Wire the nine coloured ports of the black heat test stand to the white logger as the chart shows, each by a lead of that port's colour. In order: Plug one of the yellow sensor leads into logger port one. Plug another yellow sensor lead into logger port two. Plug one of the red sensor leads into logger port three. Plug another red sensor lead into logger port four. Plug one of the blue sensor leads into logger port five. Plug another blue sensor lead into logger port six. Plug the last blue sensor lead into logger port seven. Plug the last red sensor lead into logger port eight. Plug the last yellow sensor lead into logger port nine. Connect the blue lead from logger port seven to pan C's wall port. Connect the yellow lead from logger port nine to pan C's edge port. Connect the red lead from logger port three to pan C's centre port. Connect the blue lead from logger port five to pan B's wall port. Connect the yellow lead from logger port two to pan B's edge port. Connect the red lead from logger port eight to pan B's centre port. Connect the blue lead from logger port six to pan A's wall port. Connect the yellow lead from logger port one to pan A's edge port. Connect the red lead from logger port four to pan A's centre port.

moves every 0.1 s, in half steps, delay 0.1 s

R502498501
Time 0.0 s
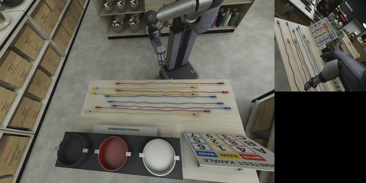C563 R518640369500600500533500405081t513490603i518589604m503590605r489590602e579590406

Rm500499500
Ri498500500m500484499r500491501
Ri496500500m500463488r500464495
Ri496500500m501453468r502447473
Ri497500500m502465463r502457456
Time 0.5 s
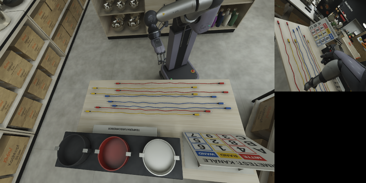C563 R518640369500600500533500405073t513490603i515589604m503561599r489565601e579590406

Rr502481464
Rm501496489r501496482
Rm500499495r500499494
Rm500500496r500500495
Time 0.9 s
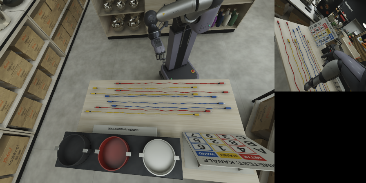C563 R518640369500600500533500405061t513489603i513589604m505536566r492533559e579590406

R502494501
R502484501r500501498e500486500
R501470503e500470500
R501454503e500454500
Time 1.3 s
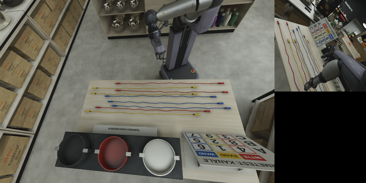C563 R518638369500600500533500405061t513489603i513589604m505536563r491534556e579588407

R503440503e499446502
R502434501e499444502
R502436501e499444502
R502442501e500446500
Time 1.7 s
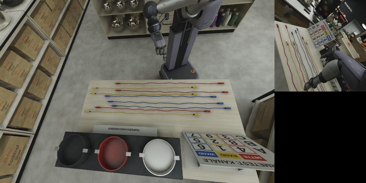C563 R518629369500600500533500406061t513489603i513589604m505536563r491534556e579581407

R502446501e500446500
R502444501e500446500
R502444501e500446500
R502444501e500446500
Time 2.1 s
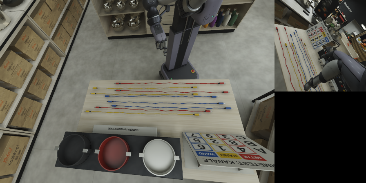C563 R518620369500600500533500405061t513489603i513589604m505536563r491534556e579572407

R503446503e500446500
R503448503e500446500
R501448503e500448500
R502452501e499450497
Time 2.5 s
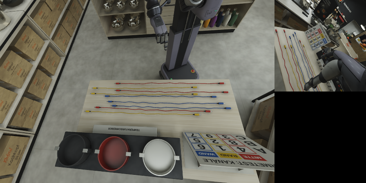C563 R518611369500600500533500405061t513489603i513589604m505536563r491534556e579562407

R502464501e500456496
hold
hold
hold
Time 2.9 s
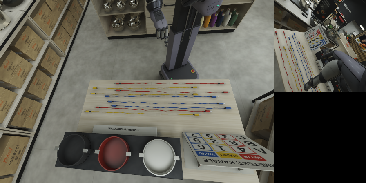C563 R518605369500600500533500405061t513489603i513589604m505536563r491534556e579555406

hold
hold
B500499501
B499494504
B498486510
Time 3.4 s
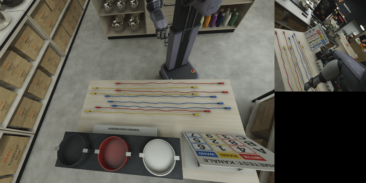C563 R518605369500600500533500406061t513489603i513589604m505536563r491534556e578555406

B496475518
B494465526
B493456532
B493448538
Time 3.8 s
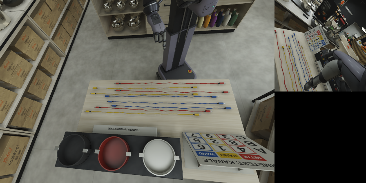C563 R514605363500600500538500408061t513489603i513589604m505536563r491534556e573555404

B492441543
B492436547
B491432550
B491429552
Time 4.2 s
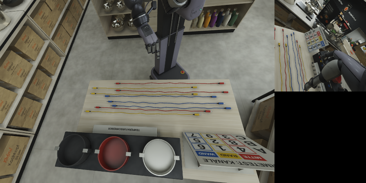C563 R503605346500600500551500414061t513489603i513589604m505536563r491534556e555555394

B491428553
B491429552
B491431550
B491434548
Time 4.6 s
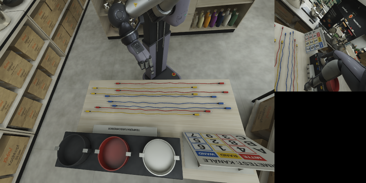C563 R495605326500600500563500423061t513489603i513589604m505536563r491534556e540555382

B492439545
B493445541
B493453535
B494461528
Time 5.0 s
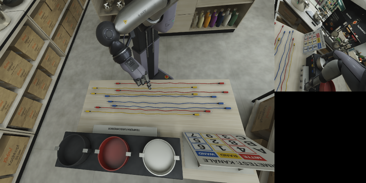C563 R492605312500600500571500430061t513489603i513589604m505536563r491534556e532555373

B495471521
B497480514
B499491507
hold
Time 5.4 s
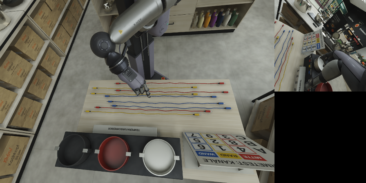C563 R491605304500600500575500434061t513489603i513589604m505536563r491534556e526555367

hold
hold
hold
hold
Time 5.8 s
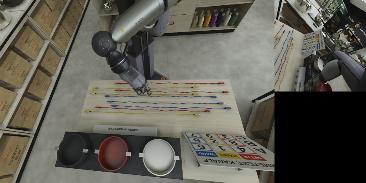C563 R491605304500600500575500434061t513489603i513589604m505536563r491534556e526555366

hold
hold
R501498503
R492506499502506496500
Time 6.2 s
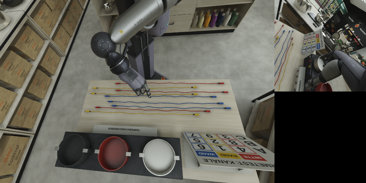C563 R491605304500600500575500434061t513489603i513589604m505536563r491534556e526555366

R472522495508522490500e489514469
R454538492513536484500e484526450
R451538493512538486500e486528451
R469524496e490518468
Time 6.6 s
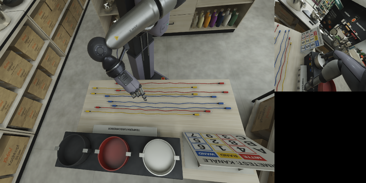C563 R485610303508600506564499423061t513489603i513589604m505536563r491534556e524558360

R487508501502512496500
hold
hold
hold
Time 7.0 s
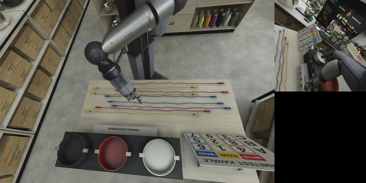C563 R484611303510599506560499420061t513489603i513589604m505536563r491534556e523559358

Rt500501500
R495504502t500508501i500492501
R485512505499502502500t500511498i500489497
R462532508499508508500t500513492i500486490
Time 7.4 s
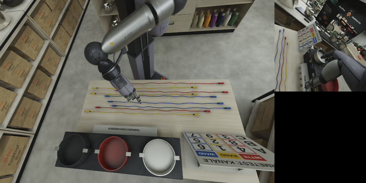C563 R483612302510599506560499420053t513494604i513583605m505536563r491534556e523559358

R435552510497514512500t500513487i500488487
R410572514496518516500t500510489i500490490
R394584516495522517500t501511494i501490496
R386590518494522519500t501510497i501490499
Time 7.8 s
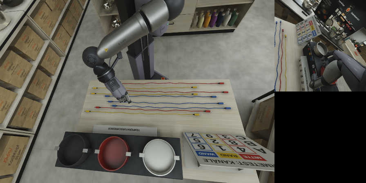C563 R469623304502600503552501414027t513511592i513566592m505536563r491534556e518561352

R384592519494524519500t500506499i500495500
R384594519493524521500i501495500
R382596518495524522500
R378600518495524522500
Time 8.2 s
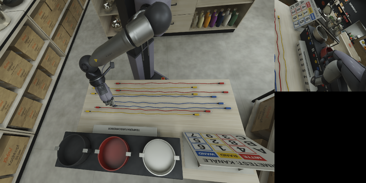C563 R449639307491600500539504408017t513518591i514558592m505536563r491534556e507567343

R373606519495526522500t501503500i500499500
R373610519493526521500
R378612518493526523500t501504500
R385610517493524521500t500502499i500496499m500500499r500500499
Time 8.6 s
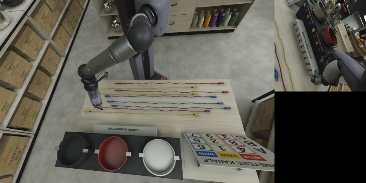C563 R430655309481598500527505404014t514520591i514557592m505536563r491534556e496574337

R389606517493522521500t500501500i500499500r501500500
R392604516494522519500t500502499i500497499r500500499
R392604514494522519500t500500501i500502500r500500501
R392604514494522519500m500500501
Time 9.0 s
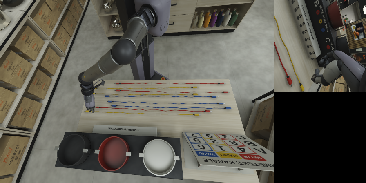C563 R408676312469595500511504401010t514523590i515555591m505536562r492534555e475588333

R395602513494522519500t500499500
R402594511494520519500
R414582510493518517500
R437558506495514513500
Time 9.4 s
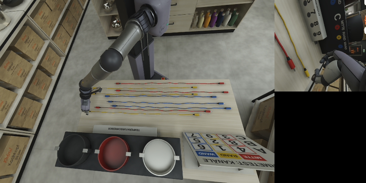C563 R390693314459591502499502400012t514522590i514557591m505536563r492534556e460600337

R462536504r500500499
R483514499
R496504498
hold
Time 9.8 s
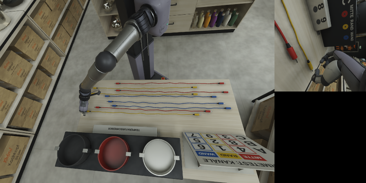C563 R385697315457590502495500400012t514522590i514557591m505536563r492534555e454604340

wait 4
R504496500
hold
hold
hold
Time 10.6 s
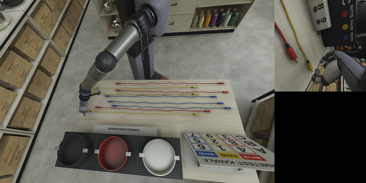C563 R385697315457590502495500400012t514522590i514557591m505536563r492534555e455604340

R502504501500502500500
R502514501
R500532500500504500500
R501546498499504502500
R500544500499504502500
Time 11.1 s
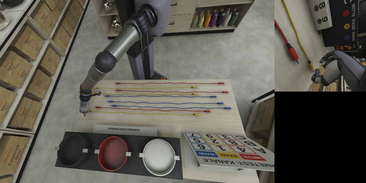C563 R385700315457590503494500400012t514522590i514557591m505536563r492534555e453605340

R500532500t500504500i500496500
hold
Rt500504500i500495500
R504500502i500495500
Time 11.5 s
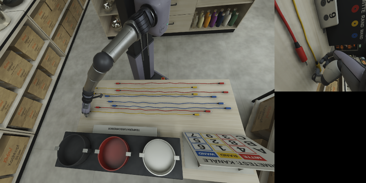C563 R385706314456590503493500400009t514524590i515555591m505536563r492534555e450608343

Rt500502500i500495500
Ri500495500
R502498501t500502500i500495500
Rt500498500i500499500
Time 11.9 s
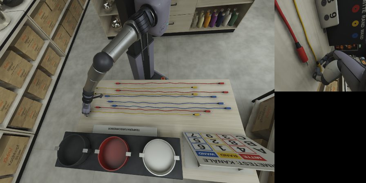C563 R385706314456590503493500400003t514527590i515549592m505536563r492534555e449608343

Rt501504498i501495497m500500498r500500499
Rt501511494i502490493m500500497r500500497
Rt502515492i503487491
R504492500t501512494i502489493m500500497
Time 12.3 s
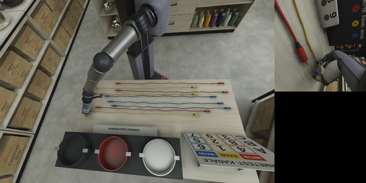C563 R385706314456590503493500400002t515527590i515548591m505536561r492534554e449608343

R506482500t501509496i502491496r500500498
R513460499t501507497i501493497m500500497r500500498
R520436498r500500498
R529414497m500500497r500500498
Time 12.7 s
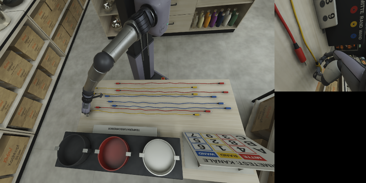C563 R385704314456590503493500400002t514528590i517547592m505536558r492534551e451607342

R533402499i500493496r500500498
R535396499t502508496i501492495m500500498r500501498
R538396498500498500500t502510495i501490494m500501498e569442479
R552404496500490500500t502512494i502489493r500501499e572442484
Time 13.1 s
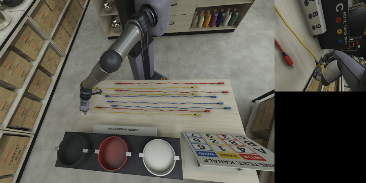C563 R391687314456590503493500400002t515528590i517547592m505536555r492534548e467596334

R568416492500480500500t502513494i501488492r500501499
R589440489500466500500t502515492i503486491m500501499
R604466485500454500500r500501499
R611490483501446498500
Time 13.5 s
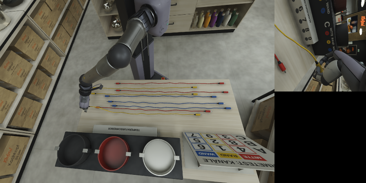C563 R400674312456590499503500400002t515528590i515547592m505538553r492536547e476590333

R614504482501444498500i503486490
R614512482501442498500
R614512482500442500500
R614512482500442500500
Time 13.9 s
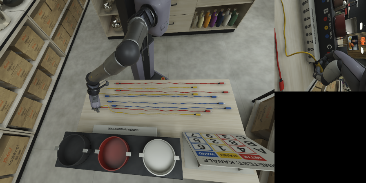C563 R419674309459590485534500406002t515528590i516547592m505538553r492536547e484586332

R616512481500442500500
R623518480500440500500t501511495i502489493
R636524481501436498500t501509496i502491495
R649536480501432498500t501506497i501493496
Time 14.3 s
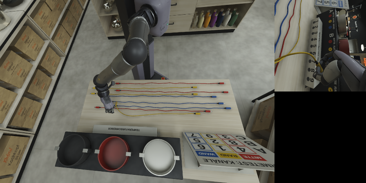C563 R442677305467590471567500426002t515528590i516547592m505538553r492536547e493586332

R660544480501432498500
R654552484500440500500
R642554488500448500500t501508497i501492495
R629554491500454500500t501510495i502491494
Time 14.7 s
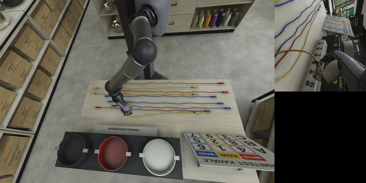C563 R468685301480590461590500455002t515528590i516547592m505538553r492536547e502588332

R623554491501456498500t501512495i502489493
R621552490501460498500t502513494i501488492
R615550489500462500500t502511495
R595542485500468500500t503512494
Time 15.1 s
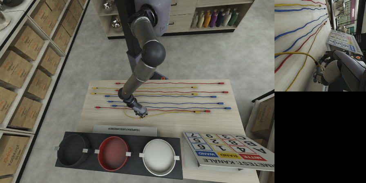C563 R489694299491590458598500479002t514528590i516547592m505538553r492536547e509593333

R569536481500476500500t503514493i503486491
R538524472t502513494i502488492
R515518469500494500500t502508496i502492495
R503508473t501506497i501493496
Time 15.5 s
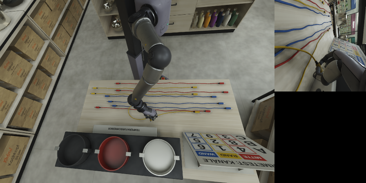C563 R500700295496590457600500492002t515529590i516547592m505538553r492536547e512597332

R501504483
R501500492
hold
hold
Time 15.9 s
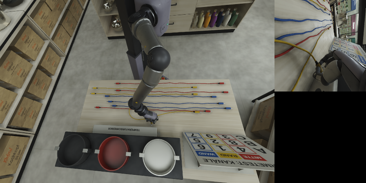C563 R501701291497590457600501493002t515528590i515547592m505538553r492536547e511599332

hold
hold
R499498502
R498498504
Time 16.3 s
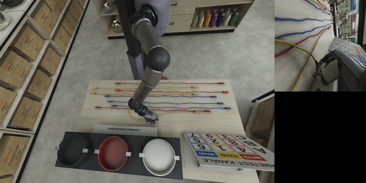C563 R501701291496590457600501493002t515528590i515547592m505538553r492536547e511599332

hold
R498498504
hold
hold
R502496501512498498500
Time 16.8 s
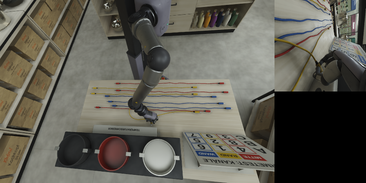C563 R500701292496590457600501493002t515528590i515547592m505538553r492536547e511599332

R503496497523498497500
R500496494
R499496491513498499500
R498496488
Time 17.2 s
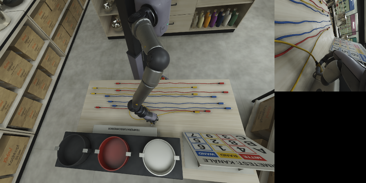C563 R501701291498594465600500494002t515528590i515547592m505538553r492536547e511599332

R500496489
R501498487
R500498489496500500500
R499498491478502502500
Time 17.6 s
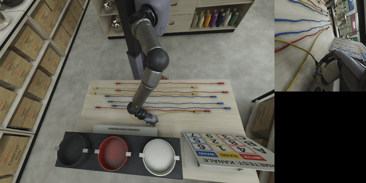C563 R500701289498594467600500495003t515528590i515547592m505538553r492536547e510600332

R500496496458502502500
R499494497443502502500
R499494497440502503500i502492495
R497496497455502503500i501493496
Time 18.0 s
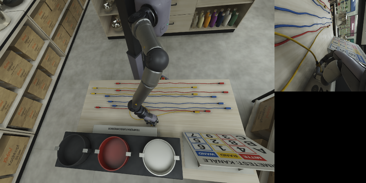C563 R500700287497584446600499494003t516527590i515547592m505538553r492536547e510599332

Rt500509497i502491495
Rt500510496i502490494
Rt500512495i502488493
Rt500513493i499487491
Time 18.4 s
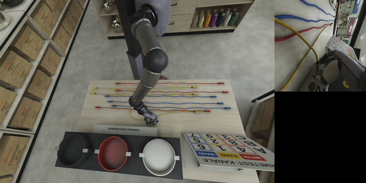C563 R500700286495575434600500493002t516528590i521546592m505538553r492536547e509600331

Rt501515492i498487490
Ri502485489
hold
hold
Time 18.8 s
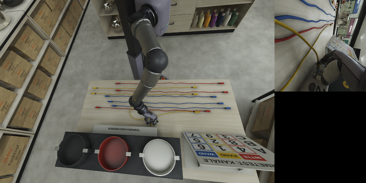C563 R500700287496575434600500493003t515528590i516548592m505538553r492536547e509600331

R500496494t503518489i504483487
R498496488t503521487i505481485
R498496484500496500500
R496498483500492500500
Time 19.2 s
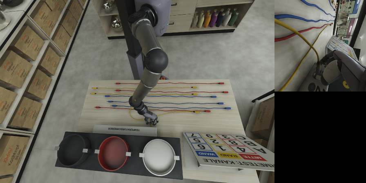C563 R500700286496575434600500493003t516528591i515547592m505538553r492536547e509600331

R497498481
R496498479
R496500479
R495500476
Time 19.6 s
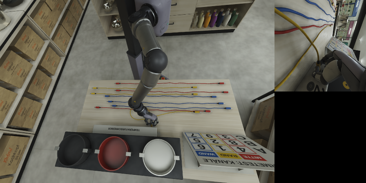C563 R500699285498575434600500497003t519528591i516547591m505538553r492536547e509601331

R495500481500500500500
R496500488
R496500494500502500500
R497500501500506500500
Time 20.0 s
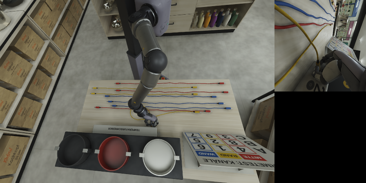C563 R500699284499575434600500497003t519528591i516547591m505538553r492536547e509602331

R498500506500508500500
R499500513e496488500
Re494490500
hold
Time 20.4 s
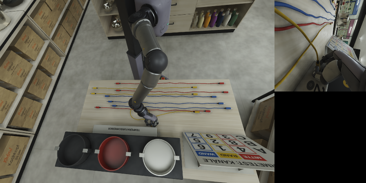C563 R500699284496575434600500494002t518528591i515547592m505538553r492536547e508600331

R498500510502502501500
hold
hold
hold
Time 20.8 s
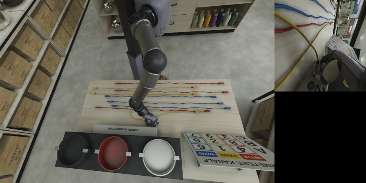C563 R500700284496575434600500493002t517528591i515548592m505538553r492536547e508600331

Rt500511493i502489493
Rt501500500i500499500
Rt500498500i499501500
Rt501497500i498503499
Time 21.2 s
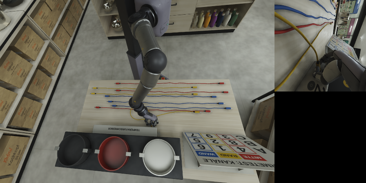C563 R500700285495575434600500493003t517528591i516548593m505538553r492536547e508600331

Rt500496500i499504499
Rt499496499i499506499m500499502r500499502
Rt498498500i499504500m500499505r500498505
Rt498500500i500502500r500498505
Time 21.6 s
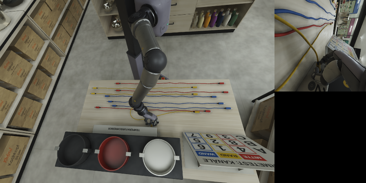C563 R500700285495575435600500493010t517523591i515554592m505538554r492536548e508600331

R500492504t498499500i500503500m500500505r500499505
R501480513m500500505r500500504
R493466527500504500500r500500503
R480456544501510498500
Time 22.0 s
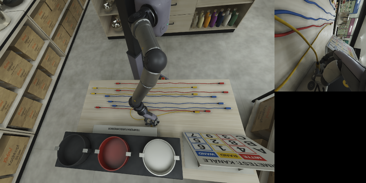C563 R500698286495576435600500493012t515523591i515557592m505537561r492534554e509597332

R453458556502520496500m500500501
R422470563504532495500
R392484568505544493500
R375494571508552492500
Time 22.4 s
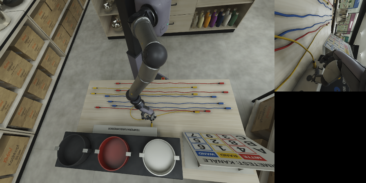C563 R493692294490576436599498484013t514522591i515557592m505537562r492534555e507592332

R368496573508554492500
R367496575508554492500
R365496574508556492500
R362496577508556492500
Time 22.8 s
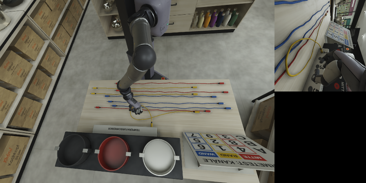C563 R468692307474580446587495451013t514522591i515557592m505537562r492534555e493593330

R355500578508560492500
R349502582508562492500
R349508582508562492500
R352510579508560492500
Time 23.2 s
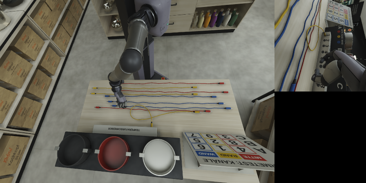C563 R443692321462584461565494424013t514522591i515557592m505537562r492534555e479597331

R358512575508558492500
R363514573508556492500
R364514571508554492500
R364514571507554494500
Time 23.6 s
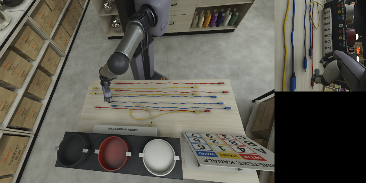C563 R419695334456587479535496407013t514522591i515557592m505537562r492534555e465603334

R369512569507552494500
R378510564507550494500
R402508552506540496500
R435504536505528498500
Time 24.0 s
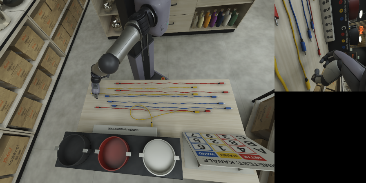C563 R399697345456590494509498400013t514522591i515557592m505537562r492534555e456606339

R466502520503516499500
hold
hold
hold
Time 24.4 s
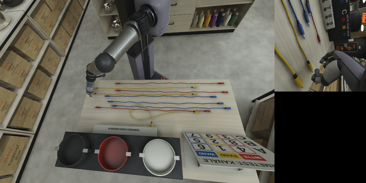C563 R390698350457590502496500400013t514522591i515557592m505537562r492534555e452608342

hold
hold
hold
R505498498
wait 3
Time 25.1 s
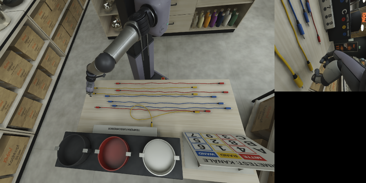C563 R390698350457590502496500400013t514522591i515557592m505537562r492534555e452608341

hold
R502506501
R502516501500502500500
R502534501499504502500
R501544503501506503500
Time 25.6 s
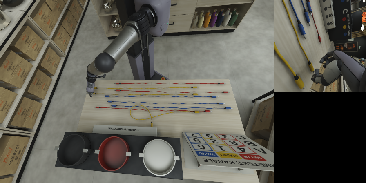C563 R390700350457590502495500400013t514522591i515557592m505537562r492534555e451608342

R501542503501506503500
R501530503t500504500i500496500
R502514501500502500500t500505500i500495500
Ri500495500
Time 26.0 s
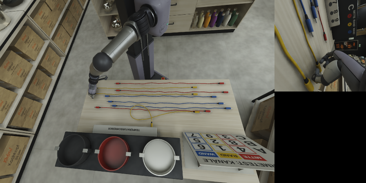C563 R390706350456590503493500400010t514524591i515555592m505537562r492534555e448610344

Ri501495500
Ri501495500
Rt500501500i500495500
Rt500502500i500495500
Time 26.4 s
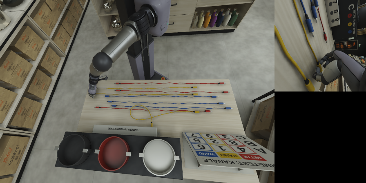C563 R390706350456590503493500400004t514527591i515550591m505537562r492534555e448610345

Rt500500499i500498499
Rt501507496i501493496m500500498r500500498
Rt502513492i503488492m500500497
Rt502512493r500500497
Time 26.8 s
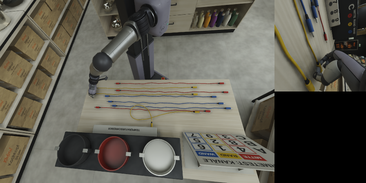C563 R390707350457590503493500400002t515528590i515548591m505537560r492534554e448610345

R504494502t502513494m500500497
R506484500t501508496i502492495r500500498
R513460499t500504498i501495498m500500497r500500498
R522434498r500500498
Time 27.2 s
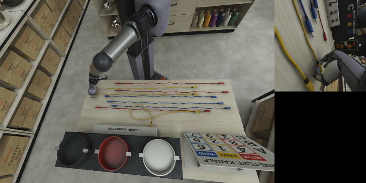C563 R391704350457590503493500400002t515528590i516548591m505537557r492534551e449609343

R529412499m500500498r500500498
R533398499t500508497i501492496m500500498r500500498
R536394496500498500500t501509496i502491495m500500498r500501498e574462462
R540394493500496500500t501511495i502490494m500500498e571462469
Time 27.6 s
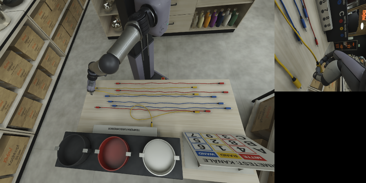C563 R395689350456590504493500400002t515528590i516548591m505537554r492534549e461605336

R555402482500486500500t501512494i502488493m500501498r500501499
R571418469500474500500t502513494i501487492r500501499
R587446452500460500500t503514493i501486491
R596474440500450500500
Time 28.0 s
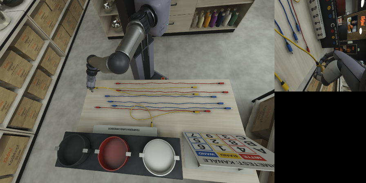C563 R406674345456590498505501400002t514529589i515547591m505538553r492536547e474599332

R600496436500444500500
R602506432500440500500t502513494i503488492
R600512431500440500500t502511495i502489493
R600512431499440497500t501506498i501493496r500501499
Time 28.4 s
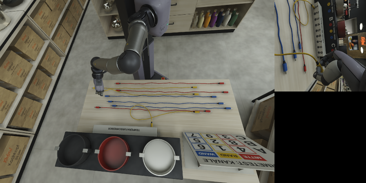C563 R421674334458590486534501406001t514529589i515547591m505538553r492536547e482597330

R600514431499440497500i501494496
R605516429501438498500
R620524424500432500500
R636534422500428500500
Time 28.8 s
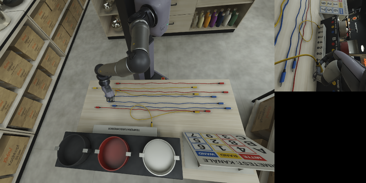C563 R441678320468590471568501427002t514528590i515548591m505538553r492537546e495597330

R646548426500428500500
R646556435500432500500
R639560447500440500500t502508497i502491495
R629560456501448498500t502509496i502490494
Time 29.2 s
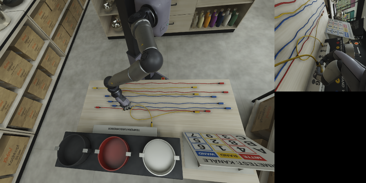C563 R465687308482590461592501460002t514528590i516548591m505538553r492537546e507599331

R620560461501452498500t502511495i502489493
R613558463501456498500t502512494i502487492
R596552462498462499500t502514493i502486490
R574542462498472499500
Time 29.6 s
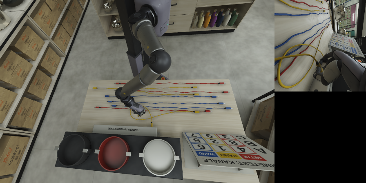C563 R485697301493590458599500485002t515529590i516547591m505538553r492537546e514604333

R544530462498482499500
R522518464t502512494i502487491
R505510472t502507497i501491494
R500506480t502505498i501493496
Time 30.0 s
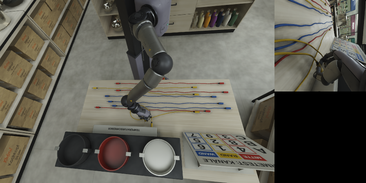C563 R491701294497590457600500493002t515529590i516547591m505538553r492537546e515607333

R499502491
Rt501506498i500493496
R500498500
hold
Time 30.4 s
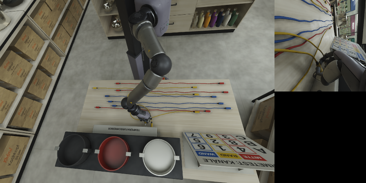C563 R490702293497590457600500493002t515528590i517547591m505538553r492537546e514608332

hold
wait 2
R498498504
hold
R498498504
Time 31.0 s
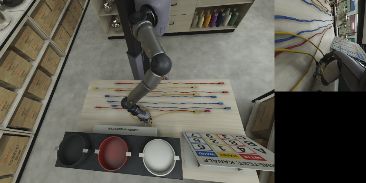C563 R490702293497590457600500493002t515528590i516547591m505538553r492537546e514608332

hold
hold
R500494496504500500500
R498490488508502501500
R498490484508502501500
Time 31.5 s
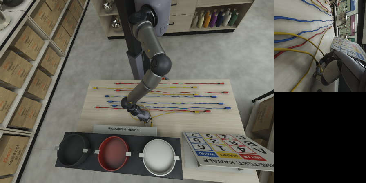C563 R490702293497591458600500493002t515528590i516547591m505538553r492537546e514608332

R498494484
R499496487
R498498488498500499500
R499498491482500501500
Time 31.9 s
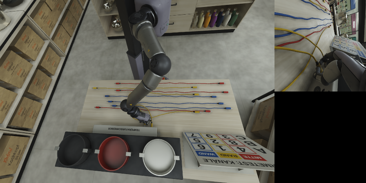C563 R490701290496592461600501492002t515528590i516547591m505538553r492537546e513608332

R500496494466498503500
R502494496453498504500t502507497i501492495
R502494496451498503500
R499496497464500502500t502509496i501491494
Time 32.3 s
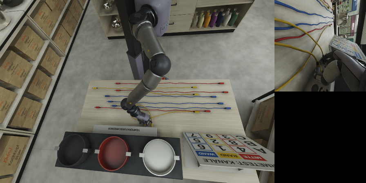C563 R490700288496583444600501493003t516528590i517547591m505538553r492537546e513608332

Rt501511495i501489493
Rt500512495i501488492
Rt501514494i502487491
R501498498498500499500t501516493i502485490
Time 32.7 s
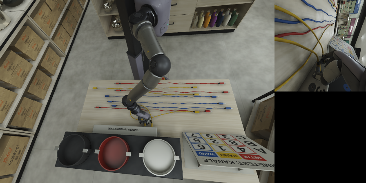C563 R490700288495576435600501493003t516528590i517547591m505538553r492537546e513609332

Rt501516492
Ri503486490
hold
hold
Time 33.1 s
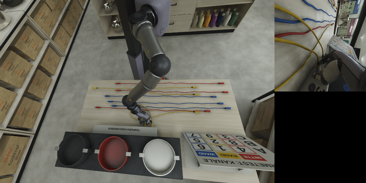C563 R490700288495575434600500493003t516528591i516548591m505538553r492537546e513609332

R499498493500498500500t501520488i504482486r500500501
R498498488500496500500t501521487i504481485
R498496484500494500500
R496496483500494500500
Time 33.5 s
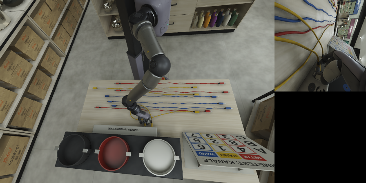C563 R490700287496576435600501495002t517528591i516548591m505538553r492537547e513609332

R497496481
R496498479
R497498477
R494500478
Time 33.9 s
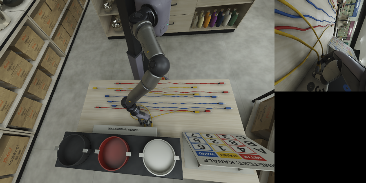C563 R490699286498576435600500498002t519528591i516547591m505538553r492537547e512610332

R495500481
Rt499521486i504481487
R497498492500504500500
R496498498500506500500
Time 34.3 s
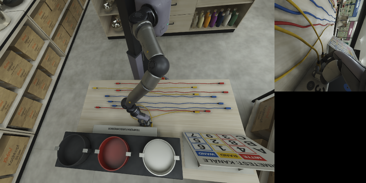C563 R490700285498576435600500498002t519528591i516547591m505538553r492537547e512610332

R498498506500508500500
R498500510
R498500510500506500500
R498498510
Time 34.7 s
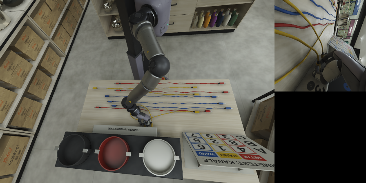C563 R490700285496575434600500494002t518529591i515548592m505538553r492537547e512609332

R499498508500502500500
Ri505480484
hold
hold
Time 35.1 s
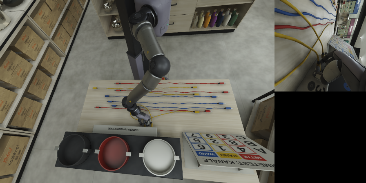C563 R490700285496575434600500494002t517529591i515548592m505538553r492537547e513609332

hold
Rt500511494i502488493
Rt501500500i500499500
Rt500498500i499502500
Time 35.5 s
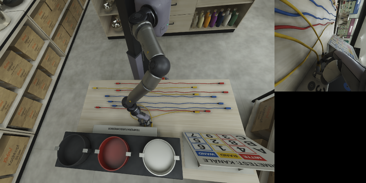C563 R489700286495575434600500493002t517529591i518548593m505538553r492537547e513609332

Rt500497500i498503500
Rt500496499i499504499
Rt500496499i499505499m500499502r500499502
Rt499498500m500500505r500499504
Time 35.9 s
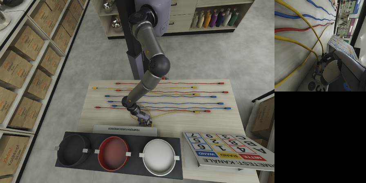C563 R489700286495575434600500493009t517524590i515553592m505538553r492536548e513609332

Rm500500505r500499504
R500492504t498498500i499503500m500500505r500499504
R502482512i500502500m500500504r500499504
R498468525500504500500m500499504r500499503
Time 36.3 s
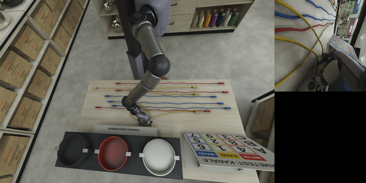C563 R489699286495575435600500493012t515523591i514556592m505537559r492535552e513609332

R493456543501508498500r500499502
R480456559503520497500
R464468570504536495500m500500501
R449482576505550493500r500500501
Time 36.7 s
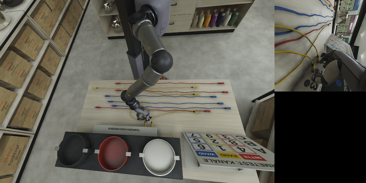C563 R487692295490576436599499483012t515522590i514557592m505537562r492534555e515602333

R438492582508558492500
R434494585508562490500
R433494587508562490500
R430496590508566490500
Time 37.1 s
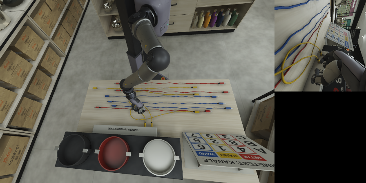C563 R477691307475579445589496454013t514522590i514557592m505537562r492534556e511599332

R427498593508568490500
R424502594508570490500
R423508596508570490500
R425512592510570491500
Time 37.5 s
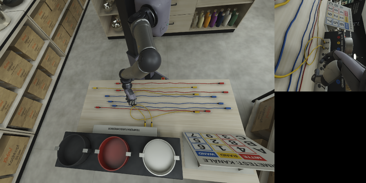C563 R464692323461584461564494423013t514522590i514557592m505537562r492534556e503597330

R426514590509568493500
R429514587508564492500
R430516586508564492500
R431516582508560492500
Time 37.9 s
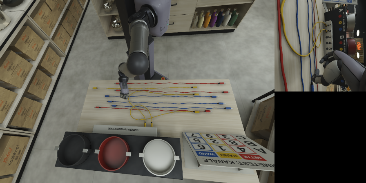C563 R449695341454588485525496403013t514522590i514557592m505537562r492534556e487600329

R436514575508558492500
R450510564507546494500
R467506543504532495500
R481502525503518497500
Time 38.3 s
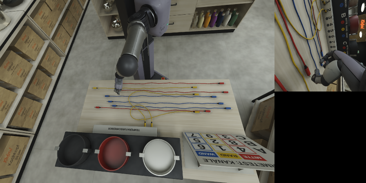C563 R441697351456590500498500400013t514522590i514557592m505537562r492534556e479602330

hold
R498500504
hold
hold
hold
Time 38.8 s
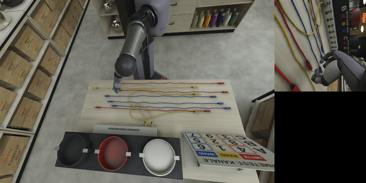C563 R439697354457590504493501400013t514522590i514557592m505537562r492534556e477602331

hold
hold
hold
R503498499
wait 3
R502506501
R502518501499498502500
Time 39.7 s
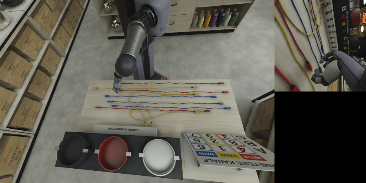C563 R439697353457590504493501400013t514522590i514557592m505537562r492534556e478602331

R503536499497496501500
R502548496e450528512
R502544496498496499500e450522512
R501532498t500504500i500495500e463514511
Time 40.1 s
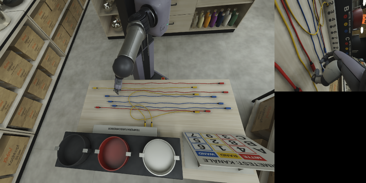C563 R439702353456590502494500400013t514522590i514557592m505537562r492534556e473605331

R502516501t500505500
Ri501495500
Ri501495500
Ri501495500
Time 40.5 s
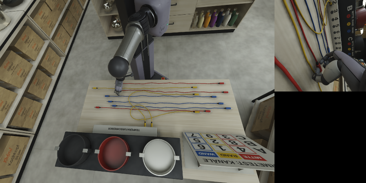C563 R439706353456590501495499400006t514526591i515552592m505537562r492534556e468607333

Rt500502500i500495500
Rt500503500i500495500
Rt501502499i501497499
Rt502509495i502491495m500500498r500500498
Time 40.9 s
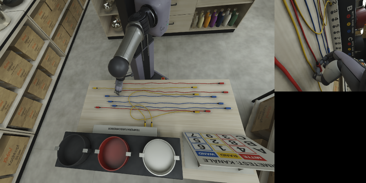C563 R439706352456590501496499400003t514527591i515548592m505537562r492534556e468607333

Rt502515492i503486491m500500497
Rt502516491i503485490r500500497
R504496500m500500497
R505488498r500500498
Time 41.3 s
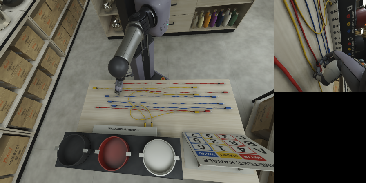C563 R439706352456590501496499400002t514528590i516547591m505537560r492534554e468607333

R510468491t502514493i503486492m500500497r500500498
R515446485t501509496i502490495r500500498
R523428471500494500500t501507497i502492496m500500497r500500498
R530422460500486500500r500500498
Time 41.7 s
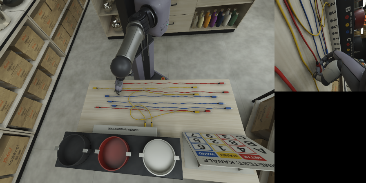C563 R441701351457590502496500400002t514528591i516547592m506537556r492534551e477602331

R537434448500472500500t501509496i501491495m500500498r500500498
R539452443499462502500t501508496i500492495m500500498r500501498
R539474438499454502500t501507497m500501498
R538488440499450502500r500501499
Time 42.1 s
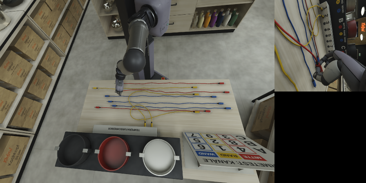C563 R446691343457590496509500400002t514528590i515547592m506537554r492534549e489595330

R538494440500448500500
R538496440500448500500
R538496440500448500500r500501499
R538498440500448500500
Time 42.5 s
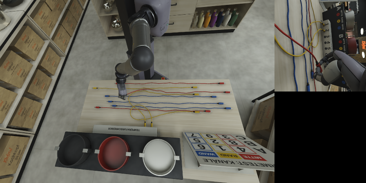C563 R453690331460590482541500409002t514528591i515547592m506538553r492535548e498594330

R537498442500446500500
R539500438500446500500
R545504434498440499500
R553510431498434499500
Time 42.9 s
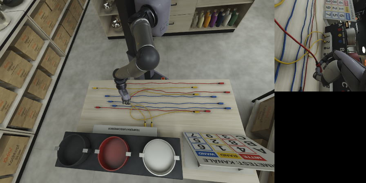C563 R459690320467590471567500426002t514528591i515547592m506538553r492536547e503595331

R561518432500430500500
R563524437500430500500t501509496i502491495
R561528447500436500500t501511495i502489494
R556530454500442500500t501512493i502488492
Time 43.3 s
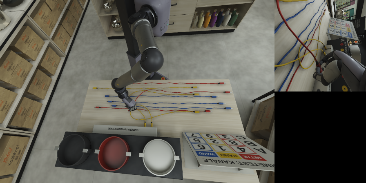C563 R469693308482590460591500458002t514528591i516547592m506538553r492536547e506600331

R551530461500450500500t502514492i502487491
R543528464500456500500t502509496i500491494
R532522466500466500500t502507497i500492495
R521518465500478500500
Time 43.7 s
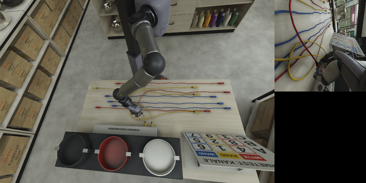C563 R478698301494590457599500486002t514528590i516547592m506538553r492536547e507605331

R510512465
R502510468
R499506476
R500504485
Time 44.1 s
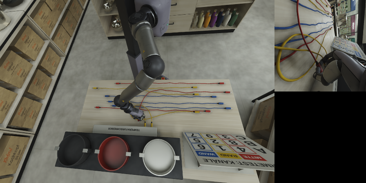C563 R480701295497590457600500493002t515528590i515547592m506538553r492536547e506608330

hold
hold
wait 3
R499498502
hold
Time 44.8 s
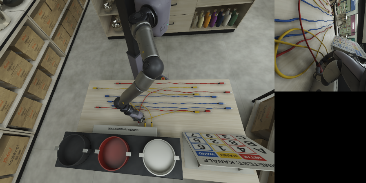C563 R480701293497590457600500493002t515528590i515547592m506538553r492536547e506608330

hold
R500494496506500500500
R498492490512500498500
R497492486512498498500
R497496486
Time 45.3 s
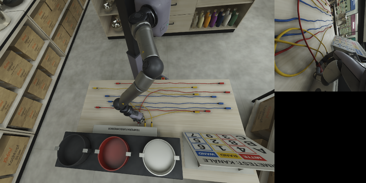C563 R479701292497592461600500493002t515528590i515547592m506538553r492536547e505608330

R499498487
R501498487497500501500
R502496490481502503500
R500496494464502502500
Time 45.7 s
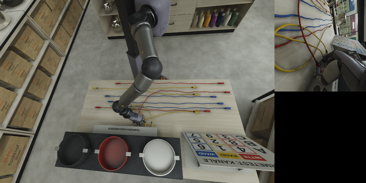C563 R479701290498592461600500494002t515528590i515547592m506538553r492536547e504609330

R500494494449500503500t500509496i502491494
R499494493446500504500t500510495i502489493
R498496495460500503500t500512494i503487492
Rt501513494i502486491
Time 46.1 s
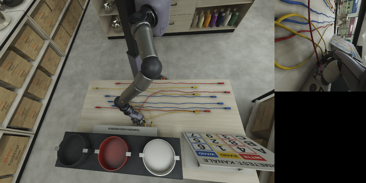C563 R479700288496577437600500493002t515528590i517547592m506538553r492536547e504609330

Rt501515493i502485490
R499496497497500501500t502516492i503484489
hold
hold
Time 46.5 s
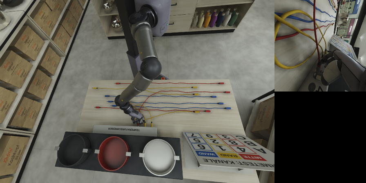C563 R479700288496575434600500493002t515528590i516547592m506538553r492536547e503609330

hold
hold
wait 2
R500498494t502518490i504482486
R500500489t502520488i504480484
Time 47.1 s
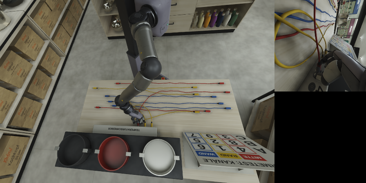C563 R479700288496575434600500494002t515528590i516547592m506538553r492536547e503609330

R500500485498496499500i505480483
R499498482500492500500
R498496480t502521487
R498496478
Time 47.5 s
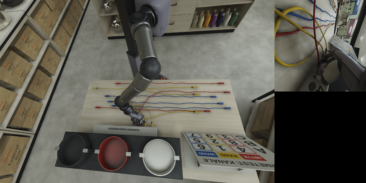C563 R479700287497576435600500496002t515528590i516547592m506538553r492536547e503610330

R497498475t502521487i504480485
R497498475
hold
R497498486
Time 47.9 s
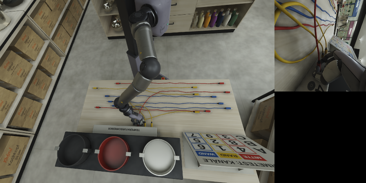C563 R479700286498576435600500497002t518528590i516547592m506538553r492536547e502610330

R498498495497502501500
R499498502497504501500
R499498508498506499500
R499498513500506500500
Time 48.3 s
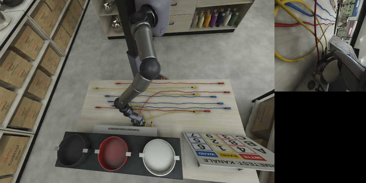C563 R479700285497575434600500496002t518529590i516547592m506538553r492536547e503610330

R499498513
R500496511
Ri505479483
hold
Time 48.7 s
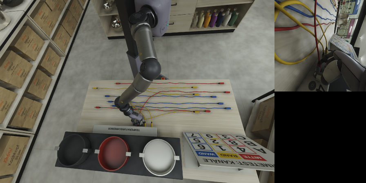C563 R479700286496575434600500494001t515529590i515548593m506538553r492536547e503610330

hold
Rt502511494i503488492
Rt501500500i501500500
Rt500498500i500501500
Rt500497500i500502500
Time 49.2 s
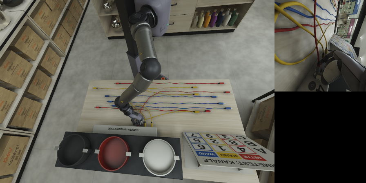C563 R479700286496575434600500494003t515528591i515549594m506538553r492536547e503609330

Rt500496499i500503499
Rt500495500i500506499m500499502r500499502
Rt500498500i500505498m500499506r500498505
Ri500502499m500498506r500498505
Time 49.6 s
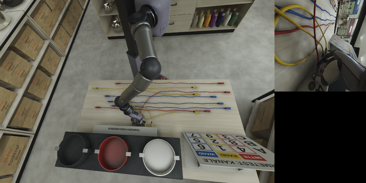C563 R479700287496575434600500494009t515524590i515554593m506537554r492535548e503609330

R502492505t499499500i499502499m500499506r500499505
R502482512i499502500m500500504r500500504
R496468524500504500500r500500503
R486456538501512498500t500499500m500501502
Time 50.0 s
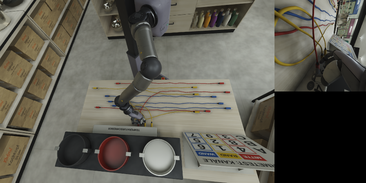C563 R479698288496575434600500494011t514523590i514556592m506536561r492534554e504609330

R467456543502524496500
R443470543505538493500
R420484540506550492500
R406492539508558492500
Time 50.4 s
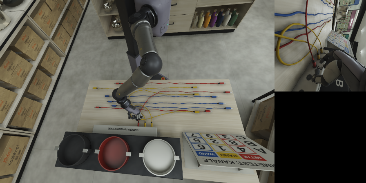C563 R472692294488576437598498479012t514522590i514557592m506537562r492534555e504603330

R399494540508562492500
R396494541508564490500
R394496542508566490500
R387498542508570490500
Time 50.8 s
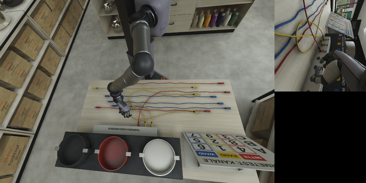C563 R455692301471580448584495445012t514522590i514557592m506537562r492534555e496601329

R385502543508572490500
R383506542508572490500
R386510544508570490500
R390514541508568490500
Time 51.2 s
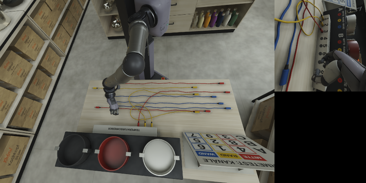C563 R432693310457585470550495414012t514522590i514557592m506537562r492534555e484600330

R392514540508566492500e440502510
R395516539508564492500e446502510
R398514536508562492500
R407514535508556492500
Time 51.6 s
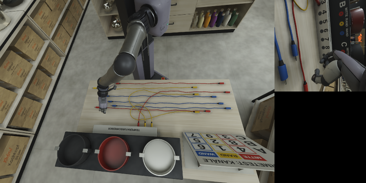C563 R414696317455589491514497401012t514522590i514557592m506537562r492534555e475601331

R426508528505546493500
R448504520503530497500
R474502511503518499500
hold
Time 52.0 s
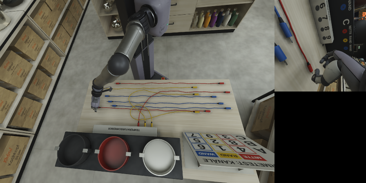C563 R403697321457590503492500400012t514522590i514557592m506537562r492534555e470602333

hold
R502498501
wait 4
R503498499
hold
hold
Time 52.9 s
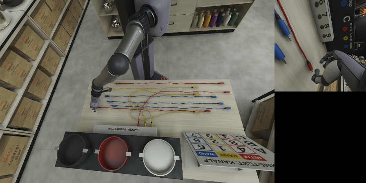C563 R403697321457590504491500400012t514522590i514557592m506537562r492534555e470602333

hold
R502506501
R502516501
R501534503
R501546503
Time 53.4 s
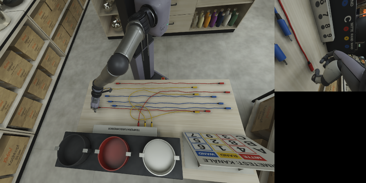C563 R403700321457590504491500400012t514522590i514557592m506537562r492534555e468603333

R502544501
R502530501t500504500i500496500
R502514501i501495500
Ri501495500
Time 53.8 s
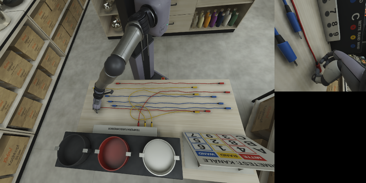C563 R403706321457590504491500400010t514524590i514555592m506537562r492534555e465606334

Rt500502500i500495500
Rt500502500i500495500
Rt500502500i500495500
Rt500502500i500495500
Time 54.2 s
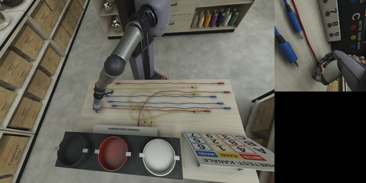C563 R403706321457590504491500400004t514527590i515550592m506537562r492534555e464606335

Rt500501499i500498499
Rt501507496i501493495m500500498r500500498
Rt502513493i503488492m500500497
Rr500500497
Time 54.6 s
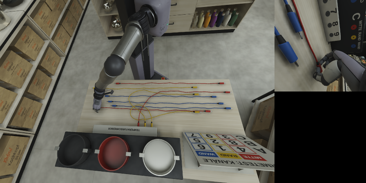C563 R403706321457590504491500400002t514528590i515548591m506537561r492534554e464606335

R504494502t501507497i501493497m500500497
R506484500t501505498i501495498r500500498
R513462501m500500497r500500498
R520438500i501495497r500500498
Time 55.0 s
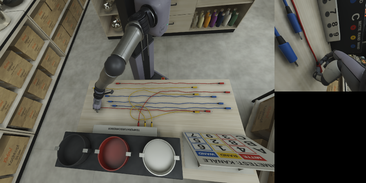C563 R404705321457590504491500400002t515528590i515548591m506537558r492534551e465606334

R526418500t500507497i501493497m500500497r500500498
R531408498498498499500
R534404497498494499500t501509496i502491496m500500498r500501498
R539408495500490500500t501511495i502490494m500500498
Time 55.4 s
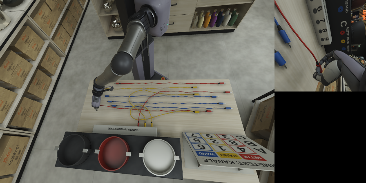C563 R408692321457590503492500400002t514528590i515547592m506537555r492534549e474600332

R548426490500478500500t501512494i502489493m500501498
R556448484500464500500t502513493i502487492r500501499
R562474482500454500500t503515492i502486490
R560492482500448500500i503485490
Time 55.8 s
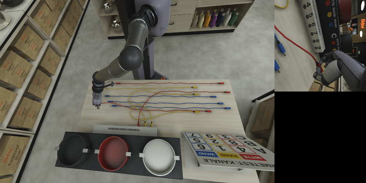C563 R416680318457590497506500400002t514528590i515547592m506538553r492535548e485592331

R560502482500448500500t502514493i503487491
R558506481500446500500t501509496i502491495r499501499
R559508479500446500500t501507497i501493496
R559508479500446500500i501493496
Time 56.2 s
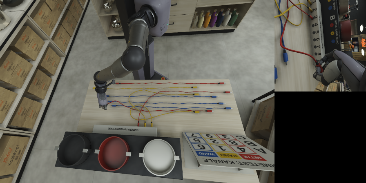C563 R427681314460590483540500408002t514528590i516547592m506538553r491537547e488593330

R559508479500446500500
R560510480500444500500
R570516477500438500500
R580522475500432500500
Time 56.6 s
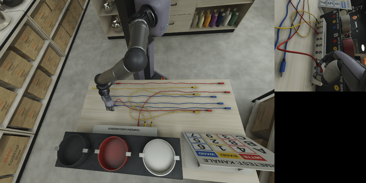C563 R437683310467590471567500426002t514528590i515547592m506538553r491537546e490595330

R591534473500428500500
R598542474500428500500t502508496i502491494
R600548474499434497500t502510495i502490493
R594550476499440497500t502512494i502488492e514526497
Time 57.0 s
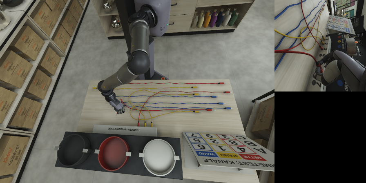C563 R453690305482590460591500460002t515528590i517547592m506538553r491537546e493599329

R586550480500446500500t502510495i501490493
R578546480500452500500t502508497i499491495
R559536477500462500500t502507498i499492496
R539526473500476500500t502506498i500493496
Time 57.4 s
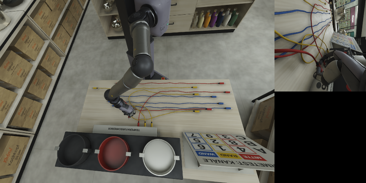C563 R467698301495590457599500488002t514528590i516547592m506538553r491537546e496604329

R519518469500486500500
R507512468
R502508475
R500504485
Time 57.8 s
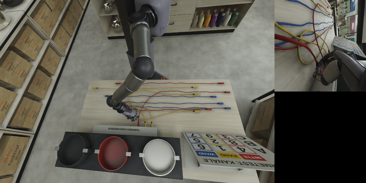C563 R470701295498590457600500494002t515528590i516547592m506538553r491537546e495607329

hold
hold
R500498500
hold
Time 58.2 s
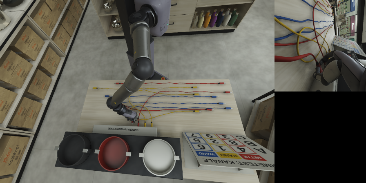C563 R470701294498590456600500494002t515528590i516547592m506538553r491537546e495607329

hold
hold
hold
hold
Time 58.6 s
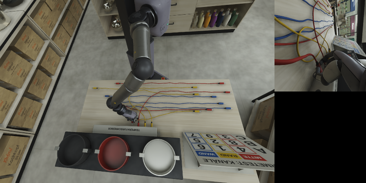C563 R469701294498590456600500494002t515528590i516547592m506538553r491537546e495607329

hold
R499498502
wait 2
R499496497502502501500
R499496491504502502500
R499496487
R499498487
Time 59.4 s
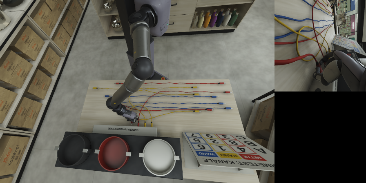C563 R469701293497591458600500493002t515528590i516547592m506538553r491537546e495607329

R499498487
R501498487498500499500
R499496491485500500500
R500496494469500502500
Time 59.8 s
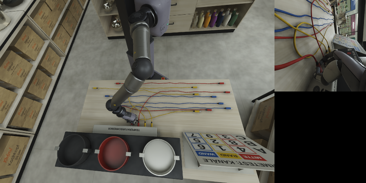C563 R469701291497591458600500493002t515528590i516547592m506538553r491537546e495608329

R500494496455500503500t501508497i501492495
R500494496453500504500t501507497
R499494497466500503500t501509496i502491494
Rt501511495i503489493
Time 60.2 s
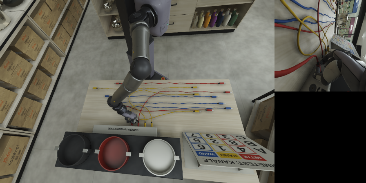C563 R469700289495577436600500493003t516527591i516547592m506538553r491537546e492607329

Rt500512494i502488492
Rt501514493i503487491
Rt501515492i503485490
Rt501516491
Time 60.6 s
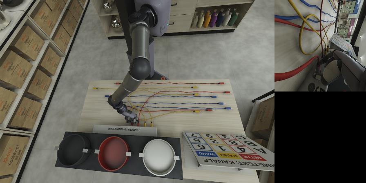C563 R469699289495575434600500493003t516527591i515548592m506538553r491537546e492607329

R500500496t502520488i505481486
R499500491t501521487i504480485
R499500487500498500500t502521487
R499498482500494500500
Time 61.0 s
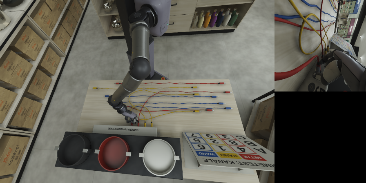C563 R469699289495575434600500493003t516528591i516548592m506538553r491537546e492607329

R497498481500492500500
R498498480
R498500480
R498500478
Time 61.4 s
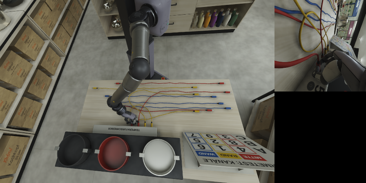C563 R469699287498576434600500497002t519528590i516548592m506538553r491537546e491609329

R498500480
hold
R497500492498502499500
R499500497498504499500
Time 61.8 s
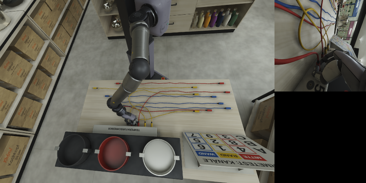C563 R469699286498575434600500497002t520528590i516548592m506538553r491537546e491609329

R498500504500506500500t497520487i504480484
R500500511500508500500
R501500513
hold
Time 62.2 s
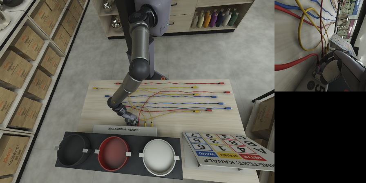C563 R469700287496575434600500494002t517529591i516548592m506538553r491537546e491608329

hold
hold
R501496507i505479482
hold
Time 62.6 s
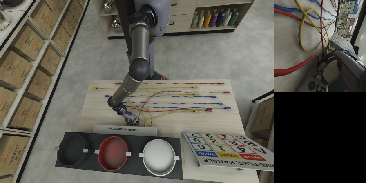C563 R469700287495575434600500493002t515529591i516548592m506538553r491537546e492608329

hold
Rt501516491i504483488
Rt500506497i501493496
Rt500499500i500501500
Rt500498500i500502500
Rt500496500i500503500
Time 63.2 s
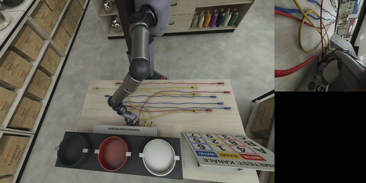C563 R469700288495575434600500493003t514528591i515549593m506538553r491537546e492608329

Rt501496500i500504500
Rt500496500i499505499m500499504r500499504
Rt500499500m500500505
R501496503t499498500i499504499m500500505r501497506
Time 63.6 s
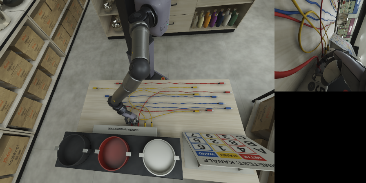C563 R469699288496575434600500493009t515524591i515553593m506537554r491536547e492608329

R501488509m500500505r501498505
R501476518500502500500m500499504
R496462531502508501500m500499503r500500503
R490454544503516499500
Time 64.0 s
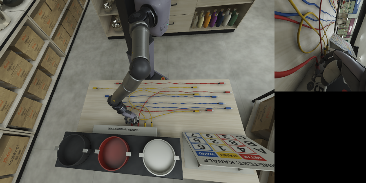C563 R469698289495575434600500493012t514522591i514557592m506537560r492534554e492607329

R475462550504530495500m500500501
R463476552505544493500
R451488551506554492500
R448494552508560492500
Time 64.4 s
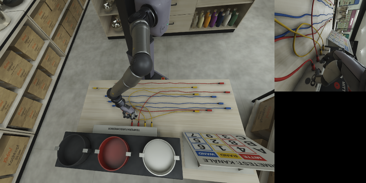C563 R465692296487577437598498478013t514522591i514557592m506536562r492534556e494600329

R445496553508564492500
R445496553508566490500
R440498555508568490500
R438500556508570490500
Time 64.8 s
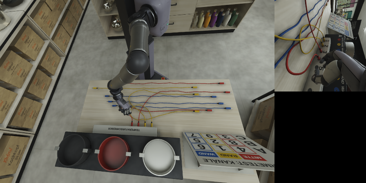C563 R454691306468581450580495441013t514522591i514557592m506536562r492534556e489596330

R437504558508570490500
R437510558508570490500
R439512557508568490500
R441516553508566490500
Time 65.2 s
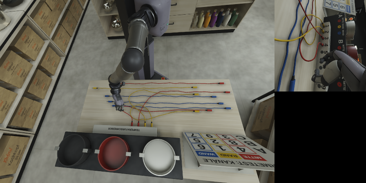C563 R443693317457585470550495413013t514522591i514557592m506536562r492534556e484594330

R442516552508564490500
R442516550508564492500e465496507
R446514547508560492500
R452512543507552494500
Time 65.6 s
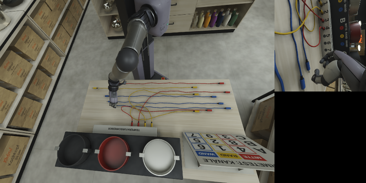C563 R432696326454589491514497401013t514522591i514557592m506536562r492534556e479594331

R465508531504538495500
R479504519503524497500
R492502510
hold
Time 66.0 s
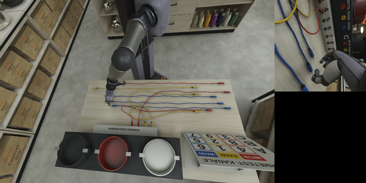C563 R427697331457590503492500400013t514522591i514557592m506536562r492534556e476594332

hold
hold
R500506500
R500516500
R499532502500498500500
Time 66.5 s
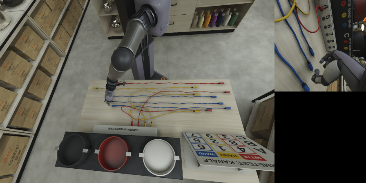C563 R426699331457590504491500400013t514522591i514557592m506536562r492534556e475595332

R499544502
R499542502
R500532500t501504500i501496500
R500516500499498502500t501505500i501495500
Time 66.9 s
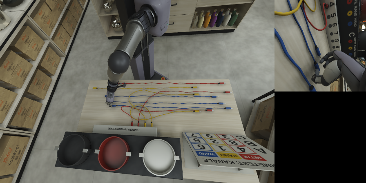C563 R426706331457590504492500400012t514522591i514556592m506536562r492534556e470599333

Ri501495500
Ri500495500
Ri500495500
Rt500502500i501495500
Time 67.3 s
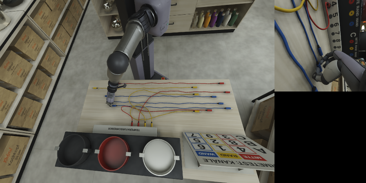C563 R426706331456590503493500400004t515526591i515550592m506536562r492534556e470600333

Rt500502500i501495500
Rt500501499i500498499
Rt501507496i501493496m500500498r500500498
Rt502513492i503488492m500500497
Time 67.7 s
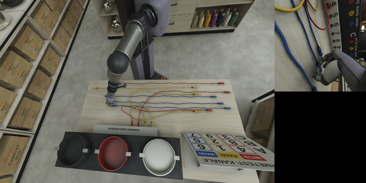C563 R426706331456590503493500400003t515527591i515548592m506536562r492534556e470600333

Rt502514492i503487491r500500497
R504494502t501515492i503485491m500500497
R506486500t500511495i502489494r500500498
R513464501t500506498i501493497m500500497r500500498
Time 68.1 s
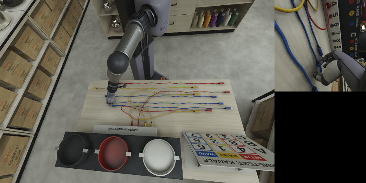C563 R426706331456590503493500400002t515528590i516547592m506537558r492534552e470600333

R520442500r500500498
R528424496500494500500m500500497r500500498
R534418492500488500500r500500498
R535432484500474500500t502507497i502492496m500500498r500501498
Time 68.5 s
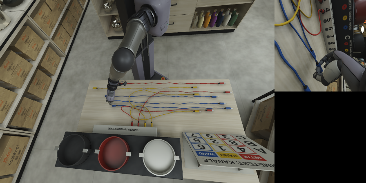C563 R430695331456590502496500400002t514528590i515547592m506537555r492534550e480592332

R535452478500462500500t502509496i502491495m500501498r500501498
R532476474500454500500t501511495i502489494
R531492472500450500500t500506497i500493496r500501499
R529502473500448500500t501506497
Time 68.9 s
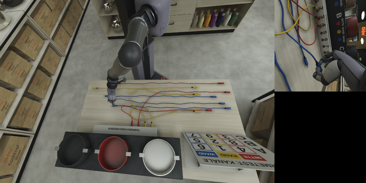C563 R435689327457590493516500401002t515528590i516547592m506538553r492535548e485589332

R527504472500446500500r500501499
R527504472498446499500
R528504470498446499500e490512498
R528504470500446500500
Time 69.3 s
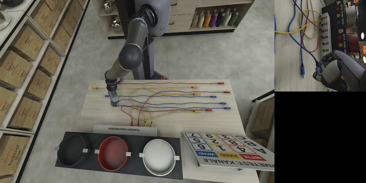C563 R440690321462590478549500413002t515528590i515547592m506538553r492536547e484592331

R530504469500446500500
R534508466500440500500
R538512460500434500500t501508497i502492495
R543518455500430500500t501509496i502491494
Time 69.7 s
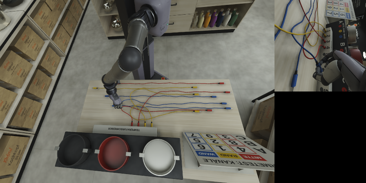C563 R445691315469590468572500431002t515528590i515547592m506538553r492536547e484593331

R545522454500430500500t501511495i502490493
R546524456501434498500t502512494i502488492
R545524460500440500500t502514493i502487491
R539522464500448500500t502515492i502486490
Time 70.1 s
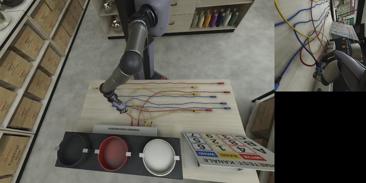C563 R453696306486590459595500469002t515528590i516547592m506538553r492536547e484599330

R534520464500454500500t502513493i503487491
R525518465500466500500t501508497i501491495
R517516464500476500500t501506497i501493495
R508512466t501506498i502493496
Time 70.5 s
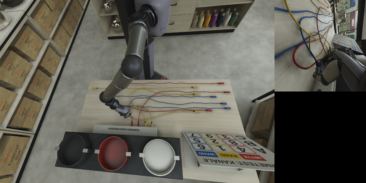C563 R458699300496590457600500491002t515528590i515547592m506538553r492536547e484604329

R505510467
R501506477i501493496
R500504485
hold
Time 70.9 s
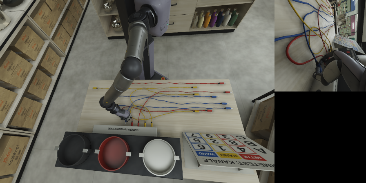C563 R459701296497590457600500493002t515527590i516547592m506538553r492536547e483605329

hold
R502498501
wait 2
R503496493504496500500
R504494486512494498500
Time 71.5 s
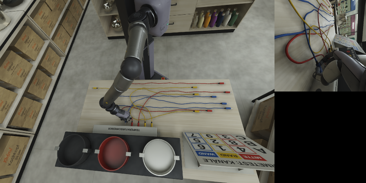C563 R459701295497590457600500493002t515527591i515547592m506538553r492536547e483606329

R503494482
R502496484
R501498487
R500498489497500501500
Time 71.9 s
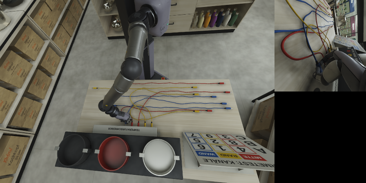C563 R459701292499592461600500496002t515527591i515547592m506538553r492536547e483607329

R499496491482502501500
R499496493464502502500
R500494496451504503500
R497494497448504504500t500509496i502492495
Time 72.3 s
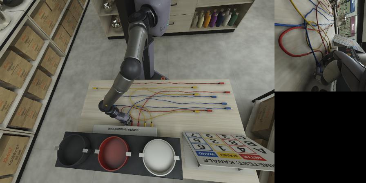C563 R459700290498587451600500495003t516527591i515547592m506538553r492536547e481606330

R497496497462504504500t500510495i502490494
Rt500512494i502489492
Rt500513493i501487491
Rt501515492i501486490
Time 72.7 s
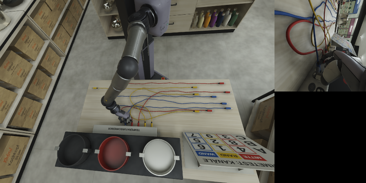C563 R458700290495576435600500493003t516527590i518547592m506538553r492536547e479606330

hold
Ri502485490
hold
hold
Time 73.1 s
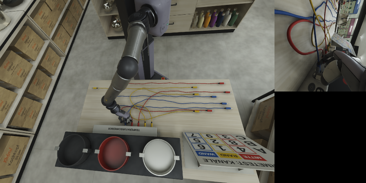C563 R458700290495575434600500493003t516527590i516547591m506538553r492536547e479606330

hold
hold
R501498492500498500500
R499498487500494500500t502520488i504482486
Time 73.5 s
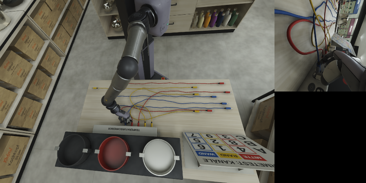C563 R458700290495575434600500493002t516528590i516547591m506538553r492536547e479606330

R499498482i504481485
R497498481500494500500t501521488
R498498480
R498498478
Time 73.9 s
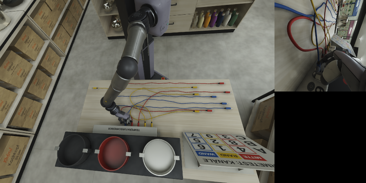C563 R458699288498576435600500497002t517528591i516547591m506538553r492536547e478607330

R498500478
R497500475t500521486i504481487
hold
hold
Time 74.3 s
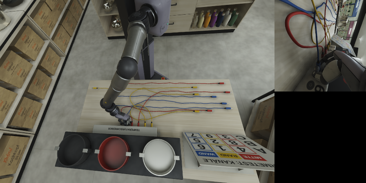C563 R458699286498576435600500497002t519528590i516547591m506538553r492536547e478607330

R499498493498502499500
R501500498498504499500
R500500504500506500500
R500500511500508500500e497490501
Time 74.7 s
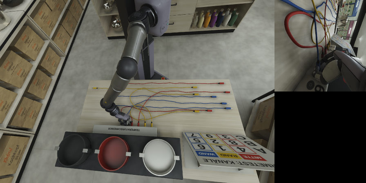C563 R458699287498575434600500496002t519528591i516547591m506538553r492536547e478607330

R500500511
hold
Ri505480484
hold
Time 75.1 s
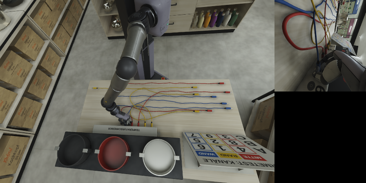C563 R458700287496575434600500493002t517528591i515548592m506538553r492536547e478606330

hold
Rt500511494i502489493
Rt501500500i500499500
Rt500498500i499502500
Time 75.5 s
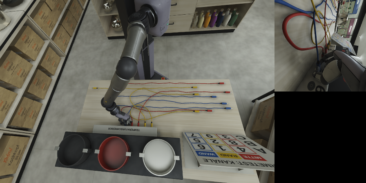C563 R458700287496575434600500493002t517528591i518548593m506538553r492536547e478606330

Rt500497500i498503500
Rt500496499i499504499
Rt500496499i499506499m500499502r500499502
Rt499498500i499504499m500500505r500499504
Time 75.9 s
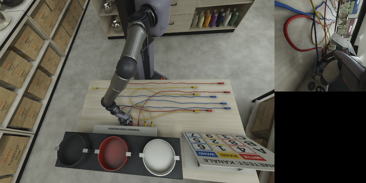C563 R458700288496575434600500493008t517524590i515551592m506538553r492536547e478606330

Rt498500500m500500506r500499504
R502490505t498499500i500503500m500500505r500499505
R503480514t498499500m499500504r500499504
R500466526500504500500i500502500m499499503r500499504
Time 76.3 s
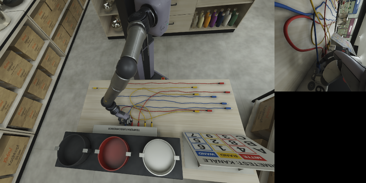C563 R458699288496575434600500493012t515523590i515556592m506537560r492534553e479605330

R497456538503514499500
R490456546503528497500m500500502
R483470547505544493500
R474484548508556492500
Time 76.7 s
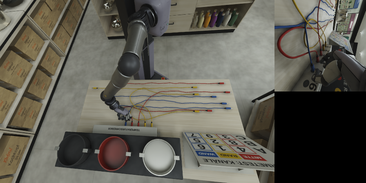C563 R457693294490576436599499483012t514522590i515557592m505536562r492534555e482600330

R468492545508562490500
R466494546510566491500
R466496546508568490500
R465500548509572489500
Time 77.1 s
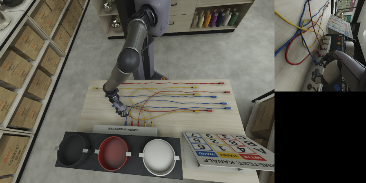C563 R450691303471581449583495445012t514522590i515557592m505537563r492534555e482594331

R462504549509576489500
R461510551511576489500
R462514549511574489500
R463516547510570491500
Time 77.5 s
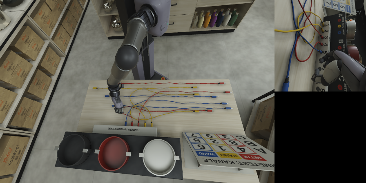C563 R443693312458586470552495415012t514522590i515557592m505537563r492534555e481591332

R464516546510568491500e482490506
R465516542510566491500
R469516539508560492500
R474512532507548494500
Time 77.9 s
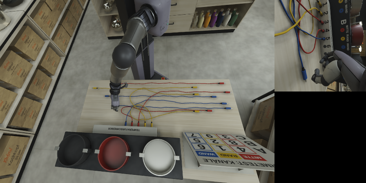C563 R437696320455589492515498401012t514522590i515557592m505537563r492534555e478590332

R482508523504534495500
hold
R498500506
R501498503500502500500
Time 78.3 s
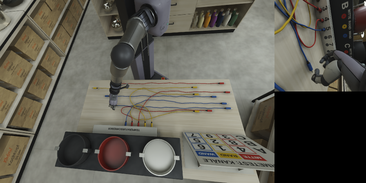C563 R434697323457590500500500400012t514522590i515557592m505537563r492534555e477589333

hold
hold
R503516499
R503532497501502503500
R503542497
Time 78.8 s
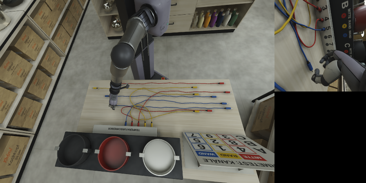C563 R435698323457590500500500400012t514522590i515557592m505537563r492534555e477590333

R503540499t500504500i500496500
R503526499t500505500i500495500
Ri500495500
Ri501495500
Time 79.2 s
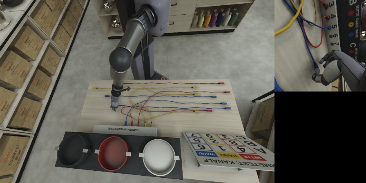C563 R435705322456590501499501400008t514525591i515554592m505537563r492534555e474595332

Ri501495500
Rt500501500i501495500
Rt500502500i500495500
Rt500503500i500495500
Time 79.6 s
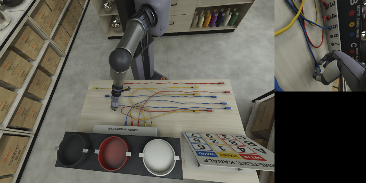C563 R435705322456590501499500400003t514527591i516549592m505537563r492534555e474595332

Rt500501499i500497499
Rt501508495i502492494m500500498r500500498
Rt502514492i503487490m500500497
Rt502516491i503486490r500500497
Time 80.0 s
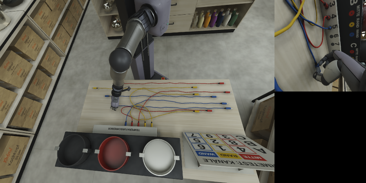C563 R435705322456590501499500400002t514528590i516547592m505537562r492534554e474595332

Rt502517491i503485490m500500497
R504492502r500500498
R508480501500498500500m500500497r500500498
R517456496500488500500r500500498
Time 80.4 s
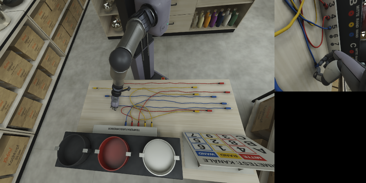C563 R435704322456590501499500400000t514529590i516546591m505537558r492534552e475594332

R527436492500478500500i502489494m500500497r500500498
R528434486500466500500r500500498
R525448482500456500500t503513493i503488493m500500498r500501498
R517472479500450500500t503514492i503487491m500500498
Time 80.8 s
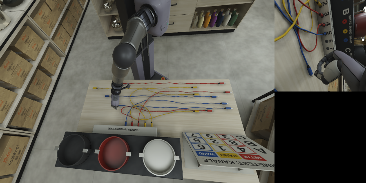C563 R438696321456590496509501400000t514533589i517541590m505537555r492534549e480588332

R513488479500450500500t503515492m500501498r500501499e490498502
R507496488500466500500t503515491r500501499
Rt503514492i503489492m500501499r500501499
Rt502509495i502493495m500500498r500501498
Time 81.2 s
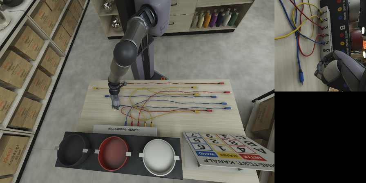C563 R441693317459590484537501407000t514534590i516541591m505538553r492535548e480587333

Rt501504498i501498498m500501498
R501500503500502500500t501501499i501501499
R490506509500522500500t501498500i500504501m500500501r500500501
R478512517500544500500t500491501i498510501m500498506r500498505
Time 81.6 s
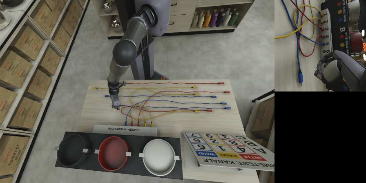C563 R441693317459590484538501407000t514533590i517542591m505539551r492536546e480587333

R470518524498564499500t500488501i498514501m500498509r500498506
R467518527498568499500i498513500m500499506r500497506
R476514520498552499500i499507500m500500505r500500505
R486506512500528500500m500500504
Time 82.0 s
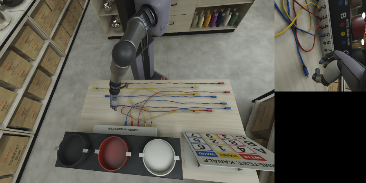C563 R436695320457590496509500400010t514523591i515555592m505536559r492533552e479588333

Rm500500503r500501502
hold
Rt500501500i499499500
hold
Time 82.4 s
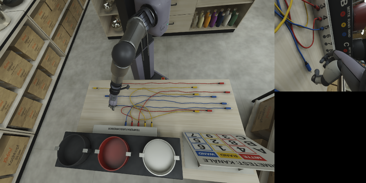C563 R435696322457590502496500400013t514522591i514557592m505536562r492534555e479588333

R504506502500498500500i500499500
R506522502500496500500
R505534504500494500500
R505536504
R503528503500496500500t500504500i500495500
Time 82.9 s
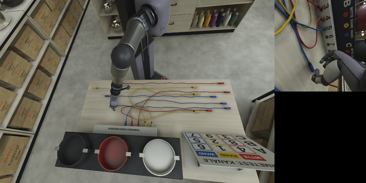C563 R435700322457590501498500400012t514522591i514557592m505536562r492534555e477590332

hold
R504506502i501495500
R502500501t501503500i501495500
Ri501495500
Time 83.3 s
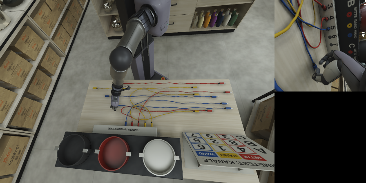C563 R435703322457590500500500400005t514526591i515551592m505536562r492534555e475594332

Rt500502500i500495500
Rt500502500i500495500
Rt500503500i501495500
Rt500504499
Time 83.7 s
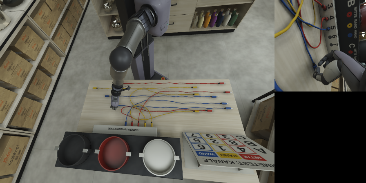C563 R435703322457590500500500400000t515529591i516545592m505536562r492534555e475594332

Rt500505499
R504494502t500504500
R506486500t500504500
R512468498500494500500t500504500
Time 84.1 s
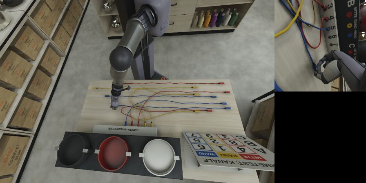C563 R436702322457590500500500400000t515533591i516543592m505536562r492534555e475593332

R521444496500486500500t500501499i500497498
R528432490500474500500t500502498m500500498r500500498
R528440486500462500500m500500497
R523458481500452500500r500500497e510474506
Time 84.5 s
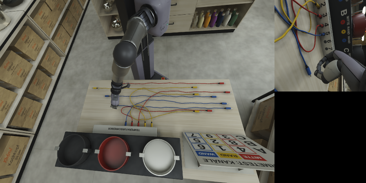C563 R439694321457590496509500400000t514534590i516543592m505537561r492534554e480588333

R516478478500448500500m500500497
R512490477500446500500r500500498
R511498479500446500500r500501499
R511498479500446500500m500500499r500501499
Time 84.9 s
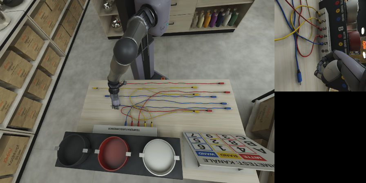C563 R441690317460590484538500408000t514534590i516543592m505537558r492534552e481585333

R511498479500446500500
R510498476500444500500
R511502474500440500500
R514504471500434500500
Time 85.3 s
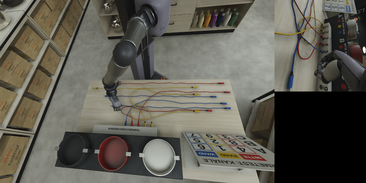C563 R444690312468590470569501428000t514534590i516543592m506537557r492535551e479588333

R517508470500428500500
R518512468498426499500t500501499
R517516470500432500500
R516518472500440500500
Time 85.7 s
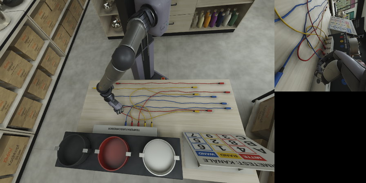C563 R446692307481590461591500458000t514533590i516543592m506537557r492535551e478592332

R515516474500446500500
R513516475500456500500
R510514472500468500500
R506512470500480500500
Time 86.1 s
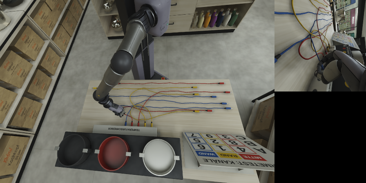C563 R449695302494590457599500487000t514533590i516542591m506537557r492535551e475598332

R503510467e479514504
R500508470e481510505
R500506478e486510503
R498502488
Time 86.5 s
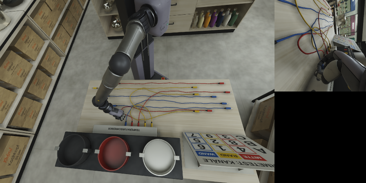C563 R449697296497590457600500493000t514533590i516542591m506537557r492535551e472600332

R502500496
hold
hold
R502498501
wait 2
R501498503500502500500t501499500i500502500m500500501r500499501
R499496508500508500500t500493500i499509500m500500502r500499503
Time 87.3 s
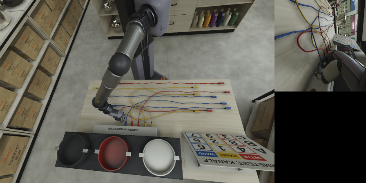C563 R449698295497590457600500493000t514533590i516542591m506537557r492535551e471601332

R495492517500524500500t500489501i498514500m500501503r500499504
R488488528500538500500i498512500m500501503
R485484537500554500500t500494500m500500502
R482482542500562500500t500498500m500499502
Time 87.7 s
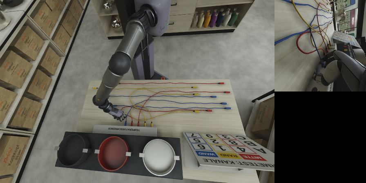C563 R448697297492590457598500482010t514524591i515555591m506537560r492534555e472599332

R482480544500568500500
R480482548500572500500
R479484550500574500500
R477488551500578500500
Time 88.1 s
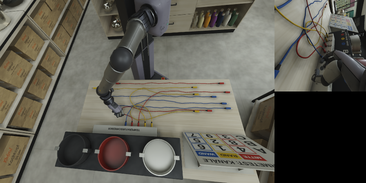C563 R444694304477590463585500447012t514522591i514557591m506536562r492534555e476593332

R477494551500578500500
R477500549500576500500
R478504547500572500500e498484506
R480506544500570500500
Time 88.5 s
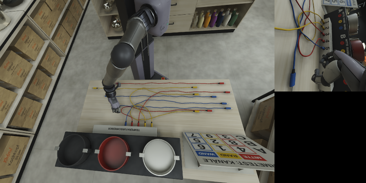C563 R439693314463590479548500412012t514522591i514557591m506536562r492534555e477588333

R480506542500564500500
R483504536502558501500
R486502529501544503500
R493500517499528502500
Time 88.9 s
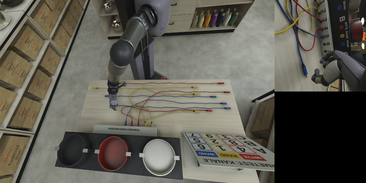C563 R436694321458590493517500401012t514522591i514557591m506536562r492534555e477587333

R498500510500514500500
hold
hold
hold
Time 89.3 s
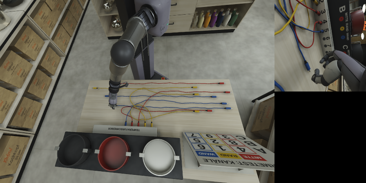C563 R435695323457590498504500400012t514522591i514557591m506536562r492534555e478587333

R502506501499502502500
R502514501499504502500
R503532499499506502500
R503544499500508500500
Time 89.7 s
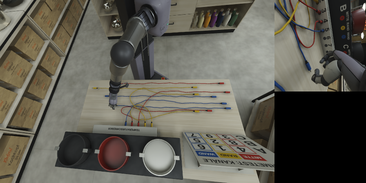C563 R435697323456590499502500400012t514522591i514557591m506536562r492534555e477589333

R503542499
R502530501500504500500t500504500i500496500
R502514501t500505500i500495500
hold
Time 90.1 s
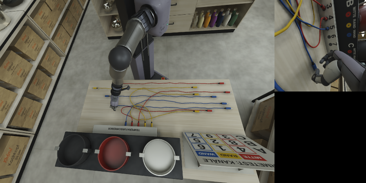C563 R435703323457590500499500400010t514524591i514555592m506536562r492534555e474593333

R502500501i500495500
Ri500495500
Rt500501500i500495500
Rt500502500i500495500
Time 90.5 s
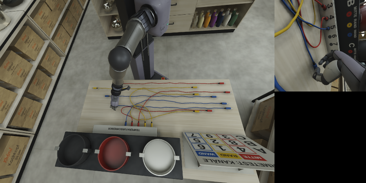C563 R435703323457590500499500400003t514527591i515549592m506536562r492534555e474593333

Rt500503500i500495500
Rt500504500i501495500
Rt500504500
R502496501t500504499
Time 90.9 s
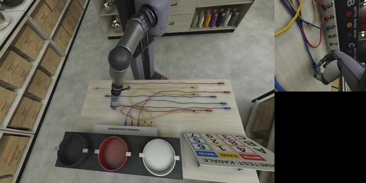C563 R435703323457590500499500400000t514531591i516543592m506536562r492534555e474593333

R504490500t500504499i500499499
R509476499500498500500t500504500
R519454497500490500500t500502500
R525434493500480500500t501501498i501497498m500500499r500500499
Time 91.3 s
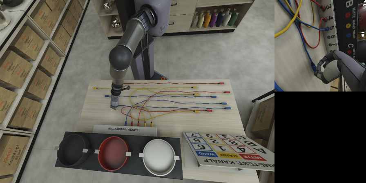C563 R436700322457590500501500400000t514534591i516543592m506536562r492534555e476591333

R528434486499466502500t501501498i501496498m500500498r500500498e534452508
R525450482499456502500m500500497r500500497
R519472480500448500500
R513488479502446501500m500500498r500501498
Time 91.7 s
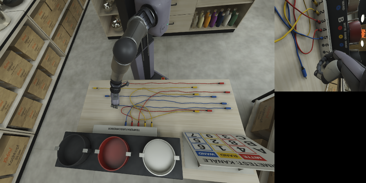C563 R440691320457590491520500402000t515533590i517542591m506536560r492534553e481585333

R511496479500446500500i500498499m500500498
R511498479500446500500
R511498479500446500500
R510498476500446500500
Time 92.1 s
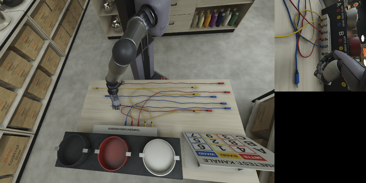C563 R442690315463590477553500415000t515533590i516542591m506536558r492535551e480586333

R511500474500442500500
R512502472500436500500
R515506469500430500500
R516510468500426500500
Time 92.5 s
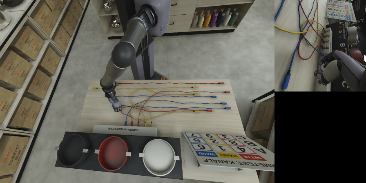C563 R444691310473590465580501439000t515533590i516542591m506536558r492535551e478590332

R518514468500430500500
R516516472500436500500e474530500
R515518474500444500500
R514516476500450500500
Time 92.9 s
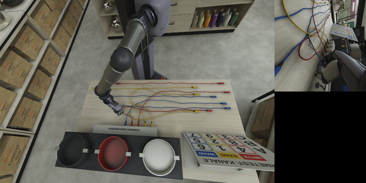C563 R447693305487590458596501471000t515533590i516542591m506536558r492535551e475594332

R509514473500462500500
R507512468500474500500
R503512467i500499499
R500510468
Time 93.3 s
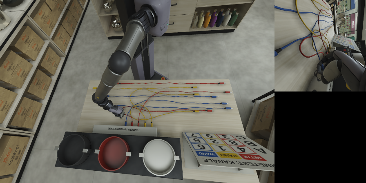C563 R449696299497590457600500493000t515533590i516542591m506536558r492535551e472599332

R499508476t500501499
R502504484500500500500
hold
hold
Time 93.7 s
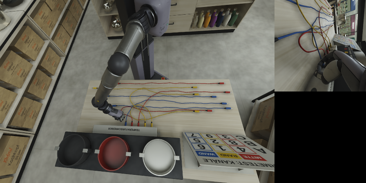C563 R449698295497590457600500493000t514533590i516542591m506536558r492535551e470601332

hold
R498496504500504500500
R497496507500510500500t500499500i500502500m500500501r500500501
R492492518500526500500t500493502i499510501m500500502r500499503
R490488528500542500500t500490502i498514501m500500504r500499504
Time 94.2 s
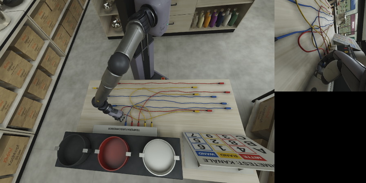C563 R448698296495590457599500490000t514532590i516543591m506536558r492535552e471600332

R486482538500556500500t500491502m500500504
R484480543500562500500t500495500i499506500
R483480545499568502500t500498499
R481482546500570500500
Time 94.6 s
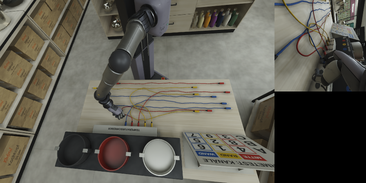C563 R446695301484590460593500464011t514523592i514556592m506536562r492534555e473596332

R480486548500574500500
R477488549500576500500
R477496551500576500500e502476505
R478500547499574502500e500476506
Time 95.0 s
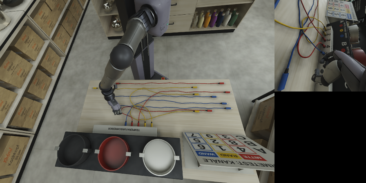C563 R442693309469590470570500428012t514522591i514557592m506536562r492534555e476590333

R481504546500572500500e498484506
R482504544500570500500
R480504542500566500500
R483504536500558500500
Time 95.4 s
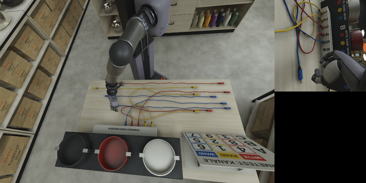C563 R437694318459590487529500404012t514522591i514557592m506536562r492534555e477587334

R488504528500542500500
R492500518500528500500
hold
hold
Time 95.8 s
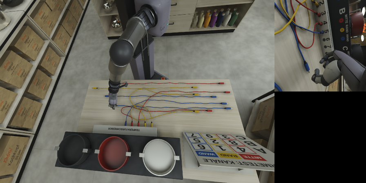C563 R435694323457590497506500400012t514522591i514557592m506536562r492534555e477587334

hold
hold
R502506501499502502500
R503516499
R503534499501506503500
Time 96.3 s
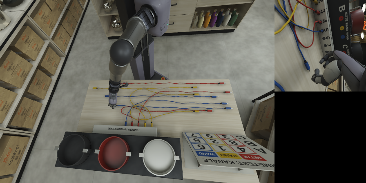C563 R435695323457590498503500400012t514522591i514557592m506536562r492534555e477587333

R503546499502508501500
R503544499
R502532501t500504500i500495500
Rt500505500i501495500
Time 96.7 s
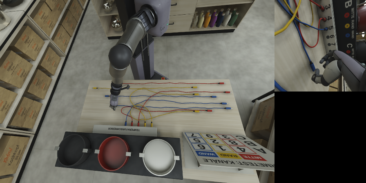C563 R435702323456590501499501400012t514522591i514557592m506536562r492534555e474592333

Ri501495500
Ri501495500
Ri500495500
Rt500501500i500495500
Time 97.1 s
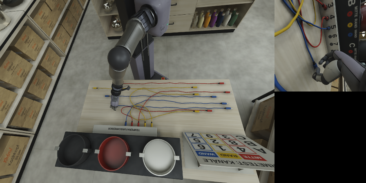C563 R435703323456590501499501400004t514527591i515551592m506536562r492534555e473593333

Rt500502500i500495500
Rt500504500i501495499
Rt500504500
Rt500504500
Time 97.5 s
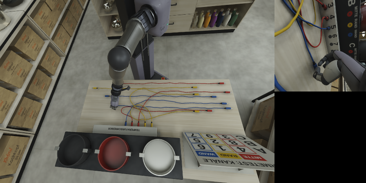C563 R435703323456590501499501400000t514530591i516544592m506536562r492534555e473593333

R502498501t500504500i500499500
R504490500t500504500
R509478499499498502500
R519452497499490502500t501504497i501495497m500500499r500500499
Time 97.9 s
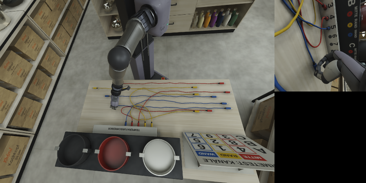C563 R435703323456590501499501400000t514533591i516543592m506536562r492534555e473593333

R525434493500478500500t501502498i501496498m500500497r500500498
R528434486500466500500r500500497
R525450482500456500500m500500497e517466507
R519472480500450500500r500500498
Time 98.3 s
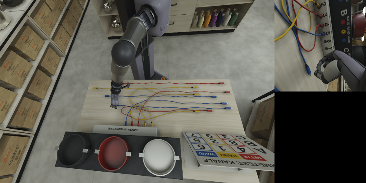C563 R439693321456590495513500401000t515533591i517542591m506536560r492534553e480585334

R513488479500446500500m500500498r500501498
R511496479500446500500
R511498479500446500500
R511498479500446500500i500498499
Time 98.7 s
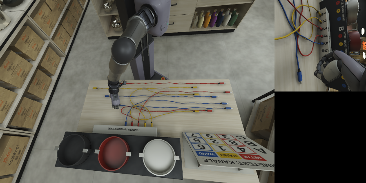C563 R441691317460590482542501409000t515533591i517542591m506536557r492535551e479585333

R510498476500446500500
R511500474501442498500
R512502472501436498500
R515506469500430500500t500502499i500499499
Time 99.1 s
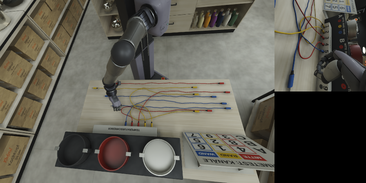C563 R443691312468590470569501428000t515533591i516542592m506536557r492535551e477588333

R516510468500426500500
R518516468500430500500
R516518472500436500500
R515518474500444500500
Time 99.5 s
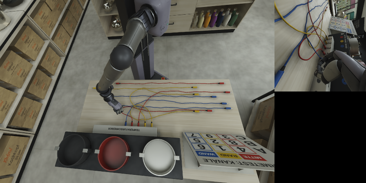C563 R446693306483590460593501462000t514533591i516543591m506536557r492535551e475594332

R514516476500450500500e478528502
R512514472500462500500e480524502
R506512470500476500500e477522503
R503512467500488500500
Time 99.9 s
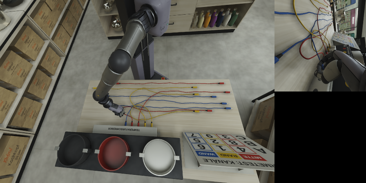C563 R449696301495590457599501489000t514533591i516543591m506536557r492535551e471598332

R500510468
R500506474
R500504485
hold
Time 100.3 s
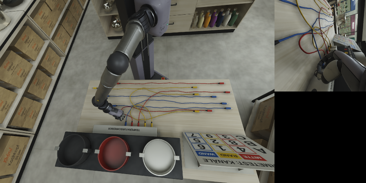C563 R449698296497590457600500493000t514533591i516543591m506536557r492535551e470600333

Rt500501499
R502498501
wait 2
R501496503500504500500t500501499i500500499
R499494508500510500500t500496500i499506500m500500502r500499502
R495490517500524500500t500490501i499513501m499501503r500499504
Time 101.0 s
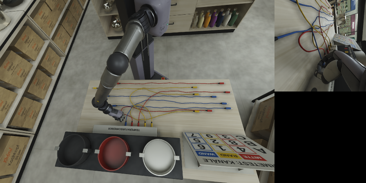C563 R448698295496590457600500492000t514533590i516543591m506536557r492535551e470600333

R490488528500538500500t500489502i498514501m499501503r500499504
R486484538500554500500t500492501m500500502
R484482543499564502500t500496500m500500502
R482480544499568502500t500499499i500501500
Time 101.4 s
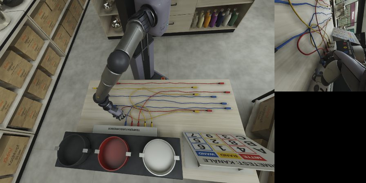C563 R447697299488590458596500474012t514523592i514557592m505537561r492534555e471597333

R481480546500570500500
R480484548500574500500i500499500m500500501
R478488552500578500500
R479494550500578500500
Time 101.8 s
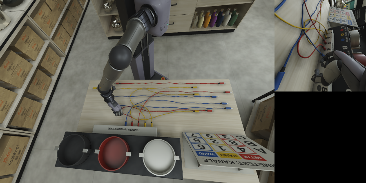C563 R442693308471590468574500433013t514522591i514557592m505537562r492534555e476590333

R477500549500576500500
R479504545500572500500e498486504
R480504544500570500500e498488504
R480504542500564500500e498490504
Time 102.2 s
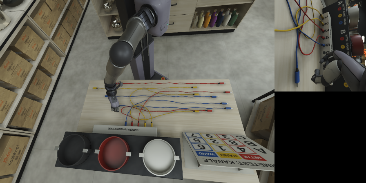C563 R439693315461590482543500410013t514522591i514557592m505537562r492534555e476587333

R485504537500558500500e504494502
R488502528499542502500e502496501
R493500517499526502500
hold
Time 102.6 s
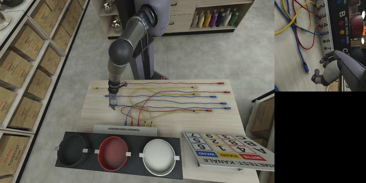C563 R435694322457590497507500400013t514522591i514557592m505537562r492534555e476586334

R500500504500504500500
hold
R502498501
hold
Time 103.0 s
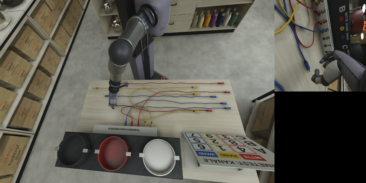C563 R435694323457590498504500400013t514522591i514557592m505537562r492534555e476586334

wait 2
R502506501500502500500
R502516501500504500500
R502534501502506501500
R502546501502508501500
R503544499500508500500
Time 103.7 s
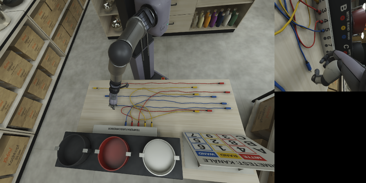C563 R435698323457590499502500400013t514522591i514557592m505537562r492534555e474589333

R502532501t501504500i501495500
Rt501505500
Rt500504500i500494500
R502500501i501494500
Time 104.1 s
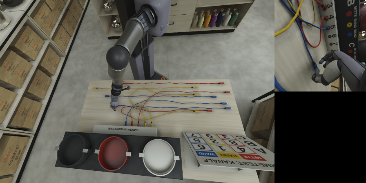C563 R435703323457590501499500400007t515525591i515553592m505537562r492534555e472593333

Rt500502500i501494500
Ri501494500
Rt500502500i500494499
Rt500503500i500495499
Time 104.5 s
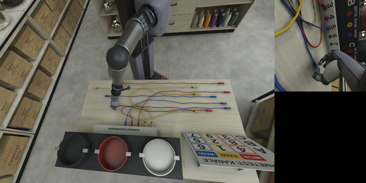C563 R435703323457590501499500400001t515528591i516546592m505537562r492534555e472593333

Rt500504500
Rt500505500
R502496501t500505500
R504488500t500505500
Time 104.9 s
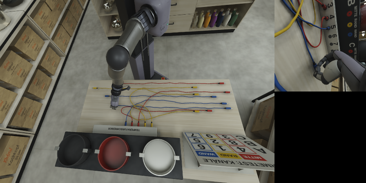C563 R435703323457590501499500400000t515532591i516543592m505537562r492534555e472593333

R509476499500496500500t500501499
R519452497500488500500t501502498i501497498m500500499r500500499
R526434494500478500500m500500497r500500498
R527436487500466500500t500503498
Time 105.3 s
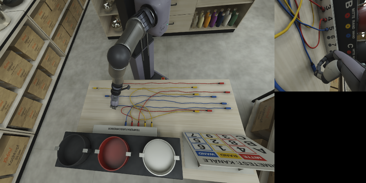C563 R437699322457590499503500400000t515533591i516542591m505537562r492534555e476588333

R525450482500458500500m500500497r500500498
R517472479500450500500m500500498
R514486478500448500500m500500498r500501498
R511496479500446500500
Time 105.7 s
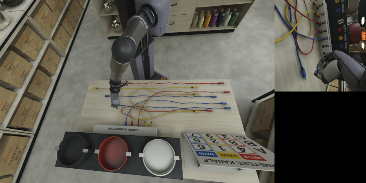C563 R440691319458590490523500403000t514533590i517542591m505537559r492534552e480584334

R511498479500446500500e483512499
R511498479500446500500
R510498476500444500500
R511500474500442500500t500502499i500498499
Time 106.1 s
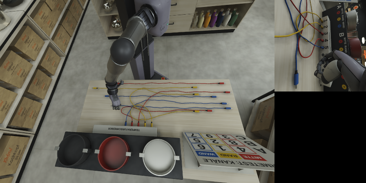C563 R442690315463590478553500415000t514533590i517542591m505537557r492535551e478585334

R512502472500436500500
R515506469500430500500
R516512468500426500500
R518516468500430500500
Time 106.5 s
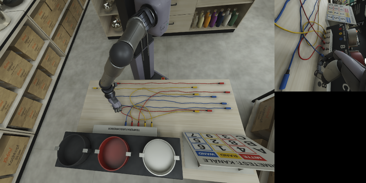C563 R445691309475590464583501444000t514533590i516542591m505537557r492535551e475590333

R516518472500436500500t500501499
R515516474500444500500
R514516476500452500500
R512514472500462500500
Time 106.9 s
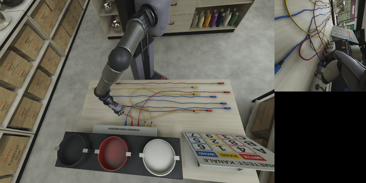C563 R448694304490590458598501478000t514533590i516542591m505537557r492535551e473596333

R508514471500474500500
R503512467
R500510468
R500506474e481510505
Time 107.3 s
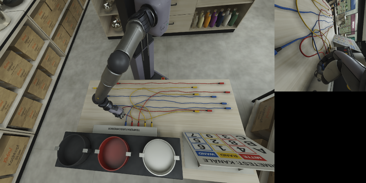C563 R449697299496590457600500492000t514533590i516542591m505537557r492535551e471599333

R500504485e488506504
R500500494e488502504
Re496504500
hold
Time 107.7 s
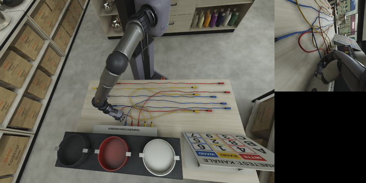C563 R448698296496590457600501493000t514533590i516542591m505537557r492535551e469600333

R502498501
hold
hold
R501498503500502500500t501501499i500500499
R500496506500508500500t500496500i499506500m500500502r500500502
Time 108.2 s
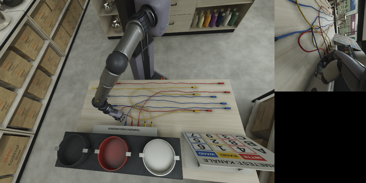C563 R449698295496590457600501492000t514533590i516542591m505537557r492535551e469600333

R496494516500522500500t500491502i498513501m500500504r500499504
R492492525500536500500t500490501i498514501m500500504
R488490534500548500500
R485488537500556500500
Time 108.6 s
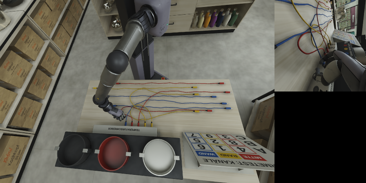C563 R447697299489590458597500475011t514523591i514556592m505537561r492534555e470597333

R484486539500560500500m500500501
R483488541500564500500i500499500
R482488542500566500500i500499500
R482490544499568502500
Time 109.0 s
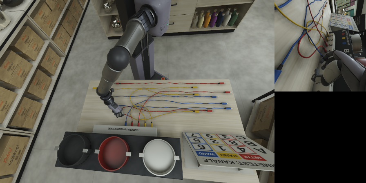C563 R443695305475590465582500442012t514522591i514557592m505537562r492534555e473592333

R482496544499570502500
R480500544500570500500
R480504542500568500500
R481508540500564500500e494488504
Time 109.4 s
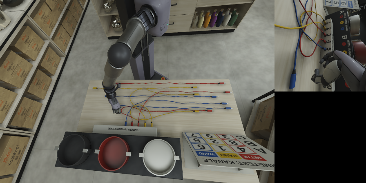C563 R440695313463590478552500415012t514522591i514557592m505537562r492534555e474589334

R484510539500564500500
R484510539500562500500
R483508536500558500500
R485506531499550502500
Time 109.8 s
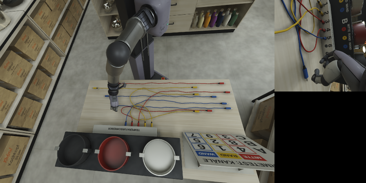C563 R437697319458590490522500402012t514522591i514557592m505537562r492534555e473588334

R491504522500538500500
R494502515500524500500
hold
hold
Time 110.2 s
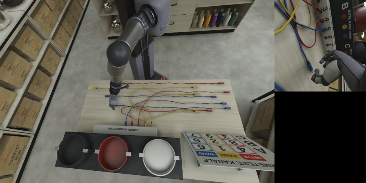C563 R435698323457590500501500400012t514522591i514557592m505537562r492534555e474588334

hold
R502506501
R502516501499502502500
R500534500
R499544502501502503500
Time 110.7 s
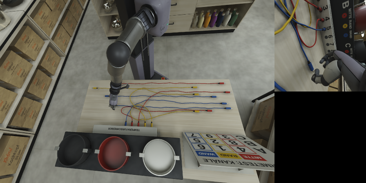C563 R435699323457590500500500400012t514522591i514557592m505537562r492534555e472590334

R499542502
R501530503t500504500i500495500
R502516501t500505500i501495500
Ri501495500
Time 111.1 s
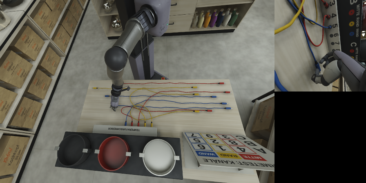C563 R434706323456590501499501400011t514523591i514556592m505537562r492534555e469594334

Ri501495500
Ri500495500
Rt500502500i500495500
Rt500501500i500499500
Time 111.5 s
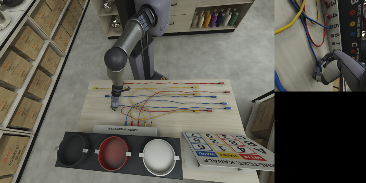C563 R434706323456590500499500400004t514527591i515549592m505537562r492534555e469595334

Rt501504497i501495497m500500499
Rt501510494i502490494m500500497r500500498
R501500503t502514492i503486491
Rt501512494i502488493m500500497r500500497
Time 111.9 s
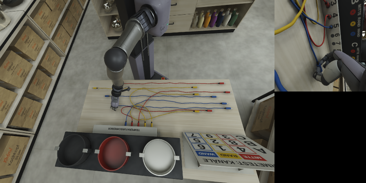C563 R434706323456590501499500400002t515528590i515548591m505537561r492534555e469595334

R504490502t502513493i503487492m500500497
R508478501500498500500t501511494i502488493r500500498
R519452497500490500500t501510495i501489494m500500497r500500498
R527432492500480500500t501505498i501494497r500500498
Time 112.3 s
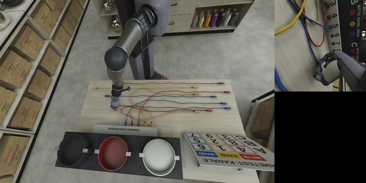C563 R435705323456590501500500400001t515528590i515548591m505537557r492534551e471593334

R530434486500466500500t501504498i501495497m500500498r500500498
R525450482500456500500m500500498r500500498
R517472479500450500500t500506497i501493496m500500498r500501498e503486503
R514488478500446500500t500505498i501495497m500501498
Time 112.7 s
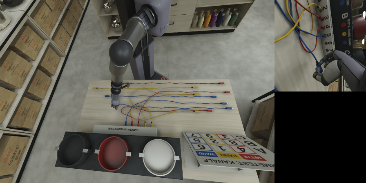C563 R439695320457590492519501402002t515528590i515547591m505537554r492534549e477586334

R512494477500446500500t500507498i501493497
R509498478500446500500t501508497i502491496r499501499
R511498479500446500500t501510496i502490495
R510498476500444500500t501509496i502491495r500501499
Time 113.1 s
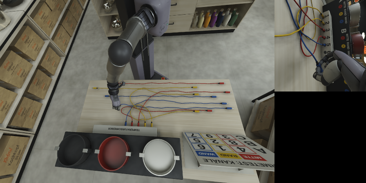C563 R441694316461590479549501413002t514528590i516547592m505538553r491535547e475587334

R511500474500440500500t501507497i500493496r500501499
R512502472500436500500
R514508471500430500500
R518512468501426498500t502508497i501491495
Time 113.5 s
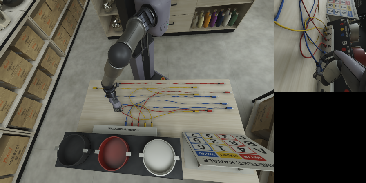C563 R443694311471590467576501435002t514528590i516547592m505538553r491536546e474591333

R518514468501430498500t502510496i502490494
R516516472500436500500t502512495i501489493e475528503
R517516475500444500500t502513493i501487491
R515516474500450500500t502515492
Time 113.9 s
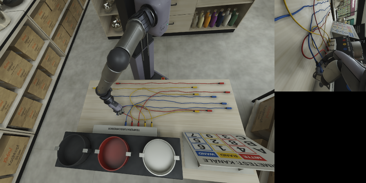C563 R446697306485590459594500466002t515528590i515547592m505538553r491536546e471595333

R511514474500462500500i503486490
R506514470500474500500t501513493i502487491
R502512468t501508496i501491494
R500510468t500506497i501493496
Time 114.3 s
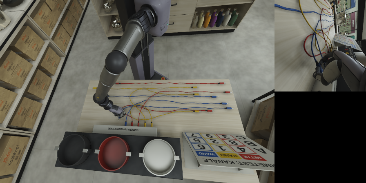C563 R448700300496590457600500492002t515528590i516547592m505538553r491536546e467600334

R500506474
R501502483
hold
hold
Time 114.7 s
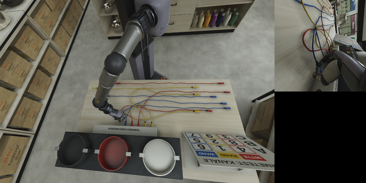C563 R448701296497590457600500493002t515528590i515547592m505538553r491536546e466602334

hold
hold
hold
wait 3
R502498494509496499500
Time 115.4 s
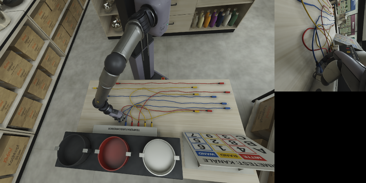C563 R448701296497590457600500493002t515527590i515547592m505538553r491536546e466602334

R503496488516492498500
R502496484515492500500
R502496486509496499500
R502496486
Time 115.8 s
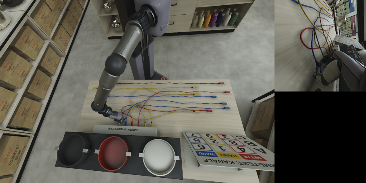C563 R448701293499593464600500496002t515528590i515547592m505538553r491536546e466604334

R501496487497500501500
R500496489480502500500
R500496494462504502500
R500496496446504504500
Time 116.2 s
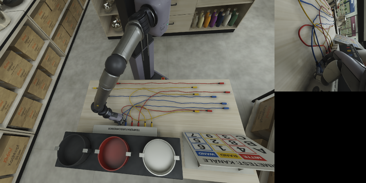C563 R448701291498590456600500496002t515527590i515547592m505538553r491536546e465603334

R499494497444504505500t500508497i502491494
R499496497457504504500t500510496i502490493
Rt501512495i503488492
Rt501514494i502487491
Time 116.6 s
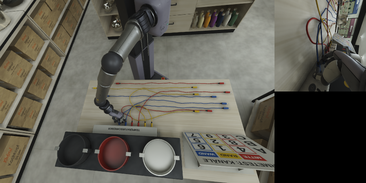C563 R448700291495576436600500493003t516527590i517547592m505538553r491536546e462602336

Rt501515493i502486490
Rt501516492i503485490
hold
R499498493500498500500t502520488i505482486
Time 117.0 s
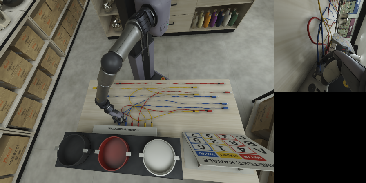C563 R448700291495575434600500493003t516527591i516547592m505538553r491536546e462602336

R498498488500494500500t502521487i505481484
R498498484
R499498482500494500500
R498496480
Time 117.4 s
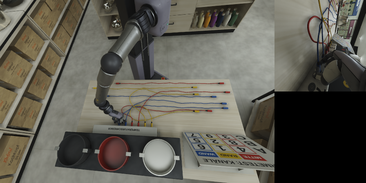C563 R448700289497575434600500496003t516527591i516547591m505538553r491536546e461603336

R498498480
R497500477
R497500477
R496500479
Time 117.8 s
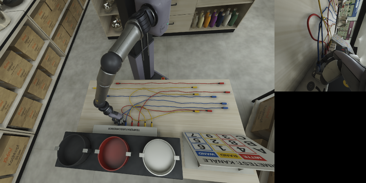C563 R448700288498575434600500497002t519528590i516547590m505538553r491536546e460604336

Rt499521486i504481487
R498500488
R498500495500504500500
R499500502500506500500
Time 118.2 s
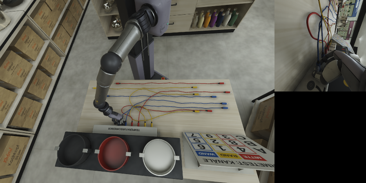C563 R448700287498575434600500497002t519528590i516547590m505538553r491536546e460604337

R501500509499506502500
R500500511499506502500
hold
Ri504480485
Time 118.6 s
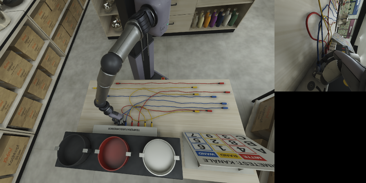C563 R448700288496575434600500494002t517529591i516548592m505538553r491536546e461603336

hold
Ri505479483
hold
Rt501516491i503483488
Rt500506497i501494497
Rt500499500i500501500
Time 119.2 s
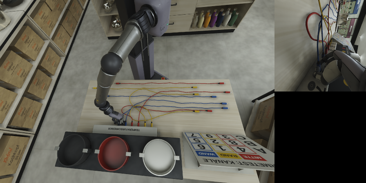C563 R448700288495575434600500493002t516529591i516548592m505538553r491536546e462603336

Rt501498500i500502500
Rt501496500i500503500
Rt501495500i500504500
Rt499497500i499505499m500499504r500499504
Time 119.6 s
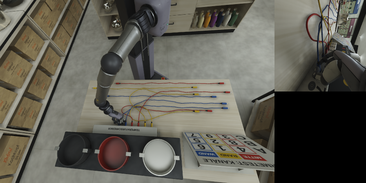C563 R448700289495575434600500493006t517526591i515551593m505538553r491536546e461603336

Rt498499500i499503499m500500505r500498506
R503496503t498498500i499504499m500500505r500498506
R503488508i500502500m500500505r500499505
R504476517m500499504
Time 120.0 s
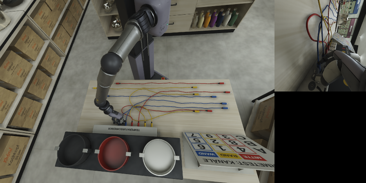C563 R448700289495575434600500493011t515523591i514556592m505537558r491534552e462603336

R500462530501506498500m500499503r500500502
R496454546503514497500t499500500m500500502
R486460555504528495500
R477474560505542493500
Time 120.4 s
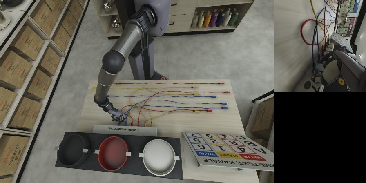C563 R447694294493576435599499489012t515522591i515557592m505537562r491534555e467597334

R469488563505554493500e500474504
R464494565508560492500
R463496569508562492500
R462496571508564490500
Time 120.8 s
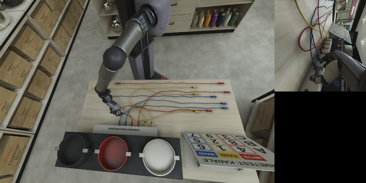C563 R442692303480578441593497463012t514522591i515557592m505537562r491534555e467594335

R461498573508566490500
R458500574508570490500
R457504573508570490500
R457508573508570490500
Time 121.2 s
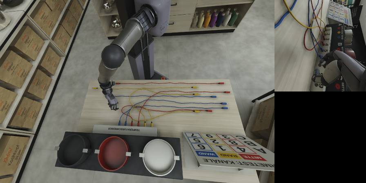C563 R435692316464582456572494431012t514522591i515557592m505537562r491534555e467592335

R457514571508568490500
R460516570508566490500
R461516568508564490500
R462516566508562490500
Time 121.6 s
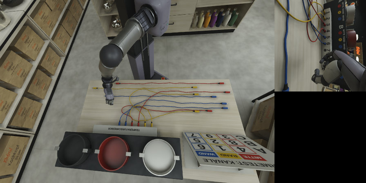C563 R427694328455586477539495408012t514522591i515557592m505537562r491534555e464592336

R462514560508558492500e482502508
R467512553507552494500
R475508539506538496500
R487506527503524497500
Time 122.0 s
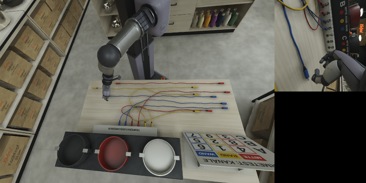C563 R420697341456590498501499400012t514522591i515557592m505537562r491534555e461593338

R495502513503512499500
hold
hold
hold
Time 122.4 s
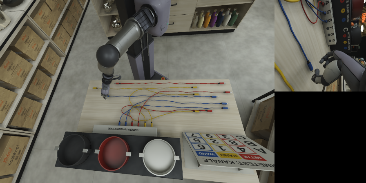C563 R418698343457590503493500400012t514522591i515557592m505537562r491534555e461593338

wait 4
R503506499
R503516499
R502534501500502500500
R502546501
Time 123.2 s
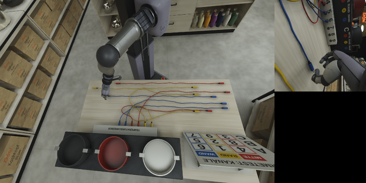C563 R419699343456590503494500400012t514522591i515557592m505537562r491534555e460594338

R502542501
R502530501t500504500i500495500
R502514501t500505500
Ri500495500
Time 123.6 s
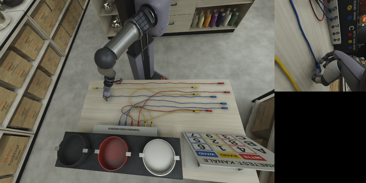C563 R418706343457590503493500400008t514525591i515553592m505537562r491534555e456599339

Ri501495500
Ri501495500
Rt501502500i501495500
Rt500499500i500499500
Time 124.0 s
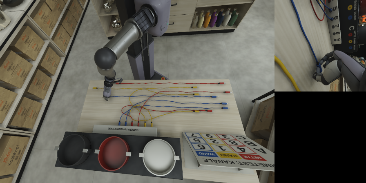C563 R419706343456590503493500400004t514527591i515549592m505537562r491534555e456599340

Rt501504497i501495497m500500499
Rt501510494i502490494m500500497r500500498
Rt502515492i503487491
Rt502512494i502489493m500500497r500500498
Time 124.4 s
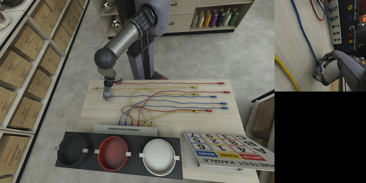C563 R418706343457590503493500400002t515528589i516548591m505537560r491534553e455599340

R504492500t502513493i502487492m500500497r500500498
R507480499t501509496i502491495r500500498
R515456495500496500500t500504498i501495498m500500497r500500498
R523436492500492500500r500500498
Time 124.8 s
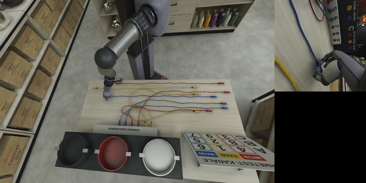C563 R419704343457590503493500400002t515528590i516547591m505537557r491534551e457597339

R530428480500478500500m500500498r500500498
R530438469500466500500t501507498i501493497m500500498r500501498
R528460460500456500500e528472494
R521480455500450500500e512488498
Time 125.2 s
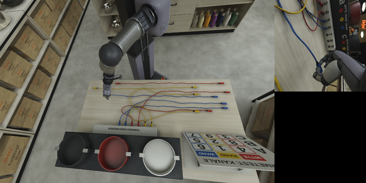C563 R424693338457590496510500400002t515528590i515547592m506537554r491535549e466590336

R518494451500448500500m500501499r500501498
R516498452500446500500
R516500452500446500500
R516502452500446500500
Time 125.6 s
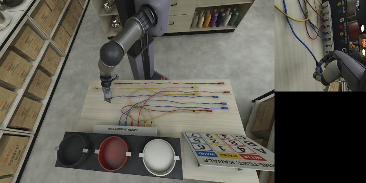C563 R427693329460590483540501408002t515528590i515547592m506538553r491536547e466590336

R516502452498446499500
R516502450500444500500t501509496i502491495
R518504447500440500500t501510495i502490494
R520506441500434500500t500509496i501491495r500501500
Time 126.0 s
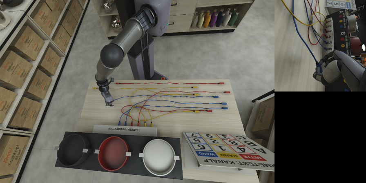C563 R429693321466590472564500423002t515528590i516547592m506538553r491536547e466592336

R524510443500428500500t501510495i501490494
R526512444500428500500t501512494i501488493
R525516450500432500500t502513493i503487492
R526516454498440499500t502515492i503486490e475526507
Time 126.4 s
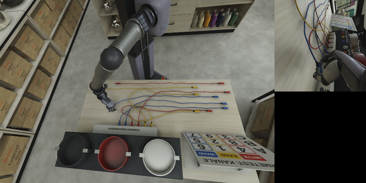C563 R434696310482590461591500459002t514528590i517547592m506538553r491537547e464596336

R523516460498446499500i502485490e476522510
R522514464500452500500e475524509
R515514465500464500500t502511495i502489493m500500499
R510512465500476500500t501507497i501493496
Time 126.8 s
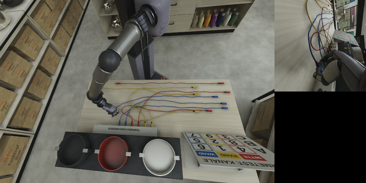C563 R437698304494590457599500485002t514528590i516547592m506538553r491537547e461599337

R504510465500488500500
R501508466
R500506474t501507497
R501504483
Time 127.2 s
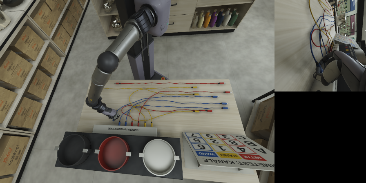C563 R438701297497590457600500493002t514528590i515547592m506538552r491537547e457604338

hold
hold
hold
R502496496511498500500
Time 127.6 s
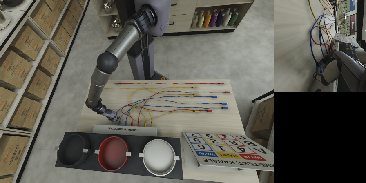C563 R438701296497590457600500493002t515528590i515547592m506538552r491537547e456604339

R503496493520498500500
R501494487520498500500
R502496486
R502496486
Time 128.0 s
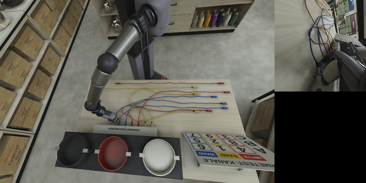C563 R438701295498594466600500494002t515528590i515547592m506538552r491537547e456606339

R501498487497500501500
R501496492480500502500
R500496494460500503500
R502494496444500505500
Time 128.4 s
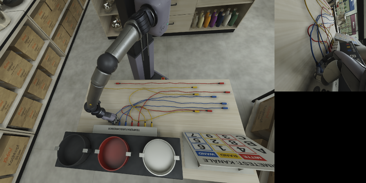C563 R438701292497590457600500494002t515528590i515547592m506538552r491537547e456605339

R499494497442502504500
R499494497455502503500t500509496i502491494
Rt500510495i502489493
Rt500512494i502488492
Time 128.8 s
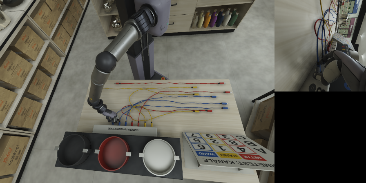C563 R437700292495576435600500493003t515528590i516547592m506538552r491537547e454605340

Rt501513493i502486490
Rt501515492i501485489
hold
hold
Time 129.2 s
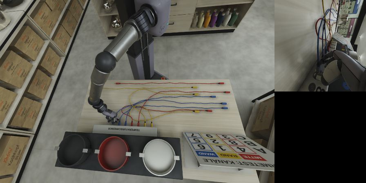C563 R437700292495575434600500493003t515528590i516547592m506538552r491537547e454605340

hold
R501498492500498500500t503520488i504481485
R501498487t503521487i504480484
R501498483500494500500
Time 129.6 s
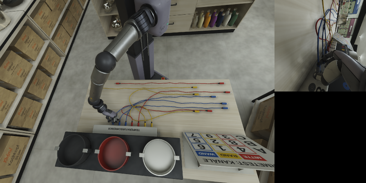C563 R437700291496575434600500494003t515528591i516547592m506538552r491537547e453605340

R500498480500494500500
R500496480500494500500
R500498478
R499498476
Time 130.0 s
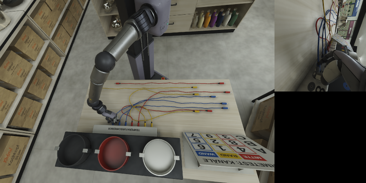C563 R437699290498575434600500497003t517528591i516547591m506538552r491537547e452606341

R499498476
hold
R499498487
R501498492499502502500
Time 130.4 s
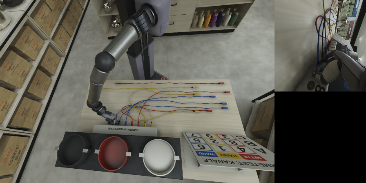C563 R437700288498575434600500497002t518528590i516547591m506538552r491537547e452607342

R501498498499504502500
R502500505500506500500
R502500512500506500500
hold
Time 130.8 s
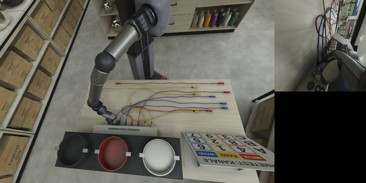C563 R437700289496575434600500495002t518528591i516547592m506538552r491537547e453606341

R500498511
R501498509500502500500
hold
hold
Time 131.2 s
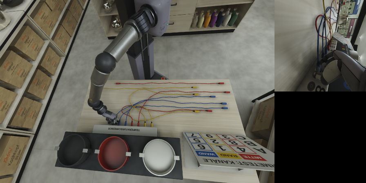C563 R437700289495575434600500493002t516528591i516547592m506538552r491537547e453605340

hold
Rt501512494i502489493
Rt501500500i500499500
Rt500498500i499501500
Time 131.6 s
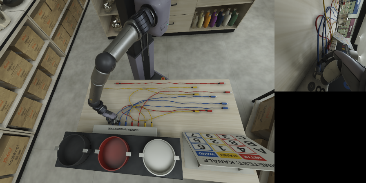C563 R437700289495575434600500493002t516528591i516548592m506538552r491537547e453605340

Rt500497500i499503500
Rt500496499i500504499
Rt500496500i500506499m500499502r500499502
Rt499499500m500499505r500499504
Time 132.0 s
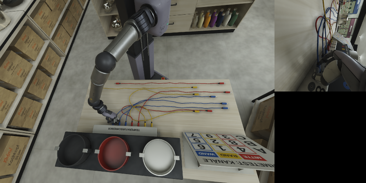C563 R437700290495575434600500493009t516524591i515552592m506538553r491536547e454605340

Ri500502500r500499504
R502492505t498499500i499503500m500500505r500499505
R504482512i499502500m500500505r500499504
R504468526500502500500m500500505r500499504
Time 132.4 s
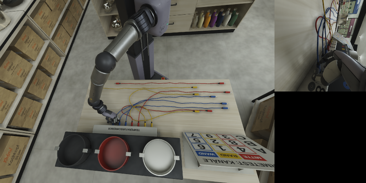C563 R437699290495575434600500493011t515523591i515556592m506537558r491535552e454605340

R506456544501508498500
R506456563503520497500
R504468578504536495500
R504482588505550493500
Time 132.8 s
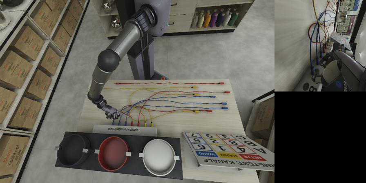C563 R438693298492576435599499486012t514522591i514557592m506537562r491534555e459600337

R503490597508558492500e513470499
R503494601508562490500
R504494604508562490500
R506496606508564490500
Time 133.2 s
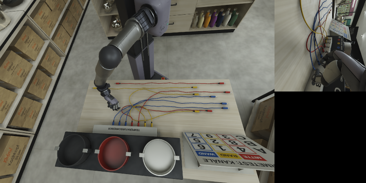C563 R438691316473580446587495450012t514522591i514557592m506537562r491534555e463593336

R504498610508568490500
R503504612508570490500
R502508614508570490500
R503512612508568490500
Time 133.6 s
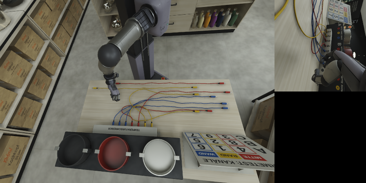C563 R438692333461583461564494423012t514522591i514557592m506537562r491534555e463592337

R503514607508566490500
R502516605508566490500
R501518602508564490500
R500516598508562490500
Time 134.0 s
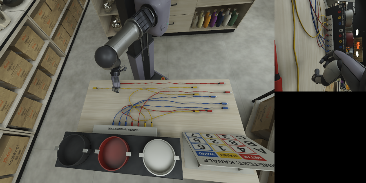C563 R437694352454587482529496404012t514522591i514557592m506537562r491534555e457596339

R501514591508556492500
R502512574507546494500
R503508551506530496500
R502504527503518497500
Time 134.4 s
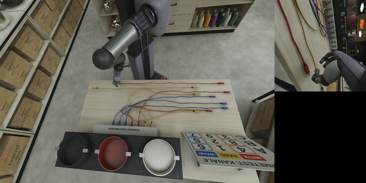C563 R437697367456590500498499400012t514522591i514557592m506537562r491534555e452602342

hold
hold
hold
R502506501
R502516501
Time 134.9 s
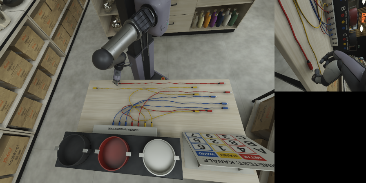C563 R437698369457590503493500400012t514522591i514557592m506537562r491534555e451603342

R503534499
R503546497
R504544500
R502532501t501504500i501495500
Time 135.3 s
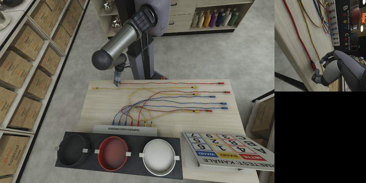C563 R437703369457590503493500400012t514522591i514557592m506537562r491534555e447608345

R502516501t501505500
Rt500505500i500495500
Ri501495500
Ri501495500
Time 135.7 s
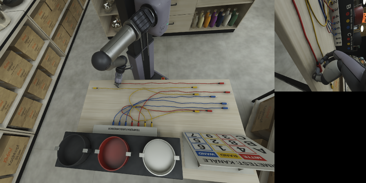C563 R438706369457590503493500400005t514527591i515552592m506537562r491534555e446609346

Ri500495500
Rt500499499i500498499
Rt501506496i501493496m500500498r500500498
Rt502512493i502489493m500500497
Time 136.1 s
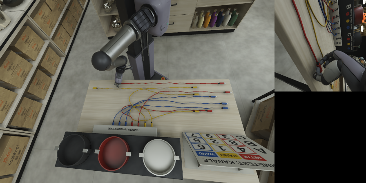C563 R438706369457590503493500400004t514527590i515549591m506537562r491534555e446609346

Rr500500498
R504498502t501509496i501491496m500500497r500500498
R506492500t501510496i499490495r500500498
R508480497499498502500t502511495i500489494m500500497r500500498
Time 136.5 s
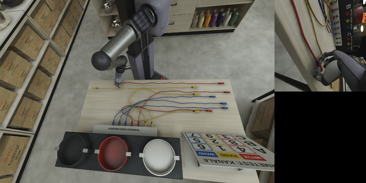C563 R438706369457590503493500400001t514529589i517548591m506537558r491534553e447609346

R511456483499492502500t503510495i502489493r500500498
R516436468499482502500t502505497i501494496m500500497r500500498e539438473
R512434444500470500500t501503499i501496498r500500498
R507448425500460500500m500500498r500501498
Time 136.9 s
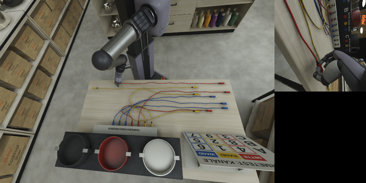C563 R439699366456590500499500400002t515528589i515548591m506537555r491534550e452601342

R495468413500452500500m500501498r500501498
R490484409500448500500t501507498i501493497r500501498
R486494408500448500500
R486498408500448500500
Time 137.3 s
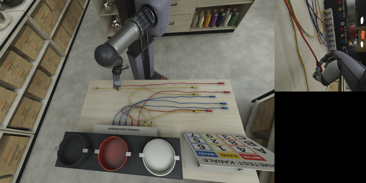C563 R438694351458590489526500403002t515528590i515548591m506538553r491535548e460592338

R485498407500448500500
R485496405499448502500
R485496407499446502500
R485498405500446500500r500501499
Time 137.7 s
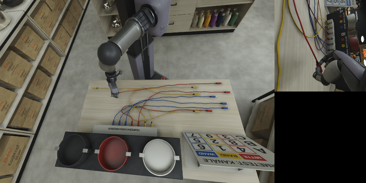C563 R436694334463590476554500416002t515528590i515547592m506538553r491535547e464590337

R482502404500438500500t501508497i502492496
R478506402500432500500t501510496i502491495
R477510410500430500500t501511495i502489494e472532506
R478512424500432500500t501512494i501488492e463536511
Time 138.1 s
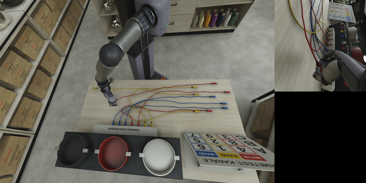C563 R433695317474590465581500441002t515528590i517547592m506538553r491536546e463594337

R480514444500438500500t501514493i502486491
R481514457499442502500t502515492i503485490
R484514465499448502500
R486514466499456502500
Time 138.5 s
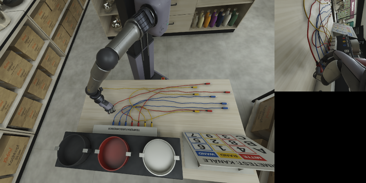C563 R430697307489590458597500474002t515529590i516547592m506538553r491536546e456600339

R488512467500468500500
R492512466500480500500t502513493i503487491
R496510468500490500500t501512494i502488492
R498508469t500507497i501493496m500500499
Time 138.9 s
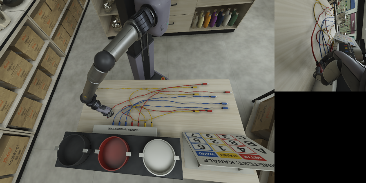C563 R428700302496590457600500491002t515529590i515547592m506538553r491536546e452605341

R499504476t500506498i501493496
R501502483
hold
hold
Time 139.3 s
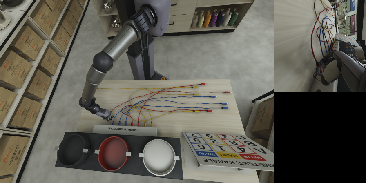C563 R427701297497590457600500493002t515528591i516547592m506538552r491536546e449608343

hold
hold
R503496497504498500500
R502494490511498500500
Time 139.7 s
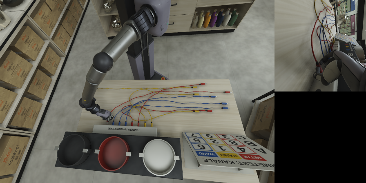C563 R427701297497590457600500493002t515528591i516547592m506538552r491536546e449609344

R502494486
R500496485
R501498487
R501498487498500499500
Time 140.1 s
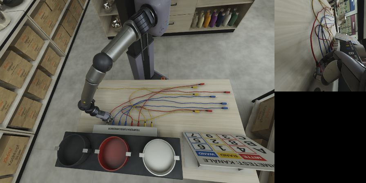C563 R427701294497592461600500494002t515528591i516547592m506538552r491536546e448610345

R501496492483500499500
R502496494465500501500
R502494496451500503500
R500494496448502504500
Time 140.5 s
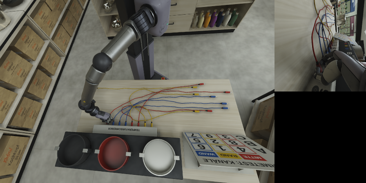C563 R427700293497585448600499494002t515528591i516547592m506538552r491536546e448610345

R500494496462502504500t501509496i502491494m500500501
Rt501510495i502490493
Rt501512494i501488492
Rt500514493i500487491
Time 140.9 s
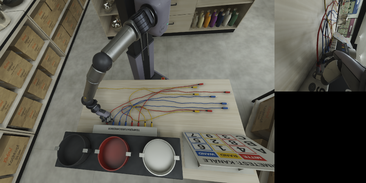C563 R427700292496575434600500493002t516528591i517548591m506538553r491536546e448610345

Rt501515492i502486490
Rt501516491i502485490
hold
hold
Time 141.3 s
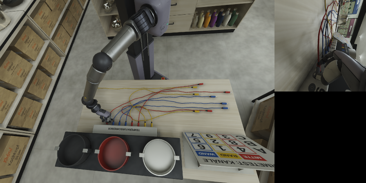C563 R427700292496575434600500493003t515528591i516548591m506538553r491536546e448610345

hold
R501498492500498500500t502520488i504482486
R502498486500496500500t502521487i504481485
R501498481500494500500
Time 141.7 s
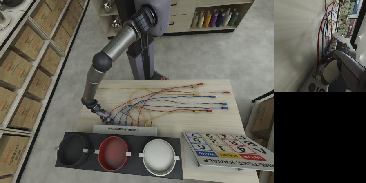C563 R427700292496575434600500494003t516528591i516548591m506538553r491536546e448610345

R500498480500494500500
R500496480
R498496478
R499498476
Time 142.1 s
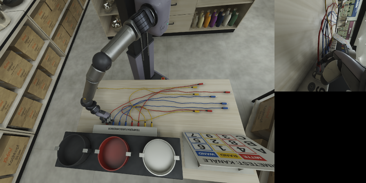C563 R427700290498575434600500497002t517528591i516547591m506538553r491536546e446612346

R499498476
hold
hold
R501498492499502502500
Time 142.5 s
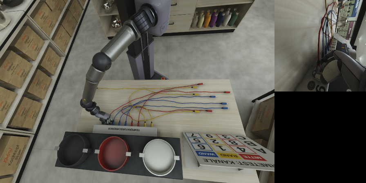C563 R427700289498575434600500497002t518529590i516548591m506538553r491536546e445613347

R501498498499504502500
R502498505500506500500
R502498510500508500500
R502498510
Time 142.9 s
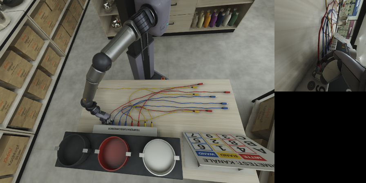C563 R427700289497575434600500495002t518529590i515548591m506538553r491536546e446611346

R502498510t499519487i504482487
Rt500520487i504481486
Rt501521486i505480485
hold
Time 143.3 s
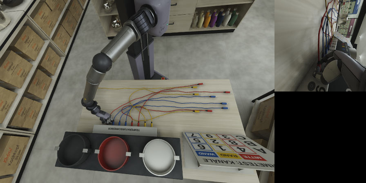C563 R427700289495575434600500493002t517529591i516548592m506538553r491536546e447610345

hold
Rt500511494i502489493
Rt500500499i501500500
Rt500498500i499502500
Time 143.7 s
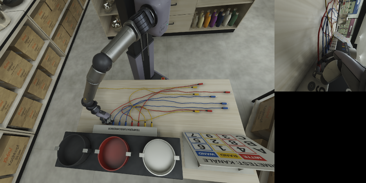C563 R427700290495575434600500493002t517529591i518548592m506538553r491536546e447610345

Rt500497500i497503500
Rt501497500i499504499
Rt500496500i499505499m500499502r500499502
Rt499498500m500499505r500499504
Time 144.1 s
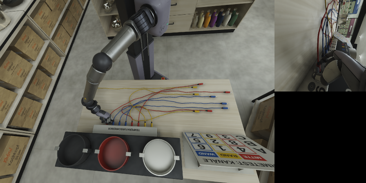C563 R427700290495575434600500493007t517525591i516552592m506538553r491536546e447610345

Rt498500500i499502500m500499506r500499504
R502492505t498498500i499503500m500499506r500499505
R504482512m500500504r500499504
R503468525500502500500m500500503r500499504
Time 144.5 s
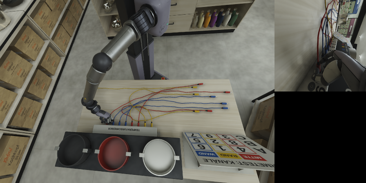C563 R427699291495575434600500493011t515522591i514556592m506536561r491535553e448609344

R500456541501508498500
R489456558503520497500
R476468572504536495500r500500501
R464482580507550494500
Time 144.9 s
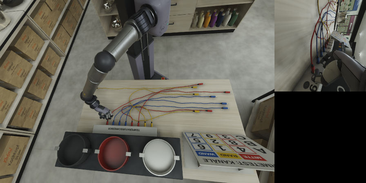C563 R425693299490576436599499483013t515522591i514557592m506536562r491534555e454603340

R457490588508558492500
R456494590508562490500
R455494592508562490500
R454496594508564492500e491492507
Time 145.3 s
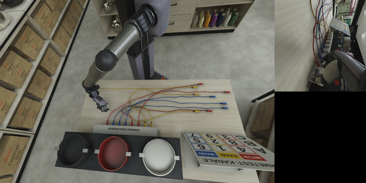C563 R418692312475579444589496455013t515522591i514557592m506536562r491534555e456601339

R450498598508568492500
R449502602508570490500
R446508603508570490500
R448512600508568490500
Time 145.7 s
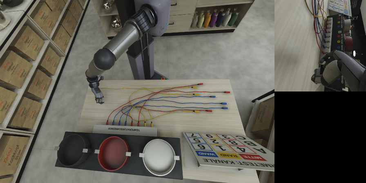C563 R409692329461583461564494424013t515522591i514557592m506536562r491534555e454601340

R449514596508566490500
R453514593508564490500
R453516591508564490500
R455516587508562492500
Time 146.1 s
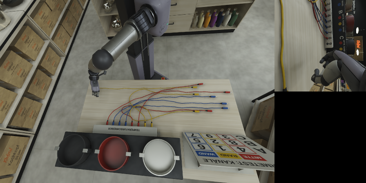C563 R400695346455587482530496405013t515522591i514557592m506536562r491534555e450604343

R456514579508558492500
R464510565507546494500
R477506545506530496500
R489502526503516499500
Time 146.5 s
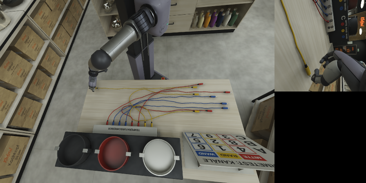C563 R392697361456590501497499400013t515522591i514557592m506536562r491534555e447607345

hold
hold
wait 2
R503506499500502500500
R503516499
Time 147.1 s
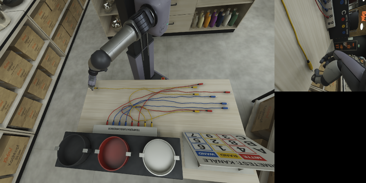C563 R392697362456590502494500400013t515522591i514557592m506536562r491534555e447607346

R503534497
R503546497500504500500
R503544497
R503532499t500504500i501496500
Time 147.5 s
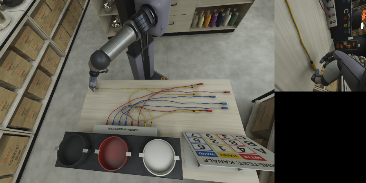C563 R392702362457590503493500400013t515522591i514557592m506536562r491534555e445609347

R502516501t500505500i501495500
Ri501495500
Ri500495500
Ri500495500
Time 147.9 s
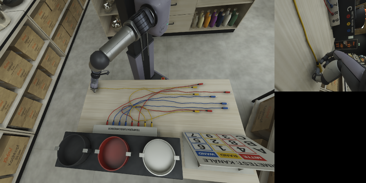C563 R392706362457590503492500400007t514526591i515553591m506536562r491534555e443611348

Rt500502500i500495500
Rt500502500i500495500
Rt500501499i500498499
Rt501507496i501493496m500500498r500500498
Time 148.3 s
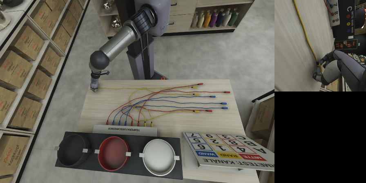C563 R392706362457590503492500400003t514527591i515548592m506536562r491534555e443611348

Rt502513493i503489493m500500497
R504498502t502514492i503487492r500500497
R506492500t502515493i503486492m500500497
R509482499r500500498
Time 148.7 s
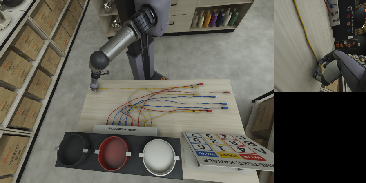C563 R392706362457590503492500400002t515528590i515548591m506536559r491534553e444611348

R514460497502498501500t501511495i502489494m500500497r500500498
R522438494502496501500t500506497i501493496r500500498
R529424477500486500500t501506497m500500497r500500498
R534426460500474500500r500501498
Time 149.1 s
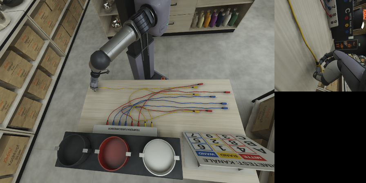C563 R394700361456590504493500400002t514528590i516547591m506536556r491534551e448606344

R533444442500462500500t502508496i502492495m500500498r500501498
R529468430500452500500t501510495i502491494m500501498r500501498
R524488421500448500500t501509496i502492495r500501498e511486494
R521498418500444500500t500506498i501493497
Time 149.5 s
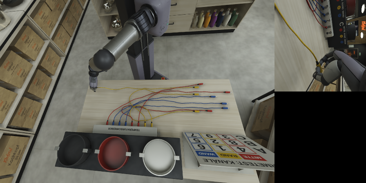C563 R399691351457590494515501401002t515528590i516547591m506537553r491535548e454602340

R521502418498444499500r500501499
R520504420498444499500
R520504420500444500500
R521504418500444500500t501507497
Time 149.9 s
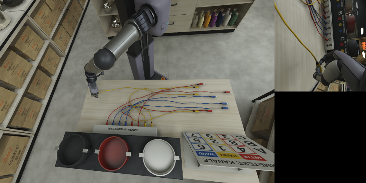C563 R402692338461590482542500409002t514528590i516547592m506537553r491536547e454601340

R523504414500440500500i501493495
R526506411500436500500i501493496
R530512413500428500500t501508496i501492495
R535516417500424500500t501510495i501491494
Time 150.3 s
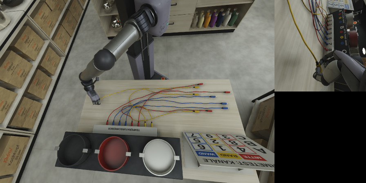C563 R406693323469590469571500429002t514528590i516547592m506537553r491536547e453602341

R537520431500428500500t502511495i502489493
R537520442500436500500t502513494i503488492
R534518454500442500500t502514493i503487491
R532518459498448499500t502515492i503486490
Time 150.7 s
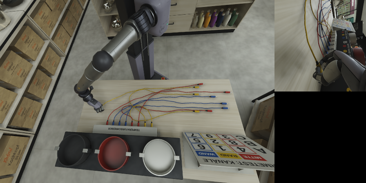C563 R412696310485590460594500465002t515528590i515547592m506537553r491536547e450606343

R524516462498460499500
R518514462500472500500
R509512463t501512493i502487491
R504510465t501511495i502489493
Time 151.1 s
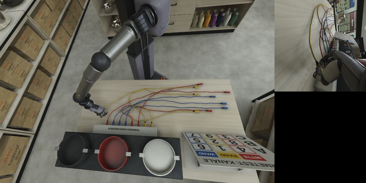C563 R417700303496590457600500490001t515528590i516547592m506537553r491536547e445611347

R500506474t501506498i501493496m500501499
R501502483
R500500494
Rt500506497
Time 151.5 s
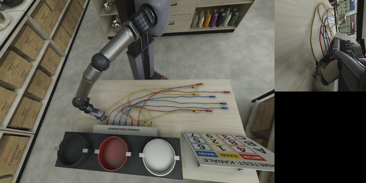C563 R417701298497590457600500493002t515528591i516547592m506538552r491536547e442617351

hold
hold
hold
hold
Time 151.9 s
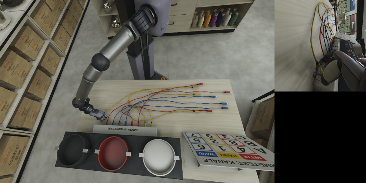C563 R416701298497590457600500493003t515528590i516547592m506538552r491536547e442617351

hold
R506496502
hold
hold
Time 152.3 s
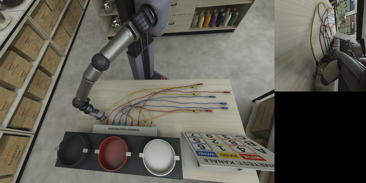C563 R417701298497590457600500493003t515528590i516547592m506538552r491536547e442617351

hold
hold
R504496495502498501500
R504492491506496500500
R504492486
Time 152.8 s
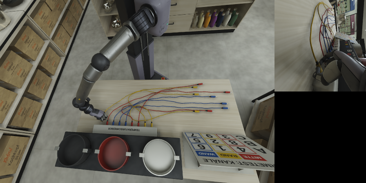C563 R417701297497591458600500493003t515528590i516547592m506538552r491536547e442617351

R501494487
R501496487
R503498488497500501500
R504496491482500501500
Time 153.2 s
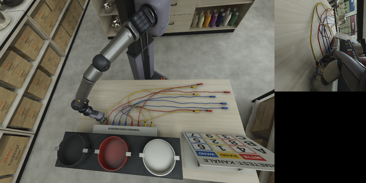C563 R417701295498591460600500494003t515528590i516547592m506538552r491536547e441621353

R503496493467500501500
R502494496454502502500
R499494497451502503500
R499494497464502504500t501507497i501492495m500499501
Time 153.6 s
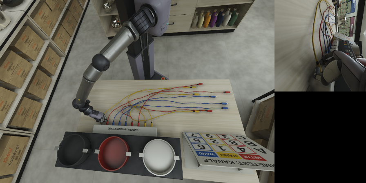C563 R417700293497585447600499494003t515527590i516547592m506538552r491536547e441618352

Rt501509496i501491494
Rt501511495i501489493
Rt501512494i502488492
Rt501514493i502487490
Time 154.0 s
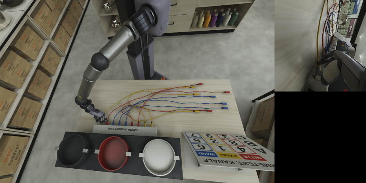C563 R416700293495575434600500493003t516527590i517547592m506537553r491536547e441617352

Rt501515492i502485489
Ri503485490
R502496494t502520489i504482486
R504498491500498500500t502520488i504481485
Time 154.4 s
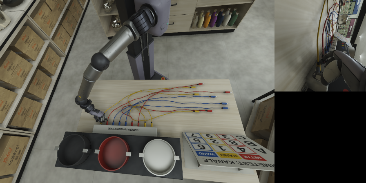C563 R416700293495575434600500494003t516527590i516547591m506537553r491536547e441617352

R504498486500496500500t502521488
R501498481500494500500
R499496482500494500500
R500496480
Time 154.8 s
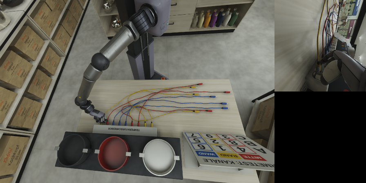C563 R417700291497575434600500496002t517528591i516547591m506537553r491536547e440620354

R498498480
R498498478
R499500482t499521486i504481486
hold
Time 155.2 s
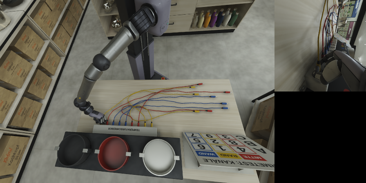C563 R416700290499575434600500498002t519528591i516548591m506537553r491536547e440624355

R500496489
R502498496500504500500
R504498502500506500500
R503498508500508500500
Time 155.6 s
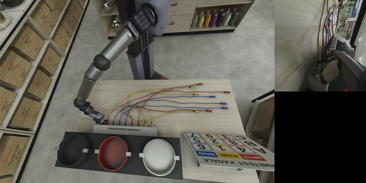C563 R416700290498575434600500497002t519529591i516548591m506537553r491536547e440622354

R504498512
R504498512502504501500
R502498510t499516489i503483489m500501499
hold
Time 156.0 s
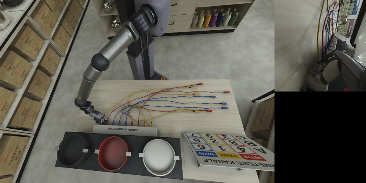C563 R416700290496575434600500494002t517529591i516548592m506537553r491536547e441618352

Rt501518487i504482486
Rt501520486i504480484
Rt500516491i503484489
Rt500506497i501494497
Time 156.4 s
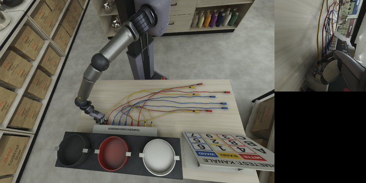C563 R416700290496575434600500494002t517529591i516548592m506538552r491536547e441618352

Rt500499500i500501500
Rt500498500i500502500
Rt500496500i500503500
Rt501496499i500504499
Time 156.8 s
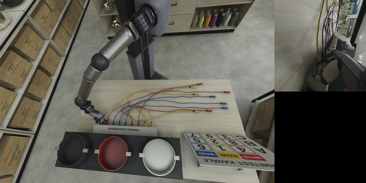C563 R416700291496575434600500494005t517527591i515550593m506538552r491536547e441618352

Rt499497499i499505499m500499504r500499504
Rt498499500m500498506r500498505
R503496503t498498500i499504500m500500506r500498506
R503488508t498498500m499500505r500499504
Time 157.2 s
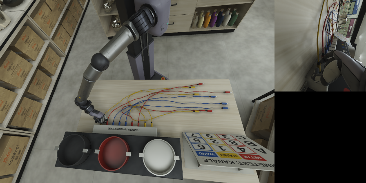C563 R416700291496575434600500494010t516524591i515555592m506537556r491535551e441618352

R506472518m499500505r500499503
R508442538r500500502
R507418555
R506420552r500500501
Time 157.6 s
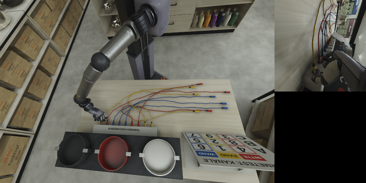C563 R417692296496575435600500494013t514522590i514557592m505537562r491534555e447610345

R504438538
R502466520
R501484509
hold
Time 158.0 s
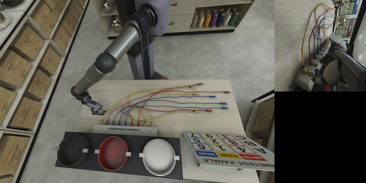C563 R417685301496575434600500493013t514522590i514557592m505537562r491534555e453606340

hold
hold
R514498504500502500500
R530498506500506496500e513484495
R568494509500512489500e536466480
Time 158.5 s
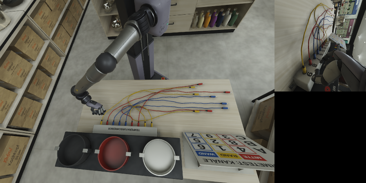C563 R419685302495575434600499493013t514522590i514557592m505537562r491534555e455605339

R609492513501518483500
R644490519501524477500
R666488524503526473500
R674488525503528471500
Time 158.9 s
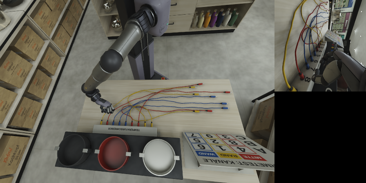C563 R436684303496576435598490482013t514522590i514557592m505537562r491534555e463599336

R678488526502528468500
R678490526502530468500
R678490526502530468500
R678490526503528471500e527454509
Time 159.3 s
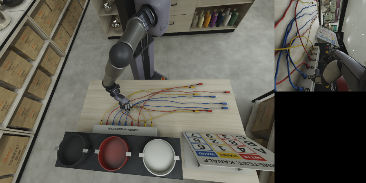C563 R469682308498577436588472463013t514522590i514557592m505537562r491534555e478587333

R678488526503528471500
R675488527502528470500
R675488527502528468500
R671490526502528470500
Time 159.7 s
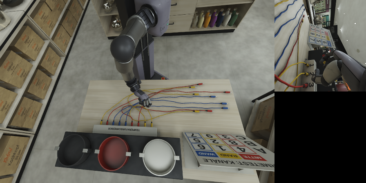C563 R495680312500578437577460450013t514522590i514557592m505537562r491534555e479583334

R668490524503526471500
R658488522503526473500e508572480
R654486521503526473500e572560474
R651490522502526475500e615554474
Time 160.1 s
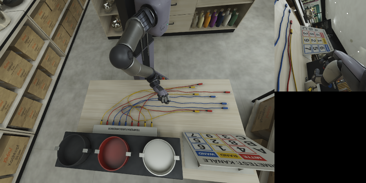C563 R523679315503578438560449438013t514522590i514557592m505537562r491534555e475591333

R653492523502524475500
R632494522501520477500
R593494517501514483500
R551494513500508489500
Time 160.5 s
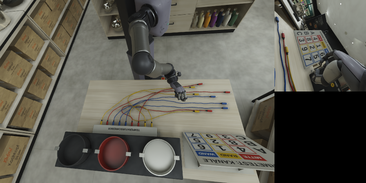C563 R547678318505578438544442431013t514522590i514557592m505537562r491534555e495599329

R521496507
hold
hold
hold
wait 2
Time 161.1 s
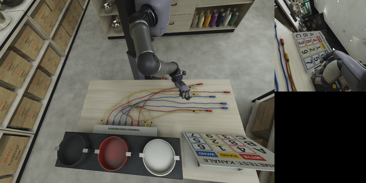C563 R551677319506578438540441430013t514522590i514557592m505537562r491534555e501602330

R499500502
R497500501
hold
hold
R501498503
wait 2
R501498503502500501500
R506500502504504502500e496502498
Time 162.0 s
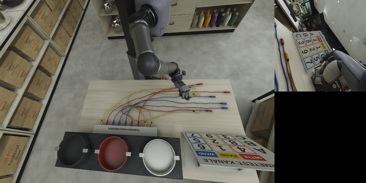C563 R551678319506578438540441430013t514522590i514557592m505537562r491534555e500601330

R512504503512512503500e490514498
R518506503520520504500e488520497
R524506504528526505500e484524496
R527504507537528505500e482528497
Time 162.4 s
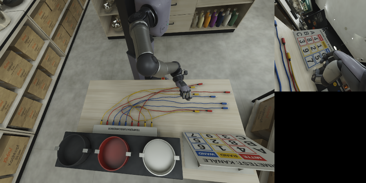C563 R552679320500583444536447423013t514522590i514557592m505537562r491534555e499604329

R528502510542528504500
R526498511540524502500
R520492508534518501500
R514492508524512499500
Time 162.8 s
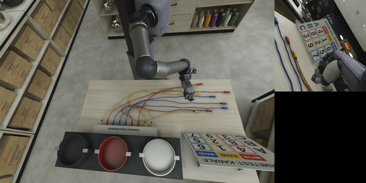C563 R556680321491592462524465410013t514522590i514557592m505537562r491534555e498606329

hold
hold
R501498503502500501500
hold
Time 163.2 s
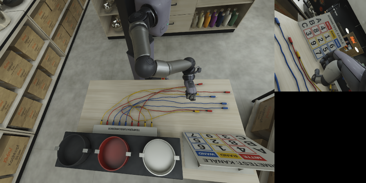C563 R558679322490596473519475405013t514522590i514557592m505537562r491534555e497605329

hold
hold
R507500503501500498500
R517504505503502493500
R546514510508508482500
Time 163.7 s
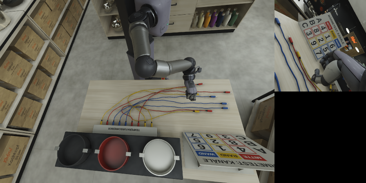C563 R559679322491596474519476405013t514522590i514557592m505537562r491534555e498605329

R573524517512512470500
R603538523520516458500e539572510
R621548527523520451500
R625562528526522448500
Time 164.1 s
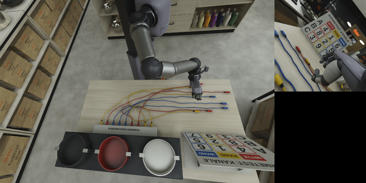C563 R574685326509598483507483402013t514522590i514557592m505537562r491534555e505614331

R621566527523520449500
R608566528521516455500
R590558522516514461500
R560542516512510472500
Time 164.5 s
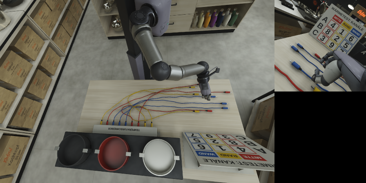C563 R594696330533594493493496400013t514522590i514557592m505537562r491534555e516624336

R537526509508506482500
hold
hold
hold
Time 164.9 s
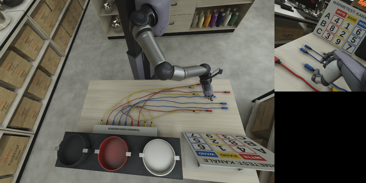C563 R599699331540591496490500401013t514522590i514557592m505537562r491534555e518627337

R501498503
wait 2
R504506502
R510514502500498500500
R518530503500496500500
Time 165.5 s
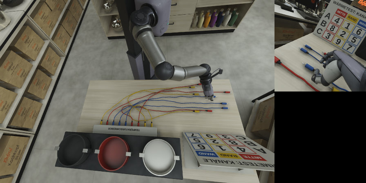C563 R599700331541591496490500400013t514522590i514557592m505537562r491534555e519627338

R524540504500494500500
R522538505
R514528504t500504500i500495500e510522513
R506514502t500505500
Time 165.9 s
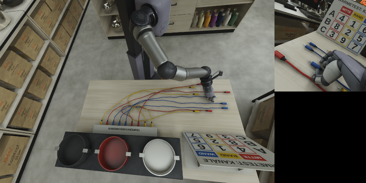C563 R603706331541591497493500400012t514523590i514556592m505537562r491534555e523631341

Ri501495500
Ri500495500
R499502502i501495500
Rt500502500i501495500
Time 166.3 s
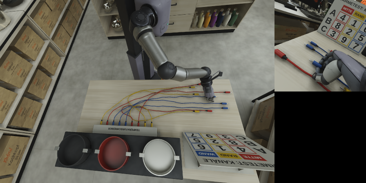C563 R603707332541591497493500400005t515526590i515551592m505537562r491534555e523632341

Rt500503500i501495500
Rt500499500i500499500
Rt501506497i501493496m500500499r500500499
Rt501512494i502488492m500500497r500500497
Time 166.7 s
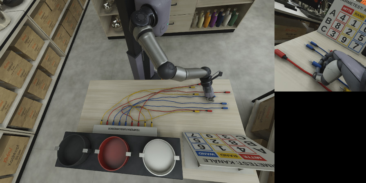C563 R603707332541591497493500400004t515526590i516548592m505537562r491534555e522632341

Rt502516492i503485490
R497494501m500500497
R496486500m501500497r500500498
R488462502t501514494i502488493r500500498
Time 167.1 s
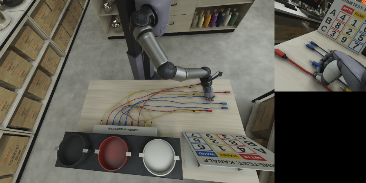C563 R603707332541591497493500400001t515528590i516546591m505537558r491534552e522631341

R483438504t501509496i502492496m500500497r500500498
R475416503t500507497i501493497r500500498
R472404504m500500498r500501498
R470398505t501509496i499492495m500500498r500501498
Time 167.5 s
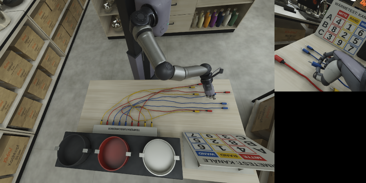C563 R599695332541591497493500400002t514528590i516546592m505537555r491534549e517625336

R466398503t502510495i501490494r500501498e457450473
R452402500500504500500t502512494i502488493m500501498e445458475
R433410494500512500500t502513493i501487492r500501499
R408428488500522500500t503515492i501487491
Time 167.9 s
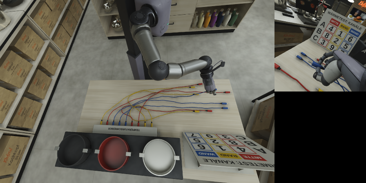C563 R592678331541591496491500400002t514528590i517546591m505538553r491535548e508617332

R388450482500530500500t503516491i502486490r500501499
R376472476500534500500
R372488475499538502500
R371496472501540503500
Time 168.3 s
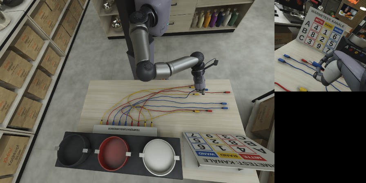C563 R572671327540591489473500404002t514528590i516546591m505538552r491536547e493613329

R373498473501540503500e404500506
R373498473500540500500
R373498473500538500500
R373496473499538502500
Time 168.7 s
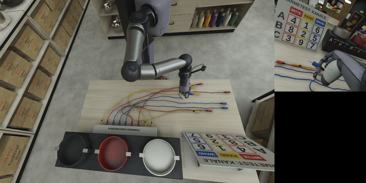C563 R550671322536591480452501413002t514528590i516546591m505538552r491536547e477612331

R373496473499538502500
R374496474499540502500t501511494i502489493
R373496473500540500500t500507497i501493496
R373496473500540500500
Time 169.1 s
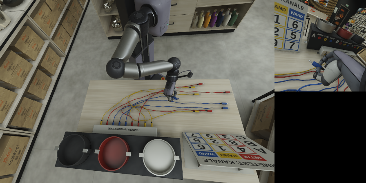C563 R528671317531591473433500426002t513527590i516546591m505538552r491536547e460611337

R373496473500538500500
R365496470499540502500
R353498469499542502500
R336498466499542502500e404482594
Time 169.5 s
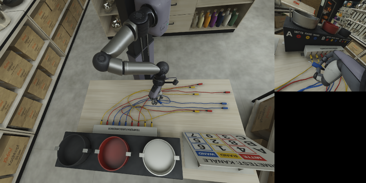C563 R505670312524591466418500443002t513527590i516546591m505538552r491536547e444609348

R327500467500540500500e412478608
R332502471500534500500e428476604
R348504476500528500500
R361504479499524502500
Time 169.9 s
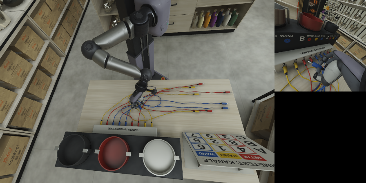C563 R477671306516591462408501462002t513527590i516546591m505538552r491536547e430605366

R368504480499522502500
R372506479499522502500
R372506479500520500500
R372506479500520500500
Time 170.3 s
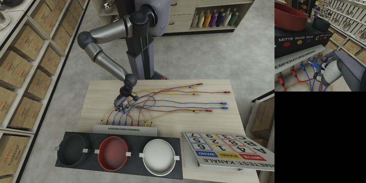C563 R454672303511591461404500474002t513527590i516546591m505538552r491536547e425603377

R372504479500520500500
R373504482499520502500
R374504480499520502500t501508496
R374506480499520502500
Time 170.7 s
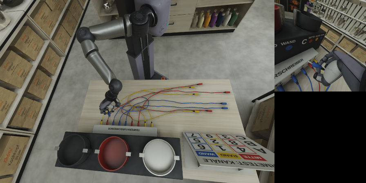C563 R435673299507591460401500483002t513527590i516546591m505538552r491536547e424602382

R372506479500520500500
R372504479500520500500t501509496i502492495
R374504480500520500500t501511495i502490494
R378504480499520502500t502512494i502489493
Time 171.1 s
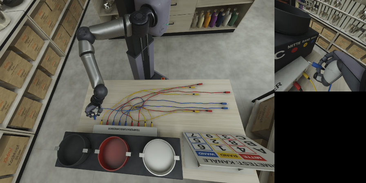C563 R410675295502591459400501497002t512527590i518546591m505538552r491536547e424603382

R385504480499518502500t503514493i501488493
R408506477499514502500t503515492i502487491
R434506472499510502500t503516491i503486490
R466508468499506502500
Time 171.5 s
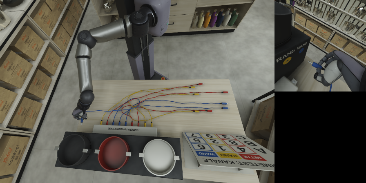C563 R394676292499591459400501505002t512528590i516546591m505538552r491536547e425605379

R486508466t503514493i503487492
R498506473t502509496i502491495
R501502481t502507497i502493496
R501500492
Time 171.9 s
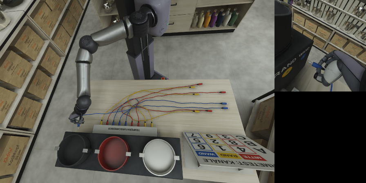C563 R390677287497591459400500507002t512528590i516546591m505538552r491536547e427607372

Ri501493496
Ri499494497
hold
hold
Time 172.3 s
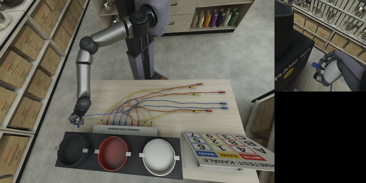C563 R390678286497591459400500507002t512527590i516546592m505538552r491536547e428607371

hold
hold
R504498500
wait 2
R503496497503508499500
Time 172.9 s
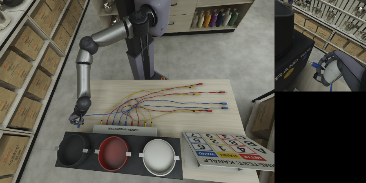C563 R390678286497591459400500507002t512527590i516546592m505538552r491536547e428607371

R502494494504514500500
R503492493507520499500
R503494493509520499500
R503494493506516500500
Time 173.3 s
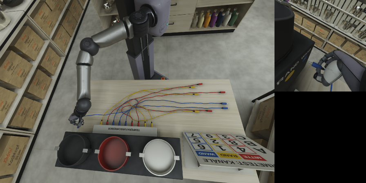C563 R390677285495592461401500513002t512527590i516546592m505538552r491536547e429608368

R502496490
R500496489
R501498487
R501498487
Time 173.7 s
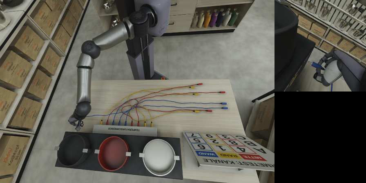C563 R390677284493593464402500520002t512527590i516546592m505538552r491536547e431608364

R504498486497498501500
R502498490484496502500
R503498493470490505500
R507498494458486506500i501492495
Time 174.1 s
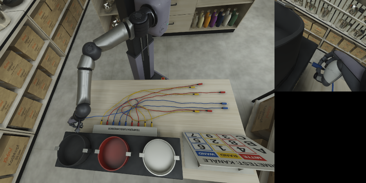C563 R390677281492591460402500519002t512527590i516546592m505538552r491536547e431609364

R509500493456484506500t502510496i501491494
R509500493468488504500t503511495i502489493
Rt503513494i502488492
Rt503514493i502486491
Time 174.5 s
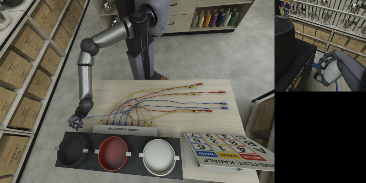C563 R390677280493581442401500512002t512528590i517546592m505538552r491536547e428609370

Rt503516492i503485489
hold
Rt503515492
hold
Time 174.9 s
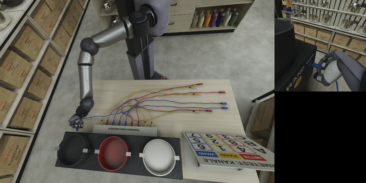C563 R390677280493580440401500511002t512528590i516547592m505538552r491536547e428609371

hold
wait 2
R508498490500506500500
R509498484500514500500t504519489i504481485
R511500479500516500500t505522486i504480484
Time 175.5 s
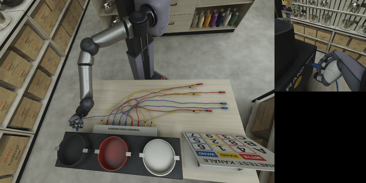C563 R390676280492580440401500513002t512528590i516546592m505538552r491536547e428609369

R512500477
R512500477
R513498475500502500500
R513500473
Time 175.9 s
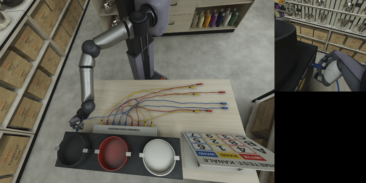C563 R390677278488580441402500520001t510529589i515547592m505538552r491536547e430610366

R513500473
hold
hold
R510498487498494499500
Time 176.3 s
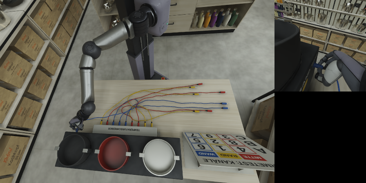C563 R390677277487580441402500521000t510530589i515547592m505538552r491536547e431610364

R507498494498492499500
R504498502500490500500
R502498510500490500500i505478483
hold
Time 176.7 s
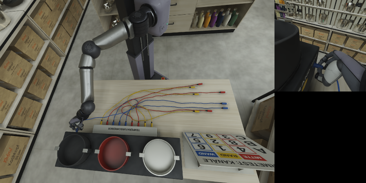C563 R390677277489580440402500518000t510529589i516547592m505538552r491536547e430610367

hold
R505496504
hold
hold
Rt505520488i504480485m500500501r500500501
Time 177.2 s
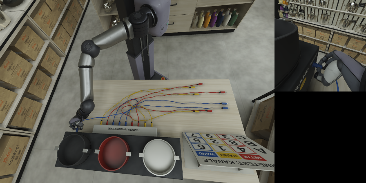C563 R390677278491580440401500515001t512529590i516547592m505538552r491536547e429610368

Rt504511495i502490493m500499504r500499504
Rt503500500i500503498m500500505r500498506
Rt502495501i499507499m500499507r500499505
Rt502495501i499508499m500499506r500499505
Rt501495500i498506500m500500504r500499504
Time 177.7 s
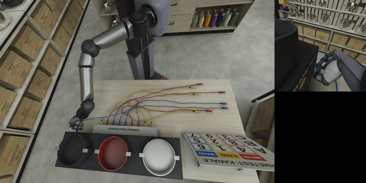C563 R391677278491580440401500515005t514527591i515552591m505537559r491534552e429610368

Rt500499499i499502500m500500502
hold
R503494503t500501500i500499500
R502486510
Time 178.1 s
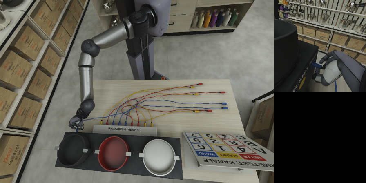C563 R391677278491580440401500515009t515524590i514555591m505536562r491533555e429610368

R506474518t500498500i500502500
R512460529500498500500
R532456533500494500500
R558466533502490501500
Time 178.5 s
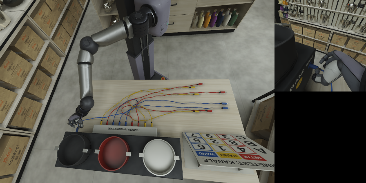C563 R391672281491580440401500515011t514523590i514557591m505536562r491533556e427608372

R589482531502486501500
R612494527504482502500
R626498526504480502500
R632500527503480503500
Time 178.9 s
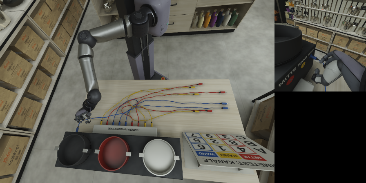C563 R406669287495580441400499507012t514523590i514557591m505536562r491533556e425605379

R634500528501478503500
R634500528502478501500
R632500527504478502500
R632500527504478502500
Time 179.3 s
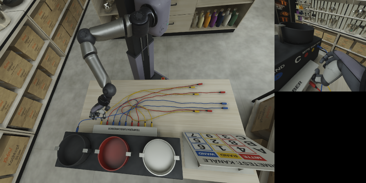C563 R431669292502581442400498493012t514523590i514557591m505536562r491533556e424603380

R632502527504478502500
R633502529502478501500
R633502529504480502500
R634500528504480502500
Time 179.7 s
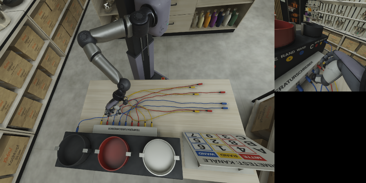C563 R453670296509582444402497480012t514523590i514557591m505536562r491533556e426604375

R632502527503480503500
R632502527501478503500
R638504532504476502500
R651506539504470502500
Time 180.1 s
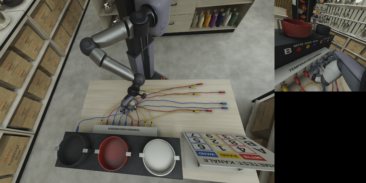C563 R473670300513583446405496470012t514523590i514557591m505536562r491533556e429606367

R661514550506464502500
R666524560505456504500
R656530567507454505500
R638534568507452505500
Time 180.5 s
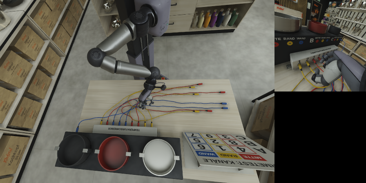C563 R503674310524585453415495447012t514523590i514557591m505536562r491533556e444610348

R621534568507454505500
R613534567505454504500
R611534566506456502500
R612534564506456502500e596526458
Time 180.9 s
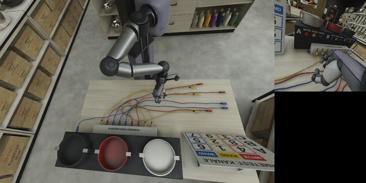C563 R521679320532587462430495429012t514523590i514557591m505536562r491533556e456612339

R612536564507456503500e596532466
R612536564507456505500
R611536566505456504500
R609534565505456504500
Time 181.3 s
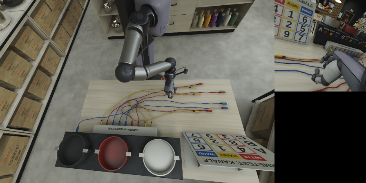C563 R540685331538589474450496413012t514523590i514557591m505536562r491533556e473617332

R609534565505456504500
R612534564507454503500
R608536562506456502500e591522505
R601538559506458502500e582528512
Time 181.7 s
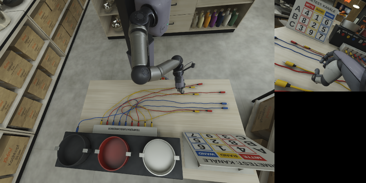C563 R561692343541591489478499403012t514523590i514557591m505536562r491533556e495622331

R583536550503466503500
R557530535504478502500
R533520520502488501500
hold
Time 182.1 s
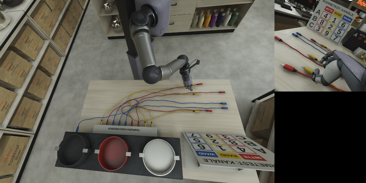C563 R572698350541591497493500400012t514523590i514557591m505536562r491533556e505626333

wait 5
R499500502
hold
hold
R501504503500498500500
R502512505
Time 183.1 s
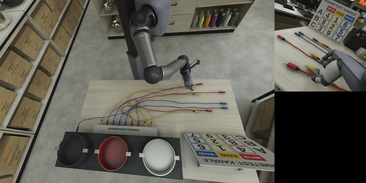C563 R573699351541591498494500400012t514523590i514557591m505536562r491533556e505626333

R506526507
R509536510500496500500
R509534510
R507526509
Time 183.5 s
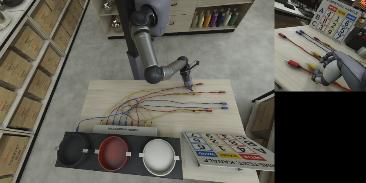C563 R573702351541591498495500400012t514523590i514557591m505536562r491533556e506628334

R505516504
R501512503
R500508504
R500506506
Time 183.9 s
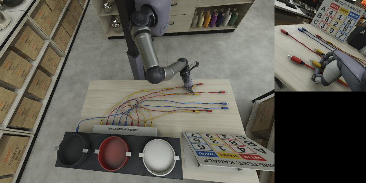C563 R574706352541591499496500400012t514523590i514557591m505536562r491533556e508630335

R501506509
hold
R501502509
R501502509t500503501i500496501
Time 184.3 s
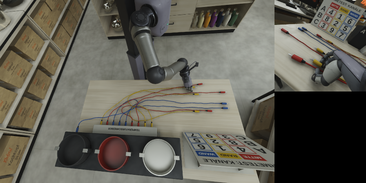C563 R574707353541591499496500400011t515523590i515557591m505536562r491533556e509630335

Rt500504501
Ri500496501
Ri501495500
Rt500502500i501495500
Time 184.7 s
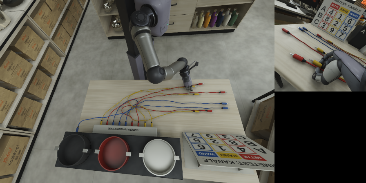C563 R574707354541591499496500400006t515526591i515553592m505536562r491533556e509630335

Ri500497500
Rt499502500i499501500
Rt500503500
Rt500504500i500501500
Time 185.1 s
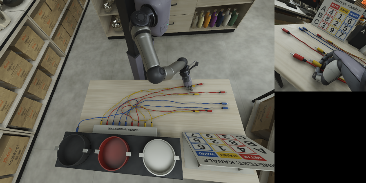C563 R574707354541591499496500400005t515527591i515552592m505536562r491533556e509630335

hold
Rt500504500
hold
hold
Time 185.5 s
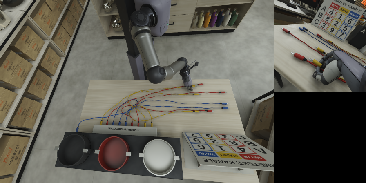C563 R574707354541591499496501400004t515529591i515553592m505536562r491533556e509630335

hold
Rt500504500
hold
hold
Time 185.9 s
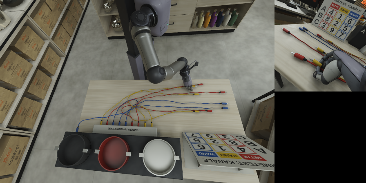C563 R574707354541591499496501400003t515530591i515553592m505536562r491533556e509630335

Rt500502498i501496498r500500499
Rt501508495i502490495m500500498r500500498
Rt501514491i503485492m500500497r500500497
R500502500t501515491i502486492
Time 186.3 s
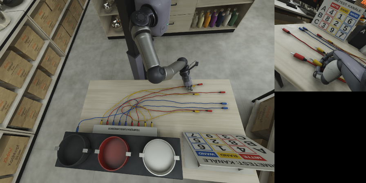C563 R574707354541591499496501400001t515530590i516550590m505536561r491533554e509630335

Rt501512493i502490495m500500497r500500498
Rt501510495i501491496r500500498
R498494499t501509496i499492497m500500497r500500498
R496484494r500500498
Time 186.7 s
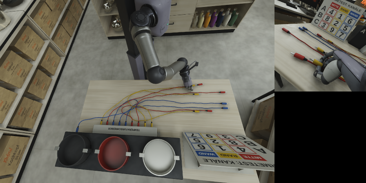C563 R574707354541591499496500400000t515532589i516549590m505537557r491533552e509631335

R492462482t501508496m500500497r500500498
R486440470t501506498i501494498r500501498
R481418462m500500498r500501498e445452477
R473408456500502500500m500501498r500501498
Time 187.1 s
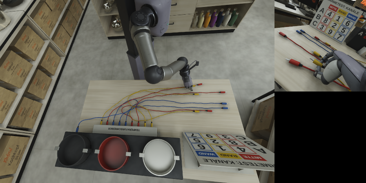C563 R572699349541591499496500400000t515531590i515550591m506537554r491534549e504625332

R455406447500510500500
R433410442499520502500
R408426440499532502500t500508496i501493496r500501499
R388442440500542500500t501509495i502491495
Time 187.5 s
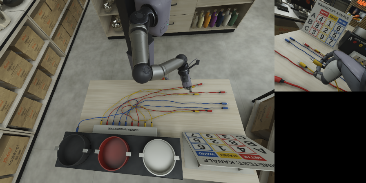C563 R562684340540591495487500401000t515531590i515550591m505538553r491535547e488615330

R378460445500548500500t501511494i502490494
R374470448498550499500t502512493i502489494r500501500
R374476450499552502500t502513493i502488493
R376478450499552502500t502514492i503486492
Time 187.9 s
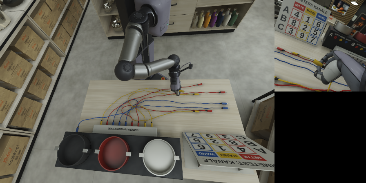C563 R541678330538591484460501409000t515532589i516549591m505538552r491536547e469612333

R376478450499552502500
R376478450499552502500
R374476450499552502500t502509496i502490495
R372478449500552500500t501505499i501494498
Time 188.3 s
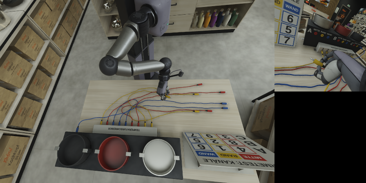C563 R519674321531591473434500425000t514533589i516549591m505538552r491536547e452610342

R358478445500554500500t501505498e405494582
R342482443499556502500
R328486444499554502500
R326492449499548502500
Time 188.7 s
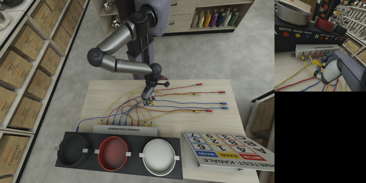C563 R497672312522591466416501446000t515531590i515549592m505538552r491536547e440610352

R338498458497538501500
R350504466499532502500
R361506470499526502500t501507497i501493496
R364506472500526500500t501506497i501494496
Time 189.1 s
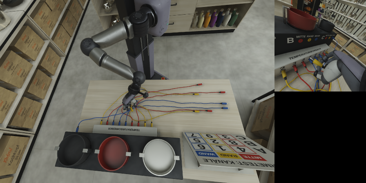C563 R466672304513592462405500468000t515531590i515549592m505538552r491536547e427608372

R366506472500524500500
R366506472500524500500
R366506472499524502500i501494497
R366506472499524502500
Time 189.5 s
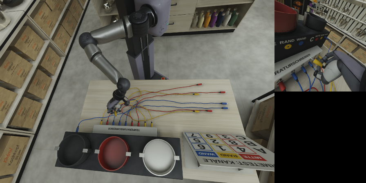C563 R446673300509592461402501480000t515532590i515550591m505538552r491536547e425608379

R366506472499524502500t501508496i501492496
R367506471499524502500t502509495i502491495
R369506471497524501500t501511494i502489494
R375506472497524501500t502512494i503488493
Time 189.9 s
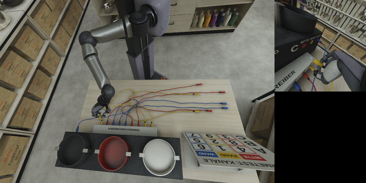C563 R423674295503592460400500494000t515532589i515549591m505538552r491536547e424608382

R395506471500520500500t502513493i503487492
R420506469500516500500t502513493i503487492
R452508465
R479510463
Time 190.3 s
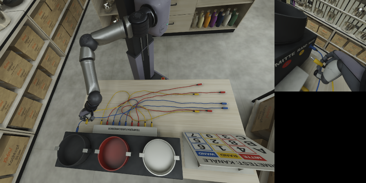C563 R404676289498591460400501506000t515533589i515549591m505538552r491536547e426610376

R495508470
R502504479t501509496i502490495
R502500490t500504499i501494498
R502498496499500502500
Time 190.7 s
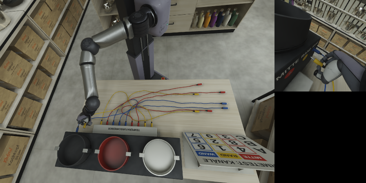C563 R403677284498591459400501506000t515532589i515549591m505538552r491536547e427611372

Ri501494497
R502498501
hold
hold
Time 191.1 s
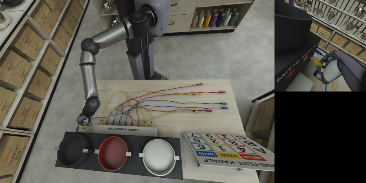C563 R403677284497591459400500506000t515531590i515549591m505538552r491536547e427611372

hold
hold
R504498502
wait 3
R509500499506502500500
R514504497512502498500
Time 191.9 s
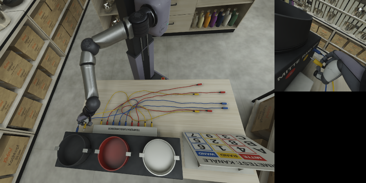C563 R403677284497591459400500506000t515531590i515549591m505538552r491536547e427611372

R514504493512502498500
R508502490
R503498488
R501498487
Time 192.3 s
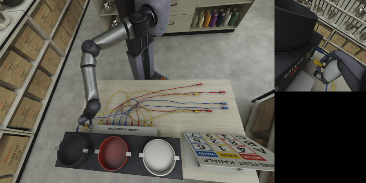C563 R405678283498593464400500508000t515531590i515549591m505538552r491536547e429611368

R501498487
R501498487497500501500
R503496488484502502500
R504496491468504504500t501507497i501493496
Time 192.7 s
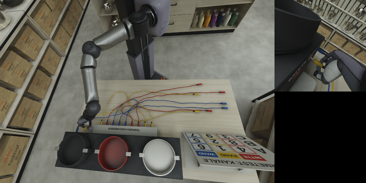C563 R404678281497593464400500508000t514532590i515549591m505538552r491536547e430611367

R503496493457506504500i501496498
R504496495455504505500t501505498i501497499
R503494497466504503500t500504498
Rt500504498i500496499
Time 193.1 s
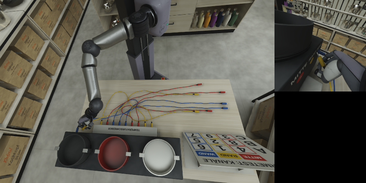C563 R404677279494581442401500511000t515536589i517545589m506538552r491536547e428612371

hold
R502500501500500500500t500505498
Ri501496498
hold
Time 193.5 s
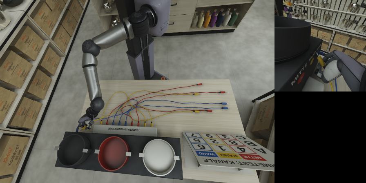C563 R404677279493580440401500511000t515536589i516545590m506538552r491536547e428613372

R503498503502500501500i501495498
R502496510504498500500t501505497
R503496514515498500500
R502496516529494497500t501506497
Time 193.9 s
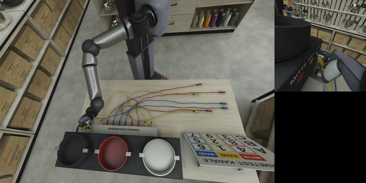C563 R404677280494581442401500510000t515536590i516544590m505538552r491536547e427612372

R504496512536494498500
R503496508532494496500
R505498504522496498500
hold
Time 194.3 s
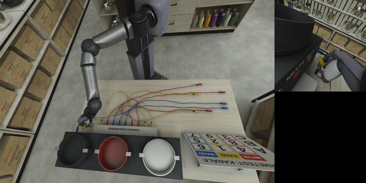C563 R404677282497591458400500507000t515536590i516544590m506538552r491536547e428610370

hold
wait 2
R502496505
R503496514
R504492532
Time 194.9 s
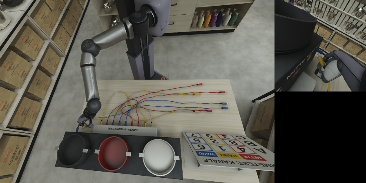C563 R405678282497591460400500507000t515536590i516544590m506538552r491536547e428610369

R505490550
R504492564500506500500
R504498573500512500500
R501510576500526500500
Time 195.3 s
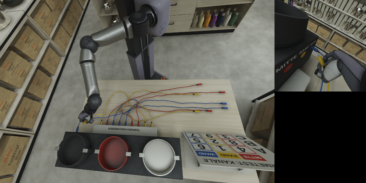C563 R405676289497591460400500508000t515536590i516544590m505538552r491536547e426609376

R501524576500538500500
R497534575500550500500t501507496i501494497
R497540575500554500500t501506497
R495540574500558500500
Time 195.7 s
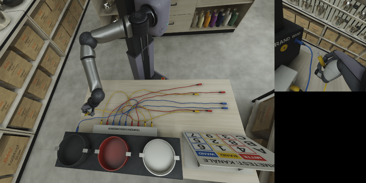C563 R404681304488591461405500530000t515536590i516544591m506538552r491536547e424610382

R495542574500558500500
R495542574502558501500
R496542572502558501500t501508495i501493496
R496542572502560501500t501510494i501492495
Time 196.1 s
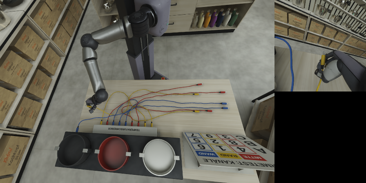C563 R403688316475591467420500560000t515536590i516544591m505538552r491536547e424613382

R494540571500560500500t501506496i500495497
R494540571500558500500
R494538567500554500500
R497534555500542500500
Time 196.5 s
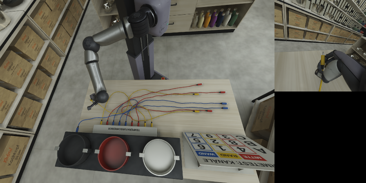C563 R401695329466591477445500584000t514536590i516544591m506538552r491536547e425618382

R497530538500530500500
R500530522
R501532509502508501500
R503534503
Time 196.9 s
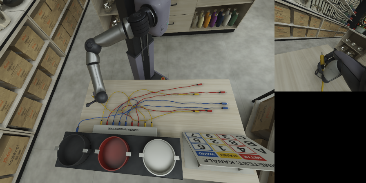C563 R400700335463591483460500592000t514536590i516544591m506538552r491536547e425621383

R502532501
R503524499
R503514499
R504506502t501501499i500500499m500500502r500499502
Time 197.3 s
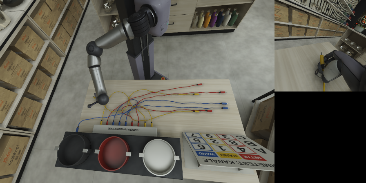C563 R400706335462591484461500592000t514536590i516544591m506538552r491536547e426623380

Rt500491502i499509501m500499504r500498505
Rt500483501i498515501m500499508r500499506
Rt499483502i498514501m500499505r500499505
Rt499486501m500500505r500499504
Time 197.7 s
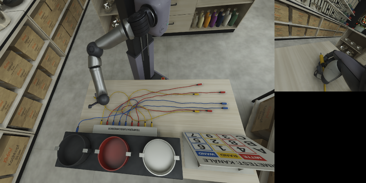C563 R400707335462591484461500592007t515526591i515555592m506536558r491535552e427624380

Rt499491500m500500503
Rt499493499
hold
R503494499
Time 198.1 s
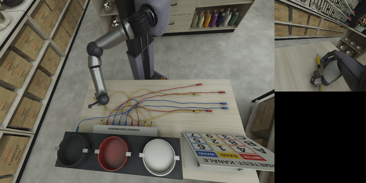C563 R400707335462591484461500592021t514515590i514560591m506536562r491534555e427624380

R503486499t500502500i501496499
R504474502t500507499i501492497m500500498r500500498
R507464503t501511498i502490496m500500497
R517464507t500501500i500500501m500500501r500500501
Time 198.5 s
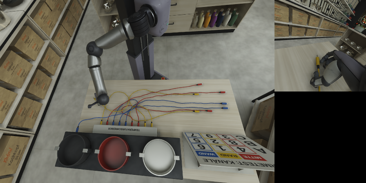C563 R400705335462591484461500592018t513516590i514557590m506536562r491534555e426623380

R526470511t501502501
R526480511t500498501i499502502
R522486509t501505499i501494498m500500499r500500498
Rt500501500i500499500m500501500r501500500
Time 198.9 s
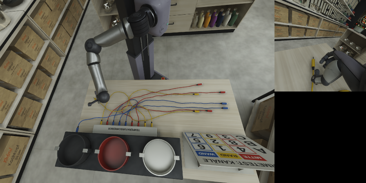C563 R404700337462591484461500592013t514521590i515555591m506536562r491534556e425620383

Ri499503501r500500501
Rt500499501i499505502m500500501r500500501
hold
Ri500501500
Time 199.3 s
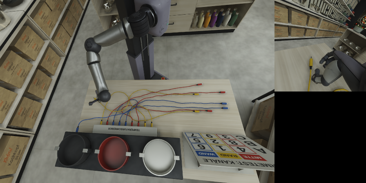C563 R405699337462591484461500592012t514522590i514557592m506537562r492534556e425620384

hold
R502498501500502500500
R502498501500504500500
R503498499500514500500
R502498496500530500500
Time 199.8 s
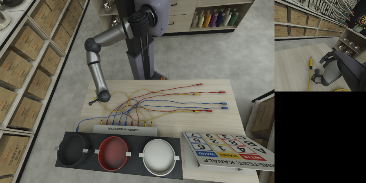C563 R405699337462591485462500593012t514522590i514557591m506536563r492534555e425620384

R500498494500546500500
R499498491500556500500
R499498491500562500500
R498498490500566500500e523514451
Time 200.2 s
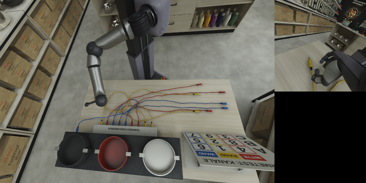C563 R404699336459591497492500600012t514522590i514557591m506536563r492534555e427624378

R498498490500568500500e525502439
R498496490500568500500e527502440
R498496490500564500500
R498496490500558500500
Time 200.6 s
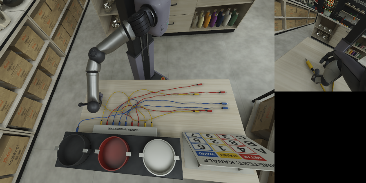C563 R403699335462591513531500595012t514522590i514557591m506536563r492534555e431625369

R499498493500546500500
R500498496499532502500
hold
hold
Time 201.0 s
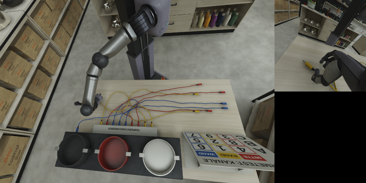C563 R403699334465591521551500586012t514522590i514557591m506536563r492534555e435628364

R502496501500502500500
hold
R504498502
hold
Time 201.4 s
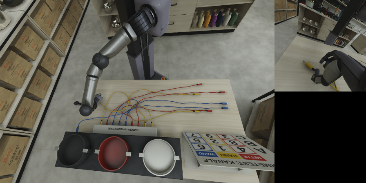C563 R403699334466591521552500585012t514522590i514557591m506536563r492534555e435628363

hold
R498504506
R492512508
R484526513
R478538517
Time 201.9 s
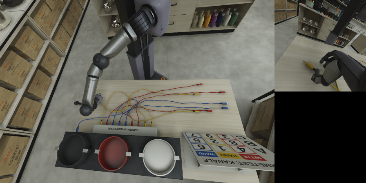C563 R401701335466591521552500585012t514522590i514557591m506536563r492534555e436630363

R480536516499500502500
R489528511t500504500i500496500
R496514505t500505500i500495500
hold
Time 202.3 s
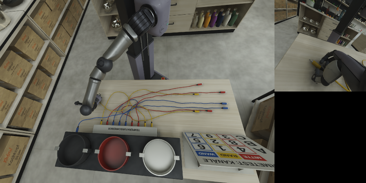C563 R399707337465591521552500585010t514524591i514555592m506536563r492534555e440633361

Ri501495500
Ri501495500
Rt500502500i501495500
Rt500500501i500499500
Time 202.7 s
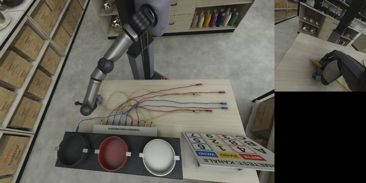C563 R398707337465591521552500585004t515527590i516549592m506536562r492534555e441634360

Rt500503498i500496497m500500499r500500499
Rt501509495i502490494m500500497r500500497
Rt502514492i503486491
Rt501511495i502489494m500500497
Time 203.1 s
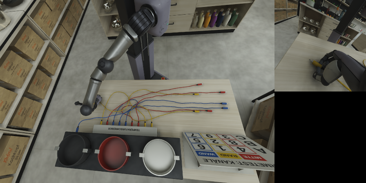C563 R398707337465591521552500585001t515528589i517547590m506536561r492534554e441634360

R506492502t501508498i500493497m500500497r500500498
R507482499t501506498i501495498r500500498
R512462496t501506498m500500497r500500498
R518440492i501494497r500500498
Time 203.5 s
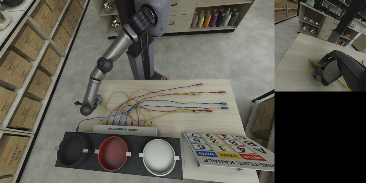C563 R399705336465591521552500585001t515528590i516547591m506536557r492534551e439632361

R524418490500498500500m500500497r500500498
R525404487500496500500t501507497i501493496r500501498e462426523
R526402480500486500500t501508496i502491495r500501498e471420512
R524410473500474500500t501510495i502490494m500501499e482420501
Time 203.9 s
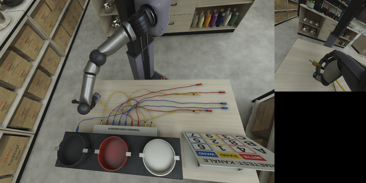C563 R402693335465591520551501586001t515528590i516547591m506537554r492534549e433624365

R519430469502462501500t501512495i501489493m500501499r500501499e493436495
R513450469502454501500t502513494i500488492e498456495
R509466469502448501500t503512495i500489493r500501499e500468496
R504474469500446500500t502506497i499493496m500501499
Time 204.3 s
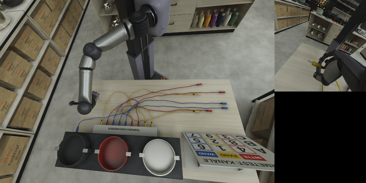C563 R405681328460591511527500596001t514529589i517547591m506537553r492536547e430611366

R502478470500444500500t502505498i500494497
R502478470500446500500
R502478470500446500500
R502478470502446501500
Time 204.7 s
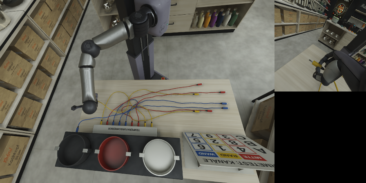C563 R404677323459591498495500600003t515528590i515547591m506538552r492536547e430608367

R500478468500444500500
R500478468499444502500
R500478468499444502500
R500478468499444502500
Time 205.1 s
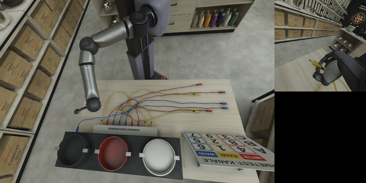C563 R404674317461591486467500594003t515528590i515547591m506538552r492536547e429606369

R500480463500440500500
R500482459500436500500
R500488452500428500500
R498494447500426500500
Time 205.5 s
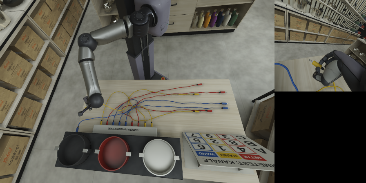C563 R404671309470591472432500574003t515528590i515547591m506538552r492536547e427603373

R498502447499428502500t501507497
R499508450499436502500t501509496i501492495
R500512452499440502500t501511495i502490494
R500512454500444500500t502512494i503489493
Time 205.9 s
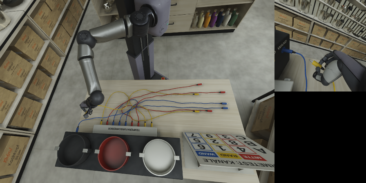C563 R404673300483591463409500542002t515528590i515547591m506538552r492536547e426601375

R500512454500446500500t502513493i503488492
R499510456500450500500t502514492i503487491
R498510458498460499500t502514493
R500510459498472499500
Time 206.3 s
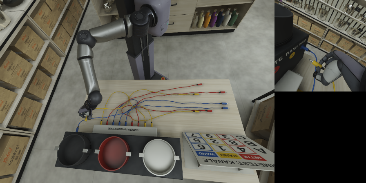C563 R404675292494591460401500513002t515529589i516547591m506538552r492536547e426601375

R499510461
R500510463500494500500t501510496i502490495
R501506472t501505498i501494497
R501504483
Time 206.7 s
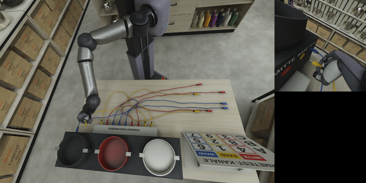C563 R403677286497591459400500507002t515528590i515547591m506538552r492536547e428603371

R503500493
hold
hold
R503500493
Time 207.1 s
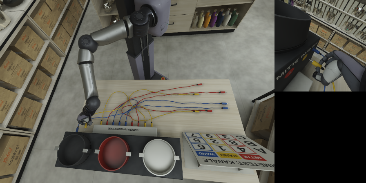C563 R403677285497591459400500507003t515528590i515547591m506538552r492536547e428604370

R504502486
R503502482
R502500484
R502498486
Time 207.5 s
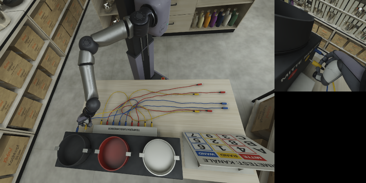C563 R403678282497591459400500507003t515528590i515547591m506538552r492536547e429605367

R501498487497500501500
R502498490488502504500
R501498492475504503500
R502496494466506503500
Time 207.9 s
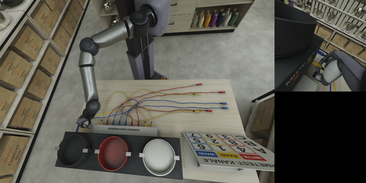C563 R403678281496590456400499507003t515528590i515547591m506538552r492536547e430605366

R503498493464506502500t501508497i502492496
R505498493473504502500t501509496i502491495
Rt502511495i502490493
Rt502513494i501487492
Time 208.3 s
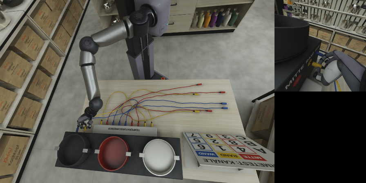C563 R403677280493580440401500511002t514528589i517547591m506538552r492536547e429606369

R504498495497500501500t503515493i502486491
Rt503515492i503485491
Rt503515492
hold
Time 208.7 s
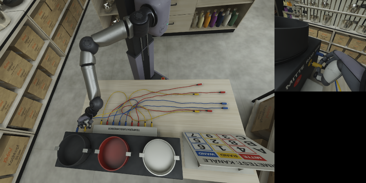C563 R403677279493579440401499511002t513528590i516547591m506538552r492536547e429606369

R505498493500502500500t504520489i504481487
R506498485500508500500t504521488i504481486
R507498479500512500500i505480485
R507498477t505521487
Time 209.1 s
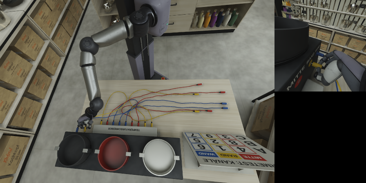C563 R403677278491579440401499515001t512529590i516547592m506538552r492536547e430607367

R510498476500506500500
R510498476
R511500474
R512500472
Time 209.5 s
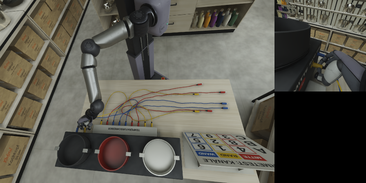C563 R403677277489580441402499518001t511529590i515547592m506538552r492536547e431607364

R512498477
hold
R510498482
R506498490498494499500
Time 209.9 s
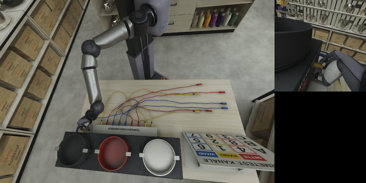C563 R403677276488580441402499518000t510530589i515547592m506538552r492536547e431608363

R505498498498492499500
R504496506500490500500
R502496510
R503496508500494500500
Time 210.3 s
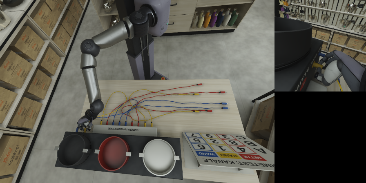C563 R403677277491579440401499514001t512529590i515547592m506538552r492536547e430607366

hold
R505496504500498500500
hold
hold
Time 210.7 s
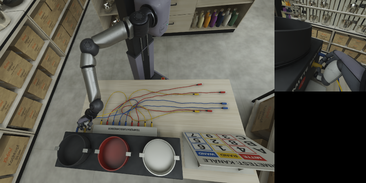C563 R403677277492579440401500513001t513529590i515547592m506538552r492536547e429607367

Rt505521486m500499500
R503496503t504516491i504485490m500499502r500500502
Rt502505497i501497496m500498506r500498505
Rt501496501i499506500m500500507r500499506
Rt501495501i499508500m500500508r500499505
Rt501495501i499507500r500499506
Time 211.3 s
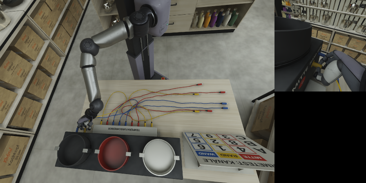C563 R403677277492579440401500513004t514527590i515550592m506537558r492534552e429607367

Ri500503500r500499505
Rt501500500r500500504
R502498501i500499500m499500501
R502492505
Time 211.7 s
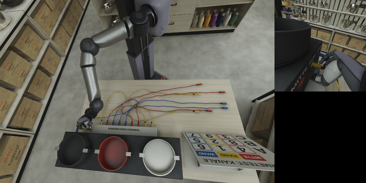C563 R403677278492579440401500513010t515524591i515555592m506537562r492533557e429607367

R504482512t499498500i499502500
R508468523
R517456531500498500500i500502500r500500499e485474537
R544460536502492501500r500500498
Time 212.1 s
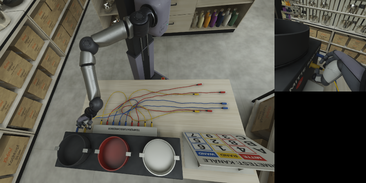C563 R403674280492579440401500513012t514523591i514557592m505537563r492534558e427605371

R570474534502486501500
R599490533502482501500
R617498531501480503500
R628500532503478503500
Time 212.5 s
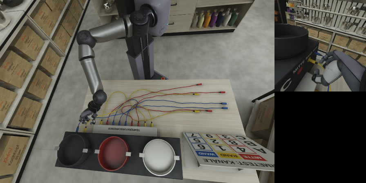C563 R415670286496580440400499505012t514522591i514557592m505537563r492534556e426601376

R630500532503478503500
R632500531504476502500
R632502531504476502500
R632502531504476502500
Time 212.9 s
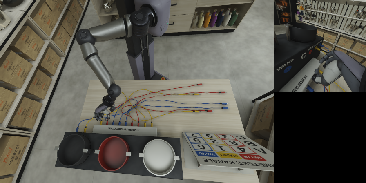C563 R434670290501581441400497494012t514522591i514557592m505537563r492534556e426601376

R630502532504476502500
R630502532504476502500
R630502532504478502500
R631502533503478503500
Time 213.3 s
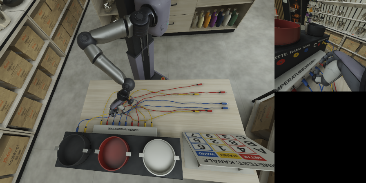C563 R459670296510582444402496478012t514522591i514557592m505537563r492534556e429603369

R634502532503476503500
R645504537503472503500
R657508539504468502500
R670516545506466502500
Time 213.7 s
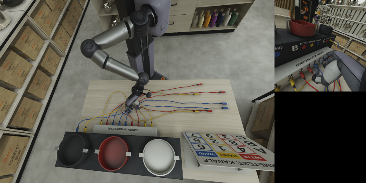C563 R479671301515583446406495466012t514522591i514557592m505537563r492534556e433605360

R672522546505464504500
R662524544505464504500
R645526541505464504500
R632526538506466502500
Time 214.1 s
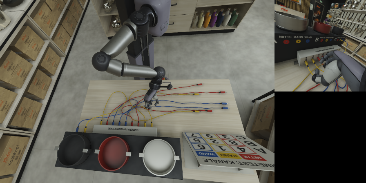C563 R510675309525585453416494446012t514522591i514557592m505537563r492534556e454611340

R626526535506468502500e602528452
R626526535504468502500e601530460
R626526535503468503500e602534469
R626526535503468503500e603530476
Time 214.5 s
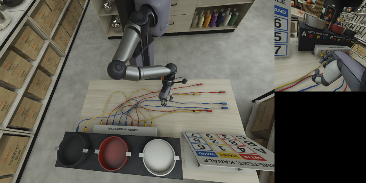C563 R532680315531587461428495431012t514522591i514557592m505537563r492534556e471616333

R625524537505468504500
R625526537506468502500
R625524537504468502500
R626526535504468502500
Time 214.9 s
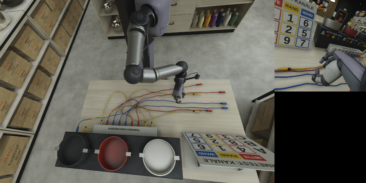C563 R551684321535588468440495420012t514522591i514557592m505537563r492534556e485619330

R626526535504468502500
R624526534506468502500
R624524534503468503500e591520521
R624524536503468503500e591520527
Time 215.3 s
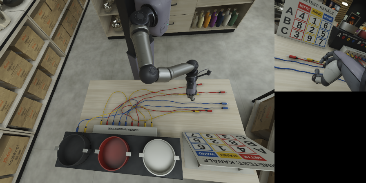C563 R572688326539589477456496410012t514522591i514557592m505537563r492534556e502622331

R625524537503468503500e588520532
R626524535504468502500e586518538
R624526534504470502500
R618528534504470502500
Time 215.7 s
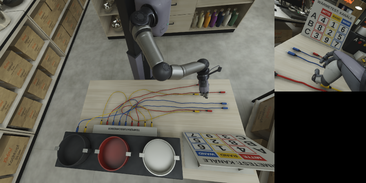C563 R596694333540591488476498403012t514522591i514557592m505537563r492534556e521626338

R606530531504474502500
R577526523504480502500
R548522516502488501500
R521514507
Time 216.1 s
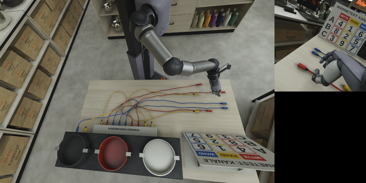C563 R613699338540592496490500401012t514522591i514557592m505537563r492534556e532629346

hold
hold
hold
hold
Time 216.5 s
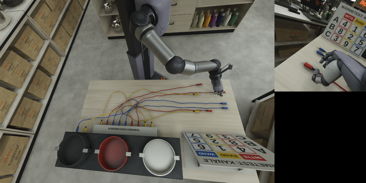C563 R615700338540591496491500400012t514522591i514557592m505537563r492534556e533629347

hold
R497498501500498500500
hold
R497498501
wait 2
R506504502
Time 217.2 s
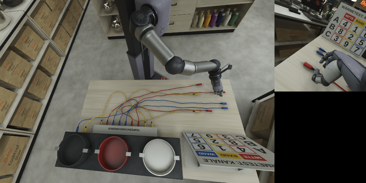C563 R615700338540591497492500400012t514522591i514557592m505537563r492534556e532629346

R514512504
R524526504500496500500
R531534504
R527534503499496497500
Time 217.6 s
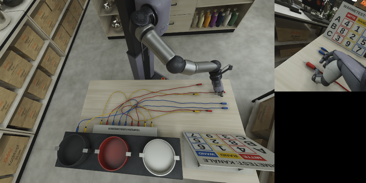C563 R618704339540592497493500400012t514522591i514557592m505537563r492534556e535631350

R518526503t500505500i500496500
R507514503498498499500i501495500
Ri501495500
R500502500t500502500i500495500
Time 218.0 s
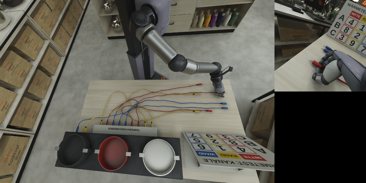C563 R620707339541591497495500400006t514526591i515553592m505537563r492534556e537633352

R501502498500500500500t500501500i500495500
Rt500501500i500495500
Rt500502500
Rt500501499i500497498m500500499r500500499
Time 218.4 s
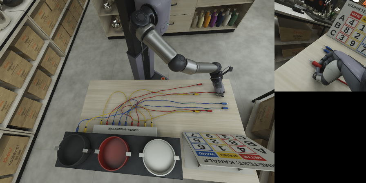C563 R620707339541591498495500400003t514527591i515549592m505537563r492534556e537633352

Rt501507496i502492495m501500497r500500498
Rt502513492i503487491r500500497
R498500499t502514493i503487492m500500497
R497494501t501511496i502490495m500500497r500500498
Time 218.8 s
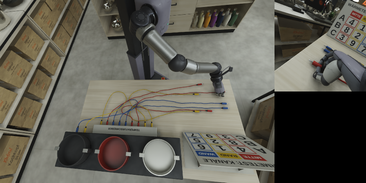C563 R620707339541591498495500400001t515528589i516547590m506537560r492534553e537633353

R493484501t500506498i501494498r500500498
R488460502m500500497r500500498
R481434503r500500498e475468461
R474414504m500500497r500500498e465460453
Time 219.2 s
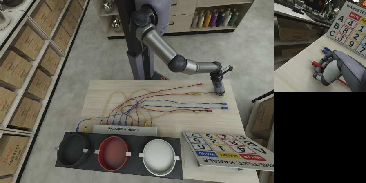C563 R619702339541591497495500400001t514528590i515547592m505537556r492534551e535630349

R471402503t501507497i501493496r500500498
R468398504t502509496i502491495m500500498r500500498
R464396502500502500500t502510495i502490494m500501498r500501498
R447400497500506500500t502512494i503488493
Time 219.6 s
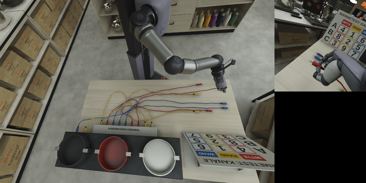C563 R613686339541591497494500400001t515528590i517547592m505537553r492534548e529622341

R426410491500512500500t502513494i502487492
R401432483502522501500t502515492i502486491r500501499e426468458
R383456475501530503500e418484464
R373476471501534503500
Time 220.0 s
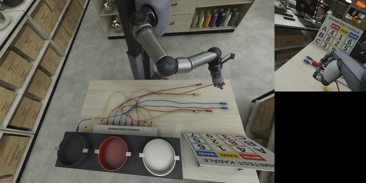C563 R599673336541591494484500401001t515528590i516546591m505538553r492536547e517616334

R370488468499536502500
R370496468500536500500
R369498467500538500500
R369498467500538500500
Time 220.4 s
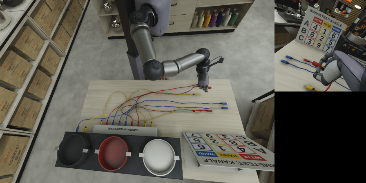C563 R577671330539591486464500407001t515528590i516546591m505538553r492536547e502614330

R369498467499538502500e401498493
R370498468499538502500e400500500
R370498468499536502500
R372496468499536502500
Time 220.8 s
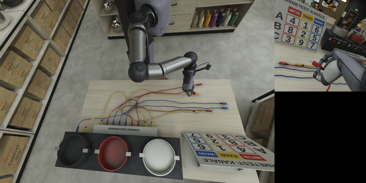C563 R558671325535591478447500415001t515528590i516546591m505538553r492536547e489614329

R370496468499536502500
R372496468502538501500
R372498468502538501500t502511495i502490495
R370498468500538500500t501506497i500495497r499501500
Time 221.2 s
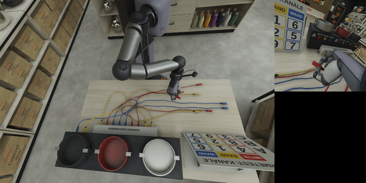C563 R535671319530591472431500428001t515528590i516546591m505538553r492536547e471612332

R367496466499538502500i501495497
R351498462499540502500i501494497
R337500460499542502500
R329502459500540500500e386480596
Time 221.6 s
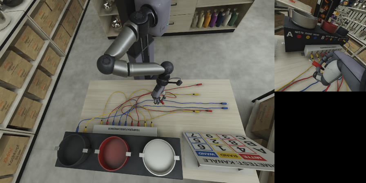C563 R508671311521591465414500448002t515528590i515547592m505538553r491537547e448609344

R332504462500538500500e401478597
R343504465500532500500e425476592
R357506469499528502500
R367506471499526502500
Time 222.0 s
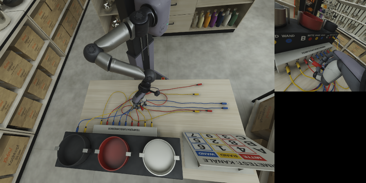C563 R483671306515591462406501465002t515528590i515547592m505538553r491537547e436607357

R371506472499526502500
R371506472500524500500
R372506475500524500500
R370506474500524500500
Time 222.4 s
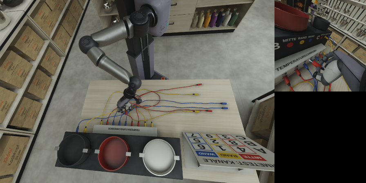C563 R458673300509591460402501480002t515528590i515547592m505538553r491537547e428604370

R373506473499524502500
R371508472499524502500
R373508471499524502500t501507497i501493495
R374506474500524500500t501509497i502491495
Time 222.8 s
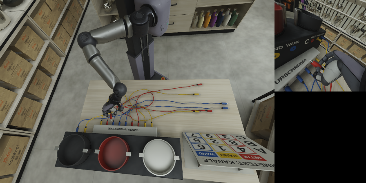C563 R436675295503591459400500494002t515528590i515547592m505538553r491537547e426604375

R382506472500522500500t501510496i502490494
R403506473500518500500t502512494i503489493
R431508469499514502500t502513493i502487492
R463508465t502515492i502486491
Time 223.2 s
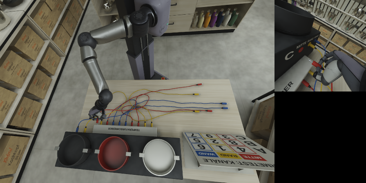C563 R418676290498591460400501506001t515528590i516547591m505538553r491537547e426605374

R484508465t502513493i503488493
R496506472t501508496i501493496
R501504481t501506497i501494497
hold
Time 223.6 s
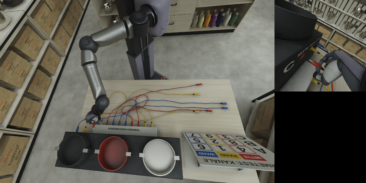C563 R415677286497591460400500507002t515528590i515547591m505538553r491537547e428606370

Ri501494497
hold
R502498501
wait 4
R504498500
hold
hold
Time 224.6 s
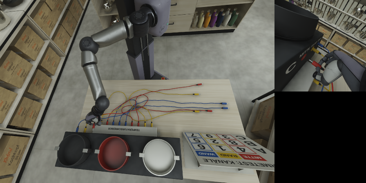C563 R415678285497591459400500507002t515528590i515547591m505538553r491537547e429606369

hold
R503496493
R504494484
R504494480
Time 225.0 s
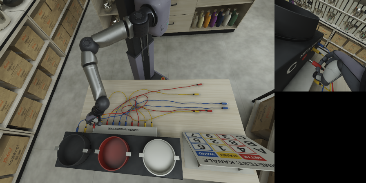C563 R415677284497591459400500507002t515528590i515547591m505538553r491537547e429606368

R503496482
R502498484
R501498487497500501500
R502498490487502501500
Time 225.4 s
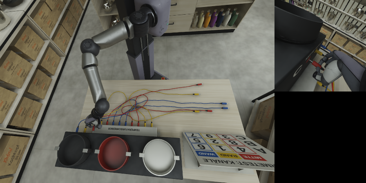C563 R416677281497591459400500507002t515528590i515547591m505538553r491537547e430607365

R503498493473504502500
R505498493464506502500
R505498493464506502500t501508497
R505498493473504502500t501509496i502492495
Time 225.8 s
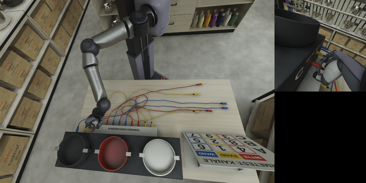C563 R416677279495583445401500510002t514528590i515547591m505538553r491537547e429608367

Rt502511495i502490494
Rt502512494i502489493
Rt502514493i501486491
Rt503516492i502484490
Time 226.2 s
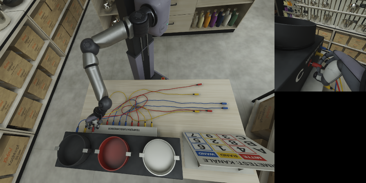C563 R415677279494579439401501511002t514528590i517547592m505538553r491537547e429608368

hold
R505498493500502500500t504520488i504481486
R503500488500508500500t504521487i505480485
R505500483500510500500i505480484
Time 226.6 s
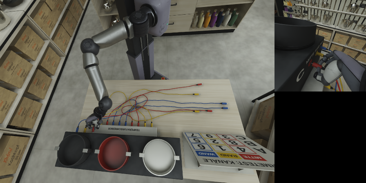C563 R415677279493579439401501512001t513529590i515547592m505538553r491537547e429608368

R507500477502508501500
R507498477502506501500
R509498478
R508500475
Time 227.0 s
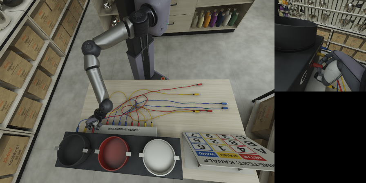C563 R415677277490580440402500517001t511529590i515547592m505538553r491537547e431609364

R509500473
R509500478
hold
R509500484
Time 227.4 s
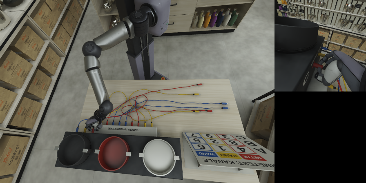C563 R415677276489580441402500518000t510530589i515548592m505538553r491537547e432609362

R506498492500494500500
R504498500500490500500
R501498507500490500500
R502498510500492500500
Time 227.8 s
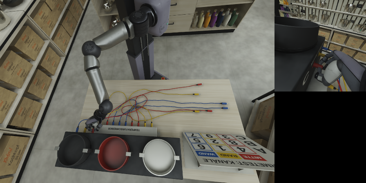C563 R415677276491580440401500514001t511529590i515547592m505538553r491537547e431609365

R502498510e494490508
hold
R504496506
Rt505521486i505479484
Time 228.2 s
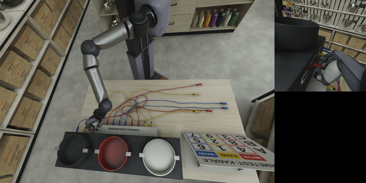C563 R415677276493579440401500513001t513529590i515547592m505538553r491537547e430608366

hold
hold
Rt504516491i504485489m500500502r501499502
Rt502505497i501497496m500500505r501499504
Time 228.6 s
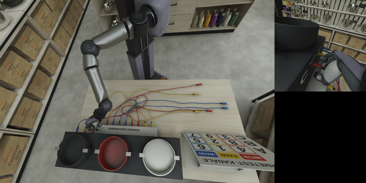C563 R415677276493580440401500513001t513529590i515547592m505538553r491536547e430607366

Rt501496501i499506499m500498507r501497506
Rt501495501i499508499m500499504r500499505
Ri499507500m500500502r500499504
Rt500498500m500500504r500500503
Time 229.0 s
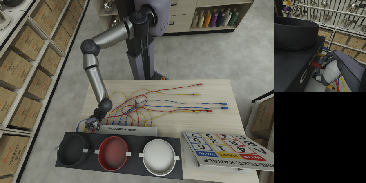C563 R416677277493580440401500513007t514525591i515553591m505536559r492534553e430607366

Ri500501500
R502498501i500499500
R502490505
R504480512t500498500i500501500
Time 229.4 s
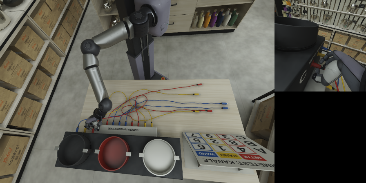C563 R416676277493580440401500512009t514524591i514555591m506536563r492534555e430607366

R509466525500498500500
R520456536500496500500
R547462539500490500500i500501500
R573476537501486503500
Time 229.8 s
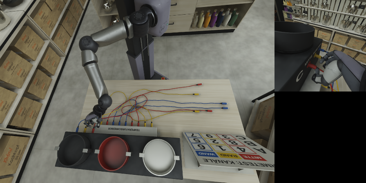C563 R418670282494580440401501510011t514523591i514556591m505536563r492534555e427605372

R602490536503480503500
R619498537503476503500
R627500538503474503500
R629502539504474502500
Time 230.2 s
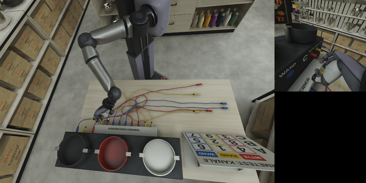C563 R434669287499580440400499500012t514522591i514557592m505536563r492534555e426604374

R631502539504474502500
R631502539504474502500
R631502539503474503500
R631500539503474503500
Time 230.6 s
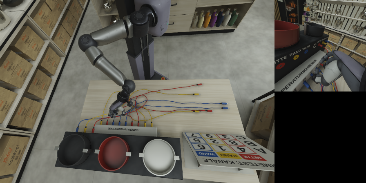C563 R459670295508582443402497482012t514522591i514557592m505536563r492534555e428605370

R632502538505474504500
R638502538506472502500
R652506540506468502500
R670512540506464502500
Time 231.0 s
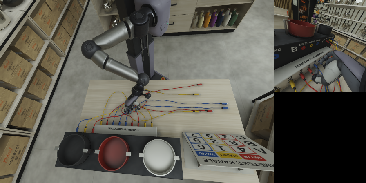C563 R478670300514583446405496469012t514522591i514557592m505536563r492534555e432606362

R677518537505462504500
R673524531505460504500
R659526525505462504500
R645528521505464504500
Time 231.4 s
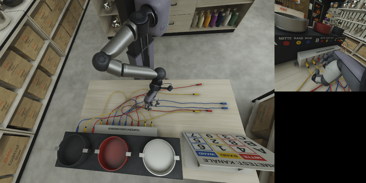C563 R511674307525585454416495446012t514522591i514557592m505536563r492534555e452611342

R636526518506466502500
R632526516506468502500e603522456
R632526516504468502500
R632528516503468503500
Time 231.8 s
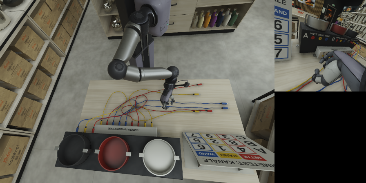C563 R531679309530587460426495433012t514522591i514557592m505536563r492534555e466613334

R632528516504466502500
R632528516506466502500
R631526518506466502500
R632526516503466503500
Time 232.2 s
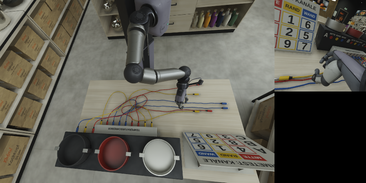C563 R553684312536588469440496420012t514522591i514557592m505536563r492534555e483616330

R630526515503468503500
R630526515503468503500
R629526517504468502500e590522518
R631526518504466502500
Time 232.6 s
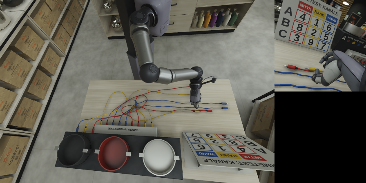C563 R579689315539590479459497409012t514522591i514557592m505536563r492534555e505619331

R632526516506466502500
R630526515504466502500
R622528514504470502500
R609532513504472502500
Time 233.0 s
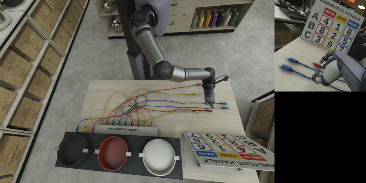C563 R601694317541591489477499403012t514522591i514557592m505536563r492534555e521623337

R580528510502480501500
R550522506500486500500
R520512504500494500500
R506506502
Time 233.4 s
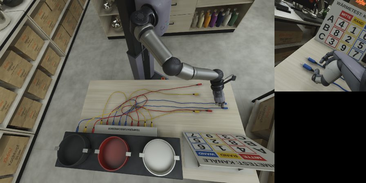C563 R612699319541591494486500401012t514522591i514557592m505536563r492534555e529626343

hold
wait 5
R497498501
hold
hold
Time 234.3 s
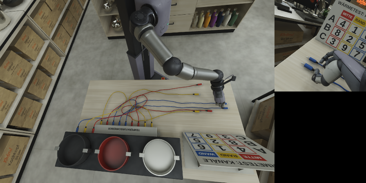C563 R612699319541591494486500401012t514522591i514557592m505536563r492534555e529626343

hold
R506504502500498500500
R512512503
R523528503500494500500
R529538503500492500500
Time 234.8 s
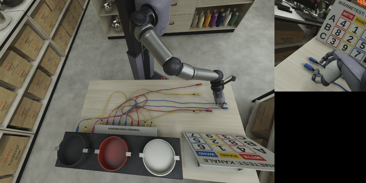C563 R612700318541591495487500401012t514522591i514557592m505536563r492534555e530627343

R525538502
R516530502t500504500i500496500
Rt500505500i500495500
R502516505500498500500
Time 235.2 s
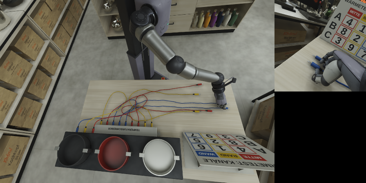C563 R616705318541591496490500400011t514523591i515556591m505536563r492534555e534630348

Ri500496501
Ri500496501
R501514503t500501499i500497501
Rt500502499i500497501
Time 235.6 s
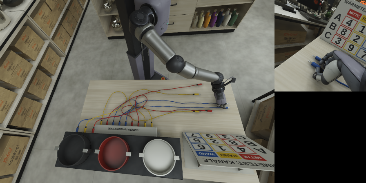C563 R617705319541591495491498400002t514528591i515548590m506536563r492534555e535631349

R500512500504500502500t501499499i500502501
Rt501506497i500497499m500500498r500500499
Rt502512493i502493496m500500497r500500497
R500510500t502517491i502490494
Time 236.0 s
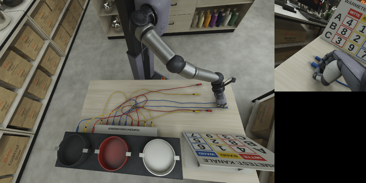C563 R617705319541591495491499400002t514526591i516546589m506536562r492534555e535631349

R498504499i501490495m500500497
R496492500i500490497m500500497r500500498
R489468500t502517490r500500498e478484476
R480442500t502518489i500492499m500500497r500500498
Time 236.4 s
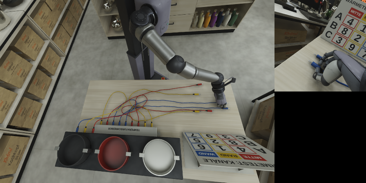C563 R616705319541591496491500400000t515532589i518541586m506536558r492534552e533630347

R475416503t502512494i501491496r500500498
R470402505t502511494i501490495m500500497r500500498
R474412506t500502503i499500503m500500507r500500505
R482442506t500501502i499502503
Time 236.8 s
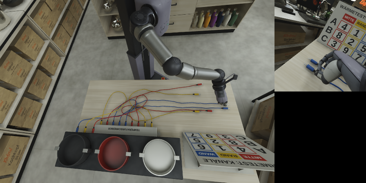C563 R613694319541591496491500400000t514534588i517541589m506536555r492534550e528624341

R492474503t501506498i500496499m500501505r500500504
Rt503513491i503489492m500501498r500501499
Rt503512492i503489493m500500497r500500498
Rt502508496i502493496r500500498
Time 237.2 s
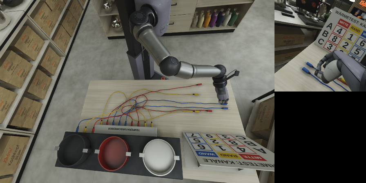C563 R611687319541591496491500400000t514534590i516542591m506537561r492534554e525620338

R502518501500502500500t501504497i501497497
R505544498500506500500t501496499i500506499m500500502r500500501
R505564498t500489500i498514500r500500503
R505564498500506500500t500487502i498515502
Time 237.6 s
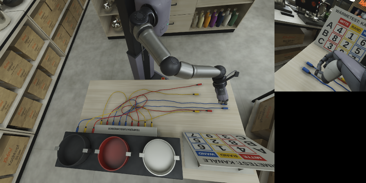C563 R611690319541591496490500401000t514534590i516543590m506536559r492534552e526621339

R503546499t500490501i499510501m499500502
hold
R499508502t500499499i500501500
hold
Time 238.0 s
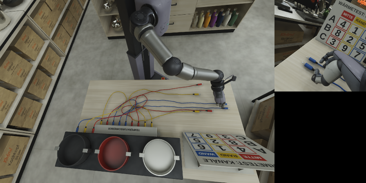C563 R612699318540591495487500401013t514521591i515558592m505536562r492534555e529626343

Ri500499500
hold
R501500503
R506506502
R514516502498498499500
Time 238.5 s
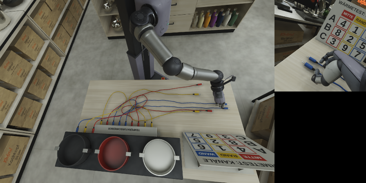C563 R612700318540591495487500401013t514522590i515557592m505536562r492534555e529626343

R525530502
R530538502
R523536503500498500500
R514526504t500505500i500495500
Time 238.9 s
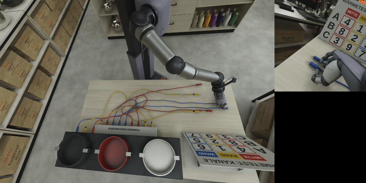C563 R616705318541591495488500401013t514522590i515557592m505536562r492534555e533629347

hold
hold
Ri500496500
Rt500501500i500496501
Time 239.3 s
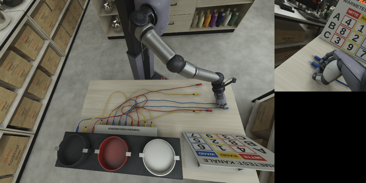C563 R616705318541591494488499401005t514526590i515552591m505536562r492534555e535631349

Rt500502500
Rt500502500i500497501
Rt500503500i500497501
Rt501500500i500501501
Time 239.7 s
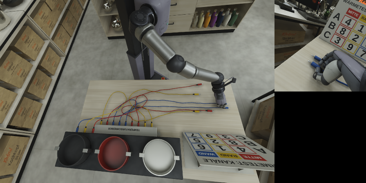C563 R616705318541591494488498401002t514527591i516548590m505536562r492534555e535631349

Rt501507496i501496498m500500499r500500499
Rt501512493i502490493m501500497r500500497
Rt502515492i503487492
R497498501t502513493m500500497
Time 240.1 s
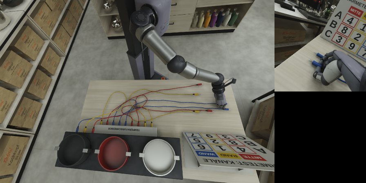C563 R617707318541591495489500401001t515529589i517548590m505536560r492534553e535632350

R497492501t502514493i502486492m500500497r500500498
R495480502r500500498
R488456504m500500497r500500498
R479432504
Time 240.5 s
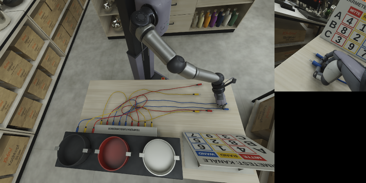C563 R616706318541591495489500401000t515529590i516547591m505536557r492534551e535631349

R472412504m500500497r500500498e454454450
R470402505e453448452
R467396506
R461396505500502500500m500501499r499501498
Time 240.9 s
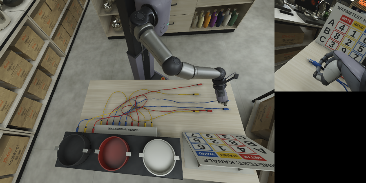C563 R611689319541591495489500401000t515529590i516547591m505536554r492534549e526621339

R444400500500508500500
R422412496500518500500
R396434489499528502500
R379458484499536502500e415480471
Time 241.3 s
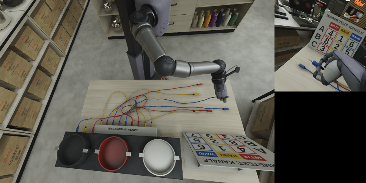C563 R600674318541591492481500402001t515529590i516547591m505537553r491535547e515612333

R370478480499540502500
R367490477500542500500
R367496477500542500500
R367496475502542501500
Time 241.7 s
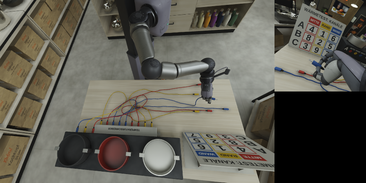C563 R577671314538591482459500409001t515529590i516547591m505537553r491535547e500610329

R369496476502544501500
R369496476502544501500
R368498478499544502500
R367496477499542502500i503486490r500501500e406506513
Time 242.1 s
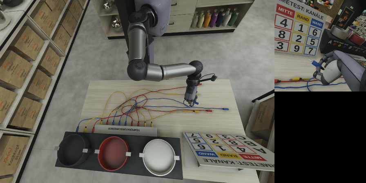C563 R555671309532591474437500422001t515529590i516547591m505537553r491535547e485609329

R368496478499542502500e406504517
R365496476500542500500
R355496474500546500500
R341498471500548500500
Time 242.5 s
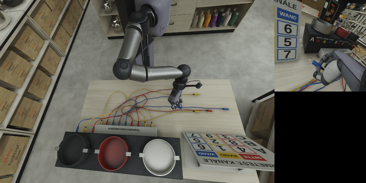C563 R535670305526591468422500437001t515529590i516547591m505537553r491536547e473610332

R327502469499550502500
R322504469499546502500
R334506472499540502500
R350508474500534500500
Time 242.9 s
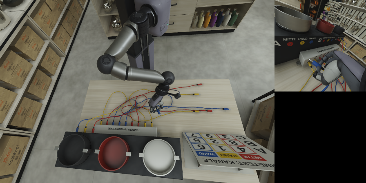C563 R506671299516591462408500461001t515529590i516547591m505537553r491536547e454609340

R362508477500530500500
R368508478500530500500
R370508478499528502500
R370508478499528502500e458490550
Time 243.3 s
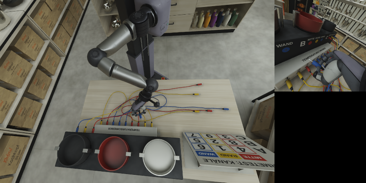C563 R479672295509591460402501480001t515529590i516547591m505537553r491536547e438609354

R368508478499528502500e466490546
R371508477500528500500t501514494
R373508477500528500500
R384508478500524500500
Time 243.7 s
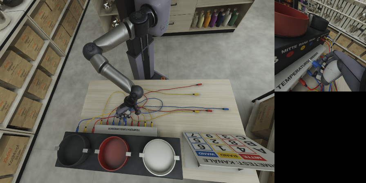C563 R459674291503591459400500494001t515529590i516547591m505537553r491536547e433608360

R405508473499520502500
R434508470499514502500
R464510466
R486510466500504500500
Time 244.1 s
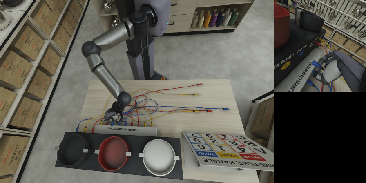C563 R443676287498591459400500506000t514529590i516547591m505537553r491536547e432608363

R496506474
R501502483
R500500494
hold
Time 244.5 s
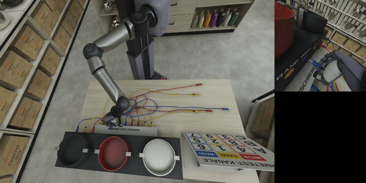C563 R442677282497591459400500507000t514529590i516547591m505537553r491536547e434609360

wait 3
R504498502
hold
hold
R504500500
hold
Rt502513494i504485489
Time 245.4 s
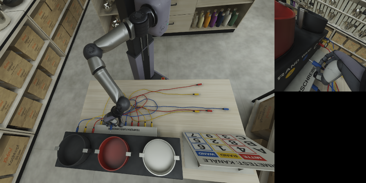C563 R442677282497591459400500507000t514529590i516547591m505537553r491536547e434609359

hold
hold
R500496496
R499496491
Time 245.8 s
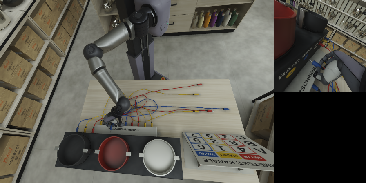C563 R442677282497591459400500507001t514529590i516547591m505537553r491536547e434609359

R499496487
R499498487
R499498487
R501498487497500501500
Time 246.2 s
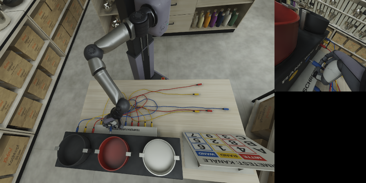C563 R442677280497591459400500507001t514529590i516547591m505537553r491536547e435609358

R502498490484502502500
R503498493472504504500
R503498493464506502500
R503498493464506502500
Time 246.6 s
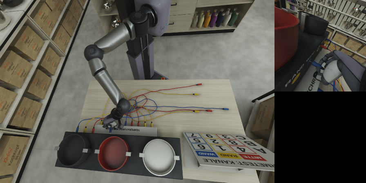C563 R441677278495586449400500509001t514529590i516547591m505537553r491536547e435609358

hold
R504498495487502501500
hold
hold
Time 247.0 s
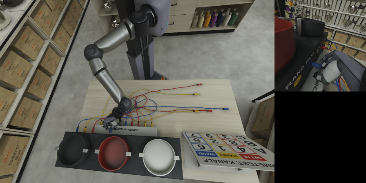C563 R441677277494580440401500511001t513529591i515547591m505537553r491536547e435609358

hold
R505498493500504500500t503516491i504484486
R505498489500510500500t504519489i505482484
R505498483499512502500i505481484
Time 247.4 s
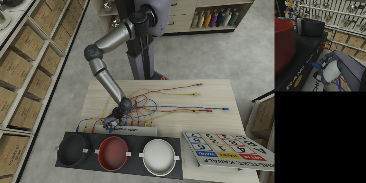C563 R442677277493580440401500512001t513529590i516547591m505537553r491536547e435609358

R507498479
R507498477500506500500t505522486i505481487
R506498474
R506498474
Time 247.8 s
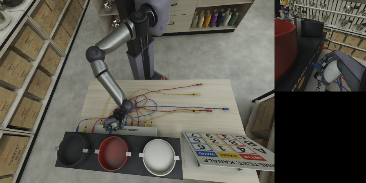C563 R442677275489580441402500517000t511530590i515548591m505537553r491536547e437610355

R507500477
Ri505480485
hold
R505500489498496499500
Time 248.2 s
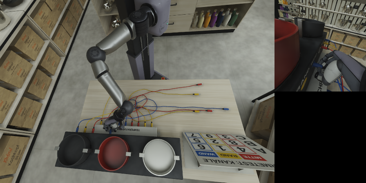C563 R442677274489580441402500518000t511530590i515548592m505537553r491536547e439610354

R502498496498492499500
R498498504500490500500
R498498510500490500500
R500498511
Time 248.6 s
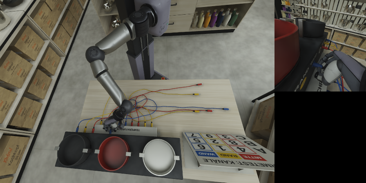C563 R442677274492580440401500514000t512530590i515548592m505537553r491536547e436610356

hold
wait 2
Ri505480485m500501500
Rt503516490i503485489m500500502r500499501
Rt502504497i501497496m500500505r500499504
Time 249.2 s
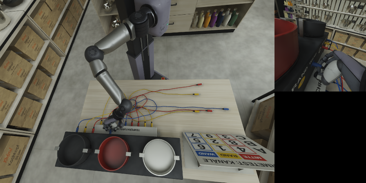C563 R442677275493580440401500512000t513530590i515548592m505538553r491536547e436610357

Rt501496500i499505499m500499508r501497506
Rt501494501i499507500r501498506
Rt501495501i499507501m500500502r500499505
Ri499503501m500500502
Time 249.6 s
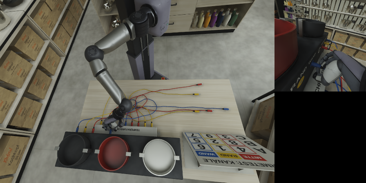C563 R442677275493580440401500512007t514526591i515553591m505537561r492533553e436610357

Rt500499500r500501503
R502498501i500499500
R501490507t500501500
R501480513t500498500i500502500
R507466525499498502500
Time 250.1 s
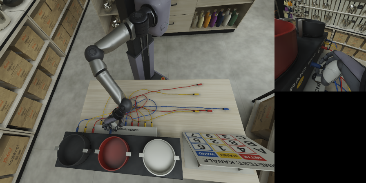C563 R442676276493580440401500513009t515524591i514555592m505536562r492534557e435610358

R518456536501496503500r500500499
R542462546501488503500
R566476549504480502500
R593492552503470503500
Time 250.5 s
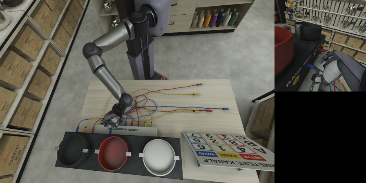C563 R444670281493580440401499510012t514522591i514557592m505537562r492534556e432609362

R610500554505464504500
R619502558505462504500
R621502559505462504500
R623502558505460504500
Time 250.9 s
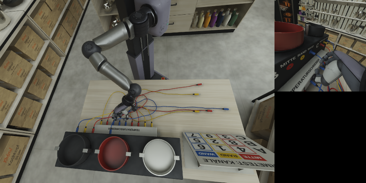C563 R461670290503581441400497491012t514522591i514557592m505537562r492534556e431608364

R627506559505458504500
R642512566507452505500
R656520572507446505500
R660528573508442506500
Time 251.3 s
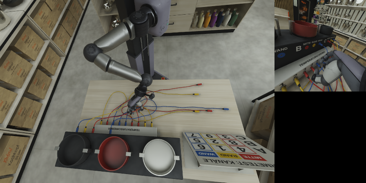C563 R486671301516583447407495464012t514522591i514557592m505537562r492534556e437609355

R655534569508442506500
R641536561508446506500
R630538556507448505500
R621538553507450505500
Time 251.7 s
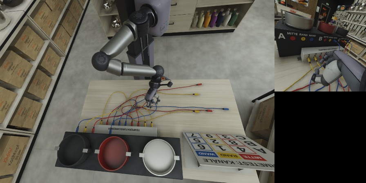C563 R512677313529586458424494435012t514522591i514557592m505537562r492534556e452611342

R620540550507450503500e586524454
R618540549507452503500
R618540549507452505500
R618538549505452504500
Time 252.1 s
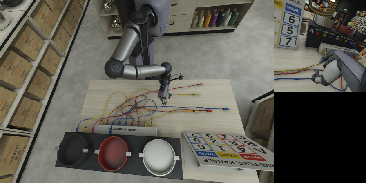C563 R532684322537588471446496416012t514522591i514557592m505537562r492534556e467615334

R618538549505452504500
R620538550507452505500
R617540551507452505500e591522490
R612540549507454505500e586524497
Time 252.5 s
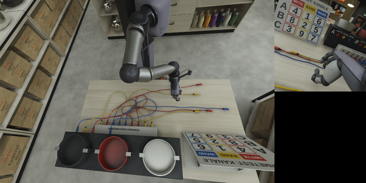C563 R550690329540590483468497405012t514522591i514557592m505537562r492534556e480618331

R601540544506458502500
R576536532504470502500
R548528520502480501500
R522516509
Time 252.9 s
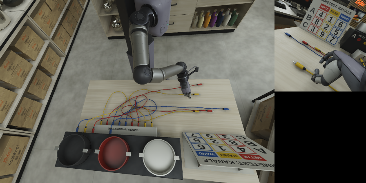C563 R567697337541591496492499400012t514522591i514557592m505537562r492534556e494621330

R508506506
hold
hold
hold
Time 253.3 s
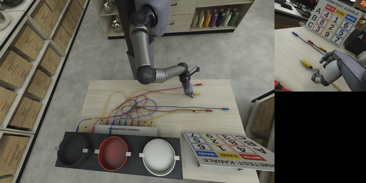C563 R570699338541591498496500400012t514522591i514557592m505537562r492534556e497622331

hold
hold
hold
R497498501
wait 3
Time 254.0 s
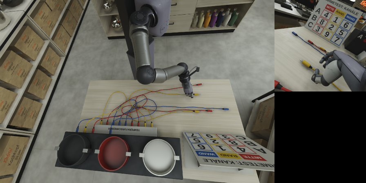C563 R570699338541591498496500400012t514522591i514557592m505537562r492534556e497622331

hold
R506502502
R510506502
R523516501502502501500
R532524500502504501500
R539532501
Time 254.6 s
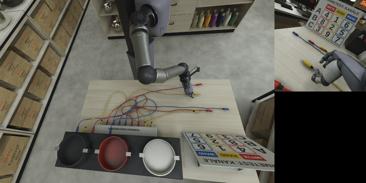C563 R572701338541591498495500400012t514522591i514557592m505537562r492534556e500624331

R535532499500504500500
R524526499
R513520501t500505500i500495500
hold
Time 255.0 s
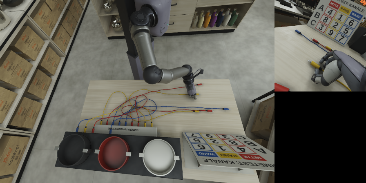C563 R577706337540591498493501400012t514522591i514557592m505537562r492534556e505626333

Ri501494500
Ri501495500
Ri501495500
Rt499502500i500495500
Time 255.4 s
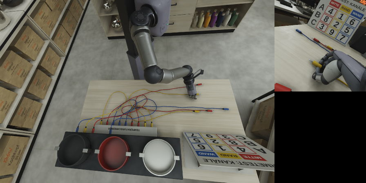C563 R578707337541591498493500400005t515526591i515551592m505537562r492534556e506627333

Rt500498500i500499500
Rt500504497i501495496m500500499r500500498
Rt501511494i502490493m500500497
Rt502515492i503487491r500500497
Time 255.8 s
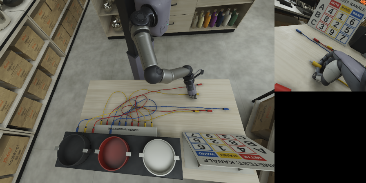C563 R578707337541591498493501400003t515527590i516547591m506537562r492534555e506627333

Rt501509496i502492496m500500497
R499494502t500506498i501495498m500500497r500500498
R495484502r500500498
R488460502m500500497r500500498
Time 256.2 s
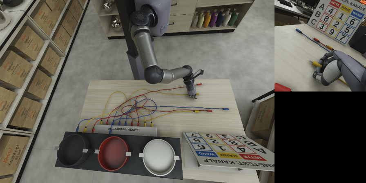C563 R578707337540591498493501400002t515528589i517547591m506537558r492534552e505627333

R481436503t501506498r500500498e467468486
R477414503e453458483
R472402504i501494497m500500498r500500498e448456485
R469394502t501508496i501493496r500500498
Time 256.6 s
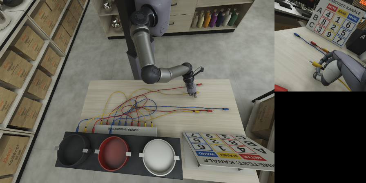C563 R574696337541591498493501400002t515528590i516547591m506537555r492534550e499620331

R462394502500504500500t501509495i501491495m500501498
R447400493500512500500t502511495i502490495r500501498
R427410483500524500500t502512494i503489493
R405434469500536500500t502514493i503487492
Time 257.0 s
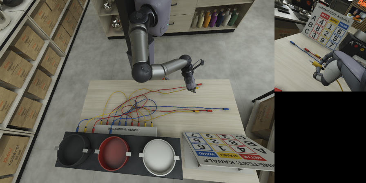C563 R567679337541591496490501401002t515528590i516547591m506538553r492535548e488612329

R390456458499548502500r499501499
R382478451499554502500t502515492i503486492
R379488447499558502500
R379494447500560500500
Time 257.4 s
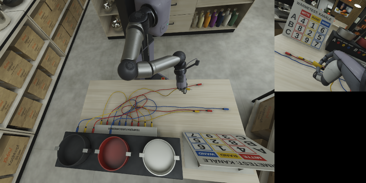C563 R551672330539591487468501405001t515528590i516546591m506538553r491536547e476610331

R379494447500560500500
R379494447499560502500
R376494444499560502500t501512494i502490494
R365496439499562502500t501507497i501494497m500500499
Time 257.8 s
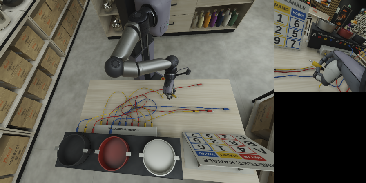C563 R530671321532591475437501422001t515528590i516546591m506538553r491536546e461609336

R352500434499566502500t501509496i501492496
R339504429499568502500t501507497i501493497
R337506428499566502500t501508497i501492496e424498562
R346510434500556500500t501510496i502491495
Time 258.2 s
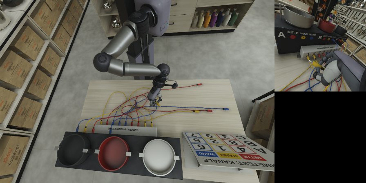C563 R502671308519591464411500455002t515528590i515547592m506538552r491536546e444610348

R360510442499548502500t501512494i502489493
R371510446499542502500t502513493i503488492
R377510447499540502500t502511494i501489493
R381512448499538502500t502510495i501490494
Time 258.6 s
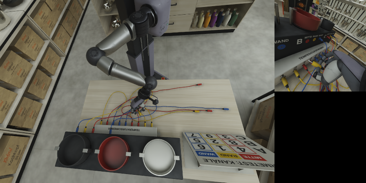C563 R478673297507592461402500482002t515528590i516546592m506538552r491536546e437609356

R385512448500536500500t501507497i501493496
R403512451499530502500t501509496i501492495
R428512455498524499500t501511495i502490494
R459510457497514501500t502512494i503489493
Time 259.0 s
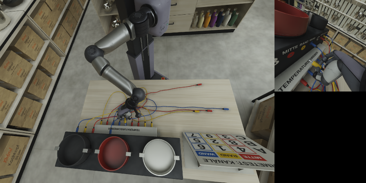C563 R458675288499592460400500502002t515528590i515546592m506538552r491536546e436610357

R482510460t502514493i503488492
R495506470t501509496i502491495
R500504480t501507497i502493497
R499502491500500500500
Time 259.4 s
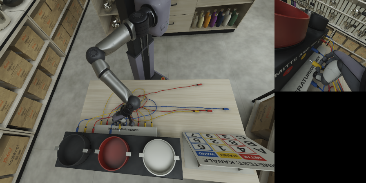C563 R454677282497591460400500507002t515528590i516546592m506538552r491536546e438610354

Ri500493496
R502498501
hold
hold
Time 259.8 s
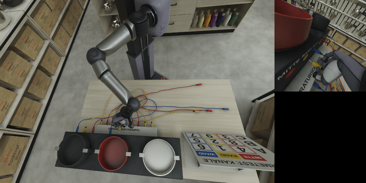C563 R454678281497591460400500507002t515528590i516547592m506538552r491536546e438610354

hold
hold
R500498496
R499498491
R499498487
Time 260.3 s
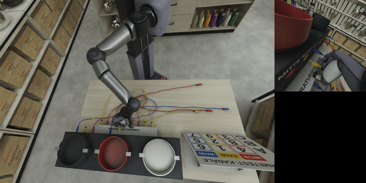C563 R454677280497591460400500507002t515528590i515547592m506538552r491536546e439610353

R500498485
R500498485
R501498487497500501500
R502498490487502501500
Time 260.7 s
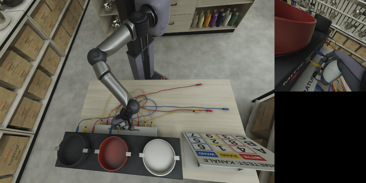C563 R454677278497591460400500507002t515528590i515547592m506538552r491536546e440610352

R503498493473504502500
R502496494464506502500
R502498494464506502500t501509496i502491494m500500501
R502498494473504502500t501510495i502490493
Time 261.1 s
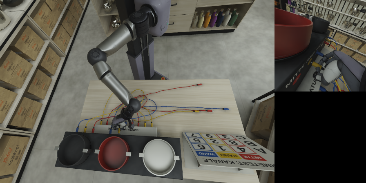C563 R454677277495585447400500509002t515528590i515547592m506538552r491536546e440610352

R504498495t502512494i502488492
Rt503513493i502487491
Rt502515492i501485490
Rt503516491i502484489
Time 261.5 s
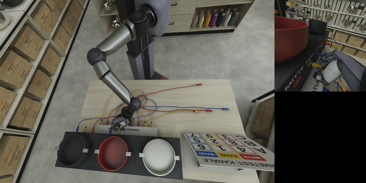C563 R454677276494580440401500511002t513528590i516547592m506538553r491536546e439610353

hold
Ri503484490
hold
R503500493500504500500t504520488i504481486
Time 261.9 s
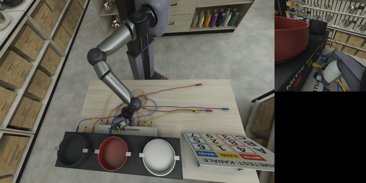C563 R454677276494580440401500511002t513528590i515547592m506538553r491536546e439610353

R504500486500508500500t505521487i505480485
R506500481500510500500i505480484
R507500479499508502500
R507500477500506500500
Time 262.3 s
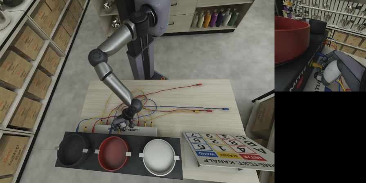C563 R454677275491580440401500515001t512529590i515547592m506538553r491536546e442610350

R506500476
R506500474
R507500477
R507498477
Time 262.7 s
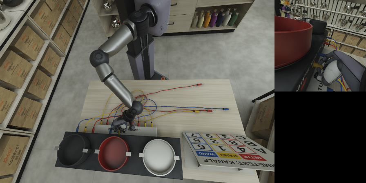C563 R454677273490580441401500517001t512529590i515547592m506538553r491536546e443610349

hold
R505500483498496499500
R504500491498494499500
R503500499498492499500
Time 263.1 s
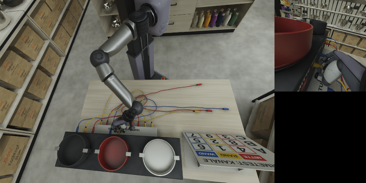C563 R454677273490580440401500516001t511529589i515547592m506538553r491536546e443610349

R500498506500490500500
R501498509
R501498509
hold
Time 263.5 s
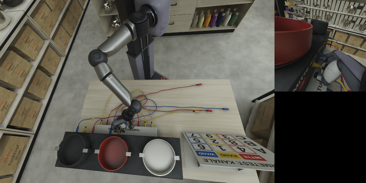C563 R454677273493580440401500512001t513529590i515547592m506538553r491536546e441610351

Rt504517490i504482488m500500499
Rt503514493i503485491
Rt503516491i504484489
Rt502513493i502487492
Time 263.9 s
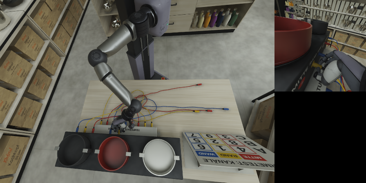C563 R454677274493580440401500512001t513528590i515546592m506538552r491536546e441610351

Rt501504498i501496498
Rt500499500i500501500
Rt500498500i499502500
Rt500497499i499503499
Rt500496500i499505499m500500501
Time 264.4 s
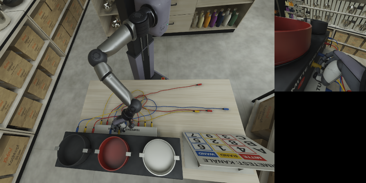C563 R454677274493580440401500512004t514527591i516548593m506538552r491536546e441610351

Rt500496500i499507499m500499505r500499504
Rt500499500i499504499m500500506r501498506
R502496501t501501500i500502500m500500506r501498506
R502490505m500500505r500499505
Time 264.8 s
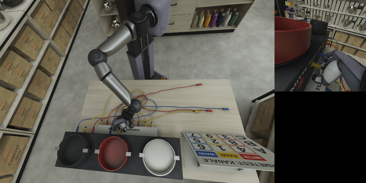C563 R454677274493580440401500512011t514523590i515555592m506537556r491535550e440610351

R504480512t501499500i500502500m500499504
R506466526500498500500t500498500r500500502
R516458539501494503500
R538464550501484503500
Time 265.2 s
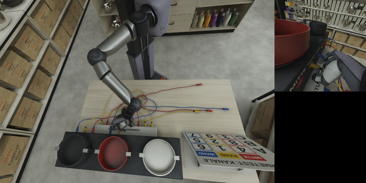C563 R454673277493580440401500511011t514523590i515556591m506536562r492534555e438610355

R561478556503474503500
R582490562505462504500e487490516
R598498567505456504500
R606502572505452504500
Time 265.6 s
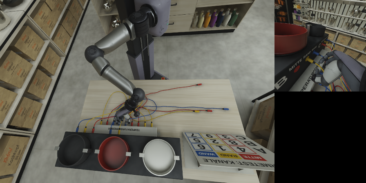C563 R465670286501581441400498495012t514522590i515557591m506536562r492534555e435609358

R612504575505450504500
R622508581507446505500
R636514585508442508500
R647522589508440508500
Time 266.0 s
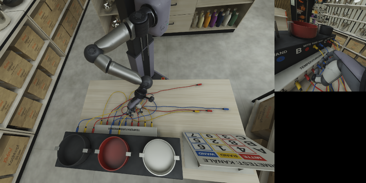C563 R481670297514582445405496470012t514522590i515557591m506536562r492534555e435609357

R647526589506440507500
R637530583507446505500
R625532574507450505500
R615532567507456503500
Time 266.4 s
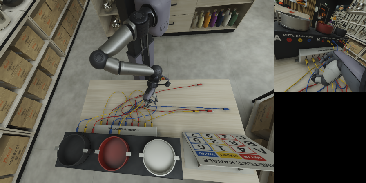C563 R509675313529585456423494437012t514522590i515557591m506536562r492534555e448611344

R612532564506458502500
R610532563505458504500
R611532561505458504500e600528457
R613532562505458504500e600528464
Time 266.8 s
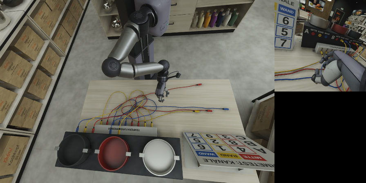C563 R525680323536587466439494421012t514522590i515557591m506536562r492534555e461613336

R612530564505458504500
R612530564505458504500
R610530563505458504500
R610532563506458502500
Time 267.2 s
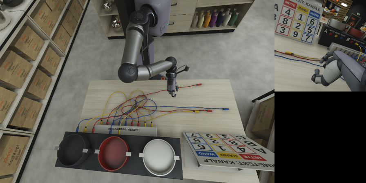C563 R547687335540589479463495407012t514522590i515557591m506536562r492534555e484618330

R610532563505458504500
R612532564505458504500e595524507
R610532563505458504500
R604534558506462502500
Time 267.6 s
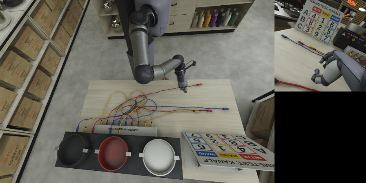C563 R566692346542591492486497401012t514522590i515557591m506536562r492534555e501622331

R591532551506466502500
R566530538504474502500
R541524526502484501500
hold
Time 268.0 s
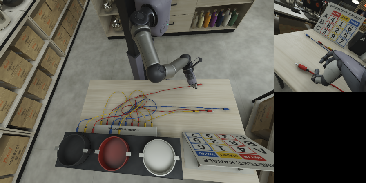C563 R579698354541591501503500400012t514522590i515557591m506536562r492534555e510624333

hold
R501500503
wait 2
R506504502500498500500
R514512504500496500500
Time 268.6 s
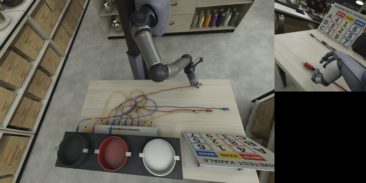C563 R581700355541591503507500400012t514522590i515557591m506536562r492534555e512625334

R524528504500494500500
R531538504499492502500
R526538504
R516528502t500504500i500496500
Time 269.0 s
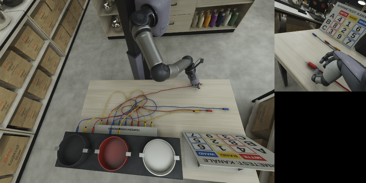C563 R585704355540591504510500401012t514522590i515557591m506536562r492534555e516628336

R506516502t500505500i500495500
hold
Ri501495500
Ri501495500
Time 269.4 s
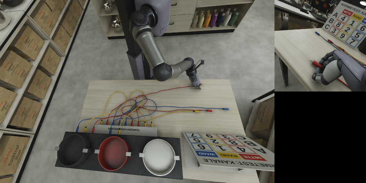C563 R587707356540592505511500401006t515526590i515552591m506536562r492534555e517629337

Rt500502500i501495500
Rt500502500i500499500
Rt500504498i500496497
Rt501509495i502490494m500500498r500500498
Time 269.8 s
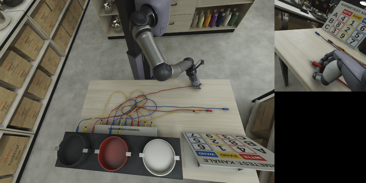C563 R587707356540592505511500401003t515527590i516549592m506536562r492534555e517629337

Rt501514492i503486491m500500497
Rt500509496i501491495r500500497
R499494502t500504499i499496498m500500497
R496484500r500500498e487498495
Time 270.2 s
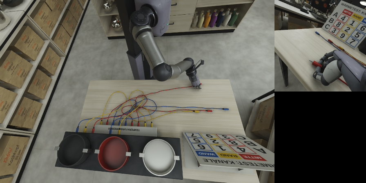C563 R587707356540592505511500401001t515528589i516547590m506536559r492534552e517629337

R489460500t501504498m500500497r500500498
R481436499t501507497i501493497r500500498
R477414499m500500497r500500498
R472404499r500501498
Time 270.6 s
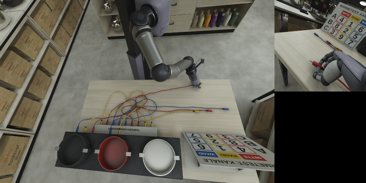C563 R584700355540592505511500401002t515528590i516547591m506536556r492534550e513624334

R470398498t501509496i502492496r500501498
R466398494500502500500t501510495i502490495m500501499e450450479
R454400485500510500500t501512495i502489494r500501499
R438410472500520500500t502513494i501488493m500501499
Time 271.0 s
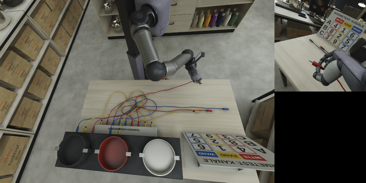C563 R579683354540591504511500401001t515528590i517547591m506537554r492535548e504615331

R420430454500534500500t503515492i502487491r500501499
R406454439500544500500i503486491
R397474429500552500500
R394488426499556502500t502515492
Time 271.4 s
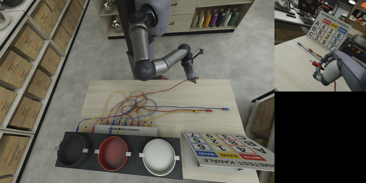C563 R568673348541591498495501400001t515528590i516546591m506538553r492536547e494611329

R397494425499558502500e410500508
R397496425499558502500e416502515
R399494425497558501500e415500517
R397494425497558501500t502514493i503488493e417498522
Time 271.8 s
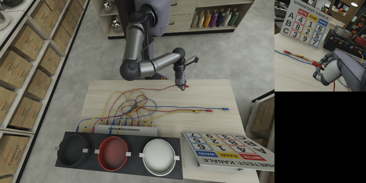C563 R550671334538591486463501407001t515528590i516546591m506538553r492536547e479610330

R397494425497558501500t502515492i503487492
R393496423500558500500t501511494i502490494
R383498417500562500500t501507497i501494497m500501499
R368498410500566500500
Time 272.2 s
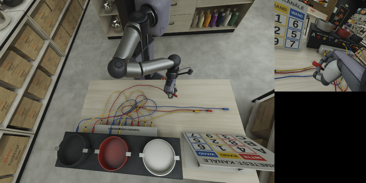C563 R532670321531591473434500425001t515528590i516546591m506538553r492536547e465610334

R355502411499568502500t501507497
R351506416499566502500
R359510428499560502500t501509496i502492495
R370510437499552502500t501510495i502490494
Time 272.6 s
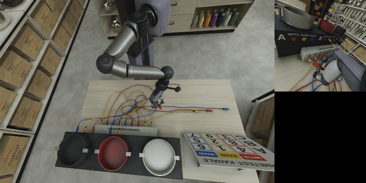C563 R508671305518591464411500455002t515528590i515547592m506538552r492536547e451609342

R379512443499548502500t501509496i501492495
R382512446499544502500t501507496i500493496
R383512447500544500500t501507497i500494497
R392512448498540499500
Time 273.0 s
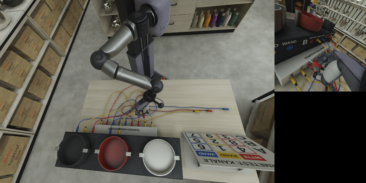C563 R484673293505592460401500486002t515528590i516547591m506538552r492536547e443610349

R412510452498534499500
R437510454497524501500t502509496i502492496
R463510459t502510495i502491495
R483510463t501507497i501494497
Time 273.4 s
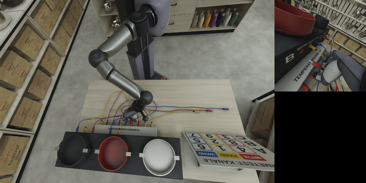C563 R468676285498591459400500505002t515528590i516547592m506538552r492536547e443610349

R496508472i500493496
R501504483
R501500492500500500500
hold
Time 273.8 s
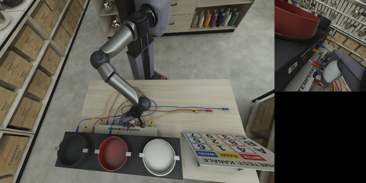C563 R467677280497591459400500506002t515528590i516547592m506538552r492536547e445610347

hold
R502498501
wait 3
R499500497
R497500492500502500500
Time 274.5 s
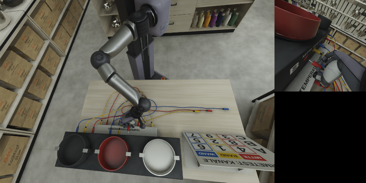C563 R467677280497591459400500506002t515528590i516547592m506538552r492536547e445610347

R496500488
R497498486
R499498487
R501498487497500501500
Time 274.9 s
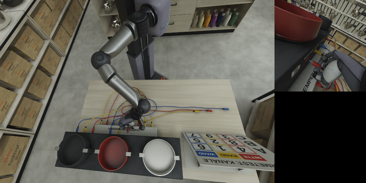C563 R466677278497591459400500507002t515528590i516547592m506538552r492536547e446610346

R502498490487502501500
R503498493475504503500
R505498493466506503500
R505498493464506504500t502509496i501492495m500499501
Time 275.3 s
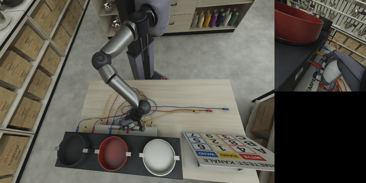C563 R466677276496588452400500509002t514528590i516547592m506538552r492536547e446610346

R505498493473504502500t502510495i501491494
Rt503512494i502489493
Rt503513493i503488492
Rt502515492i503485491
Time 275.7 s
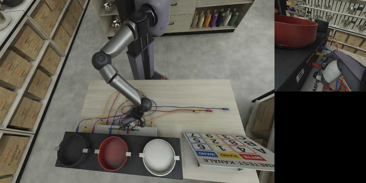C563 R467677275493580440401500511002t515528590i516547591m506538553r492536547e446610346

Ri503485490
Rt502516492
hold
R503498497499502502500t503520488i504481486
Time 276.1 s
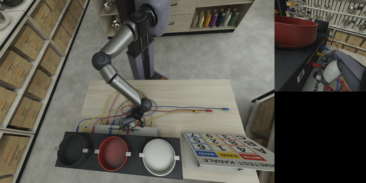C563 R467677275493580440401500511001t514528590i516547592m506537553r492536547e446610346

R503500493499506502500t504521487i505480485
R504500486500508500500
R503500482
R505500478498506499500
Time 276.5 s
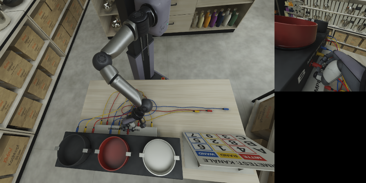C563 R467677274492580440401500514001t514529590i515547592m506537553r492536547e448610345

R503500477
R504500476
R506500476
R505498478
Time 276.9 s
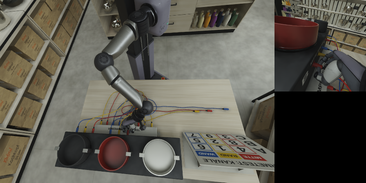C563 R467677272490580440401500516001t512529590i515547592m506537553r492536547e450610343

hold
R504500484500498500500
R503500493500494500500
R503500499500492500500
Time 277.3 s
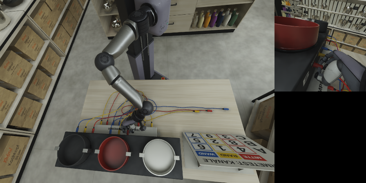C563 R467677272490580440401500516000t511529589i515547592m506537553r492536547e450610343

R501500507500490500500
R500498511
hold
R501498507500498500500
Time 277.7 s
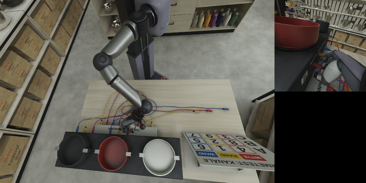C563 R466677273493580440401500512001t514529590i515547592m506537553r492536547e447610345

Rt503516491i504484489m500501499r500501499
Rt502515492i503485490
Rt503517490i504483488
Rt502514492i503486491
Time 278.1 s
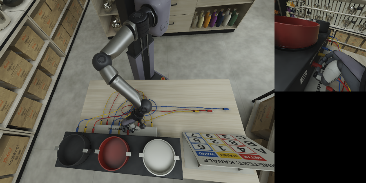C563 R466677273493580440401500511002t514529590i516547592m506538552r492537546e447610345

Rt501505498i501495498
Rt500499500i500501500
Rt500498500i499502500
Rt500497499i499503499
R501498503t500496500i500504499
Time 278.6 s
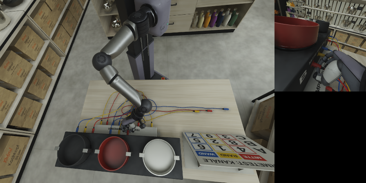C563 R466677273493580440401500511005t514526591i515549593m506538552r492537546e447610345

Rt500496500i499506499m500499504r500499504
Rt500499500i499504500m500499505
R501496503t500498500i499504500m500498507r500497506
R501490507m500499506r500498506
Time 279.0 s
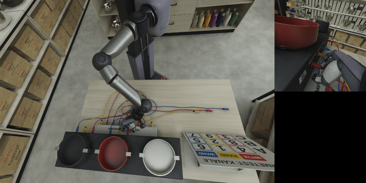C563 R466677273493580440401500511010t514523590i515554592m506537556r492536549e447610345

R503480514
R507466529500496500500i500501500m499500503r500500503
R516456544502492501500
R537462561503480503500m500500501
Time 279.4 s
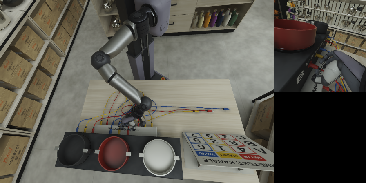C563 R467673276494580440400500510012t514522590i514557592m505536562r492534555e445610347

R558478574505468504500
R579494585505456504500
R597502590507448505500
R619510593508440506500
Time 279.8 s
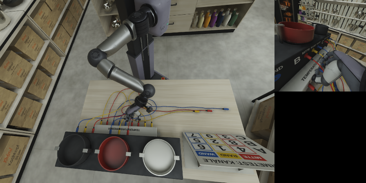C563 R479670290506581442401497487012t514522590i514557592m505536562r492534555e439610353

R638516590510436506500
R655522575508438506500
R661526556508444506500
R657528535507454505500e604506426
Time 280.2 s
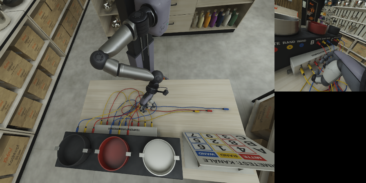C563 R501673303520584450410495456012t514522590i514557592m505536562r492534555e444610348

R648528520507460505500
R640528513506466502500
R637528509506466502500
R636528507504466502500
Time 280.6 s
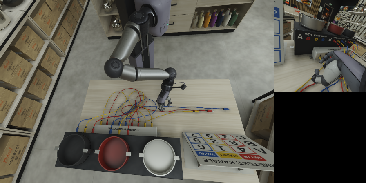C563 R526678307528586459423495437012t514522590i514557592m505536562r492534555e462611336

R636528507504466502500
R636528507504468502500
R636526507506468502500
R636526507505468504500
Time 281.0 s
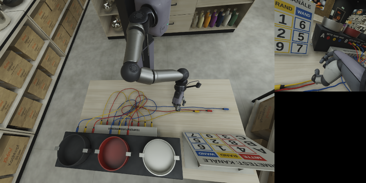C563 R549683308534588467436496423012t514522590i514557592m505536562r492534555e481613330

R635526509505468504500e599520502
R635526509503466503500
R635526509504466502500
R636528507504466502500
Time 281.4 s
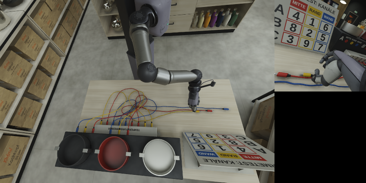C563 R575689309538590477454497411012t514522590i514557592m505536562r492534555e503617330

R636526507504468502500
R636526507504468502500
R634526506504468502500
R626528505504470502500
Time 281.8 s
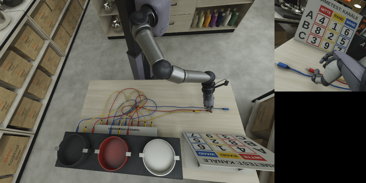C563 R598694310540591487472499404012t514522590i514557592m505536562r492534555e520620336

R611530505504472502500
R580528505502480501500
R550522504500486500500
hold
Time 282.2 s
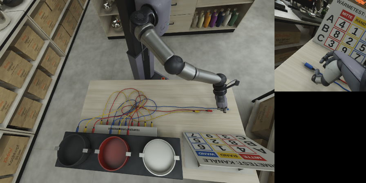C563 R613698311540592494484500401012t514522590i514557592m505536562r492534555e531624343

R508504501
hold
hold
hold
R503514497
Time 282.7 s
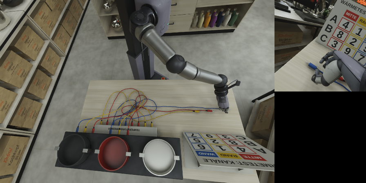C563 R615700311540591494486500401012t514522590i514557592m505536562r492534555e533626346

R509530493500498500500
R512540492
R511538494t501504500i501496500
R505526498t501505500i501495500
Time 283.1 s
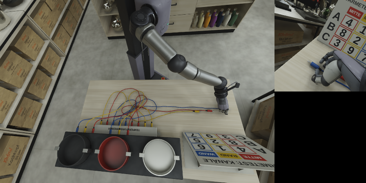C563 R617705309540591495487500401011t514522590i515556592m505536562r492534555e537630350

Ri500495500
Ri500495500
Ri500495500
R500500500t500502500i501495500
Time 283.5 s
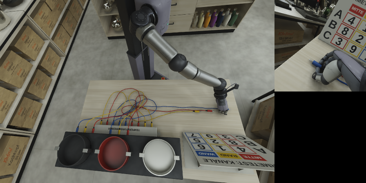C563 R617707309540591495487500401005t515526590i515550592m505536562r492534555e537632352

Rt499502500
Rt500504498i501496497m500500499r500500499
Rt501510495i502491494m500500497r500500497
Rt502514492i503487491
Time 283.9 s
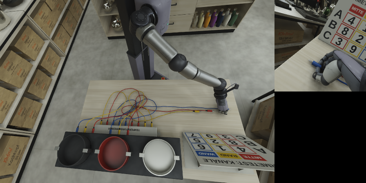C563 R617707309540591495487500401002t515528590i516547591m506536561r492534554e537632352

Rt501509496i501491495m500500497
R497492501t500504498i500496498m500500497r500500498
R495484502r500500498
R488462502m500500497r500500498
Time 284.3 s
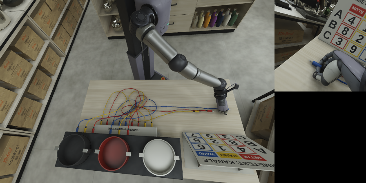C563 R616706309540591495487500401002t515527590i516547591m506536557r492534551e537631351

R483438504t501507498i501493498r500500498e462460452
R476416505
R472402506t501508497i501493497m500500498r500501498
R469396507t501510496i501491495
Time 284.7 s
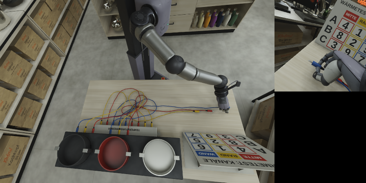C563 R614697309540591495487500401002t515528590i516547592m506536555r492534549e532626345

R463396506500502500500t501511494i502490493m500501498r500501498
R449400503500508500500t502512494i503488493
R432406498500518500500t502514493i503487492m500501499r500501499
R409428490502532501500t502515492i503486491e427460467
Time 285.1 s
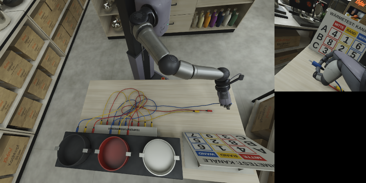C563 R605678309541591493483500401001t515528590i516546591m506537553r492535547e520612335

R390450484502544501500e427476472
R378472480502554501500e429490477
R375484478500556500500
R376490476499558502500
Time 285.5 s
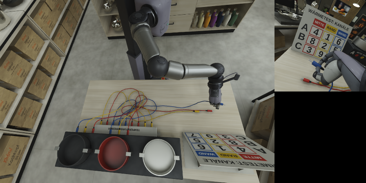C563 R589672306538591484461501408001t515528590i516546591m506538553r492536547e511609332

R376494476499558502500
R376496476501558503500
R374496476501560503500
R362496473499564502500
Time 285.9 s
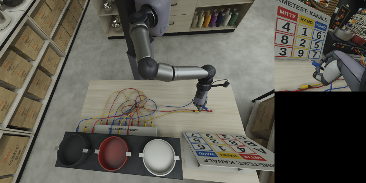C563 R565670301529591472430501429001t515528590i516546591m506538553r492536547e497608329

R348498469499566502500
R334502466500566500500
R329506463500564500500
R336510466500558500500
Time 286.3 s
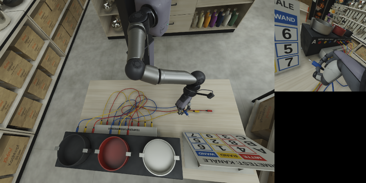C563 R542670296519591464410501455001t515528590i516546591m506538553r492536547e487608329

R353512469499550502500t502513493i503488492
R366512472501544503500t501509496i501492496
R373514473501540503500t501507497i501494497
R375512472500538500500
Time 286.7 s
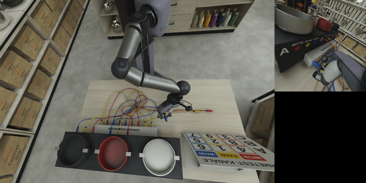C563 R516673290507591460401500483002t516528590i515546592m506538553r492536547e471608332

R382512472500536500500
R402512470500530500500
R428512470499522502500
R460512466
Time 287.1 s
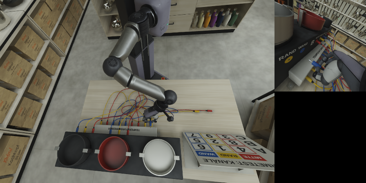C563 R495675284499592460400500505002t516528590i515547592m506538553r492536547e460609336

R482510466499506502500
R494506472
R499504482
hold
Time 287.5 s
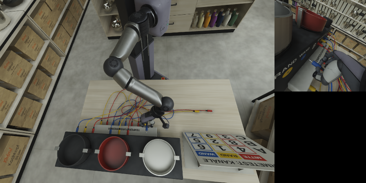C563 R493677279497591460400500507002t516528590i515547592m506538553r492536547e462609336

hold
hold
R502498494
R503498488498498499500
R502498486
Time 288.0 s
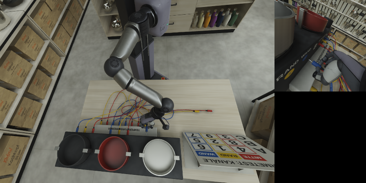C563 R493677278497591460400500507002t516528590i515547592m506538553r492536547e463609335

R501498487
R499498487
R501498487498500499500
R502498490487502501500
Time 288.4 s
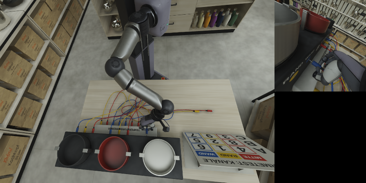C563 R493677276497591459400500507002t516528590i515547592m506538553r492536547e464609335

R502498494475504503500
R502498494464506502500e499510502
R502498494464506502500t501508496i502491494
R502498494473504502500t501510495i502490493
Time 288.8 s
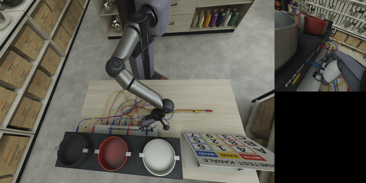C563 R493677274495585447400500509002t515528590i515547592m506538553r492536547e464610335

Rt502511495i503489493
Rt502513494i502487492
Rt503514493i502486491
Rt503515492i503486490
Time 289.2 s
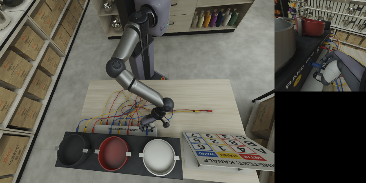C563 R493677274494580440401500510002t514528590i515547591m506538553r492536547e464611335

hold
R502498494498502499500t503519489i504482487
R503498488500506500500t504520488i504481486
R503500482500508500500t504521487i505480485
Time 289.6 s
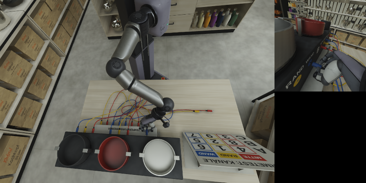C563 R493677273493579440401500511002t514528590i516547592m506538553r492536547e465611334

R504500480500508500500
R505498478
R505498478498504499500
R504498476
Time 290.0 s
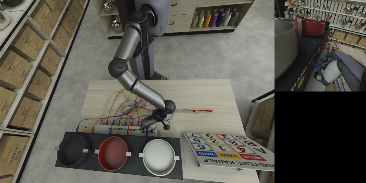C563 R493677272491579440401500515001t513529589i515547592m506538553r492536547e467611334

R505500478
R505498478
hold
R504500484500498500500
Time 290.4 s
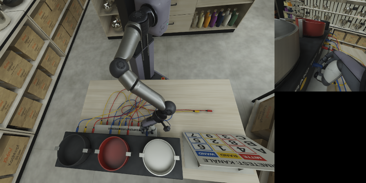C563 R493677271490579440401500516001t512529589i515548592m506538553r492536547e468611333

R504500491500496500500
R501500498500492500500
R500498506500492500500
R500498511501492498500
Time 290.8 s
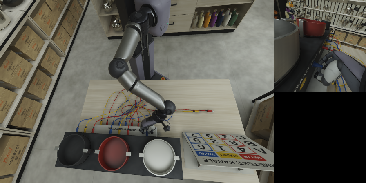C563 R493677271492579440401500512001t513529590i515547592m506538553r492536547e466611334

hold
R501498507500498500500t504520488i505480485
Rt503516491i504484489m500500499r500501499
Rt502511495i503487493
Rt502514493i503485491
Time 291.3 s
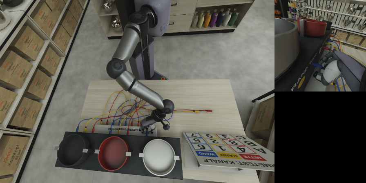C563 R493677271494580440401500510001t514529590i515547592m506538552r492536547e465611334

Rt502512494i503488493
Rt501504498i501496498
Rt500499500i500501500
Rt500498500i500502500
Rt500497499i500503499
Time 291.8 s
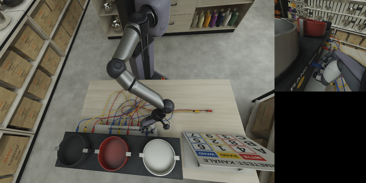C563 R493677272494579440401500510003t514527591i515548593m506538552r492537546e465611334

Rt500496500i500504499
Rt500496500i499506499m500499505r500499504
Rt500499500m500500506r500499505
R501496503t500498500i499504500m500500506r500497506
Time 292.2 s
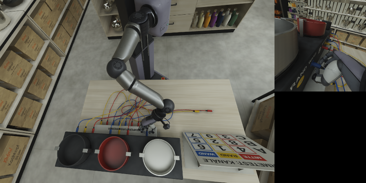C563 R493677272494580440401500510010t514523590i515554592m506537554r492536548e465611334

R501488509t500499500m500500505r500498505
R502476516m500500504r500499504
R511464531500494500500m500500503
R524460540502486501500
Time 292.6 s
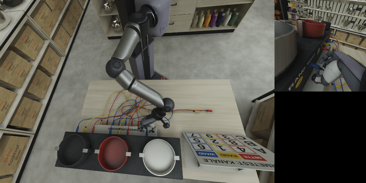C563 R493674274494579440400500510012t514522590i514556592m506537561r492534555e463610335

R548476546503470503500
R570500544507458505500m500500501
R588520543508446508500
R597528543508440508500
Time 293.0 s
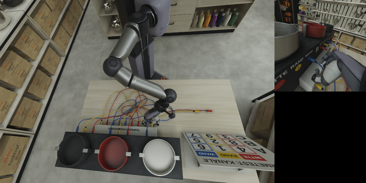C563 R501672280503581441400498493012t514522590i514556592m506537562r492534555e461610336

R601530544508436506500
R600530546508436506500e523510492
R606532546508434506500e528514490
R610538548508430508500
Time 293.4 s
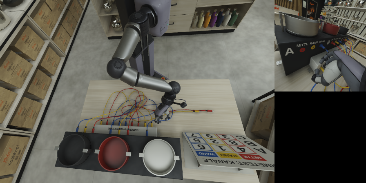C563 R519677288520584449410496457012t514522590i514557592m506537562r492534555e465610334

R614544548508428506500
R614548550508428506500
R611550546508432506500
R607550545508434508500
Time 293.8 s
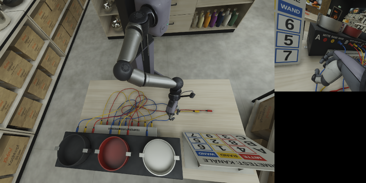C563 R541686297536588467438496421012t514522590i514557592m506537562r492534555e474613331

R603550543508436508500
R602548542508436506500
R596546540508440506500
R585540535507448505500
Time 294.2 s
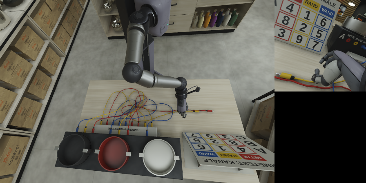C563 R556694303540590483467497406012t514522590i514557592m506537562r492534555e482615330

R563530526505462504500
R541518517504476502500e522510500
R518508508502488501500e508510501
R507500505
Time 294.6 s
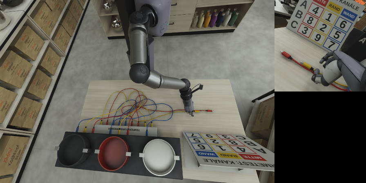C563 R567699308540591495489500401012t514522590i514557592m506537562r492534555e490617330

R501498503
hold
hold
R506500500
R517500501
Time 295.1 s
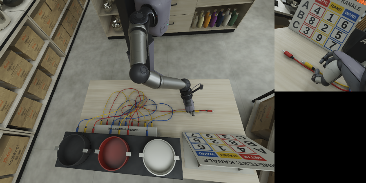C563 R567699308540591496490500401012t514522590i514557592m506537562r492534555e490617330

R540502502
R566502502
R589504500500502500500
R602506499
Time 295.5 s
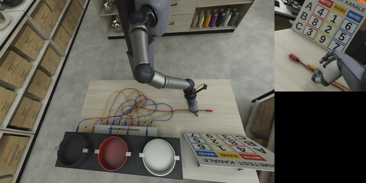C563 R574700308540591496490500401012t514522590i514557592m506537562r492534555e495618330

R595510501
R580514501501502498500
R551524502
R527530503
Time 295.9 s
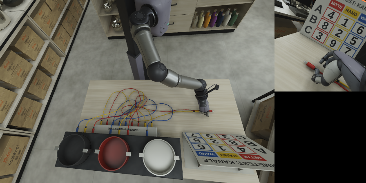C563 R589702307541591496488500401012t514522590i514557592m506537562r492534555e510621333

R510528506
R502516510
R500508522
R497500533
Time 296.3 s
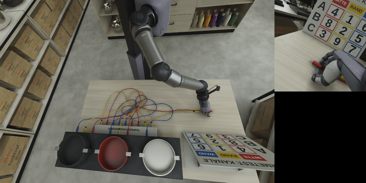C563 R592707308541591496488501401012t514522590i514557592m506537562r492534555e515624335

R498498547e496508500
R497498553
R497498553
R498498547
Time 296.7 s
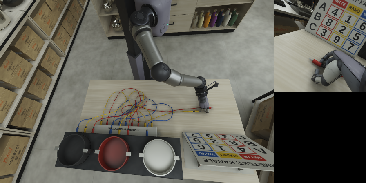C563 R591707316541591495488501401012t514522590i514557592m506537562r492534555e514625335

R500498537
R499496523
R500480511
R499464502
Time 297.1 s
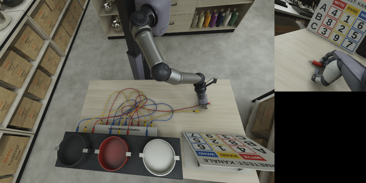C563 R591706321541591495488501401012t514522590i514557592m506537562r492534555e514625335

R492454494
R481456488
R460472477499498502500
R440486466500496500500
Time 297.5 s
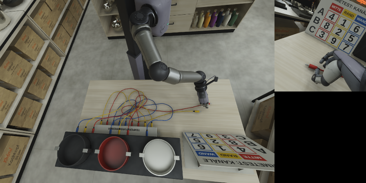C563 R589700319541591495488500401012t514522590i514557592m506537562r492534555e512621333

R424498460500494500500
R414500456500494500500
R417500459500494500500e413490490
R425500462500494500500
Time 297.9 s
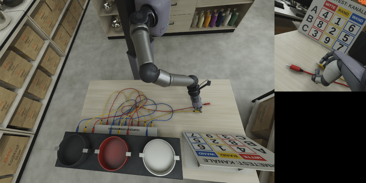C563 R575699312541591497491501400012t514522590i514557592m506537562r492534555e497617330

R446500473
R466500484
hold
hold
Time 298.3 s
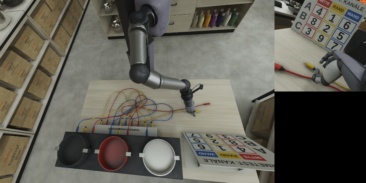C563 R567699308541591498493501400012t514522590i514557592m506537562r492534555e489617330

R500498500
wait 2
R504504502
R511514500
R522528500499500502500
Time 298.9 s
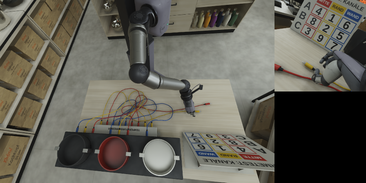C563 R567699307541591498493501400012t514522590i514557592m506537562r492534555e489617330

R529540499
R526538500
R517530501t500504500i500496500
Rt501505500i501495500
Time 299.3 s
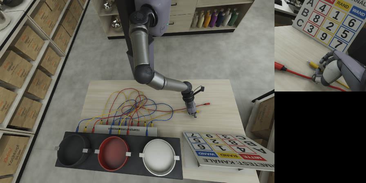C563 R572706307540591498493500400012t514522590i514556592m506537562r492534555e496620330

Ri501495500
Rt500503500i501495500
Ri500495500
Ri500495500
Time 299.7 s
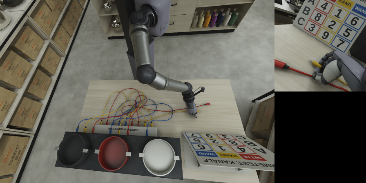C563 R572707307541591498493500400005t515527590i515550592m506537562r492534555e497621330

Rt500498500i500499500
Rt500505498i501494497m500500499
Rt501512494i503488493m500500497r500500498
Rt501516491i503485490
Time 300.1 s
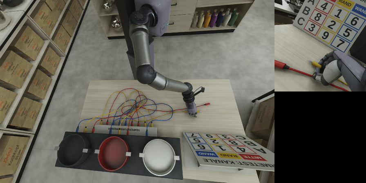C563 R572707307541591497493500400004t515526590i515548592m506537562r492534555e497621330

Rt501514493i503487492m500500497r500500498
R499494502t501509497i502492496m500500497r500500498
R497486503t500507498i501494497r500500498
R490464502i501493496m500500497r500500498
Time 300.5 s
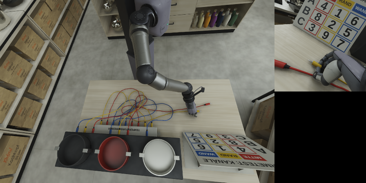C563 R572707307540591498493500400002t515528590i517546591m506537558r492534552e497620330

R484440502t501508497r500500498
R477420503m500500498r500500498
R472408504m500500498r500500498e439460496
R467404501498504499500
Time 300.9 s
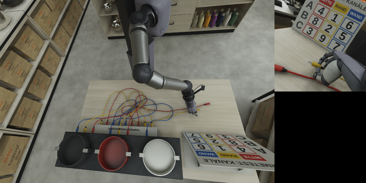C563 R570699307541591497493500400002t514528590i517546591m506537555r492534550e492616329

R461404501500512500500t502509496i500491495m500501498r500501498
R453416498500524500500t502511495i501489494
R447432493500536500500t502513494i501488493
R444452490499546502500t502514493i503487492r500501499
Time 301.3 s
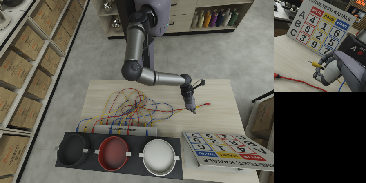C563 R562682307541591494485500401002t514528590i516546591m506538553r492535548e479609330

R443466485499550502500t502516492i503486491
R443476485500552500500t502516491i503485490
R443480485500554500500
R443480485500554500500t502512494i502489493
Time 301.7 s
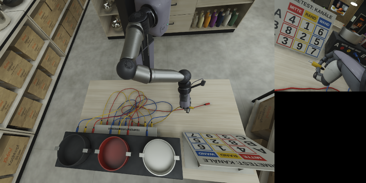C563 R553677304537591484461500408002t514528590i516546591m506538553r492536547e477608330

R445480486499554502500t502513493i502488492
R446480484499554502500t502512494i502489493
R444480483499554502500t501508496i500493496
R433482479500560500500
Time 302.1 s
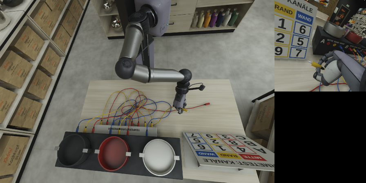C563 R544673301531591473434500425002t514528590i517546591m506538553r492536547e476607331

R421486471500568500500
R409494464500572500500
R403502457499572502500
R404510456499566502500
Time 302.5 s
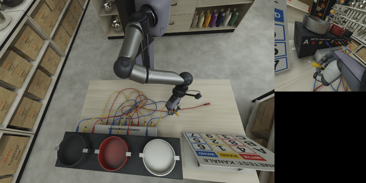C563 R528671295517591463409500459002t513527590i515546591m506538553r492536547e473607331

R408514455499560502500
R416514458500554500500
R424514460500548500500e489512506
R443514461500536500500e495512502
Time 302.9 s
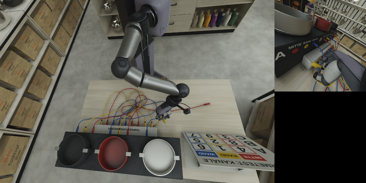C563 R514673288504591459401500489002t513527590i515546592m506538553r492536547e471607332

R462512462497522501500
R480510464497510501500i502492495
R492508468i501492496
R497506477500502500500
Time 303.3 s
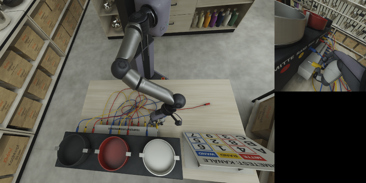C563 R506676281497591459400500506002t513527590i516546591m506538553r492536547e471609332

R500504485
hold
hold
hold
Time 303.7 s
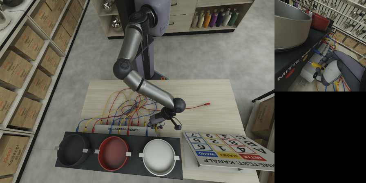C563 R505677277497591459400500507002t513527590i515546592m506538553r492536547e473609331

hold
R497498501504512500500
R496498498507522499500
R498498495507522499500
R499498493
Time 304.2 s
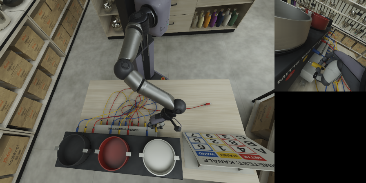C563 R505677277495592461401500512002t513527590i515546592m506538553r492536547e475609331

R498498490
R498498488
R498498488
R500498489497498501500
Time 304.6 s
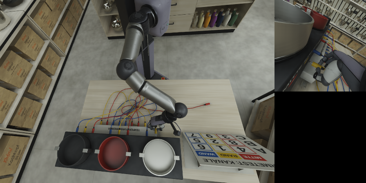C563 R505677275493593463402500518002t513527590i515546592m506538553r492536547e477610330

R502498490486496503500
R503498493471492503500
R502498494459490505500
R504498495457488504500t501509496i502490494
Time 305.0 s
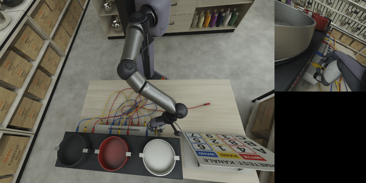C563 R505677273493589454401500515002t513528590i515546592m506538553r492536547e476610331

R504500495468492504500t501511495i502489493
Rt502512494i503488492
Rt503514493i502486491
Rt504516492i502485490
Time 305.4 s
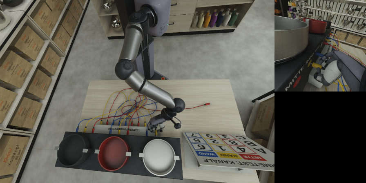C563 R505677272493579440401500511002t512528590i516546592m506538553r492536547e475610331

R503498499500498500500
Rt504516491
R503498497t504516491i503484489
hold
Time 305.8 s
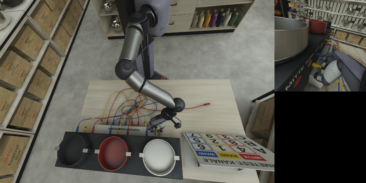C563 R505677273494579440401500510002t512528590i516547592m506538553r492536547e475610331

R504498495500504500500t505521487i504480485
R505500489500512500500
R507500483500518500500t505522487i505479484
R508502480500516500500t506522486
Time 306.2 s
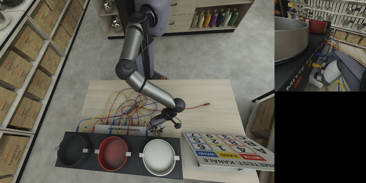C563 R505677272492580440401500514002t512528590i516547592m506538553r492536547e478611330

R508500480
R507500477
R506500474
R506500474
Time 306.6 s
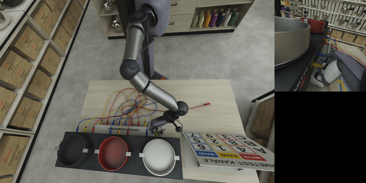C563 R505677271488580441402500520001t511529590i515547592m506538553r492536547e481611330

R508500480
R508500480
R507500483
R502500490500496500500
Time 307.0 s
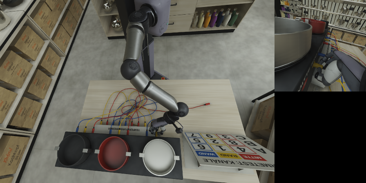C563 R505677270488580441402500520000t510530589i515548593m506538553r492536547e482611330

R500500500500492500500
R497498507500490500500
R498498510
R499498508
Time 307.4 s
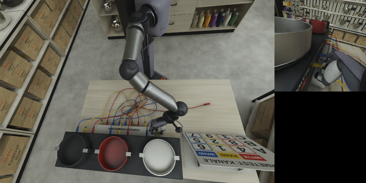C563 R505677270490580440401500516001t512529590i515547592m506538553r492536547e478610330

hold
Rt504518489i504481486
Rt503514493i503485491m500500499r499501499
Rt503513493i503486491
Rt502509496i501490495
R500498504t501503498i501496498r501499501
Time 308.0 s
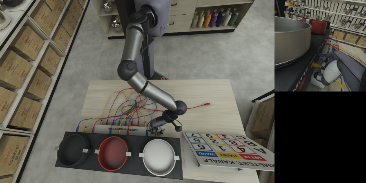C563 R505677270491580440401500515002t513528591i515547593m506538552r491537546e478610330

Rt500499500i500501500m500500501
Rt500498500i500502500
Rt500498500i500503500
Rt500497499i500504499
Rt500496500i499507499m500499504r500499504
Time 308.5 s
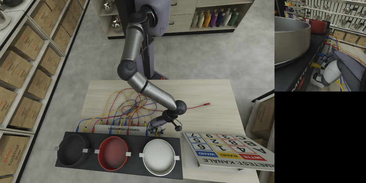C563 R505677271491580440401500515007t513525591i515550593m506538553r492536547e478610330

Rt501498500i499505499m500498506r500498505
R501496503t501498500i499505499m500499506r500498505
R501486509t501499500m499500505r500499505
R503476519500498500500i500501500m499500504
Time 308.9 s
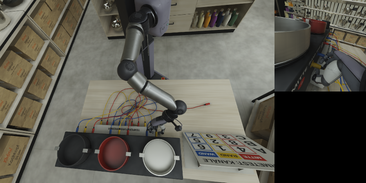C563 R505676271491580440401500515012t514522590i514557591m505536560r492534553e477610330

R512464533500492500500
R527462544501482503500
R550478551503468503500
R572498552504454506500e499502502
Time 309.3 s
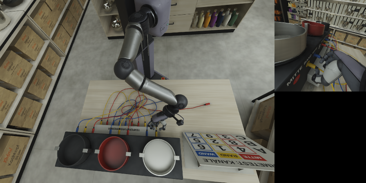C563 R508671276494580440400499509012t514522590i514557592m505536562r492534555e474609331

R586516553506442507500e507508499
R595524553506436507500
R597526553507434505500
R597526553508434506500
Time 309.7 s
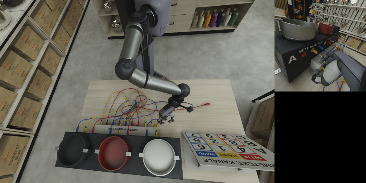C563 R522674285510582443403496476012t514522590i514557592m505536562r492534555e475609331

R598528556508432508500
R602530556508430508500
R608534558508428508500
R612538560508426508500
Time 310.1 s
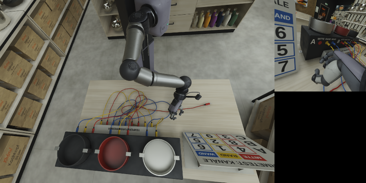C563 R542680295529585457423494436012t514522590i514557592m505536562r492534555e482610330

R608542558508426508500e543510496
R605544555508428506500e542514498
R601544553508432506500e546514500
R600544552507434505500e549516501
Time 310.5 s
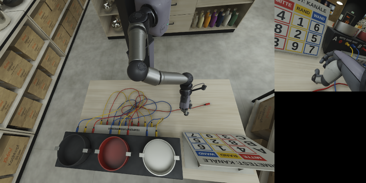C563 R559687304539588473452495412012t514522590i514557592m505536562r492534555e488611329

R600544552507434505500
R598544550507434505500
R594540546507438505500
R584536542507444505500
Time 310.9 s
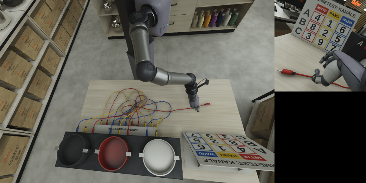C563 R578695314542590495493498400012t514522590i514557592m505536562r492534555e500614330

R560528532505458504500
R539516521501474503500
R517506511500488500500
R507500505
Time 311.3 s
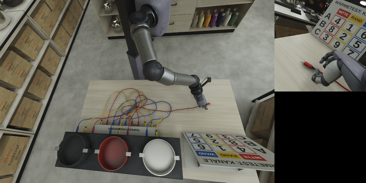C563 R586699318540591505513500401012t514522590i514557592m505536562r492534555e506615331

hold
hold
R506504500500498500500
R513512501500496500500
R523528501502492501500
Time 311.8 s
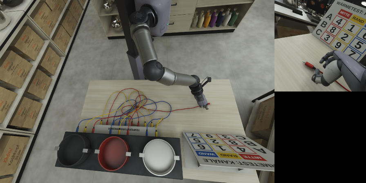C563 R587700318541591506514500401012t514522590i514557592m505536562r492534555e506615331

R530538502502488501500
R525538502
R517528501t500504500i500496500
R508514501t501505500i501495500
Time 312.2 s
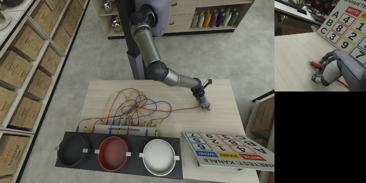C563 R591706318540591509520501402011t514523590i514556592m505536562r492534555e511619333

R502506501i501495500
Ri500495500
Ri500495500
Rt499501500i500495500
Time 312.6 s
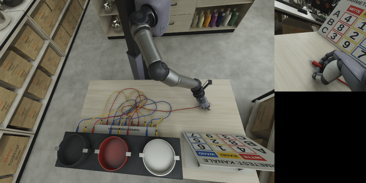C563 R591707318540591509520501402004t515527590i515550592m505536562r492534555e511619333

Ri501495500
Rt500504498i501496498m500500499
Rt501510495i502491494m500500498r500500498
Rt502515492i503487491m501500497
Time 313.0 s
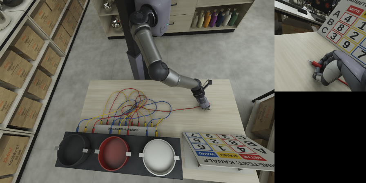C563 R591707318540591509520501402002t515527590i516548591m505536561r492534555e511619333

Ri502488492r500500497
R499494502t501513494i502488493m500500497e492502499
R497484501t501508497i502492497r500500498
R491462501t501506498i501494498m500500497r500500498
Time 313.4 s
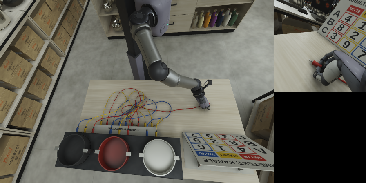C563 R591707318540591509520501402001t515528589i516547591m505536558r492534552e511620333

R484440498r500500498
R477420497m500500497r500500498
R473410497i500493496r500500498
R469404496500502500500
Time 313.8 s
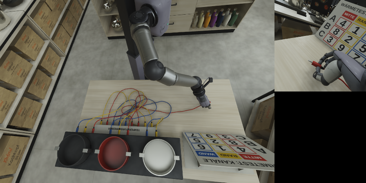C563 R588695317540591509519501402001t515528590i517547592m505536554r492534549e504612330

R466404492500506500500t501508496i500492495m500501499r499501499
R458414487499518502500t501510495i501490494m500501499e444460494
R450426484500530500500t502511495r500501499
R444448479500542500500t502513494i502488493m500501499r500501499
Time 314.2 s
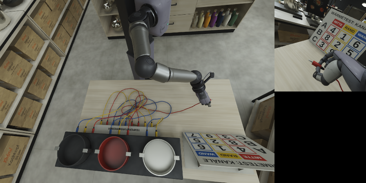C563 R581680315540591505511500401001t515528590i518547591m505537553r491535548e495604329

R444466474500548500500t502514492i500487491r500501499
R445478475499552502500t503515492i500486490r500501499
R446484473499554502500i502486491
R447484476499554502500t503513493i502488492
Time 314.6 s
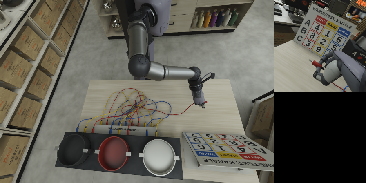C563 R573676311541591495486501401001t515529590i516547591m505538553r491536547e491603329

R445486475500554500500t502512494i502489493
R446486473500552500500t501507497i501493497
R446486473499552502500t501506498i501494497
R448484474499552502500
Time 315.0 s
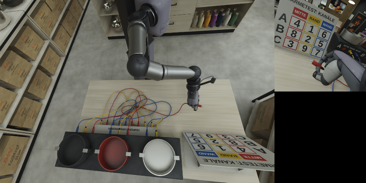C563 R563674306537591483456501410002t516528590i516547592m505538553r492536547e490602329

R448484474499554502500e496504500
R442486472500558500500t501507497
R436488467500562500500
R421492461499568502500
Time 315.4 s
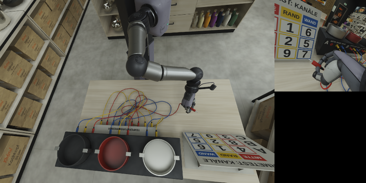C563 R554672300529591472430501429002t516528590i517547592m505538553r492536547e489602329

R412498457499572502500
R407506457499570502500
R411510459499564502500
R415512460499558502500
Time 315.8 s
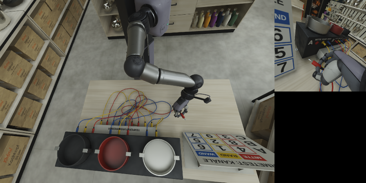C563 R537672292514592462406500466002t516528590i517547592m505538553r492536547e486604329

R418514462500554500500
R424514464500552500500
R430512464500546500500
R447510465499536502500
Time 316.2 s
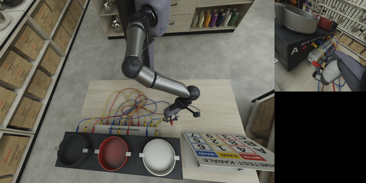C563 R524674286503592460400500493002t516528590i517547592m505538553r492536547e484605329

R464510466499522502500
R481510468
R492510468498504499500
R497506477
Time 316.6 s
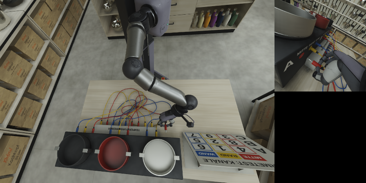C563 R518677279497592460400500507002t516528590i517547592m505538553r492536547e485606329

R500504485
hold
hold
hold
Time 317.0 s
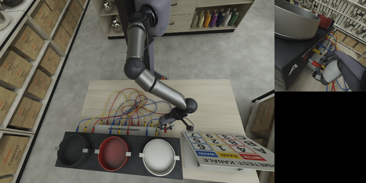C563 R518677277497591460400500507002t516528590i517547592m505538553r492536547e486607329

hold
hold
hold
hold
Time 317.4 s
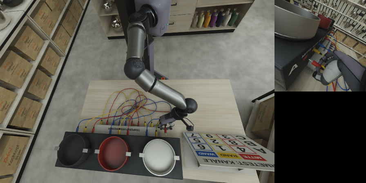C563 R518677277497591459400500507002t516528590i517547592m505538553r492536547e486607329

hold
R499498497
R499498493
R498500488
R499498487
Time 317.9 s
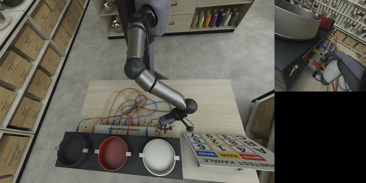C563 R518677276497591459400500507002t516528590i517547592m505538553r492536547e486607329

R501498487
R501498487497500501500
R501498492487502501500
R500498494475504503500e502508501
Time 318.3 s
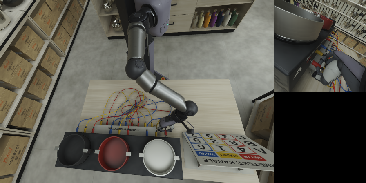C563 R518678273497591459400500507002t516528590i517547592m505538553r492536547e487607329

R502496494464506502500
R500496494464506504500t502508496i501492495
R502496494473504502500t502510496i501490494
R502498496t502511495i501489493
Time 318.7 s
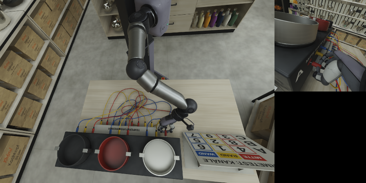C563 R518677272494582443401500510002t516528590i517547592m505538553r492536547e488608329

Rt501514493i501486491
R501500498497500501500t501515492i502485490
Rt502516491
R500498500
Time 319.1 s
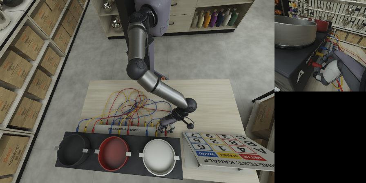C563 R518677272494580440401500511002t515528590i516547592m505538553r492536547e488608329

hold
R500498496500502500500t503520488i504481486
R500498489500506500500t503521487i504480485
R501500483500508500500
R502500479500508500500
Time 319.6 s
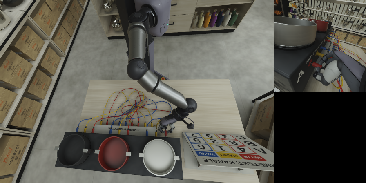C563 R518677271492580440401500512002t514529590i516547592m505538553r492536547e490609329

R502500479
R501500477500504500500
R501500477
R503500477
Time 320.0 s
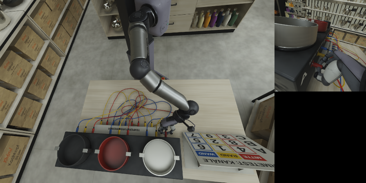C563 R518677269490580440401499515001t512529590i515547592m505538553r492536547e492610329

R502500479
hold
R502500486498498499500i505478484
R500500494498494499500
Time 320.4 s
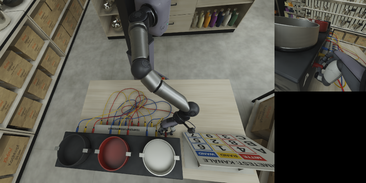C563 R518677269490580441401499516001t511530589i515548592m505538553r492536547e493610329

R498500499500492500500
R499500508500492500500
R497500512500494500500
R498498510
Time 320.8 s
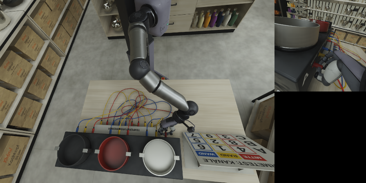C563 R518677269492579440401500513001t512529590i515548592m505538553r492536547e491609329

Ri505480485
Rt503517490i504483488
Rt504519488i505481486
Rt504521486i505480484
Rt503517490i504483488
Rt501506497i501494497
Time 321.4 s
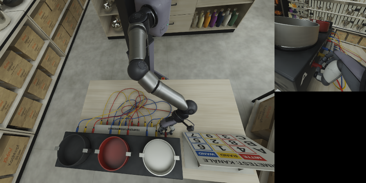C563 R517677269493579440401500511001t514529590i515547592m505538553r492536547e489609329

Rt500499500i500501500
Rt500498500i500502500
Rt500497500i500503500
Rt500496500i500504500
Rt500495500i499506499m500499504r500499504
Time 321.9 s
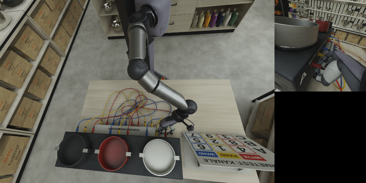C563 R517677270493579440401500511005t514526591i515549593m505538553r492536547e489609329

Rt500499500m500498506
R500496504t500499500i499505499m500499507r500499504
R502486512t500491500i499511500m500500505r500499505
R502470522i499510500m500500504
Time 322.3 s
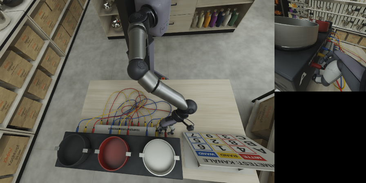C563 R517677270493579440401500511011t513523591i514556592m505536559r492535551e489608329

R503448545t500492500r500499504
R504428569
R506416594r500500501
R508412610
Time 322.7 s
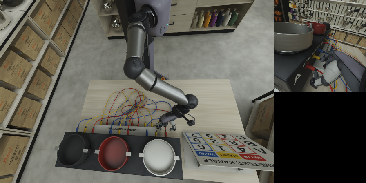C563 R518668278493579440401500511025t513513591i513565592m505536562r492534556e482604330

R510416612502500501500e468458508
R509426603e484450508
R504446578e492450508
R503466551e498466506
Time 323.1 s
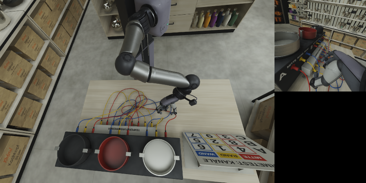C563 R520655295494580440401500510025t513513591i513565592m505536562r492534555e478596331

Re501482503
hold
hold
R501498503
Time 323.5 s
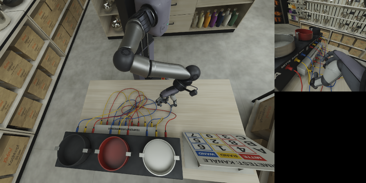C563 R519652300493580440401500511025t513513591i513565592m505536562r492534555e478594331

hold
hold
hold
hold
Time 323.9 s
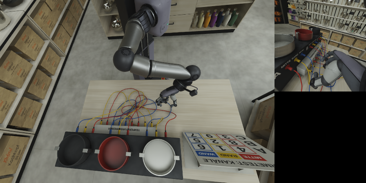C563 R520652300493580440401500511025t513513591i513565592m505536562r492534555e478594331

hold
hold
hold
hold
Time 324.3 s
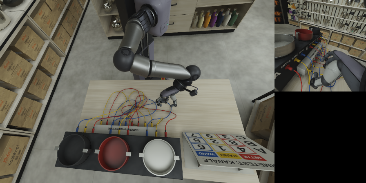C563 R520652300493580440401500511025t513513591i513565592m505536562r492534555e478594331

done
